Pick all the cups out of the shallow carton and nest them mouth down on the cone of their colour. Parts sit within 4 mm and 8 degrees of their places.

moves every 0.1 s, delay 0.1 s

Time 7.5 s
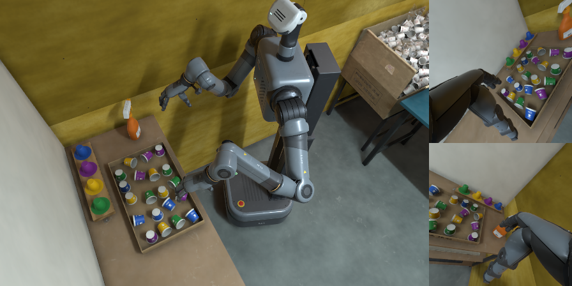C555 R460753479501600500401501489096t517487622i529606624m506607625r482607621e521771528 L485756377500600500599500510096t517513622i529394623m506393625r482393621e583758379

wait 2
Rr501490501
Rr504458495
Rr505437468
Rr504447448
Rr501475453
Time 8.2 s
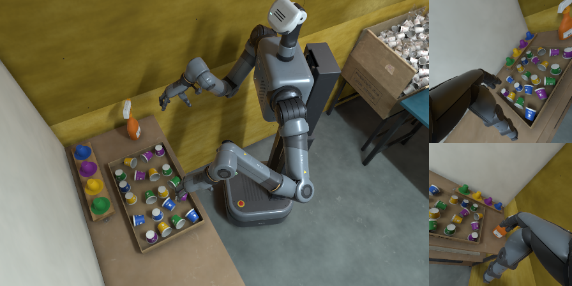C555 R460753479501600500401501489096t517487622i529606624m506607625r486566615e521771528 L485756377500600500599500510096t517513622i529394623m506393625r482393621e583758379

Rr500495475
Rr500500492
Rr500500497
B500500503
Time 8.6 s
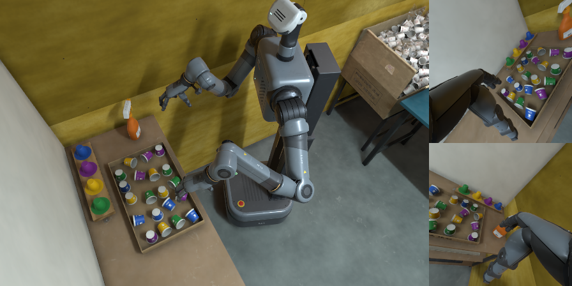C555 R460753479501600500401501489096t517487622i529606624m506607625r487540568e521771528 L485756377500600500599500510096t517513622i529394623m506393625r482393621e583758379

B501500512
B501500526
L501500499 B501500540
R501500498 B502500550
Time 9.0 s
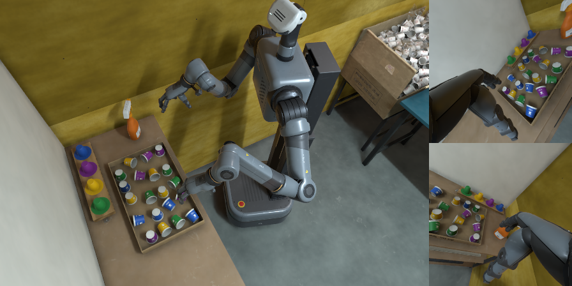C555 R461753475501600500401501486096t517487622i529606624m506607625r487540567e520771526 L488755374500600500599500513096t517513622i529394623m506393625r482393621e586758379

L502500498 B503500559
L501500499 B503500566
R500500499 B503500572
B503500575
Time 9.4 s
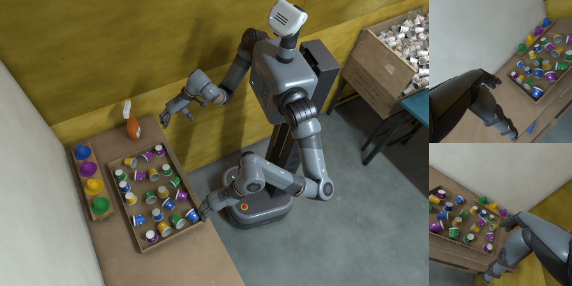C555 R464754453501600500405501469096t517487622i529606624m506607625r487540567e514771514 L509756359500600500595500530096t517513622i529394623m506393625r482393621e605758381

R501499500 L501500500 B503500577
B504500577
B504500575
B503500569
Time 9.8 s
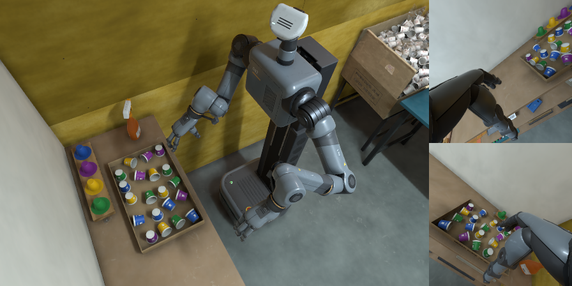C555 R475753427501600500414501449096t517487622i529606624m506607625r487540567e509771497 L540756345500600500586500551096t517513622i529394623m506393625r482393621e628758389

B502500562
B502500554
B502500544
R499500501 B502500532
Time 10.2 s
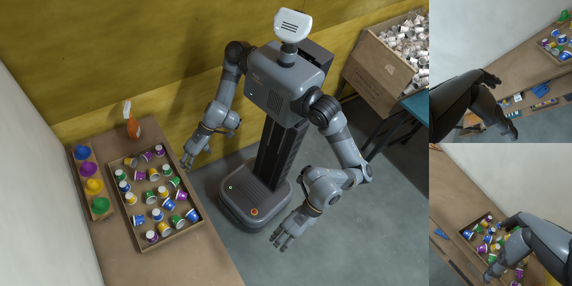C555 R489753407501600500426501433096t517487622i529606624m506607625r487540567e508771482 L568756339500600500575500567096t517513622i529394623m506393625r482393621e646758399

L498500501 B501500520
B501500508
R498500502 L498499501 B508500505
B521500511
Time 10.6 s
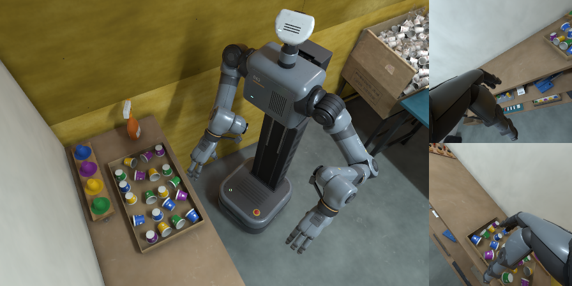C555 R494753400501600500431501428096t517487622i529606624m506607625r487540567e509771477 L578756338500600500570500572096t517513622i529394623m506393625r482393621e651758404

B535501521
R497503494 B547501530
R498503493 B555502533
B559502535
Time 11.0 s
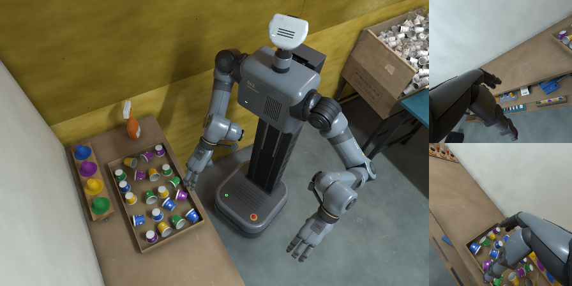C555 R490753387500600500435500424096t517487622i529606624m506607625r487540567e500771464 L577755329500600499566501575096t517513622i529394623m506393625r482393621e647758397

L501500500 B559502535
B554502531
B545501526
B534501518
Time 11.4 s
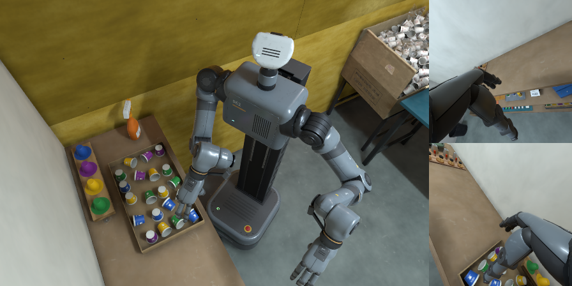C555 R484754358501600501443501418096t517487622i529606624m506607625r487540567e487771436 L577756310500600500558500582096t517513622i529394623m506393625r482393621e639758386

L501499503 B520500510
R501498505 L501498504
hold
hold
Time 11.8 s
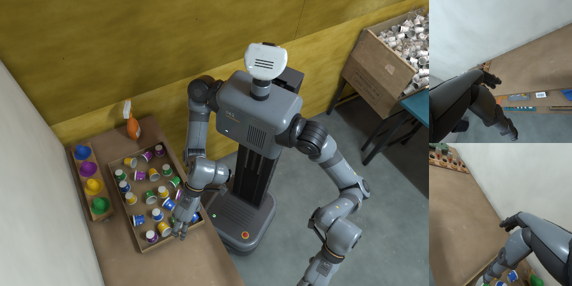C555 R482754346501600501446501416096t517487622i529606623m506607625r487540567e482771425 L576756302500600500555500584096t517513622i529394623m506393625r482393621e636758381

hold
hold
R499509495498500502500t500502501i500499501m500498500e490503508
R500516496495501505500t500507502i499493501m500493500e479505516
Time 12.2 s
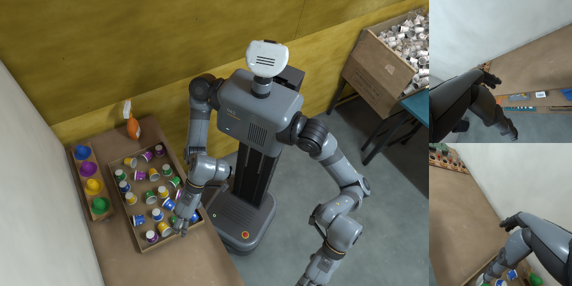C555 R483753348501600500446501416096t517487622i529606623m506607625r487540567e482771426 L577756303500600500555500584096t517513622i529394623m506393625r482393621e637758381

R501524497492502508500t500511502i499489501m500488500e475508523
R501531496490502510500t500510501i499486501m500488500e481510528
R500537495489502512500t500512500i499488500m500488500e485511533
R498542494488502512500t500509500i500495500m500495500e486510536
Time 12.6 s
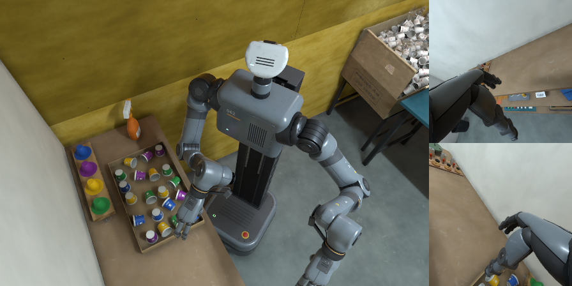C555 R482763346489599490445485418082t517497624i528595625m506596625r487540567e473774435 L577756303500600500555500584096t517513622i529394623m506393625r482393621e637758381

R492546497487501512500t500503500i500496500m500495500e484508541
R486548501487499510500t500501500i500499500m500499500e482505543
R480547504488496507500t500506500i500496500m500496500r500500499e479501544
R473544505489493504500t500501500i500499500m500498500r500500499e477496542
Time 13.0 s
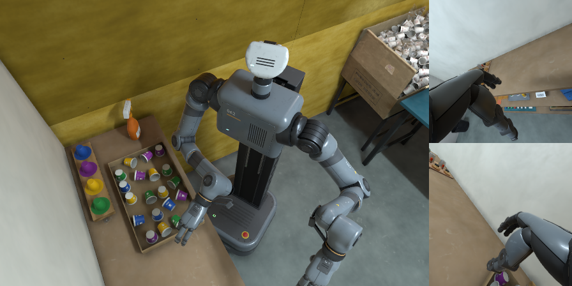C555 R479783344472592473449461423068t517504624i527588625m506589625r487540567e467777452 L577756303500600500555500584096t517513622i529394623m506393625r482393621e637758381

R466539505492491501500t500504500i500498500m500497500e474490539
R460533504496491498500t500499500i500501500m500499500r500500501e473486532
R456527502501491495500r500500501e471482522
R454520501506491494500e469479512
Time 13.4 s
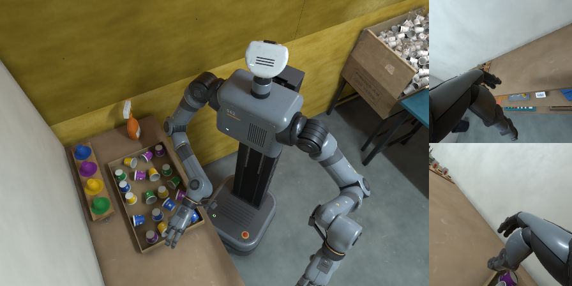C555 R465800346473587459459451423062t517507624i527586625m506587625r487540566e456774468 L577756303500600500555500584096t517513622i529394623m506393625r482393621e637758381

R458511502511494494500e469477502
R465504503514497495500e471476494
R473500504516501498500e477479488
R480499505517504500500e483484483
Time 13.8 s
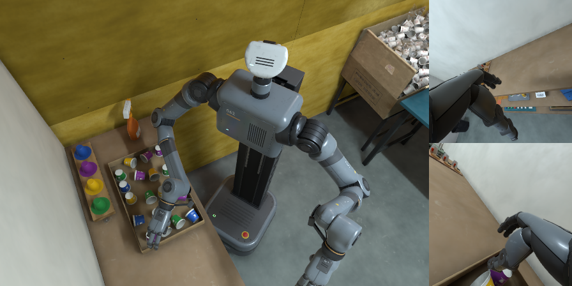C555 R447807347485594470463467413064t517507624i527587625m506587625r487540567e443764470 L577756303500600500555500584096t517513622i529394623m506393625r482393621e637758381

R487499506517506502500e489489480
R492498507516508503500
R495498507515509504500
R498499506514508505500
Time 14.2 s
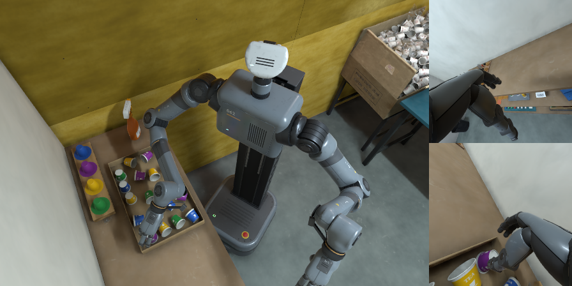C555 R440807351482598496456488411064t517507624i527587625m506587625r487540567e438759463 L577756303500600500555500584096t517513622i529394623m506393625r482393621e637758381

R499500505511507505500
R500500504508506504500
R500500503506504503500
R499500502503502502500
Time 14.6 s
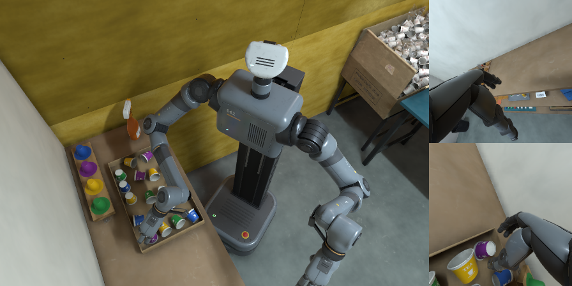C555 R440806354476596514447499415064t517507624i527587625m506587625r487540567e439759455 L577756303500600500555500584096t517513622i529394623m506393625r482393621e637758381

R499500501501501501500
hold
hold
R499508499t500501500i500498500m500497500
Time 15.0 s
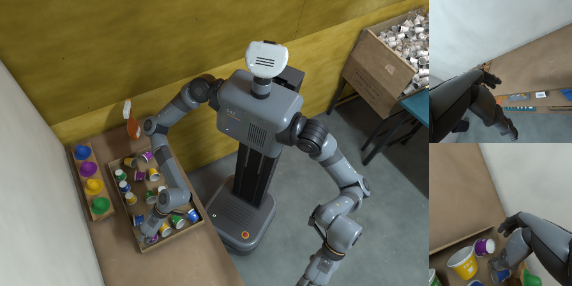C555 R439807355475595518445501417064t517507624i527587625m506587625r487540567e439759453 L577756303500600500555500584096t517513622i529394623m506393625r482393621e637758381

R497516499t500504500i500496500m500495500
R496522500i500496500m500495500
R496523500i500495500m500495500
R497519501t500503500i500495500m500495500
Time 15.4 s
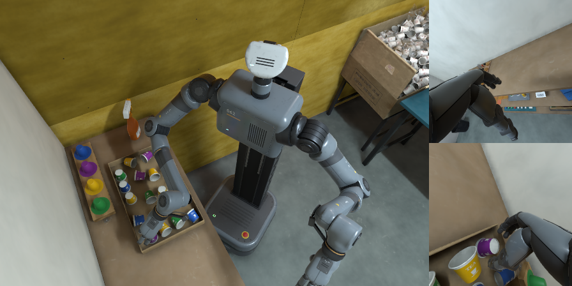C555 R438812354475595518445501417057t517509624i527584625m506582625r487540567e440760454 L577756303500600500555500584096t517513622i529394623m506393625r482393621e637758381

R498512501t500503500i500495500m500495500
R499507500t500504500i500495500m500495500
Rt500504500i500495500m500495500
Rt500504500i500495500m500495500
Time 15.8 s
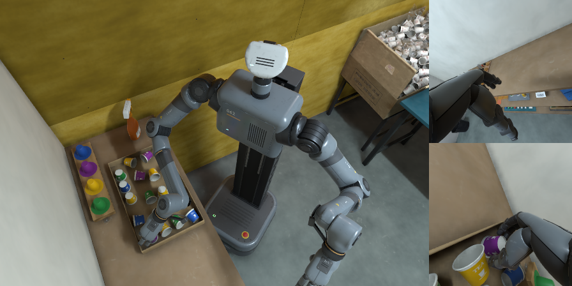C555 R437819355474595518445501417048t517513624i526578625m506577625r487540567e442762454 L577756303500600500555500584096t517513622i529394623m506393625r482393621e637758381

Rt500504500i499495500m500495500
Rt500504500i499495500m500495500
Rt500505500i499494500m500495500
Rt500501500i500499500m500495500
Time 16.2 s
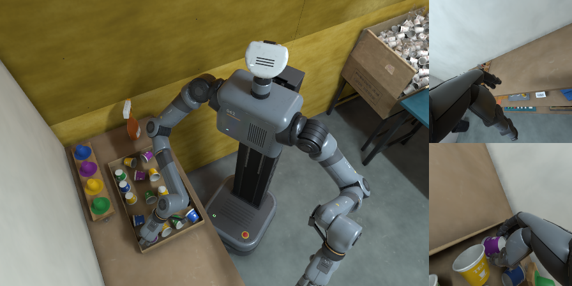C555 R437819354475595518445501416038t517517624i526572625m506571625r487540567e442762454 L577756303500600500555500584096t517513622i529394623m506393625r482393621e637758381

Rt500502500i500498500m500499500
R500498500t500506499i500497499m500499499r500500498
R500489500r500500497e495495500
R500477500t500507499i500496499m500497499e493492500
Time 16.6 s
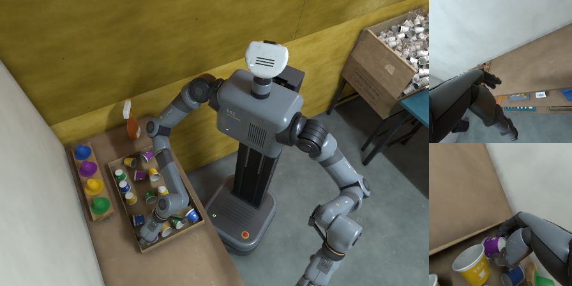C555 R437818354475595518445501416036t517517624i526570625m506569625r487540566e442762454 L577756303500600500555500584096t517513622i529394623m506393625r482393621e637758381

R499466501r500500497e491490501
R496459502499498501500
R483468504495493502500r500501498
R469481506492488503500
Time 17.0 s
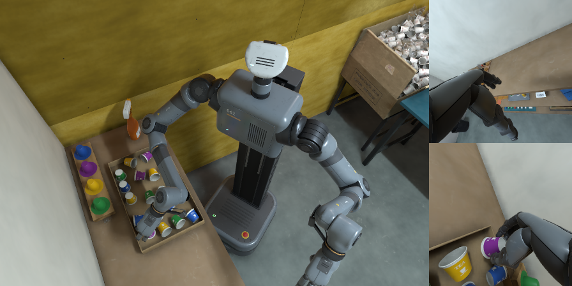C555 R436803354473595515447498415034t517518624i526570625m506568625r487540563e438758455 L577756303500600500555500584096t517513622i529394623m506393625r482393621e637758381

R462495509490486504500
R460502510490485505500
R459505511490484505500
R458504511491483505500e491479533
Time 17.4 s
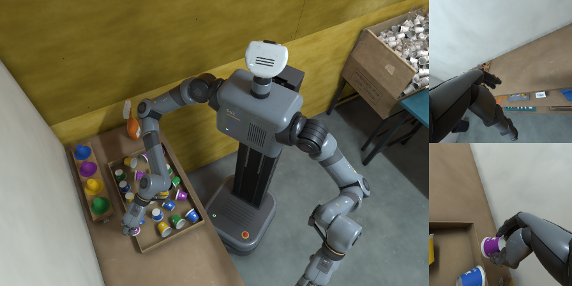C555 R419801358466594495467483407034t517518624i526570625m506568624r487541562e432751470 L577756303500600500555500584096t517513622i529394623m506393625r482393621e637758381

R458501513492483504500
R456498514493484504500
R456496516493484503500
R457492517494483503500
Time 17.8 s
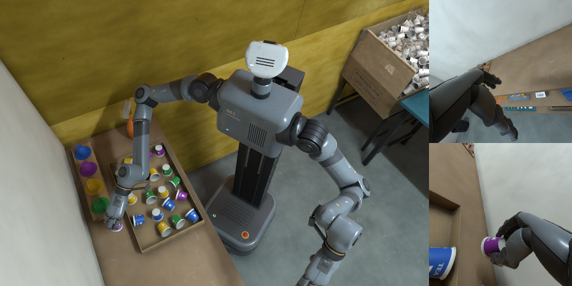C555 R401801363464590476492471405033t517519624i526569625m506568624r487541562e429742482 L577756303500600500555500584096t517513622i529394623m506393625r482393621e636758381

R460487519496483502500
R463482523498483501500
R468478530501485500500
R473478538505488499500t502505500r500500499
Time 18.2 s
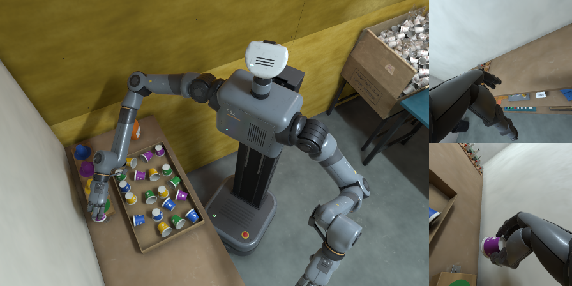C555 R384795373469588463517467407033t517519624i526569625m506568624r487541562e424727486 L577756303500600500555500584096t517513622i529394623m506393625r482393621e637758381

R475485545508492498500e500460506
R476492548509494499500
R477499548510497499500
R476502547509499500500
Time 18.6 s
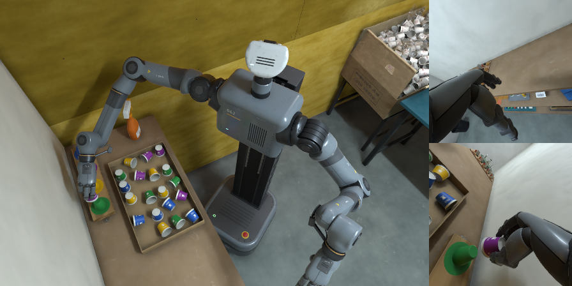C555 R373789392474592470528477407033t518519624i526569625m506567624r487541561e423709489 L577756303500600500555500584096t517513622i529394623m506393625r482393621e637757381

R475504547508501501500
R476506548508502501500
R476507547507502501500
R475508546506502502500t499504499
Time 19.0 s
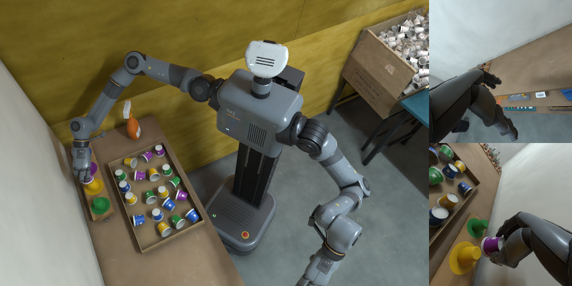C555 R362791414473595482527489404033t518519624i526569625m506567624r487541561e425705492 L577756303500600500555500584096t517513622i529394623m506393625r482393621e637757381

R476511543506503502500
R478511538506503502500
R483509529504502501500
R488506520503501501500
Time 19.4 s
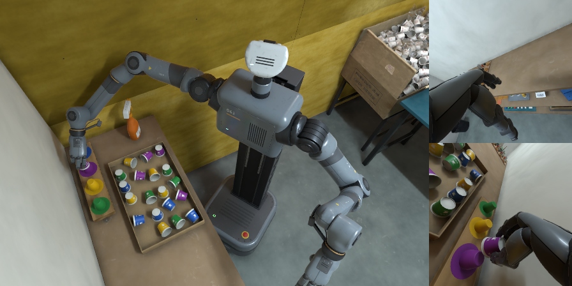C555 R353795432470595491523498403033t517519624i526569625m506567624r487541561e426705494 L577756303500600500555500584096t517513622i529394623m506393625r482393621e637757381

R494503511502501501500
R498501504
hold
hold
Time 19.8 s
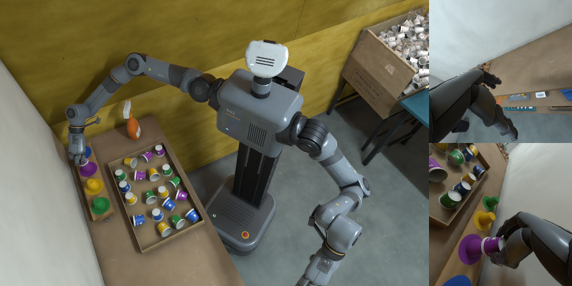C555 R350797437470595493522500403033t517519624i526569625m506567624r487541561e425707494 L577756303500600500555500584096t517513622i529394623m506393625r482393621e637757381

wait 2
R502506500
R505513500
R504517500
R501519500
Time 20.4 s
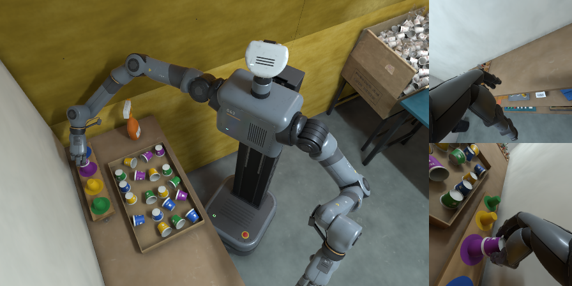C555 R351799436470595493522500403033t517519624i526569625m506567624r487541561e425708494 L577756303500600500555500584096t517513622i529394623m506393625r482393621e637757381

R500520500t502505500
R500519500
R500515500
R500511500
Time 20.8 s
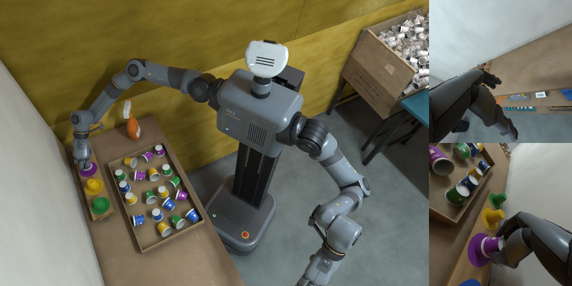C555 R352808436470595493522500403033t518519624i526569625m506567624r487541561e425714492 L577756303500600500555500584096t517513622i529394623m506393625r482393621e637757381

hold
hold
hold
Rt500503500i500498500m500499500
Rt500501500i500499500m500499500
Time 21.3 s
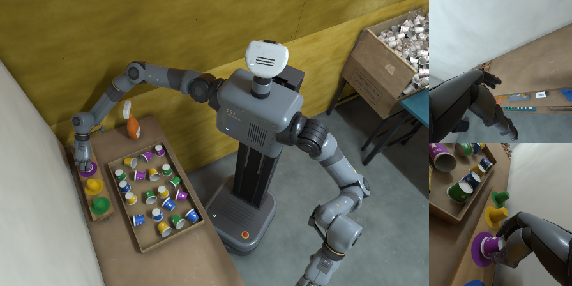C555 R352810436470595493522500403034t517519624i526570625m506568625r487541561e425716491 L577756303500600500555500584096t517513622i529394623m506393625r482393621e637757381

Rt500499500i500501500m500501500
Rt501498500i500502500m500502500
Rt501498500i500503500m500503500
Rt501497500i500503500m500503500
R500500500t500493500i501508500m500511500r500499502
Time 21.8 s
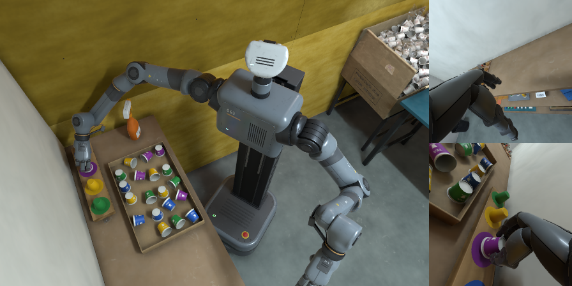C555 R352810436470595493522500403038t517516624i526572625m506570625r487541561e425716491 L577756303500600500555500584096t517513622i529394623m506393625r482393621e637757381

Rt499489500i501513500m500515500r500499504
Rt499489500i501514500m500516500r500499504
Rt499494499r500500503
Rr500500502
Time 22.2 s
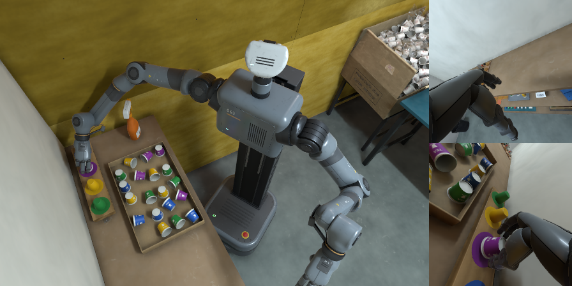C555 R352811436470595493522500403061t517507624i527584625m506584625r487540564e425716491 L577756303500600500555500584096t517513622i529394623m506393625r482393621e637757381

hold
Rr500500501
R500499500
R501494500
R503485501
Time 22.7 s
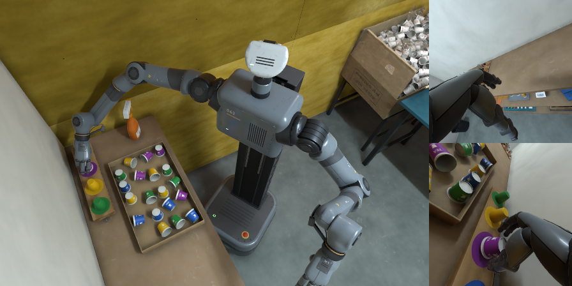C555 R352810436470595493522500403067t517505623i527588625m506589625r487540566e425716491 L577756303500600500555500584096t517513622i529394623m506393625r482393621e637757381

R507476498
R515471492500499498500
R524475482499498497500
R532486472498498496500
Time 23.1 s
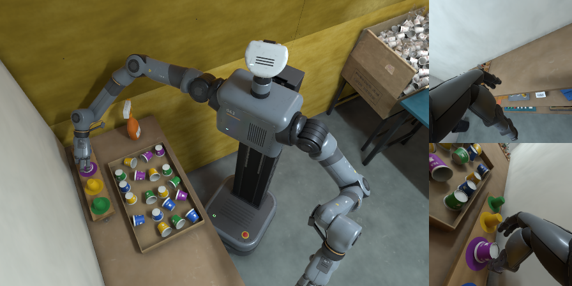C555 R355801435470595493523500403068t517505623i527588625m506589625r487540566e426707495 L577756303500600500555500584096t517513622i529394623m506393625r482393621e637757381

R537496465497498495500
R537501463496497495500
R536504463496497495500
R535505462496498496500
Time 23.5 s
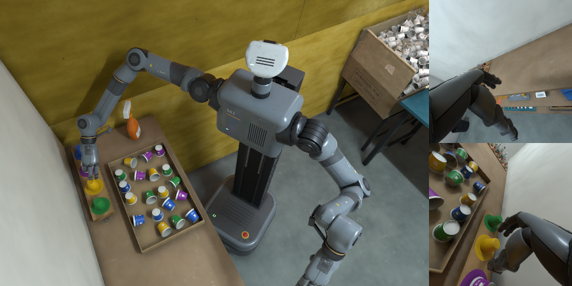C555 R370798421477596488526494404068t517505623i527588625m506589625r487540566e427703496 L577756303500600500555500584096t517513622i529394623m506393625r482393621e637757381

R535506461496498496500
R533507461497498496500e495509489
R531510459497499497500e493511486
R528512457497500497500e493518483
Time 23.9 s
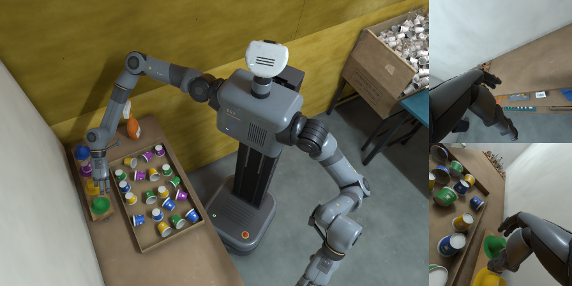C555 R385801404483597482528487405068t517505623i527588625m506589625r487540566e425706493 L577756303500600500555500584096t517513622i529394623m506393625r482393621e637758381

R525516457498501497500
R522518456499502498500
R521514456500503500500
R525510455501505501500
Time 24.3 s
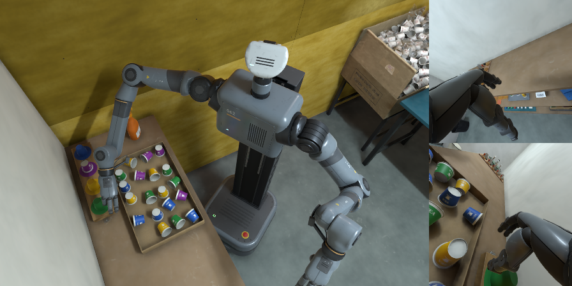C555 R396807384486597480526484405068t517505623i527589625m506589625r487540566e422715483 L577756303500600500555500584096t517513622i529394623m506393625r482393621e637758381

R530501458502508503500
R536491464503510505500
R540486479504511506500
R542488499505512506500
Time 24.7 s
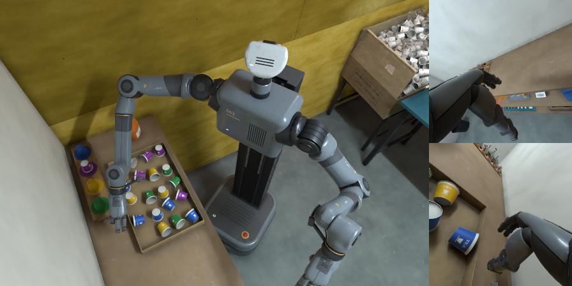C555 R409809366480597485516488402068t517505623i527589625m506589625r487540566e419714469 L577756303500600500555500584096t517513622i529394623m506393625r482393621e637758381

R543494515506512505500
R544500523505510504500
R542504526504508503500
R538506525503507502500
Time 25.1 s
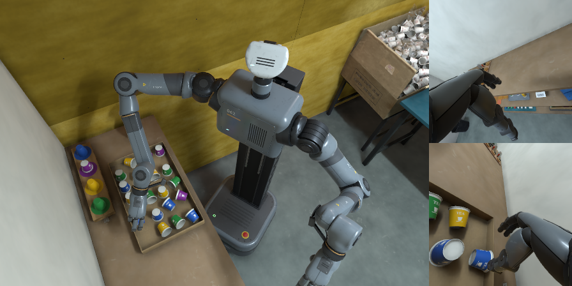C555 R427805370471596496500496400068t517505623i527589625m506589625r487540566e419706465 L577756303500600500555500584096t517513622i529394623m506393625r482393621e637758381

R531506521503506501500
R524505515502505501500
R515503510502503500500
R507501505
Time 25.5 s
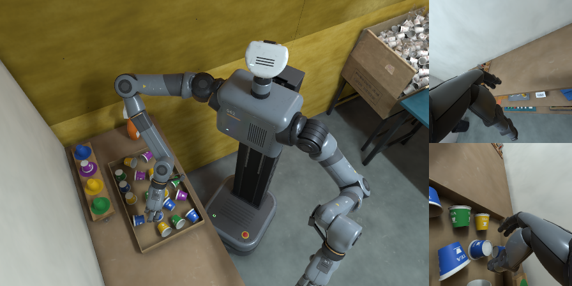C555 R441807379469595502491499400068t517505623i527589625m506589625r487540566e419709466 L577756303500600500555500584096t517513622i529394623m506393625r482393621e637758381

R502501501
hold
hold
hold
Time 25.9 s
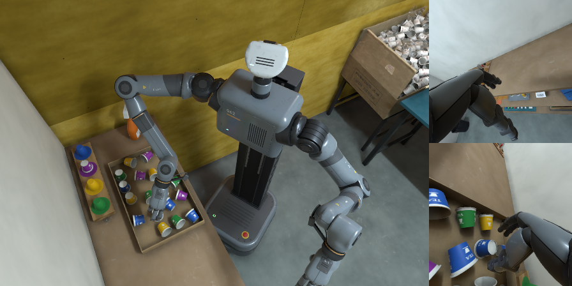C555 R443808380470595504490501401068t517505623i527589625m506589625r487540566e419710465 L577756303500600500555500584096t517513622i529394623m506393625r482393621e637758381

R499507500t500504500i500498500m500497500
R497516500t500506500i500496500m500495500
R496521501e500509494
R497522500t500505500i500496500m500495500
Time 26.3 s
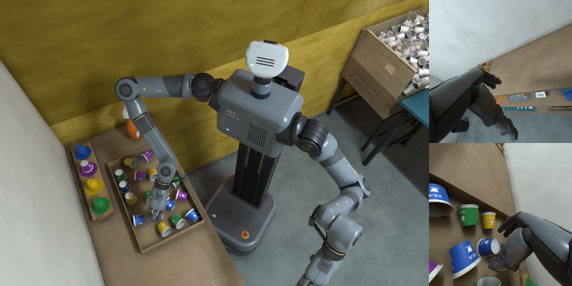C555 R442812381470595504490501401061t517509623i527586625m506585625r487540566e419712465 L577756303500600500555500584096t517513622i529394623m506393625r482393621e637758381

R498518500t500505500i500496500m500495500
R498512500i500496500m500495500
R499506501t500504500i500496500m500495500
Rt500504500i500495500m500494500
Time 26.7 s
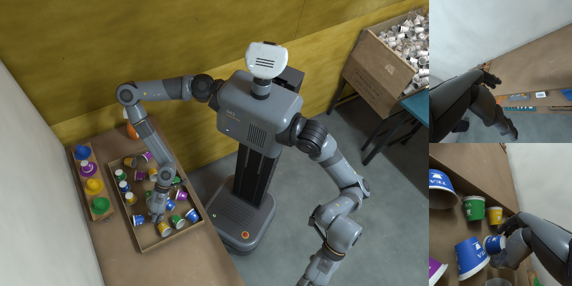C555 R442819381470595504490501401051t517514623i527581625m506580625r487540566e419716462 L577756303500600500555500584096t517513622i529394623m506393625r482393621e637758380

Ri500495500m500494500
Rt500504500i500495500m500494500
Rt500504500i499495500m500494500
Ri499494500m500494500
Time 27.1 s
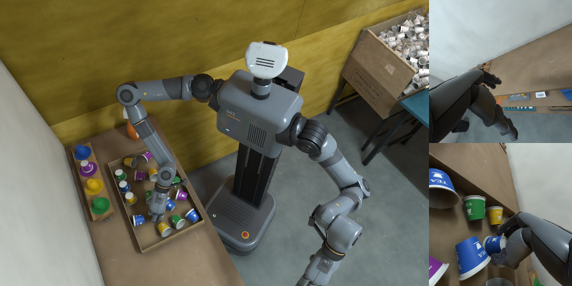C555 R442819381470595504490501401040t517518623i526576625m506573625r487540566e419716462 L577756303500600500555500584096t517513622i529394623m506393625r482393621e637758380

Rt500499500i499494499m500499499
Ri500497500m500500499
R500498500t500505500m500497499r500500499
R500489500r500500497
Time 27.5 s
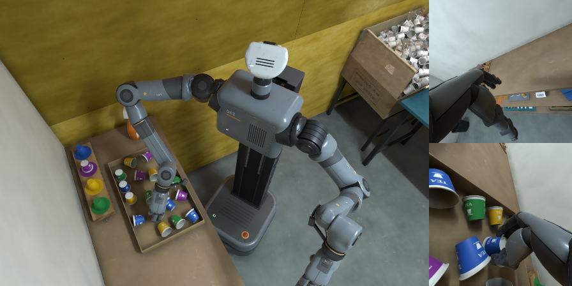C555 R442819381470595504490501401039t516516624i526571625m506571624r487540566e419716462 L577756303500600500555500584096t517513622i529394623m506393625r482393621e637758381

R500478500
R499466501t501505499i500498499m500497499r500500497
R495459503500501500500r500501498e500470515
R479465507501506499500r500501498
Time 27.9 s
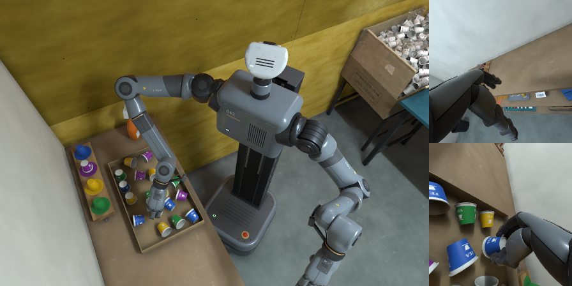C555 R441808381470595503490500401036t517518624i526572625m506570625r487540563e419711466 L577756303500600500555500584096t517513622i529394623m506393625r482393621e637758381

R462477512501512499500
R452490518501516499500
R450498521502517499500
R450502524502518499500
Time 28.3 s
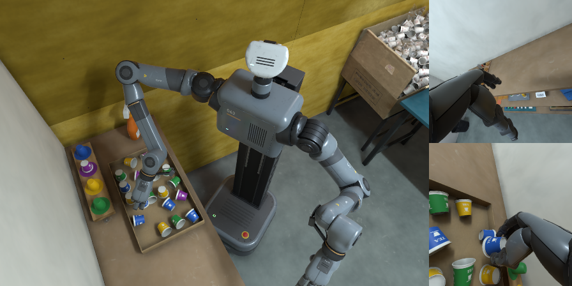C555 R424800387472596511471502404035t517519623i526571624m506570624r487541562e420701475 L577756303500600500555500584096t517513622i529394623m506393625r482393621e637758381

R452501526502518500500
R453501528502518500500
R455501530501518500500e505492512
R457501533501519500500e505492512
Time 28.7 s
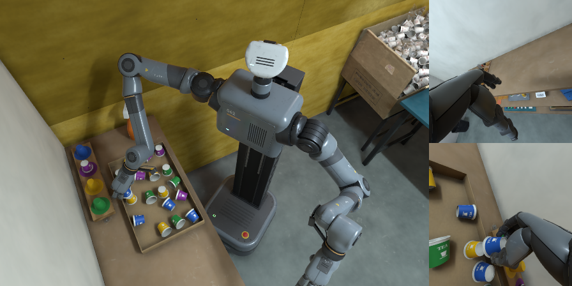C555 R404800399477595520447505416035t517519623i526571624m506569624r487541562e422699482 L577756303500600500555500584096t517513622i529394623m506393625r482393621e637758381

R459500534501519500500e505494513
R461497537501519500500e505495512
R463494538501519500500
R463489538501519500500t499504500
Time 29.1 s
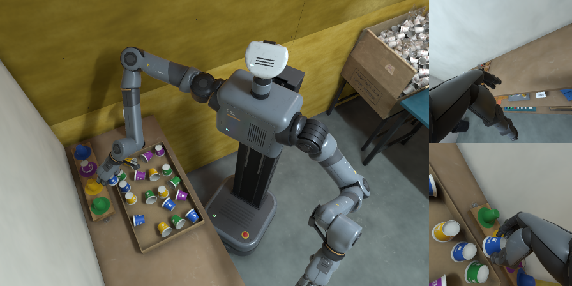C555 R386800415485595527425507434035t517519623i526571624m506569624r487541562e425695488 L577755303500600500555500584096t517513622i529394623m506393625r482393621e637758381

R463486536500519501500
R461484534500519502500
R460485533500519502500
R459488532500519501500
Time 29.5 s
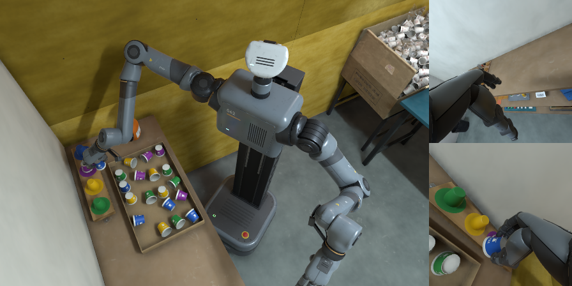C555 R370794431492595531409505459034t516519624i526571624m506569624r487541562e427693494 L577756303500600500555500584096t517513622i529394623m506393625r482393621e637758381

R458493533500519502500
R458500534500518502500
R460507534500518502500
R463512532500516502500e492508484
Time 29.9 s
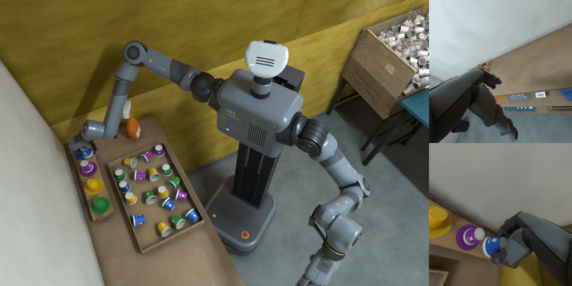C555 R352792446499595532401503486034t516520624i526571624m506569624r487541562e427693493 L577756303500600500555500584096t517513622i529394623m506393625r482393621e637758381

R468513529501514502500
R474509522501511502500
R482506517501509502500
R491503509
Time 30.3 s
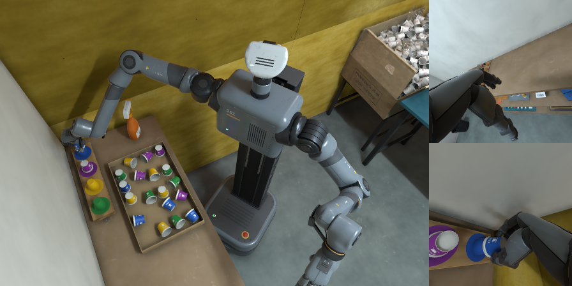C555 R339796458503594533400501506034t516520624i526571624m506569624r487541562e424697486 L577756303500600500555500584096t517513622i529394623m506393625r482393621e637758381

R497501504
hold
R500499500500500500500
hold
hold
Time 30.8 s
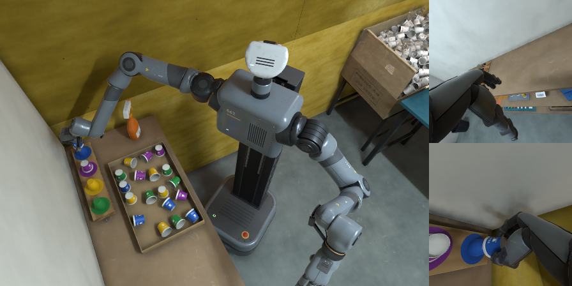C555 R338797460503594533400500509034t516520624i526571624m506569624r487541562e423698485 L577756303500600500555500584096t517513622i529394623m506393625r482393621e637758381

hold
R499507499
R498514498500500499500
R498518498
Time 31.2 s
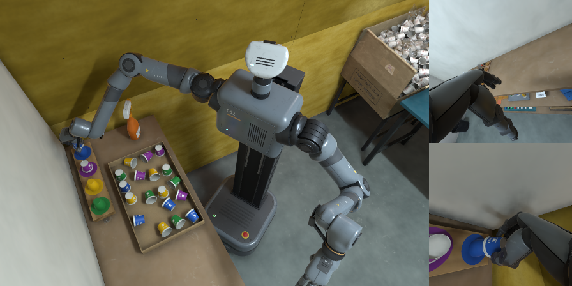C555 R337799460503594533400500508034t516520624i526571624m506569624r487541562e423699484 L577756303500600500555500584096t517513622i529394623m506393625r482393621e637758381

R498519499501500498500
R499519500
R500518500
R501515500
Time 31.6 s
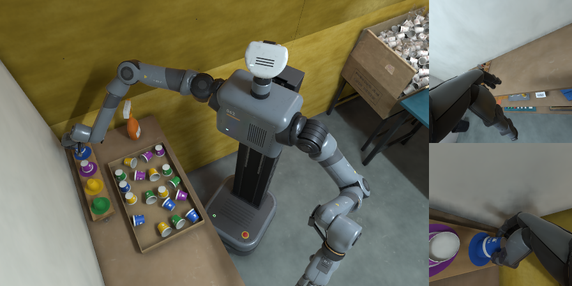C555 R337807459505594534400503509034t516520624i526571624m506569624r487541562e421704480 L577756303500600500555500584096t517513622i529394623m506393625r482393621e637758381

R501511500
R500506500t501503499m500497499
hold
hold
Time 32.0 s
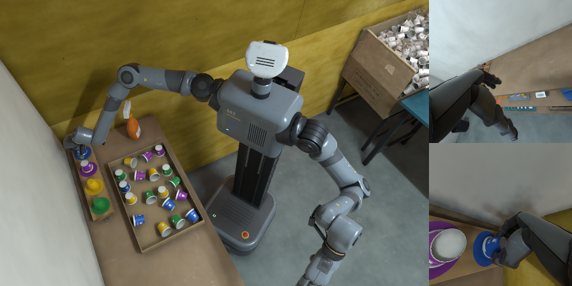C555 R337811459505594534400502509035t516518623i526571624m506569624r487541562e420707478 L577756303500600500555500584096t517513622i529394623m506393625r482393621e637758381

hold
Rt501503500i500499500m500498500
Rt500501500m500499500
Rt500499500i500501500m500501500
Rt500499500i500502500
Rt500498500i500503500m500502500
R500501500t500497500i500503500m500503500
Rt500494500i501506500m500508500r500500501
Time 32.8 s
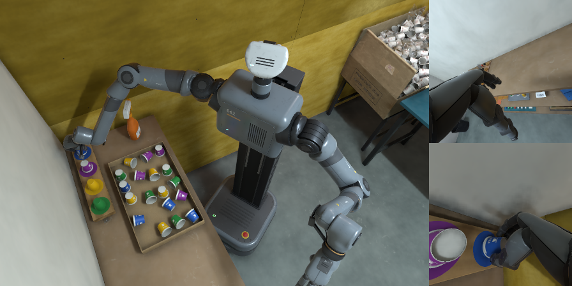C555 R337811459505594534400502509039t516517623i526573624m506571624r487541562e420707478 L577756303500600500555500584096t517513622i529394623m506393625r482393621e637758381

Rt500490500i501511500m500514500r500499503
Rt500489500i501514500m500516500r500499504
Rt500493500
Rr500500502
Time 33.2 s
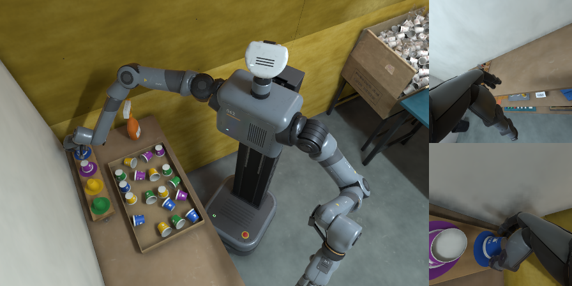C555 R337811459505594534400502509059t516508623i527584625m506584624r487540564e420707478 L577756303500600500555500584096t517513622i529394623m506393625r482393621e637758381

hold
Rr500500501
Rt501500500
hold
R500499500
R500497500
R500489498
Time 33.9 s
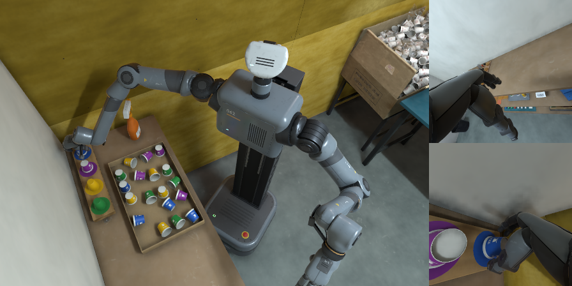C555 R337811459505594534400502509068t517505623i527589624m506589624r487540566e420707478 L577756303500600500555500584096t517513622i529394623m506393625r482393621e637758381

R502481497
R511474498499500500500
R522471496497499500500
R528475485495497499500
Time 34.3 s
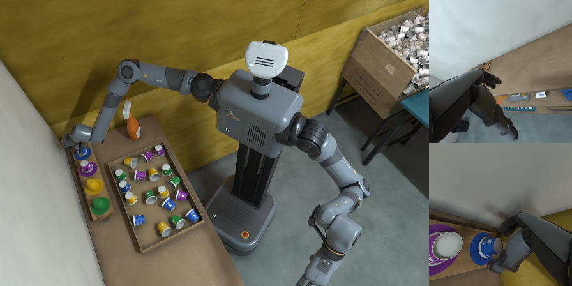C555 R339804458505594533400502508068t517505623i527589624m506589624r487540566e422702482 L577756303500600500555500584096t517513622i529394623m506393625r482393621e637758381

R530482471492494498500
R528491461491493497500
R526497456491492496500
R526500455490492496500e500495497
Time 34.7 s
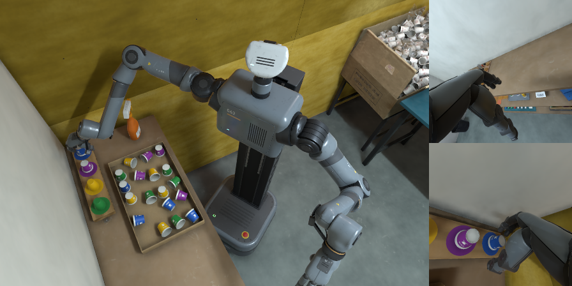C555 R351796447505597523400505501068t517505623i527589624m506589624r487540566e425695490 L577756303500600500555500584096t517513622i529394623m506393625r482393621e637758381

R528501457490492496500
R532501460490492496500
R535502463490492496500
R536502465489492497500
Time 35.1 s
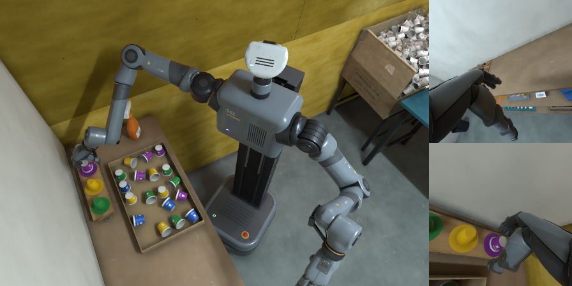C555 R364796427508599509401510487068t517505623i527589624m506589624r487540566e425694489 L577756303500600500555500584096t517513622i529394623m506393625r482393621e637758381

R536502465489492496500
R537503466490492496500
R539503466490492496500
R539504467490492496500
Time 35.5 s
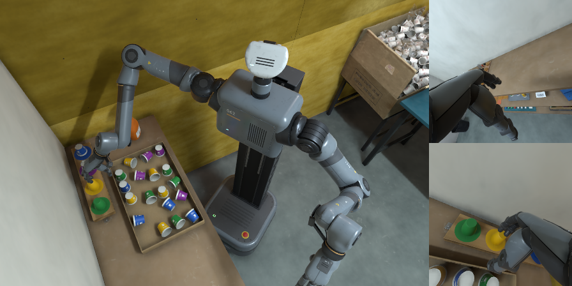C555 R380797411513599495404512474068t517505623i527589624m506589624r487540566e425695489 L577756303500600500555500584096t517513622i529394623m506393625r482393621e637758381

R539506469490492495500
R540506469489492495500
R541507470490492495500e496507492
R542507471490492495500e495508489
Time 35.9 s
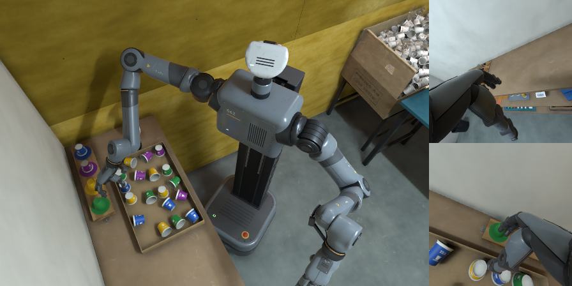C555 R397799396521596482409513461068t517505623i527589624m506589624r487540566e424697487 L577756303500600500555500584096t517513622i529394623m506393625r482393621e637758381

R542506471490492495500
R542507473490492495500
R543508474489492495500
R543508475489492494500
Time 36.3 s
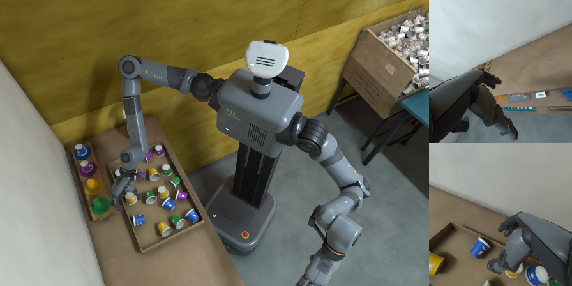C555 R416802383531591472415513448068t517505623i527589624m506589624r487540566e422703483 L577756303500600500555500584096t517513622i529394623m506393625r482393621e637757381

R543509477489493494500
R541510480489493495500
R537510483490494496500
R529507487492495497500
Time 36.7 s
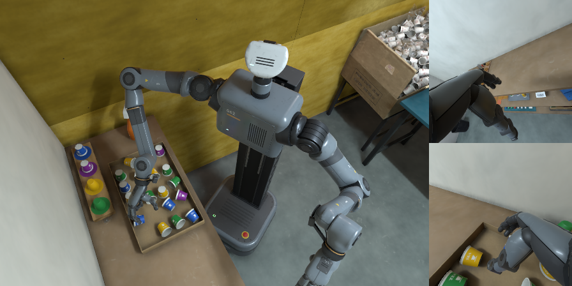C555 R435806372541582461422510438068t517505623i527589624m506589624r487540566e421715480 L577756303500600500555500584096t517513622i529394623m506393625r482393621e637758381

R520505491494497498500e505526503
R511503495497498498500e504517505
R504502499e503510504
Re502505502
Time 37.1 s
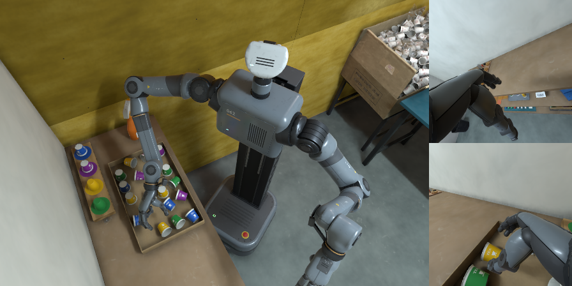C555 R445808368547577457426507433068t517505623i527589624m506589624r487540566e423726481 L577756303500600500555500584096t517513622i529394623m506393625r482393621e637758381

hold
hold
R500500500
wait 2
R502509498t500506500i499494500m500495500
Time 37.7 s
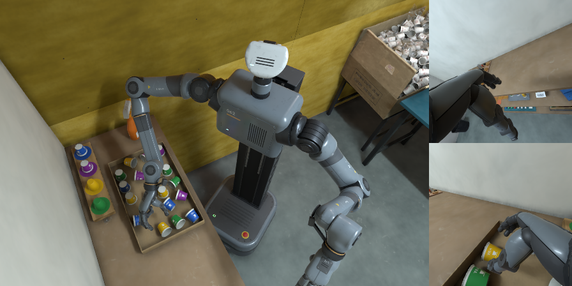C555 R445808368547577457426507433068t517505623i527589624m506589624r487540566e423727481 L577756303500600500555500584096t517513622i529394623m506393625r482393621e637758381

R504518496500501500500
R505524495t500506500i499494500m500495500
R504525494t500505500i499495500m500495500e506522493
R504522496500501500500t500505500i499495500m500495500
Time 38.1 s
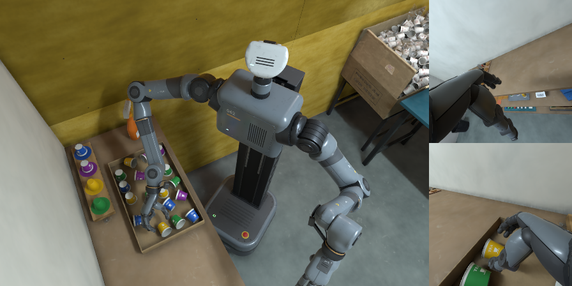C555 R447815366547577456426507433058t517510623i527583624m506585624r487540566e425734480 L577756303500600500555500584096t517513622i529394623m506393625r482393621e637758381

R503515497i500495500m500495500
R502507499t500504500i500495500m500495500
Rt500504500i500495500m500495500
Ri500495500m500495500
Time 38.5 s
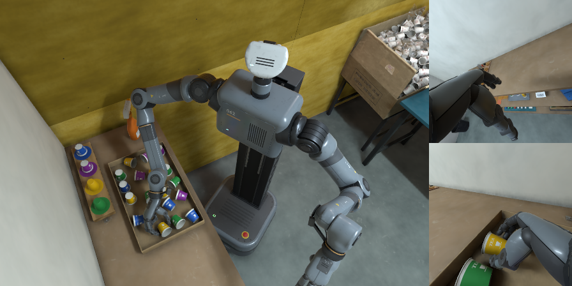C555 R448822365546577456425507434047t517515623i526578625m506579624r487540566e427740478 L577756303500600500555500584096t517513622i529394623m506393625r482393621e637758381

R500500500t500504500i500495500m500496500
Rt500504500i500495500m500496500
Rt500499500i500501500m500496500
Rm500496500
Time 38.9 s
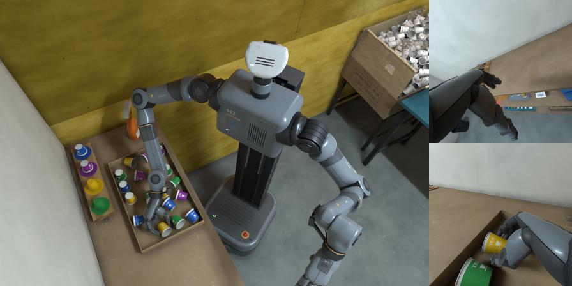C555 R448822365546577456425507434039t517517623i526573625m506573624r487540566e427740478 L577756303500600500555500584096t517513622i529394623m506393625r482393621e637758381

Rm500496500
Rt500501500i500499500m500501500
Rt500505500i500497500m500499500r500500499
Rr500500497
Rt500505500
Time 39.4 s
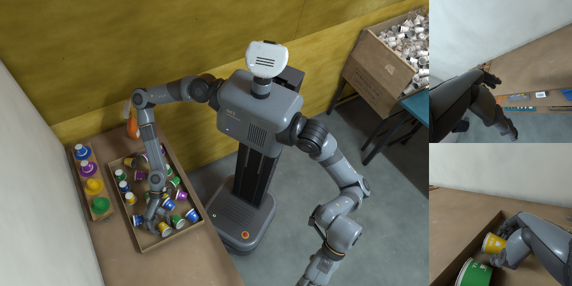C555 R448822365546577456425507434039t517517624i526573625m506571624r487540566e427740478 L577756303500600500555500584096t517513622i529394623m506393625r482393621e637758381

Ri500497500m500498500r500500497
Rt500505499m500497499
Rr500501498
R500498500
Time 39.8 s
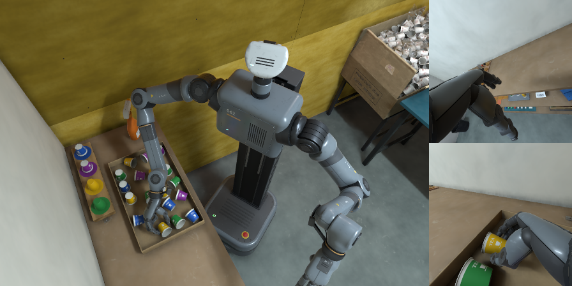C555 R448822365546577456425507434037t517518624i526572625m506570625r487540563e427740478 L577756303500600500555500584096t517513622i529394623m506393625r482393621e637758381

R500489500
R500478500
R500467501
R498461500501498501500
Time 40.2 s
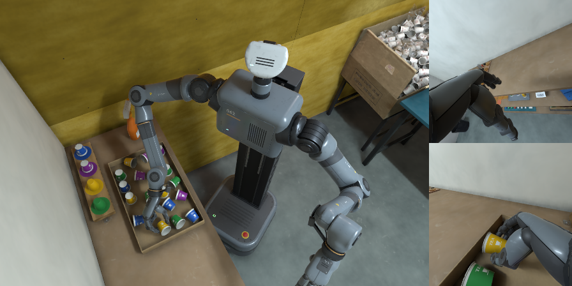C555 R448815365546577456425507434036t517519623i526572625m506570624r487541562e425736478 L577756303500600500555500584096t517513622i529394623m506393625r482393621e637758381

R485467497503494504500
R472478494505489507500
R467490494507488510500
R468497496508489512500
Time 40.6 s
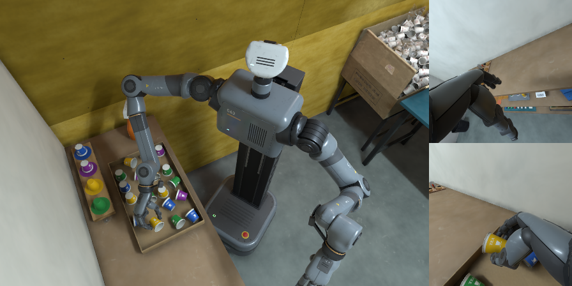C555 R440803364545582465433505426035t517519623i526572625m506570624r487541562e421721476 L577756303500600500555500584096t517513622i529394623m506393625r482393621e637758381

R471498501509490513500e495467479
R472495506509492514500e498465482 Le500500500
R473493510509493514500e500468489
R474492514510494515500
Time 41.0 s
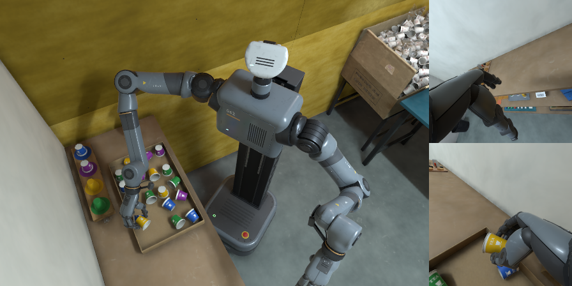C555 R426802366531593482443503418035t517519623i526572625m506570624r487541562e419707469 L577756303500600500555500584096t517513622i529394623m506393625r482393621e637758381

R475491518509495515500
R475492520508495516500
R477497521508495516500
R478501521508496516500
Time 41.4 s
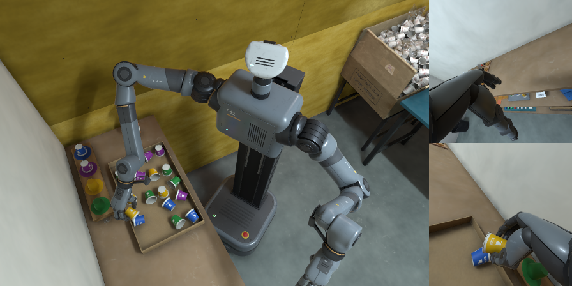C555 R414799374509599496449502414035t517519623i526572625m506570624r487541562e420697469 L577756303500600500555500584096t517513622i529394623m506393625r482393621e637758381

R480504521507496517500
R480505520507496517500
R480504521507496517500
R481503522506496517500
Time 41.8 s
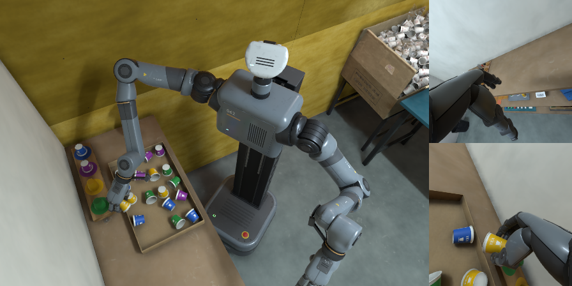C555 R405801384485599507455500411035t517519623i526572625m506570624r487541562e421696472 L577756303500600500555500584096t517513622i529394623m506393625r482393621e637758381

R483503523505496517500
R484502524505496517500e501507516
R484501525504495517500
R483501526504494517500
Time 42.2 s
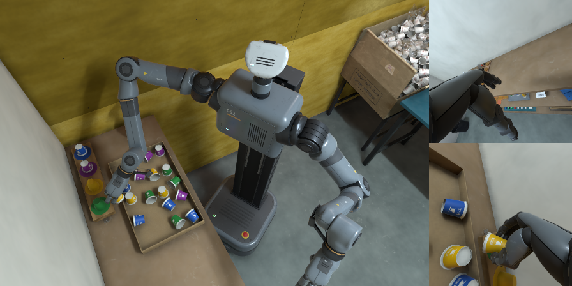C555 R396801394459590513462496408035t517519623i526572625m506569624r487541562e421697477 L577755303500600500555500584096t517513622i529394623m506393625r482393621e637757381

R482497524504493517500
R481493521504493517500
R478490517504492516500
R476490514504491515500
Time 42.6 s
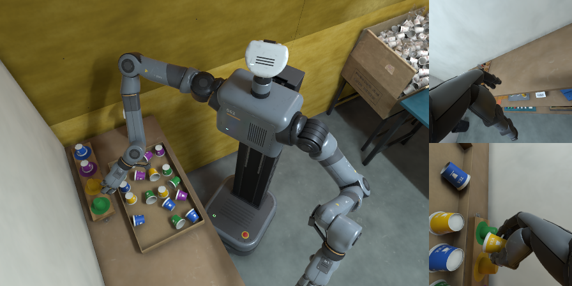C555 R388799404436576512474493404035t517519623i526572625m506569624r487541562e422698483 L577756303500600500555500584096t517513622i529394623m506393625r482393621e637757381

R471491512503491515500
R469495511504490514500
R469501510505489512500
R471507509505490510500
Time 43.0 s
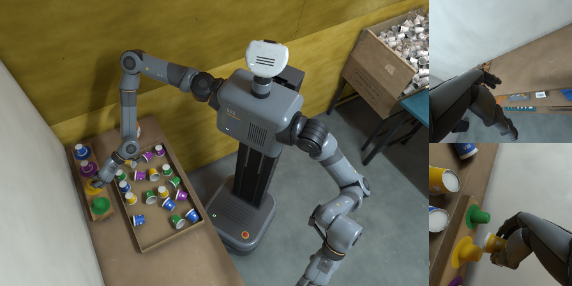C555 R374795409420560505490495401035t517519623i526572625m506569624r487541562e424698487 L577756303500600500555500584096t517513622i529394623m506393625r482393621e637757381

R477507507504492508500
R483505505503494505500
R491502502502496503500
R497501501
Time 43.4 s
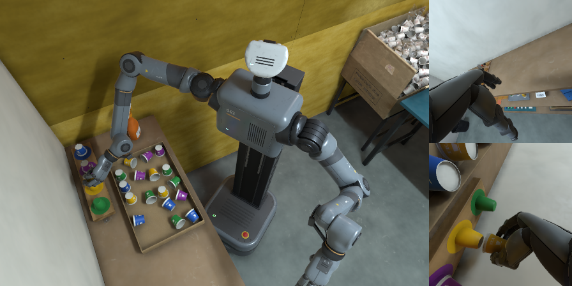C555 R365798412414551499502501400035t517519623i526572625m506569624r487541562e423700486 L577756303500600500555500584096t517513622i529394623m506393625r482393621e637757381

hold
hold
hold
R500506501e498501493
R500513502
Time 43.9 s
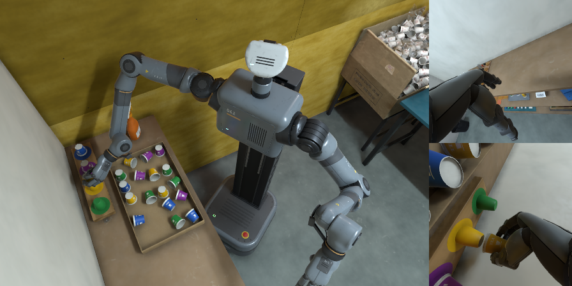C555 R365798412414551499502501400035t517519623i526572625m506569624r487541562e423700486 L577756303500600500555500584096t517513622i529394623m506393625r482393621e637757381

R500517501499500499500
R500519501
R500519500
R500518500
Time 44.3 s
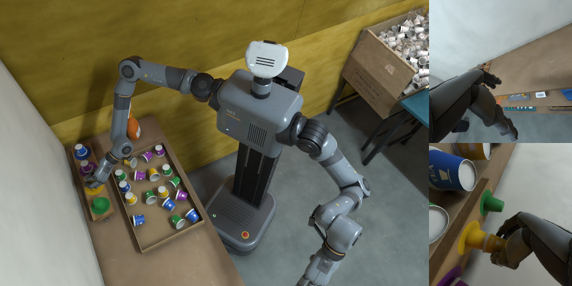C555 R365805413414552498502500400035t517519623i526572625m506569624r487541562e422703482 L577756303500600500555500584096t517513622i529394623m506393625r482393621e637758381

R500515500
R501511500
R501506500
hold
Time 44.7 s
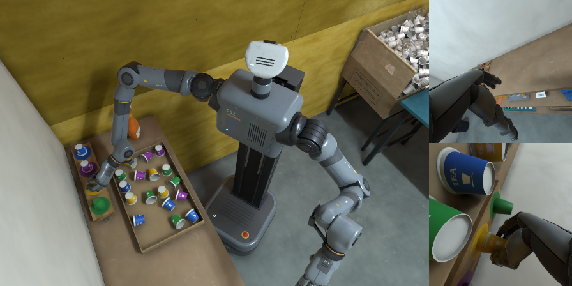C555 R365811413414552498502500400035t517519623i526572625m506570624r487541562e421708479 L577756303500600500555500584096t517513622i529394623m506393625r482393621e637758381

hold
Rt501503500m500499500
Rt500501500i500499500
Rt500499500i500501500m500501500
Rt500499500i500502500
Rt500498500i500502500m500502500
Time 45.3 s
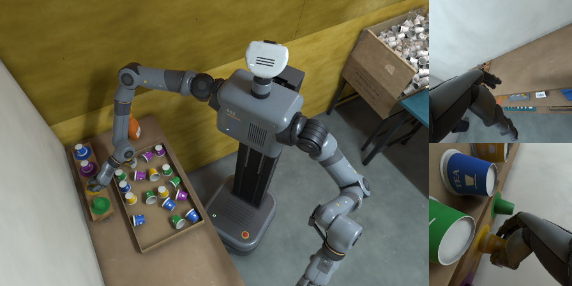C555 R365812413414552498502500400038t517517623i526573625m506571624r487541562e420708478 L577756303500600500555500584096t517513622i529394623m506393625r482393621e637758381

Rt500497500i500503500m500503500
Rt500494500i501507500m500508500r500500501
Rt500490500i501512500m500513500r500499503
Rt500490500i501512500m500513500r500499504
Rt500494500m500509500
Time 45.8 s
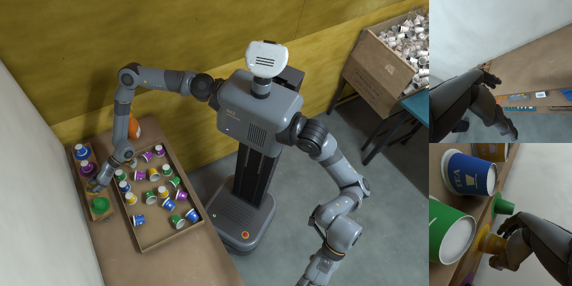C555 R365812413414552498502500400056t516510623i527582625m506581625r487541563e420708478 L577756303500600500555500584096t517513622i529394623m506393625r482393621e637758381

Rr500500502
hold
Rr500500501
R500499500
R501497500
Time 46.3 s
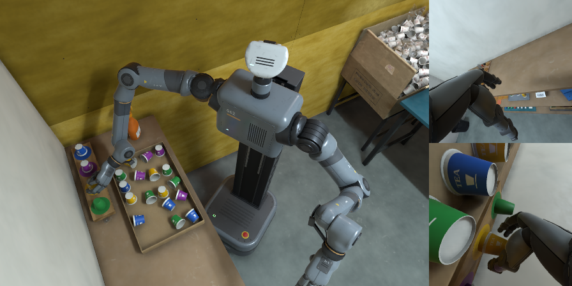C555 R365812413414552498502500400066t516505623i527588625m506587624r487540566e420708478 L577756303500600500555500584096t517513622i529394623m506393625r482393621e637758381

R505491500
R510483499
R517476491500501499500
R523474483500503496500
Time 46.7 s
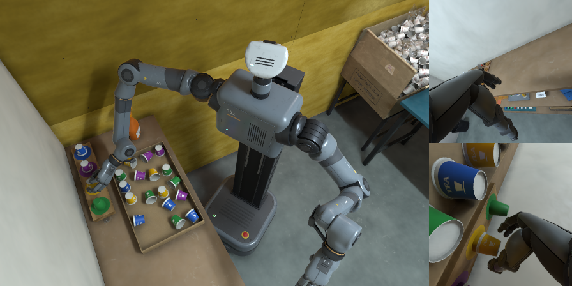C555 R368807412415552498502500400066t516505623i527588625m506587624r487540566e421705481 L577756303500600500555500584096t517513622i529394623m506393625r482393621e637758381

R531478478498504492500
R537485478495505488500e502490502
R537494483493505485500e501494500
R534501487492505485500e500498500
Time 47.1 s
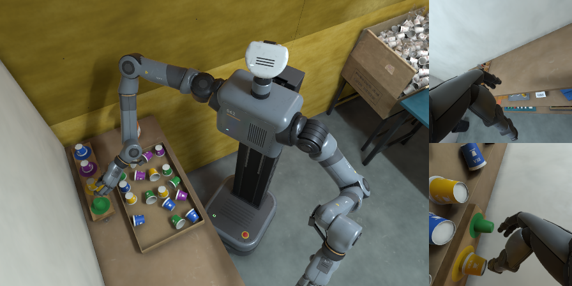C555 R382799403423563501495496400066t516505623i527588625m506587624r487540566e422700484 L577756303500600500555500584096t517513622i529394623m506393625r482393621e637758381

R531506489492505484500e499500497
R530508489493505484500
R528510488493505484500
R527510488494505483500
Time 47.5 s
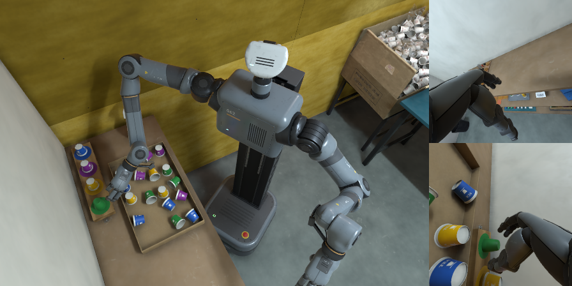C555 R396802398440580498485487402066t516505623i527588625m506587624r487540566e422700483 L577756303500600500555500584096t517513622i529394623m506393625r482393621e637758381

R525507488494505483500
R525504487494506484500
R526503486495506484500
R525502486495506484500
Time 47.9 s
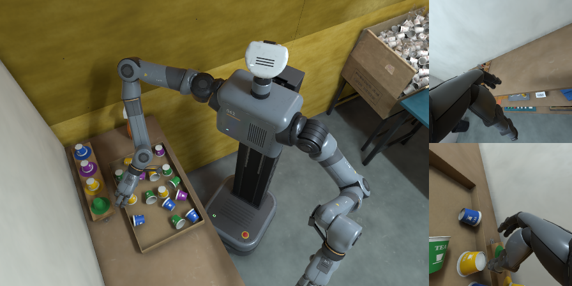C555 R408805392461592495472483405066t516505623i527588625m506587624r487540566e421702481 L577756303500600500555500584096t517513622i529394623m506393625r482393621e637758381

R525501485494506484500e498501492
R525502485494506483500
R525503486495506484500
R527504488495506484500
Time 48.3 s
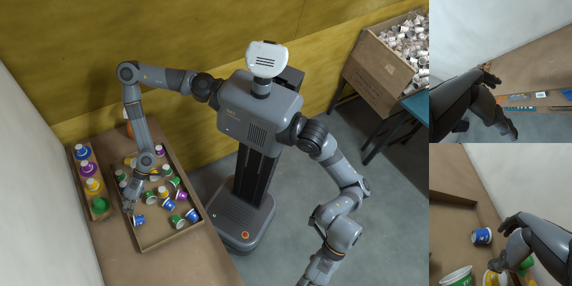C555 R420806385484598490459484410066t516505623i527588625m506587624r487540566e420703477 L577756303500600500555500584096t517513622i529394623m506393625r482393621e637758381

R529504489494506484500
R530504491494506484500
R532503493494507484500
R534502494494507484500
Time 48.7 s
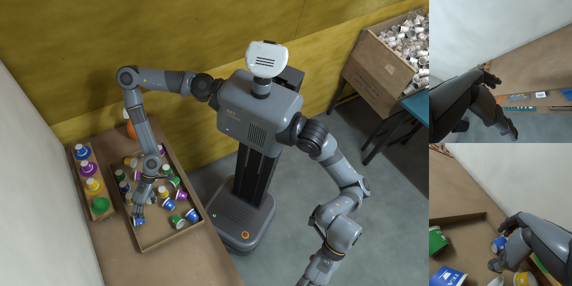C555 R434808380507598482447488416066t516505623i527588625m506587624r487540566e420707475 L577756303500600500555500584096t517513622i529394623m506393625r482393621e637758381

R535501494494506484500e500511498
R535500495494506484500e500511496
R533500496495506485500
R530501496495505486500
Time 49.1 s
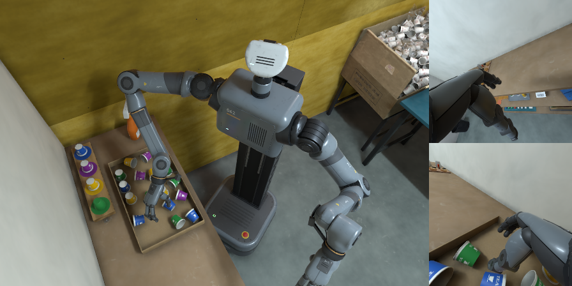C555 R450808377527592472436495423066t516505623i527588625m506587624r487540566e420712474 L577756303500600500555500584096t517513622i529394623m506393625r482393621e637757381

R524500497496503489500
R517501498497502492500
R510500499
R504500500500501499500
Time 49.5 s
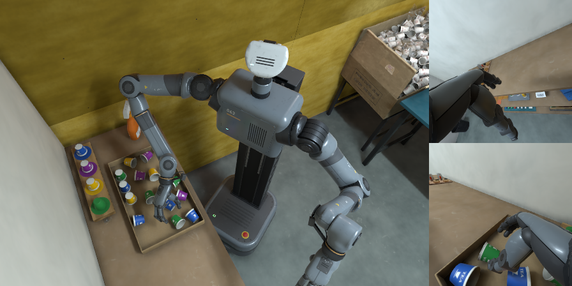C555 R460808376539586465432501427066t516505623i527588625m506587624r487540566e420717474 L577756303500600500555500584096t517513622i529394623m506393625r482393621e637757381

hold
hold
hold
R501509499t500506500i500497499m500495500
R503518497
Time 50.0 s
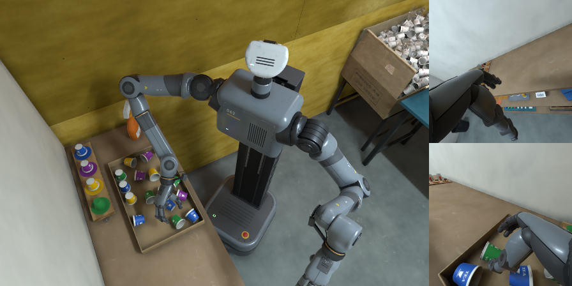C555 R460808376539585465432501427066t516505623i527588625m506587624r487540566e420718474 L577756303500600500555500584096t517513622i529394623m506393625r482393621e637757381

R505524496t500506500i500496500m500495500
R505525496500500499500t500505500i499494500m500495500
R504521497t500505500m500495500
R503515498i500495500m500495500
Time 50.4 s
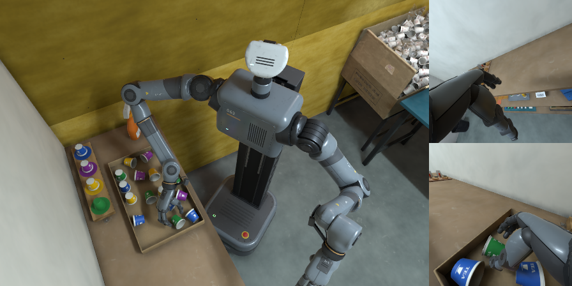C555 R462817374539585465432502427054t516512623i527583625m506581625r487540566e421726471 L577756303500600500555500584096t517513622i529394623m506393625r482393621e637757381

R502507499t500504500i500495500m500495500
R501502500t500504500i500495500m500495500
Ri500495500m500495500
Rt500504500i500495500m500495500
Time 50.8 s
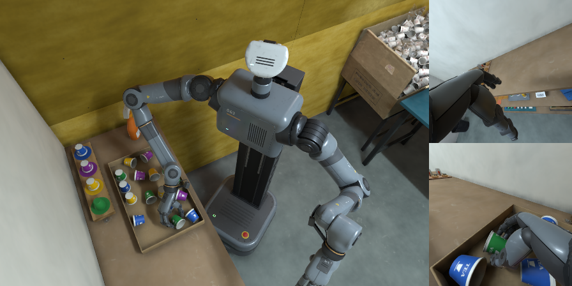C555 R463821373539585465432502427043t516517623i526576625m506575625r487540566e422729470 L577756303500600500555500584096t517513622i529394623m506393625r482393621e637757381

Rt500499500i500501500m500495500
Ri500501500m500498500
Rt501504500i500498500r500500499
Rt501506500r500500497
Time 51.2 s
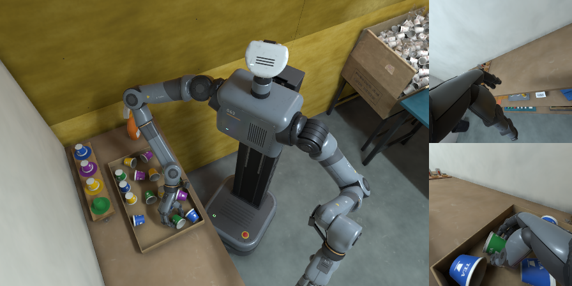C555 R463821374539585465432502427040t516516624i526575625m506571625r487540566e422729470 L577756303500600500555500584096t517513622i529394623m506393625r482393621e637757381

R500498500
R500489500t500505499i500497499m500498499r500500497
R500478500r500501498
R499467500r500501498
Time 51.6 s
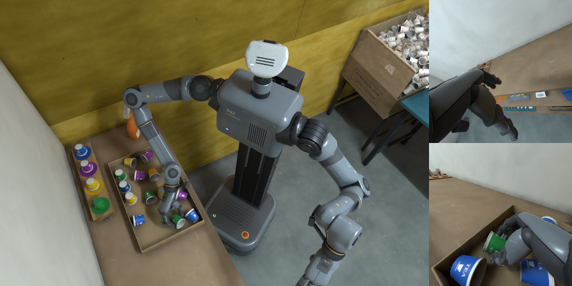C555 R463820374539585465432502427038t517519624i526574625m506571625r487540563e422728470 L577756303500600500555500584096t517513622i529394623m506393625r482393621e637757381

R498460501500500502500i500498500
R489465504503497507500
R478477506506494512500
R473491507507493515500
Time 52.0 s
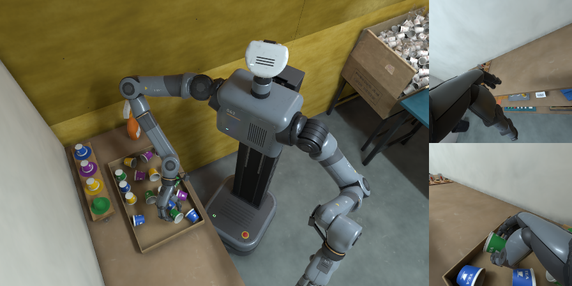C555 R461805374536587467433500426037t517519623i526574624m506571624r487541562e420717474 L577756303500600500555500584096t517513622i529394623m506393625r482393621e637757381

R472502508507493516500
R473506510507493516500e500488499 Le500500499
R473506510507494516500
R473505510507494516500
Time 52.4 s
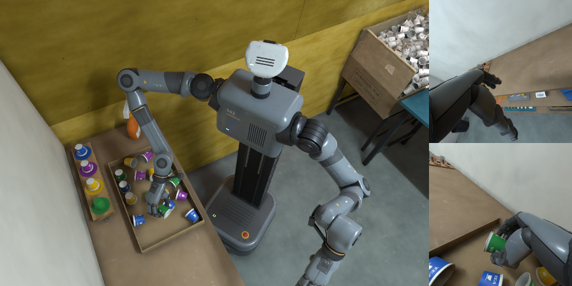C555 R448804378517596480442494419036t517519623i526573624m506571624r487541562e420709475 L577756303500600500555500584096t517513622i529394623m506393625r482393621e637757381

R474504510507494517500
R473501509507494517500
R473499509507495516500
R474498507506495516500
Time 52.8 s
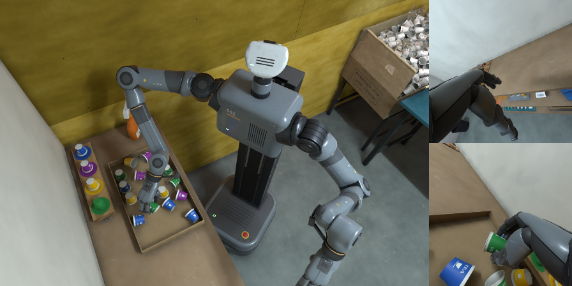C555 R435806383494599491453489413036t517519623i526573624m506571624r487541562e420706475 L577756303500600500555500584096t517513622i529394623m506393625r482393621e637757381

R475497506506494517500e500494498
R476496504506494517500e500496496
R476496503505495517500e500498495
R476497502505495517500
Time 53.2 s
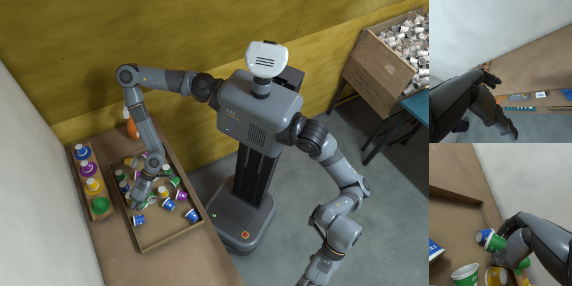C555 R423804386470595499464487408036t517520623i526573624m506571624r487541562e420704475 L577756303500600500555500584096t517513622i529394623m506393625r482393621e637758381

R475497500505494517500
R475496501505494517500
R475495501505494517500
R475493501505494517500
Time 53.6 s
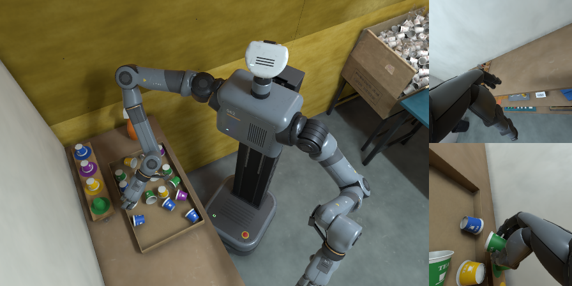C555 R411803387447585502476487404036t517520623i526573624m506571624r487541562e420704473 L577756303500600500555500584096t517513622i529394623m506393625r482393621e637758381

R474491501505494517500
R473491501504493517500
R472492502504493517500
R470494503505493516500e500498500
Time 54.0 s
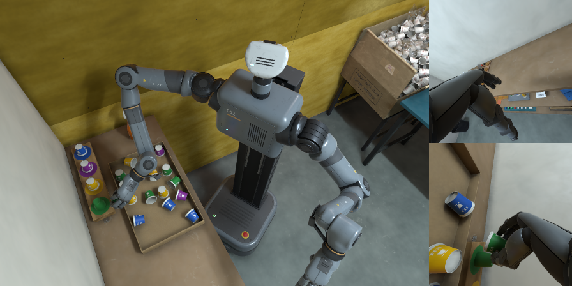C555 R399798387427568501489489401036t517520623i526573624m506571624r487541562e420704473 L577756303500600500555500584096t517513622i529394623m506393625r482393621e637758381

R469496503505493516500e500499496
R469500502505493515500t499503500i500498500m500498500
R471505502504494513500
R476508503503495510500
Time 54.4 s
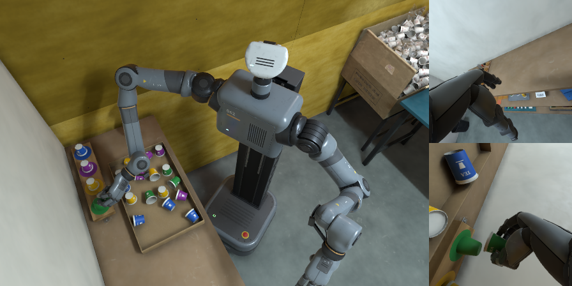C555 R385796388413549496502496400036t517520623i526573625m506571624r487541562e420704472 L577756303500600500555500584096t517513622i529394623m506393625r482393621e637758381

R483507502503496508500
R491504501
R497502501
R499500500500500501500
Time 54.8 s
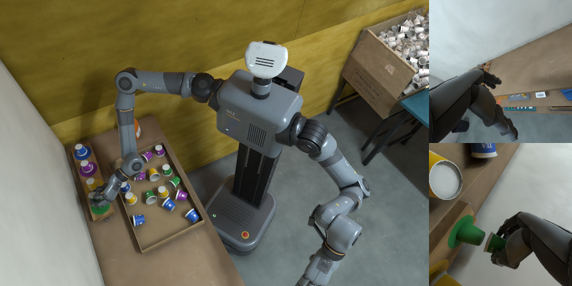C555 R377799389408538493508501400036t516520623i526573625m506570625r487541562e419707470 L577756303500600500555500584096t517513622i529394623m506393625r482393621e637758381

hold
hold
hold
R501507499500500499500
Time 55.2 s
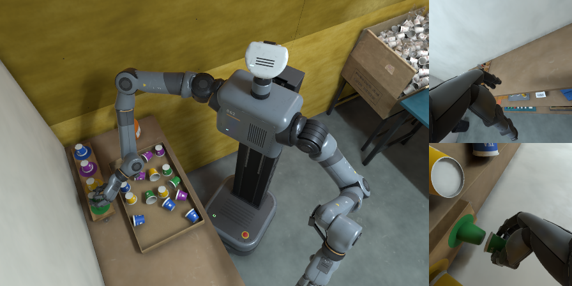C555 R377799389408537493508501400035t516520623i526573625m506570625r487541562e419707470 L577756303500600500555500584096t517513622i529394623m506393625r482393621e637758381

R500513499t501504500i500498500m500497500
R500517499499500499500
R500519500499500499500
R500519500
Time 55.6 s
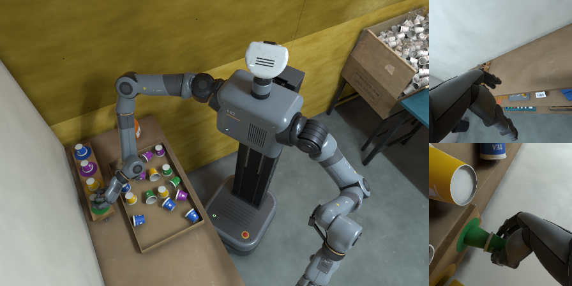C555 R377805389408539492508500400035t516520624i526572625m506570625r487541562e419710468 L577756303500600500555500584096t517513622i529394623m506393625r482393621e637758381

R500518500500500499500e500511488
R500515500
R500511500
R500506499
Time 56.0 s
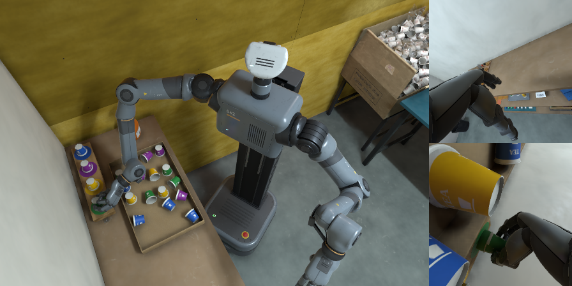C555 R377812389408539492508500400035t516519624i526572625m506570625r487541562e419715464 L577756303500600500555500584096t517513622i529394623m506393625r482393621e637758381

hold
R500501500
hold
Rt501504499m500499499
Rt501501500i500499500
Rt500499500i500501500m500501500
Rt500499500i500502500m500501500
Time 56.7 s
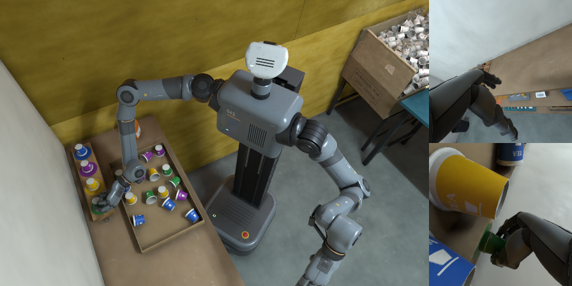C555 R377813389408539492508500400037t515517624i526572625m506570625r487541562e419716463 L577756303500600500555500584096t517513622i529394623m506393625r482393621e637758380

Rt500498500i500503500m500502500
Rt500498500i500503500m500503500
Rt501495500i501505500m500507500r500500501
Rt501491500i501510500m500513500r500499503
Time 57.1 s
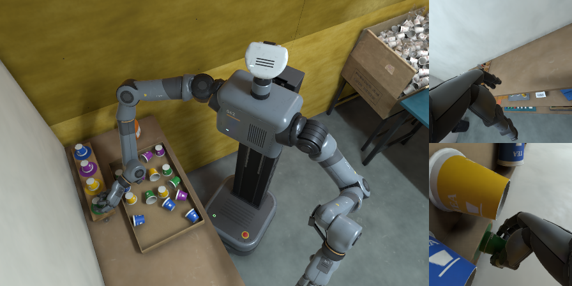C555 R377813389409540492508500400043t515515624i526575625m506573625r487541562e419716463 L577756303500600500555500584096t517513622i529394623m506393625r482393621e637758380

Rt501489500i501512500m500515500r500499504
Rt501493500
Rr500500502
hold
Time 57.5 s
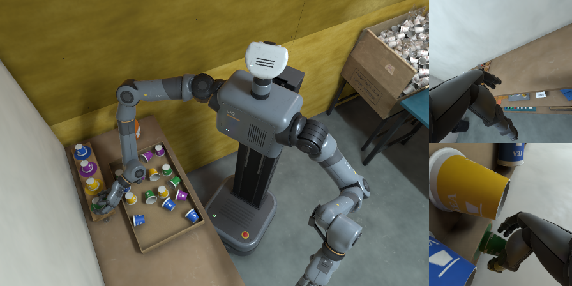C555 R377813389408540492508500400066t516505624i527587625m506588625r487540565e419716463 L577756303500600500555500584096t517513622i529394623m506393625r482393621e637758380

Rr500500501
R500499500
R501497500t500501500
R505492501
R510486501
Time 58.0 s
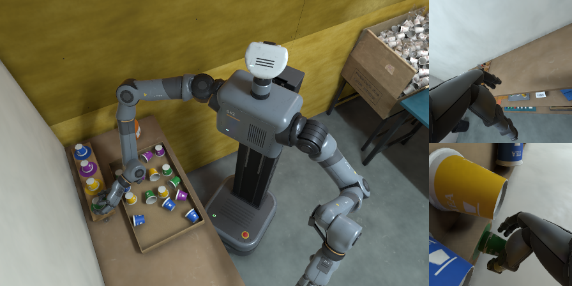C555 R378812389408540492508500400067t517505624i527588625m506588625r487540566e419716464 L577756303500600500555500584096t517513622i529394623m506393625r482393621e637758380

R519480500500499500500
R527478498500498499500
R536485494501497498500e500489504
R543495490502496497500e499496494
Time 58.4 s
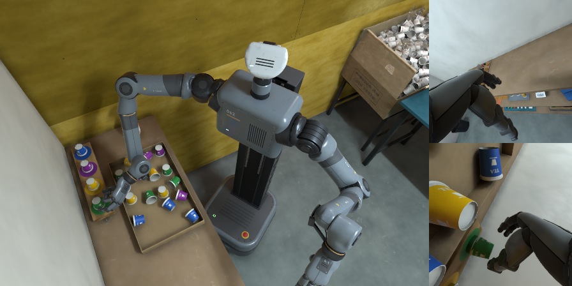C555 R387804388409541491510500401067t517505624i527588625m506589625r487540566e419711468 L577756303500600500555500584096t517513622i529394623m506393625r482393621e637758380

R545503486503495496500
R545506485503495496500
R545506485504494495500
R544506487504493494500e501505485
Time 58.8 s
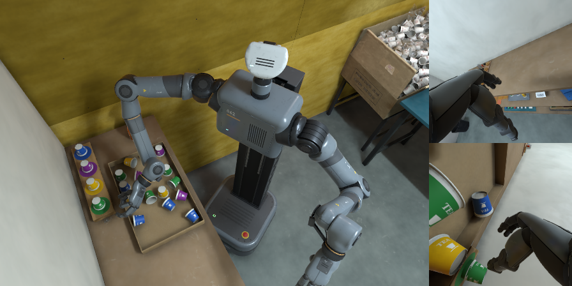C555 R407805382413547486518503402067t517505624i527588625m506589625r487540566e419711465 L577756303500600500555500584096t517513622i529394623m506393625r482393621e637758381

R541506488504494494500e501503483
R536506490504495494500
R528505491504495495500
R519502493502496497500
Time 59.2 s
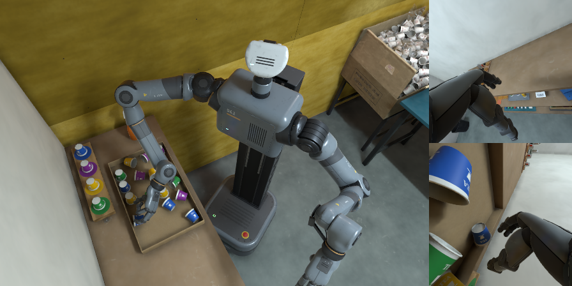C555 R424808377419555482526507404067t517505624i527588625m506589625r487540566e419713458 L577756303500600500555500584096t517513622i529394623m506393625r482393621e637757381

R511502497
hold
R500500500500500499500
hold
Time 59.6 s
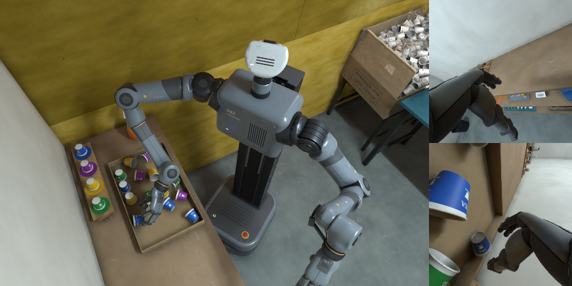C555 R428809375420557480529508405067t517505624i527588625m506589625r487540566e419714457 L577756303500600500555500584096t517513622i529394623m506393625r482393621e637757381

hold
hold
R497508499t500504500i500496500m500495500
R493517498
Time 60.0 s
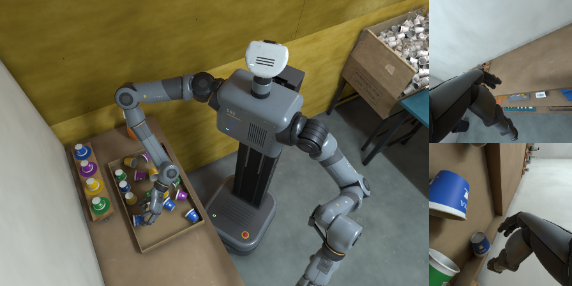C555 R428809375420557480529507405066t517505624i527588625m506588625r487540566e419714457 L577756303500600500555500584096t517513622i529394623m506393625r482393621e637757381

R490523497t500504500i500496500m500495500e502511491
R490525496501501500500t500504500i500496500m500495500
R492520496t500504500i500496500m500495500
R495514498t500504500i500496500m500495500
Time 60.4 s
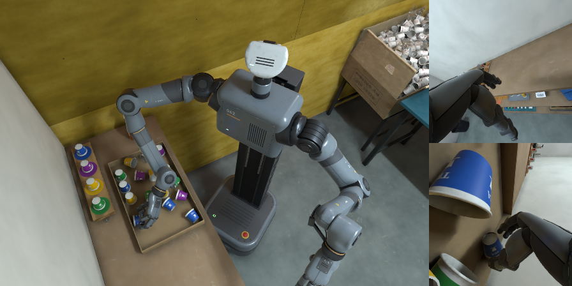C555 R424819374420557481528508404056t517510624i527583625m506582625r487540566e420719453 L577756303500600500555500584096t517513622i529394623m506393625r482393621e637758381

R497507500t500504500i500495500m500494500
Rt500504500i500495500m500494500
Rt500504500i500495500m500494500
Rt500504500i499495500m500494500
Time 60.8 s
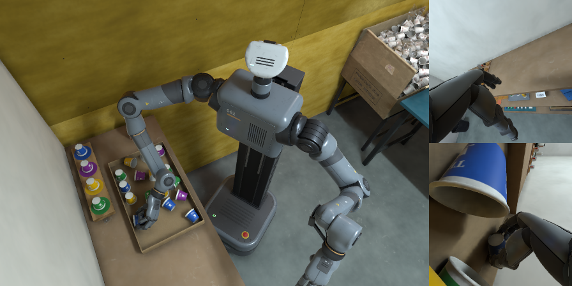C555 R423822374420557481528508404045t517515624i526577625m506575625r487540566e421721452 L577756303500600500555500584096t517513622i529394623m506393625r482393621e637758381

Rt500499500i499494500m500499500
Ri499494500
Ri499494500m500500499
Rt500504499i500499499m500497499
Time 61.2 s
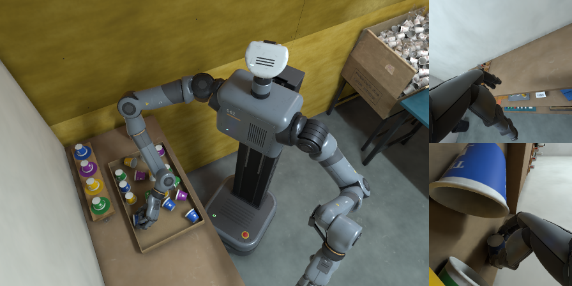C555 R423822374420557481528508404042t517514624i526571625m506573625r487540566e421721452 L577756303500600500555500584096t517513622i529394623m506393625r482393621e637758381

R500498500t500507499i500500499m500496499r500500498
R500489500i500500499r500500497
R500478500i500498500
R500466501r500500497e495475513
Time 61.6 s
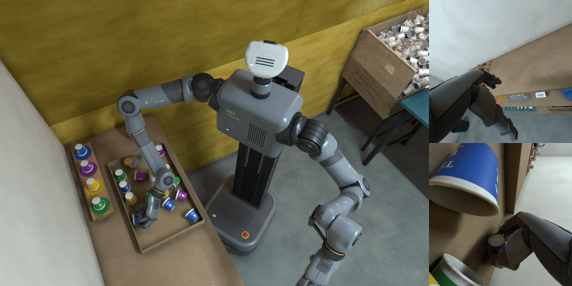C555 R423818373420558481528508404040t516516623i526572624m506572625r487540564e420720453 L577756303500600500555500584096t517513622i529394623m506393625r482393621e637758381

R500460500501499499500t501504500e496470514
R497465495505494499500e498470513 Le500500501
R493478490508489499500e500474507
R492493489511487499500e500482503
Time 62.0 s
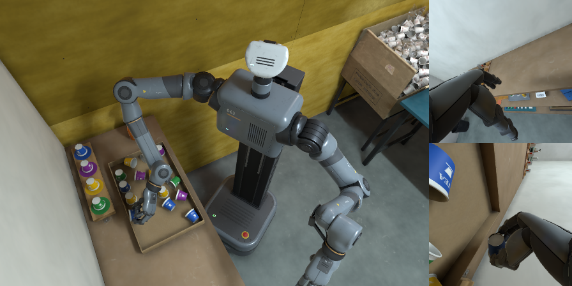C555 R422804372422559479534512407039t517516623i526571625m506571624r487540562e419708458 L577756303500600500555500584096t517513622i529394623m506393625r482393621e637757381

R491502489512486499500e501489497
R490506490511485498500e501491495
R490507492510485497500
R488504495508484497500
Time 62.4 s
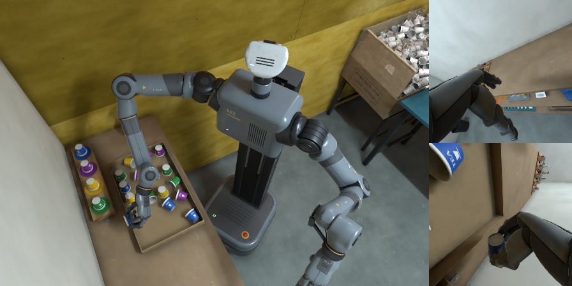C555 R418805367429565473554526420038t517516623i526571625m506571624r487540562e419702458 L577756303500600500555500584096t517513622i529394623m506393625r482393621e636757381

R485502500507484496500
R481502507508484496500
R480502512509484496500
R480499516509484496500t500504500i500497500m500497500r500501499
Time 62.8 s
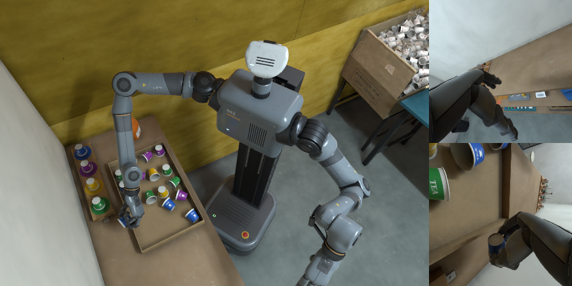C555 R411806368440572466573531439038t517516623i526571625m506571624r487540562e419702461 L577756303500600500555500584096t517513622i529394623m506393625r482393621e637758381

R482497519508484497500
R483495522507484498500
R485493525507483498500
R487493528508483500500
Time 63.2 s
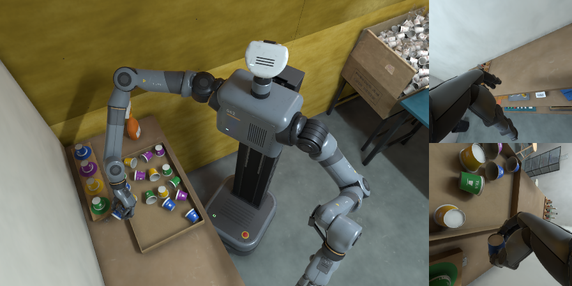C555 R404805377453579461586533462037t517516624i526570625m506570625r487541561e419702468 L577756303500600500555500584096t517513622i529394623m506393625r482393621e636758381

R488494530509484502500
R489495530510485503500
R488495531511486504500
R486495530512487504500
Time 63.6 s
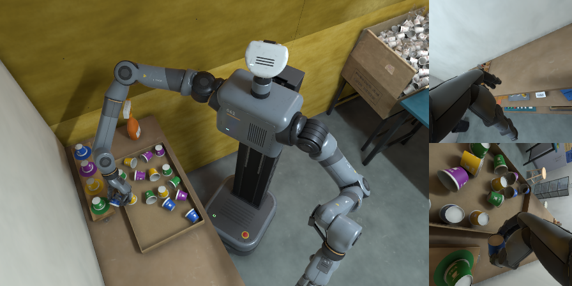C555 R399802390460583461592539489037t517516624i526570625m506570625r487541561e420699472 L577756303500600500555500584096t517513622i529394623m506393625r482393621e636758381

R485495529512487505500
R483494529513487505500
R481493529513487505500
R480491529513488505500
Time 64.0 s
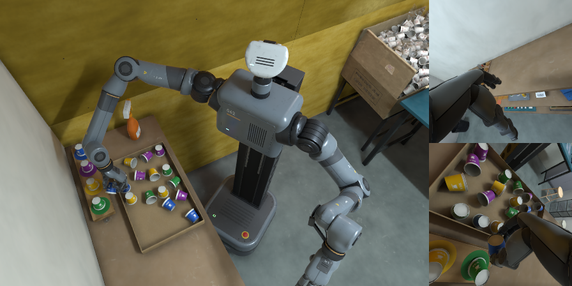C555 R392799404462587469588544515037t517517624i526570625m506570625r487541561e421696474 L577756303500600500555500584096t517513622i529394623m506393625r482393621e636758381

R480490529513488506500
R479490529514488506500
R477490529514489506500
R475491527514489505500
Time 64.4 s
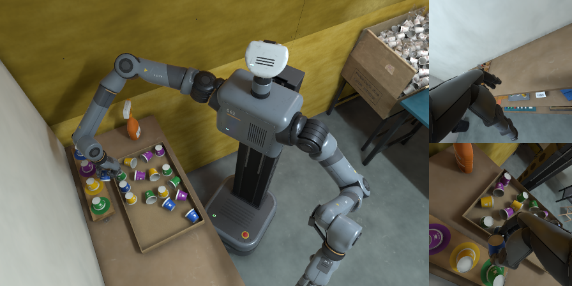C555 R383795417460589479580545540037t517517624i526570625m506570625r487541561e421693475 L577756303500600500555500584096t517513622i529394623m506393625r482393621e637758381

R474492527514489505500
R474494526514489506500
R474495526515489506500
R474497525515489506500
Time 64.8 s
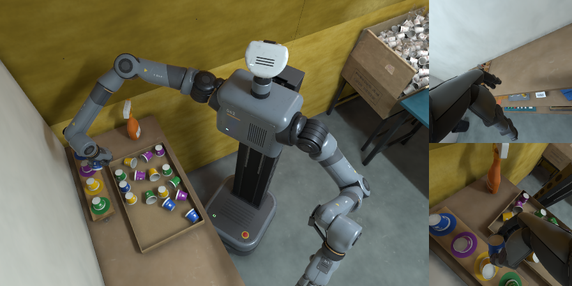C555 R372792430456589490568540561037t517517624i526570625m506570625r487541561e421692473 L577756303500600500555500584096t517513622i529394623m506393625r482393621e637758381

R473498525514489506500e498506494
R473500525514490506500
R475503525515490506500
R476504524515490506500
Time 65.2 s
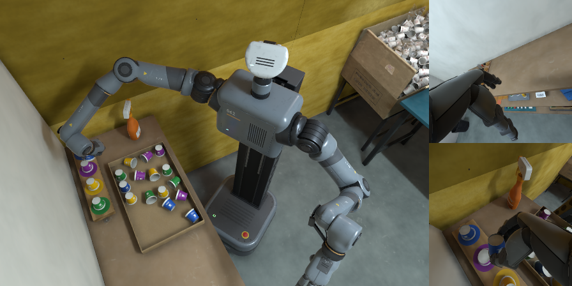C555 R360791441450587501554530579037t517517624i526570625m506570625r487541561e421694471 L577756303500600500555500584096t517513622i529394623m506393625r482393621e636758381

R477506525514490507500
R478507524514490507500e498510494
R478508523514491507500e498513493
R477509520514492507500
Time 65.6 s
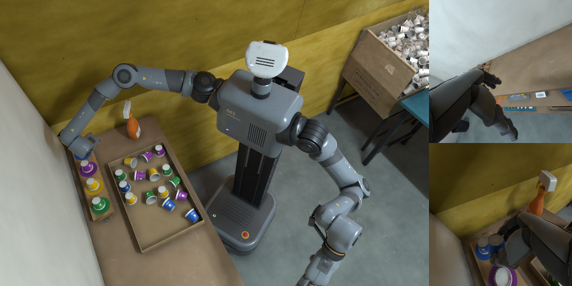C555 R349793453442581511538515591037t517517624i526570625m506570625r487541561e420697467 L577756303500600500555500584096t517513622i529394623m506393625r482393621e636758381

R477509516513493506500
R481508511511494505500
R486506507508496503500e500515493
R492503503504498502500e500511498
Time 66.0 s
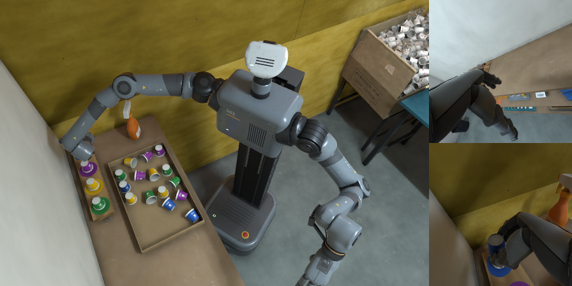C555 R340796459434573519528500596037t517517624i526570625m506570625r487541561e419704461 L577756303500600500555500584096t517513622i529394623m506393625r482393621e636758381

R497501503502499501500
hold
hold
R501500499
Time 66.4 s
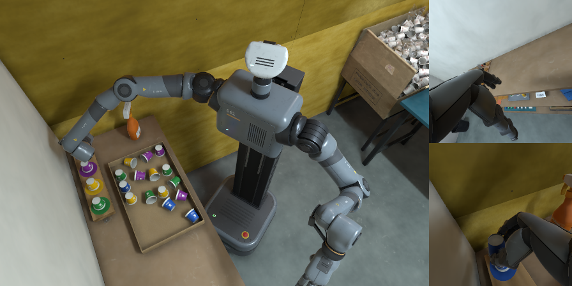C555 R339797460434572520526498596037t517517624i526570625m506570625r487541561e419707460 L577756303500600500555500584096t517513622i529394623m506393625r482393621e636758381

hold
R500500500
hold
R500501501
R501507502501500500500
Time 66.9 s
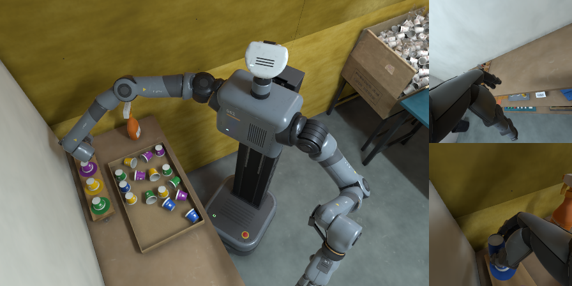C555 R339797460433572520527498596037t517517624i526570625m506570625r487541561e419707460 L577756303500600500555500584096t517513622i529394623m506393625r482393621e636758381

R502513502502500499500
R502517501503500498500
R500518501504500498500
R500518500
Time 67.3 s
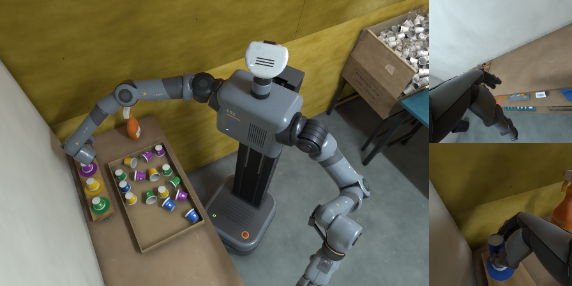C555 R339803461435572522527494596037t517517624i526570625m506570625r487541561e419711458 L577756303500600500555500584096t517513622i529394623m506393625r482393621e636758381

R500518500
R500515500
R501511500
R501507500
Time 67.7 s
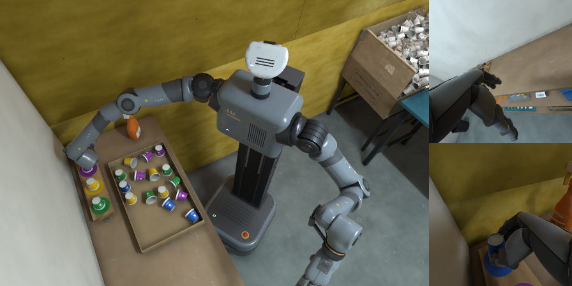C555 R339809461435572524527492596038t517516624i526570625m506570625r487541561e420719454 L577756303500600500555500584096t517513622i529394623m506393625r482393621e636758381

R500504500500500499500
hold
hold
R500500500
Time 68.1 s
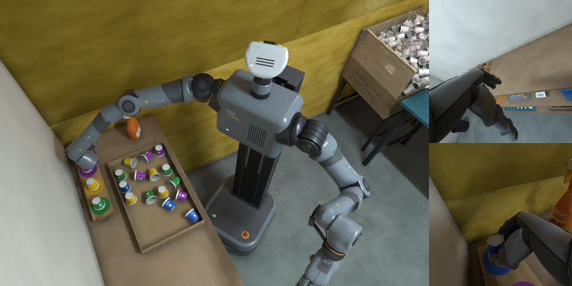C555 R339811461436573524527492596039t517515624i526571625m506570625r487541561e420720454 L577756303500600500555500584096t517513622i529394623m506393625r482393621e636758381

Rt499505499i500498499
Rt499503500i500499500m500499500
Rt501500500i500500501m500501500
Rt501499500i500501500
Rt501498500i500502500m500502500
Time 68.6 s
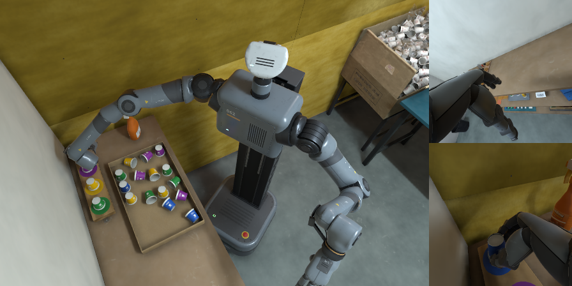C555 R339811461436573524526492596040t517515624i526571626m506571625r487541561e420720454 L577756303500600500555500584096t517513622i529394623m506393625r482393621e636758381

Rt500498500i500502499m500502500
Rt500497500i500504500m500504500
Rt500492500i501512500m500511500r500499502
Rt499490500i501514500m500514500r500499504
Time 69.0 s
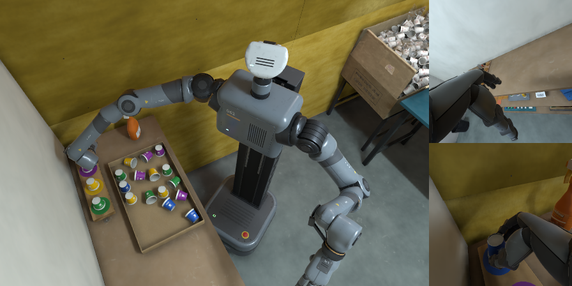C555 R339811461436573524526492596045t518513624i526574625m506574625r487541561e420720454 L577756303500600500555500584096t517513622i529394623m506393625r482393621e636758381

Rt499494500m500511499r500499504
Rt500499500i500504499m500505499r500500503
Rr500500502
Rt500502500
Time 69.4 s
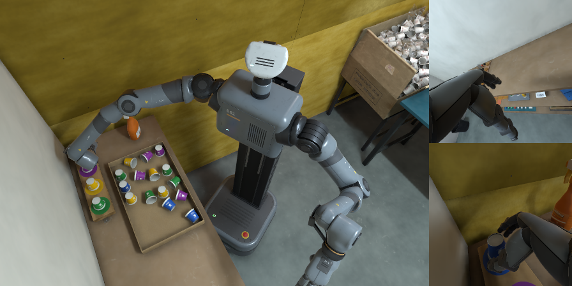C555 R339811461436573524526492596065t517505624i527586625m506587625r487540566e420720454 L577756303500600500555500584096t517513622i529394623m506393625r482393621e636758381

hold
R500499500
R503493499
R506485498
R512477497499501500500
R521472496498502499500
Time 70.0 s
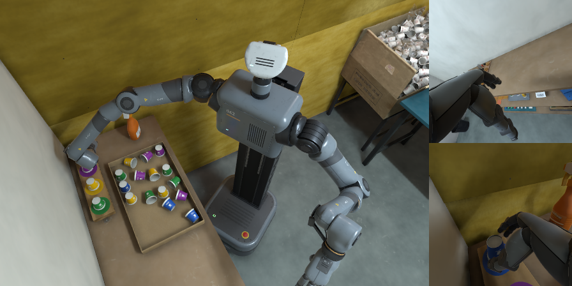C555 R341808460436573524526492596064t517506624i527586625m506587624r487540566e420716455 L577756303500600500555500584096t517513622i529394623m506393625r482393621e636758381

R531476492495506498500
R539485486493510496500
R542495483491513494500
R542501482490514493500
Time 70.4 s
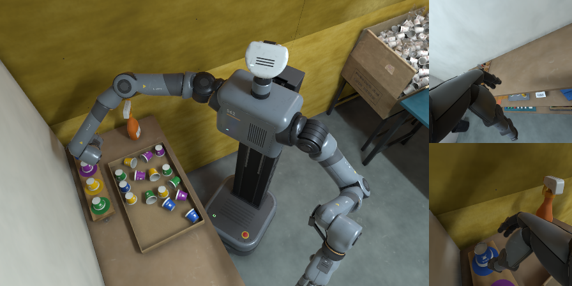C555 R353798457440576524534498594064t517506624i527586625m506587624r487540566e419703463 L577756303500600500555500584096t517513622i529394623m506393625r482393621e636758381

R540505482490515493500
R539507482490515493500
R539508483490514493500
R538508483490514493500
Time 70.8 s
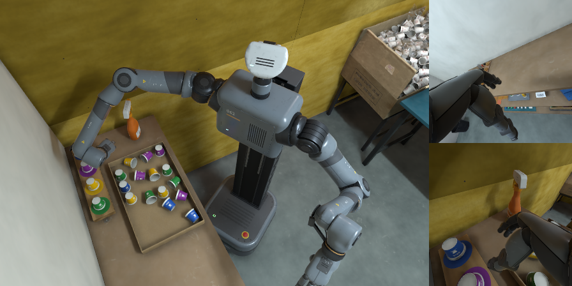C555 R371800449452585523554507584064t517506624i527586625m506587624r487540566e419701466 L577756303500600500555500584096t517513622i529394623m506393625r482393621e636758381

R536507482491514493500e500500502
R535505482490514492500e500498502
R533503482490514492500e500500505
R531501482490514493500e500501507
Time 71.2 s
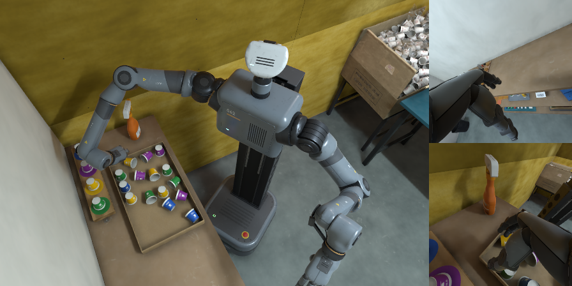C555 R388803441465592519570512570064t517506624i527586625m506587624r487540566e419701468 L577756303500600500555500584096t517513622i529394623m506393625r482393621e637758381

R529502481490514493500
R528503481490514493500
R526504480490514493500
R524505480490514493500
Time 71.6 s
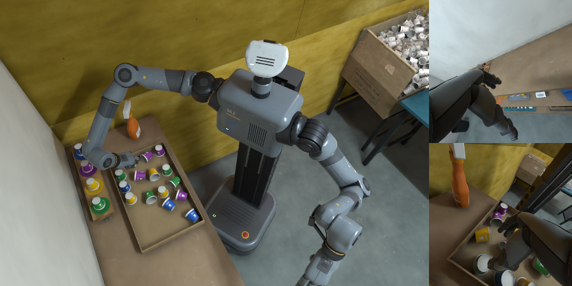C555 R401804432477597512585514551064t517506624i527586625m506587624r487540566e420701471 L577756303500600500555500584096t517513622i529394623m506393625r482393621e637757381

R523505480490515493500
R522504481490514494500
R523503482490514494500
R524502484490514494500
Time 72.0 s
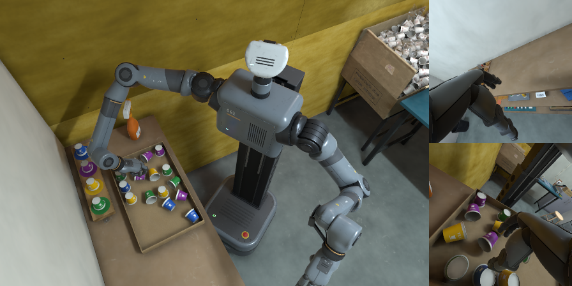C555 R412806423488599501595511530064t517506624i527586625m506587624r487540566e420703474 L577756303500600500555500584096t517513622i529394623m506393625r482393621e637757381

R527501486490514495500
R530501488490515496500
R532501490489515496500
R534501492489515496500
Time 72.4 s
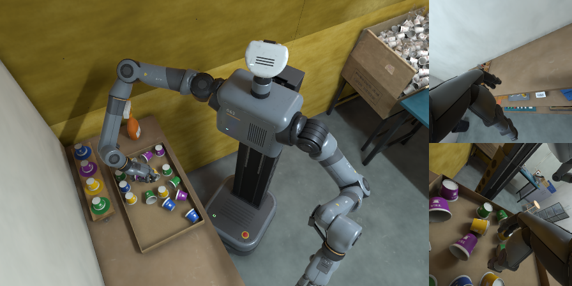C555 R424807416493599489599507507064t517506624i527586625m506587624r487540566e421702480 L577756303500600500555500584096t517513622i529394623m506393625r482393621e637757381

R534502493490514497500
R532503493491513497500
R526503494493510497500
R520502496495508498500
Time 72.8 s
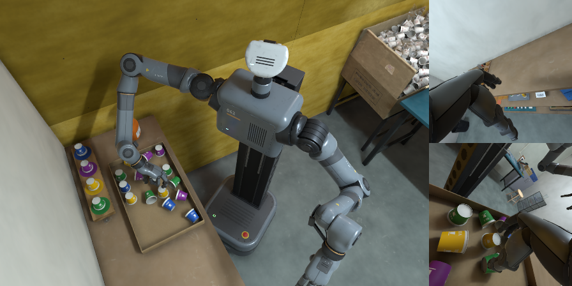C555 R438807411494597476599502484064t517506624i527586625m506587624r487540566e423701487 L577756303500600500555500584096t517513622i529394623m506393625r482393621e636757381

R513501498496505499500
R506500500
hold
hold
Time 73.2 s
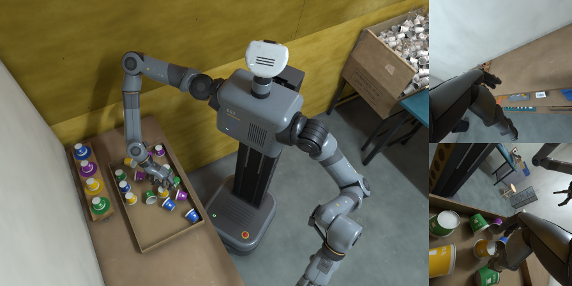C555 R445808410493596471597500476064t517506624i527586625m506587624r487540566e424701489 L577756303500600500555500584096t517513622i529394623m506393625r482393621e636757381

hold
R500508499t500502500i500496500m500497500
R500516498t500504500i499494500m500495500
R500520498m500495500
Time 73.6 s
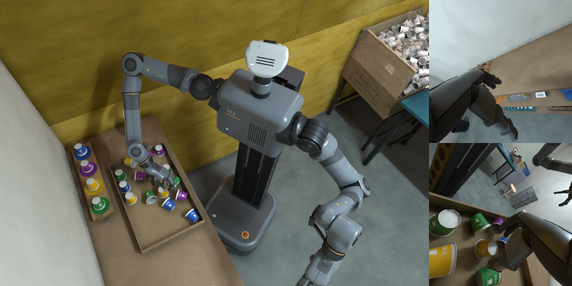C555 R445810410494596471597500477061t517507624i527585624m506586624r487540566e424702489 L577756303500600500555500584096t517513622i529394623m506393625r482393621e637757381

R500520498t500504500i499495500m500495500e496510489
R499517498t500504500i500495500m500495500
R499511498500501500500t500504500i500495500m500495500
R500506500t500504500i500495500m500495500
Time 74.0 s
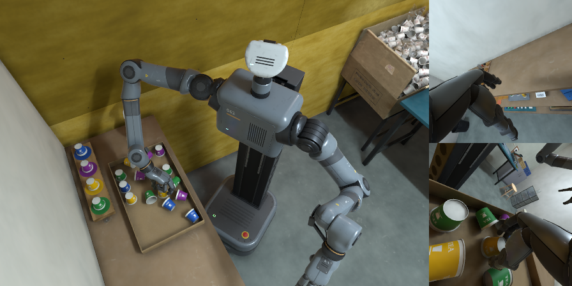C555 R444818409494596471597499477050t517512624i526578625m506579625r487540566e422707484 L577756303500600500555500584096t517513622i529394623m506393625r482393621e637757381

R500502500500500500500t500504500i500495500m500495500
R500500500t500504500i500495500m500495500
Rt500504500i500495500m500495500
Rt500505500i500495500m500495500
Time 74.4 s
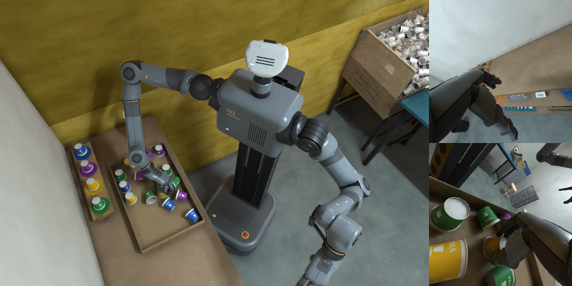C555 R444819409494596471597499476040t517516624i526572625m506573625r487540566e422708484 L577756303500600500555500584096t517513622i529394623m506393625r482393621e637757381

Rt500500499i500501500m500495500
Ri500501500m500498500
Rt500505499i500498499r500500499
R500498500t500507500r500500498
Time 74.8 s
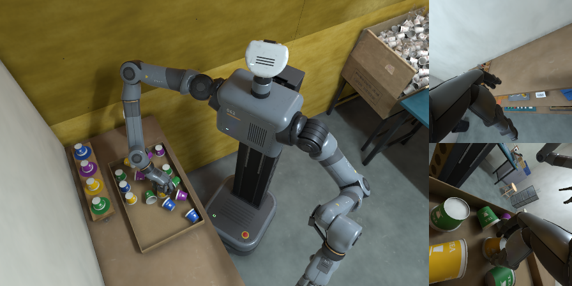C555 R444819409494596471597499476039t517516623i526572625m506570625r487540566e422708484 L577756303500600500555500584096t517513622i529394623m506393625r482393621e637757381

R500490500i500497500r500500497
R500479500t500505500r500500497
R500468501m500498499
R498461501500501500500t501503500r500501498
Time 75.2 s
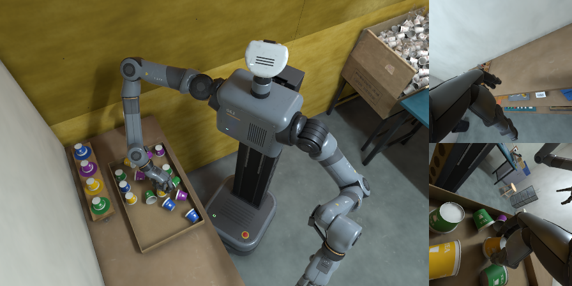C555 R444813409494596471597499476036t517518624i526571625m506571625r487540563e422705485 L577756303500600500555500584096t517513622i529394623m506393625r482393621e637757381

R483465500500506500500
R465475499500511499500
R453488498500514499500t500505499i500497499m500497499
R448499499500516500500
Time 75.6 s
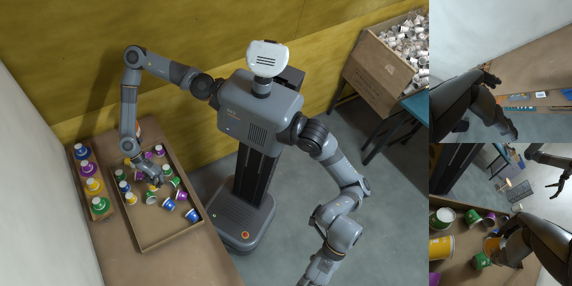C555 R434799409491596472594499465035t517518624i526570625m506570624r487541562e426697492 L577756303500600500555500584096t517513622i529394623m506393625r482393621e637757381

R447503500501517500500
R448502500500517500500
R449498501500517501500
R449494502500517501500
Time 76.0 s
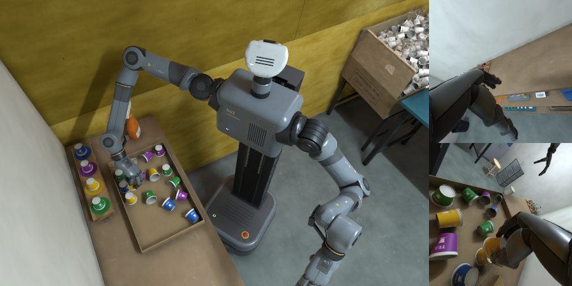C555 R411800409484596476582499443034t517519624i526570624m506569624r487541562e426698492 L577756303500600500555500584096t517513622i529394623m506393625r482393621e636757381

R449489502500517501500
R450487503499518501500
R450488504499518501500
R450491505500517501500
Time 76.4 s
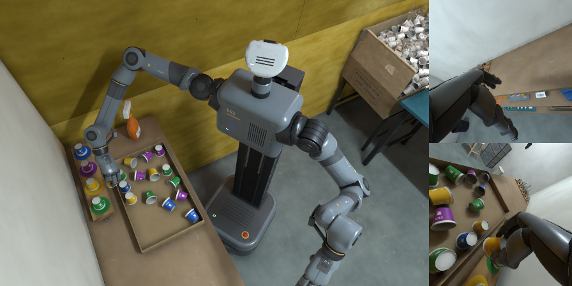C555 R388796410478596481564500423034t517519623i526570624m506569624r487541562e425698491 L577756303500600500555500584096t517513622i529394623m506393625r482393621e637757381

R453496504500516500500
R459501503499514500500e495507488
R468505503499510501500
R477506502500507501500
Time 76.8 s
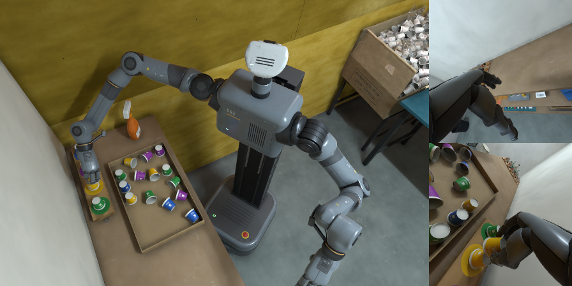C555 R369795413474596486546500411034t517519623i526569624m506569624r487541562e424701488 L577756303500600500555500584096t517513622i529394623m506393625r482393621e636758381

R488504502
R496501501500502500500
hold
hold
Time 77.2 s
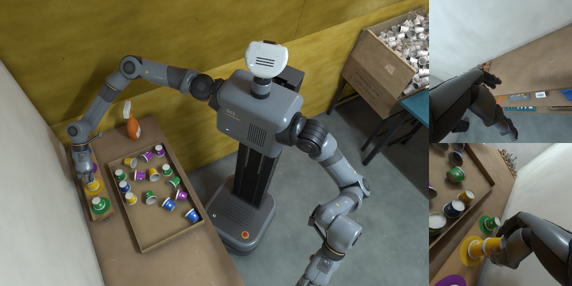C555 R364796413473596488541500409034t517519623i526569624m506569624r487541562e422703485 L577756303500600500555500584096t517513622i529394623m506393625r482393621e636758381

hold
R500508500
R501515501501500499500
R501518501
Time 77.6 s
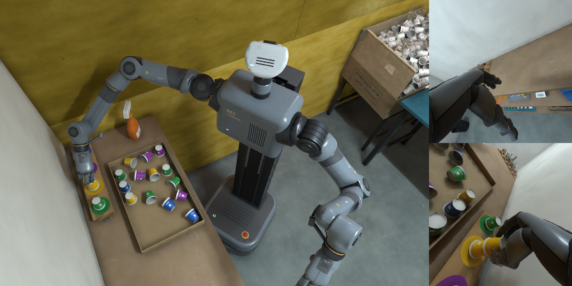C555 R364799413474596488541500409034t517519623i526569624m506569624r487541562e422704485 L577756303500600500555500584096t517513622i529394623m506393625r482393621e636758381

R500518500501500499500
R500519499
R500518499
R500515500
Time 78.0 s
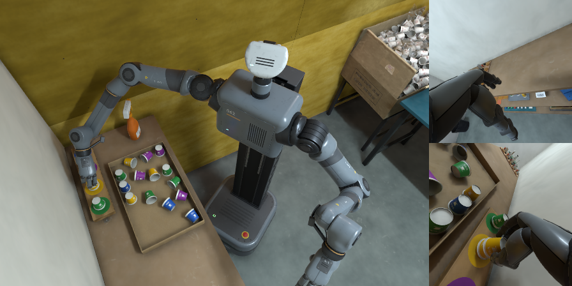C555 R365807413475596489541500409034t517519623i526569624m506569624r487541562e421708482 L577756303500600500555500584096t517513622i529394623m506393625r482393621e636758381

R500512500
hold
R500505501
Rt502506500m500498500
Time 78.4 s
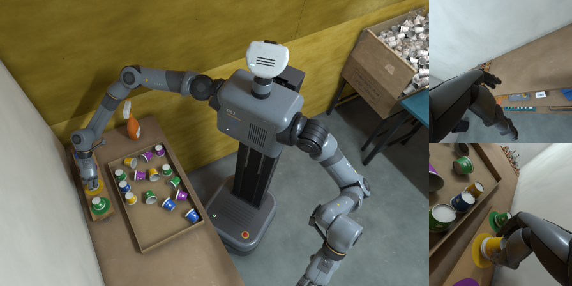C555 R365810413475596489541500409035t516518623i526570624m506569624r487541562e421711481 L577756303500600500555500584096t517513622i529394623m506393625r482393621e636758381

hold
Rt502504500i500498500m500498500
Rt500501500i500499500m500499500
R500502500t499499500i500501500m500500499
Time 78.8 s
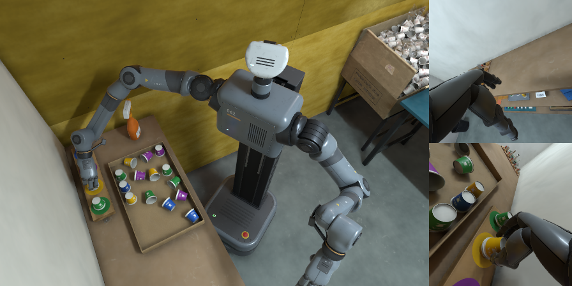C555 R365810413475596489541500409036t517518624i526570624m506570625r487541562e421712481 L577756303500600500555500584096t517513622i529394623m506393625r482393621e636758381

Rt499499500m500501500
Rt500498500i500502500m500502500
Rt500498500i500503500m500503500
Rt500494500i501508500m500508500r500500501
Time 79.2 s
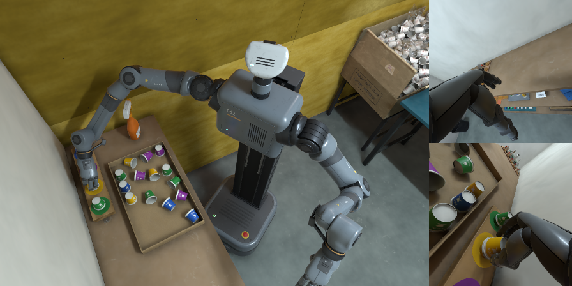C555 R365811413475596489541500409040t516516624i526572624m506572624r487541562e421712481 L577756303500600500555500584096t517513622i529394623m506393625r482393621e636758381

Rt501490500i501513500m500514500r500499503
Rt501487499i501515500m500516500r500499504
Rt501492500i501511500
Rm500506500r500500502
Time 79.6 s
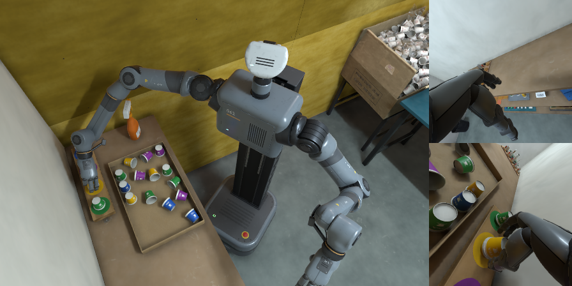C555 R365811413475596489541500409065t517505624i527586625m506587624r487540565e421712480 L577756303500600500555500584096t517513622i529394623m506393625r482393621e636758381

hold
Ri500501500r500500501
R500499500
R500497500
R502489501
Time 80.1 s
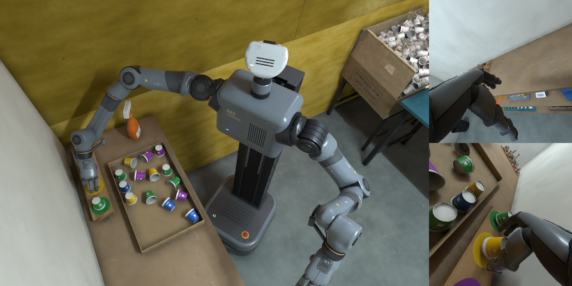C555 R364810413475596489541500409070t517503624i527590625m506590624r487540566e421712481 L577756303500600500555500584096t517513622i529394623m506393625r482393621e636758381

R504480501
R508470501498502498500
R513465500496504496500
R518472497493507493500
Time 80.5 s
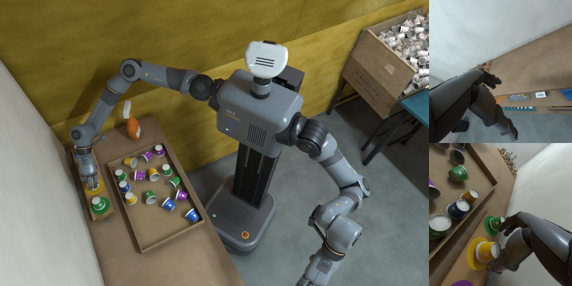C555 R367800413476596488539498408070t517503624i527590625m506590624r487540567e422706484 L577756303500600500555500584096t517513622i529394623m506393625r482393621e636758381

R521483492490509490500
R521492491489510489500
R520497490490510489500
R520501491490510489500
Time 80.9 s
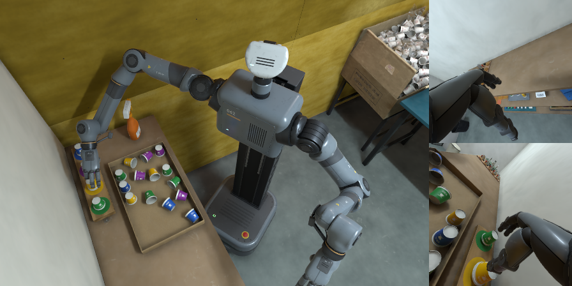C555 R376794410487596477524480405070t517503624i527590625m506590624r487540567e425700491 L577756303500600500555500584096t517513622i529394623m506393625r482393621e637758381

R519502492491511489500
R519502493491511488500
R519504494491510488500
R519506496492510488500
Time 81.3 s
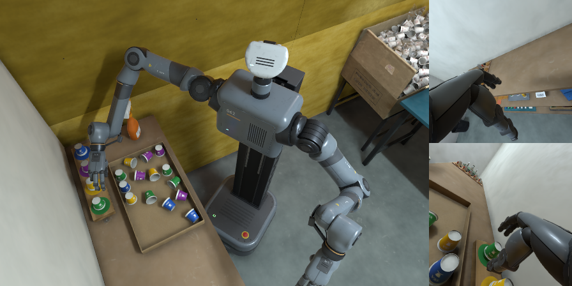C555 R385794405499593464503464407070t517503624i527590625m506590624r487540567e426700494 L577756303500600500555500584096t517513622i529394623m506393625r482393621e636758381

R519506497493511488500
R520506499493511488500
R520507500494512487500
R520509500495512487500
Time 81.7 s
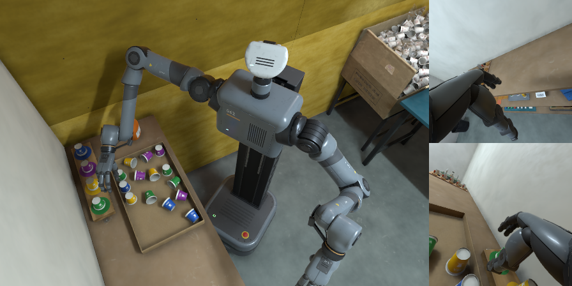C555 R394797404508588454481456412070t517503624i527590625m506590624r487540567e427700496 L577756303500600500555500584096t517513622i529394623m506393625r482393621e637758381

R520510500496512488500
R520511501497513488500
R520510501498513487500
R521510501498513487500
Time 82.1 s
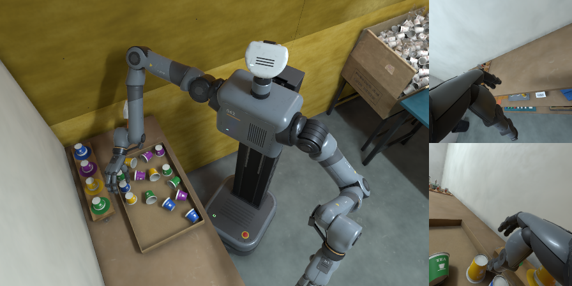C555 R403801404514583446456457421070t517503624i527590625m506590624r487540567e427701497 L577756303500600500555500584096t517513622i529394623m506393625r482393621e637758381

R522510501499513488500
R522510503500513488500
R522509504500514488500
R522508504500514488500
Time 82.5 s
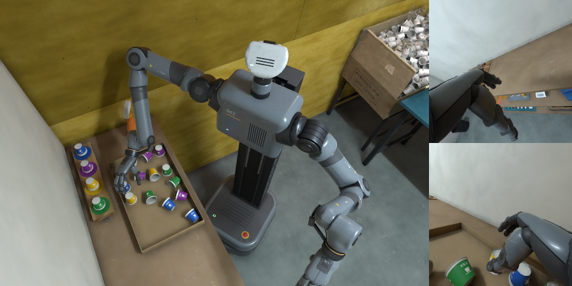C555 R412805405518579441434465433070t517503624i527590625m506590624r487540567e427701496 L577756303500600500555500584096t517513622i529394623m506393625r482393621e636758381

R523507504501514489500
R522506504501513490500
R520505503501512491500
R516503503501510493500
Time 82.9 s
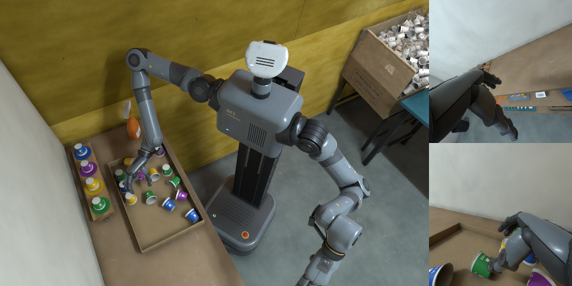C555 R422807406517577438417478449070t517503624i527590625m506590624r487540567e427702496 L577756303500600500555500584096t517513622i529394623m506393625r482393621e636758381

R512502502501507495500
R507501501501504497500
R503500500
hold
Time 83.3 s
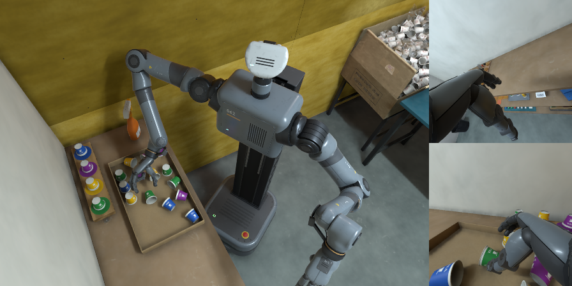C555 R427808407516576438411484457070t517503624i527590625m506590624r487540567e426703495 L577756303500600500555500584096t517513622i529394623m506393625r482393621e636758381

R500500500
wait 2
R501509498t500504500i499494500m500495500e496506493
R502518495
R502523493m500495500
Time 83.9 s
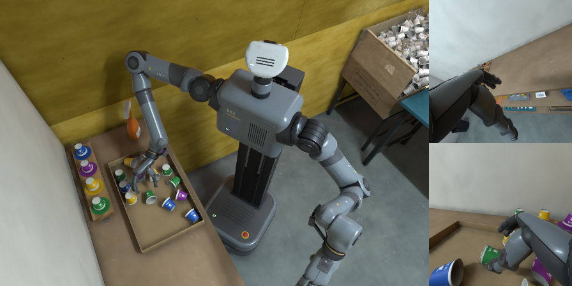C555 R427811406516576438411484457066t517505624i527587625m506588624r487540567e426704494 L577755303500600500555500584096t517513622i529394623m506393625r482393621e636758381

R502525494t500504500i499495500m500495500
R502521495t500504500i500495500m500495500
R502514497i500495500m500495500
R501507499t500504500i500495500m500495500
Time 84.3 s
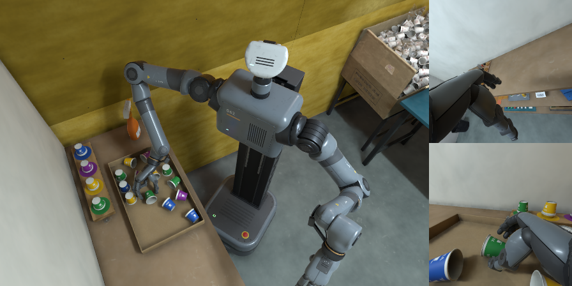C555 R428820404517576438411484457056t517509624i527581625m506582624r487540567e424714489 L577756303500600500555500584096t517513622i529394623m506393625r482393621e636758381

Rt500504500i500495500m500495500
R500500500500500499500t500504500i500495500m500495500
Rt500504500i500495500m500495500
Rt500504500i500495500m500495500
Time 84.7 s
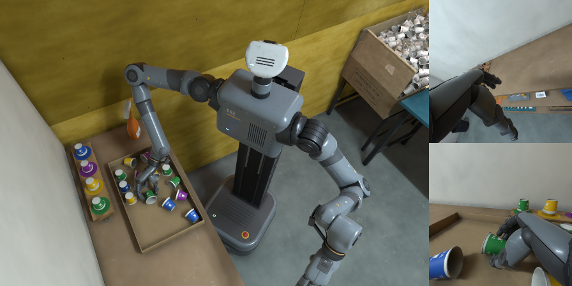C555 R428821403517576438411485457046t517513624i526575625m506576624r487540567e424715489 L577756303500600500555500584096t517513622i529394623m506393625r482393621e636758381

Rt500505500i500495500m500495500
Rt500505500i500495500m500495500
Rt500500499i500501500m500495500
R500498500t500499500i500501500m500495500
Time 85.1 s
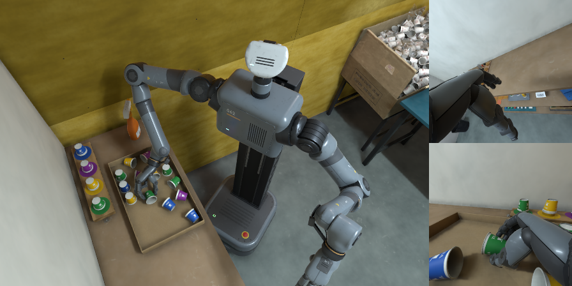C555 R428821403517576438411485457038t517516624i526571625m506570625r487540567e424715489 L577756303500600500555500584096t517513622i529394623m506393625r482393621e636758381

R500490500t500503500i500498500m500500499
R500479500t500507499i500496499m500500499r500500499
R500467500t500508499r500500497
R499461500500499502500m500499500
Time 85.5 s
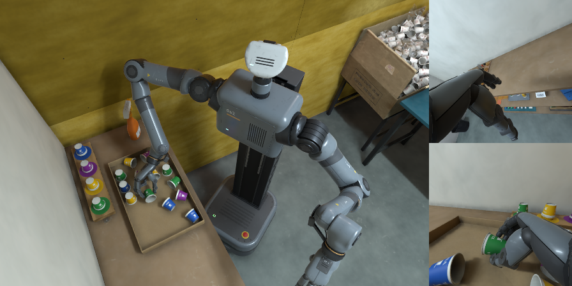C555 R428815403517576438411485457037t517517624i526571625m506569624r487540566e424711490 L577756303500600500555500584096t517513622i529394623m506393625r482393621e637758381

R489468497501495507500t501505500m500498500r500500497
R479479494502492512500r500501498
R476488492502491514500t501504500r500501498
R479494492503491515500
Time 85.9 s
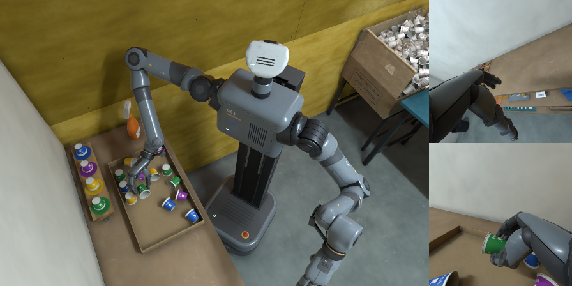C555 R422803402512579440417475450036t517517624i526571624m506569624r487541563e426701494 L577756303500600500555500584096t517513622i529394623m506393625r482393621e637758381

R483496493505492516500
R486496495505493516500
R487495495505493516500
R488495496505493516500
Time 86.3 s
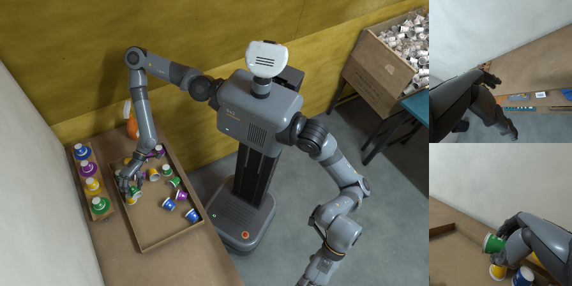C555 R414801399500585447432461438036t517518624i526571624m506568624r487541562e426700494 L577756303500600500555500584096t517513622i529394623m506393625r482393621e636758381

R488495496506493516500
R489495496506493516500
R490496496506493516500
R490498497506493516500
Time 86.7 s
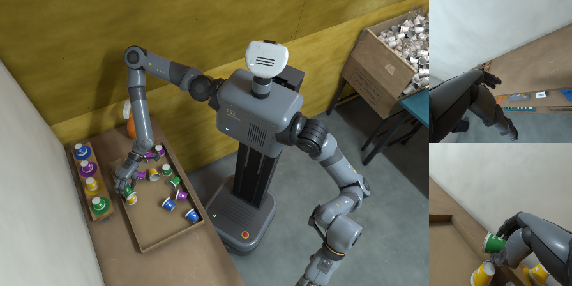C555 R408799398484587454450453427035t517518624i526571624m506568624r487541562e426699493 L577756303500600500555500584096t517513622i529394623m506393625r482393621e636758381

R490499497506493516500
R491499497506493515500
R491500497506494515500
R490501497506494516500
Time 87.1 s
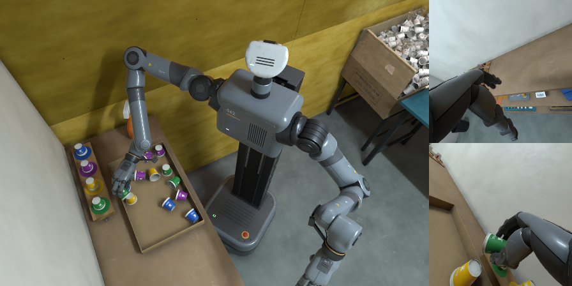C555 R403799396468586460470451418035t517518624i526571624m506568624r487541562e426699493 L577756303500600500555500584096t517513622i529394623m506393625r482393621e636758381

R490500497506493516500
R490498497506493516500
R490496497506494516500
R489495498506494516500
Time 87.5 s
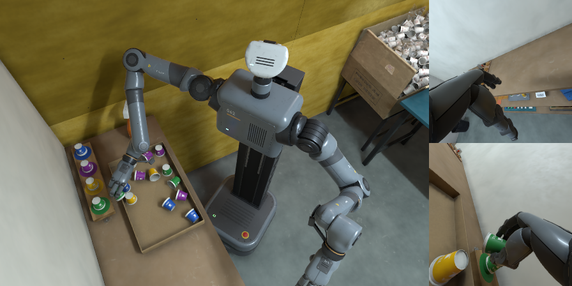C555 R398798395452580464491454411035t517518624i526571624m506568624r487541562e425700491 L577756303500600500555500584096t517513622i529394623m506393625r482393621e636758381

R489494498506493515500
R490493498506493515500
R490493497506493516500
R490494497507493516500
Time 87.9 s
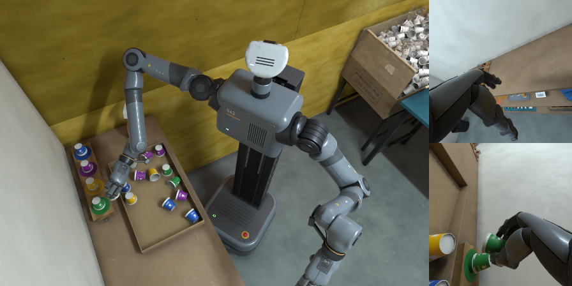C555 R393795394438570465510463408035t517518624i526571624m506568624r487541562e425700491 L577756303500600500555500584096t517513622i529394623m506393625r482393621e636758381

R489497497507493515500
R488499496507492515500
R487503495507492514500
R484505495508491513500
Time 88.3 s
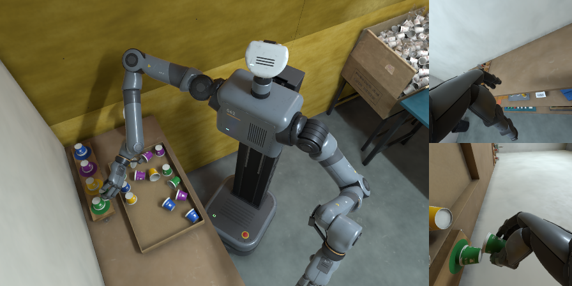C555 R388794393427558464528478407035t517518624i526571624m506568624r487541562e424700490 L577756303500600500555500584096t517513622i529394623m506393625r482393621e636758381

R483506494509491510500
R482506494509491508500e497501491
R484505495507492506500t500504499i500497500m500498499
R488502497506494503500
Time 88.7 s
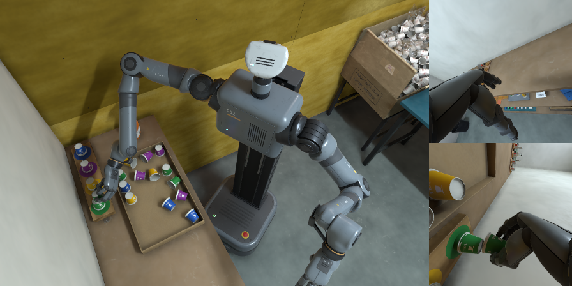C555 R380796390424552461543495410035t517518624i526571624m506568624r487541562e423702487 L577756303500600500555500584096t517513622i529394623m506393625r482393621e636758381

R493501499504497501500
R497500500
R499500500500499500500
hold
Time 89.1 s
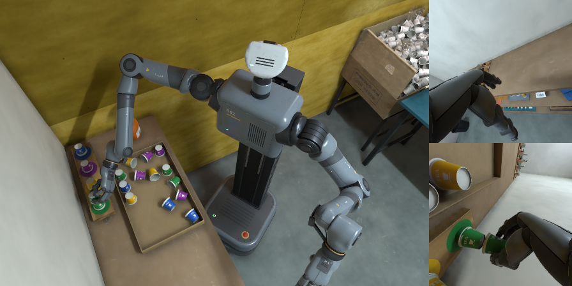C555 R377797390425553460547500412034t517518623i526570625m506568624r487541562e423702485 L577756303500600500555500584096t517513622i529394623m506393625r482393621e637758381

hold
hold
R500510501
R500519502499501500500
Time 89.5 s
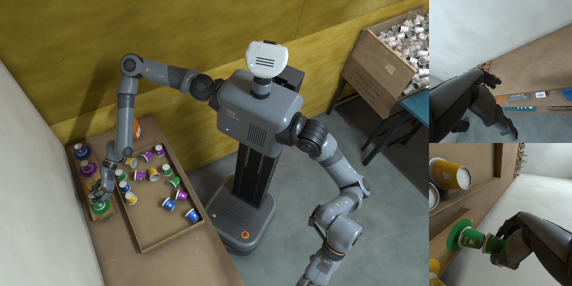C555 R377797389426553459548500412034t517518623i526570625m506568624r487541562e423702485 L577756303500600500555500584096t517513622i529394623m506393625r482393621e636758381

R500524501
R499524500
R499521500
R500516500
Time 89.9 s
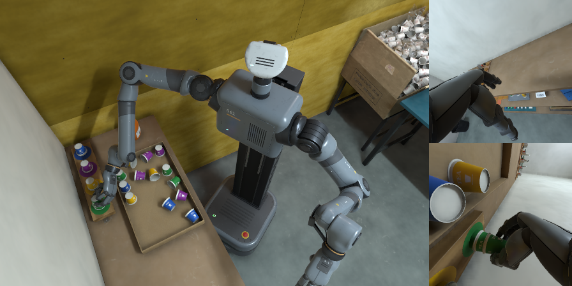C555 R377807390425552459547499412034t516518623i526570625m506568624r487541562e421709482 L577756303500600500555500584096t517513622i529394623m506393625r482393621e636758381

R501511501500500499500
hold
hold
hold
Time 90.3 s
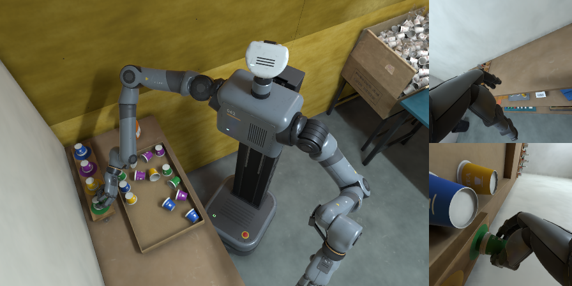C555 R377810390426553459547498412036t516517623i526570625m506568624r487541562e421712481 L577756303500600500555500584096t517513622i529394623m506393625r482393621e636758381

hold
R500500500
Rt501503500i500498500m500499500
Rt499500500i500500501m500499500
Rt500499500i500501500m500501500
Rt500498500i500502500m500502500
Rt500498500i500503500m500503500
Rt500497500i500503500m500503500
Rt501493500i501510500m500511500r500499502
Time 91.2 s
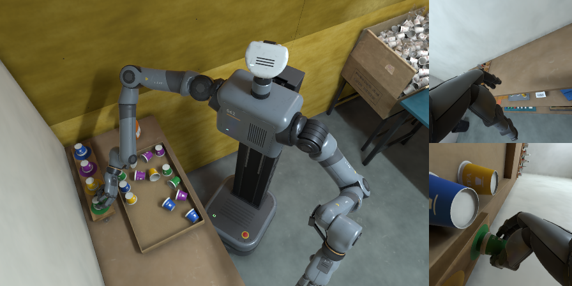C555 R377811390426553459547499412041t516515623i526573625m506571624r487541562e421712481 L577756303500600500555500584096t517513622i529394623m506393625r482393621e636758381

Rt501488500i501514499m500516500r500499503
Rt501490500i501513499m500515500r500499504
Rt500495500r500500503
Rm500504500
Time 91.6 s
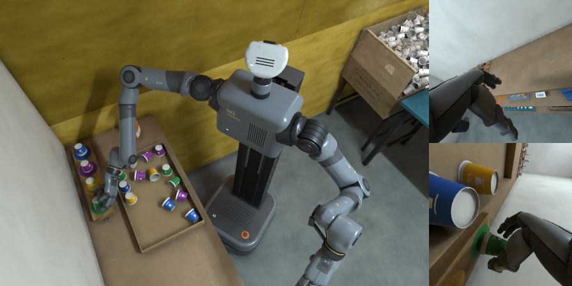C555 R377811390426553459547499412065t517504623i527586625m506585624r487540564e421712481 L577756303500600500555500584096t517513622i529394623m506393625r482393621e636758381

Rt500501500r500500501
hold
R500499500
R502495501
R506489503
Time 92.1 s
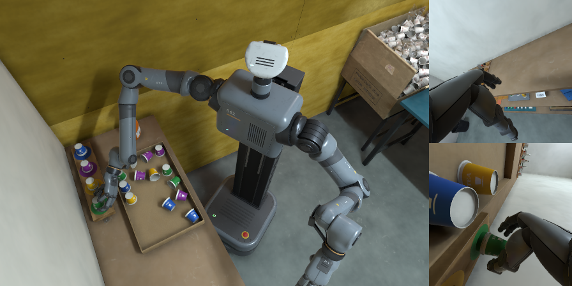C555 R377810390426553459547499412068t517504623i527589624m506589624r487540566e421712481 L577756303500600500555500584096t517513622i529394623m506393625r482393621e636758381

R512483506
R520479509500500501500
R529483511500500502500
R538493513500499502500
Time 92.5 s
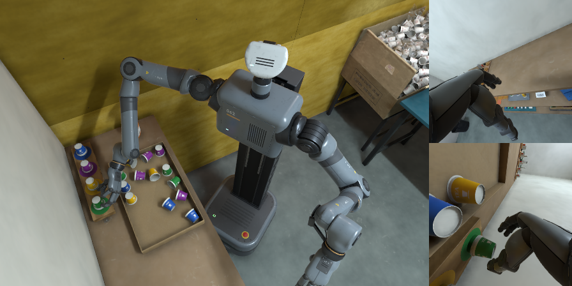C555 R384803393425552459547499412068t517504623i527589624m506589624r487540566e422706485 L577756303500600500555500584096t517513622i529394623m506393625r482393621e637758381

R542504515500497500500
R542512517501494498500
R537514516502491496500
R531512513504490494500
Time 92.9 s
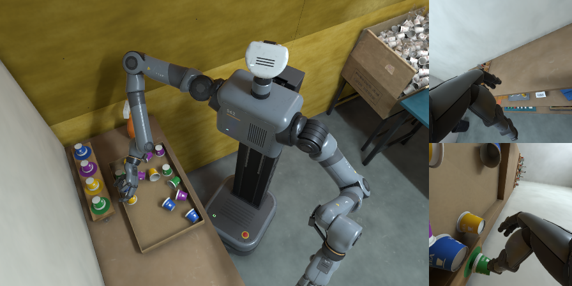C555 R402805399428553455553499415068t517504623i527589624m506589624r487540566e424702490 L577756303500600500555500584096t517513622i529394623m506393625r482393621e637758381

R524509510505491494500
R515505506504493496500
R509502503503496497500
R504501501502498498500
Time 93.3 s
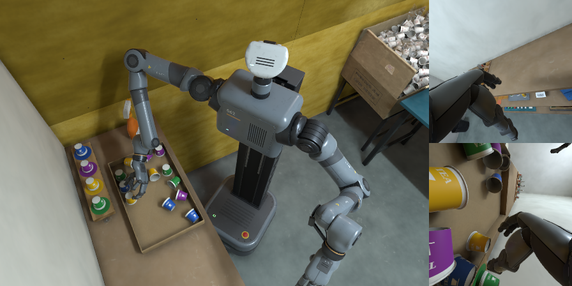C555 R412808403438561450562500422068t517504623i527589624m506589624r487540566e426701493 L577756303500600500555500584096t517513622i529394623m506393625r482393621e636758381

R501500500501499499500
hold
hold
hold
R497508498t500506500i499493500m500495500
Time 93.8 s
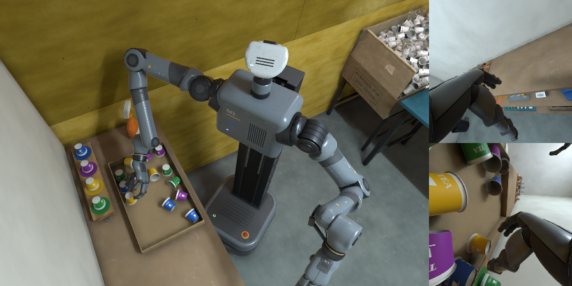C555 R412808403440563451563500423068t517504623i527589624m506589624r487540566e426701493 L577756303500600500555500584096t517513622i529394623m506393625r482393621e636758381

R494516496
R493520495t500506500m500495500
R493521494501500499500t500505500i499494500m500495500
R495518496t500504500m500495500
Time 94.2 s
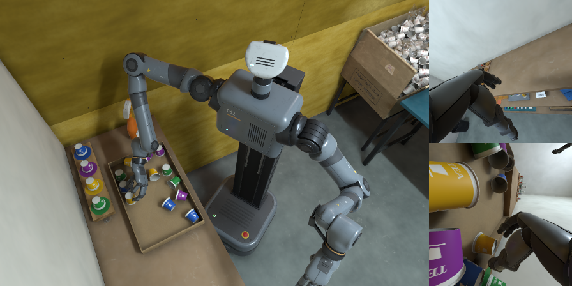C555 R410814401440563450563500423058t517509623i527582624m506585624r487540566e424705490 L577756303500600500555500584096t517513622i529394623m506393625r482393621e636758381

R497512497t500504500i499495500m500495500
R499506499t500504500i500495500m500495500
Rt500504500m500495500
Rt500504500i500496500m500495500
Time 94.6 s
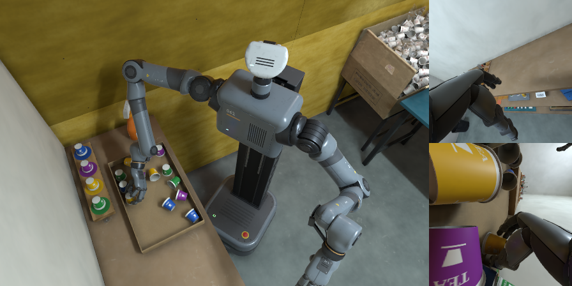C555 R409820400440563451564500423047t517514623i526577624m506579625r487540566e423710487 L577756303500600500555500584096t517513622i529394623m506393625r482393621e636758381

Rt500504500i500496500m500495500
Rt500504500i500496500m500495500
Rt500499500i500501500m500495500
Rm500495500
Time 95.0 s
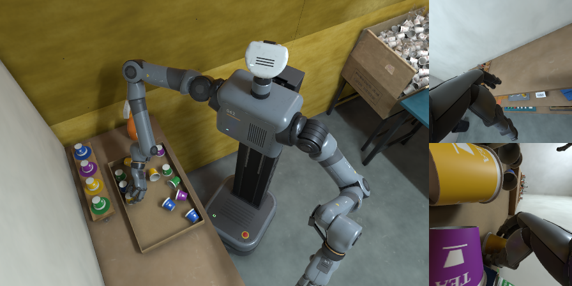C555 R409820400440563451563500423040t517517624i526573625m506572624r487540566e423710488 L577756303500600500555500584096t517513622i529394623m506393625r482393621e636758381

Rm500495500
R499498500t500504500i500499500m500500499
R499490500t500507500i500497500r500500498
R500481500m500501500r500500497
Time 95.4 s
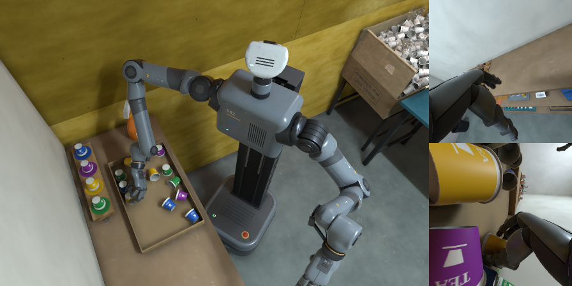C555 R409820400440564451563500423040t517515624i526574625m506568625r487540566e423710488 L577756303500600500555500584096t517513622i529394623m506393625r482393621e636758381

R501470500m500498500
R500464501499500501500i500497500m500496500r500500497
R493468505493502502500r500501498
R484474509488504503500m500497499r500501498
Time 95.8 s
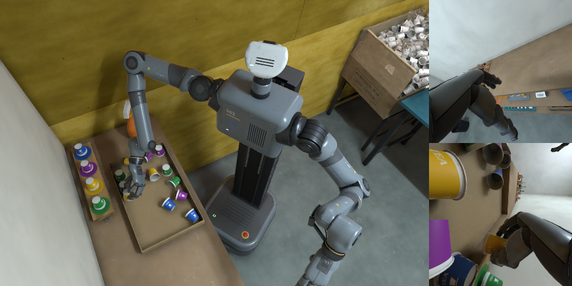C555 R409808400440563451563500423037t517518624i526573625m506570625r487540563e425701492 L577756303500600500555500584096t517513622i529394623m506393625r482393621e636758381

R472478509488503503500
R460480507491502501500
R453483506495502499500
R452486505498502499500
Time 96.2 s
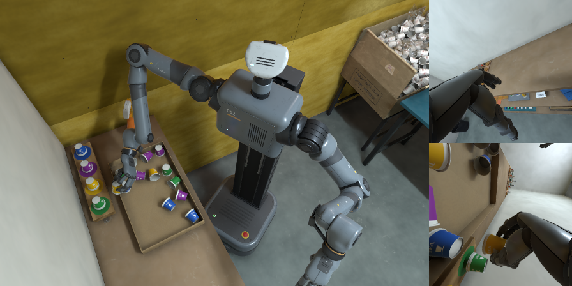C555 R397797403436553445560490421036t517518624i526572625m506569624r487541561e428698497 L577756303500600500555500584096t517513622i529394623m506393625r482393621e636758381

R452492508502503499500
R454497512504504498500
R459502515506505497500
R466506516508506497500e497501494
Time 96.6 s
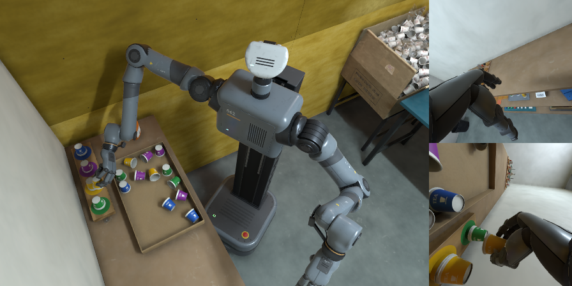C555 R376793407435555448557490418036t517518624i526572625m506569624r487541561e428698496 L577756303500600500555500584096t517513622i529394623m506393625r482393621e636758381

R476505511508505498500t501505499i500497499m500497500
R485502505507504499500
R494502503
R498500502502502500500
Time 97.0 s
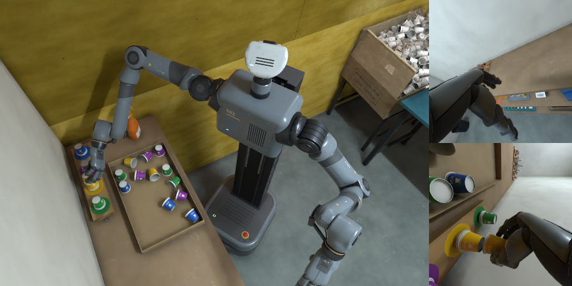C555 R365796413434563460551498414035t517519624i526572624m506568625r487541561e427698494 L577756303500600500555500584096t517513622i529394623m506393625r482393621e636758381

R499500501501501500500
hold
R500500500
hold
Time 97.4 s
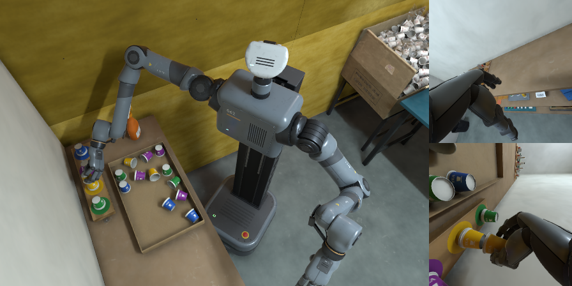C555 R364796413433564462549499413034t517519624i526571624m506568625r487541561e427698494 L577756303500600500555500584096t517513622i529394623m506393625r482393621e636758381

hold
R502509500500500502500
R502519500500500504500
R501525500500500504500
R500525500500500504500t499505499i500498500
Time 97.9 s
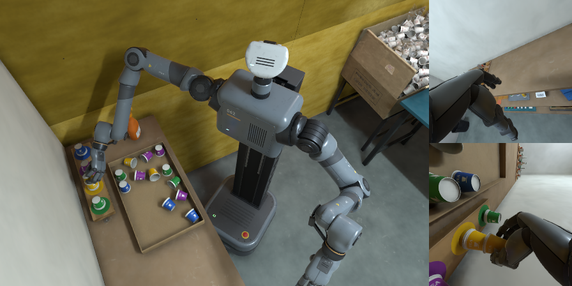C555 R365800413431562462549501413034t517519623i526571624m506568625r487541561e426700493 L577756303500600500555500584096t517513622i529394623m506393625r482393621e636758381

R500522500
R501516500
R501509501
hold
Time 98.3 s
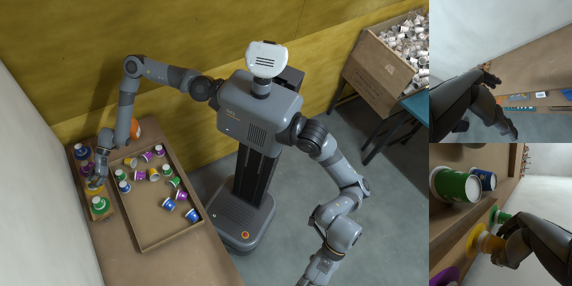C555 R365808413429559461549502413035t515518623i526571625m506568625r487541561e424706490 L577756303500600500555500584096t517513622i529394623m506393625r482393621e636758381

hold
Rt502506500
hold
R500501500
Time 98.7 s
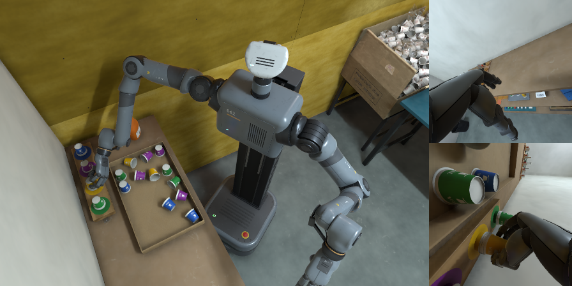C555 R365809413429559461549502413037t515518623i526572625m506569625r487541561e424707490 L577756303500600500555500584096t517513622i529394623m506393625r482393621e636758381

hold
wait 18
Rt502507500
hold
Ri500498500
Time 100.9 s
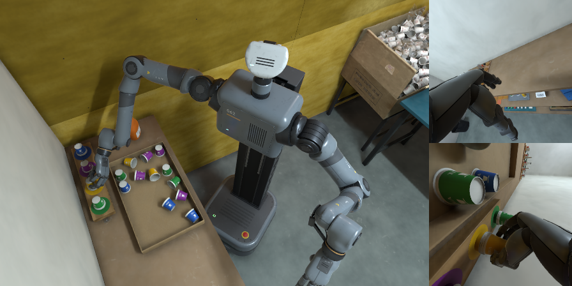C555 R365810413429559462549503413037t516517624i526572625m506569625r487541561e424707490 L577756303500600500555500584096t517513622i529394623m506393625r482393621e636758381

Rt501503500i500499500m500499500
Rt500500499i500500499m500501500
Rt500499500i500501500
Rt500498500i500502500m500502500
Rt500498500i500502500m500502500
Rt500497500i500503500m500504500
Rt500492499i501508500m500512499r500500502
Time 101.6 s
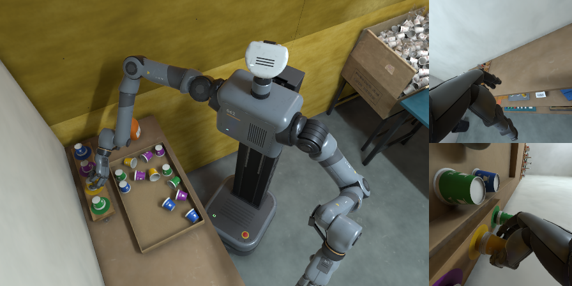C555 R365810413429559462549503413041t516515624i526574625m506571625r487541561e424707490 L577756303500600500555500584096t517513622i529394623m506393625r482393621e636758381

Rt501490499i501512500m500515499r500499504
Rt501494500r500499504
Rr500499503
Rr500500502
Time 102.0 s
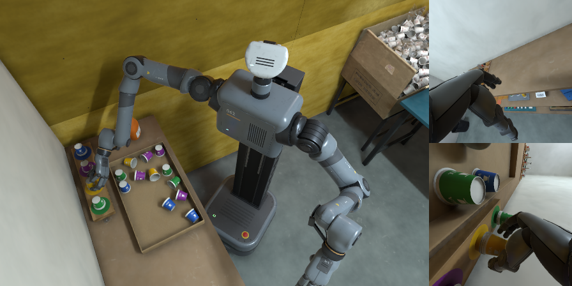C555 R365810413429559462549503413062t517506623i527585625m506585624r487540565e424707490 L577756303500600500555500584096t517513622i529394623m506393625r482393621e636758381

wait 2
R500499501
R503493502
R506486503
R508478499499499499500
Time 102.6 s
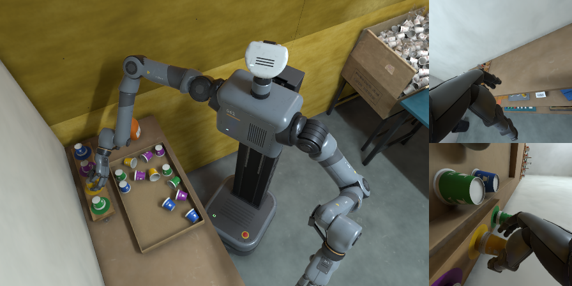C555 R365809414429559462549503413064t517506624i527587625m506587624r487540567e424706491 L577756303500600500555500584096t517513622i529394623m506393625r482393621e637758381

R509472492497497497500
R515473488495494494500
R526480488493492491500
R538489491494492488500
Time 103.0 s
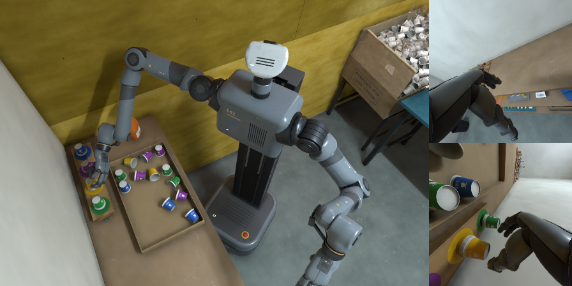C555 R370798411434561456553497415064t517506624i527587625m506587624r487540567e427700494 L577756303500600500555500584096t517513622i529394623m506393625r482393621e636758381

R546496495497493486500
R549502498501493486500
R549507499503494486500
R546510500505494485500
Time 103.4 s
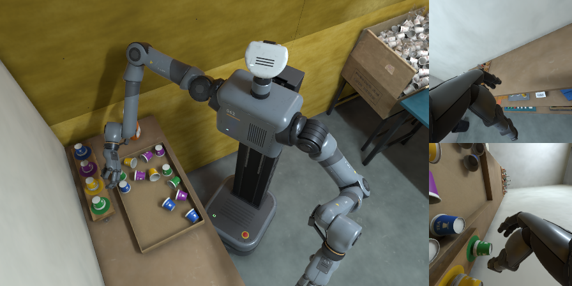C555 R389796408452570447559482422064t517506624i527587625m506587624r487540567e429696498 L577756303500600500555500584096t517513622i529394623m506393625r482393621e636758381

R544512500507493485500
R542512502509493486500
R540511504509493486500
R540509507510494486500
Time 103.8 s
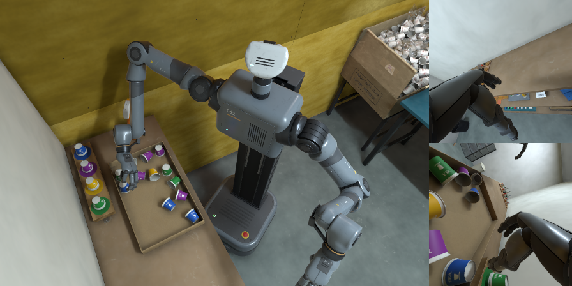C555 R410801408473583451562476425064t517506624i527587625m506587624r487540567e429696498 L577756303500600500555500584096t517513622i529394623m506393625r482393621e636758381

R540508511512495487500
R540505517513496489500
R540502523514497490500
R538500529515498491500
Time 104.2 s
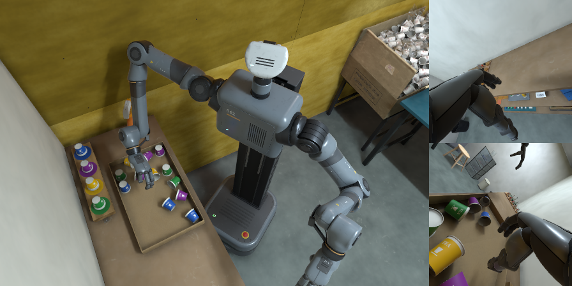C555 R428804413493593465563477426064t517506624i527587625m506587624r487540567e430695499 L577756303500600500555500584096t517513622i529394623m506393625r482393621e637758381

R535499534515499492500
R527501537514501495500
R518504535514503498500
R510507528512503500500
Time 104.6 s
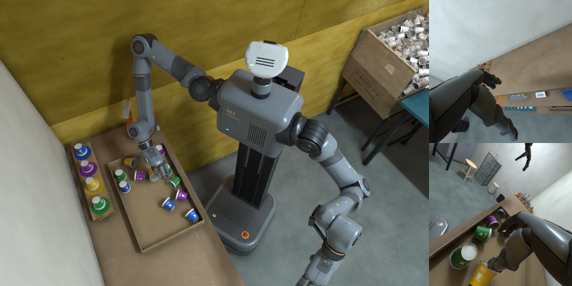C555 R443804428503599486562487422064t517506624i527587625m506587624r487540567e434690503 L577756303500600500555500584096t517513622i529394623m506393625r482393621e636758381

R504508519509502501500
R501507510506501501500
R500504504503501501500
hold
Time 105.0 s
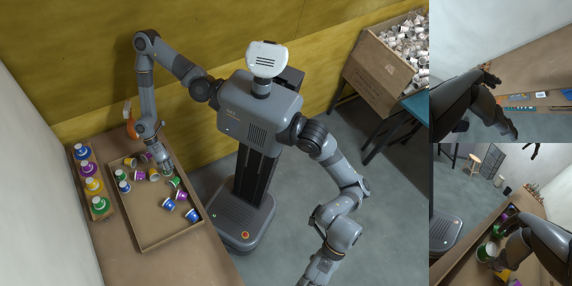C555 R446807437502600500559499419064t517506624i527587625m506587624r487540567e435688504 L577756303500600500555500584096t517513622i529394623m506393625r482393621e636758381

hold
hold
hold
R500501500i500499500m500499500
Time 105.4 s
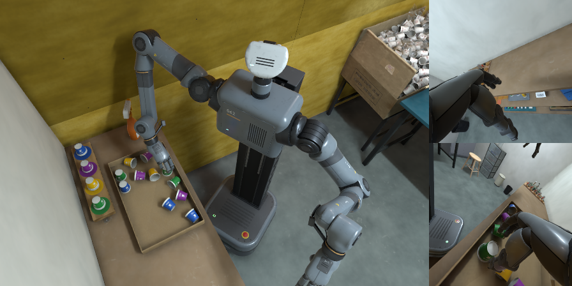C555 R446807437501600501559500419064t517506624i527587625m506587624r487540567e435688504 L577756303500600500555500584096t517513622i529394623m506393625r482393621e636758381

R500507500t500504500i499494500m500495500
R500514500
R500519500501500500500t500504500i499495500m500495500
R499521500t500504500i500495500m500495500
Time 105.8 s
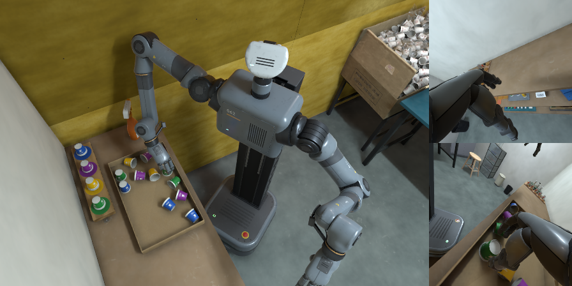C555 R447811438502600501559500419056t517509624i527582625m506583624r487540567e434690503 L577756303500600500555500584096t517513622i529394623m506393625r482393621e637758381

R499517500i500495500m500495500
R500511501t500504500i500495500m500495500
R501505501t500504500i500495500m500495500
Rt500504500i500495500m500495500
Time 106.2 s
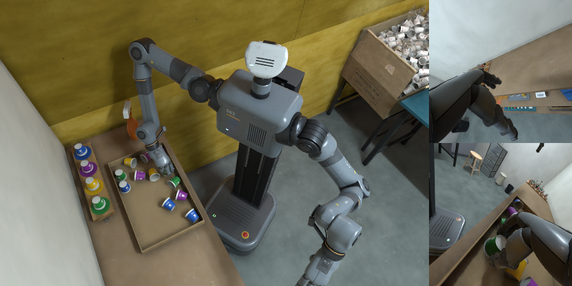C555 R446818438502600502559500419047t517513624i526576625m506577624r487540567e431695501 L577756303500600500555500584096t517513622i529394623m506393625r482393621e636758381

R500500500t500504500i500495500m500495500
R500500500500499500500t500505500i500495500m500495500
Rt500505500i500495500m500495500
Rt499500500i500495500m500498500
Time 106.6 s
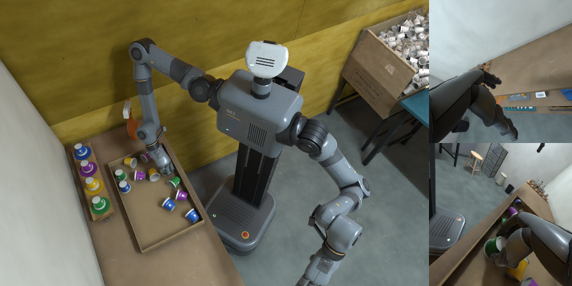C555 R447818438502600502560500420037t517517624i526571625m506571625r487540567e431696501 L577756303500600500555500584096t517513622i529394623m506393625r482393621e636758381

Rt500504499i500499499r500500499
Rt500505499r500500497
R499499500t501508499i500499500m500498500
R499490499t501506499m500497499r500500497
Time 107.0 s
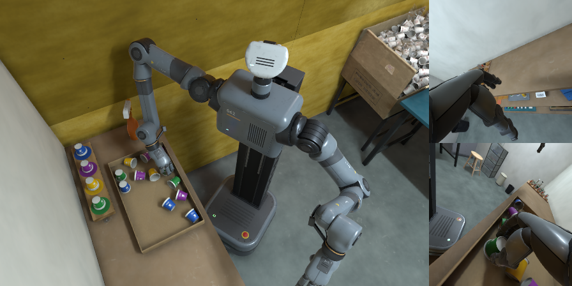C555 R447818438502600502560500420036t517518624i526570624m506571625r487540565e431696501 L577756303500600500555500584096t517513622i529394623m506393625r482393621e636758381

R500480499i500497500r500501498
R501469500
R500462499500501500500
R491460493500503499500
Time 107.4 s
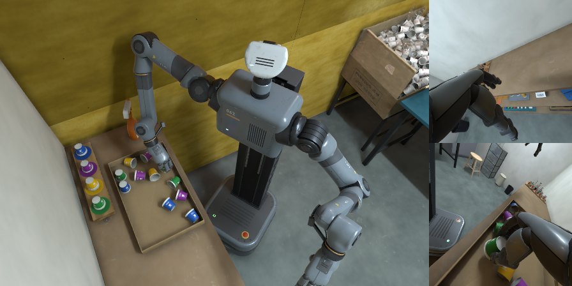C555 R446808438501600502559501420035t517519623i526570625m506570625r487541562e434690503 L577756303500600500555500584096t517513622i529394623m506393625r482393621e636758381

R480463485500505499500
R469475477501508499500
R461490472501511500500
R457502472500512500500
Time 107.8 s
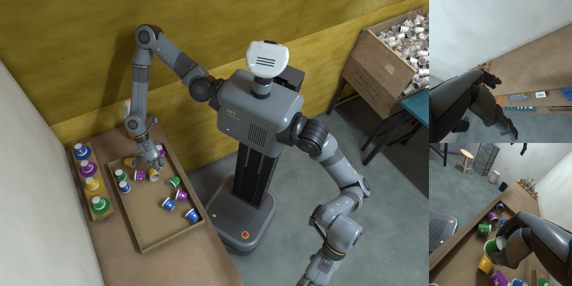C555 R436795430502600503551501414034t517519623i526569625m506570624r487541562e439682505 L577756303500600500555500584096t517513622i529394623m506393625r482393621e636758381

R456509474500512499500
R456511475500513499500
R456510476499513500500
R456504475499514501500
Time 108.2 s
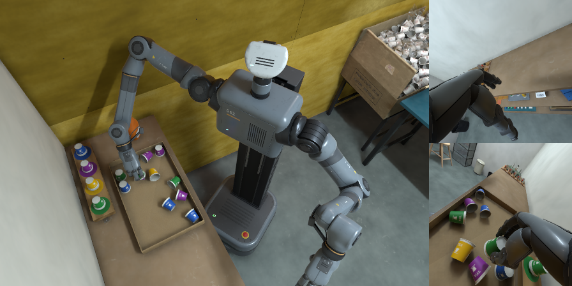C555 R417799419504600503534502406034t517519623i526569625m506570624r487541562e431692500 L577756303500600500555500584096t517513622i529394623m506393625r482393621e636758381

R457497473499514501500
R459489473499514501500
R460485473500514501500
R461484471500514501500
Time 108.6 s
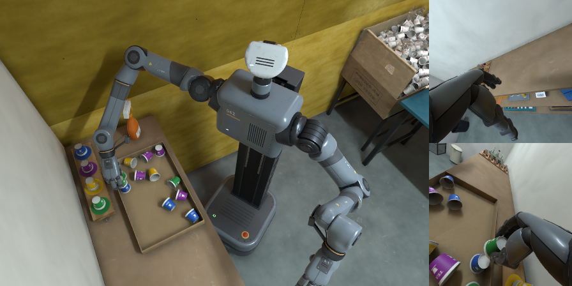C555 R398797408503600502514501401034t517520623i526569625m506570624r487541562e426699494 L577756303500600500555500584096t517513622i529394623m506393625r482393621e636758381

R463488469500514501500t499503500r500500499e491508478
R466496470500513501500e491509475
R470502472500512501500e492511475
R478505478500509501500e494509478
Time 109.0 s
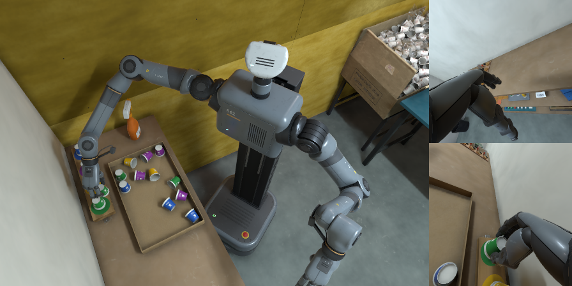C555 R382794395503600502494502400034t516519623i526569625m506570624r487541561e422704484 L577756303500600500555500584096t517513622i529394623m506393625r482393621e636758381

R484504484500506501500e496507483
R492502492500504501500
R497501497t501504500
R500500500500500501500
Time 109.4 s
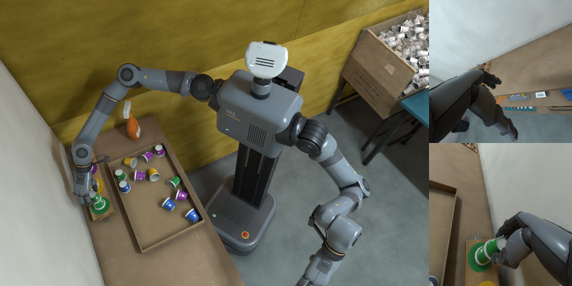C555 R376795389502600502485502401034t516519624i526569625m506570624r487541561e420707477 L577756303500600500555500584096t517513622i529394623m506393625r482393621e637758381

hold
hold
hold
R500510501
R501519502499500500500
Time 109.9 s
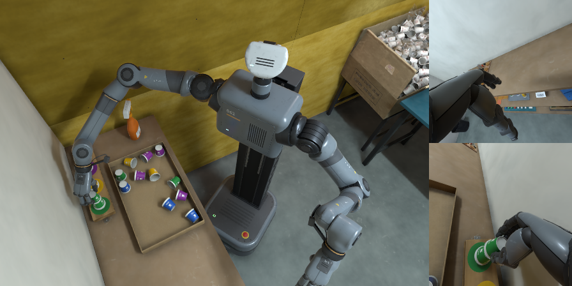C555 R376795389501600502485502401034t517519624i526569625m506570624r487541561e420707477 L577756303500600500555500584096t517513622i529394623m506393625r482393621e636758381

R501524501499500499500
R500524500499500499500
R500522500
R500516500
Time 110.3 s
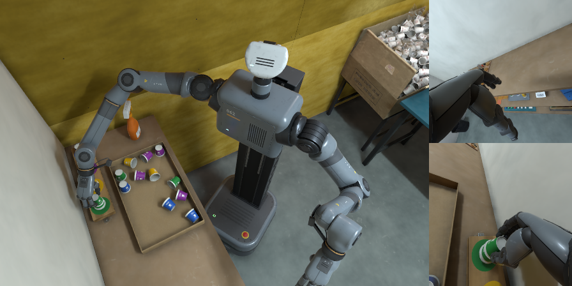C555 R376805389502600501486501401034t517520624i526569625m506570624r487541561e420713475 L577756303500600500555500584096t517513622i529394623m506393625r482393621e636758381

R500509500
hold
R500504501500500500500
hold
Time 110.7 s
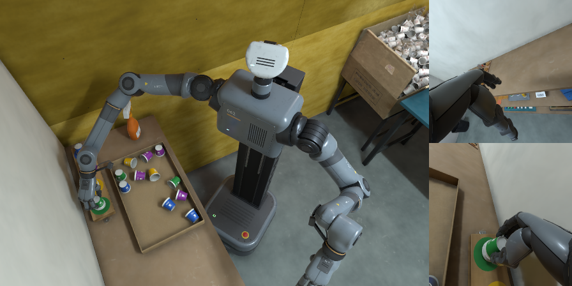C555 R376809389502600501486501401035t517519624i526569625m506570624r487541561e420716474 L577756303500600500555500584096t517513622i529394623m506393625r482393621e636758381

hold
Rt501504500m500498500
Rt500501500i500499500m500499500
Rt500499500i500501500m500501500
Rt500499500m500501500
Rt500498500i500502500m500502500
Rt500497500i500503500m500503500
Rt500494500i501508500m500507500r500500501
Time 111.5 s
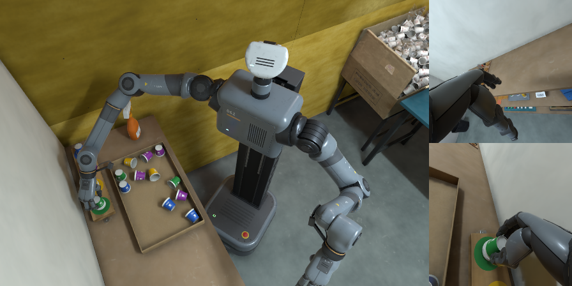C555 R376809389502600500485501401038t517517624i526571625m506572625r487541561e420716474 L577756303500600500555500584096t517513622i529394623m506393625r482393621e636758381

Rt500494500i501510500m500509500r500499503
Rt500497500r500499504
Rr500499504
Ri500501500
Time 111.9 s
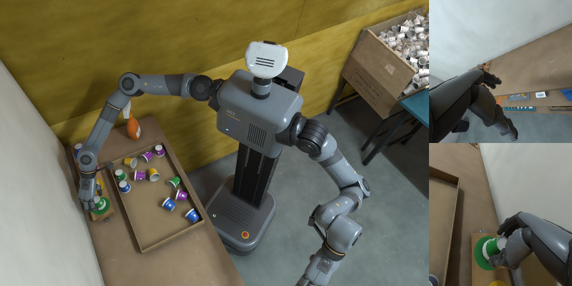C555 R376809389502600501485501401053t517511624i527581625m506581625r487540564e420716474 L577756303500600500555500584096t517513622i529394623m506393625r482393621e636758381

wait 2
R500499500
R500497500
R500489500
R501479501
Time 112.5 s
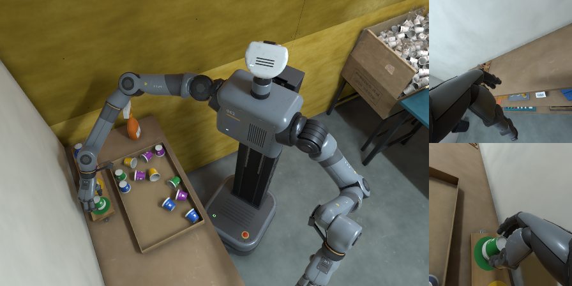C555 R376809389502600500485501401054t517512624i527582625m506582625r487540566e420716474 L577756303500600500555500584096t517513622i529394623m506393625r482393621e636758381

R503469508
R504463518
R506464531500501499500
R508468541501501499500
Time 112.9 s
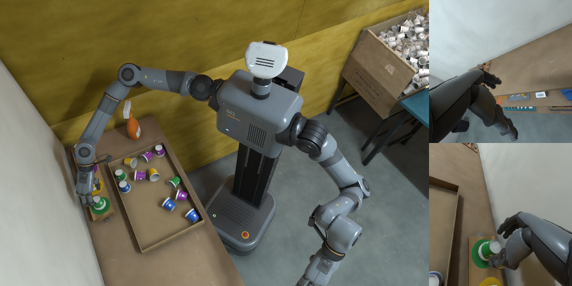C555 R377797393502600501485501401054t517512624i527582625m506582625r487540566e421707480 L577756303500600500555500584096t517513622i529394623m506393625r482393621e636758381

R510474547501501499500
R511479549501502499500
R512483550502502499500
R513484550502502500500
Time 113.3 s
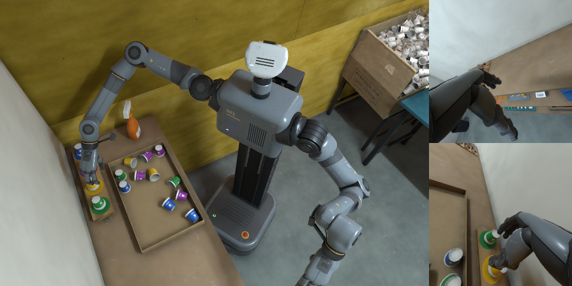C555 R381784412503600501483502402054t517512624i527582625m506582625r487540566e429694496 L577756303500600500555500584096t517513622i529394623m506393625r482393621e636758381

R514487551502503502500
R516491551502504503500
R520495551502506504500
R523500549503508506500
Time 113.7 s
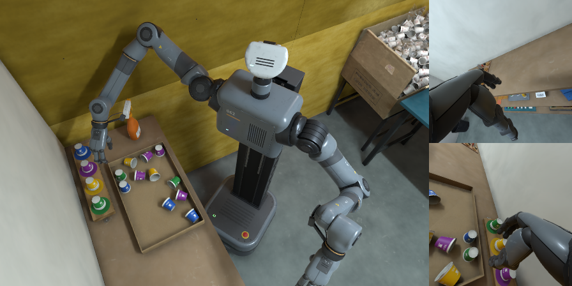C555 R387778434500600504478504403054t517512624i527582625m506582625r487540566e442681508 L577756303500600500555500584096t517513622i529394623m506393625r482393621e636758381

R526507541504509509500
R528513532506510511500
R527519517508510512500
R524523505509509511500
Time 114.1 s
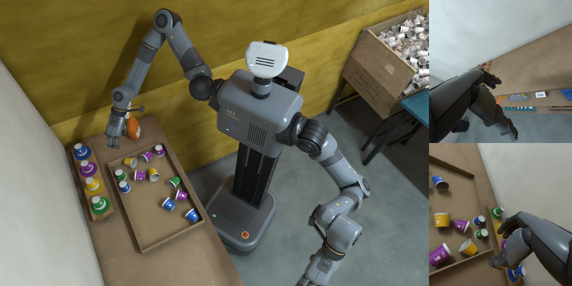C555 R399780452488599510464505407054t517512624i527582625m506582625r487540566e458673517 L577756303500600500555500584096t517513622i529394623m506393625r482393621e636758381

R523531500508507510500e483503491
R524539500506506510500e473514491
R528542500502503510500
R531540501499499509500
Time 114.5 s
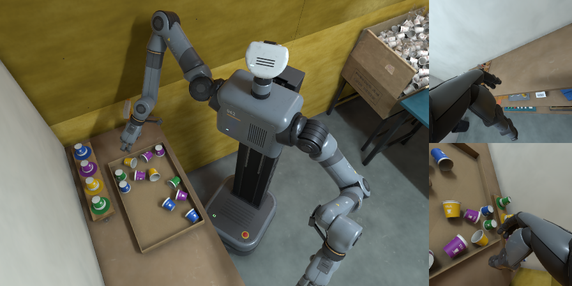C555 R409793454474594524453509412054t517512624i527582625m506582625r487540566e453675514 L577756303500600500555500584096t517513622i529394623m506393625r482393621e636758381

R533532507497495504500
R534524514496493499500e487508492
R533513519496492496500e498497497
R531504519497492494500e506490501
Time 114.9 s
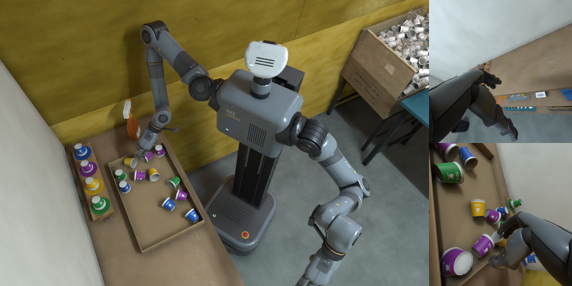C555 R423807457466592518457502410054t517512624i527582625m506582625r487540566e443683511 L577756303500600500555500584096t517513622i529394623m506393625r482393621e637758381

R525499516498493494500e508488501
R518497512499495496500
R510497506
R503498502
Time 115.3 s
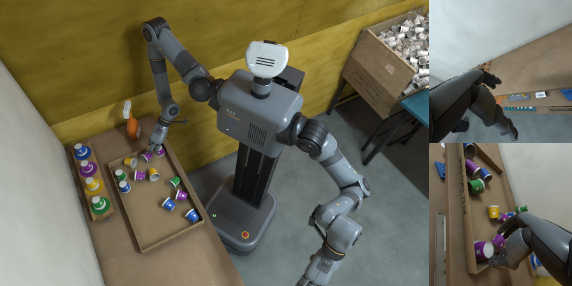C555 R435808464471595512466501406054t517512624i527582625m506582625r487540566e445679511 L577756303500600500555500584096t517513622i529394623m506393625r482393621e636758381

R500500500500500499500
hold
hold
hold
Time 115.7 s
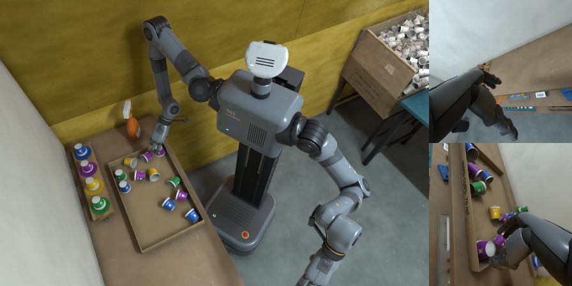C555 R436807464472595511467502406054t517512624i527582625m506582625r487540566e446678511 L577756303500600500555500584096t517513622i529394623m506393625r482393621e636758381

R500506500
R499513500
R498518500
R497518500500500499500
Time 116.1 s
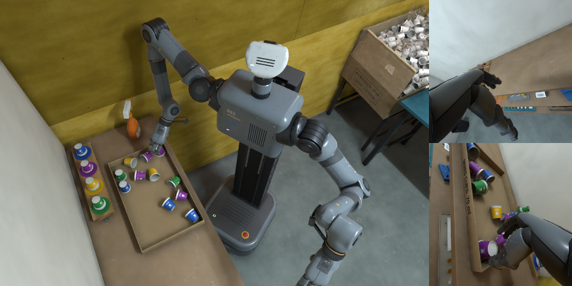C555 R436810464472595511467502406054t517512624i527582625m506582625r487540566e443681510 L577756303500600500555500584096t517513622i529394623m506393625r482393621e636758381

R498515501
R499510501
R500505500
hold
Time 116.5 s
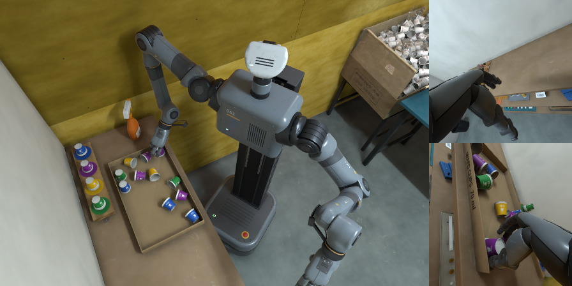C555 R435817464473596511467502406054t517512624i527582625m506582625r487540566e438687507 L577756303500600500555500584096t517513622i529394623m506393625r482393621e636758381

hold
hold
hold
Rt500503500i500497500m500497500
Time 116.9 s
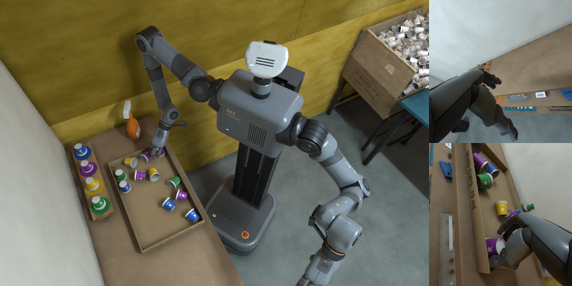C555 R435817464473596511467502406054t517512624i527582625m506582625r487540566e438688507 L577756303500600500555500584096t517513622i529394623m506393625r482393621e636758381

Rt500505500i500495500m500495500
Rm500495500
Rt500504500i500495500m500495500
Rt500504500i500495500m500495500
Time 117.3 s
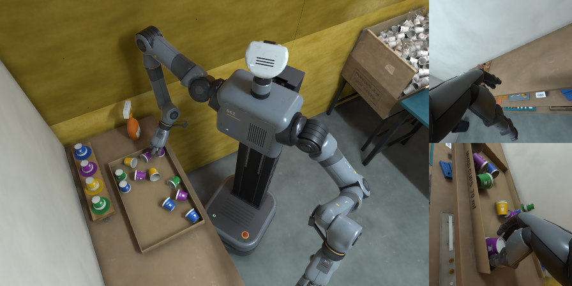C555 R435817464473596511467502406046t517515624i526578625m506578625r487540566e438688507 L577756303500600500555500584096t517513622i529394623m506393625r482393621e636758381

Rt500504500i499495500m500495500
Rt500505500i499495500m500495500
Rt500505500i499494500m500495500
Rt500500499i500499500m500495500
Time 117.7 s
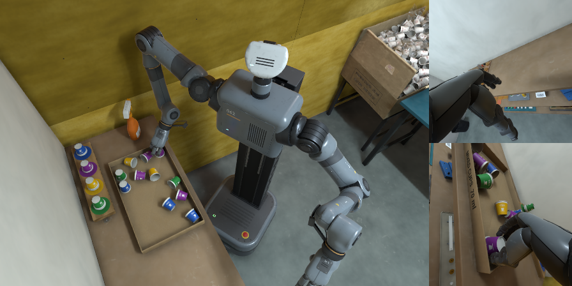C555 R435817464473596511467502406037t517519624i526573625m506572625r487540566e438688507 L577756303500600500555500584096t517513622i529394623m506393625r482393621e636758381

Rm500495500
Rt500504499i500497499m500499499
Rt500509499i500495499r500500499
Rr500500497
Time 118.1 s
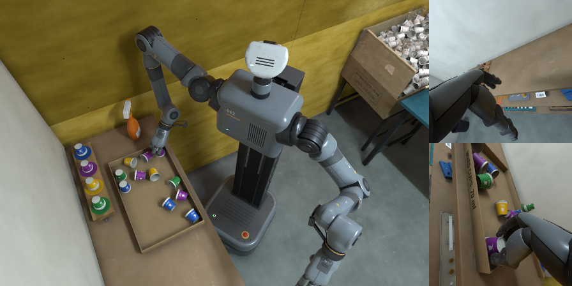C555 R435817464473596511467502406035t517518624i526571625m506568625r487540566e438688507 L577756303500600500555500584096t517513622i529394623m506393625r482393621e636758381

Rt501507500m500499500
Rm500498500r500500497
Rr500501498
hold
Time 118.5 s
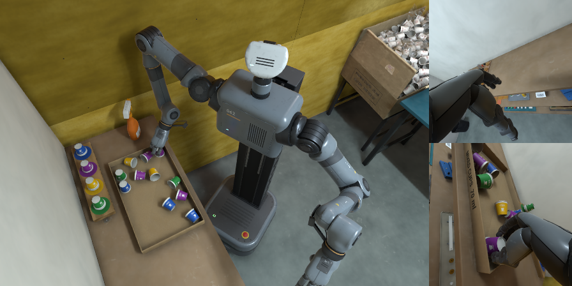C555 R435817464473596511467502406033t516521624i526571625m506569625r487540563e438688507 L577756303500600500555500584096t517513622i529394623m506393625r482393621e636758381

R500497500
R500488500
R500478500
R500467500500500501500
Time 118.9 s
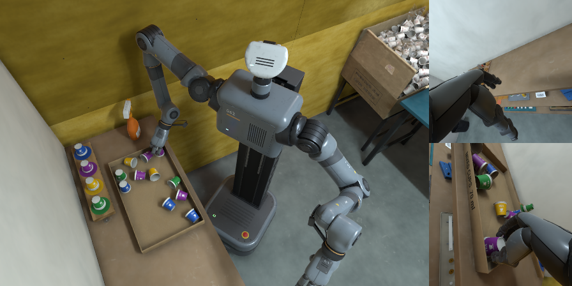C555 R435815464473596511467502406032t517521624i526571625m506569625r487541562e439685508 L577756303500600500555500584096t517513622i529394623m506393625r482393621e637758381

R495462499499501502500
R480473495495506505500
R465487490492510509500
R455492487491513510500
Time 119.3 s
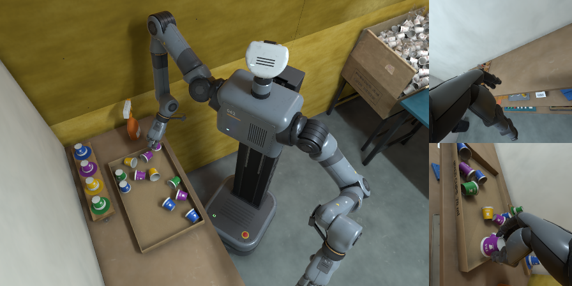C555 R431801463469595510463498407032t517521624i526570625m506569625r487541562e451674512 L577756303500600500555500584096t517513622i529394623m506393625r482393621e636758381

R453492485492515509500
R457494483493516508500
R462496480494517507500
R465497479496518505500
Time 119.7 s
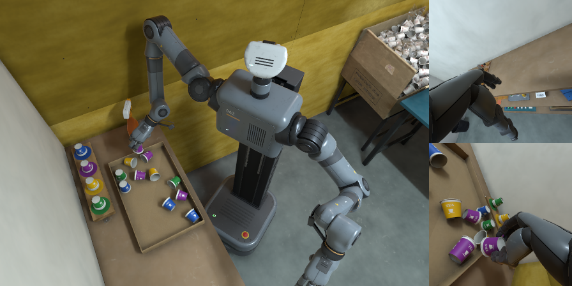C555 R411798457459591507446482418031t517522624i526570625m506569625r487541562e446679511 L576756303500600500555500584096t517513622i529394623m506393625r482393621e636758381

R465498480497518503500
R465499480497518501500
R465498480497519500500
R465497483498519498500
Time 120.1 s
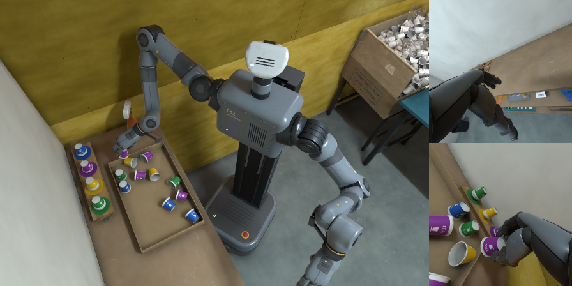C555 R395797448457589513427475436031t517522624i526570625m506568625r487541562e438686507 L577756303500600500555500584096t517513622i529394623m506393625r482393621e636758381

R464495485499518497500
R462493487499518496500
R461492488499518494500
R461492491499517493500
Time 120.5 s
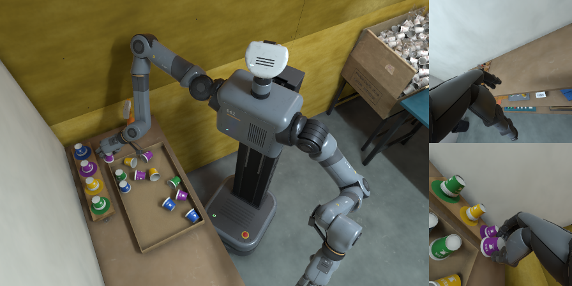C555 R379795442466591522411477460031t517522624i526570625m506568625r487541562e432691502 L577756303500600500555500584096t517513622i529394623m506393625r482393621e636758381

R462492493499517493500
R464495493499517492500
R466499493500516492500
R469502493500515493500
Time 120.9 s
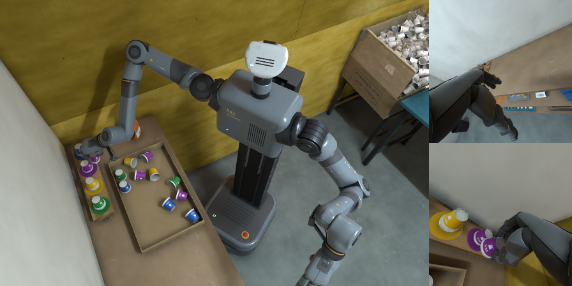C555 R363793439483595527402487485031t517522624i526570625m506568625r487541562e428694495 L577756303500600500555500584096t517513622i529394623m506393625r482393621e636758381

R473503493500514493500
R479503495501511494500e491509477
R486502496501508497500e494504481
R493501498500504499500
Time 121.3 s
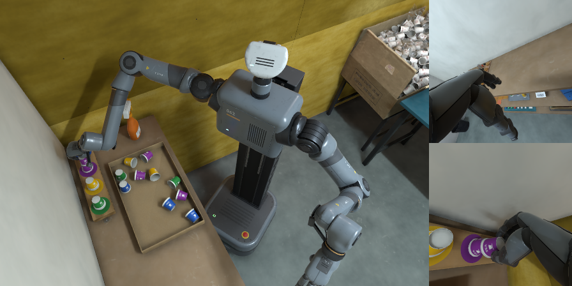C555 R352794436499596529400498505031t517522624i526570625m506568625r487541562e423699484 L577756303500600500555500584096t517513622i529394623m506393625r482393621e636758381

R497500499
R499500501500500500500
hold
hold
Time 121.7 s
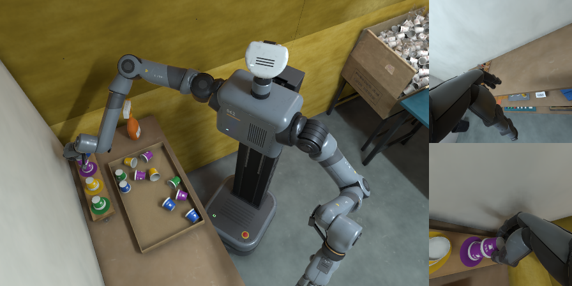C555 R350794436502596529400499509031t517522624i526570625m506568625r487541562e422700481 L577756303500600500555500584096t517513622i529394623m506393625r482393621e637758381

hold
R500509501499500500500
R501518502497500501500
R501523502496500501500
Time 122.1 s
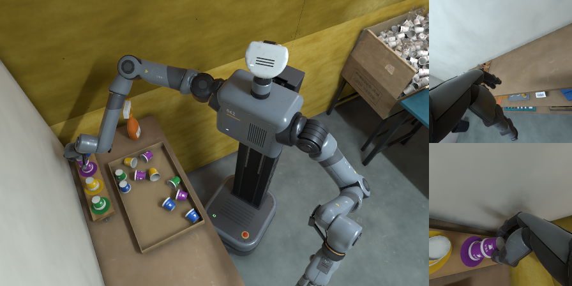C555 R350797436501596528400499509031t517522624i526570625m506568625r487541562e422700481 L577756303500600500555500584096t517513622i529394623m506393625r482393621e636758381

R500523501496500500500
R499521500
R500516500
R500510500
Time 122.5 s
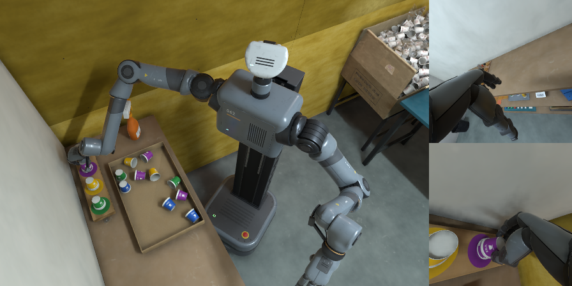C555 R350806436501597524400499509031t516521624i526570625m506568624r487541562e421704480 L577756303500600500555500584096t517513622i529394623m506393625r482393621e636758381

R500506500500500500500
R500504500
hold
Rt500504499i500498500r500500499
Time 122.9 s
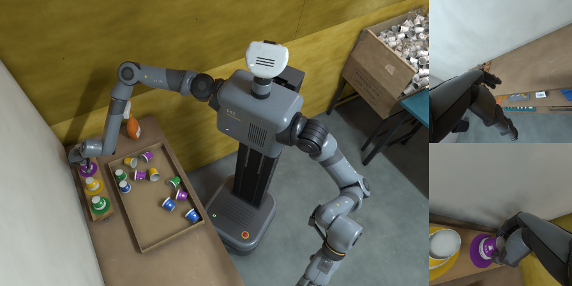C555 R350808436501597524400498509033t516521624i526571625m506569625r487541562e421706479 L577756303500600500555500584096t517513622i529394623m506393625r482393621e636758381

Rt500502500i500499500m500499500r500500499
Rt500499500i500501500m500501500r500500501
Ri500501500m500502500r500500501
Rt500498500i500502500m500502500
Rt500498500i500503500m500503500
Rt500495500i501506500m500507500
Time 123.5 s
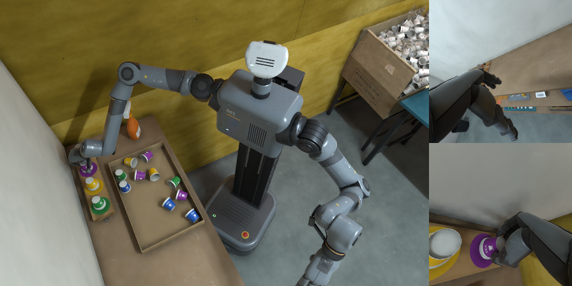C555 R350808436501597524400499509036t516519624i526572625m506571625r487541562e421706479 L577756303500600500555500584096t517513622i529394623m506393625r482393621e636758381

Rt501491500i501510500m500512500r500499502
Rt501488500i501513500m500514500r500499503
Ri501509500r500500504
hold
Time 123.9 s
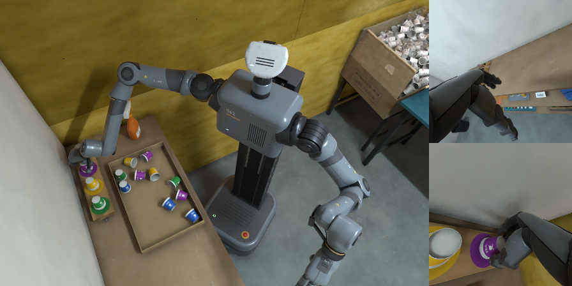C555 R350808436501597524400499509055t517511624i527583625m506582625r487540564e421706479 L577756303500600500555500584096t517513622i529394623m506393625r482393621e636758381

Rm500502500
Rt500500499
hold
R500497500
R500488499
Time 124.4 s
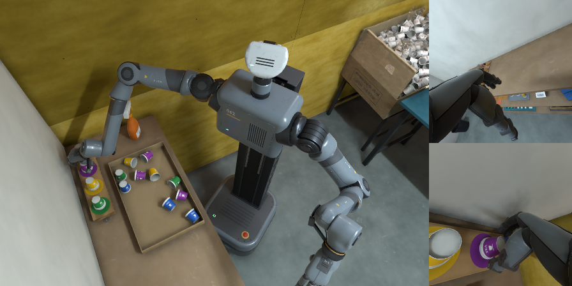C555 R350808436501597524400499509064t517506623i527587625m506587625r487541566e421706479 L577756303500600500555500584096t517513622i529394623m506393625r482393621e636758381

R502479498
R507471498501496501500
R513469498502491502500
R519479498503487503500
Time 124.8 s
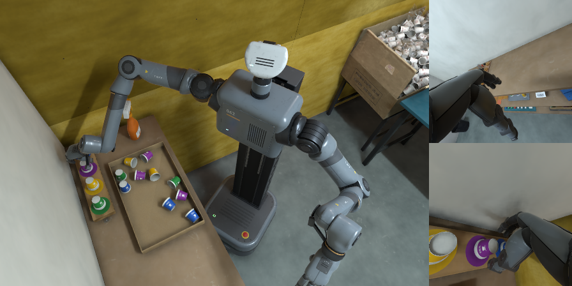C555 R351798435499597525400497505065t517506623i527587625m506587625r487541566e422702483 L577756303500600500555500584096t517513622i529394623m506393625r482393621e636758381

R523494500504484504500
R524505500505482504500
R524509500505482504500
R524510500505482504500
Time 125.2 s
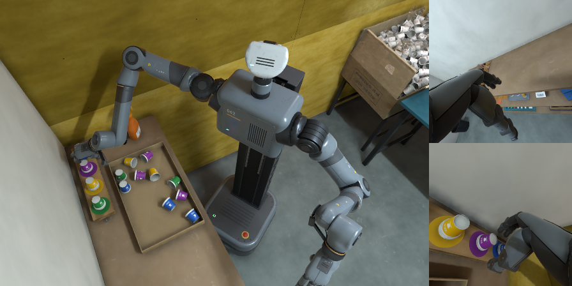C555 R361796435486595529402492480065t517506623i527587625m506587625r487541566e425697490 L577756303500600500555500584096t517513622i529394623m506393625r482393621e636758381

R524511500505482504500
R524511499505482504500
R524512498505482504500
R523513498505482504500
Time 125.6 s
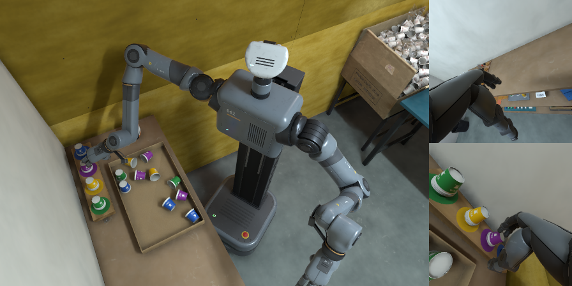C555 R371800435472591531412489453065t517506623i527587625m506587625r487541566e427696494 L577756303500600500555500584096t517513622i529394623m506393625r482393621e636758381

R523512497505483504500
R524511496505483504500
R524510495505482504500
R526508496505482504500
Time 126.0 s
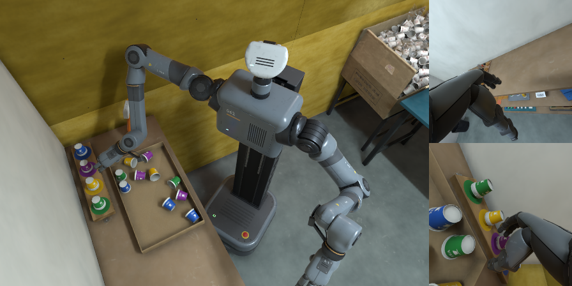C555 R381805433459586529429489431065t517506623i527587625m506587625r487541566e427698496 L577756303500600500555500584096t517513622i529394623m506393625r482393621e636758381

R527506496505482505500
R529503497505483505500
R531501497505483505500
R533500498505483505500
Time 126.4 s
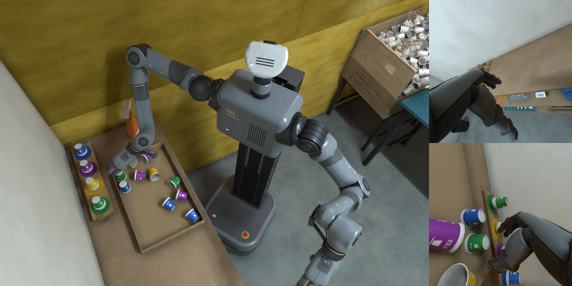C555 R393807431446581522451490413065t517506623i527587625m506587625r487541566e428698497 L577756303500600500555500584096t517513622i529394623m506393625r482393621e636758381

R535501499506483505500
R535502498506483506500
R535504498506483506500e498504498
R534504498505484505500e497503496
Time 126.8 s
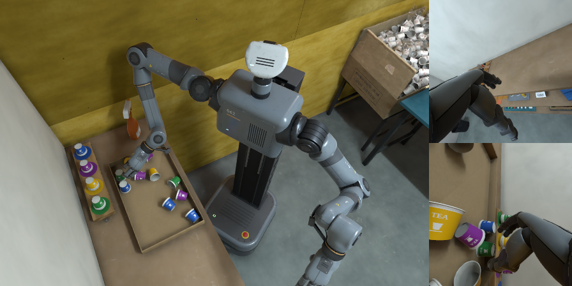C555 R408807430434574513476495403065t517506623i527587625m506587625r487541566e428699498 L577756303500600500555500584096t517513622i529394623m506393625r482393621e636758381

R531503498504485505500
R526503499504488504500
R518503500503492503500
R510501499502496502500
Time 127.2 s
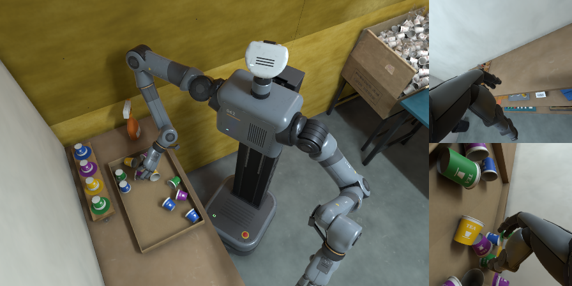C555 R420808429428569503496500400065t517506623i527587625m506587625r487541566e427701497 L577756303500600500555500584096t517513622i529394623m506393625r482393621e636758381

R504501499
hold
hold
hold
R497508501500499499500t500504500i500498500m500497500
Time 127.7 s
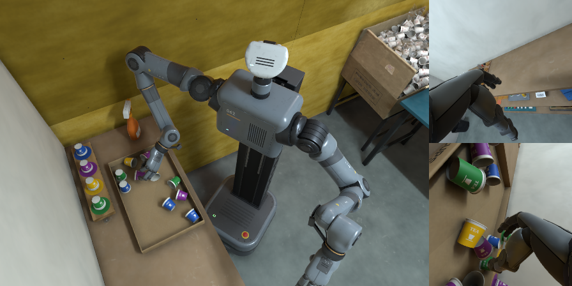C555 R422808428427568502499502400065t517506623i527587625m506587625r487541566e427702496 L577756303500600500555500584096t517513622i529394623m506393625r482393621e636758381

R493518501t500506500i500496500m500495500
R491525500500498500500m500495500
R491526500t500505500i500496500m500495500
R493521500500499499500t500505500i500496500m500495500
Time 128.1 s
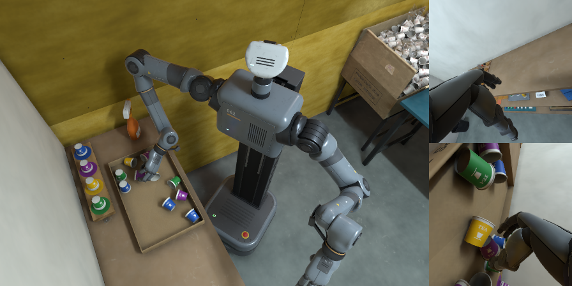C555 R420815428427569501500502400056t517511623i527584625m506583625r487541566e425706493 L577756303500600500555500584096t517513622i529394623m506393625r482393621e636758381

R495514501500499499500i500496500m500495500
R498507500t500504501i500495500m500494500
R500502500t500504501i500495500m500494500
Rt500504500i499495500m500494500
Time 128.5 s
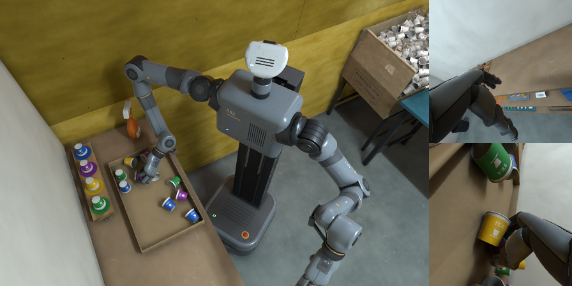C555 R418822429428569500502501400046t517515624i526579625m506577625r487541566e424711491 L577756303500600500555500584096t517513622i529394623m506393625r482393621e636758381

Rt500504500i499494500m500494500
Rt500499500i499494500m500499500
Ri499494499m500500499
Ri499494499
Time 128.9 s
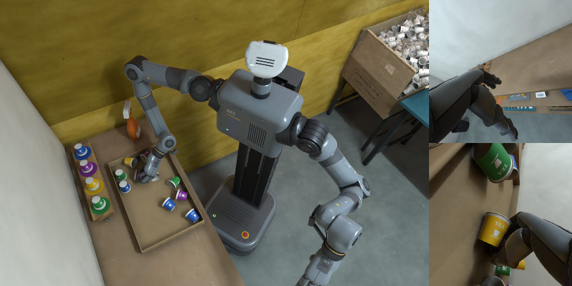C555 R418822429428569500502501400039t517517624i526572625m506573626r487541566e424711491 L577756303500600500555500584096t517513622i529394623m506393625r482393621e636758381

Rt500503499i500499499m500498499
R500498500t500507499i500499500m500496500r500500499
R500489500t500508499r500500497
R499477500t500506499
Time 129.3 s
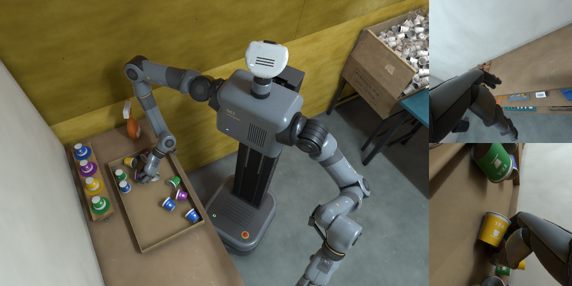C555 R418821429428569500502501400038t517517624i526570624m506572625r487541566e424710491 L577756303500600500555500584096t517513622i529394623m506393625r482393621e637758381

R499464500i500498500r500500497
R496457501502499501500t500504500m500497499r500500497
R485462502508497502500
R474472502514496502500
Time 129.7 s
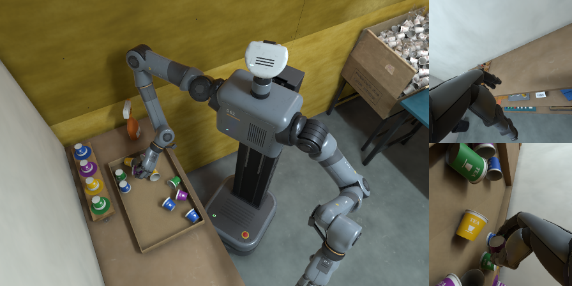C555 R417808429428569500502503400037t517518623i526570625m506572625r487541563e429699498 L577756303500600500555500584096t517513622i529394623m506393625r482393621e637758381

R469482504517494502500
R468490506518493502500
R467495509518493502500
R468498510517493502500
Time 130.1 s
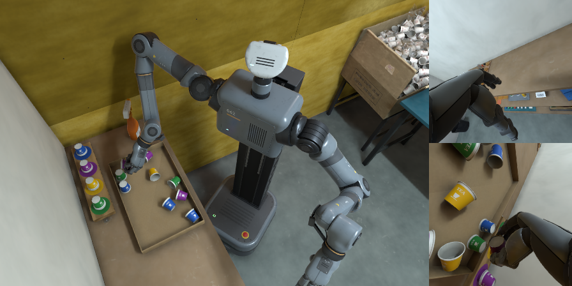C555 R404799431425566510510526404036t517518624i526570625m506571625r487541561e434689504 L577756303500600500555500584096t517513622i529394623m506393625r482393621e637758381

R470499510516493502500
R471501509516493503500
R472502509516493503500
R474504508516493503500
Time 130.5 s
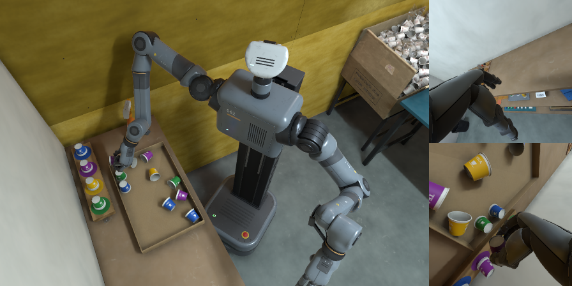C555 R390798435422560517519549415036t517518624i526570625m506571625r487541561e434689503 L577756303500600500555500584096t517513622i529394623m506393625r482393621e636758381

R475504507516492503500
R477503505517492502500
R480502505517493501500t501505499i500497499m500496499
R482500506517493500500
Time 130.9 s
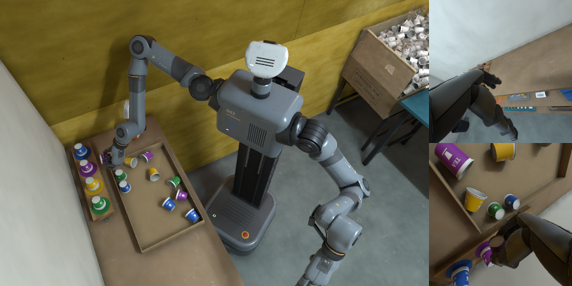C555 R379800439418553521527568432036t517518624i526570625m506571625r487541561e432691500 L577756303500600500555500584096t517513622i529394623m506393625r482393621e636758381

R485498507518492499500
R488497509518492499500
R491496508517492498500
R491494507517492497500
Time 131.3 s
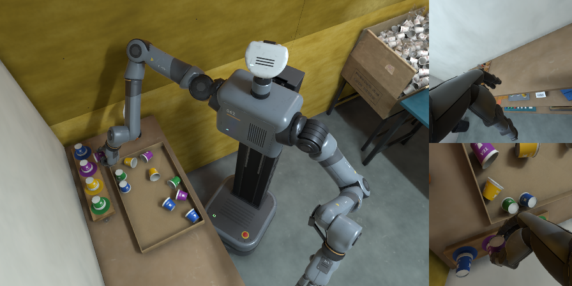C555 R372799442416548524534583456034t517519624i526569624m506570625r487541561e429694497 L577756303500600500555500584096t517513622i529394623m506393625r482393621e636758381

R491494506517491496500
R492494504517491495500
R492493503516491495500e495499488
R493494501516491494500e494500486
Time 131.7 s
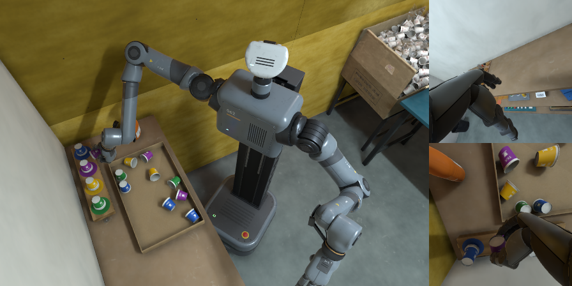C555 R368796445415547525544588483034t517519624i526569624m506570625r487541561e427695494 L577756303500600500555500584096t517513622i529394623m506393625r482393621e636758381

R492494500516492494500
R493496500516492494500
R492496498515491494500
R491497498515491493500
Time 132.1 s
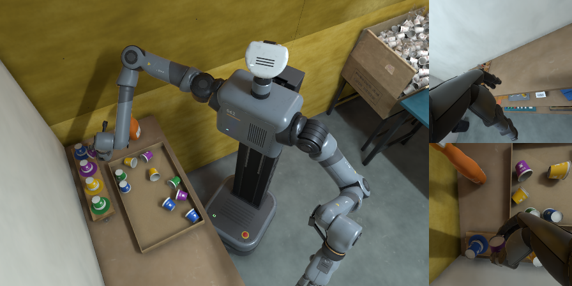C555 R365794445416549525552585510034t518519624i526569624m506570625r487541561e425696488 L577756303500600500555500584096t517513622i529394623m506393625r482393621e636758381

R491497497515491493500
R492498496515491493500
R493498496515491493500
R493498496515491493500
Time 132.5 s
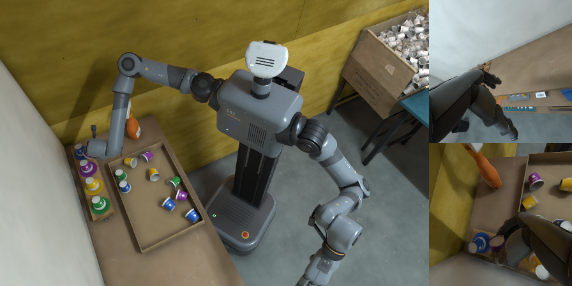C555 R361793444418552525558573536034t518519624i526569624m506570625r487541561e422698481 L577756303500600500555500584096t517513622i529394623m506393625r482393621e636758381

R493499496515491493500
R493499495515491493500t499504499i500498500
R493499494515491493500
R493500494515491493500
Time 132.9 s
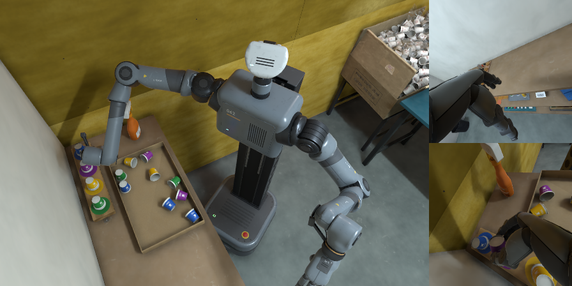C555 R358793442421556526559556559034t517519623i526569624m506570625r487541561e420702472 L577756303500600500555500584096t517513622i529394623m506393625r482393621e636758381

R493501495515491493500
R493501495515491493500
R493502495515491493500
R493503494515491493500e501510476
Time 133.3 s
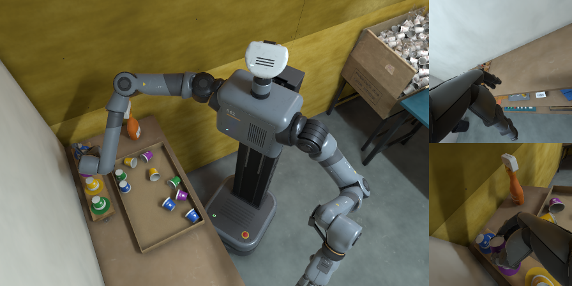C555 R355793440424559528554534577034t516519623i525568624m506570625r487541561e419707463 L577756303500600500555500584096t517513622i529394623m506393625r482393621e636758381

R494504494514492493500
R494503493513492493500
R495504495512493494500
R496503497509494496500
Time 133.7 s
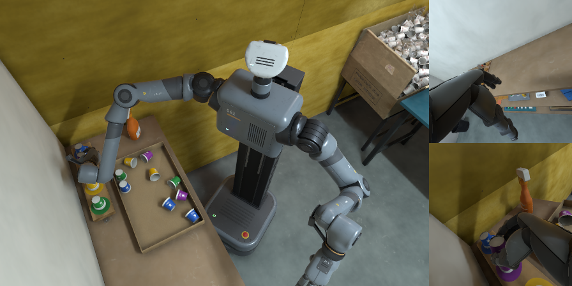C555 R352794437427561531546510588034t516519623i525568624m506570625r487541561e420712454 L577756303500600500555500584096t517513622i529394623m506393625r482393621e636758381

R497502499506496497500
hold
R500500499
R500500499500500500500
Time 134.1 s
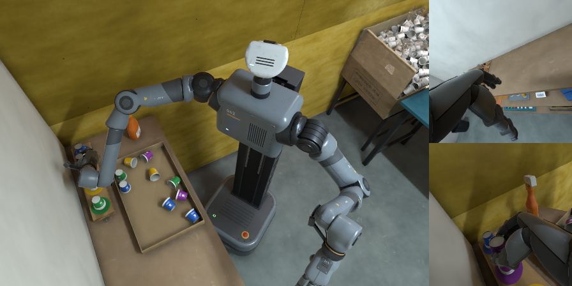C555 R351795436428562533541499591034t516519623i525568624m506570625r487541561e420714450 L577756303500600500555500584096t517513622i529394623m506393625r482393621e636758381

hold
Rt501505500
hold
hold
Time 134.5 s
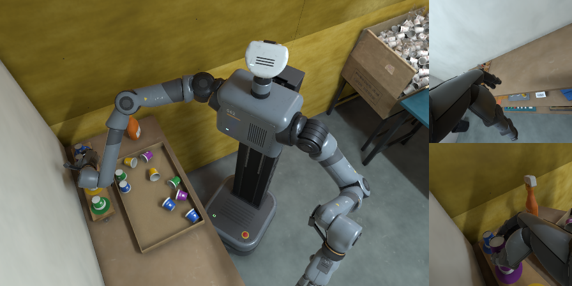C555 R351795436428562533541499591034t516519623i525568624m506570625r487541561e420715450 L577756303500600500555500584096t517513622i529394623m506393625r482393621e636758381

R501509501502500500500
R501518501505500500500
R501524501505500500500
R500524500504500500500
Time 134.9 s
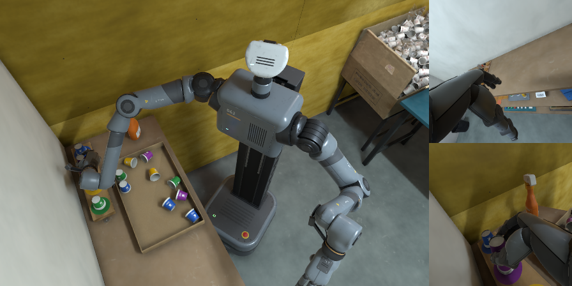C555 R351799436428560535541496591034t517519624i525568624m506570625r487541561e421719447 L577756303500600500555500584096t517513622i529394623m506393625r482393621e636758381

R500521500
R500516500
R500509500
R500505500
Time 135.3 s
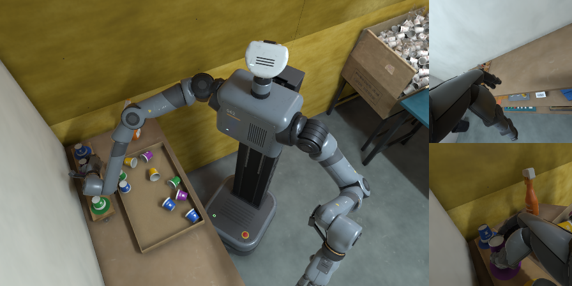C555 R351807436428559538541492591035t518518624i526569625m506570625r487541561e425728442 L577756303500600500555500584096t517513622i529394623m506393625r482393621e636758381

hold
hold
Rt499505500i500498500m500498500
Rt500502500i500499500m500499500
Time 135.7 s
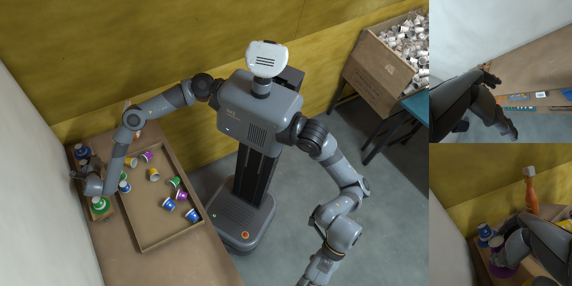C555 R351809436428559537541492591037t518517624i526570625m506571625r487541561e425729442 L577756303500600500555500584096t517513622i529394623m506393625r482393621e636758381

R500500500t500499500i500501500m500501500
hold
Rt500498500i500502500m500502500
Rt500498500i500502500m500502500
Rt500495500i501507500m500507500r500500501
Rt500491500i501513500m500512500r500500503
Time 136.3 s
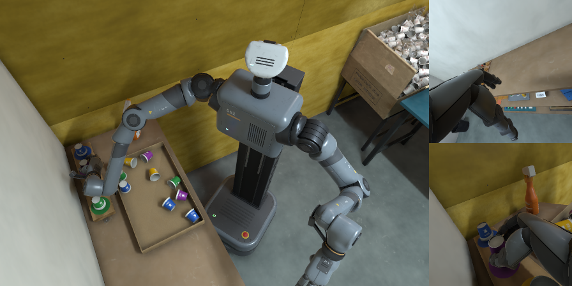C555 R351809436428559537541492591041t518515624i526572625m506573625r487541561e425729442 L577756303500600500555500584096t517513622i529394623m506393625r482393621e636758381

Rt499490500i501514500m500513500r500499504
Rt499495500r500500504
hold
hold
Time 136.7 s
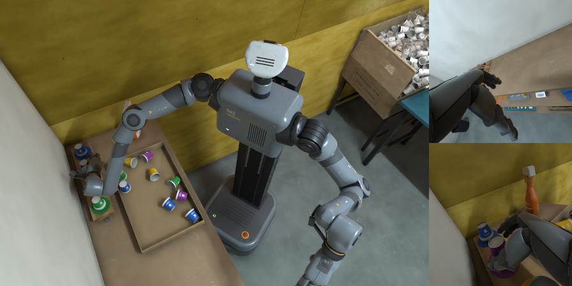C555 R351809436428559537541492591064t517506624i527586625m506587625r487540565e425729442 L577756303500600500555500584096t517513622i529394623m506393625r482393621e636758381

Rr500500501
R500499500
R501497499
R504491498
R508484497
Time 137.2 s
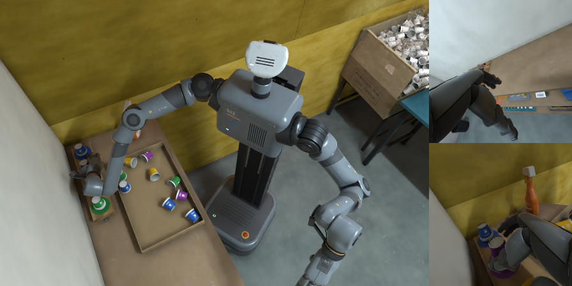C555 R351808436428559537541492591065t517506624i527587625m506588625r487540567e425728442 L577756303500600500555500584096t517513622i529394623m506393625r482393621e636758381

R515478497497501498500e490469514
R523477498495503495500
R527487502492505492500
R529500505489507490500
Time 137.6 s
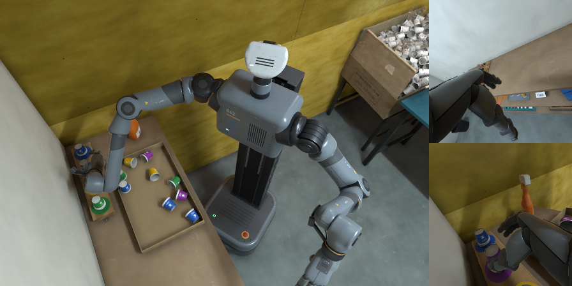C555 R358800435431563536542495591065t517506624i527587625m506588625r487540567e421717448 L577756303500600500555500584096t517513622i529394623m506393625r482393621e636758381

R529507505488508489500
R530508504488508488500
R531507504488508488500
R532504503488509488500
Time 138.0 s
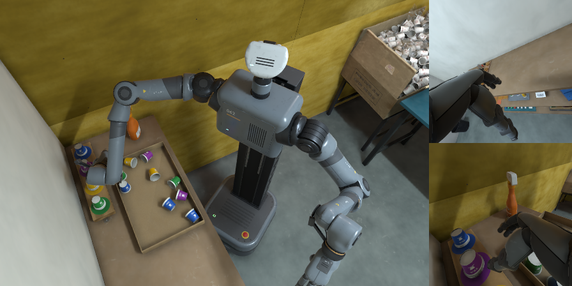C555 R371802436446578530552503586065t517506624i527587625m506588625r487540567e419710458 L577756303500600500555500584096t517513622i529394623m506393625r482393621e636758381

R533503503489509487500
R533502504489508487500
R532502504489508487500
R532502504489508487500
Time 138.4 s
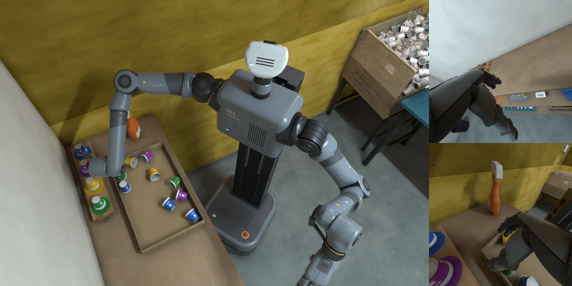C555 R386804437464591521563507578065t517506624i527587625m506588625r487540567e419705467 L577756303500600500555500584096t517513622i529394623m506393625r482393621e636758381

R532502504488508487500
R531503504488508487500e504489519
R531506504488508487500
R530508502488508488500
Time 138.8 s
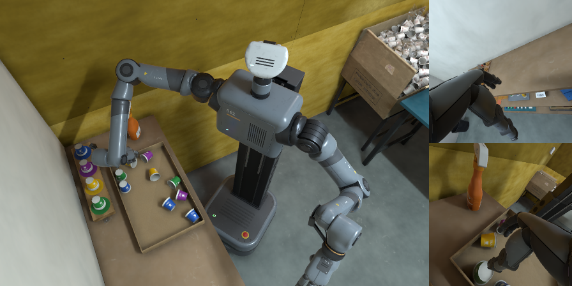C555 R400805439483598508573507568065t517506624i527587625m506588625r487540567e421701477 L577756303500600500555500584096t517513622i529394623m506393625r482393621e636758381

R530507500488508488500
R529505499488508488500
R527503497488508488500
R526501496488507488500
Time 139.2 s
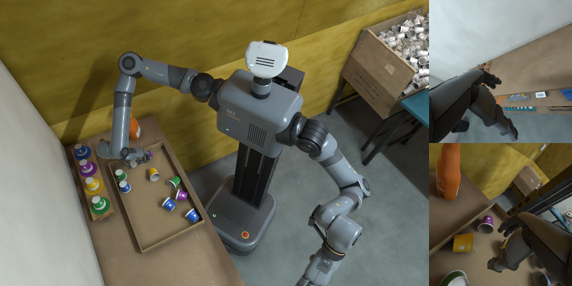C555 R414808438500600491582505557065t517506624i527587625m506588625r487540567e423698484 L577756303500600500555500584096t517513622i529394623m506393625r482393621e636758381

R524500496488506489500
R521500497489506490500
R516501498491505492500
R510501499493503494500
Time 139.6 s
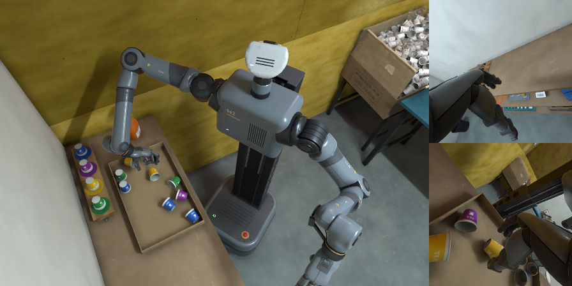C555 R425808436514595473588501548065t517506624i527587625m506588625r487540567e424697488 L577756303500600500555500584096t517513622i529394623m506393625r482393621e636758381

R505500500496502496500
R502500500498501498500
hold
hold
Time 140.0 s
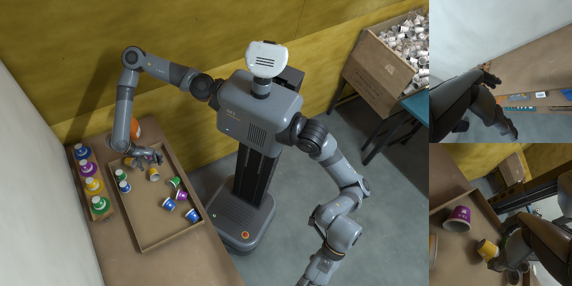C555 R428808435518592466589499545065t517506624i527587625m506588625r487540567e425697490 L577756303500600500555500584096t517513622i529394623m506393625r482393621e636758381

hold
R501508498t500503500i500496500m500495500
R502518497
R503524496m500495500
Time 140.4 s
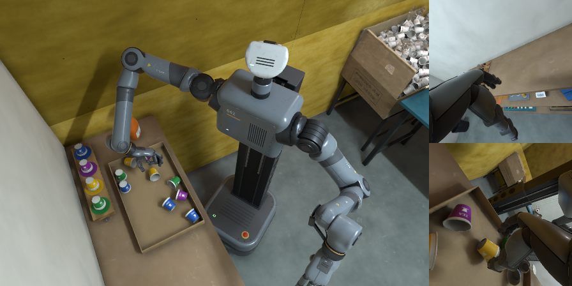C555 R429810434518592466589499545062t517507624i527586625m506586625r487540567e424698489 L577756303500600500555500584096t517513622i529394623m506393625r482393621e636758381

R502525496499499500500t500503500i500496500m500495500
R502521496i500496500m500494500e495510486
R502514498t500503500i500496500m500494500e496508489
R501506499t500503500i500495500m500494500
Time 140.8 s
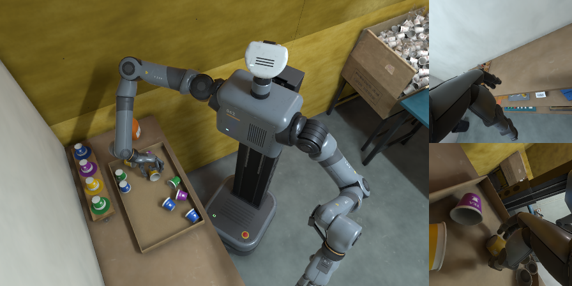C555 R430820433519592465589499546053t517510624i527581625m506579625r487540567e422704483 L577756303500600500555500584096t517513622i529394623m506393625r482393621e636758381

Rt500503500i500495500m500494500
R500500500500500500500t500503500i499495500m500494500
Rt500504500i499494500m500494500
Rt500504500i499494500m500494500
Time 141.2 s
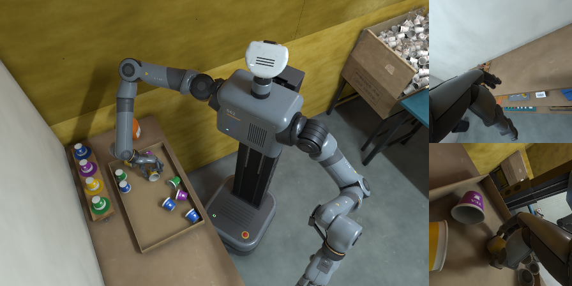C555 R430821433519592465589499546044t517513624i526575625m506572625r487540567e421705482 L577756303500600500555500584096t517513622i529394623m506393625r482393621e636758381

Rt500500499i499494500m500499500
Ri499494500m500500499
Ri499494500m500500499
R500498500i499493499
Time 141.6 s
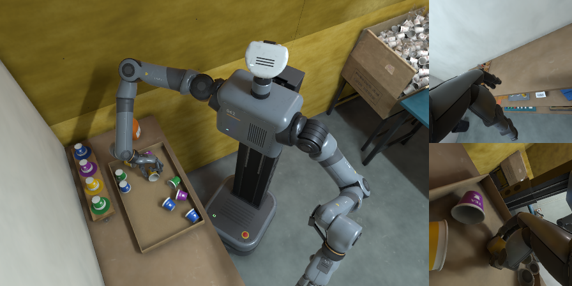C555 R430821433519592465589499546040t517513623i525568625m506571625r487540567e421705482 L577756303500600500555500584096t517513622i529394623m506393625r482393621e636758381

R500489500t500506500i500498499m500497499r500500499
R500478500t500508500r500500497
R500466500m500497499
R498459501501499501500i500498500r500500497
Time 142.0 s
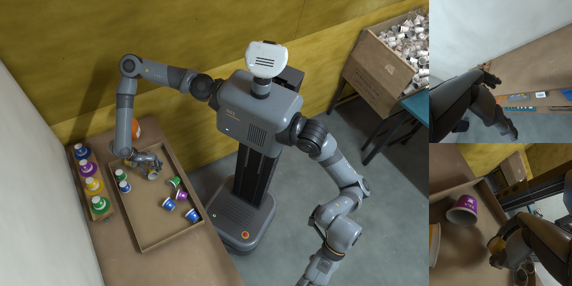C555 R430814433519592465589499546038t517514623i525567625m506569624r487541565e422702484 L577756303500600500555500584096t517513622i529394623m506393625r482393621e636758381

R490463501505496506500t500505500r500500497
R481472501509494510500
R475484500511492512500
R473495502511492513500
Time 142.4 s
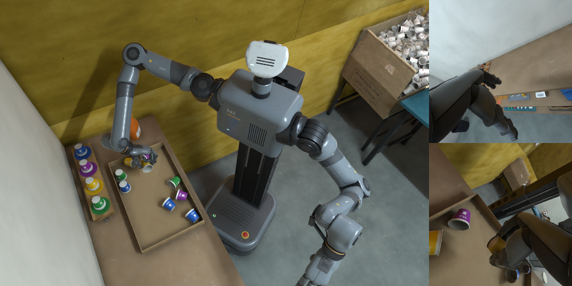C555 R424800433511596474586504551037t517515624i525567625m506569624r487541562e426694490 L577756303500600500555500584096t517513622i529394623m506393625r482393621e636758381

R473501504510491513500
R474502505510491514500
R475502506510491514500
R475502506510491514500
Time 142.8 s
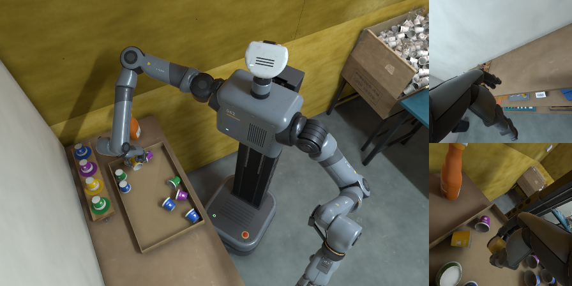C555 R411800436494599490576511564036t517515624i525567625m506569624r487541561e424696487 L577756303500600500555500584096t517513622i529394623m506393625r482393621e636758381

R475502506509491514500e497501490
R475501506509491514500
R475500506509491514500
R476500506509491514500
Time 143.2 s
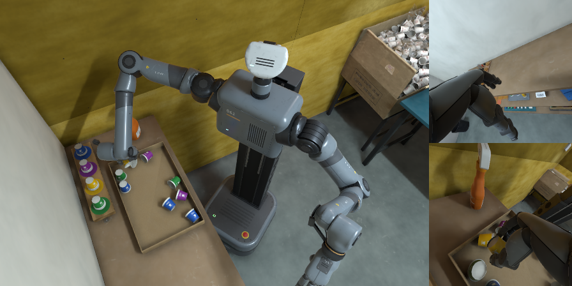C555 R400801439475597502563515576036t517516624i525567625m506569624r487541561e422697482 L577756303500600500555500584096t517513622i529394623m506393625r482393621e636758381

R477501504508491515500
R478502501508491515500
R479504498508490514500
R479505495508490514500t501503500i500497499m500498500r500501500
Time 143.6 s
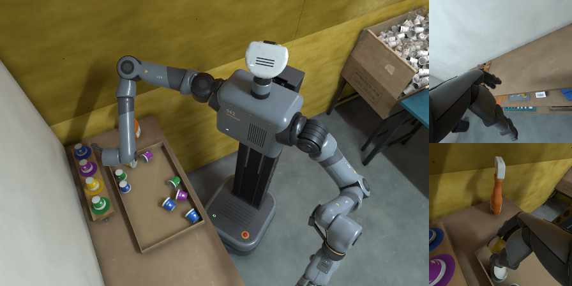C555 R389801440454588509548517586036t517516624i525567625m506569624r487541561e421700479 L577756303500600500555500584096t517513622i529394623m506393625r482393621e636758381

R480503493507490515500
R481500493507490515500
R482496491507490514500
R483492490506489514500
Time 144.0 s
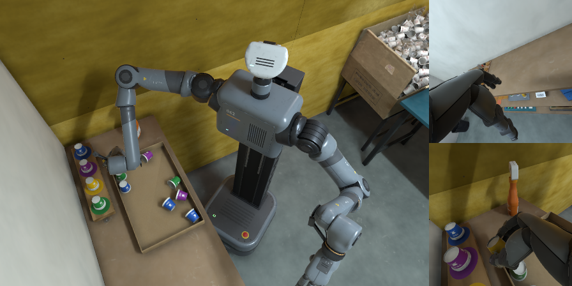C555 R379801438435575510531515594035t517515624i525566625m506568624r487541561e420705473 L577756303500600500555500584096t517513622i529394623m506393625r482393621e636758381

R483487489506489514500
R484485488506489514500
R484487485506489514500
R485490482506489514500
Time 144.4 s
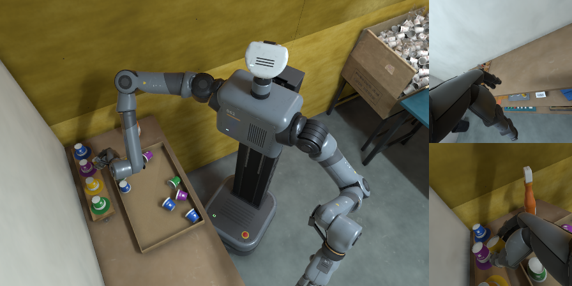C555 R371795432420560503512510599035t517515624i525566625m506568624r487541561e419707469 L577756303500600500555500584096t517513622i529394623m506393625r482393621e636758381

R486494479506489514500
R489499477507489514500
R493503476507490514500e502515474
R496506477506492513500
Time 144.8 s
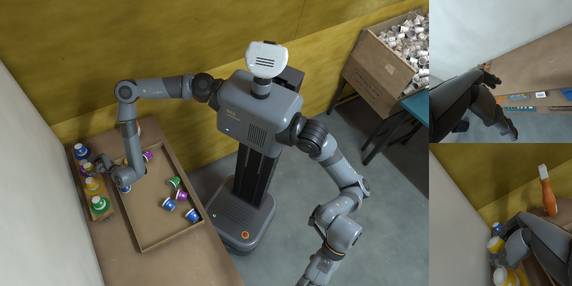C555 R365793422410542494494500600035t517515624i525566625m506568624r487541561e419712461 L577756303500600500555500584096t517513622i529394623m506393625r482393621e636758381

R498506480505494510500
R500505486504496507500
R501503492502497504500
hold
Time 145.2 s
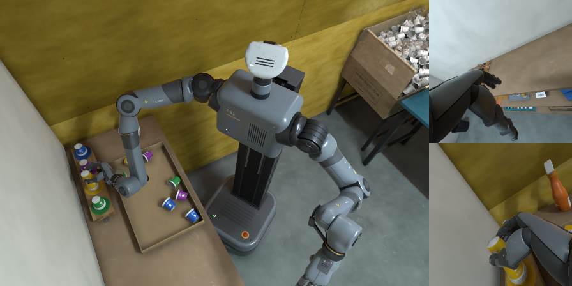C555 R364795414405530489486492599035t517515624i525566625m506568624r487541561e420719451 L577756303500600500555500584096t517513622i529394623m506393625r482393621e636758381

R500500500
hold
R500500500
hold
Rt501504500i500499500
hold
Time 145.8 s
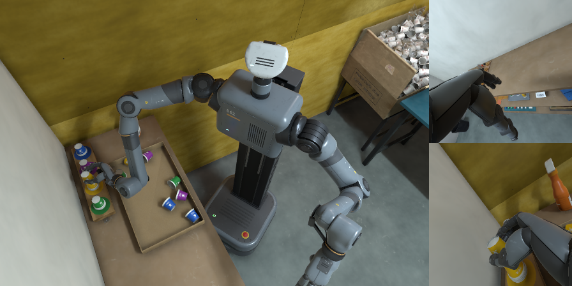C555 R364795414405530488485492599035t517515624i525566625m506568624r487541561e421719451 L577756303500600500555500584096t517513622i529394623m506393625r482393621e636758381

R500501500
R500509501
R500518501500500501500
R500523500
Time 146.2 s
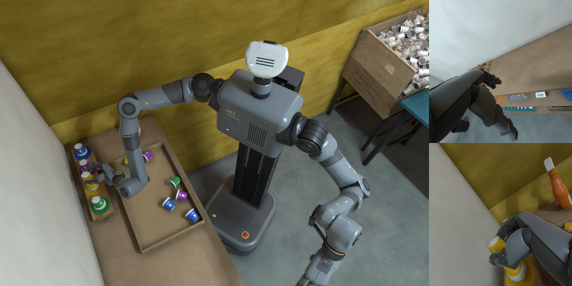C555 R364798414405530488485492599035t518516624i525567625m506568624r487541561e421720450 L577756303500600500555500584096t517513622i529394623m506393625r482393621e636758381

R500524500500500501500
R500521500
R500516500t499504499
R500509500
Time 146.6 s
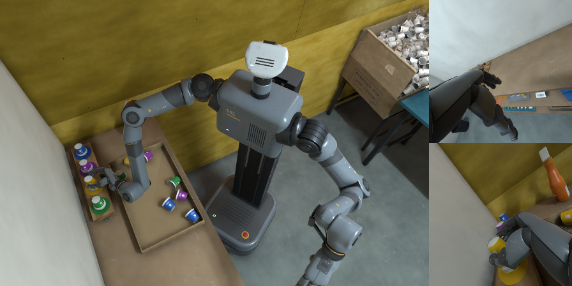C555 R364807414405528488486491599036t518515624i525567625m506568625r487541561e423728447 L577756303500600500555500584096t517513622i529394623m506393625r482393621e636758381

hold
hold
hold
Rt499504500i500498500
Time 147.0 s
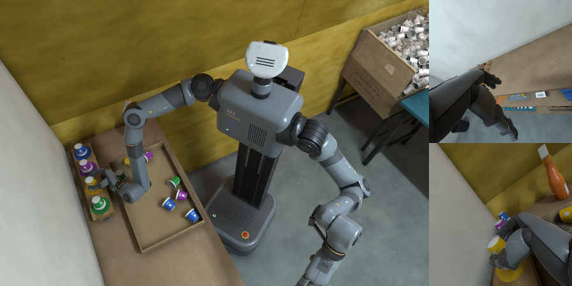C555 R364809414405528488485492599038t517514624i525567625m506569625r487541561e424730446 L577756303500600500555500584096t517513622i529394623m506393625r482393621e636758381

Rt500501500i500499500m500499500
Rt500499500i500501500m500501500
Rt500499500
Rt500498500i500502500m500502500
Rt500498500i500503500m500503500
Rt500495500i501507500m500507500r500500501
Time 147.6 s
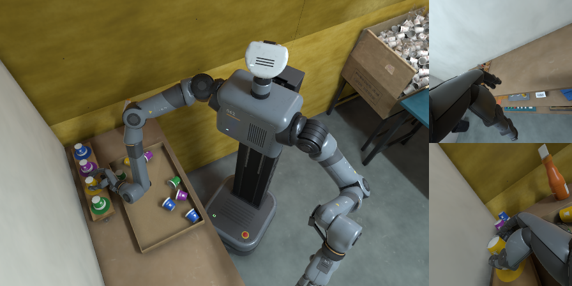C555 R364809414405529488485492599041t517512624i525569625m506571625r487541561e424730446 L577756303500600500555500584096t517513622i529394623m506393625r482393621e636758381

Rt500491500i501516500m500513500r500499503
Rt500487500i502519500m500517500r500499504
Ri501515499m500514499
Rt500496499r500500502
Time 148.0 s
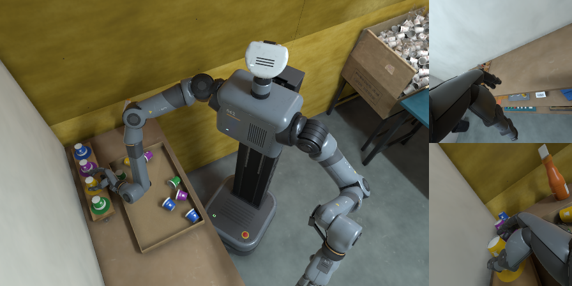C555 R364809414405529488485492599063t517504624i527583626m506583625r487541564e424730446 L577756303500600500555500584096t517513622i529394623m506393625r482393621e636758381

Rt500501500
Rt500503500m500501500r500500501
hold
R502498501
R507491501
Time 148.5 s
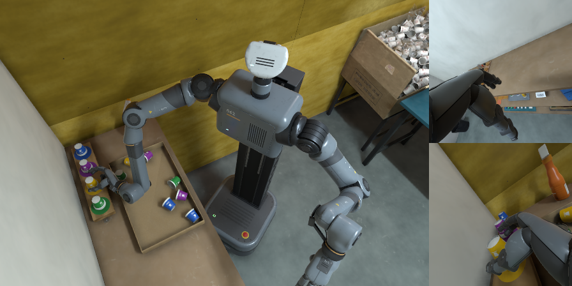C555 R364809414405529488485492599074t517501624i528591624m506591624r487540566e424730446 L577756303500600500555500584096t517513622i529394623m506393625r482393621e636758381

R512484502500500499500
R516482502498498496500
R519483502497497492500
R522493502496496487500
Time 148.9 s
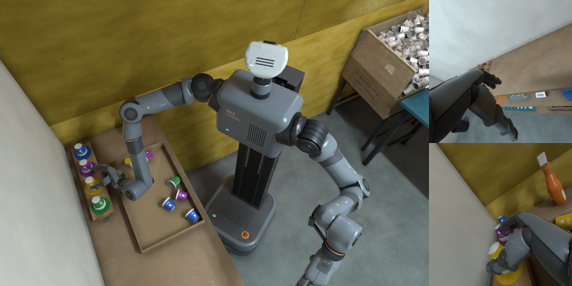C555 R369803415406531487484493598073t517501624i528591624m506592624r487540566e422724450 L577756303500600500555500584096t517513622i529394623m506393625r482393621e636758381

R526504500496496484500
R535512499498497483500
R543514498501499485500e500497499
R546511498503501489500e501501492
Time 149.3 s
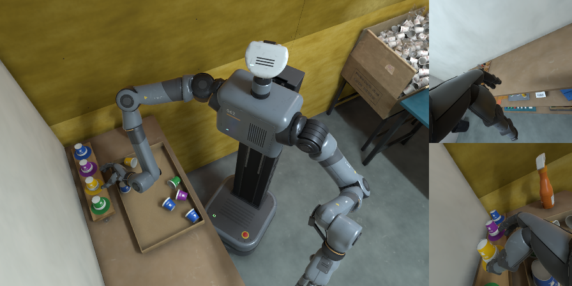C555 R382804415416550480479502598073t517501624i528591624m506592624r487540566e420717457 L577756303500600500555500584096t517513622i529394623m506393625r482393621e636758381

R544507498504502493500
R535504499504502495500
R525502500503502497500
R513501501
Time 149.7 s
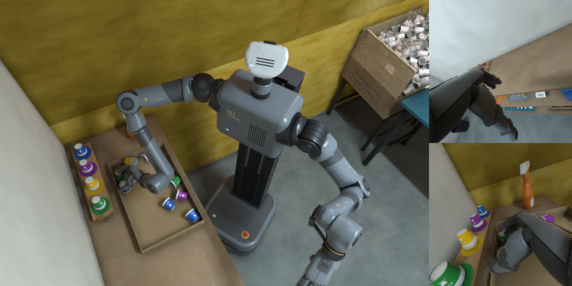C555 R400808414423562485481500598073t517501624i528591624m506592624r487540566e420719453 L577756303500600500555500584096t517513622i529394623m506393625r482393621e636758381

R505501500
hold
R500500500
hold
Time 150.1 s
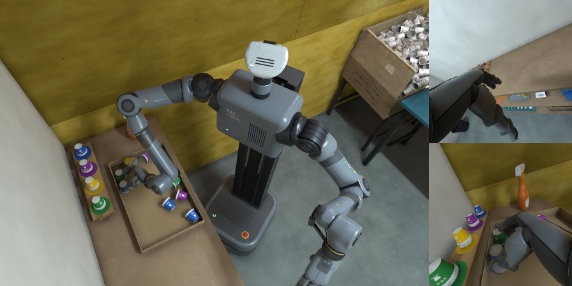C555 R404808414423562486482499598073t517501624i528591624m506592624r487540566e420720452 L577756303500600500555500584096t517513622i529394623m506393625r482393621e636758381

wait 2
R496508499t500505500i499494500m500495500
R493517499
R492522498t500505500i499494500m500495500
R492523498t500505500i499494500m500495500
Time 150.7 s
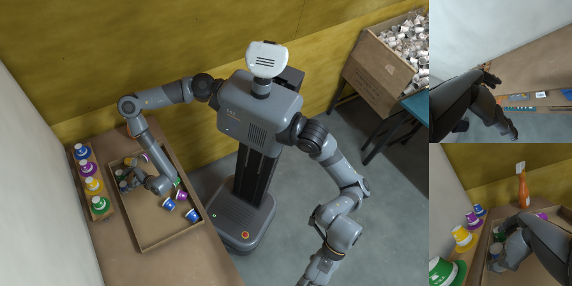C555 R402812414423562486482499598066t517505624i527587624m506588624r487540566e421722451 L577756303500600500555500584096t517513622i529394623m506393625r482393621e636758381

R493518498500500500500i499495500m500495500
R495513500t499504500i499495500m500495500
R498507500t499504500i500495500m500495500
Rt500504500i500495500m500495500
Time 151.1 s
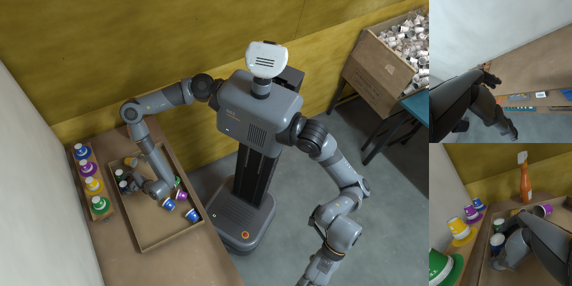C555 R399820413423562486482499598056t517509624i527581625m506582624r487540566e423727448 L577756303500600500555500584096t517513622i529394623m506393625r482393621e636758381

Rt500504500i500495500m500495500
Rt500504500i500495500m500495500
Rt500504500i500495500m500495500
Rt500504500i500496500m500495500
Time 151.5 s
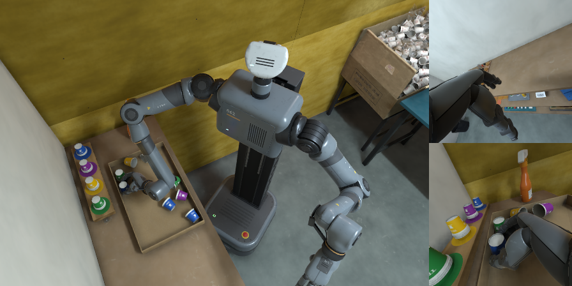C555 R399821413423562486482499598045t517514624i526575625m506576624r487540566e423727448 L577756303500600500555500584096t517513622i529394623m506393625r482393621e636758381

Rt500505500i500496500m500495500
Rt500499500i500495500m500501500
R500498500t500502500i500499500m500499500
R500490500t500505499m500498499r500500498
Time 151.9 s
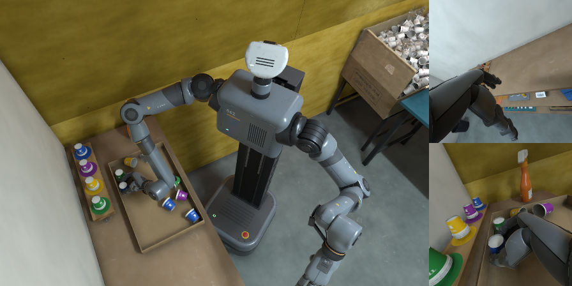C555 R399820413423562486482499598040t517516624i526570625m506573625r487540566e423727448 L577756303500600500555500584096t517513622i529394623m506393625r482393621e636758381

R500480500r500500497
R500469500t501506499i500498499m500497499
R497462503r500500497
R485464511499501499500t500504500
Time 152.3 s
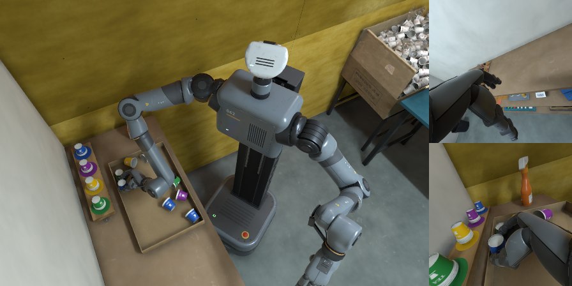C555 R399812413423562486482499598038t517517623i526571625m506573624r487541564e421722451 L577756303500600500555500584096t517513622i529394623m506393625r482393621e636758381

R472471521497502498500i500498500
R465478528497502498500
R463483532498503499500
R464486533499505500500
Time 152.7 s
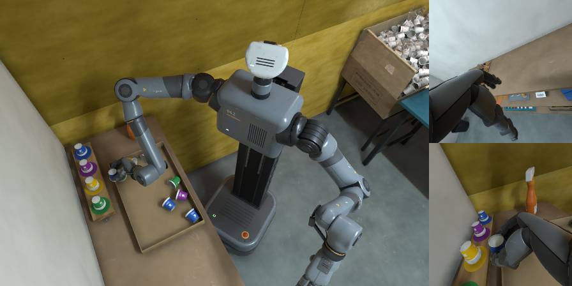C555 R389799421424564486484503599038t517517624i526570624m506572624r487541562e419710465 L577756303500600500555500584096t517513622i529394623m506393625r482393621e636758381

R465487534500505501500
R465488534501505501500e504485520
R464490534501505501500
R463492533501505501500
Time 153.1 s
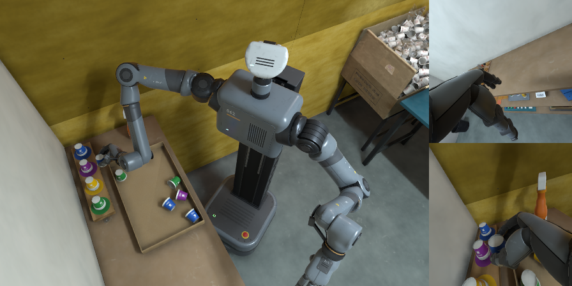C555 R373793436423563491491503600037t517518624i526570624m506572624r487541562e420703477 L577756303500600500555500584096t517513622i529394623m506393625r482393621e636758381

R461496533501505501500
R459501529501505500500
R459506526502504500500
R461509521502504501500
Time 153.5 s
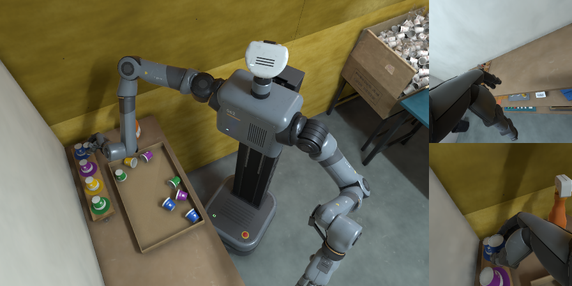C555 R356792451422563498499501600037t517518624i526570624m506572624r487541562e422701481 L577756303500600500555500584096t517513622i529394623m506393625r482393621e636758381

R465510517501503501500
R473508513500502500500
R481506510
R490503505500501500500
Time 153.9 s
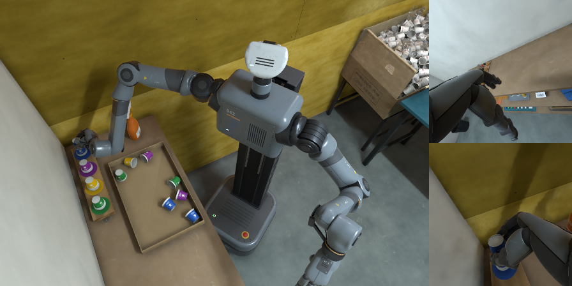C555 R341795459422562503503499600037t517518624i526570624m506572624r487541562e421705478 L577756303500600500555500584096t517513622i529394623m506393625r482393621e636758381

hold
R500500500
hold
hold
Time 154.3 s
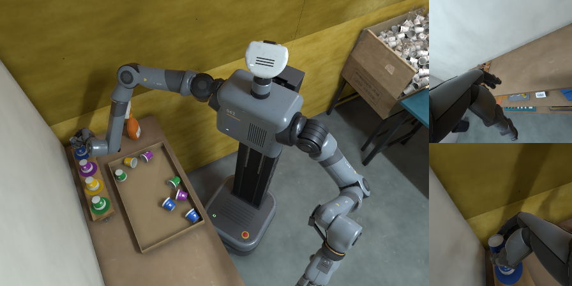C555 R338796461422562504504499600036t517518624i526570624m506572624r487541562e420706477 L577756303500600500555500584096t517513622i529394623m506393625r482393621e636758381

hold
R501509499
R501519499
R501524499
R500524499500500501500
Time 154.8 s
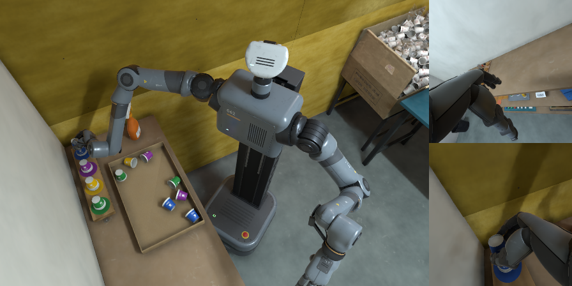C555 R339800460422562504504499600036t517518624i526570624m506572624r487541562e420709475 L577756303500600500555500584096t517513622i529394623m506393625r482393621e636758381

R500521500
R500516500e500510491
R501509500e500504494
Re500501498
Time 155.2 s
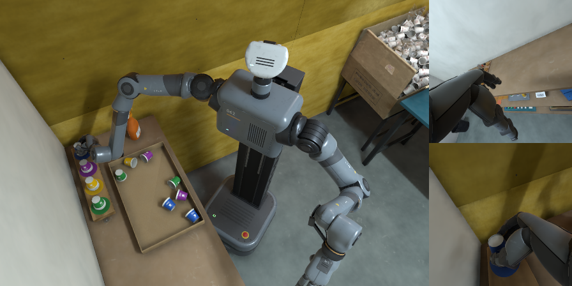C555 R339809460421561504504499600037t517518624i526570624m506572624r487541562e420715471 L577756303500600500555500584096t517513622i529394623m506393625r482393621e636758381

hold
hold
hold
Rm500498500
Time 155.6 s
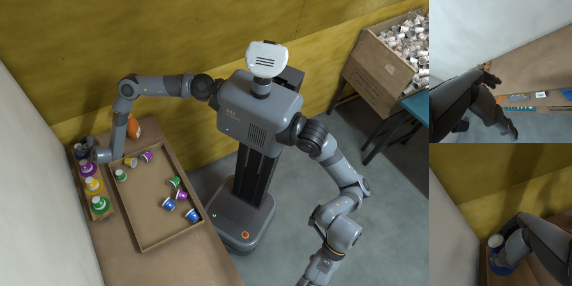C555 R339810460421562504504499600038t517517624i526570625m506573624r487541562e420715471 L577756303500600500555500584096t517513622i529394623m506393625r482393621e636758381

Rt500501500i500499500m500499500
Rt500499500i500501500m500501500
Rt500498500i500501500m500501500
Rt500498500i500502500m500502500
Rt500497500i500503500m500503500
Rt500495500i501507500m500506500r500500501
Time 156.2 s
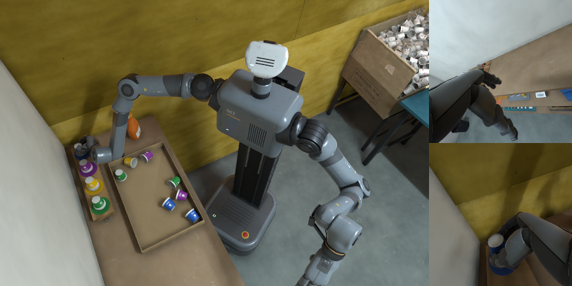C555 R339810460421562504504499600042t517515624i526572625m506575625r487541562e419715471 L577756303500600500555500584096t517513622i529394623m506393625r482393621e636758381

Rt500490500i501513500m500511500r500500503
Rt500492500i501513500m500511500r500500504
Rt500495500
Rr500500502
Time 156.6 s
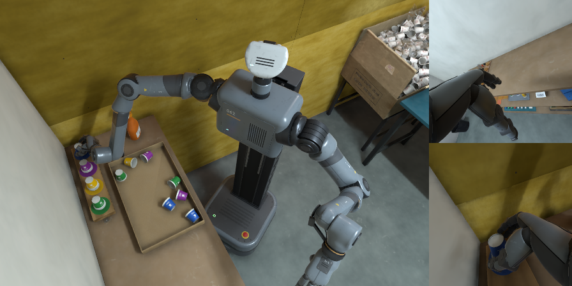C555 R339810460421562504504499600063t517506624i527586625m506586625r487540565e419715471 L577756303500600500555500584096t517513622i529394623m506393625r482393621e636758381

Ri500501500
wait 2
R501498500
R504491500t500501500
R509483500
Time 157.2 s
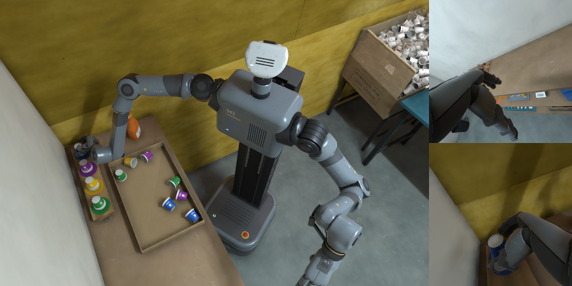C555 R339809460421562504504499600066t517505624i527588625m506588625r487540566e419715471 L577756303500600500555500584096t517513622i529394623m506393625r482393621e636758381

R518478498500500499500
R527476496
R537483492500499497500
R544494488500499495500
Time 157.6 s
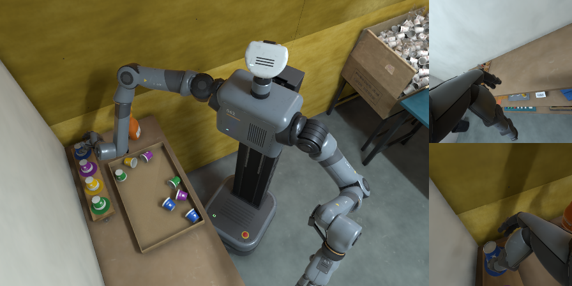C555 R348800459422563503504500600065t517506624i527588625m506588625r487540566e420707477 L577756303500600500555500584096t517513622i529394623m506393625r482393621e636758381

R545505484500499494500
R543512480500499494500
R541517476500499494500e497505487
R539518474500498493500e496506480
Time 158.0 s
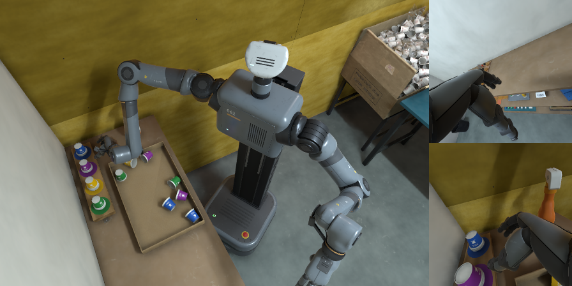C555 R368803451428569501502500600065t517506624i527588625m506588625r487540566e421704480 L577756303500600500555500584096t517513622i529394623m506393625r482393621e636758381

R538516471500498492500e497509479
R537512470500499492500
R534505472501499493500
R529499473501498493500
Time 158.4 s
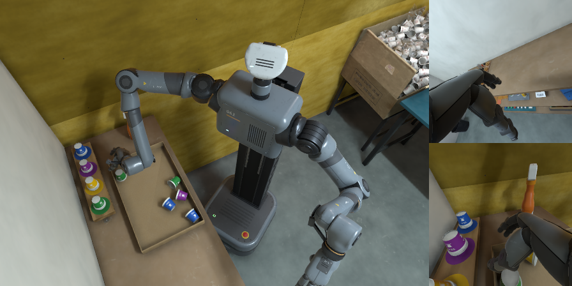C555 R384809438436577500500500600065t517506624i527588625m506588625r487540566e419708471 L577756303500600500555500584096t517513622i529394623m506393625r482393621e636759380

R523499479501498494500
R516498486500499496500
R509499492
R503499497500500499500
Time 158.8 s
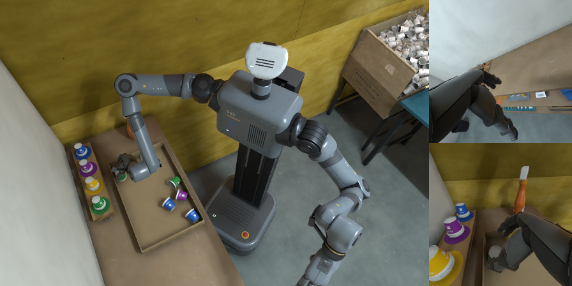C555 R394808430442581499498499600065t517506624i527588625m506588625r487540566e419709466 L577756303500600500555500584096t517513622i529394623m506393625r482393621e636758380

hold
R500500500
hold
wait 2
R498507500t500504500i500495500m500495500
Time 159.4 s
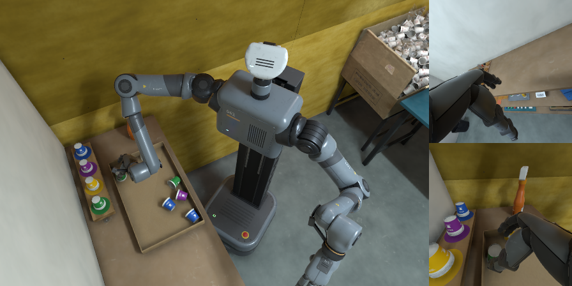C555 R394808429442581499498499600065t517506624i527588625m506588625r487540566e419709466 L577756303500600500555500584096t517513622i529394623m506393625r482393621e636759380

R495515500
R494520500t500504500m500495500
R495521499t500504500i500495500m500495500
R496517499i500495500m500495500
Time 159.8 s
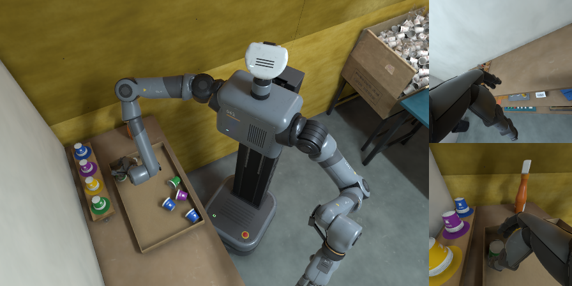C555 R392815430442581500498499600057t517510624i527583625m506583625r487540566e419712463 L577756303500600500555500584096t517513622i529394623m506393625r482393621e636759380

R497512500t500504500i500495500m500495500
Rt500504500i500495500m500495500
R500501500t500504500i500495500m500495500
R500500500t500504500i500495500m500495500
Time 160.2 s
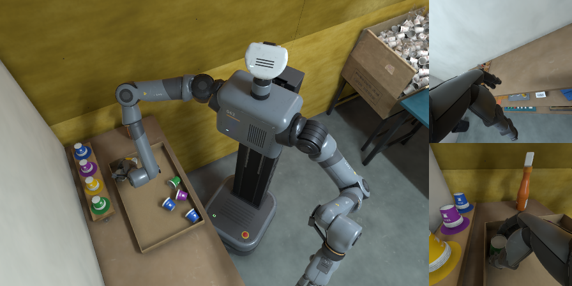C555 R391819430442581500498499600046t517514624i526577625m506576625r487540566e419715461 L577756303500600500555500584096t517513622i529394623m506393625r482393621e636759380

Rt500504500i499495500m500495500
Rt500504500i499495500m500495500
Rt500499500i499494500m500500499
Rt500499500i499494500m500501500
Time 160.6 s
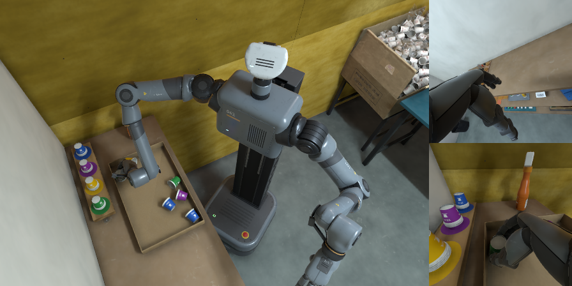C555 R391819429442581500498499600038t517517624i526571625m506572625r487540566e419715461 L577756303500600500555500584096t517513622i529394623m506393625r482393621e636759380

Rt500504499i500499499m500498499
R500498500t500508499i500500499m500497500r500500498
R500491500r500500497
R500481500t500505500i500498500
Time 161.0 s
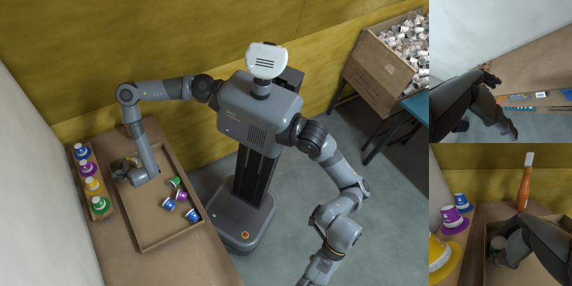C555 R391818429442582499498499600037t517517624i526570624m506572625r487540565e419715461 L577756303500600500555500584096t517513622i529394623m506393625r482393621e636759380

R500469500r500500497
R499462499m500497499r500501498
R494461488499500500500
R488464475
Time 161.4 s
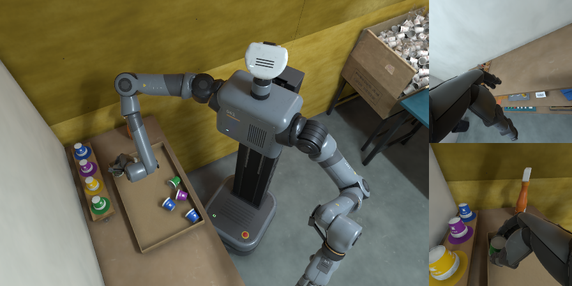C555 R391805429442582499498499600036t517518624i526570625m506571625r487541562e419708467 L577756303500600500555500584096t517513622i529394623m506393625r482393621e636758380

R483472464499500500500
R481480457498500500500e500498476
R482487454499499500500e501502468
R484492454e503506463
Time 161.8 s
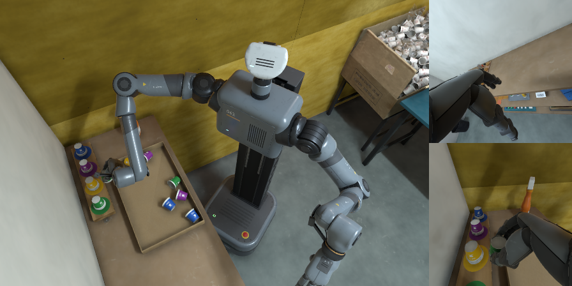C555 R383794412442582497497502600036t517518624i526569625m506571624r487541562e419705462 L577756303500600500555500584096t517513622i529394623m506393625r482393621e636758380

R486498457501499500500e505511462
R489503461502499500500e507514462
R492505469
R494504478501499501500
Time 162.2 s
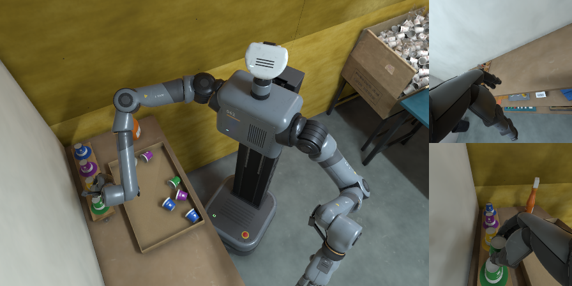C555 R377794394442582498496499600035t517518624i526569625m506571624r487541562e421709445 L577756303500600500555500584096t517513622i529394623m506393625r482393621e636759380

R496502489
R499501497500499500500
Rt501505499i500497499m500497499r500500499
hold
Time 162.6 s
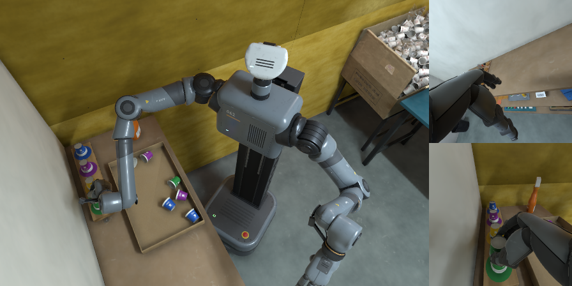C555 R376794390442582498495498600035t517518624i526569625m506571624r487541562e423712439 L577756303500600500555500584096t517513622i529394623m506393625r482393621e636759380

hold
hold
R499506500500500501500
R499513500
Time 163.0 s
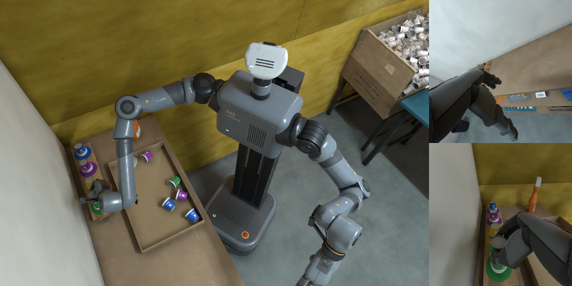C555 R375795390442581498495499600034t517519624i525568624m506570624r487541561e423712439 L577756303500600500555500584096t517513622i529394623m506393625r482393621e636759380

R499518501500500501500
R499519500500500501500
R500519500
R501518500
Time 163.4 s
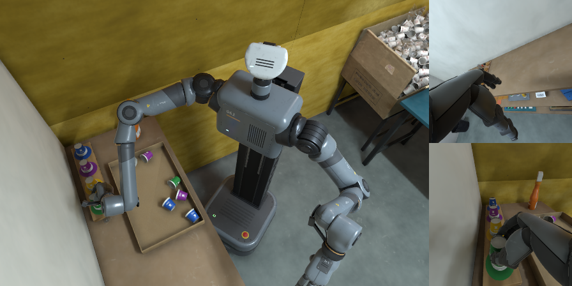C555 R375803390441581499495498600034t517519623i525568624m506570624r487541561e424716437 L577756303500600500555500584096t517513622i529394623m506393625r482393621e636759380

R500515500
R500512500
hold
hold
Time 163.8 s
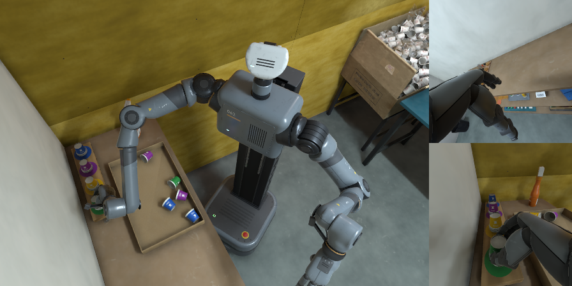C555 R375807390440580498495498600035t518518624i526569624m506570624r487541561e425720435 L577756303500600500555500584096t517513622i529394623m506393625r482393621e636759380

R499504500
hold
Rt498506499i500498500m500497500
hold
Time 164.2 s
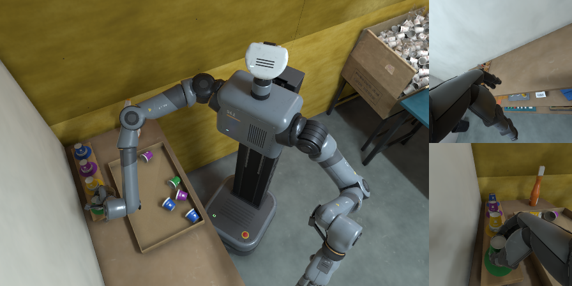C555 R375808390441580498495499600036t518517624i526569624m506571624r487541561e425721435 L577756303500600500555500584096t517513622i529394623m506393625r482393621e636759380

hold
hold
R499501500
hold
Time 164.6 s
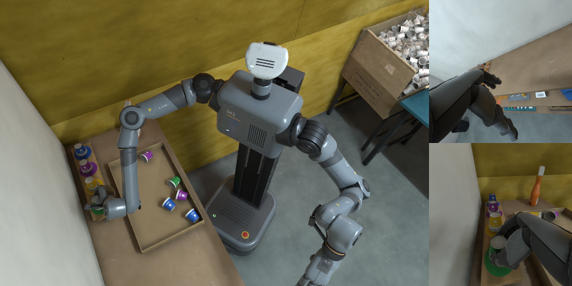C555 R375808390441580498495499600037t517517623i526570625m506571624r487541561e425721435 L577756303500600500555500584096t517513622i529394623m506393625r482393621e636759380

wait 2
Rt500504500i500498500m500498500
Rt500501500i500499500m500499500
Rt500499500i500501500m500501500
Rt500499500i500502500m500502500
Rt500498500i500503500m500502500
Rt500497500i500503500m500503500
R500500500t500493500i501509500m500509500r500500501
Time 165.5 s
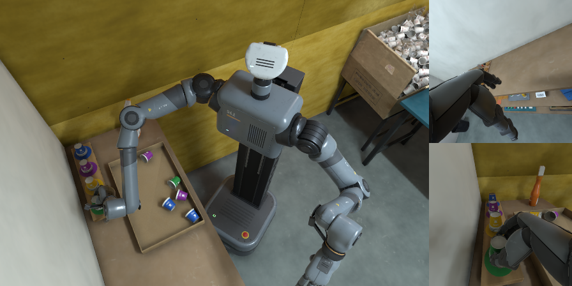C555 R375808390441581498495498600040t517515623i526571625m506573624r487541561e425721435 L577756303500600500555500584096t517513622i529394623m506393625r482393621e636759380

Rt500489500i501514500m500513500r500499503
Rt500488500i502516500m500515500r500499504
Rt500493500r500499504
Rr500500503
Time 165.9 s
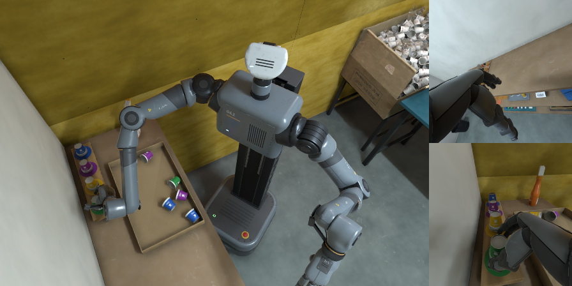C555 R375808390441581498495498600063t517505624i527585625m506585625r487540563e425721435 L577756303500600500555500584096t517513622i529394623m506393625r482393621e636759380

hold
hold
hold
R502497501
R505488501
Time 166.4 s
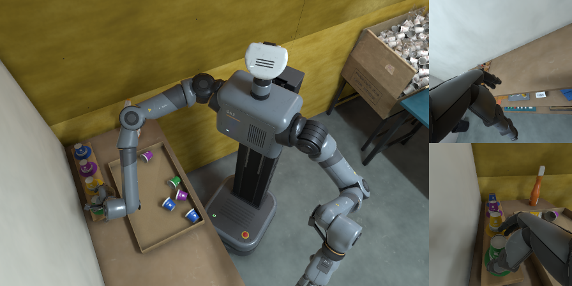C555 R375808390441581498495498600072t517502623i528590625m506591624r487540566e425721435 L577756303500600500555500584096t517513622i529394623m506393625r482393621e636759380

R508479500499500500500
R510474499495502500500
R511477498491503500500
R510486499487505500500
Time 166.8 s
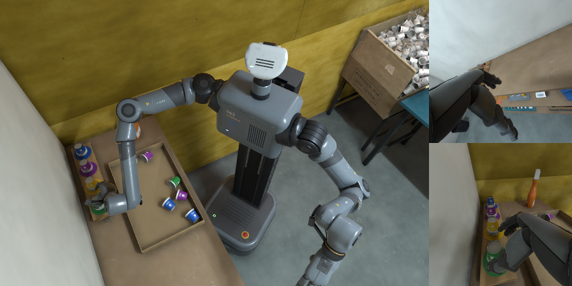C555 R379799389441580495497504600072t517502623i528590625m506591624r487540566e423715439 L577756303500600500555500584096t517513622i529394623m506393625r482393621e636759380

R509496501484506500500
R507502502483507500500
R507503502483507499500
R507503501483507499500
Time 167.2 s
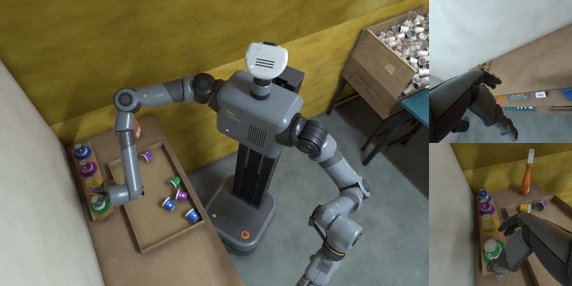C555 R383797389439577482506527596072t517502623i528590625m506591624r487540566e421711447 L577756303500600500555500584096t517513622i529394623m506393625r482393621e636759380

R507503501483507499500
R506503501483507499500
R506503500483507499500
R506504499483507499500
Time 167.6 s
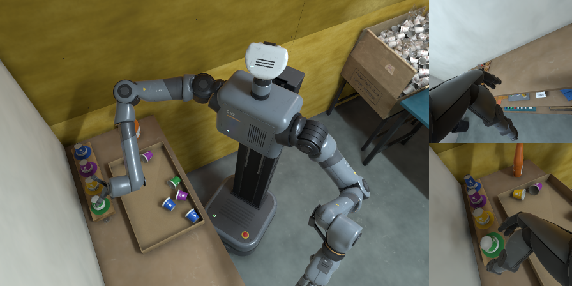C555 R386799389437572469517551584072t517502623i528590625m506591624r487540566e419710456 L577756303500600500555500584096t517513622i529394623m506393625r482393621e636759380

R505504497483507499500
R505505494483507499500
R505506493483506499500
R505506492483506498500
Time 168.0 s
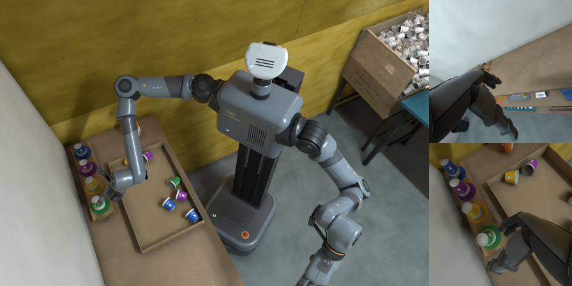C555 R388800387434563459526570566072t517502623i528590625m506591624r487540566e419710463 L577756303500600500555500584096t517513622i529394623m506393625r482393621e636759380

R506506492483506498500
R507505491483507498500
R508504491483507497500
R512501490484506496500e500500507
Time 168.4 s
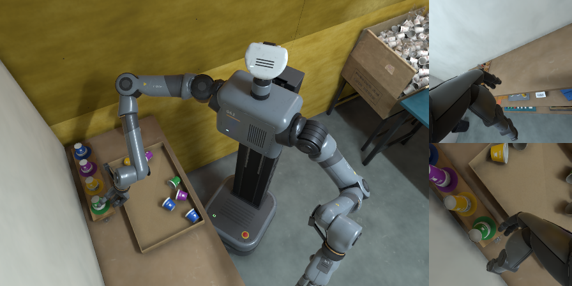C555 R391802382431553451534584543072t517502623i528590625m506591624r487540566e419712468 L577756303500600500555500584096t517513622i529394623m506393625r482393621e636759380

R515499490484506496500
R516496490483506496500
R517497491483506494500
R516498492484505492500
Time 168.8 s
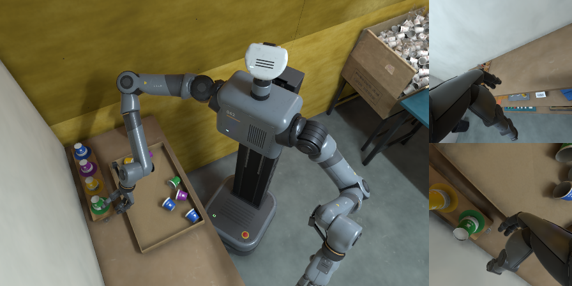C555 R397801378429544446542589518072t517502623i528590625m506591624r487540566e419712471 L577756303500600500555500584096t517513622i529394623m506393625r482393621e636759380

R514500493485504491500
R512502496485502490500
R510503499486500489500
R508503502486499488500
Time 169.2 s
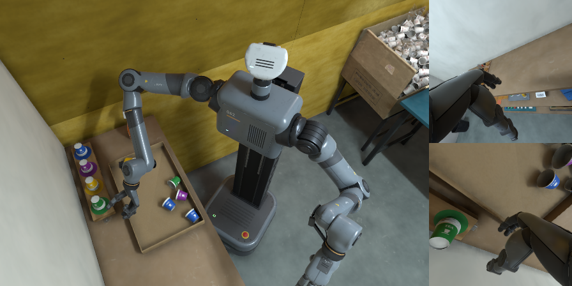C555 R403802375432542440555583495072t517502623i528590625m506591624r487540566e420714477 L577756303500600500555500584096t517513622i529394623m506393625r482393621e636759380

R507503504487498487500
R506502505487497487500
R506502505488497486500
R506504505490497485500
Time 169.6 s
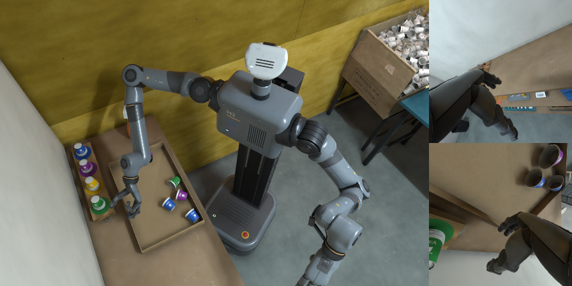C555 R407803376441541430570568481072t517502623i528590625m506591624r487540566e422714484 L577756303500600500555500584096t517513622i529394623m506393625r482393621e636759380

R507505502491497484500
R507507501494497483500
R506509500496496483500
R504509502499495483500
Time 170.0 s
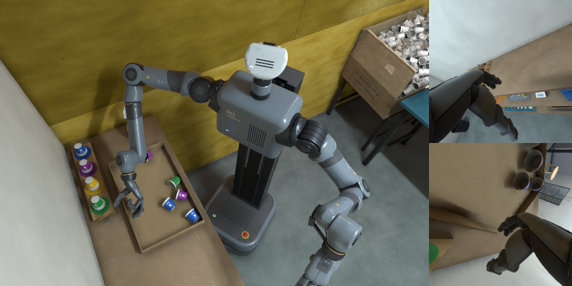C555 R410805377455546423586546477072t517502623i528590625m506591624r487540566e422714486 L577756303500600500555500584096t517513622i529394623m506393625r482393621e636759380

R504509507503495483500
R503507511506495483500
R504507517508495484500
R507506523509496484500
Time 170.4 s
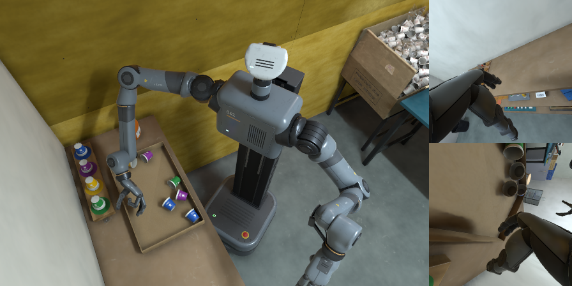C555 R413809381474559424596524485072t517502623i528590625m506591624r487540566e420709478 L577756303500600500555500584096t517513622i529394623m506393625r482393621e636759380

R512504527509499484500
R521502531509503484500
R530501533508506485500
R537499533506508486500
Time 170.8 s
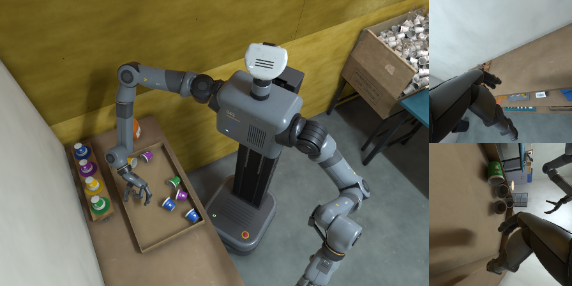C555 R420811394489573433599502486072t517502623i528590625m506591624r487540566e421706478 L577756303500600500555500584096t517513622i529394623m506393625r482393621e636759380

R541498532505510486500
R541498531505510486500
R539497530505509485500
R536497529505509485500
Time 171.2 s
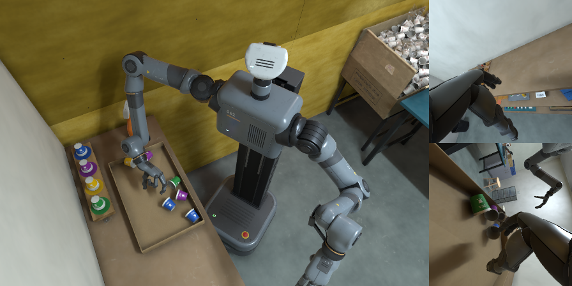C555 R438810408496580440594483471072t517502623i528590625m506591624r487540566e424702489 L577756303500600500555500584096t517513622i529394623m506393625r482393621e636759380

R534497528505509485500
R531497525505509486500
R527497521504508488500
R521497515503506490500
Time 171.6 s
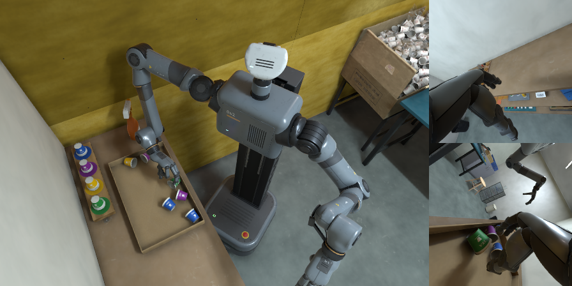C555 R453808419505584446583467456072t517502623i528590625m506591624r487540566e428699497 L577756303500600500555500584096t517513622i529394623m506393625r482393621e636759380

R515497510502504493500
R508499505
R502500502501500499500
hold
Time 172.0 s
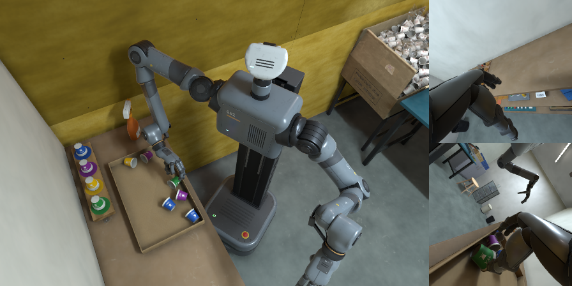C555 R459807423509585447578461451072t517502623i528590625m506591624r487540566e430698499 L577756303500600500555500584096t517513622i529394623m506393625r482393621e636759380

R500500500500500500500
hold
hold
R499508498t500502500m500499500
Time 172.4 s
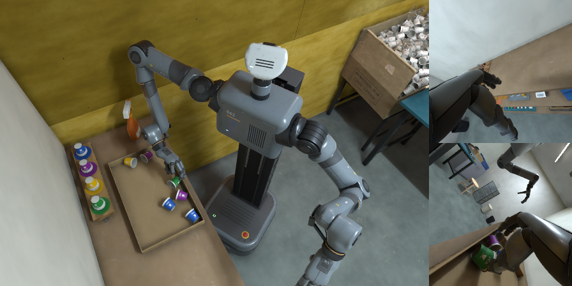C555 R459807423509585448578461451072t517502623i528590625m506591624r487540566e430698499 L577756303500600500555500584096t517513622i529394623m506393625r482393621e636759380

R498516497t500506500i500496500m500495500
R497521497500499500500
R497522497t500505500m500495500
R498518497t500505500i500496500m500495500
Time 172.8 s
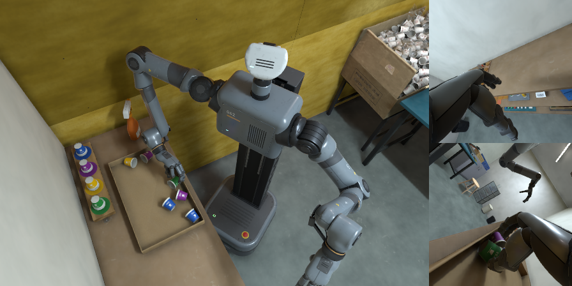C555 R458815422510585448578461452063t517507623i527587625m506586624r487540566e427702496 L577756303500600500555500584096t517513622i529394623m506393625r482393621e636759380

R499512498t500505500i500496500m500495500
R500506499i500496500m500495500
Rt500504500i500496500m500495500
Rt500504500i500496500m500495500
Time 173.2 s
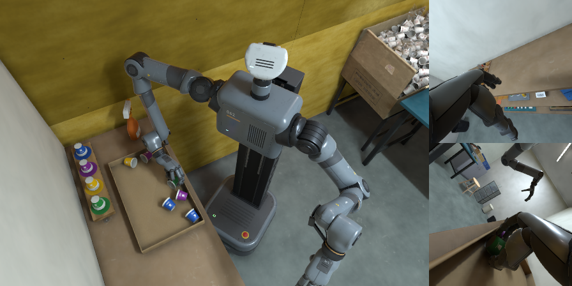C555 R458819421510585448578461452053t517512623i527583625m506581624r487540566e425707492 L577756303500600500555500584096t517513622i529394623m506393625r482393621e636759380

Rt500504500i500495500m500495500
Rt500504500i500495500m500495500
Rt500504500i500495500m500495500
Rt500499500i499495500m500499500
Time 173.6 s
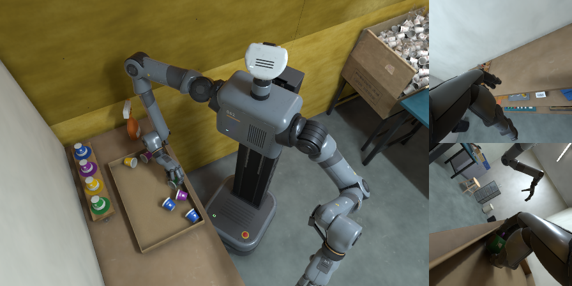C555 R458819421510585448578461452044t517516624i526577625m506575625r487540566e425707492 L577756303500600500555500584096t517513622i529394623m506393625r482393621e636759380

Ri499494500m500501500
R500498500i499494500
R500489500i499494500
R500477501t500502500i500498500m500499500
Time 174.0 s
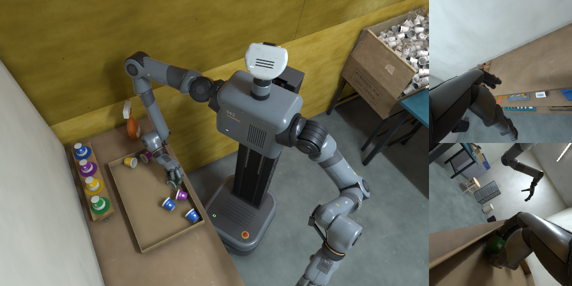C555 R458818421510585448578461452043t517514624i526571625m506576625r487540566e425707493 L577756303500600500555500584096t517513622i529394623m506393625r482393621e636759380

R500466500500499500500t500506499i500498499m500497499r500500499
R498460498499498501500i500499499r500500497
R488468490496495506500i500497499
R477482482494492510500r500500497
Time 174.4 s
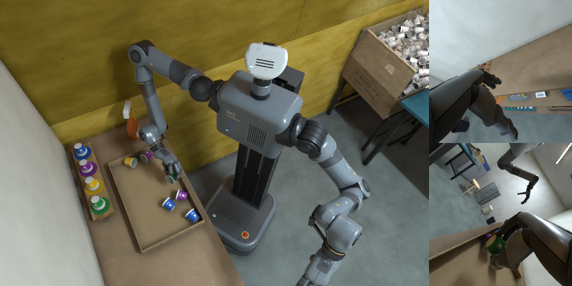C555 R456803420509584447580462454040t517516623i526571625m506574624r487541565e430697499 L577756303500600500555500584096t517513622i529394623m506393625r482393621e636759380

R471496476493490513500
R471505474493489514500r500501498
R471510474494489514500
R473512473494490514500e487512477
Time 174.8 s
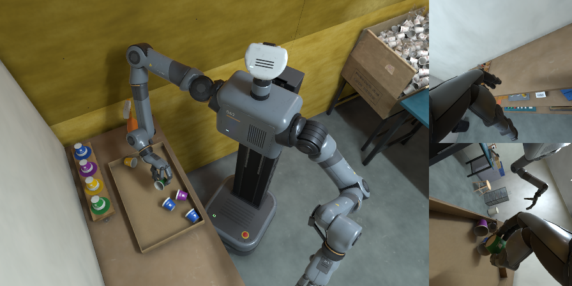C555 R444803410502580440592476471039t517517623i526570625m506574624r487541562e428698497 L577756303500600500555500584096t517513622i529394623m506393625r482393621e636759380

R475512473494490515500e488511475
R475511472494490515500
R475512472495491515500
R477511471496491516500
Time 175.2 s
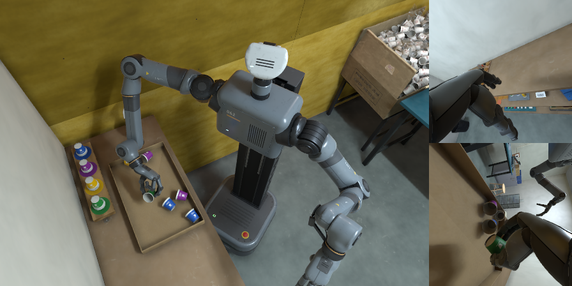C555 R432808398495574433599495487039t517517623i526570625m506574624r487541561e423703486 L577756303500600500555500584096t517513622i529394623m506393625r482393621e636759380

R482510473496493517500
R487509475495496517500
R494506480495499517500
R499504485495501518500
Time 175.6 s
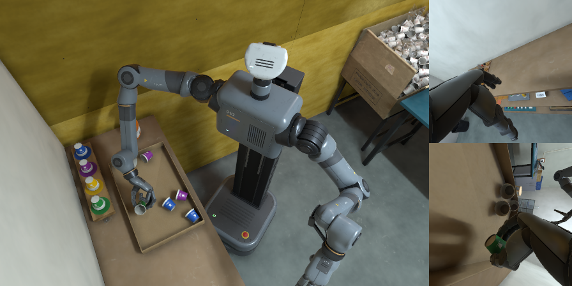C555 R424812386484566427598519496038t517517623i526570625m506574624r487541561e420708478 L577756303500600500555500584096t517513622i529394623m506393625r482393621e636759380

R502502490496502519500
R502500494497503518500
R500498497499504518500
R499497499501504519500
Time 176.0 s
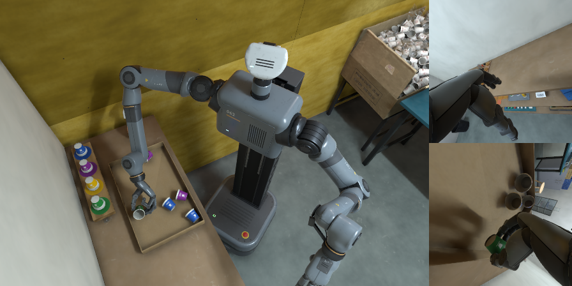C555 R424813381465555424589545492038t517517623i526570625m506573624r487541561e421712481 L577756303500600500555500584096t517513622i529394623m506393625r482393621e636759380

R498496500503503518500
R498497500505503517500
R498497501507502517500
R498496503508502517500
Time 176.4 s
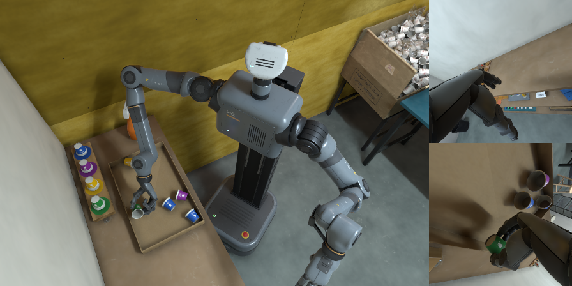C555 R423811381448548429573568492038t517517623i526570625m506573624r487541561e421713482 L577756303500600500555500584096t517513622i529394623m506393625r482393621e636759380

R496494506509502517500
R494494508509502517500t501503500m500499500
R490493510509501516500
R487492513510499516500
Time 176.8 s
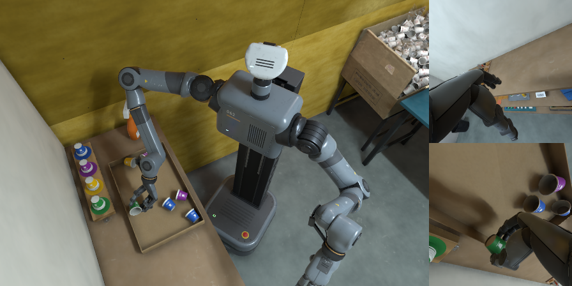C555 R420809384435542436553584501038t517517623i526570625m506573624r487541561e420711478 L577756303500600500555500584096t517513622i529394623m506393625r482393621e636759380

R482492516511498516500
R479493517511497514500
R478493518512496513500
R477494518512496513500
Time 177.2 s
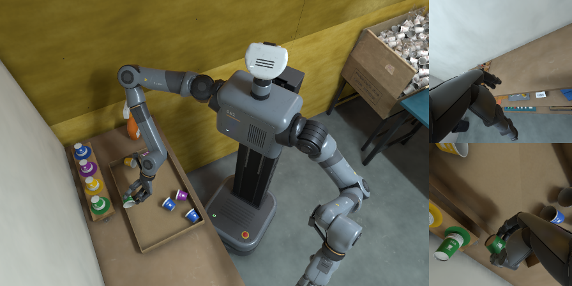C555 R412805391430537439533593518038t517517623i526570625m506573624r487541561e420708478 L577756303500600500555500584096t517513622i529394623m506393625r482393621e636759380

R477494518513496514500
R477494517513497514500
R477493516513497513500
R477493515513496512500
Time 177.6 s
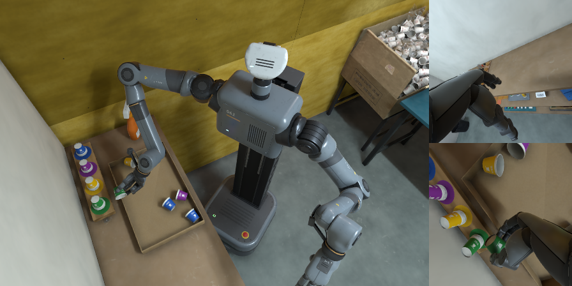C555 R401802399426534442512592537038t517517623i526570625m506573624r487541561e421706479 L577756303500600500555500584096t517513622i529394623m506393625r482393621e636759380

R478493514513496512500
R478493513513496513500
R479492512514496513500
R480492510514496512500
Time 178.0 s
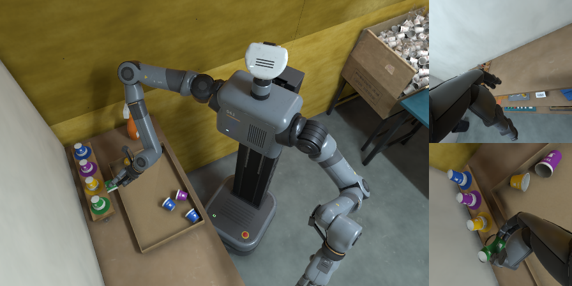C555 R392799405424531443492583555038t517517623i526570625m506573624r487541561e421705479 L577756303500600500555500584096t517513622i529394623m506393625r482393621e636759380

R481492508514497512500
R483492506513497512500
R485493501514497512500
R487494497514497511500
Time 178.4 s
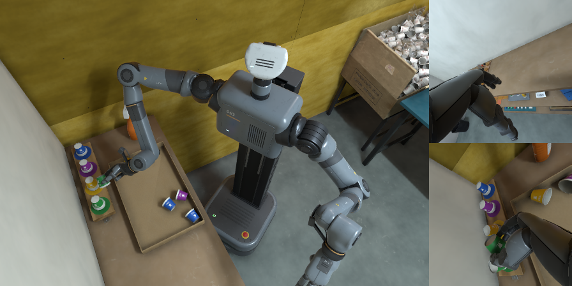C555 R383795409422530445475567570038t517517623i526570625m506573624r487541561e420705478 L577756303500600500555500584096t517513622i529394623m506393625r482393621e636759380

R490495493514497511500
R492495489515497512500
R494496485515497512500
R495498483514497511500
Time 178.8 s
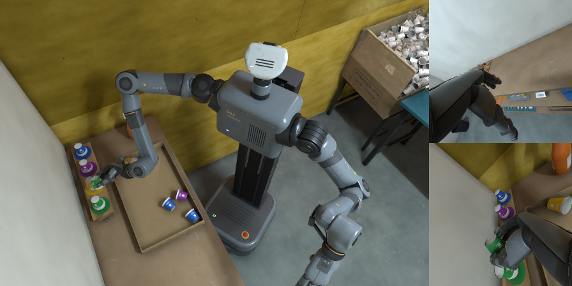C555 R379793405420528447461544581038t517517623i526570625m506573624r487541561e419709470 L577756303500600500555500584096t517513622i529394623m506393625r482393621e636759380

R497500482514497511500
R498502481515497511500e502512469
R499504481514498510500e503512470
R500505481513498509500e505514470
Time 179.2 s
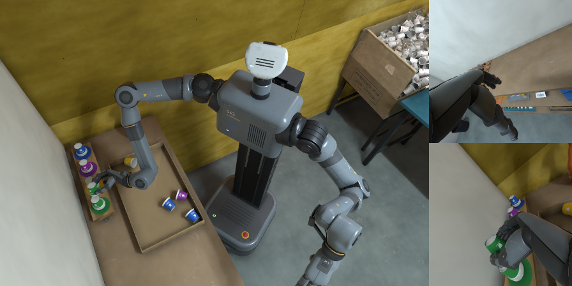C555 R377793397418527449452518586038t517517623i526570625m506573624r487541561e419714458 L577755303500600500555500584096t517513622i529394623m506393625r482393621e636758380

R501505484511498507500
R501504488507499505500t500503500i500497500m500499500
R500504494504499503500
R500501498
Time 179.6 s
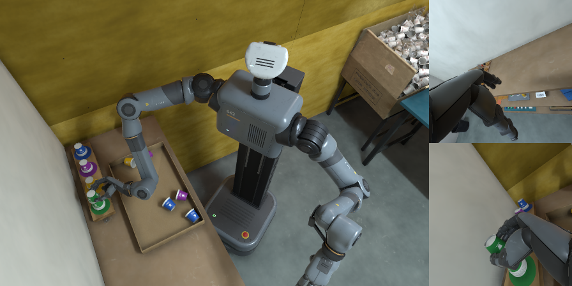C555 R377796390417526451449501586037t517518623i526569625m506573624r487541561e421719448 L577756303500600500555500584096t517513622i529394623m506393625r482393621e636758381

Rt500504500m500498500
R500500500500500500500
Ri500497499
hold
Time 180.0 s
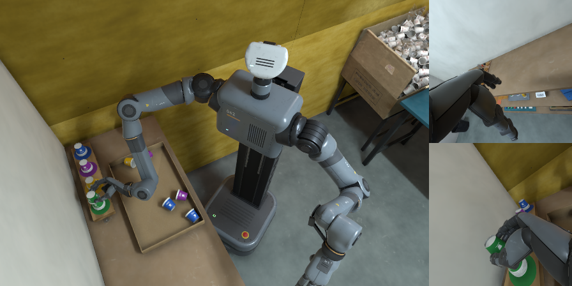C555 R377796390417526451449499586036t517518624i525569625m506572624r487541561e421719447 L577756303500600500555500584096t517513622i529394623m506393625r482393621e636758381

hold
R501509502499500501500
R501518504498500501500
R501523503498500501500
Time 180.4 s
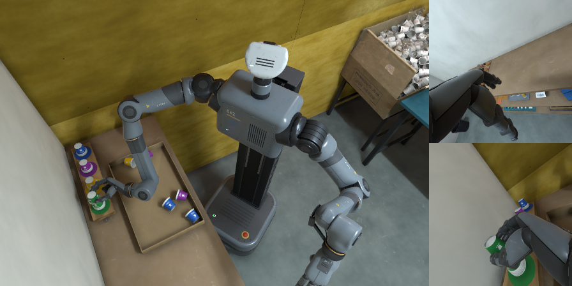C555 R378798391417524450449500586036t517518624i525568624m506572624r487541561e422721447 L577756303500600500555500584096t517513622i529394623m506393625r482393621e636758380

R500523501498500501500
R500521500
R500516500
R501509500
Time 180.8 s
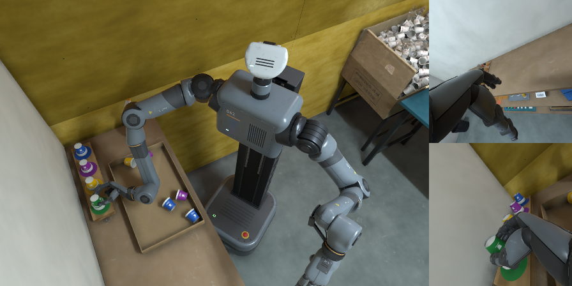C555 R377807391416522450449501586036t517518624i525568624m506572624r487541561e424728444 L577756303500600500555500584096t517513622i529394623m506393625r482393621e636758380

hold
hold
hold
hold
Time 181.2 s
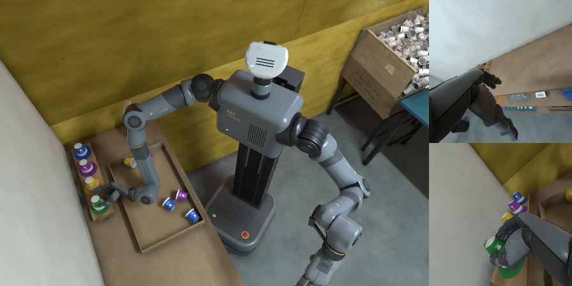C555 R378809391417522450449501586037t517517624i526569625m506572624r487541561e425730443 L577756303500600500555500584096t517513622i529394623m506393625r482393621e636758381

Rt500504500i500498500
Rt500501500i500499500m500499500
Rt500499500i500501500m500501500
Rt500499500i500501500m500502500
Rt500498500i500502500m500502500
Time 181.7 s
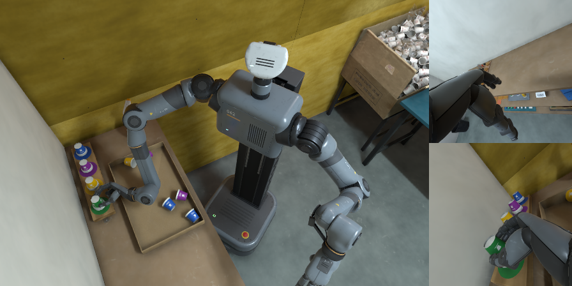C555 R378809391417523450449501586040t517515624i526570625m506573625r487541561e425730443 L577756303500600500555500584096t517513622i529394623m506393625r482393621e636758380

Rt500498500i500503500m500503500
Rt500496500i501506500m500505500r500500501
Rt500498500i501508500r500499503
Rt500501500r500499504
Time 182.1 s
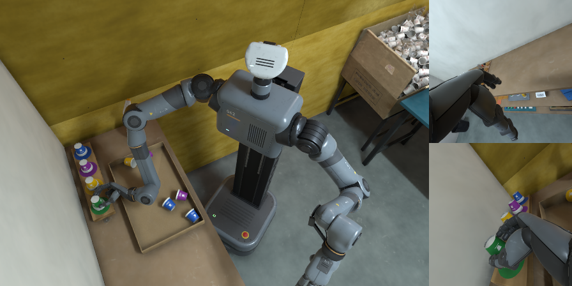C555 R378809391417523450449501586047t517513624i526574625m506577625r487541562e425730443 L577756303500600500555500584096t517513622i529394623m506393625r482393621e636758380

hold
Rr500500502
hold
R501498501r500500501
R506490504
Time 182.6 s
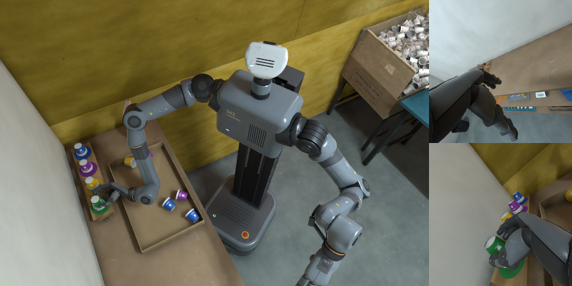C555 R378809391417523450449501586048t517514624i526579625m506579625r487541566e425730443 L577756303500600500555500584096t517513622i529394623m506393625r482393621e636758380

R511483508499500500500
R514479511496501498500
R513478513492503495500
R509486513488505493500
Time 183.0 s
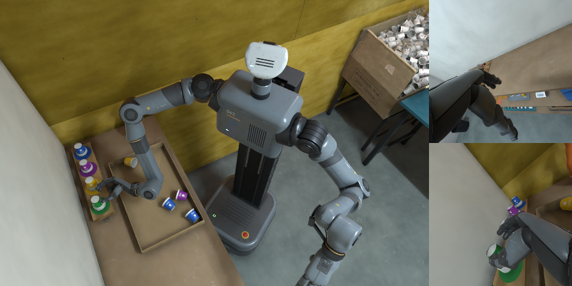C555 R383801395416523450450506586048t517514624i526579625m506579625r487540566e422725447 L577756303500600500555500584096t517513622i529394623m506393625r482393621e636758380

R505495510485507493500
R503502507484508493500
R503505506484509494500
R505505505485510494500
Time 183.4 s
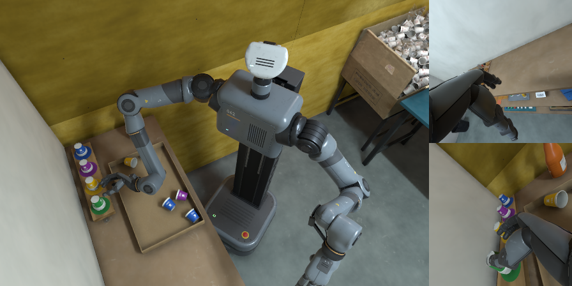C555 R385799399413521454461530587048t517514624i526579625m506579625r487540566e420721454 L577756303500600500555500584096t517513622i529394623m506393625r482393621e636758380

R507505505485510494500
R509505505485510495500
R510506504485511496500
R511506503486511495500
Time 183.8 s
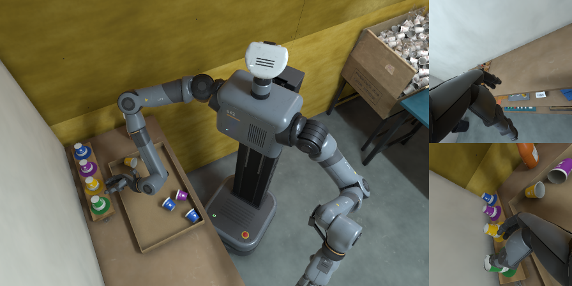C555 R388802402408518464478552582048t517514624i526579625m506579625r487540566e420722457 L577756303500600500555500584096t517513622i529394623m506393625r482393621e636758380

R512505502486511495500
R512503503486512496500e500501500
R513502503486512496500
R514500501486512496500
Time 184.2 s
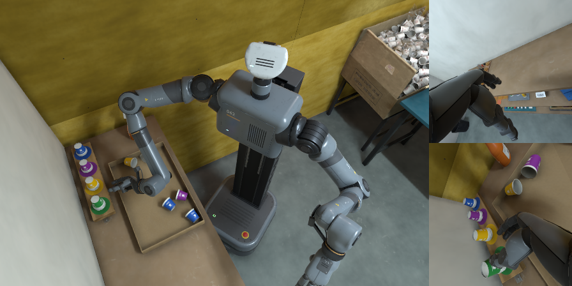C555 R393804403404518477496570571048t517514624i526579625m506579625r487540566e420724457 L577756303500600500555500584096t517513622i529394623m506393625r482393621e636758380

R515500502486512496500
R515500501486512497500
R514501500486512497500
R515502499486513497500
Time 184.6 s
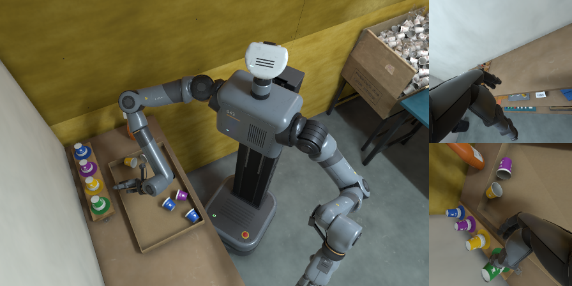C555 R400804404402519491511583554048t517514624i526579625m506579625r487540566e420724459 L577756303500600500555500584096t517513622i529394623m506393625r482393621e636758380

R515503499486513497500
R515505498487513497500
R515505497487513498500
R515505496487513498500
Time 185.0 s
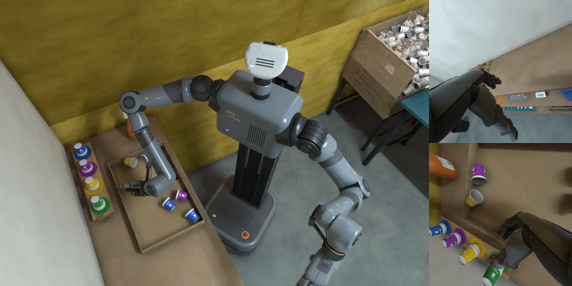C555 R406805404403523507524592532048t517514624i526579625m506579625r487540566e421726459 L577756303500600500555500584096t517513622i529394623m506393625r482393621e636758380

R515504496487513497500
R515503495487513498500
R515503495487514498500
R516502495487514498500
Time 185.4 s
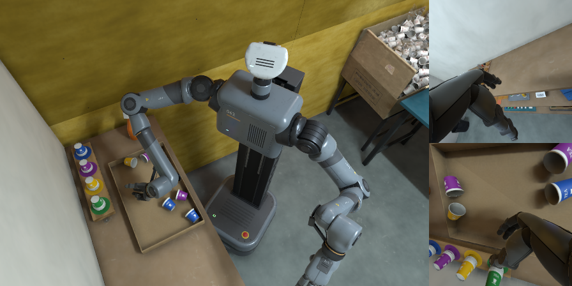C555 R413807403406528521530595508048t517514624i526579625m506579625r487540566e421729459 L577756303500600500555500584096t517513622i529394623m506393625r482393621e636758380

R516501494486513498500
R516501494487513498500
R516499494487514498500
R516497494487514498500e500501500
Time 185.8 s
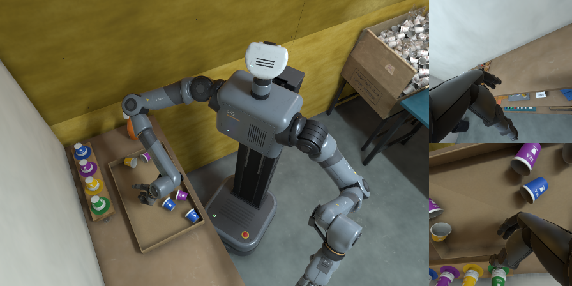C555 R420808400413536534532593482048t517514624i526579625m506579625r487540566e422731460 L577756303500600500555500584096t517513622i529394623m506393625r482393621e636758380

R517495493487513498500
R516492492487514498500
R516490493487514498500
R516489492487514498500
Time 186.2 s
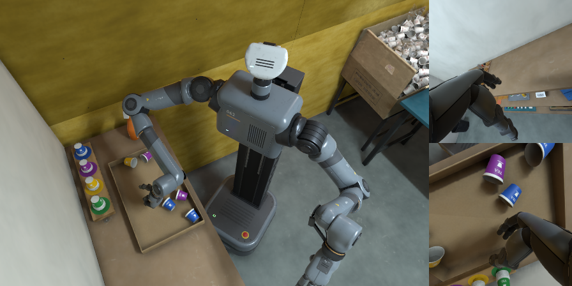C555 R428806397423546544528586458048t517514624i526579625m506579625r487540566e422732460 L577756303500600500555500584096t517513622i529394623m506393625r482393621e636759380

R517490493488514498500
R519493493488514498500
R520494493487514498500
R521495493487514498500
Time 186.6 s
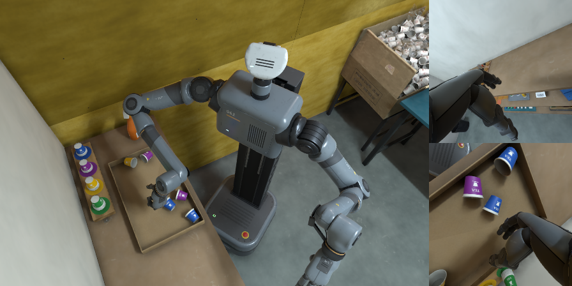C555 R436802394434557549519575437048t517514624i526579625m506579625r487540566e423734461 L577756303500600500555500584096t517513622i529394623m506393625r482393621e636759380

R522497494488514498500
R523500495488514498500
R523502497488514498500
R524505500488514498500
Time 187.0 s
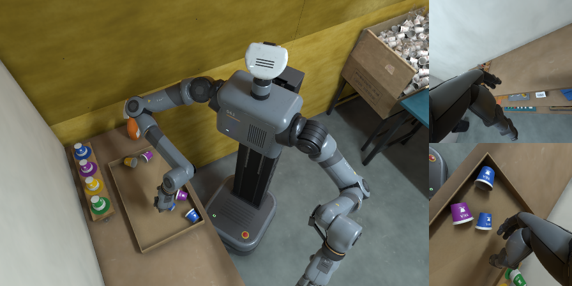C555 R447802392447568550505562422048t517514624i526579625m506579625r487540566e424738461 L577756303500600500555500584096t517513622i529394623m506393625r482393621e636759380

R525508503487514498500
R528510507487514498500
R529510510487513498500
R528508513487512498500e507513512
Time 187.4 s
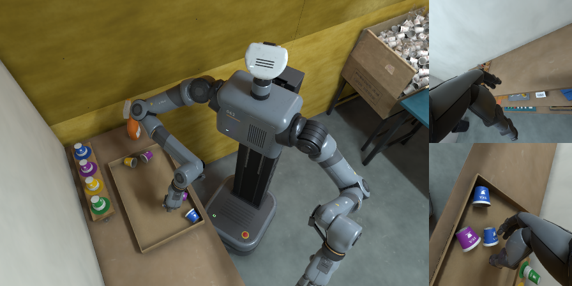C555 R459805393460579546488546412048t517514624i526579625m506579625r487540566e427744464 L577756303500600500555500584096t517513622i529394623m506393625r482393621e636759380

R526505516488511498500
R520502515490509498500
R515501512493506499500
R508500507496503499500
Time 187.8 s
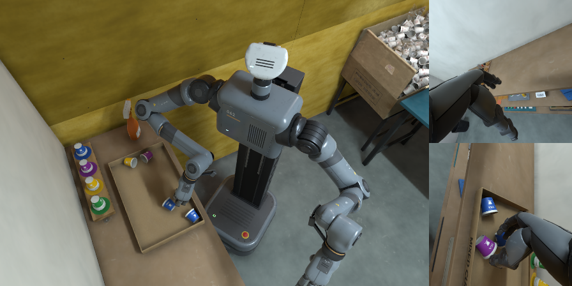C555 R469807399468587538476531408048t517514624i526579625m506579625r487540566e430749470 L577756303500600500555500584096t517513622i529394623m506393625r482393621e636759380

R503500503
hold
hold
R500500500
hold
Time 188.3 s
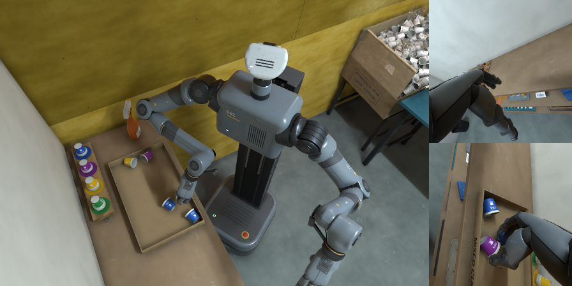C555 R471807400469588536474529408048t517514624i526579625m506579625r487540566e431750472 L577756303500600500555500584096t517513622i529394623m506393625r482393621e636759380

hold
R499508500
R497517500
R496523501500499500500
R496524501
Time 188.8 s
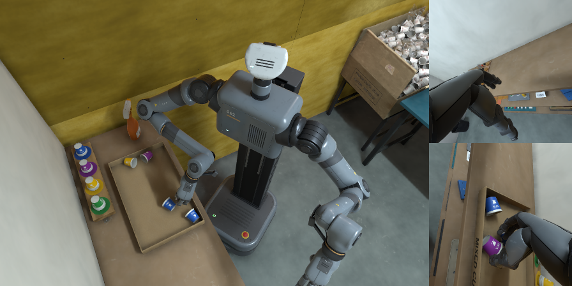C555 R470812400469588536474529408048t517514624i526579625m506579625r487540566e431751473 L577756303500600500555500584096t517513622i529394623m506393625r482393621e636759380

R497519501500499500500
R497513501
R499507500
hold
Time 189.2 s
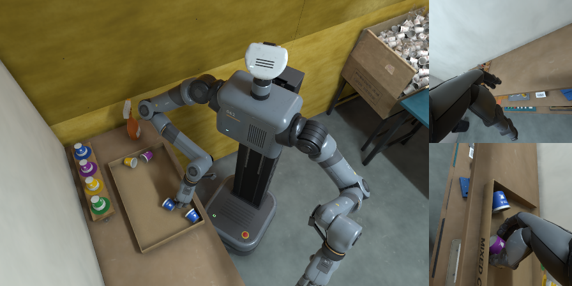C555 R469820401469588536476529408048t517514624i526579625m506579625r487540566e432752474 L577756303500600500555500584096t517513622i529394623m506393625r482393621e636759380

R500500500
hold
Rt500503500i500497500m500497500
Rt500505500i500495500m500495500
Rt500505500m500495500
Rt500505500i499495500m500495500
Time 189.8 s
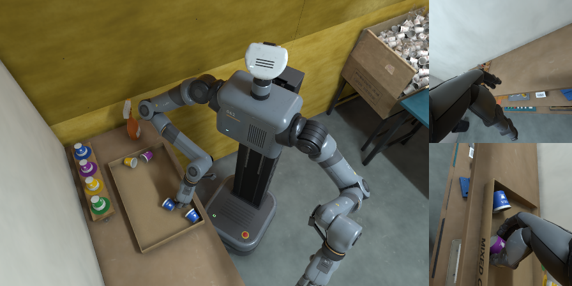C555 R469820400469588536476529408044t517516624i526577625m506576625r487540566e432752474 L577756303500600500555500584096t517513622i529394623m506393625r482393621e636759380

Rt499501500i499495500m500495500
Rt499499500i499495500m500500499
Rt500501500i500499500m500499500
Rt501507499i500499500m500498500r500500499
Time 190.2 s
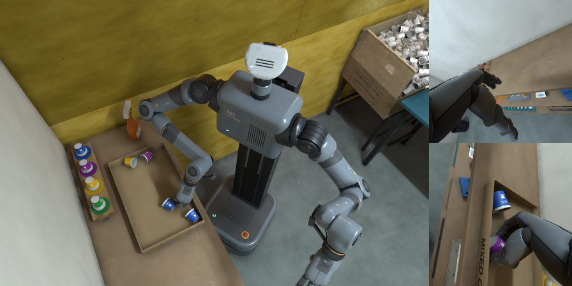C555 R469820400469588536476529408039t517517624i526572625m506573625r487540566e432752474 L577756303500600500555500584096t517513622i529394623m506393625r482393621e636759380

Rm500497500r500500497
Ri500498499
Ri500497499m500497499r500500497
hold
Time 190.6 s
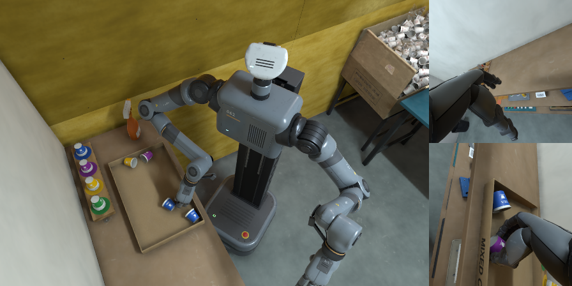C555 R469820400469588536476529408037t517519624i526572625m506573625r487541564e432752474 L577756303500600500555500584096t517513622i529394623m506393625r482393621e636759380

Rm500497499r500501498
R500498500
R500489500e496494498
R500477500
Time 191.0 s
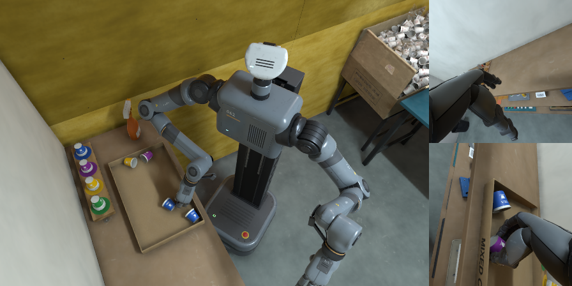C555 R469820400469588536476529408036t517520624i526571625m506572625r487541562e432752474 L577756303500600500555500584096t517513622i529394623m506393625r482393621e636759380

R499466500501499501500
R495460497502498501500
R482469487507496502500
R468484479513493503500
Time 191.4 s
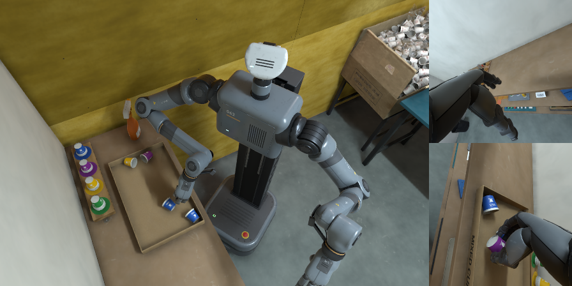C555 R468806400468587536477530407036t517520624i526571624m506572624r487542561e429748473 L577756303500600500555500584096t517513622i529394623m506393625r482393621e636759380

R463493479515490503500
R463497485515489503500
R466500494515489503500e492483490
R469502501514489503500t499503500m500498500
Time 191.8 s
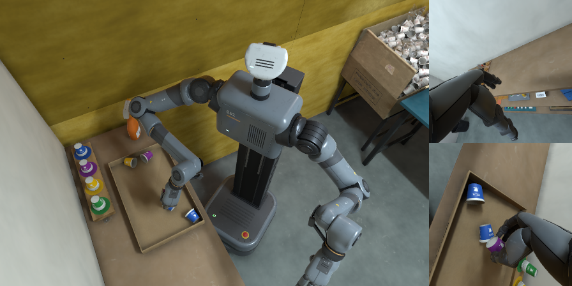C555 R452802392458577549487548413033t518522623i526570624m506571624r487542561e426742465 L577756303500600500555500584096t517513622i529394623m506393625r482393621e636759380

R472505505514489503500
R474508506514488503500i500498500
R475512507515488503500t500504499m500497499
R476514507515489503500
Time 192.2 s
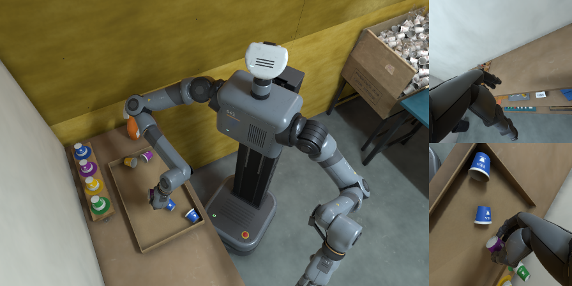C555 R439803394446563555499566425032t517522624i526570624m506571625r487542561e424737463 L577756303500600500555500584096t517513622i529394623m506393625r482393621e636759380

R478515509514489503500
R478515510514488502500
R477511511515488502500
R477505511515488501500
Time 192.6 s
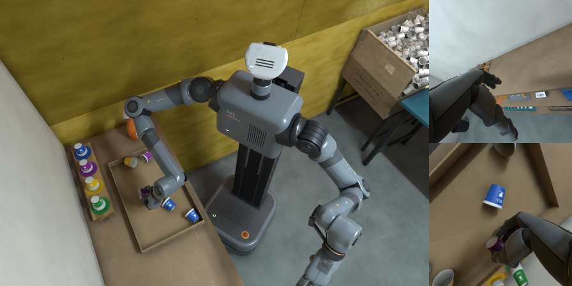C555 R428809398434548557509581442032t517522623i526570625m506571624r487542561e424736461 L577756303500600500555500584096t517513622i529394623m506393625r482393621e636759380

R477501512514489501500
R477498513514489501500
R477496514515489501500
R477495514515488500500
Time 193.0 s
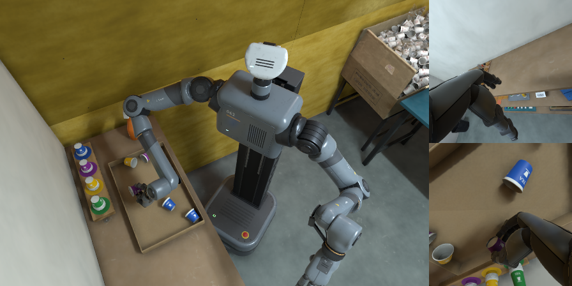C555 R418810404423535554516592463032t517522623i526570625m506571624r487542561e423734460 L577756303500600500555500584096t517513622i529394623m506393625r482393621e636759380

R476494514515488500500
R475493515515489500500
R475493516515489499500
R475493516515489499500e497488505
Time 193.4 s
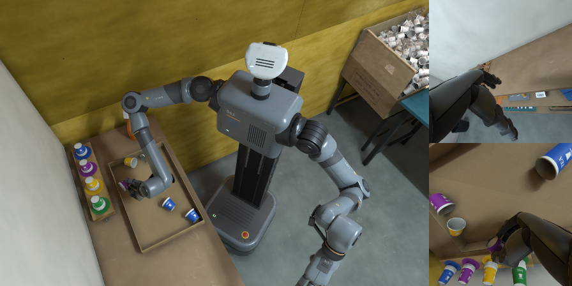C555 R407807410414523546520597489031t517522623i526570625m506570624r487542561e421730462 L577756303500600500555500584096t517513622i529394623m506393625r482393621e636759380

R475493515515490500500e497488504
R476493515515490499500
R476493516516490499500
R476492516516490499500t501503500i500498500
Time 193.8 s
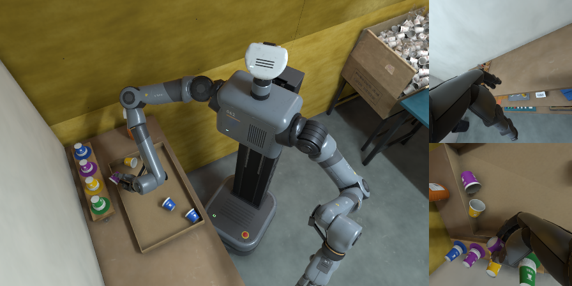C555 R396804416408516536522596515031t517522623i526570625m506570624r487542561e420725465 L577756303500600500555500584096t517513622i529394623m506393625r482393621e636759380

R476490516516490498500
R476489516516490498500
R477488515516491498500
R478489514516491498500
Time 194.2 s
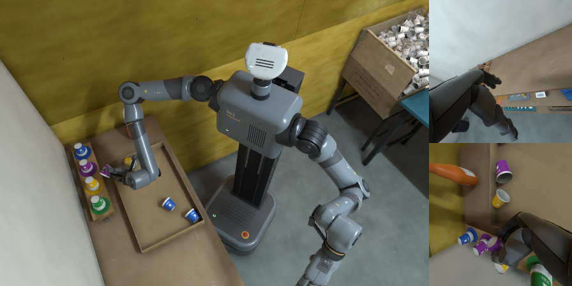C555 R385800423404511524520589541031t517522624i526569625m506570624r487542561e420721468 L577756303500600500555500584096t517513622i529394623m506393625r482393621e636759380

R479491511516491498500
R479493509516491498500
R480495505516491498500
R481496502517492498500
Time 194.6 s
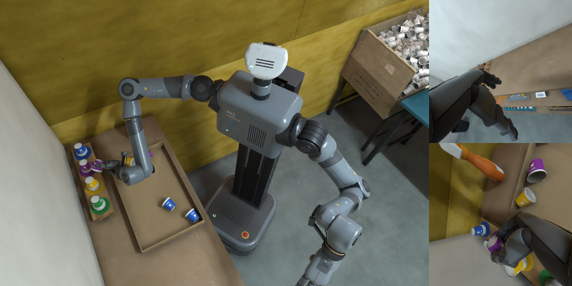C555 R375795428401510513516576564031t517522624i526569625m506570624r487542561e420718470 L577756303500600500555500584096t517513622i529394623m506393625r482393621e636759380

R482497502517492497500
R482496503517492497500
R483495505517492498500
R484495506517492498500
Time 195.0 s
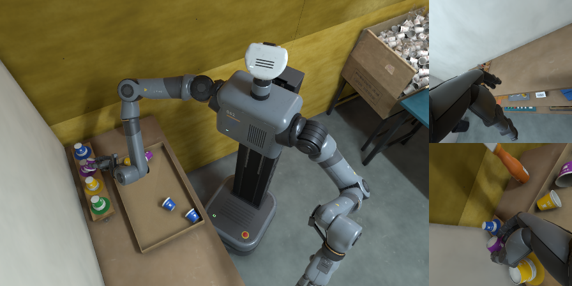C555 R367794429401513503510556582031t517522624i526569625m506570624r487542561e419718469 L577756303500600500555500584096t517513622i529394623m506393625r482393621e636759380

R485496508517493497500e500494499
R485498509517494497500
R486501508517494498500
R487505508517494498500
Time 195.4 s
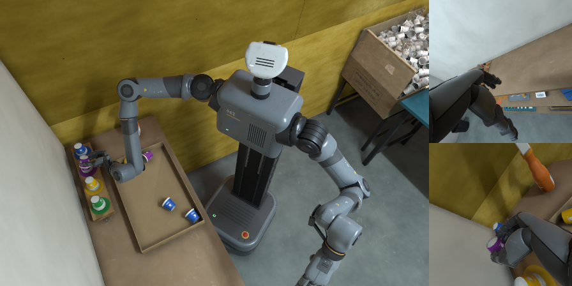C555 R360792432402517496502533595031t517522624i526569625m506570624r487542561e419716468 L577755303500600500555500584096t517513622i529394623m506393625r482393621e636758381

R487505508517494498500
R488504508516494498500
R491503507513496499500
R494502505509497499500
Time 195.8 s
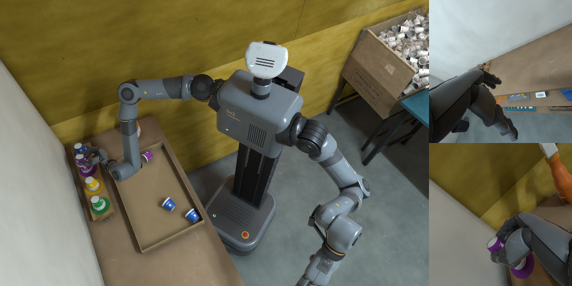C555 R354794435403522492493508599031t517522624i526569625m506570624r487542561e419718467 L577756303500600500555500584096t517513622i529394623m506393625r482393621e636758381

R497501503505498499500
R499500502503499500500
hold
R500500500
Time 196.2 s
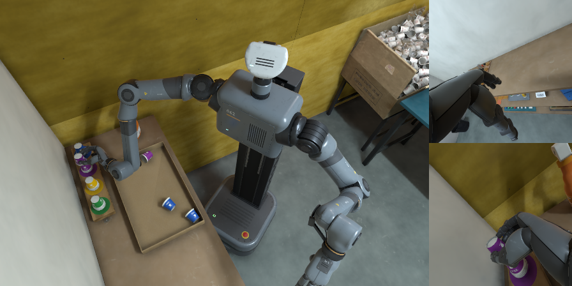C555 R353795437403524491490498599031t517522624i526569625m506570624r487542561e420719467 L577756303500600500555500584096t517513622i529394623m506393625r482393621e636758381

hold
hold
R503508500
R505517501501500500500
R503523501502500500500
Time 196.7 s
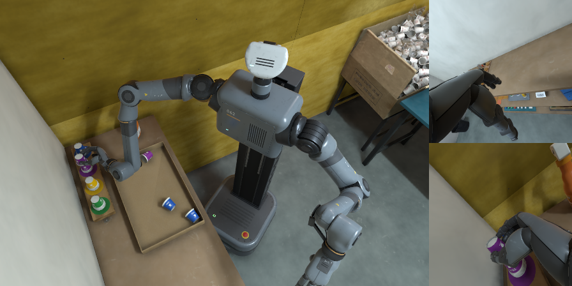C555 R354798437403524491490497599031t517522624i526569625m506570624r487542561e420720466 L577756303500600500555500584096t517513622i529394623m506393625r482393621e636758381

R501523500
R500521500
R500516500
R500510500500500500500
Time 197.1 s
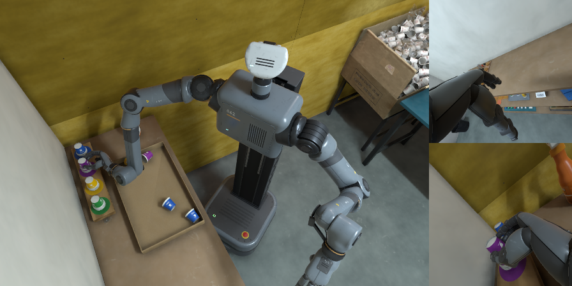C555 R354807437403523491490496599032t518522624i526569625m506570624r487542561e421727462 L577756303500600500555500584096t517513622i529394623m506393625r482393621e636758381

hold
hold
hold
hold
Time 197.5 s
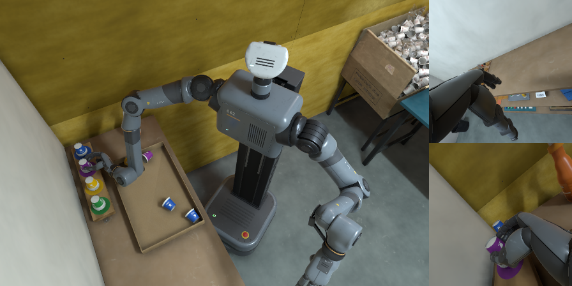C555 R354808437403523491490496599033t518521624i526570625m506571624r487542561e422729461 L577756303500600500555500584096t517513622i529394623m506393625r482393621e636758381

Rm500498500
Rt500501500i500499500m500499500
Rt500499500i500501500m500501500
Rt500498500i500502500m500501500
Rt500498500i500502500m500502500
Rt500498500i500503500m500503500
Rt500495500i501507500m500506500r500500501
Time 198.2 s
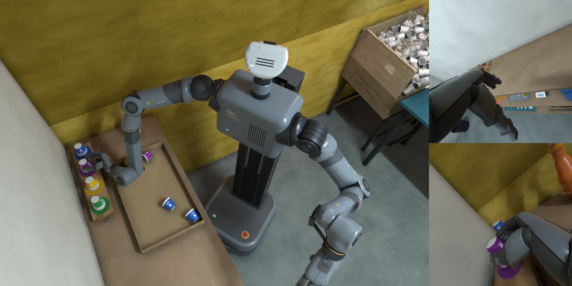C555 R354808437403523491490496599037t518519624i526572625m506573625r487542561e422729461 L577756303500600500555500584096t517513622i529394623m506393625r482393621e636758381

Rt500490500i501512500m500511500r500499503
Rt500488500i501514500m500513500r500499504
Rt499491500m500509500
Rr500500502
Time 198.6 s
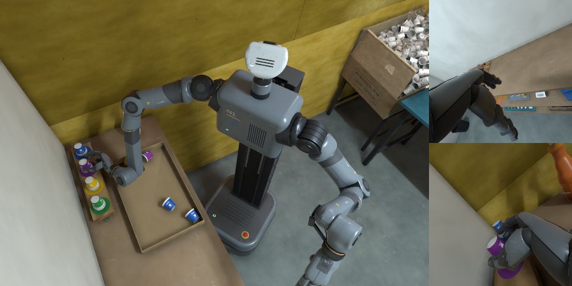C555 R354808437403523491490496599060t518509624i527585625m506585625r487541565e422729461 L577756303500600500555500584096t517513622i529394623m506393625r482393621e636758381

Ri500501500
Rr500500501
R501499500
R502497500
R507490501
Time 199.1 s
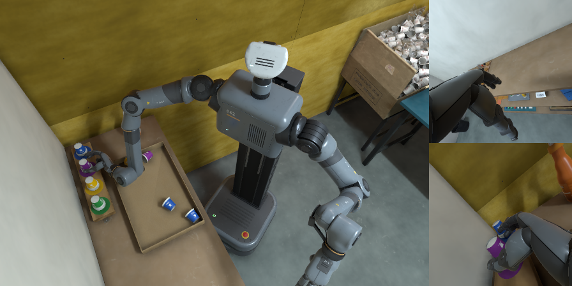C555 R354808437403523491490496599065t517505624i527587625m506587625r487541566e422729461 L577756303500600500555500584096t517513622i529394623m506393625r482393621e636758381

R514482501500499500500
R522477495500496498500
R526477487499492495500
R528482478498488493500
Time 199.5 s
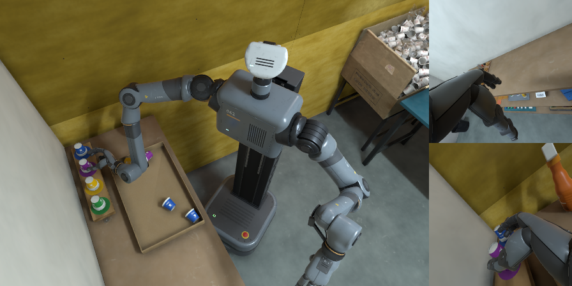C555 R361800435404526487486497599065t517505624i527587625m506587625r487541566e420723466 L577756303500600500555500584096t517513622i529394623m506393625r482393621e636758381

R529489472498485492500e498480506
R529497470499484491500e499487504
R528501469499483491500e500493504
R526504471498483492500e500495503
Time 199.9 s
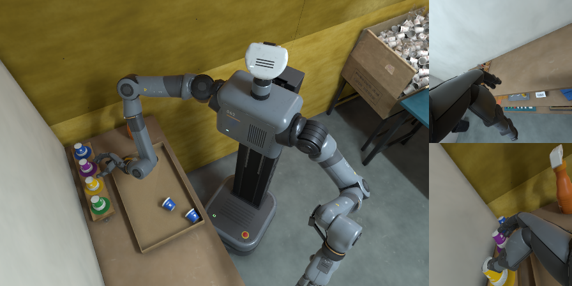C555 R374797422414538466464502593065t517505624i527587625m506587625r487541566e419715469 L577756303500600500555500584096t517513622i529394623m506393625r482393621e636759380

R524506473498483491500e500495502
R521506476499483490500e500494505
R518506479499484490500e500491506
R515508483499484490500
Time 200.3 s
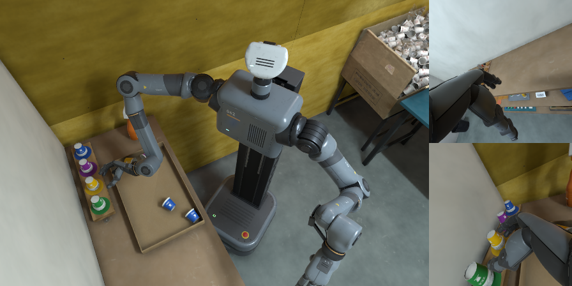C555 R385800410431548445443511582065t517505624i527587625m506587625r487541566e419712471 L577756303500600500555500584096t517513622i529394623m506393625r482393621e636758380

R513508484500483490500
R513509486500483490500
R512508486499483491500
R512506485499483491500
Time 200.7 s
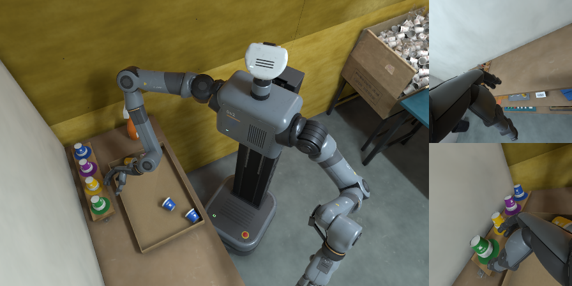C555 R392804402454556431427522565065t517505624i527587625m506587625r487541566e420709475 L577756303500600500555500584096t517513622i529394623m506393625r482393621e636759380

R512504483498483491500
R511500481497483492500
R510498480496483492500
R508495481495483492500
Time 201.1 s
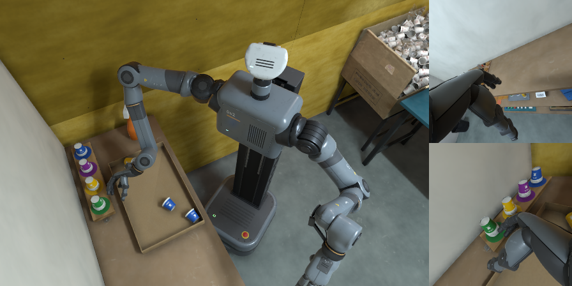C555 R398805394481557420417534544065t517505624i527587625m506587625r487541566e421706478 L577756303500600500555500584096t517513622i529394623m506393625r482393621e636759380

R506493481495483492500
R505492484496483492500
R504492487497483492500
R502493492499483492500
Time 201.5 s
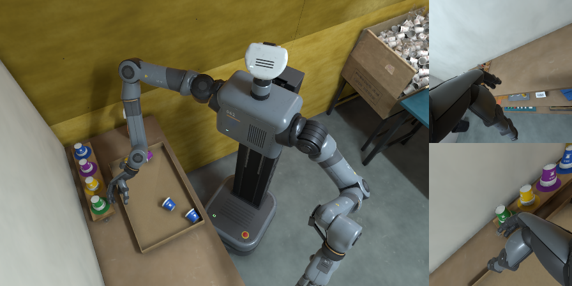C555 R402802386508552415414547520065t517505624i527587625m506587625r487541566e422704482 L577756303500600500555500584096t517513622i529394623m506393625r482393621e636759380

R501495497502482492500
R500498502506483493500
R500501504509484494500
R501502504510484495500
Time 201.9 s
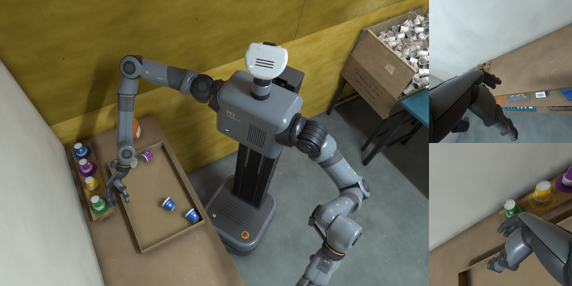C555 R403801386535554424417556501065t517505624i527587625m506587625r487541566e423702485 L577756303500600500555500584096t517513622i529394623m506393625r482393621e636759380

R501503503510484495500
R501503501510485496500
R501503499511485496500
R502500497511484496500
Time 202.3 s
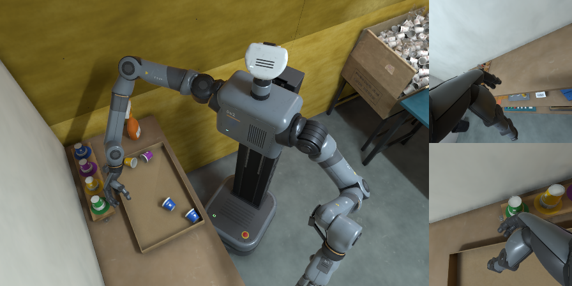C555 R405803388555561443422562491065t517505624i527587625m506587625r487541566e422701482 L577756303500600500555500584096t517513622i529394623m506393625r482393621e636759380

R503498495510483496500
R506496494509483498500
R509494495509484499500
R511495498510485502500
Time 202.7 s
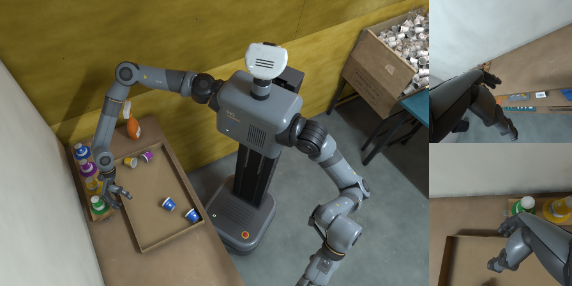C555 R407802387570564468429568482065t517505624i527587625m506587625r487541566e420702474 L577756303500600500555500584096t517513622i529394623m506393625r482393621e636759380

R513496501509485506500
R515498502507486510500
R517499502506487513500
R519500501505487514500
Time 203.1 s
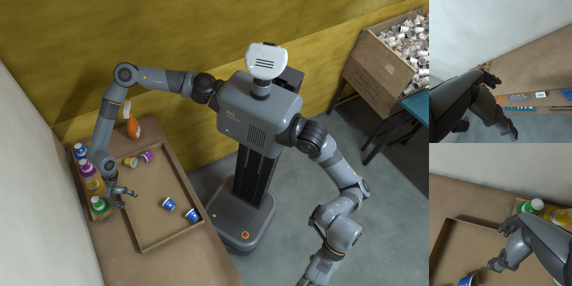C555 R412801388567574491426563475065t517505624i527587625m506587625r487541566e420698469 L577756303500600500555500584096t517513622i529394623m506393625r482393621e636759380

R521501499504487513500
R524502499505487512500
R525502499507487512500
R523502499507487513500
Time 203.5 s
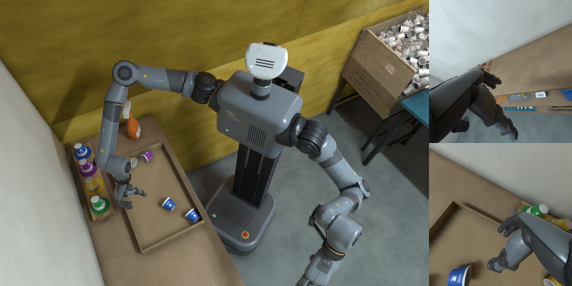C555 R421802388551586509421550464065t517505624i527587625m506587625r487541566e421693464 L577756303500600500555500584096t517513622i529394623m506393625r482393621e636759380

R522502498507488514500e503492478
R520502498507489514500e502497479
R519502498506489514500e504497475
R519502498506489515500e506495471
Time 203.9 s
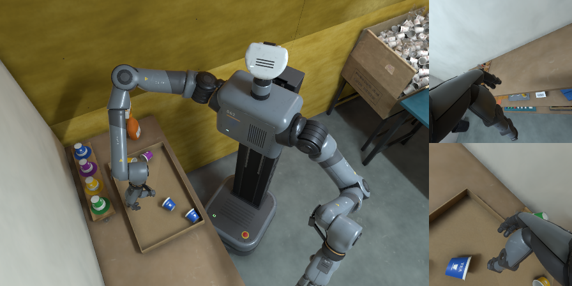C555 R429802388529592525420538454065t517505624i527587625m506587625r487541566e422690455 L577756303500600500555500584096t517513622i529394623m506393625r482393621e636759380

R520503497506489515500
R522503497506489515500
R523504498507490515500
R523504499507490515500
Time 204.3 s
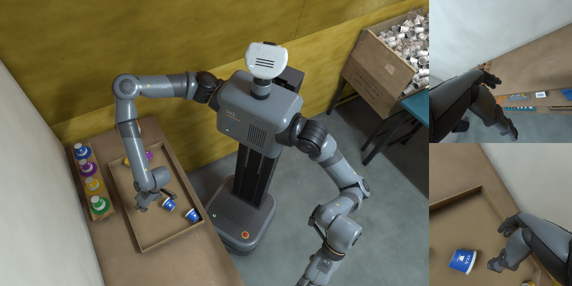C555 R437804387503593536421524444065t517505624i527587625m506587625r487541566e425688441 L577756303500600500555500584096t517513622i529394623m506393625r482393621e636758380

R523505499507490515500
R522505499506490515500
R521505500506490515500
R522505500506490515500
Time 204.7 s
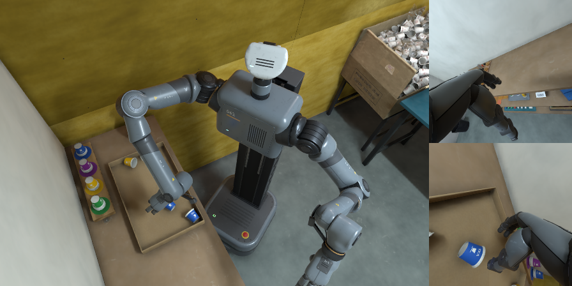C555 R446805386476587543426513434065t517505624i527587625m506587625r487541566e433690423 L577756303500600500555500584096t517513622i529394623m506393625r482393621e636758380

R523505501506490515500
R522505501506491514500
R519505501506492513500
R515504501505493511500
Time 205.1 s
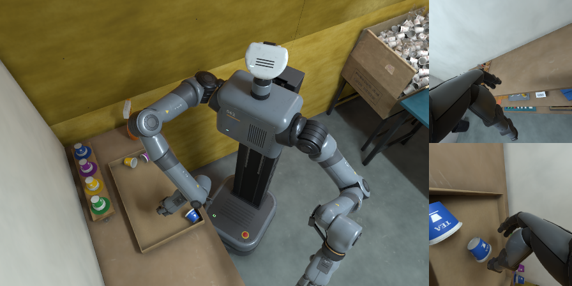C555 R454807386452575546435504424065t517505624i527587625m506587625r487541566e445695408 L577756303500600500555500584096t517513622i529394623m506393625r482393621e636758380

R511503501503495508500
R507502501502497505500
R503501501
R501500501500499500500
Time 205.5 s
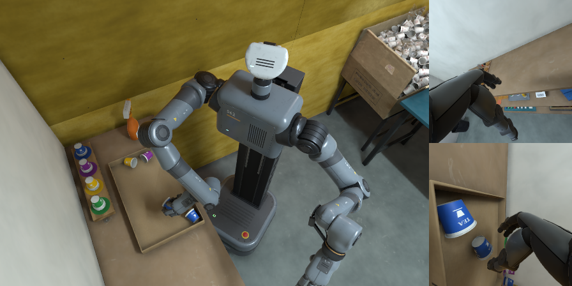C555 R458808386441567545440501420065t517505624i527587625m506587625r487541566e453700401 L577756303500600500555500584096t517513622i529394623m506393625r482393621e636758380

R500500500
hold
hold
hold
R497509502t500503500i500497500m500495500
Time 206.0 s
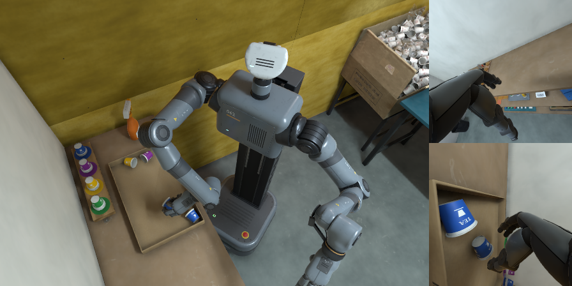C555 R458808386441567545441501420065t517505624i527587625m506587625r487541566e453700401 L577756303500600500555500584096t517513622i529394623m506393625r482393621e636758380

R495518504
R493524505i500497500m500495500
R492526505t500503500i500496500m500495500
R494522505m500495500
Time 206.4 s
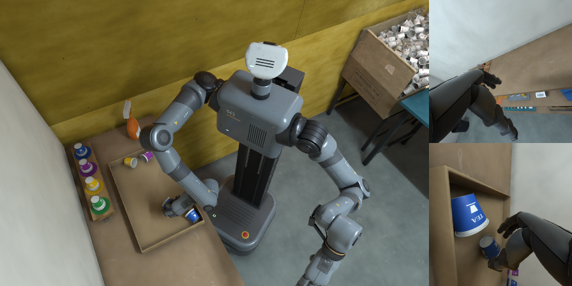C555 R456816388441567545440501420059t517508624i527584625m506582625r487541566e454705400 L577756303500600500555500584096t517513622i529394623m506393625r482393621e636758380

R496515503t500503500i500496500m500495500
R498507501t500503500i500495500m500495500
Rt500503500m500495500
Rt500504500i500495500m500495500
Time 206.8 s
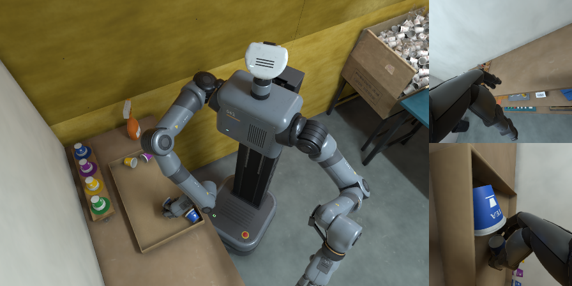C555 R455821389441567545441501420050t517511624i526579625m506576625r487541566e454710400 L577756303500600500555500584096t517513622i529394623m506393625r482393621e636758380

Rt500504500i499494500m500495500
Rt500504500i499494500m500495500
Rt500505500i499494500m500495500
R500500501t500500499i499493500m500500499
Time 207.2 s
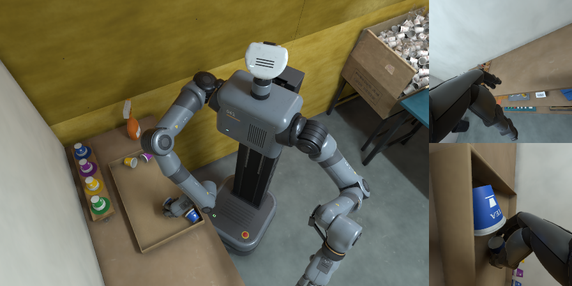C555 R455821389441567545441501420041t517514624i526572625m506571625r487541566e454710400 L577756303500600500555500584096t517513622i529394623m506393625r482393621e636758380

Ri499493499m500501499
R500498500i499493499
R500489500t500506500i500498499m500497500
R500477500t500508500r500500498
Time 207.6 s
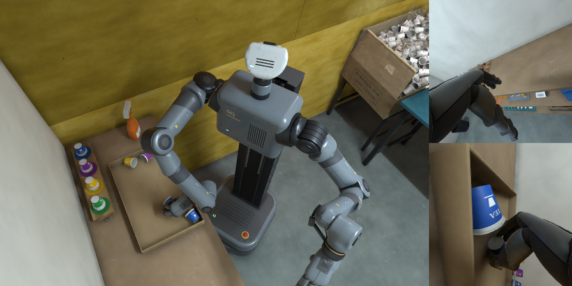C555 R455820389441567545441501420040t517513623i525566625m506571624r487541566e454710400 L577756303500600500555500584096t517513622i529394623m506393625r482393621e636758380

R499464500r500500497
R498457501498501500500t501506500
R489463501494506501500i500497500m500497499r500500497
R479474501489511501500
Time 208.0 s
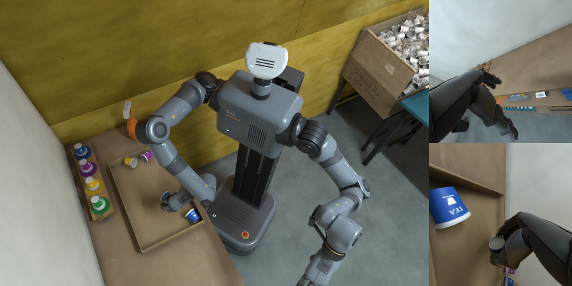C555 R454805389442569543440499420036t517516624i525568625m506570625r487541564e451697403 L577756303500600500555500584096t517513622i529394623m506393625r482393621e636758380

R474486501487513501500
R473495500487514501500
R473501501487514502500
R474503501487514502500
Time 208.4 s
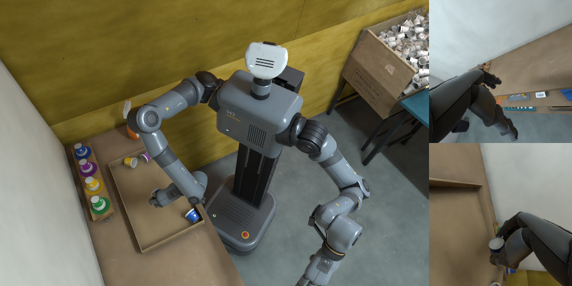C555 R443800390449576541425484436035t517516624i525567625m506569624r487541562e445691409 L577756303500600500555500584096t517513622i529394623m506393625r482393621e636758380

R475504502487514502500
R475504502487513502500
R474504503487513502500
R474504503487514502500
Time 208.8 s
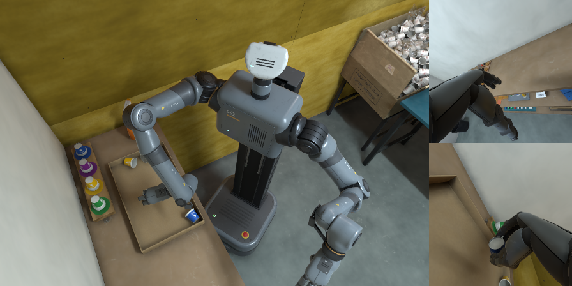C555 R432802390454582535415470457035t517517624i525567625m506569624r487541562e440693413 L577756303500600500555500584096t517513622i529394623m506393625r482393621e636758380

R474504504487514502500
R473503505487514502500
R473503506487514502500
R474502507487513502500
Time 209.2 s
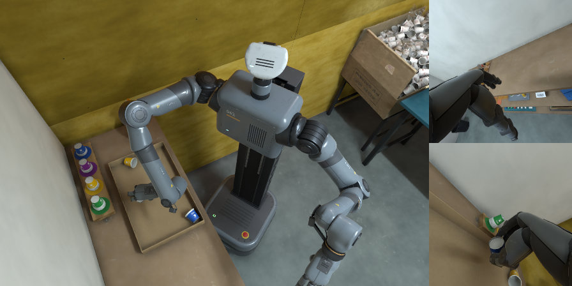C555 R420804392458586528409461483034t517517624i525567625m506569624r487541562e435696419 L577756303500600500555500584096t517513622i529394623m506393625r482393621e636758380

R474500509487513502500
R474498512487514502500
R475497514487514503500
R475496515487513503500
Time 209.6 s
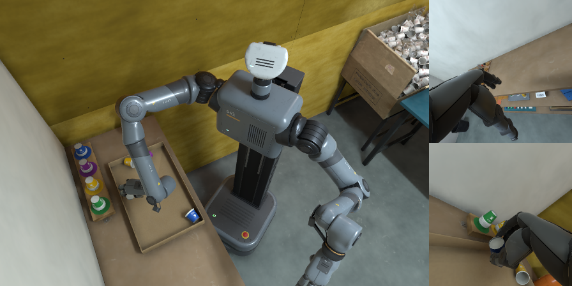C555 R409804397460590519410458510034t517517624i525567625m506569624r487541562e430696426 L577756303500600500555500584096t517513622i529394623m506393625r482393621e636758380

R476495517487513503500
R477495519487514503500e489501524
R478496521487514503500e486505533
R477496523487513504500e488504532
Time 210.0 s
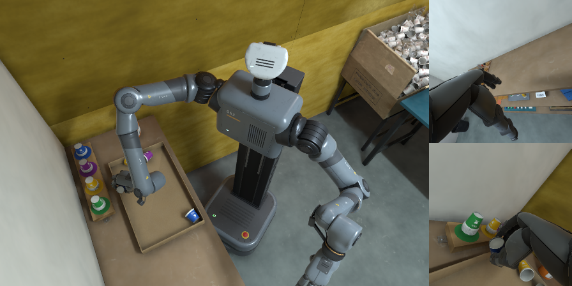C555 R399802404458590509417458536034t517517624i525567625m506568624r487541562e425696435 L577756303500600500555500584096t517513622i529394623m506393625r482393621e636759380

R475497524486512504500e491501530
R474498524486512504500e494498526
R472496526486512504500e495497527
R470492528486512505500
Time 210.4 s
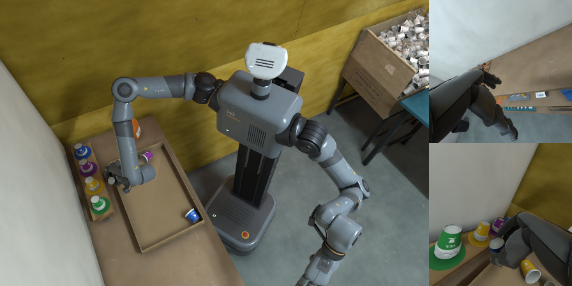C555 R388801414454589499428463559034t517517624i525567625m506568624r487541562e421697448 L577756303500600500555500584096t517513622i529394623m506393625r482393621e636759380

R469485531486512505500
R468479533485511506500
R467478535485510506500
R466480536485509506500e506497550
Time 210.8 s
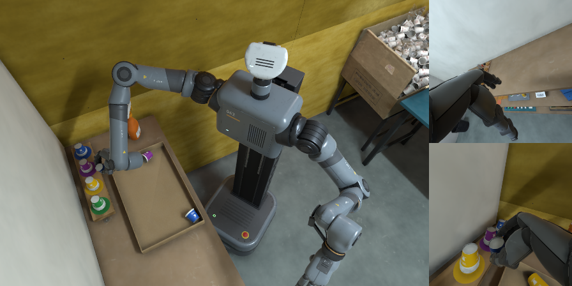C555 R374793428445583488443473578034t517517624i525567625m506568624r487541562e421693464 L577756303500600500555500584096t517513622i529394623m506393625r482393621e636758380

R464484537485508506500e509498547
R462489539486507506500e509499535
R462499537488506506500
R462509535489505506500
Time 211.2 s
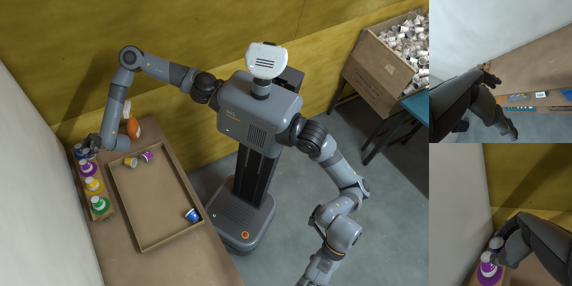C555 R358787444436574478455487588034t517517624i525567625m506568624r487541562e424692483 L577755303500600500555500584096t517513622i529394623m506393625r482393621e636759380

R463514532490504505500
R466515529491504504500
R473512523493503504500
R482507516496502503500
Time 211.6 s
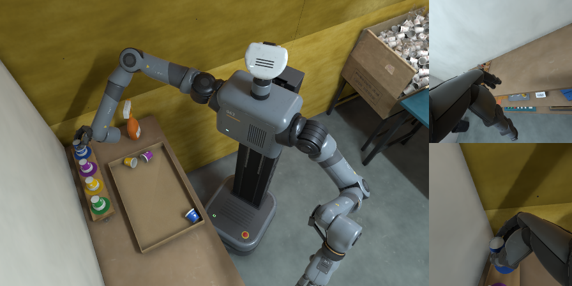C555 R342793458429565473461497592034t517517624i525567625m506568624r487541562e424695485 L577756303500600500555500584096t517513622i529394623m506393625r482393621e636759380

R491503509498501502500t499504499r500501499
R497501503
R499500500
hold
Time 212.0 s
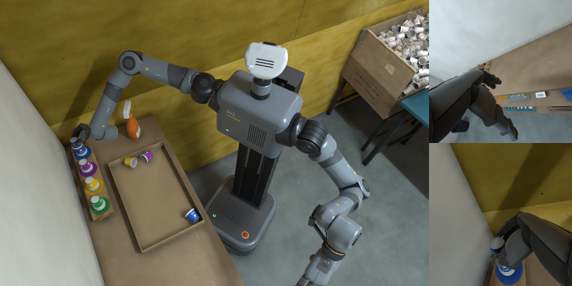C555 R338794461427563471462498592034t516517623i525567625m506568624r487541561e423696484 L577756303500600500555500584096t517513622i529394623m506393625r482393621e636759380

hold
hold
R500509501501500500500
R499518502502500500500
R498523501503500500500e493513479
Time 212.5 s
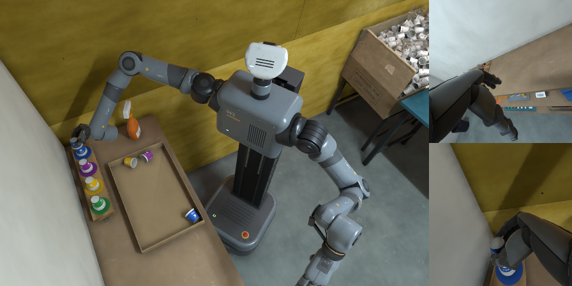C555 R338795461427563472462498592034t516518623i525567625m506568624r487542561e423697483 L577756303500600500555500584096t517513622i529394623m506393625r482393621e636759380

R499523500t501503500
R500520500501500500500
R501516501
R501510500
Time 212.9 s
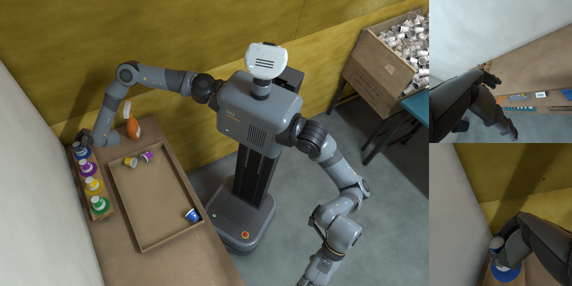C555 R338805462427563473462495592034t517517623i525567625m506569624r487542561e420703476 L577756303500600500555500584096t517513622i529394623m506393625r482393621e636759380

hold
hold
hold
R500500500500500500500
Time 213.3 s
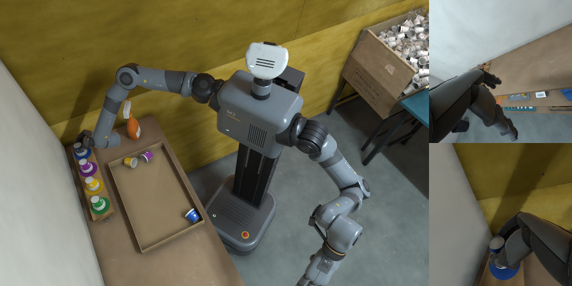C555 R338807462427563473462495592036t518516624i525567625m506569624r487542561e420705474 L577756303500600500555500584096t517513622i529394623m506393625r482393621e636759380

hold
hold
hold
Ri500499499
Rt500502500i500499500m500499500
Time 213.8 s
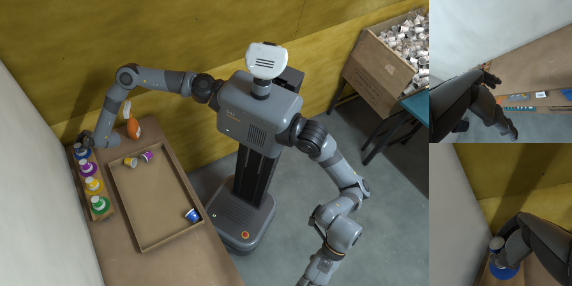C555 R338807462427563473462495592036t517516624i525567625m506569624r487542561e420705474 L577756303500600500555500584096t517513622i529394623m506393625r482393621e636759380

Rt500499500i500501500m500501500
Rt500499500
Rt500498500i500502500m500502500
Rt500498500i500503500m500502500
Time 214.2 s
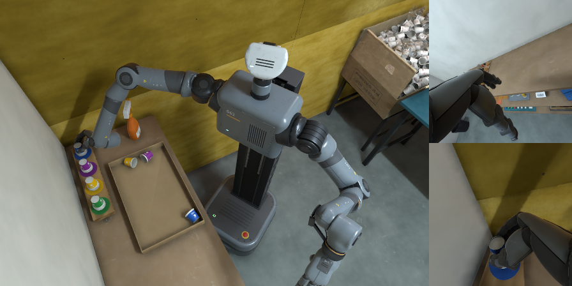C555 R338807462427563473462495592039t517514624i525568625m506571624r487542561e420705474 L577756303500600500555500584096t517513622i529394623m506393625r482393621e636759380

Rt500495500i500505500m500505500
Rt500493500i501514500m500511500r500499503
Rt500496500i501512500r500499504
Rt499500500r500499504
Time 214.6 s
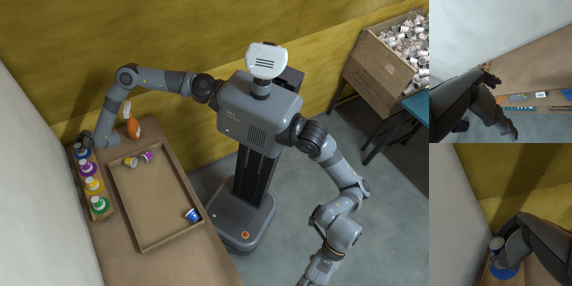C555 R338807462427563473462495592049t517510624i526575625m506576625r487541561e420705474 L577756303500600500555500584096t517513622i529394623m506393625r482393621e636759380

Rt500503500r500500503
Rr500500502
R501499500
R504492501
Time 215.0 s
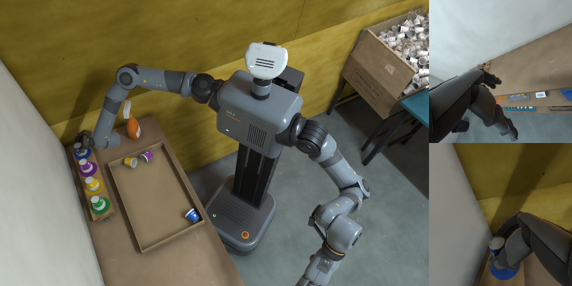C555 R338807462427563473462495592056t517511624i527583625m506583625r487540566e420705474 L577756303500600500555500584096t517513622i529394623m506393625r482393621e636759380

R508483502
R514475498501503497500i500499500
R520471490502507494500
R523478487502509490500
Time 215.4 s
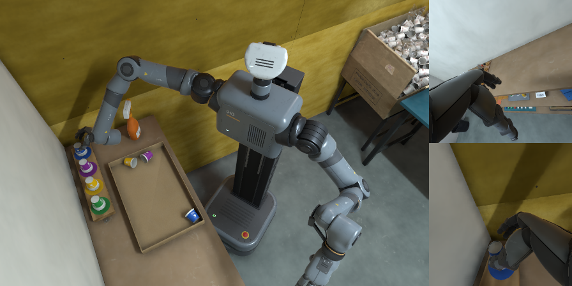C555 R342799461428566477465495594055t517511624i527583625m506583625r487540566e422699480 L577756303500600500555500584096t517513622i529394623m506393625r482393621e636759380

R524490488501510487500
R523500491501511485500
R521505494501511484500
R521507497500511483500
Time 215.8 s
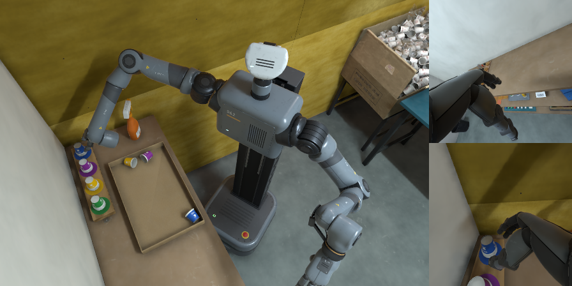C555 R353796457439579489480499598055t517511624i527582625m506583625r487540566e423695483 L577756303500600500555500584096t517513622i529394623m506393625r482393621e636759380

R521508498499510483500
R522508498499510483500
R522508498500510483500
R521507498500510483500
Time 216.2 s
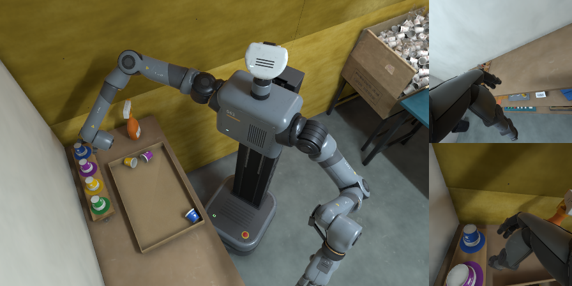C555 R363799456460591496496502600055t517511624i527582625m506583625r487540566e423695482 L577756303500600500555500584096t517513622i529394623m506393625r482393621e636759380

R520507497500510483500
R519507495500509483500
R518507493499509484500
R518506491499510484500
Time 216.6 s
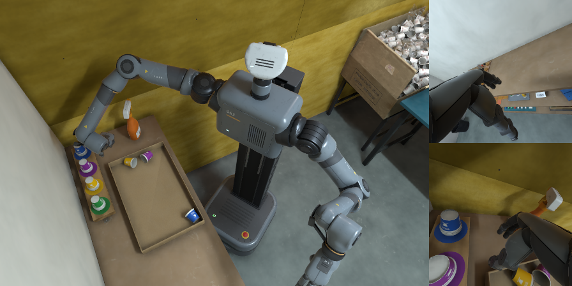C555 R373803455483599500512502599055t517511624i527582625m506583625r487540566e422697479 L577756303500600500555500584096t517513622i529394623m506393625r482393621e636759380

R518505491500510483500
R518506491500510483500
R518506490500510484500
R518505490500510484500e497512483
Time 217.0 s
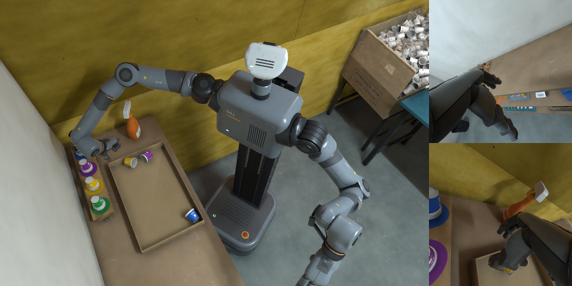C555 R382805451508600501527497596055t517511624i527582625m506583625r487540566e420702473 L577756303500600500555500584096t517513622i529394623m506393625r482393621e636759380

R518505490500510484500
R517504490499509484500
R517504491499508485500
R513503492500507488500
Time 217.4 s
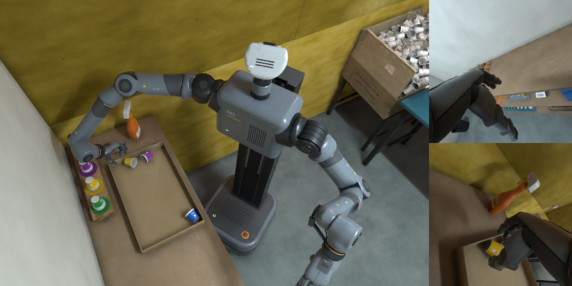C555 R390807446531595497540490591055t517511624i527582625m506583625r487540566e419708467 L577756303500600500555500584096t517513622i529394623m506393625r482393621e636759380

R509502494501505491500
R506501497500503494500
R503500499500502497500
hold
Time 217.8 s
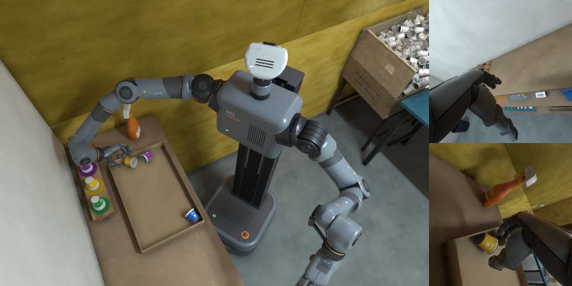C555 R394808443542590495545484588055t517511624i527582625m506583625r487540566e419713464 L577756303500600500555500584096t517513622i529394623m506393625r482393621e636759380

hold
hold
R507504502
R515509504
R517514504
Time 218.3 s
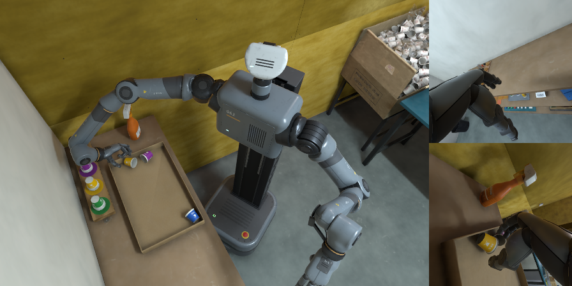C555 R396808444543590495545484588055t517511624i527582625m506583625r487540566e419713464 L577756303500600500555500584096t517513622i529394623m506393625r482393621e636759380

R514516503
R508515502
R502512501
R500507500
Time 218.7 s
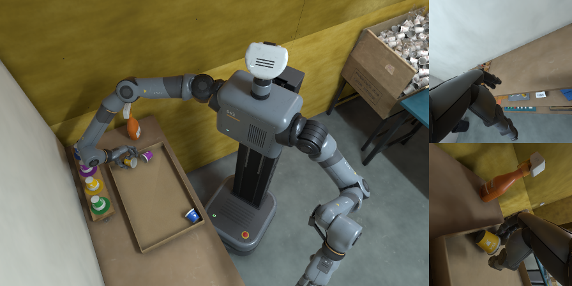C555 R401814445542590495545484588055t517511624i527582625m506583625r487540566e419715465 L577756303500600500555500584096t517513622i529394623m506393625r482393621e636759380

R500502499
R499499497
R499499495
R498500493
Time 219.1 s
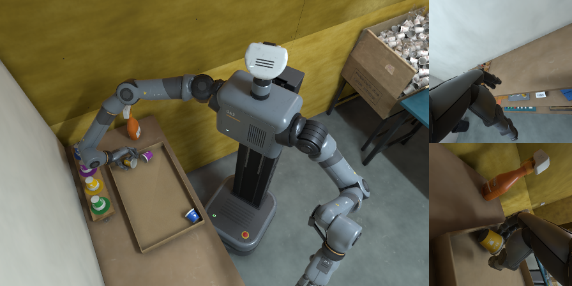C555 R401816445543590495545484588055t517511624i527582625m506583625r487540566e419716464 L577756303500600500555500584096t517513622i529394623m506393625r482393621e636759380

R498500493
R498500493
R498500493
R498500493
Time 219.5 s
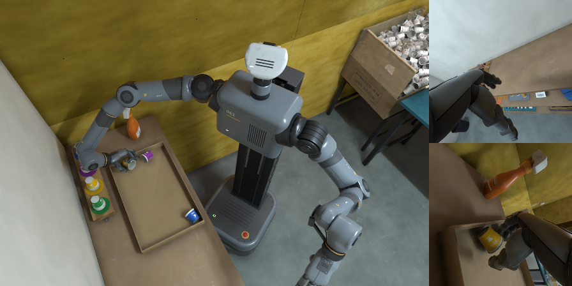C555 R400816442543590495545484588055t517511624i527582625m506583625r487540566e419717462 L577756303500600500555500584096t517513622i529394623m506393625r482393621e636759380

R498499495
R495498500
R493497505
R492497508
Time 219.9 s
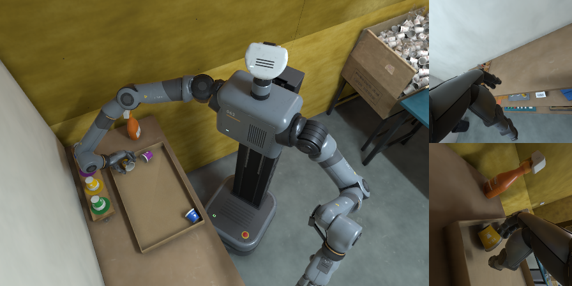C555 R399816440543590495545484588055t517511624i527582625m506583625r487540566e419719460 L577756303500600500555500584096t517513622i529394623m506393625r482393621e636759380

R492497508
R495498506
hold
hold
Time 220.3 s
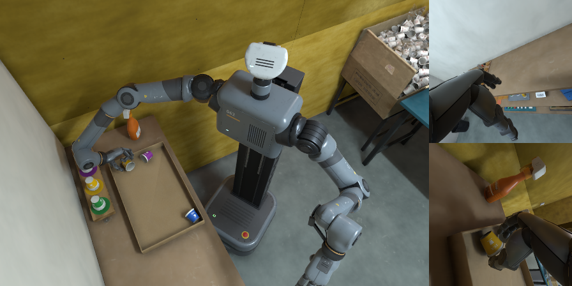C555 R396815443543590495545484588055t517511624i527582625m506583625r487540566e419719461 L577756303500600500555500584096t517513622i529394623m506393625r482393621e636759380

R500500500
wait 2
R501506500
R501512499
R501512498
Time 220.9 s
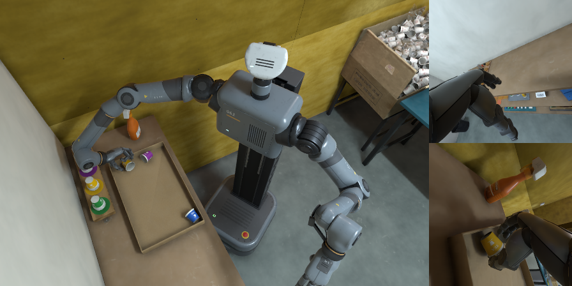C555 R396816443543590495545484588055t517511624i527582625m506583625r487540566e419719461 L577756303500600500555500584096t517513622i529394623m506393625r482393621e636759380

R502509498
R501505500
hold
hold
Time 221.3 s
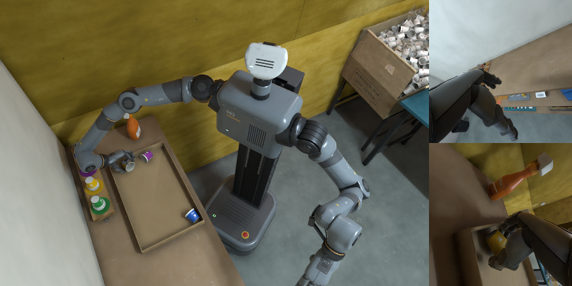C555 R397820442543590495545484588055t517511624i527582625m506583625r487540566e420723460 L577756303500600500555500584096t517513622i529394623m506393625r482393621e636759380

Rt500502500i500498500m500497500
Rt500505500i500495500m500495500
Rm500495500
Rt500504500i500495500m500495500
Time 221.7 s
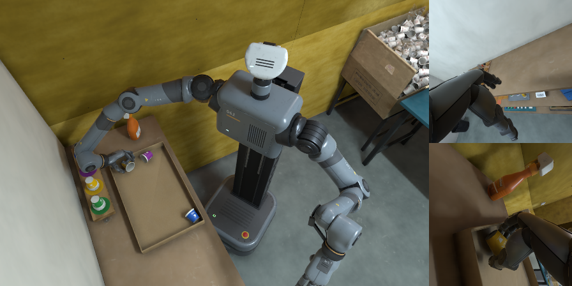C555 R397820443543590495545484588051t517513624i527580625m506580625r487540566e420723460 L577756303500600500555500584096t517513622i529394623m506393625r482393621e636759380

Rt500504500i499494500m500495500
Rt500504500i499494500m500495500
Rt499500500i500498500m500499500
Rt500504499i500498499m500499499r500500499
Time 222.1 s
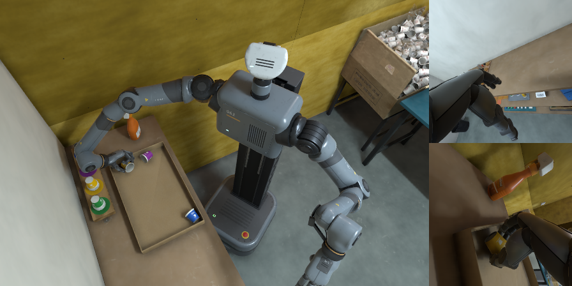C555 R397820443543590495545484588043t517516624i526575625m506575625r487540566e420723460 L577756303500600500555500584096t517513622i529394623m506393625r482393621e636759380

Rr500500497
Rt501506499i500497499m500498499
Rm500498500r500500497
Rr500501498
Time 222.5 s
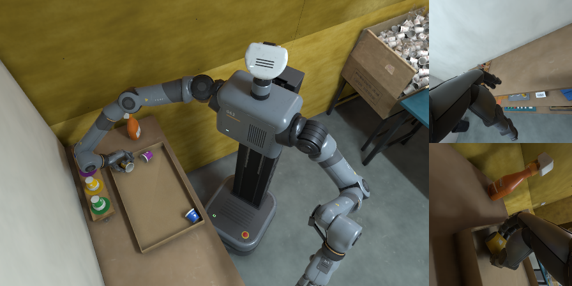C555 R397820442543590495545484588042t517516623i526574625m506575624r487541564e420723460 L577756303500600500555500584096t517513622i529394623m506393625r482393621e636759380

Rr500501498
R500498500
R500489500
R500478500
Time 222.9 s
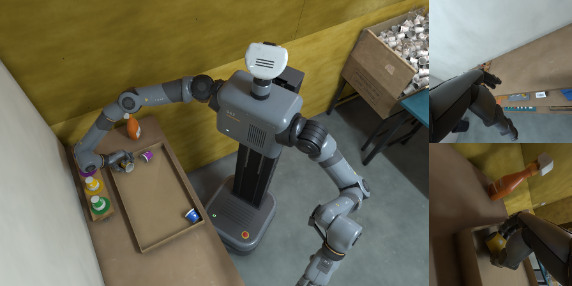C555 R397819442543590495545484588041t517517623i526574625m506574624r487541562e420722460 L577756303500600500555500584096t517513622i529394623m506393625r482393621e636759380

R500465500500500501500
R501457500499499502500
R500460499499496508500
R499468499499494514500e503463520
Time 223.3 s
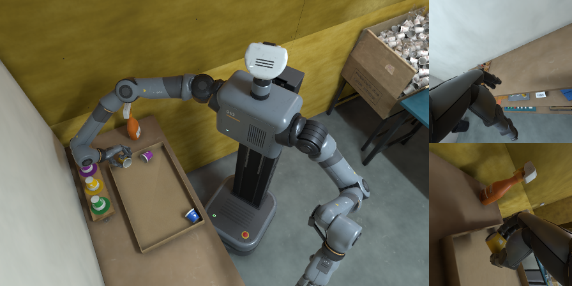C555 R396806442541591494545485588040t517517623i526574624m506574624r487541562e419711466 L577756303500600500555500584096t517513622i529394623m506393625r482393621e636759380

R496477497499493517500
R494485495500493517500
R493490494501492517500
R492492494501492517500
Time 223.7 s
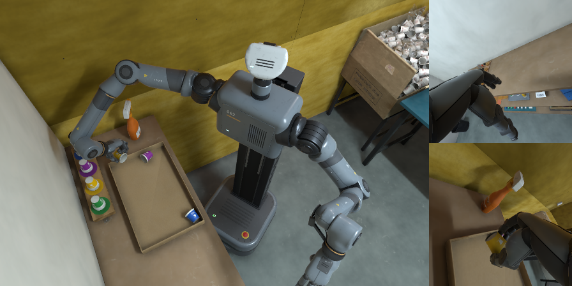C555 R394795441518598496537496593040t517518623i526574624m506574624r487541562e421698473 L577756303500600500555500584096t517513622i529394623m506393625r482393621e636759380

R492493494501492517500
R492494493501493517500
R492495492502493517500
R491495492502492517500
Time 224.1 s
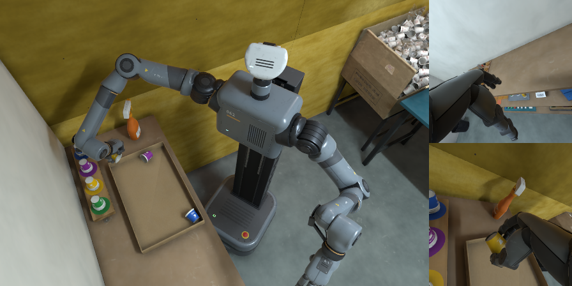C555 R389792438493600499526503597040t517518623i526574624m506574624r487541562e422694476 L577756303500600500555500584096t517513622i529394623m506393625r482393621e636759380

R490497492502492517500
R490497491501493517500
R491498491502493517500
R491499490502492518500
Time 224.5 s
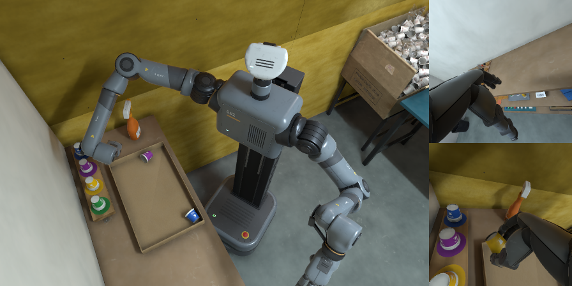C555 R384791435468595499513506599040t517518623i526574624m506574624r487541562e422693474 L577756303500600500555500584096t517513622i529394623m506393625r482393621e636759380

R490500490502493518500
R490500489502493518500
R490501489502493517500
R490501489502493517500
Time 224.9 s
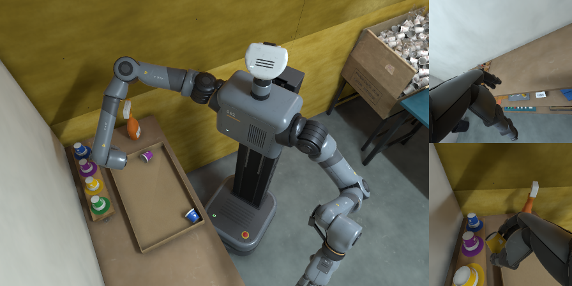C555 R379790430444583496499504600039t517518623i526574624m506574624r487541562e421693468 L577756303500600500555500584096t517513622i529394623m506393625r482393621e636759380

R490502489502494518500e499504475
R490503488502494518500e499508473
R489503487502494518500e500511473
R490505487502494518500e501514473
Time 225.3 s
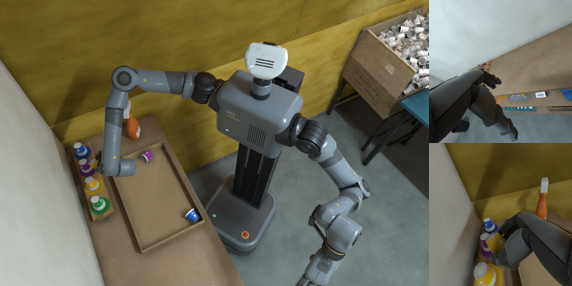C555 R373790425425565492488499599039t517518623i526574624m506574624r487541562e420696459 L577756303500600500555500584096t517513622i529394623m506393625r482393621e636759380

R490507487502494518500
R490508487502494518500
R490509487502495517500
R491510488502496516500
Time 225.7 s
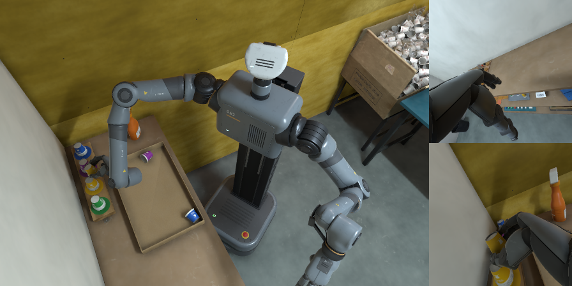C555 R368792419411543485480491598039t517518623i526574624m506574624r487541562e421704447 L577756303500600500555500584096t517513622i529394623m506393625r482393621e636759380

R493509491502496513500
R496508493501497509500
R498504496500498505500
R499502499500499503500
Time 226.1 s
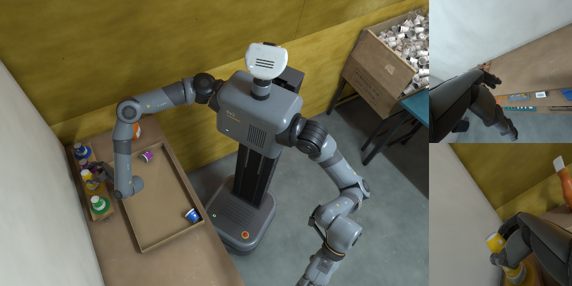C555 R365795414405526481476485596039t517518623i526574624m506574624r487541562e423713438 L577756303500600500555500584096t517513622i529394623m506393625r482393621e636759380

hold
R500500500
hold
hold
R500509500501500500500
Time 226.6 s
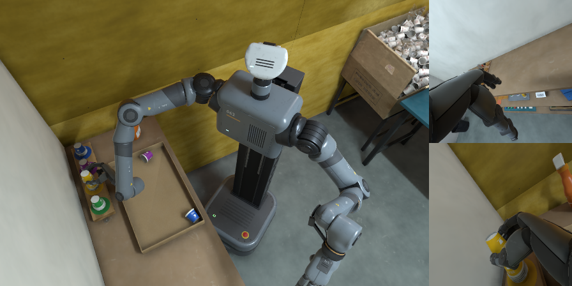C555 R364796413405523480476484596039t517518623i526574624m506574624r487541562e424715437 L577756303500600500555500584096t517513622i529394623m506393625r482393621e636759380

R499518500502500500500
R500524500502500500500
R500524500502500500500
R500521500501500500500
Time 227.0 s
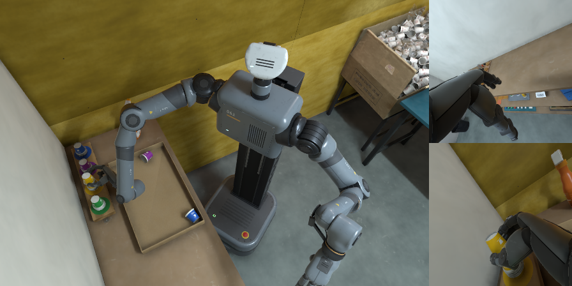C555 R364802413405523480476482595039t517518623i526574624m506574624r487541562e426721435 L577756303500600500555500584096t517513622i529394623m506393625r482393621e636759380

R500516500
R501509500
Ri500497500m500497499
R500502500
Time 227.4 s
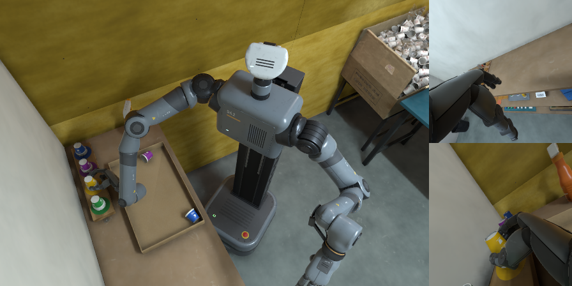C555 R364809413405523481476481595040t518518623i526574625m506574624r487541562e428728433 L577756303500600500555500584096t517513622i529394623m506393625r482393621e636759380

hold
hold
hold
hold
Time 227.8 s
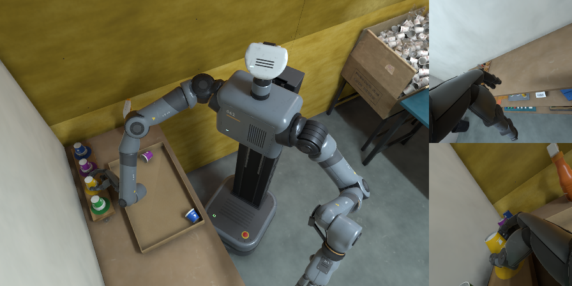C555 R364809413405524481476481595041t518517623i526574625m506574624r487541562e428728433 L577756303500600500555500584096t517513622i529394623m506393625r482393621e636759380

Rt500503500i500498500m500499500
Rt500501500i500499500m500499500
Rt500499500i500501500m500501500
Rt500499500i500502500m500502500
Rt500498500i500503500m500503500
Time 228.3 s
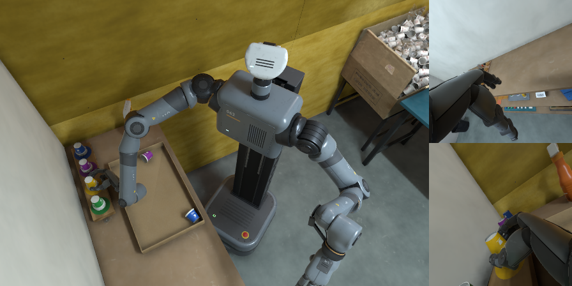C555 R364809413405524481476481595043t518515623i526575625m506575624r487541562e428728433 L577756303500600500555500584096t517513622i529394623m506393625r482393621e636759380

Rt500498500i500503500
Rt500498500m500502500
Rt499500500i500502500m500502500r500499502
Rr500499504
Rr500499504
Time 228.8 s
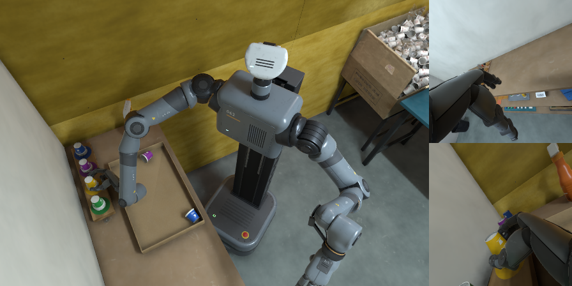C555 R364809413405524481476481595048t517513623i526578625m506578625r487541562e428728433 L577756303500600500555500584096t517513622i529394623m506393625r482393621e636759380

R503496501r500500503
R509488502
R515482505500501499500r500500501
R521482511498503495500
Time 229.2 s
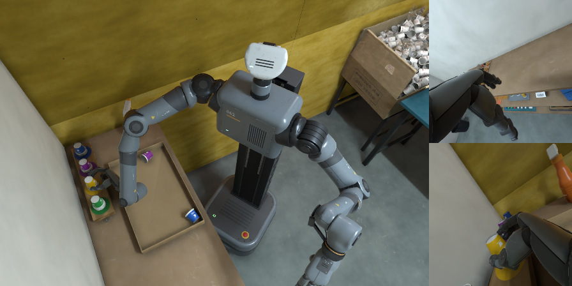C555 R366807414405524480476481595048t517514623i526579625m506579625r487540566e427725433 L577756303500600500555500584096t517513622i529394623m506393625r482393621e636759380

R525487516497505491500
R527497519496507488500
R528507520496508486500
R528512519496509485500
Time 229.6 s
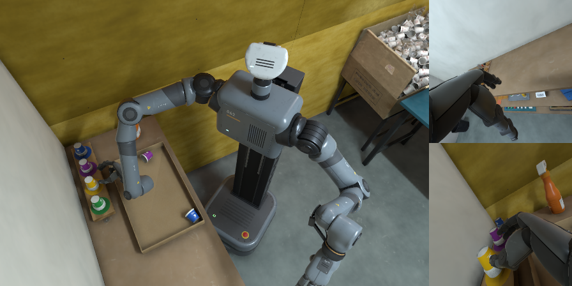C555 R377802420407535486481488597048t517514623i526579625m506579625r487540567e423715440 L577756303500600500555500584096t517513622i529394623m506393625r482393621e636759380

R529513518496510484500
R529511518495510484500
R529507518495509484500
R529501519495509485500
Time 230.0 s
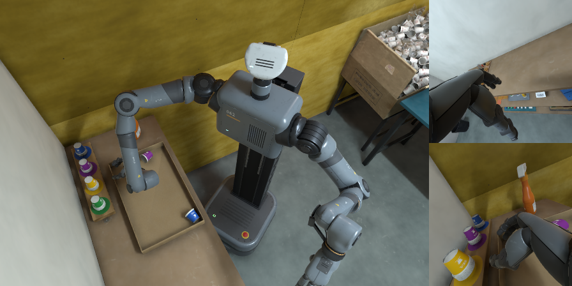C555 R390808428416554495493498600048t517514623i526579625m506579625r487540567e421712447 L577756303500600500555500584096t517513622i529394623m506393625r482393621e636759380

R529496518495510485500
R530494517495510484500
R531493515494509484500
R533493513494508485500
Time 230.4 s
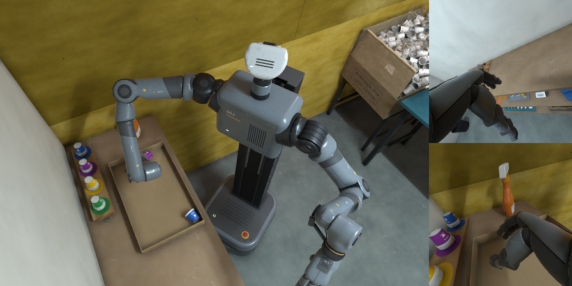C555 R404808436431572502508505600048t517514623i526579625m506579625r487540567e419706458 L577756303500600500555500584096t517513622i529394623m506393625r482393621e636759380

R534494511494508485500
R536496509493508485500
R538498507492508485500
R540500504491508486500
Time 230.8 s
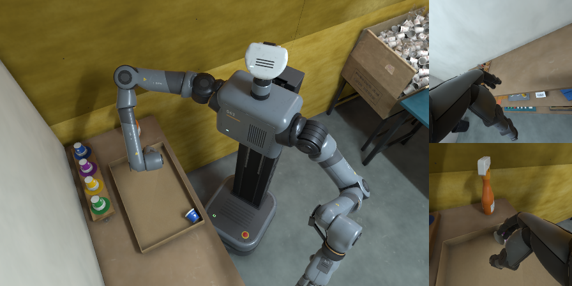C555 R420806441449586501522512597048t517514623i526579625m506579625r487540567e420701470 L577756303500600500555500584096t517513622i529394623m506393625r482393621e636759380

R541500501491509486500
R541501500491510486500
R541502500491509486500e503495512
R540502500492508486500
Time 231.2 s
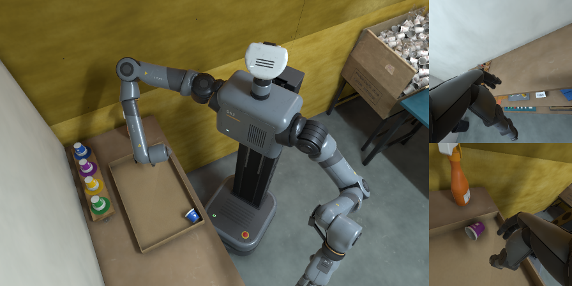C555 R438806442467594495539519590048t517514623i526579625m506579625r487540567e421700478 L577756303500600500555500584096t517513622i529394623m506393625r482393621e636759380

R538503500493508485500
R537504501493508484500
R534505502493507483500
R531507501493506483500
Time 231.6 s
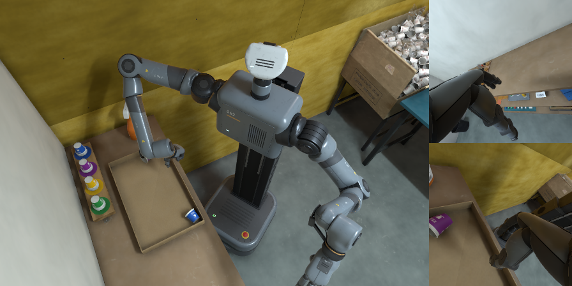C555 R456807441487598486554519582048t517514623i526579625m506579625r487540567e422699482 L577756303500600500555500584096t517513622i529394623m506393625r482393621e636759380

R528509500492506484500
R525510500491507485500
R522512500490508486500
R518513500490509487500
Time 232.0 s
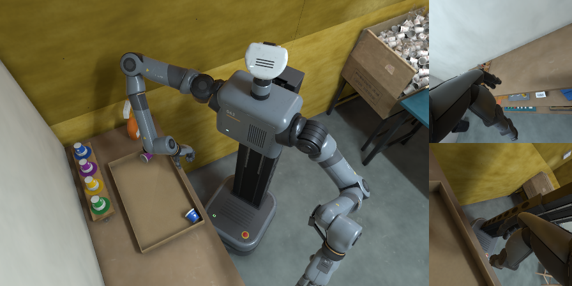C555 R470810441508597475566513574048t517514623i526579625m506579625r487540567e423700487 L577756303500600500555500584096t517513622i529394623m506393625r482393621e636759380

R514513500489510488500
R510513501489511490500
R506511502489512492500
R503506502490512492500
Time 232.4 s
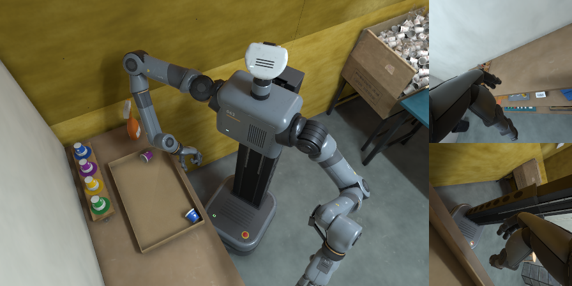C555 R477815440519589458579511561048t517514623i526579625m506579625r487540567e425702492 L577756303500600500555500584096t517513622i529394623m506393625r482393621e636759380

R501500502490512492500
R500495500490512492500
R498492499490512492500
R494489498490512492500
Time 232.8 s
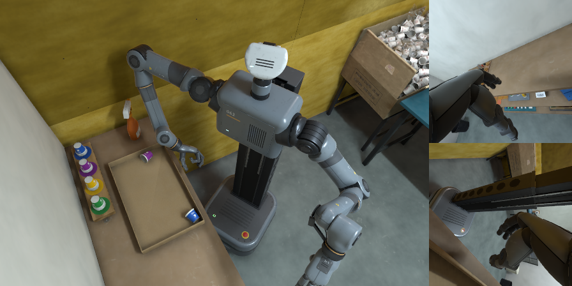C555 R478815439520579442590509543048t517514623i526579625m506579625r487540567e428701498 L577756303500600500555500584096t517513622i529394623m506393625r482393621e636759380

R488489499490513494500
R481491501490515495500
R476493504491516497500
R472492506492516498500
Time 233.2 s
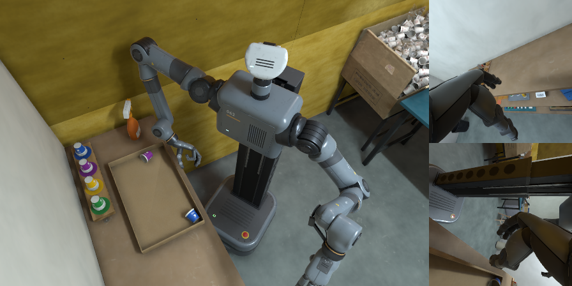C555 R473810438514568428597504523048t517514623i526579625m506579625r487540567e432696503 L577756303500600500555500584096t517513622i529394623m506393625r482393621e636759380

R470491506492517499500
R468492505492518500500
R468495506494518502500
R469499508496518503500
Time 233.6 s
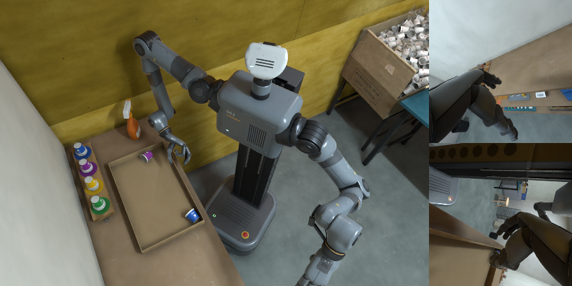C555 R459807441495559419600504497048t517514623i526579625m506579625r487540567e436691506 L577756303500600500555500584096t517513622i529394623m506393625r482393621e636759380

R470503510498518503500
R470506512499518504500
R470507514501518505500
R471508516504517505500
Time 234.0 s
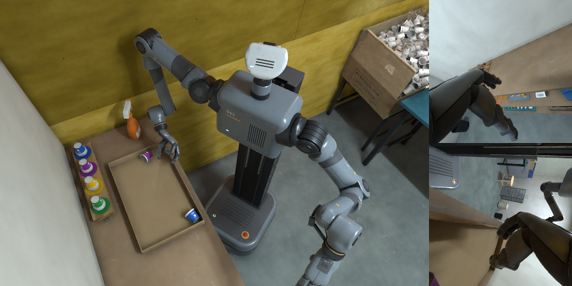C555 R445808445471555422595508470048t517514623i526579625m506579625r487540567e437689506 L577756303500600500555500584096t517513622i529394623m506393625r482393621e636759380

R472508517507517505500
R473507519509516504500
R476503518510515504500
R480497515510513504500
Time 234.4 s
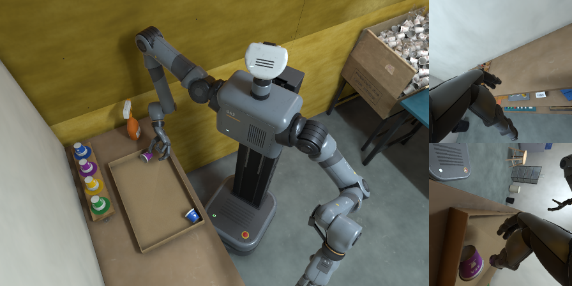C555 R432811453449559437584518449048t517514623i526579625m506579625r487540567e438687507 L577756303500600500555500584096t517513622i529394623m506393625r482393621e636759380

R485491511510511504500e517483509
R491489508508509502500e518485510
R496491505505506501500
R498495502503503500500
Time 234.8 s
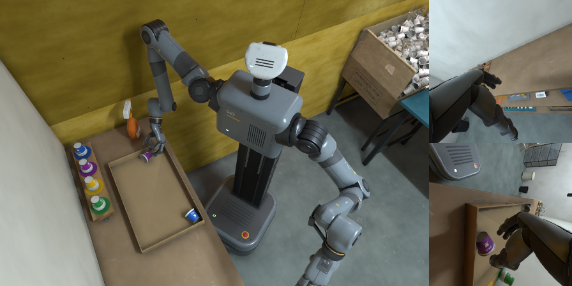C555 R424809459437563456573530439048t517514623i526579625m506579625r487540567e444681510 L577756303500600500555500584096t517513622i529394623m506393625r482393621e636759380

R499498500
hold
hold
hold
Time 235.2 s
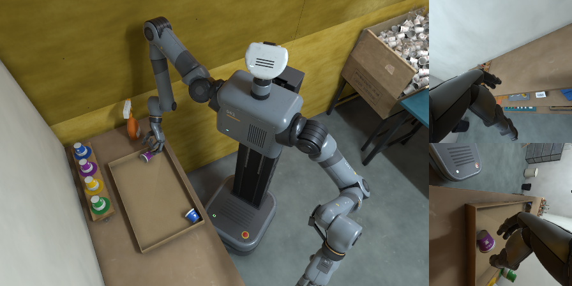C555 R424807460436565459572532438048t517514623i526579625m506579625r487540567e446679511 L577756303500600500555500584096t517513622i529394623m506393625r482393621e636759380

R498508498
R496517496
R494522493
R494523493500499500500
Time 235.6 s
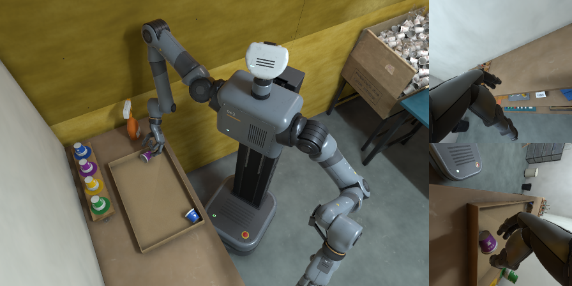C555 R423811459436564459572532438048t517514623i526579625m506579625r487540567e443682510 L577756303500600500555500584096t517513622i529394623m506393625r482393621e636759380

R496519495
R498513497
R499506499
hold
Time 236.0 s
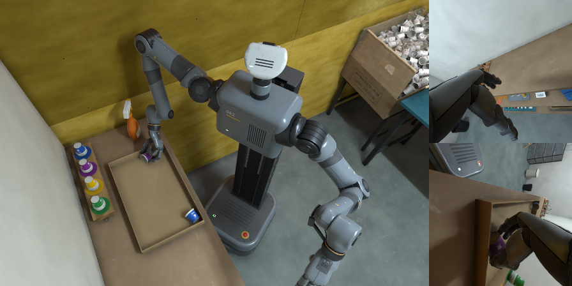C555 R421819457436564458572532439048t517514623i526579625m506579625r487540567e436690506 L577756303500600500555500584096t517513622i529394623m506393625r482393621e636759380

hold
R500500500
Rt500503500i500497500m500497500
Rt500505500i499495500m500495500
Rt500505500i499495500m500495500
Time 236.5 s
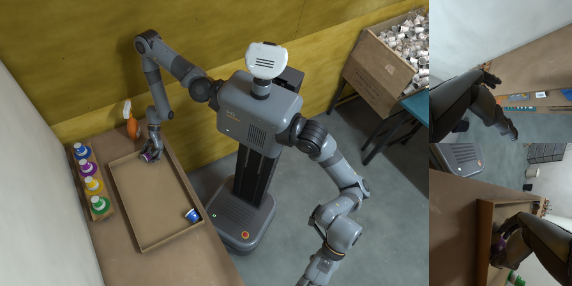C555 R421820457436564458572532439048t517515623i526578625m506579625r487540567e436690506 L577756303500600500555500584096t517513622i529394623m506393625r482393621e636759380

Rt500504500i499494500m500495500
Rt500499500i500497500m500495500
Ri500499500m500498500
Rt501505499i500498499r500500499
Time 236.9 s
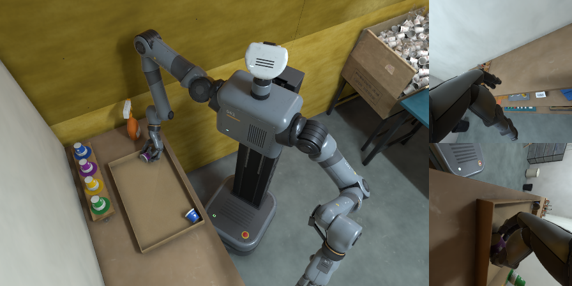C555 R421820457436564458572532439039t517517624i526573625m506573625r487540567e436690506 L577756303500600500555500584096t517513622i529394623m506393625r482393621e636759380

Ri500498499r500500497
Ri500497499
Rr500500497
Rt500504500r500501498
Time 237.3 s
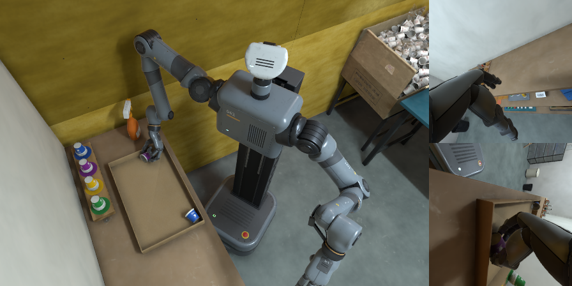C555 R421820457436564458572532439038t517518623i526573624m506573625r487540564e436690506 L577756303500600500555500584096t517513622i529394623m506393625r482393621e636759380

Rm500499499r500501498
hold
R500498500
R500489500
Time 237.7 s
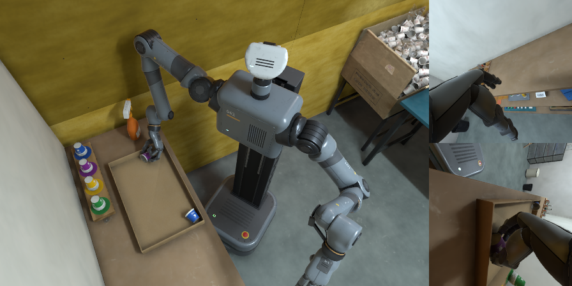C555 R421820457436564458572532439037t517519623i526572624m506573624r487541562e436690506 L577756303500600500555500584096t517513622i529394623m506393625r482393621e636759380

R500478500
R500468501
R501462503500499500500
R503467508498496500500
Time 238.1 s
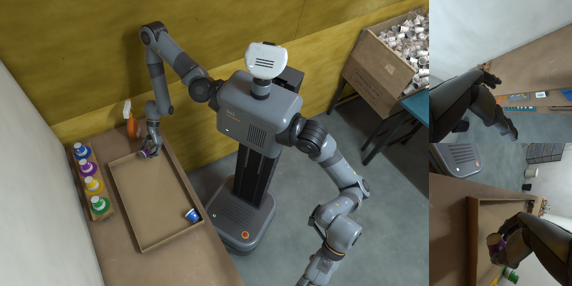C555 R421809457436565458572532439037t517519623i526572624m506573624r487541562e443683510 L577756303500600500555500584096t517513622i529394623m506393625r482393621e636759380

R505477513497493498500
R505482514500489496500
R503485511504487496500
R497493505509490500500
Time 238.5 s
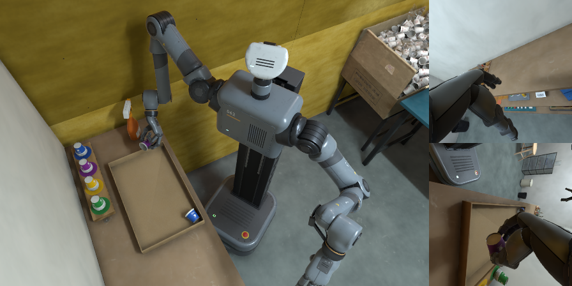C555 R423798462444567451580529448037t517519623i526572624m506573624r487541562e450672510 L577756303500600500555500584096t517513622i529394623m506393625r482393621e636759380

R491502499512494505500
R487507493514497509500
R486509490514499510500
R488510491515500509500
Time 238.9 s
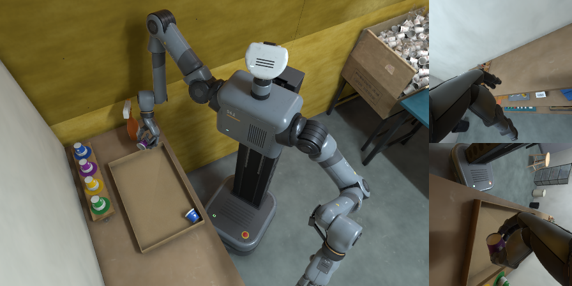C555 R419799461442571459581544462037t517519623i526572624m506573624r487541562e451670508 L577756303500600500555500584096t517513622i529394623m506393625r482393621e636759380

R492509493517500507500
R493508494518500505500
R493507494518500504500
R490505493518501504500e481511489
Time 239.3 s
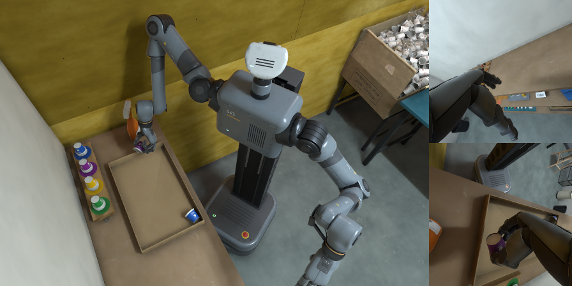C555 R415804458436573477576560476037t517519623i526572624m506573624r487541562e450675511 L577756303500600500555500584096t517513622i529394623m506393625r482393621e636759380

R488503491518502506500
R485501491517503508500
R481497490515504509500
R476493490515504510500
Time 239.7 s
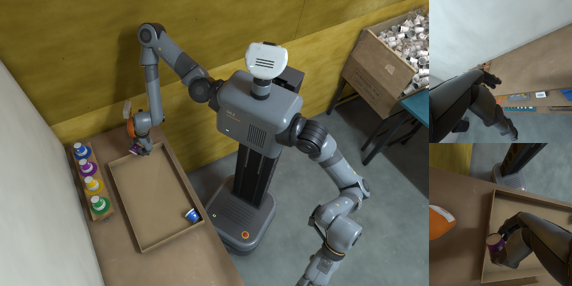C555 R409805455429570497570571491037t517519623i526572624m506573624r487541562e441681507 L577756303500600500555500584096t517513622i529394623m506393625r482393621e636759380

R469492493515503510500
R460495500514500507500
R452500507514497502500
R449505511513495499500
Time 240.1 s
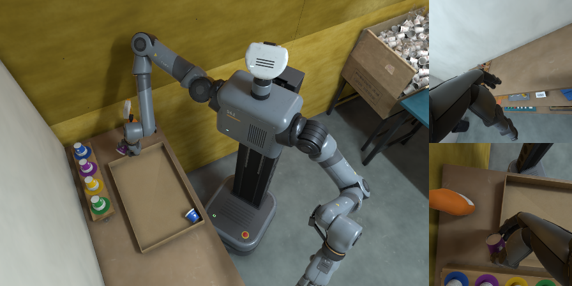C555 R393802454421560513561579507037t517519623i526572624m506573624r487541562e434689502 L577756303500600500555500584096t517513622i529394623m506393625r482393621e636759380

R450509512513494497500
R454515511514493496500
R460519508515491496500
R473517505515491496500
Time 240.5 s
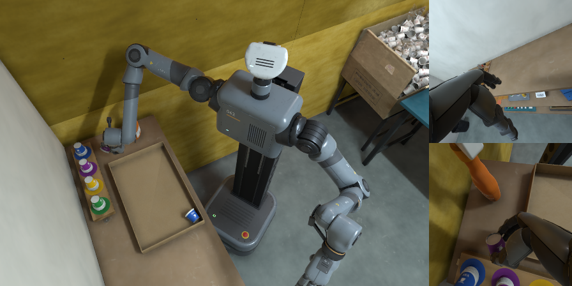C555 R372807460423561517563572529036t517519623i526572624m506573624r487541562e428698496 L577756303500600500555500584096t517513622i529394623m506393625r482393621e636759380

R486513503515491497500
R496507501515490497500
R502503499515489497500
R504501497515489498500
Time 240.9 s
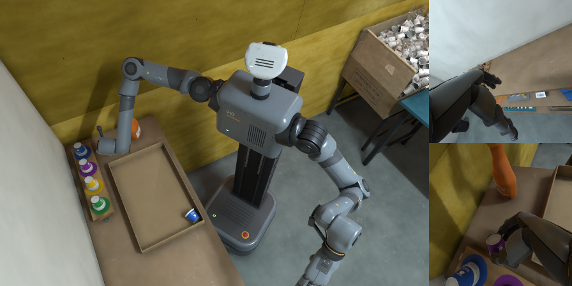C555 R366812461424561520561559553036t517519623i526572624m506573624r487541562e423708488 L577756303500600500555500584096t517513622i529394623m506393625r482393621e636759380

R504501497514489498500e496508487 Le500501500
R503499496514489498500
R501495496514488498500
R497489496513488498500
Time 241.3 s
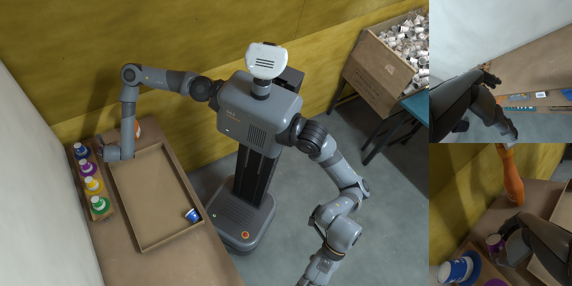C555 R368812459423560520552543574036t517519623i526572624m506573624r487541562e422711483 L577756303500600500555500584096t517513622i529394623m506393625r482393621e636759380

R494483494512487498500
R493478493512487498500
R491475492512486498500
R490472489511486498500
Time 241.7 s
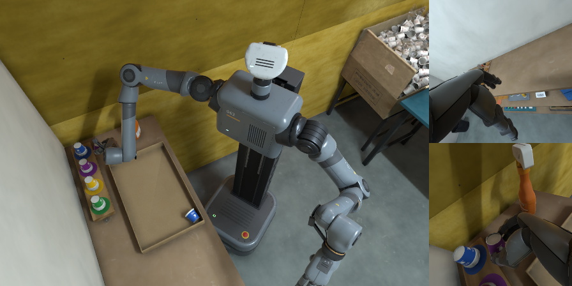C555 R365804456421560515536526590036t517519623i526572624m506573624r487541562e421711482 L577756303500600500555500584096t517513622i529394623m506393625r482393621e636759380

R489472486511486498500
R487478481510485498500
R485488477509484497500
R484497474508485497500
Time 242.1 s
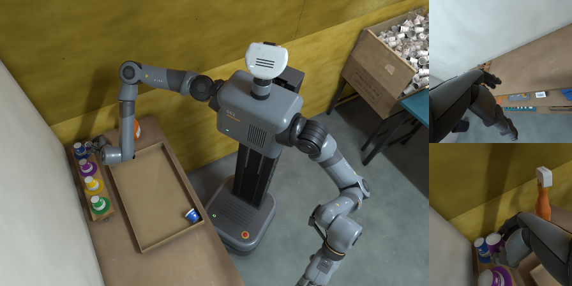C555 R360794449421562506516510598036t517519623i526572624m506573624r487541562e421708482 L577756303500600500555500584096t517513622i529394623m506393625r482393621e636759380

R485502474507487497500
R488503478505489498500
R491502484503492499500
R495502492502496499500
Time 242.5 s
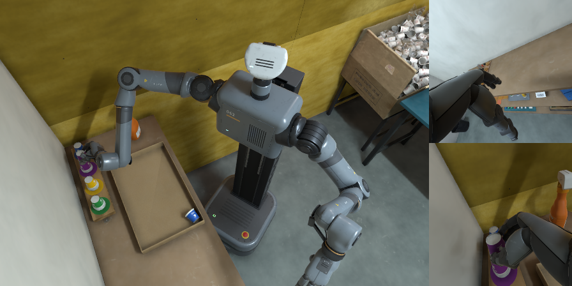C555 R353794438424565498497500600036t517519623i526572624m506573624r487541562e420711477 L577756303500600500555500584096t517513622i529394623m506393625r482393621e636759380

R499501497
R500500500500499500500
hold
hold
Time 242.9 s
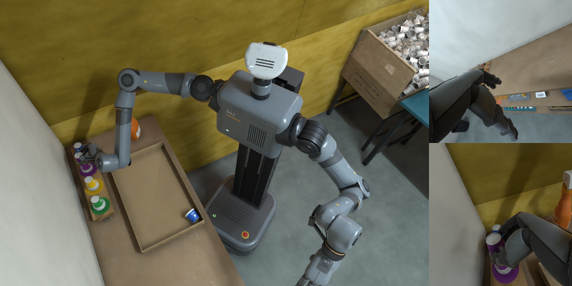C555 R353795437424565497495499600036t517519623i526572624m506573624r487541562e420711475 L577756303500600500555500584096t517513622i529394623m506393625r482393621e636759380

hold
R499509500499500501500
R499519499499500502500
R500524499499500502500
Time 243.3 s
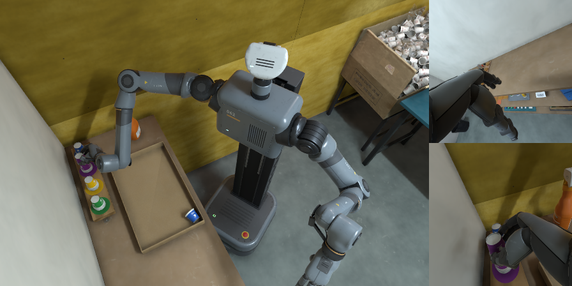C555 R352798437424565496495499600036t517519623i526572624m506573624r487541562e420712475 L577756303500600500555500584096t517513622i529394623m506393625r482393621e636759380

R500524499
R500521500e499511488
R500516500
R501509500
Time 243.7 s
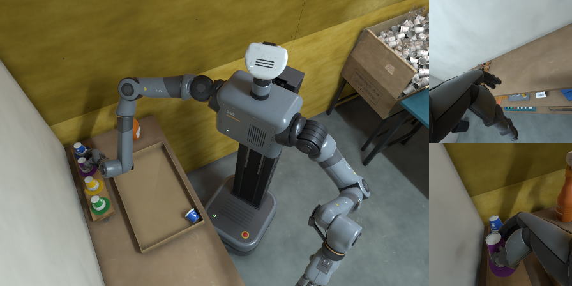C555 R352807436423563496495500600037t517519623i526572624m506573624r487541562e420718471 L577756303500600500555500584096t517513622i529394623m506393625r482393621e636759380

R501505500500500500500
hold
hold
hold
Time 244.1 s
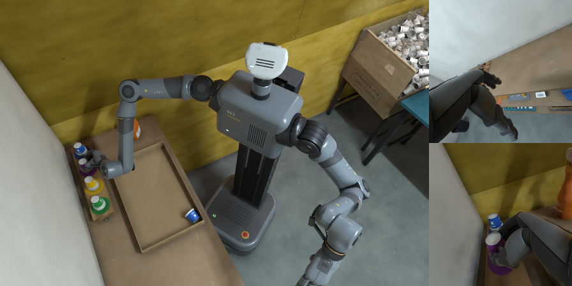C555 R353809437422563496495500600038t517519624i526573624m506573624r487541562e420719470 L577756303500600500555500584096t517513622i529394623m506393625r482393621e636759380

hold
Rt500502500i500498500m500499500
Rt500501500i500499500m500499500
Rt500499500i500501500m500501500
Rt500498500i500502500m500502500
Rt500497500i500503500m500503500
Rt500497500i500503500m500503500
Rt500492500i501508500m500509500r500499502
Rt500490500i501512500m500512500r500499503
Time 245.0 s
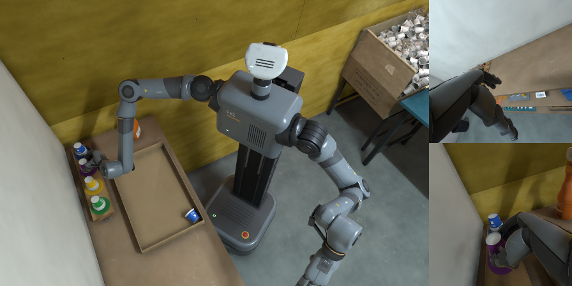C555 R353809436423563496494500600044t517515624i526576625m506576624r487541562e420719470 L577756303500600500555500584096t517513622i529394623m506393625r482393621e636759380

Rt500491500r500499504
hold
Rr500500502
hold
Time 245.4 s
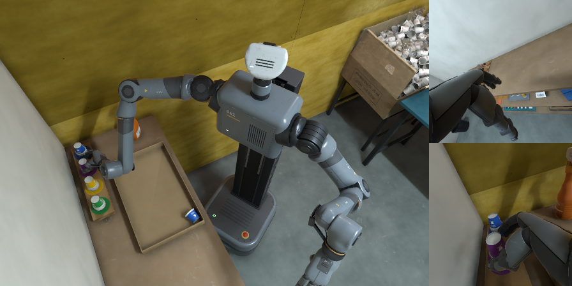C555 R353809436423563496494500600066t517505624i527588625m506588624r487540566e420719470 L577756303500600500555500584096t517513622i529394623m506393625r482393621e636759380

R500499500
hold
R503494500
R507485501
R515478500499501500500
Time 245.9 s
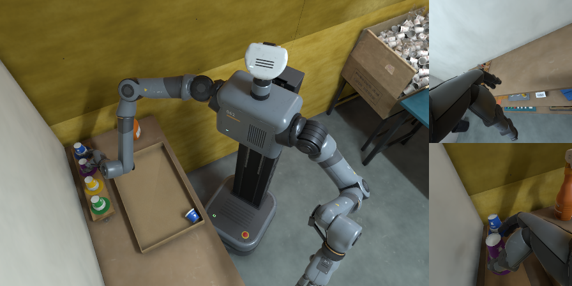C555 R353807436423563496495500600067t517505624i527588625m506588624r487540566e420719470 L577756303500600500555500584096t517513622i529394623m506393625r482393621e636759380

R526474497498502499500
R536480491497503498500
R544492484496505497500
R546506478495507496500
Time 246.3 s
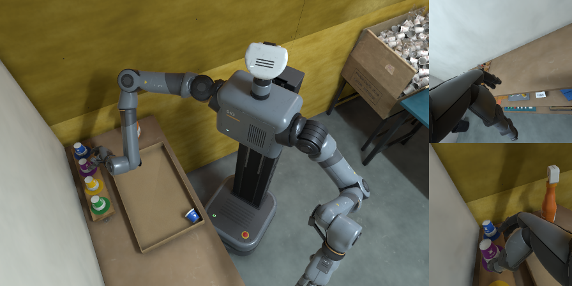C555 R366798434424565496498504600067t517505624i527588625m506588624r487540566e420712475 L577756303500600500555500584096t517513622i529394623m506393625r482393621e636759380

R543516473494507494500
R541521471493507493500
R541521471493507493500
R541519471493508493500
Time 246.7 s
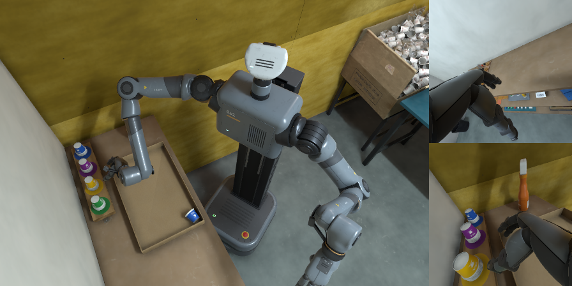C555 R385804422429570497509513599067t517505624i527588625m506588624r487540566e419716469 L577756303500600500555500584096t517513622i529394623m506393625r482393621e636759380

R542516472493508493500
R544513472493508492500e503512477
R545511472494509491500e504511476
R545508472494510490500e504510479
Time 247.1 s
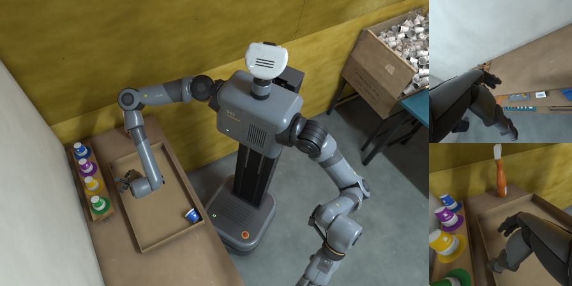C555 R404811410437577498524521595067t517505624i527588625m506588624r487540566e420723459 L577755303500600500555500584096t517513622i529394623m506393625r482393621e636759380

R545506474495510489500
R546503474496510489500
R546502475497511488500
R547502476497511487500
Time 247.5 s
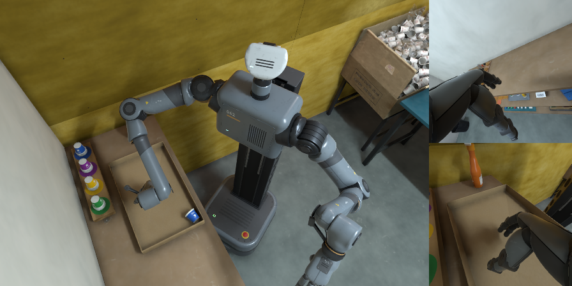C555 R425814398449586502542523588067t517505624i527588625m506588624r487540566e422728450 L577756303500600500555500584096t517513622i529394623m506393625r482393621e636759380

R547502477498511487500
R546502478499511486500
R544502480500511485500
R540503482500511484500
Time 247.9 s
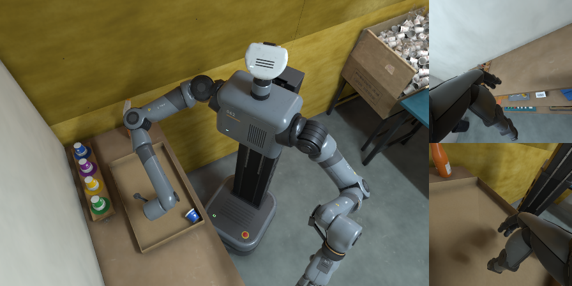C555 R446815388468595507560514579067t517505624i527588625m506588624r487540566e426734441 L577756303500600500555500584096t517513622i529394623m506393625r482393621e636759380

R537503483501510484500
R534501486501509483500e509509489
R531499489501509483500
R527497491502508483500
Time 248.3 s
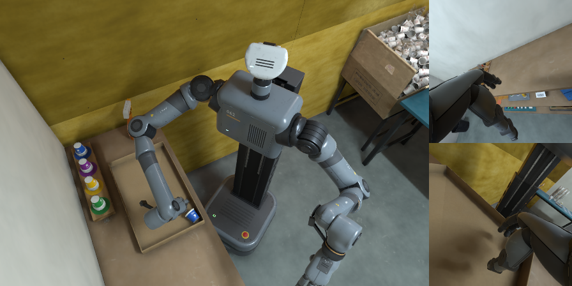C555 R463816381494599511573497568067t517505624i527588625m506588624r487540566e431739436 L577756303500600500555500584096t517513622i529394623m506393625r482393621e636759380

R524495494502507482500
R520493495502506482500
R517491497502505482500
R513490499502504483500
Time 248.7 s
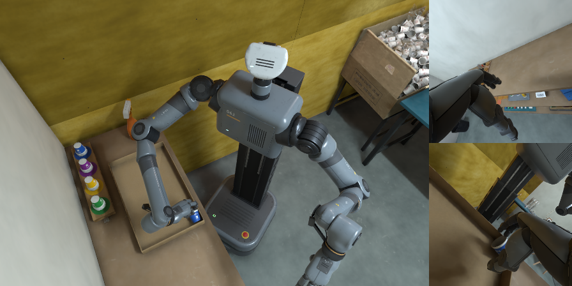C555 R474813378521597514576475560067t517505624i527588625m506588624r487540566e433743434 L577756303500600500555500584096t517513622i529394623m506393625r482393621e636759380

R509491500502503483500
R505492500502502485500
R503493500502501488500
R502495500502500491500
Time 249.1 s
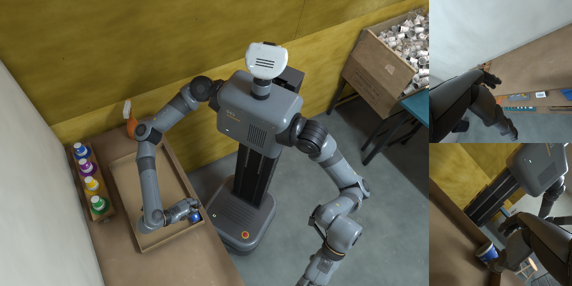C555 R478809378544589515570456556067t517505624i527588625m506588624r487540566e435746435 L577756303500600500555500584096t517513622i529394623m506393625r482393621e636759380

R501497500501500495500
hold
hold
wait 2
R500500501502503501500t500505500i499495500m500495500
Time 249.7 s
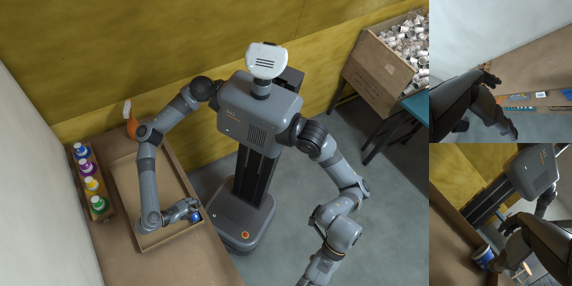C555 R479808378549586516567451555067t517505624i527588625m506588624r487540566e436747434 L577756303500600500555500584096t517513622i529394623m506393625r482393621e636759380

R501499502504506503500
R501498502506509505500i500495500m500495500
R501497502508512506500t501500500i500499500m500500501
R499497502509513506500t500504500i500498500m500498500r500500499e492494509
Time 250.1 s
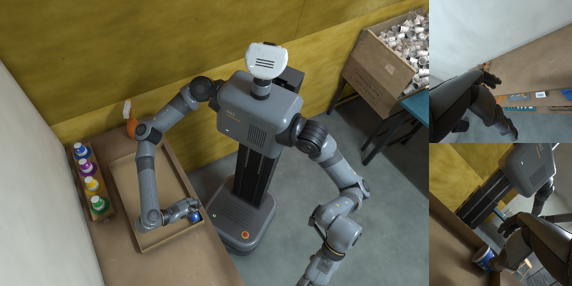C555 R479807378547587517574451547058t517509624i527583625m506583624r487540566e435747436 L577756303500600500555500584096t517513622i529394623m506393625r482393621e636759380

R498497500510513506500t500501500r500500501
R497496499511514507500t500502500m500498500r500500501
R496496499511514507500t500503500i500497500m500498500r500500498
R495496499511513506500t500501500i500499500m500499500r500500499
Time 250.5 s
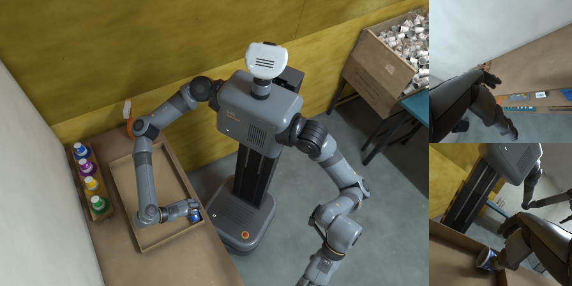C555 R478806379542588522586454523054t517511624i527582625m506582624r487540567e432744440 L577756303500600500555500584096t517513622i529394623m506393625r482393621e636759380

R495496498511513506500i500501500m500501500r500500501
R496496498511513507500i500501500m500501500r500500502
R496496498511514507500i500501500r500500501
R496496498511514507500e493489506
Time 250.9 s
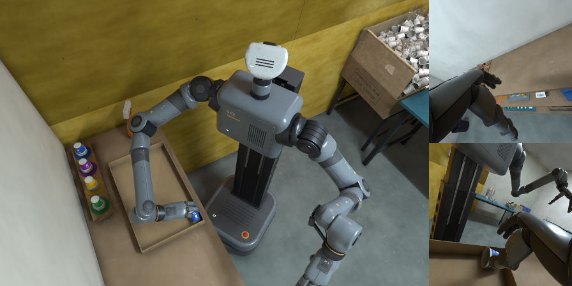C555 R476804378538588529592461498053t517512624i527581625m506582624r487540567e429742443 L577756303500600500555500584096t517513622i529394623m506393625r482393621e636759380

R496496498510513507500
R496496498510513507500
R496496499510514507500
R497495499510514508500
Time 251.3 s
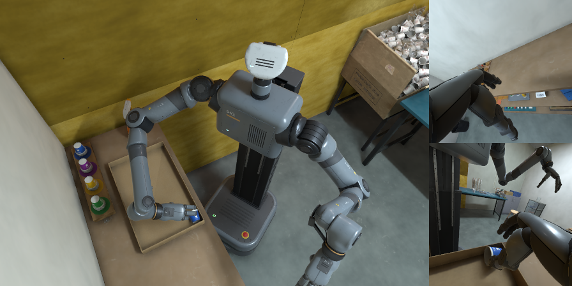C555 R474803377535586536593474473053t517512624i527581625m506582624r487540567e427738445 L577756303500600500555500584096t517513622i529394623m506393625r482393621e636759380

R497495498510514508500
R498496497509514508500
R499497497509513508500
R499497496509513508500
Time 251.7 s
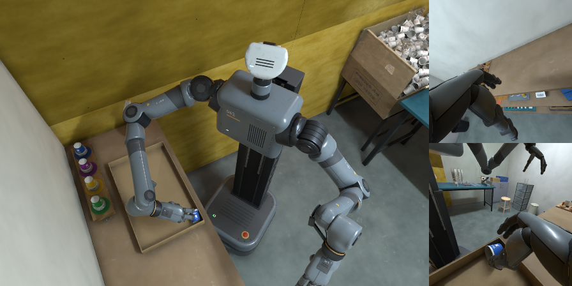C555 R472801377533585542587490451053t517512624i527581625m506582624r487540567e424733448 L577756303500600500555500584096t517513622i529394623m506393625r482393621e636759380

R499497495509514509500
R500497494509514509500
R501498494509514509500e497486497
R502498493508514509500
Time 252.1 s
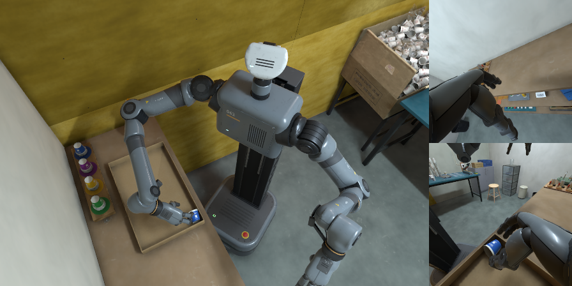C555 R472800375531582547575509434053t517512624i527581625m506582624r487540567e423729449 L577756303500600500555500584096t517513622i529394623m506393625r482393621e636759380

R502498493508514509500
R503498493508513510500
R503498492508513511500
R504498491507514511500
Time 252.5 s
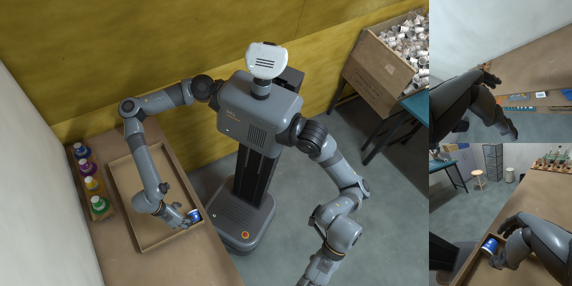C555 R473799372530580552557528423053t517512624i527581625m506582624r487540567e422724446 L577756303500600500555500584096t517513622i529394623m506393625r482393621e636759380

R503498491507514511500
R504498492506513511500
R505499493506513511500
R506499494506513512500
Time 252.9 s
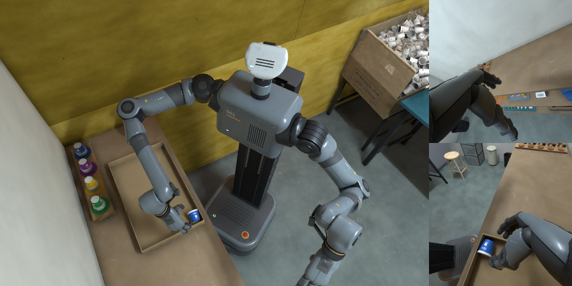C555 R474798368527579555535545418053t517512624i527581625m506582624r487540567e423720442 L577756303500600500555500584096t517513622i529394623m506393625r482393621e636759380

R505498494505514512500
R505499495504513513500
R506500496504513513500
R506500496503513513500
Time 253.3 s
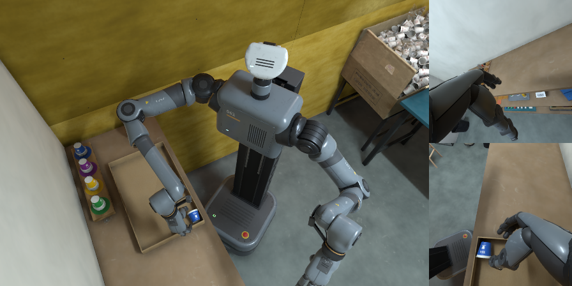C555 R476798366523579556509556417053t517512624i527581625m506582624r487540567e424717437 L577756303500600500555500584096t517513622i529394623m506393625r482393621e636759380

R505500498502513513500e505493487
R505501499501513514500e506494486
R505502500500513514500e506496487
R505503501500512514500
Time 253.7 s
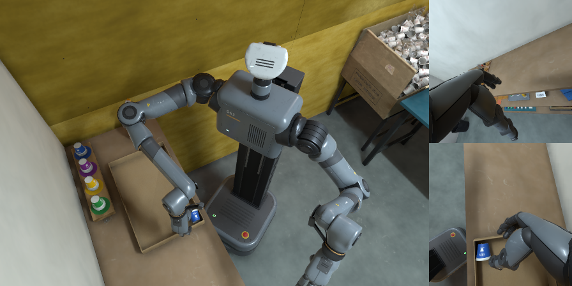C555 R478798364518582555481558421053t517512624i527581625m506582624r487540567e426715431 L577756303500600500555500584096t517513622i529394623m506393625r482393621e636759380

R505503502499512514500
R504504504498512514500
R503505505497512514500
R502507506497511514500
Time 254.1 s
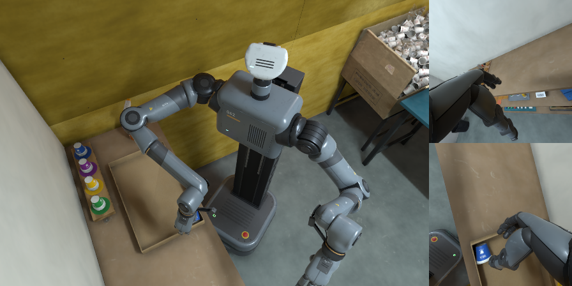C555 R480799365510585551455550426053t517512624i527581625m506582624r487540567e429715425 L577756303500600500555500584096t517513622i529394623m506393625r482393621e636759380

R501508506496511514500
R500509507495511515500
R499509509495510515500
R499509510494509514500
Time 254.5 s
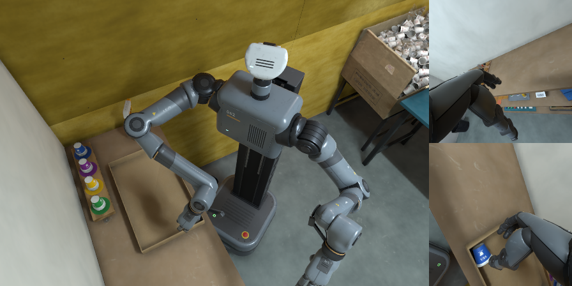C555 R480803367499589545434533433053t517512624i527581625m506582624r487540567e433717420 L577756303500600500555500584096t517513622i529394623m506393625r482393621e636759380

R499509509494509513500
R499508508496507511500
R499506506497505508500
R499504504497503505500
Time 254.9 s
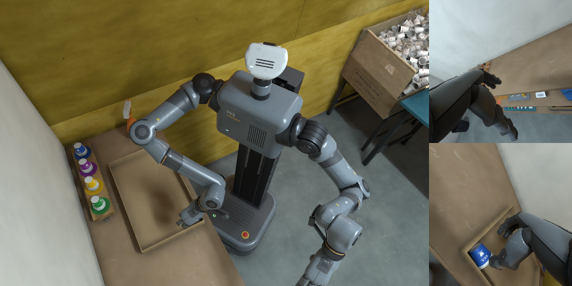C555 R479807371487591539421514440053t517512624i527581625m506582624r487540567e437721416 L577756303500600500555500584096t517513622i529394623m506393625r482393621e636759380

hold
R499500501500501501500
hold
hold
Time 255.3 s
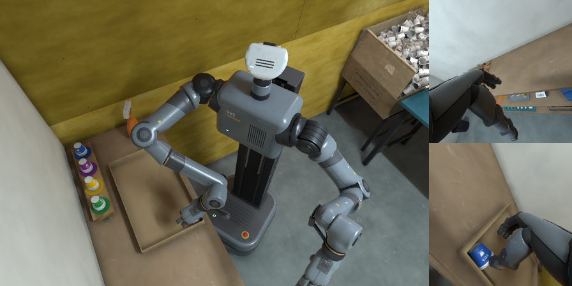C555 R479808372483591537419509442053t517512624i527581625m506582624r487540567e438722415 L577756303500600500555500584096t517513622i529394623m506393625r482393621e636759380

R502510505e502503499
R503519509e503507499
R502520507
R500516503
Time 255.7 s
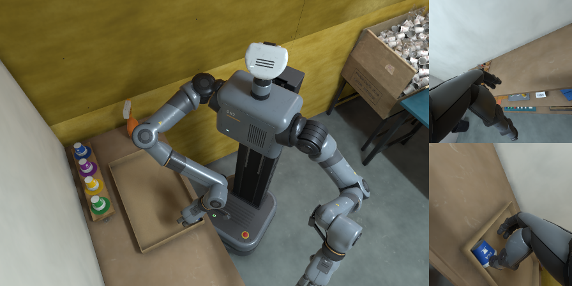C555 R479812374483591538419509442053t517512624i527581625m506582624r487540567e439724415 L577756303500600500555500584096t517513622i529394623m506393625r482393621e636759380

R500509501
R500503500
R498500499
R495500498
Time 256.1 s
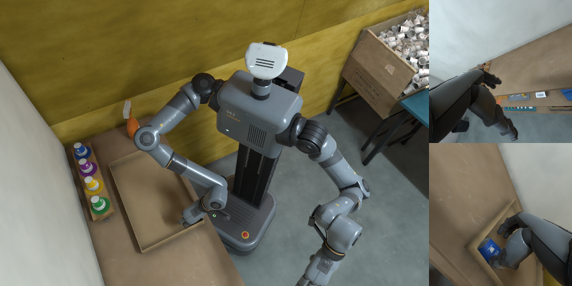C555 R479816375483591538419509443053t517512624i527581625m506582624r487540567e440726415 L577756303500600500555500584096t517513622i529394623m506393625r482393621e636759380

R493500497
R492500496
R493500496
R493500497
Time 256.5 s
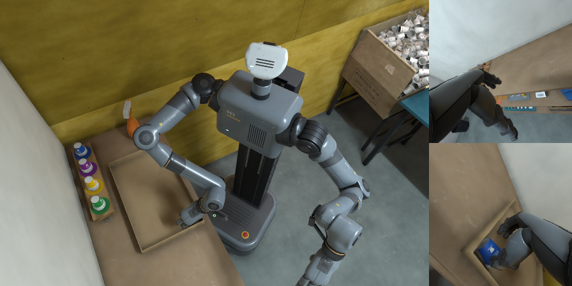C555 R477816374483591538419509443054t517511624i527581625m506582624r487540567e439725416 L577756303500600500555500584096t517513622i529394623m506393625r482393621e636759380

R493500497
R495500497
R500498499
R505497501
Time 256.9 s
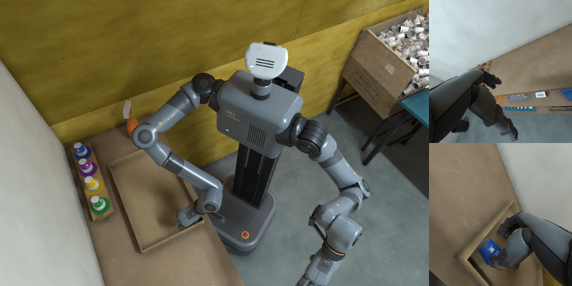C555 R474816372483591538419509443054t517511624i527581625m506582624r487540567e438725416 L577756303500600500555500584096t517513622i529394623m506393625r482393621e636759380

R509497502
R509497502
R506498501
R503499500
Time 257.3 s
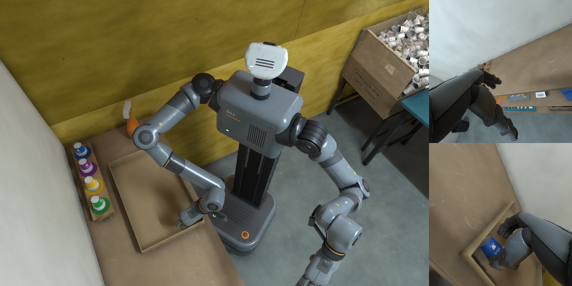C555 R477815373483591537419509443054t517512624i527581625m506582624r487540567e439725415 L577756303500600500555500584096t517513622i529394623m506393625r482393621e636759380

hold
hold
hold
R499507502500504500500
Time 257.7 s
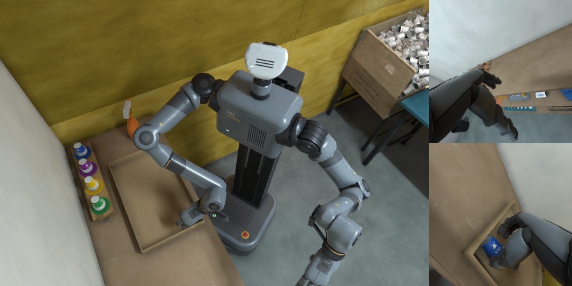C555 R478814373483591538419509443054t517512624i527581625m506582624r487540567e439725415 L577756303500600500555500584096t517513622i529394623m506393625r482393621e636759380

R497514503500508500500
R497515503500509500500e504509499
R498511502500507500500
R499506502
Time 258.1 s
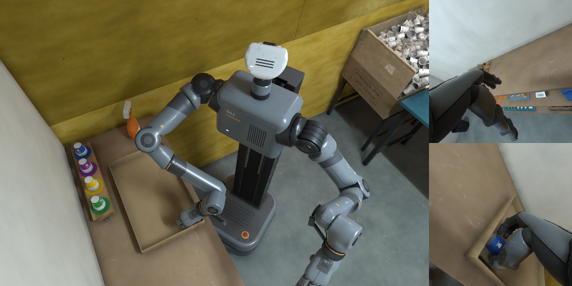C555 R477820374487591539413509451054t517512624i527581625m506582624r487540567e440728415 L577756303500600500555500584096t517513622i529394623m506393625r482393621e636759380

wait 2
R500500500
Rt500503500i500497500m500497500
Rt500505500i500495500m500495500
Rt500505500m500495500
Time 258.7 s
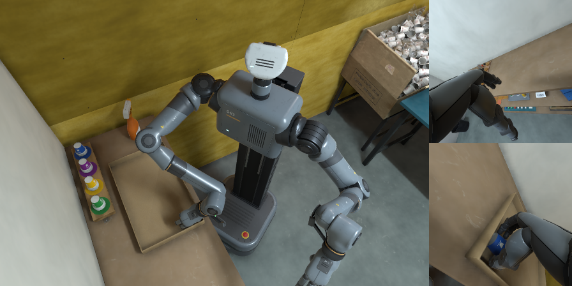C555 R477821374488591539412509453053t517512624i527581625m506581624r487540567e441729415 L577756303500600500555500584096t517513622i529394623m506393625r482393621e636759380

Rt500505500i500495500m500495500
Rt500504500i500495500m500495500
Rt500504500i500495500m500495500
Rt500499500i500495500m500501500
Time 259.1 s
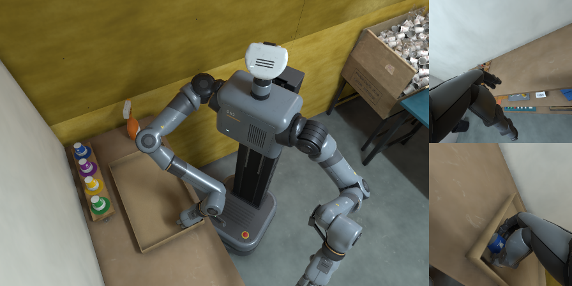C555 R477821374488591539412509453042t517517624i526575625m506576625r487540567e441729415 L577756303500600500555500584096t517513622i529394623m506393625r482393621e636759380

Rt500501500i500499500m500499500
Rt500505499i500499500m500498499r500500499
Rr500500497
Rt500506499m500497499
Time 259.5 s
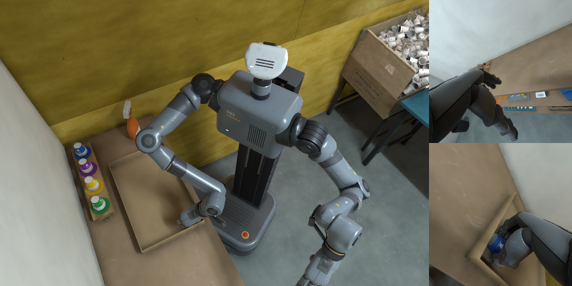C555 R477821374488591539412509453041t517516624i526573625m506575625r487540567e441729415 L577756303500600500555500584096t517513622i529394623m506393625r482393621e636759380

Ri500498500r500500497
Rr500500497
Rr500501498
hold
R500498500
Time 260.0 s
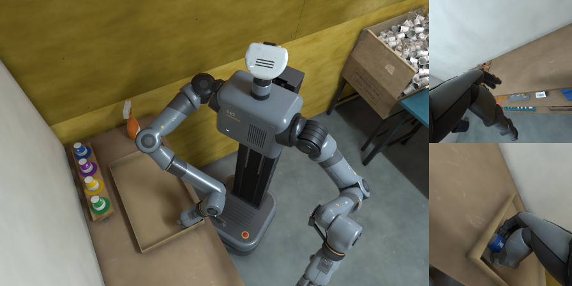C555 R477821374488591539412509453039t517518623i526572625m506574624r487541562e441729415 L577756303500600500555500584096t517513622i529394623m506393625r482393621e636759380

R500489500
R499477500
R499465500
R498458501501499498500e490468502
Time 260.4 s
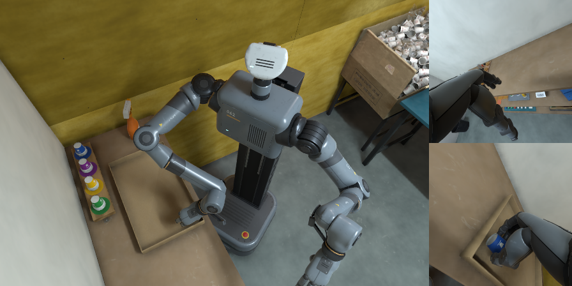C555 R477814374488591539412509453038t517519623i526572625m506574624r487541562e439727416 L577756303500600500555500584096t517513622i529394623m506393625r482393621e636759380

R492460500504496493500e486459507
R486465499508494489500e483463515
R483474500510492487500t501504500i500497499m500497500r500500499
R482481501511491487500
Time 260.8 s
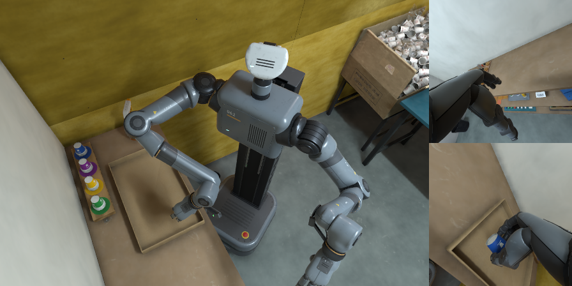C555 R473797374496589545417522448038t517519623i526572625m506574624r487541562e433712419 L577756303500600500555500584096t517513622i529394623m506393625r482393621e636759380

R481485503511491488500
R481487504510490488500
R481490506509489488500e490496520
R479493507510489488500e490497520
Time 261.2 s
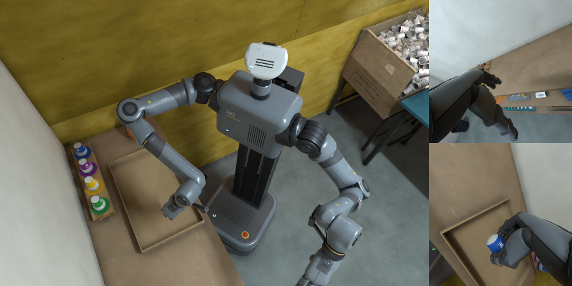C555 R465791376504581559432545442037t517519624i526571624m506573625r487541561e427706429 L577756303500600500555500584096t517513622i529394623m506393625r482393621e636759380

R478494508509489488500e492496518
R477494509509489488500e492497519
R476495510508488489500e494497516
R476496511508487489500
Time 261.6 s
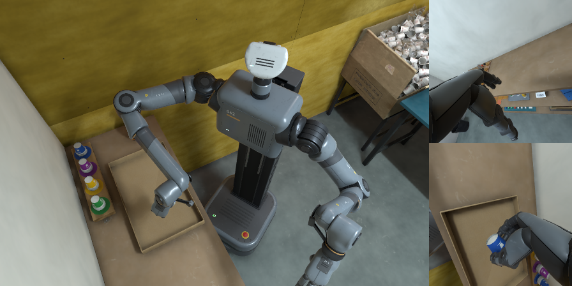C555 R455788380508571570452564440037t517519624i526571624m506573625r487541561e424705437 L577756303500600500555500584096t517513622i529394623m506393625r482393621e636758380

R476497513507487489500
R475499514507487489500
R474499514507487489500
R473498515507486489500
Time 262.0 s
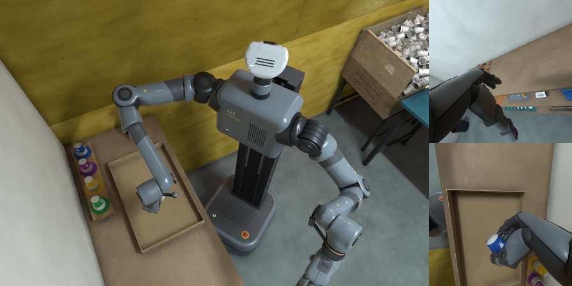C555 R445787386504562578476576440036t517519624i526571624m506573625r487541561e421704444 L577756303500600500555500584096t517513622i529394623m506393625r482393621e636758381

R473499516506485490500
R473500517506485490500
R473500518506485490500
R473501519506485490500
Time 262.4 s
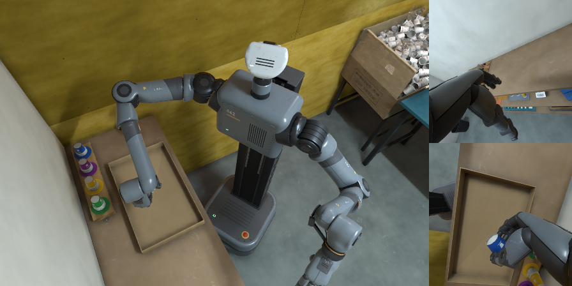C555 R433786394496555584502584445036t517519624i526571624m506573625r487541561e420705449 L577756303500600500555500584096t517513622i529394623m506393625r482393621e636758381

R473501519505485490500
R473501520505485491500e499498507
R472502520505484492500
R473502520506484492500
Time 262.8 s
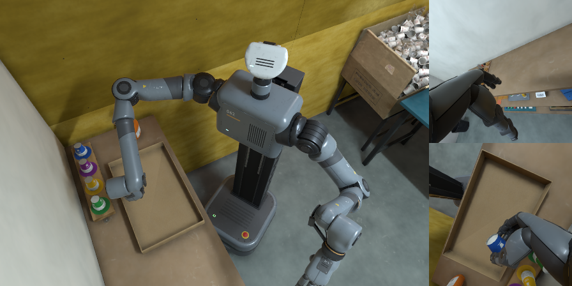C555 R420787403485550585526585455036t517519624i526571624m506573625r487541561e420705453 L577756303500600500555500584096t517513622i529394623m506393625r482393621e636758380

R473502521506484492500e500498505
R472502522505484492500e500497505 Le500500499
R472502522505484492500e499500506
R473503522505484492500e499502507
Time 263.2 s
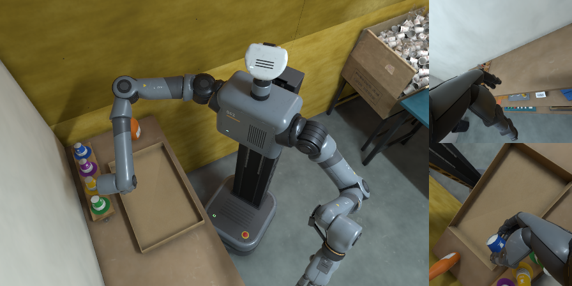C555 R408787412470546584546584470036t517519624i526571624m506573625r487541561e419705455 L577755303500600500555500584096t517513622i529394623m506393625r482393621e636759380

R473504523505483493500e499502506
R473503522505483494500
R474503521506483494500
R474503522506483494500t499503500i500499500
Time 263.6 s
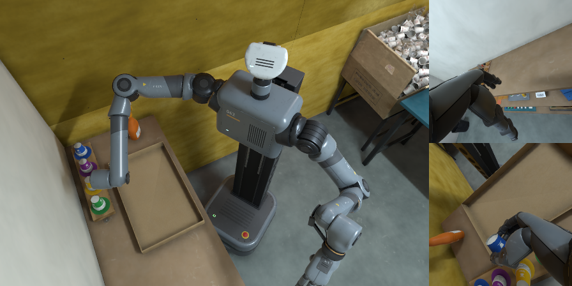C555 R395789421455544578560579490036t517519624i526571624m506573625r487541561e419705458 L577756303500600500555500584096t517513622i529394623m506393625r482393621e636759380

R474502521506483494500
R475502520507483495500
R476502520508484495500t500505500i500498500m500497500
R476501519508484495500
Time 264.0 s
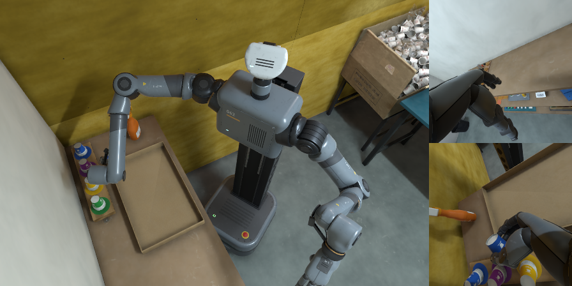C555 R384790431440541569566573514036t516519624i526571625m506573625r487541561e419706461 L577756303500600500555500584096t517513622i529394623m506393625r482393621e636759380

R476501517508484496500
R477501517508484496500e500498502
R478500516509484496500
R479498515510484497500
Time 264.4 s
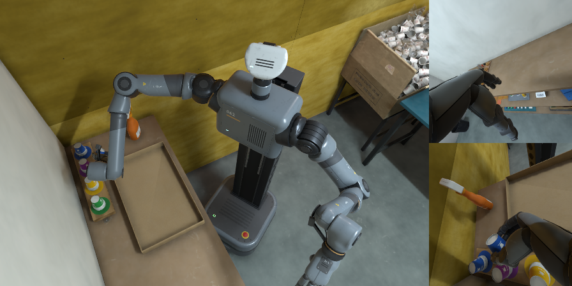C555 R373790438428539558565565538036t516520624i526571625m506572625r487541561e419706463 L577756303500600500555500584096t517513622i529394623m506393625r482393621e636759380

R480499515510485497500
R480500514511485497500
R480500514511486498500
R480500513511486498500
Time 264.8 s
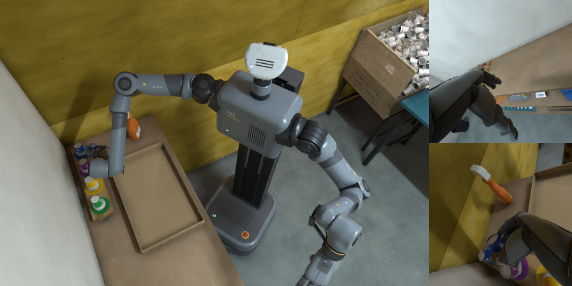C555 R364789444418534546557554562036t516520624i526571625m506572625r487541561e419707465 L577756303500600500555500584096t517513622i529394623m506393625r482393621e636759380

R481501514512486498500
R482502514513486498500
R482502514513486498500
R482502513513487499500
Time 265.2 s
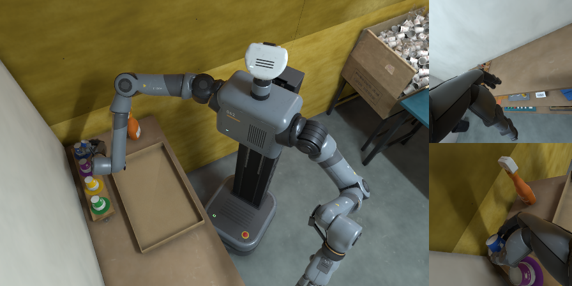C555 R355790450411530533544538581036t516520624i526571625m506572625r487541561e419708466 L577756303500600500555500584096t517513622i529394623m506393625r482393621e636759380

R483503513513487500500
R484503512513487500500
R484503512514488500500
R485505511514488500500t501504499i500498500m500497499
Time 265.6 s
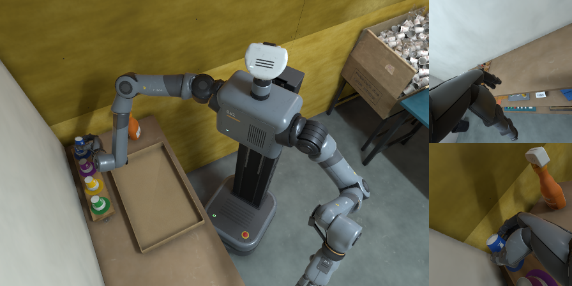C555 R347791455406526521527520594035t516520624i526571625m506572625r487541561e419710468 L577756303500600500555500584096t517513622i529394623m506393625r482393621e636759380

R486506510513489500500
R487507510513490501500
R489506507511492501500
R492505505507494500500
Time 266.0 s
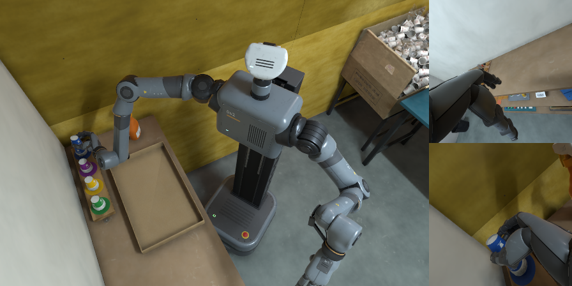C555 R341794459403523511511500599035t517520624i526571625m506572625r487541561e419714467 L577756303500600500555500584096t517513622i529394623m506393625r482393621e636759380

R496503503504496500500e501504504
R499501501
R500500501
hold
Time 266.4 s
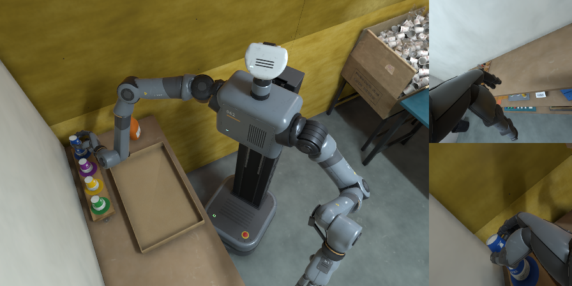C555 R339795460403522507506495600035t517520624i526571625m506572625r487541561e419717468 L577756303500600500555500584096t517513622i529394623m506393625r482393621e636759380

hold
R500507500501500499500
R500514501
R500517501500500498500
R500518501500500498500
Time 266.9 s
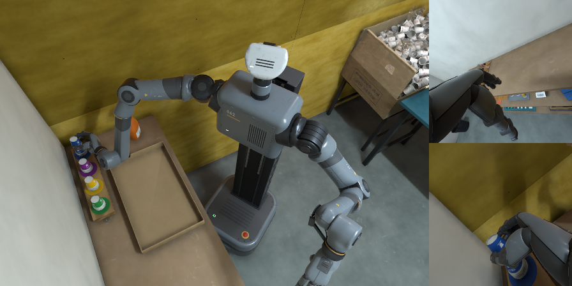C555 R339798460403523507506494600035t517520624i526571625m506572625r487541561e419719466 L577756303500600500555500584096t517513622i529394623m506393625r482393621e636759380

R500518500
R501518500500500499500
R501515500
R500512500
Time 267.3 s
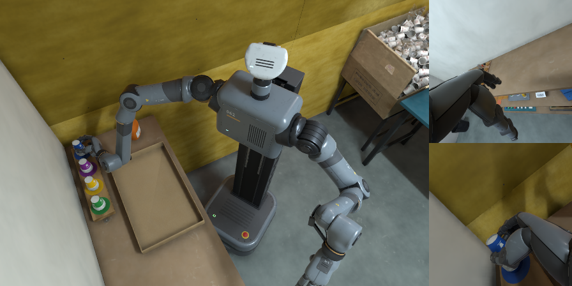C555 R339805460403525507506494600035t517519624i526571625m506572625r487541561e420725464 L577756303500600500555500584096t517513622i529394623m506393625r482393621e636759380

R500508499
hold
hold
R500501500
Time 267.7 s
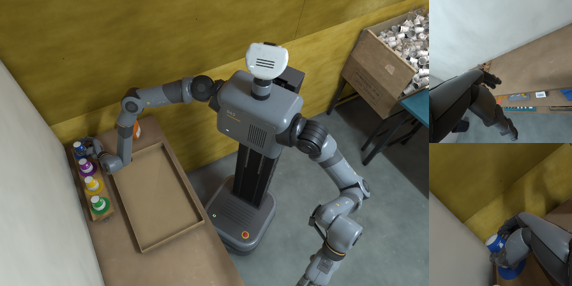C555 R340808460403525507506494600038t518518624i526572625m506573625r487541561e421728462 L577756303500600500555500584096t517513622i529394623m506393625r482393621e636759380

Rt499505499m500497499
Rt500502500i500499500m500499500
Rt501500500i500501500m500501500
Rt500499500i500502500m500501500
Rt500498500i500502500m500502500
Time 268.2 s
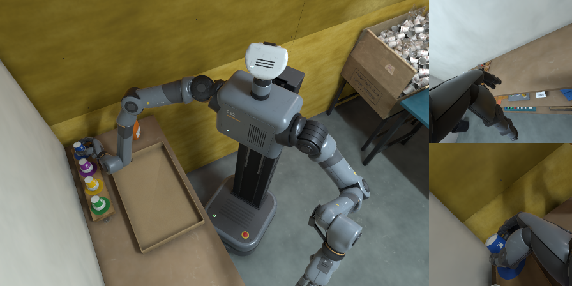C555 R340809460404526507506494600041t518516624i526573625m506574625r487541561e421728462 L577756303500600500555500584096t517513622i529394623m506393625r482393621e636759380

Rt500498500i500503500m500502500
Rt500495500i501507500m500506500r500500501
Rt499491500i501512500m500510500r500499503
Rt499494499i501509499m500508499r500499504
Rr500499504
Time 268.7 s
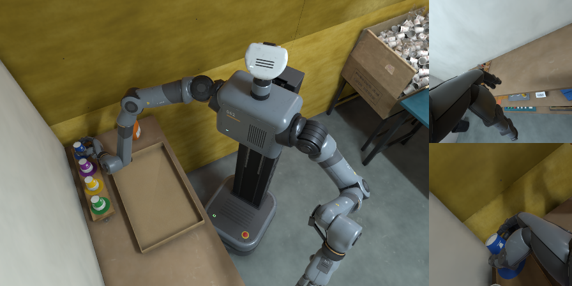C555 R340809460404526507506494600052t518511624i527580625m506580625r487541562e421728462 L577756303500600500555500584096t517513622i529394623m506393625r482393621e636759380

Rr500500503
hold
hold
hold
R501498500
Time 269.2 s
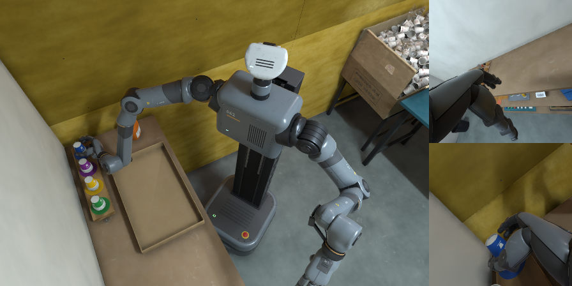C555 R340809460404526507506494600060t517508623i527585624m506585624r487540566e421728462 L577756303500600500555500584096t517513622i529394623m506393625r482393621e636759380

R505491500
R509483500
R512474500
R513466500
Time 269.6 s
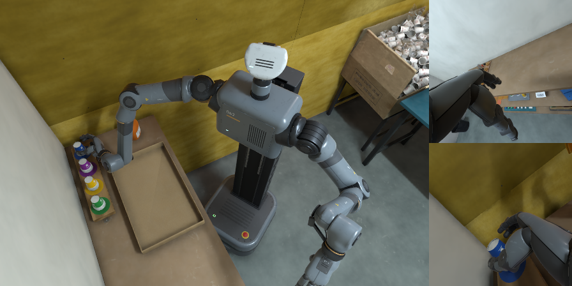C555 R342804460404526507506494600060t517508623i527585624m506585624r487540566e420723465 L577756303500600500555500584096t517513622i529394623m506393625r482393621e636759380

R513458500
R512454500
R509457500
R507463501
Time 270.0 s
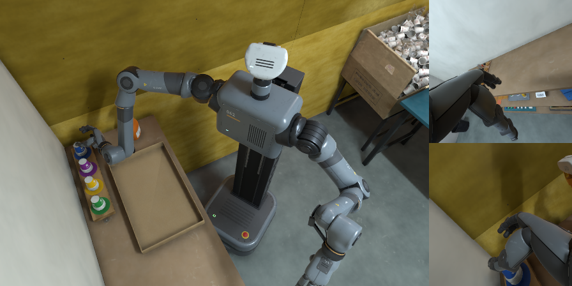C555 R348785460404526507506494600060t517508623i527585624m506585624r487540566e420709474 L577756303500600500555500584096t517513622i529394623m506393625r482393621e636759380

R505472501
R503481501
R501490500
hold
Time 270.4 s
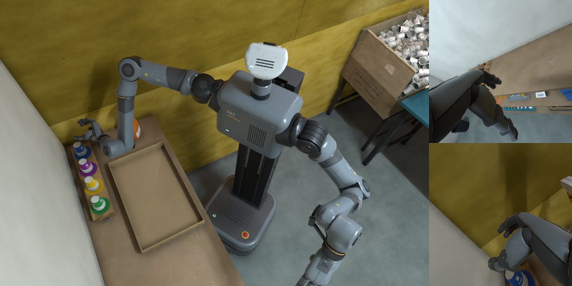C555 R350774460404526507506494600060t517508623i527585624m506585624r487540566e422702482 L577756303500600500555500584096t517513622i529394623m506393625r482393621e636759380

R500500500
hold
hold
hold
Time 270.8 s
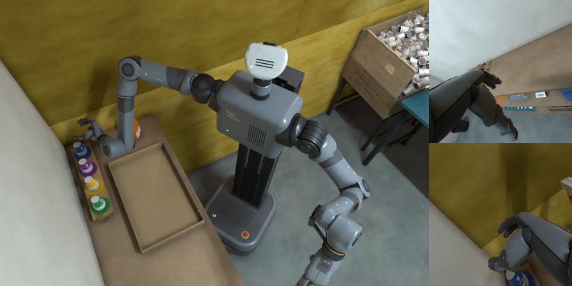C555 R350774460404526507506494600060t517508623i527585624m506585624r487540566e422701482 L577756303500600500555500584096t517513622i529394623m506393625r482393621e636759380

hold
hold
hold
hold
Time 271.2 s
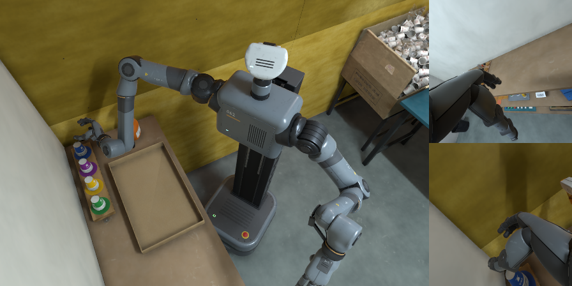C555 R350774460404525507506494600060t517508623i527585624m506585624r487540566e422701482 L577756303500600500555500584096t517513622i529394623m506393625r482393621e636759380

done
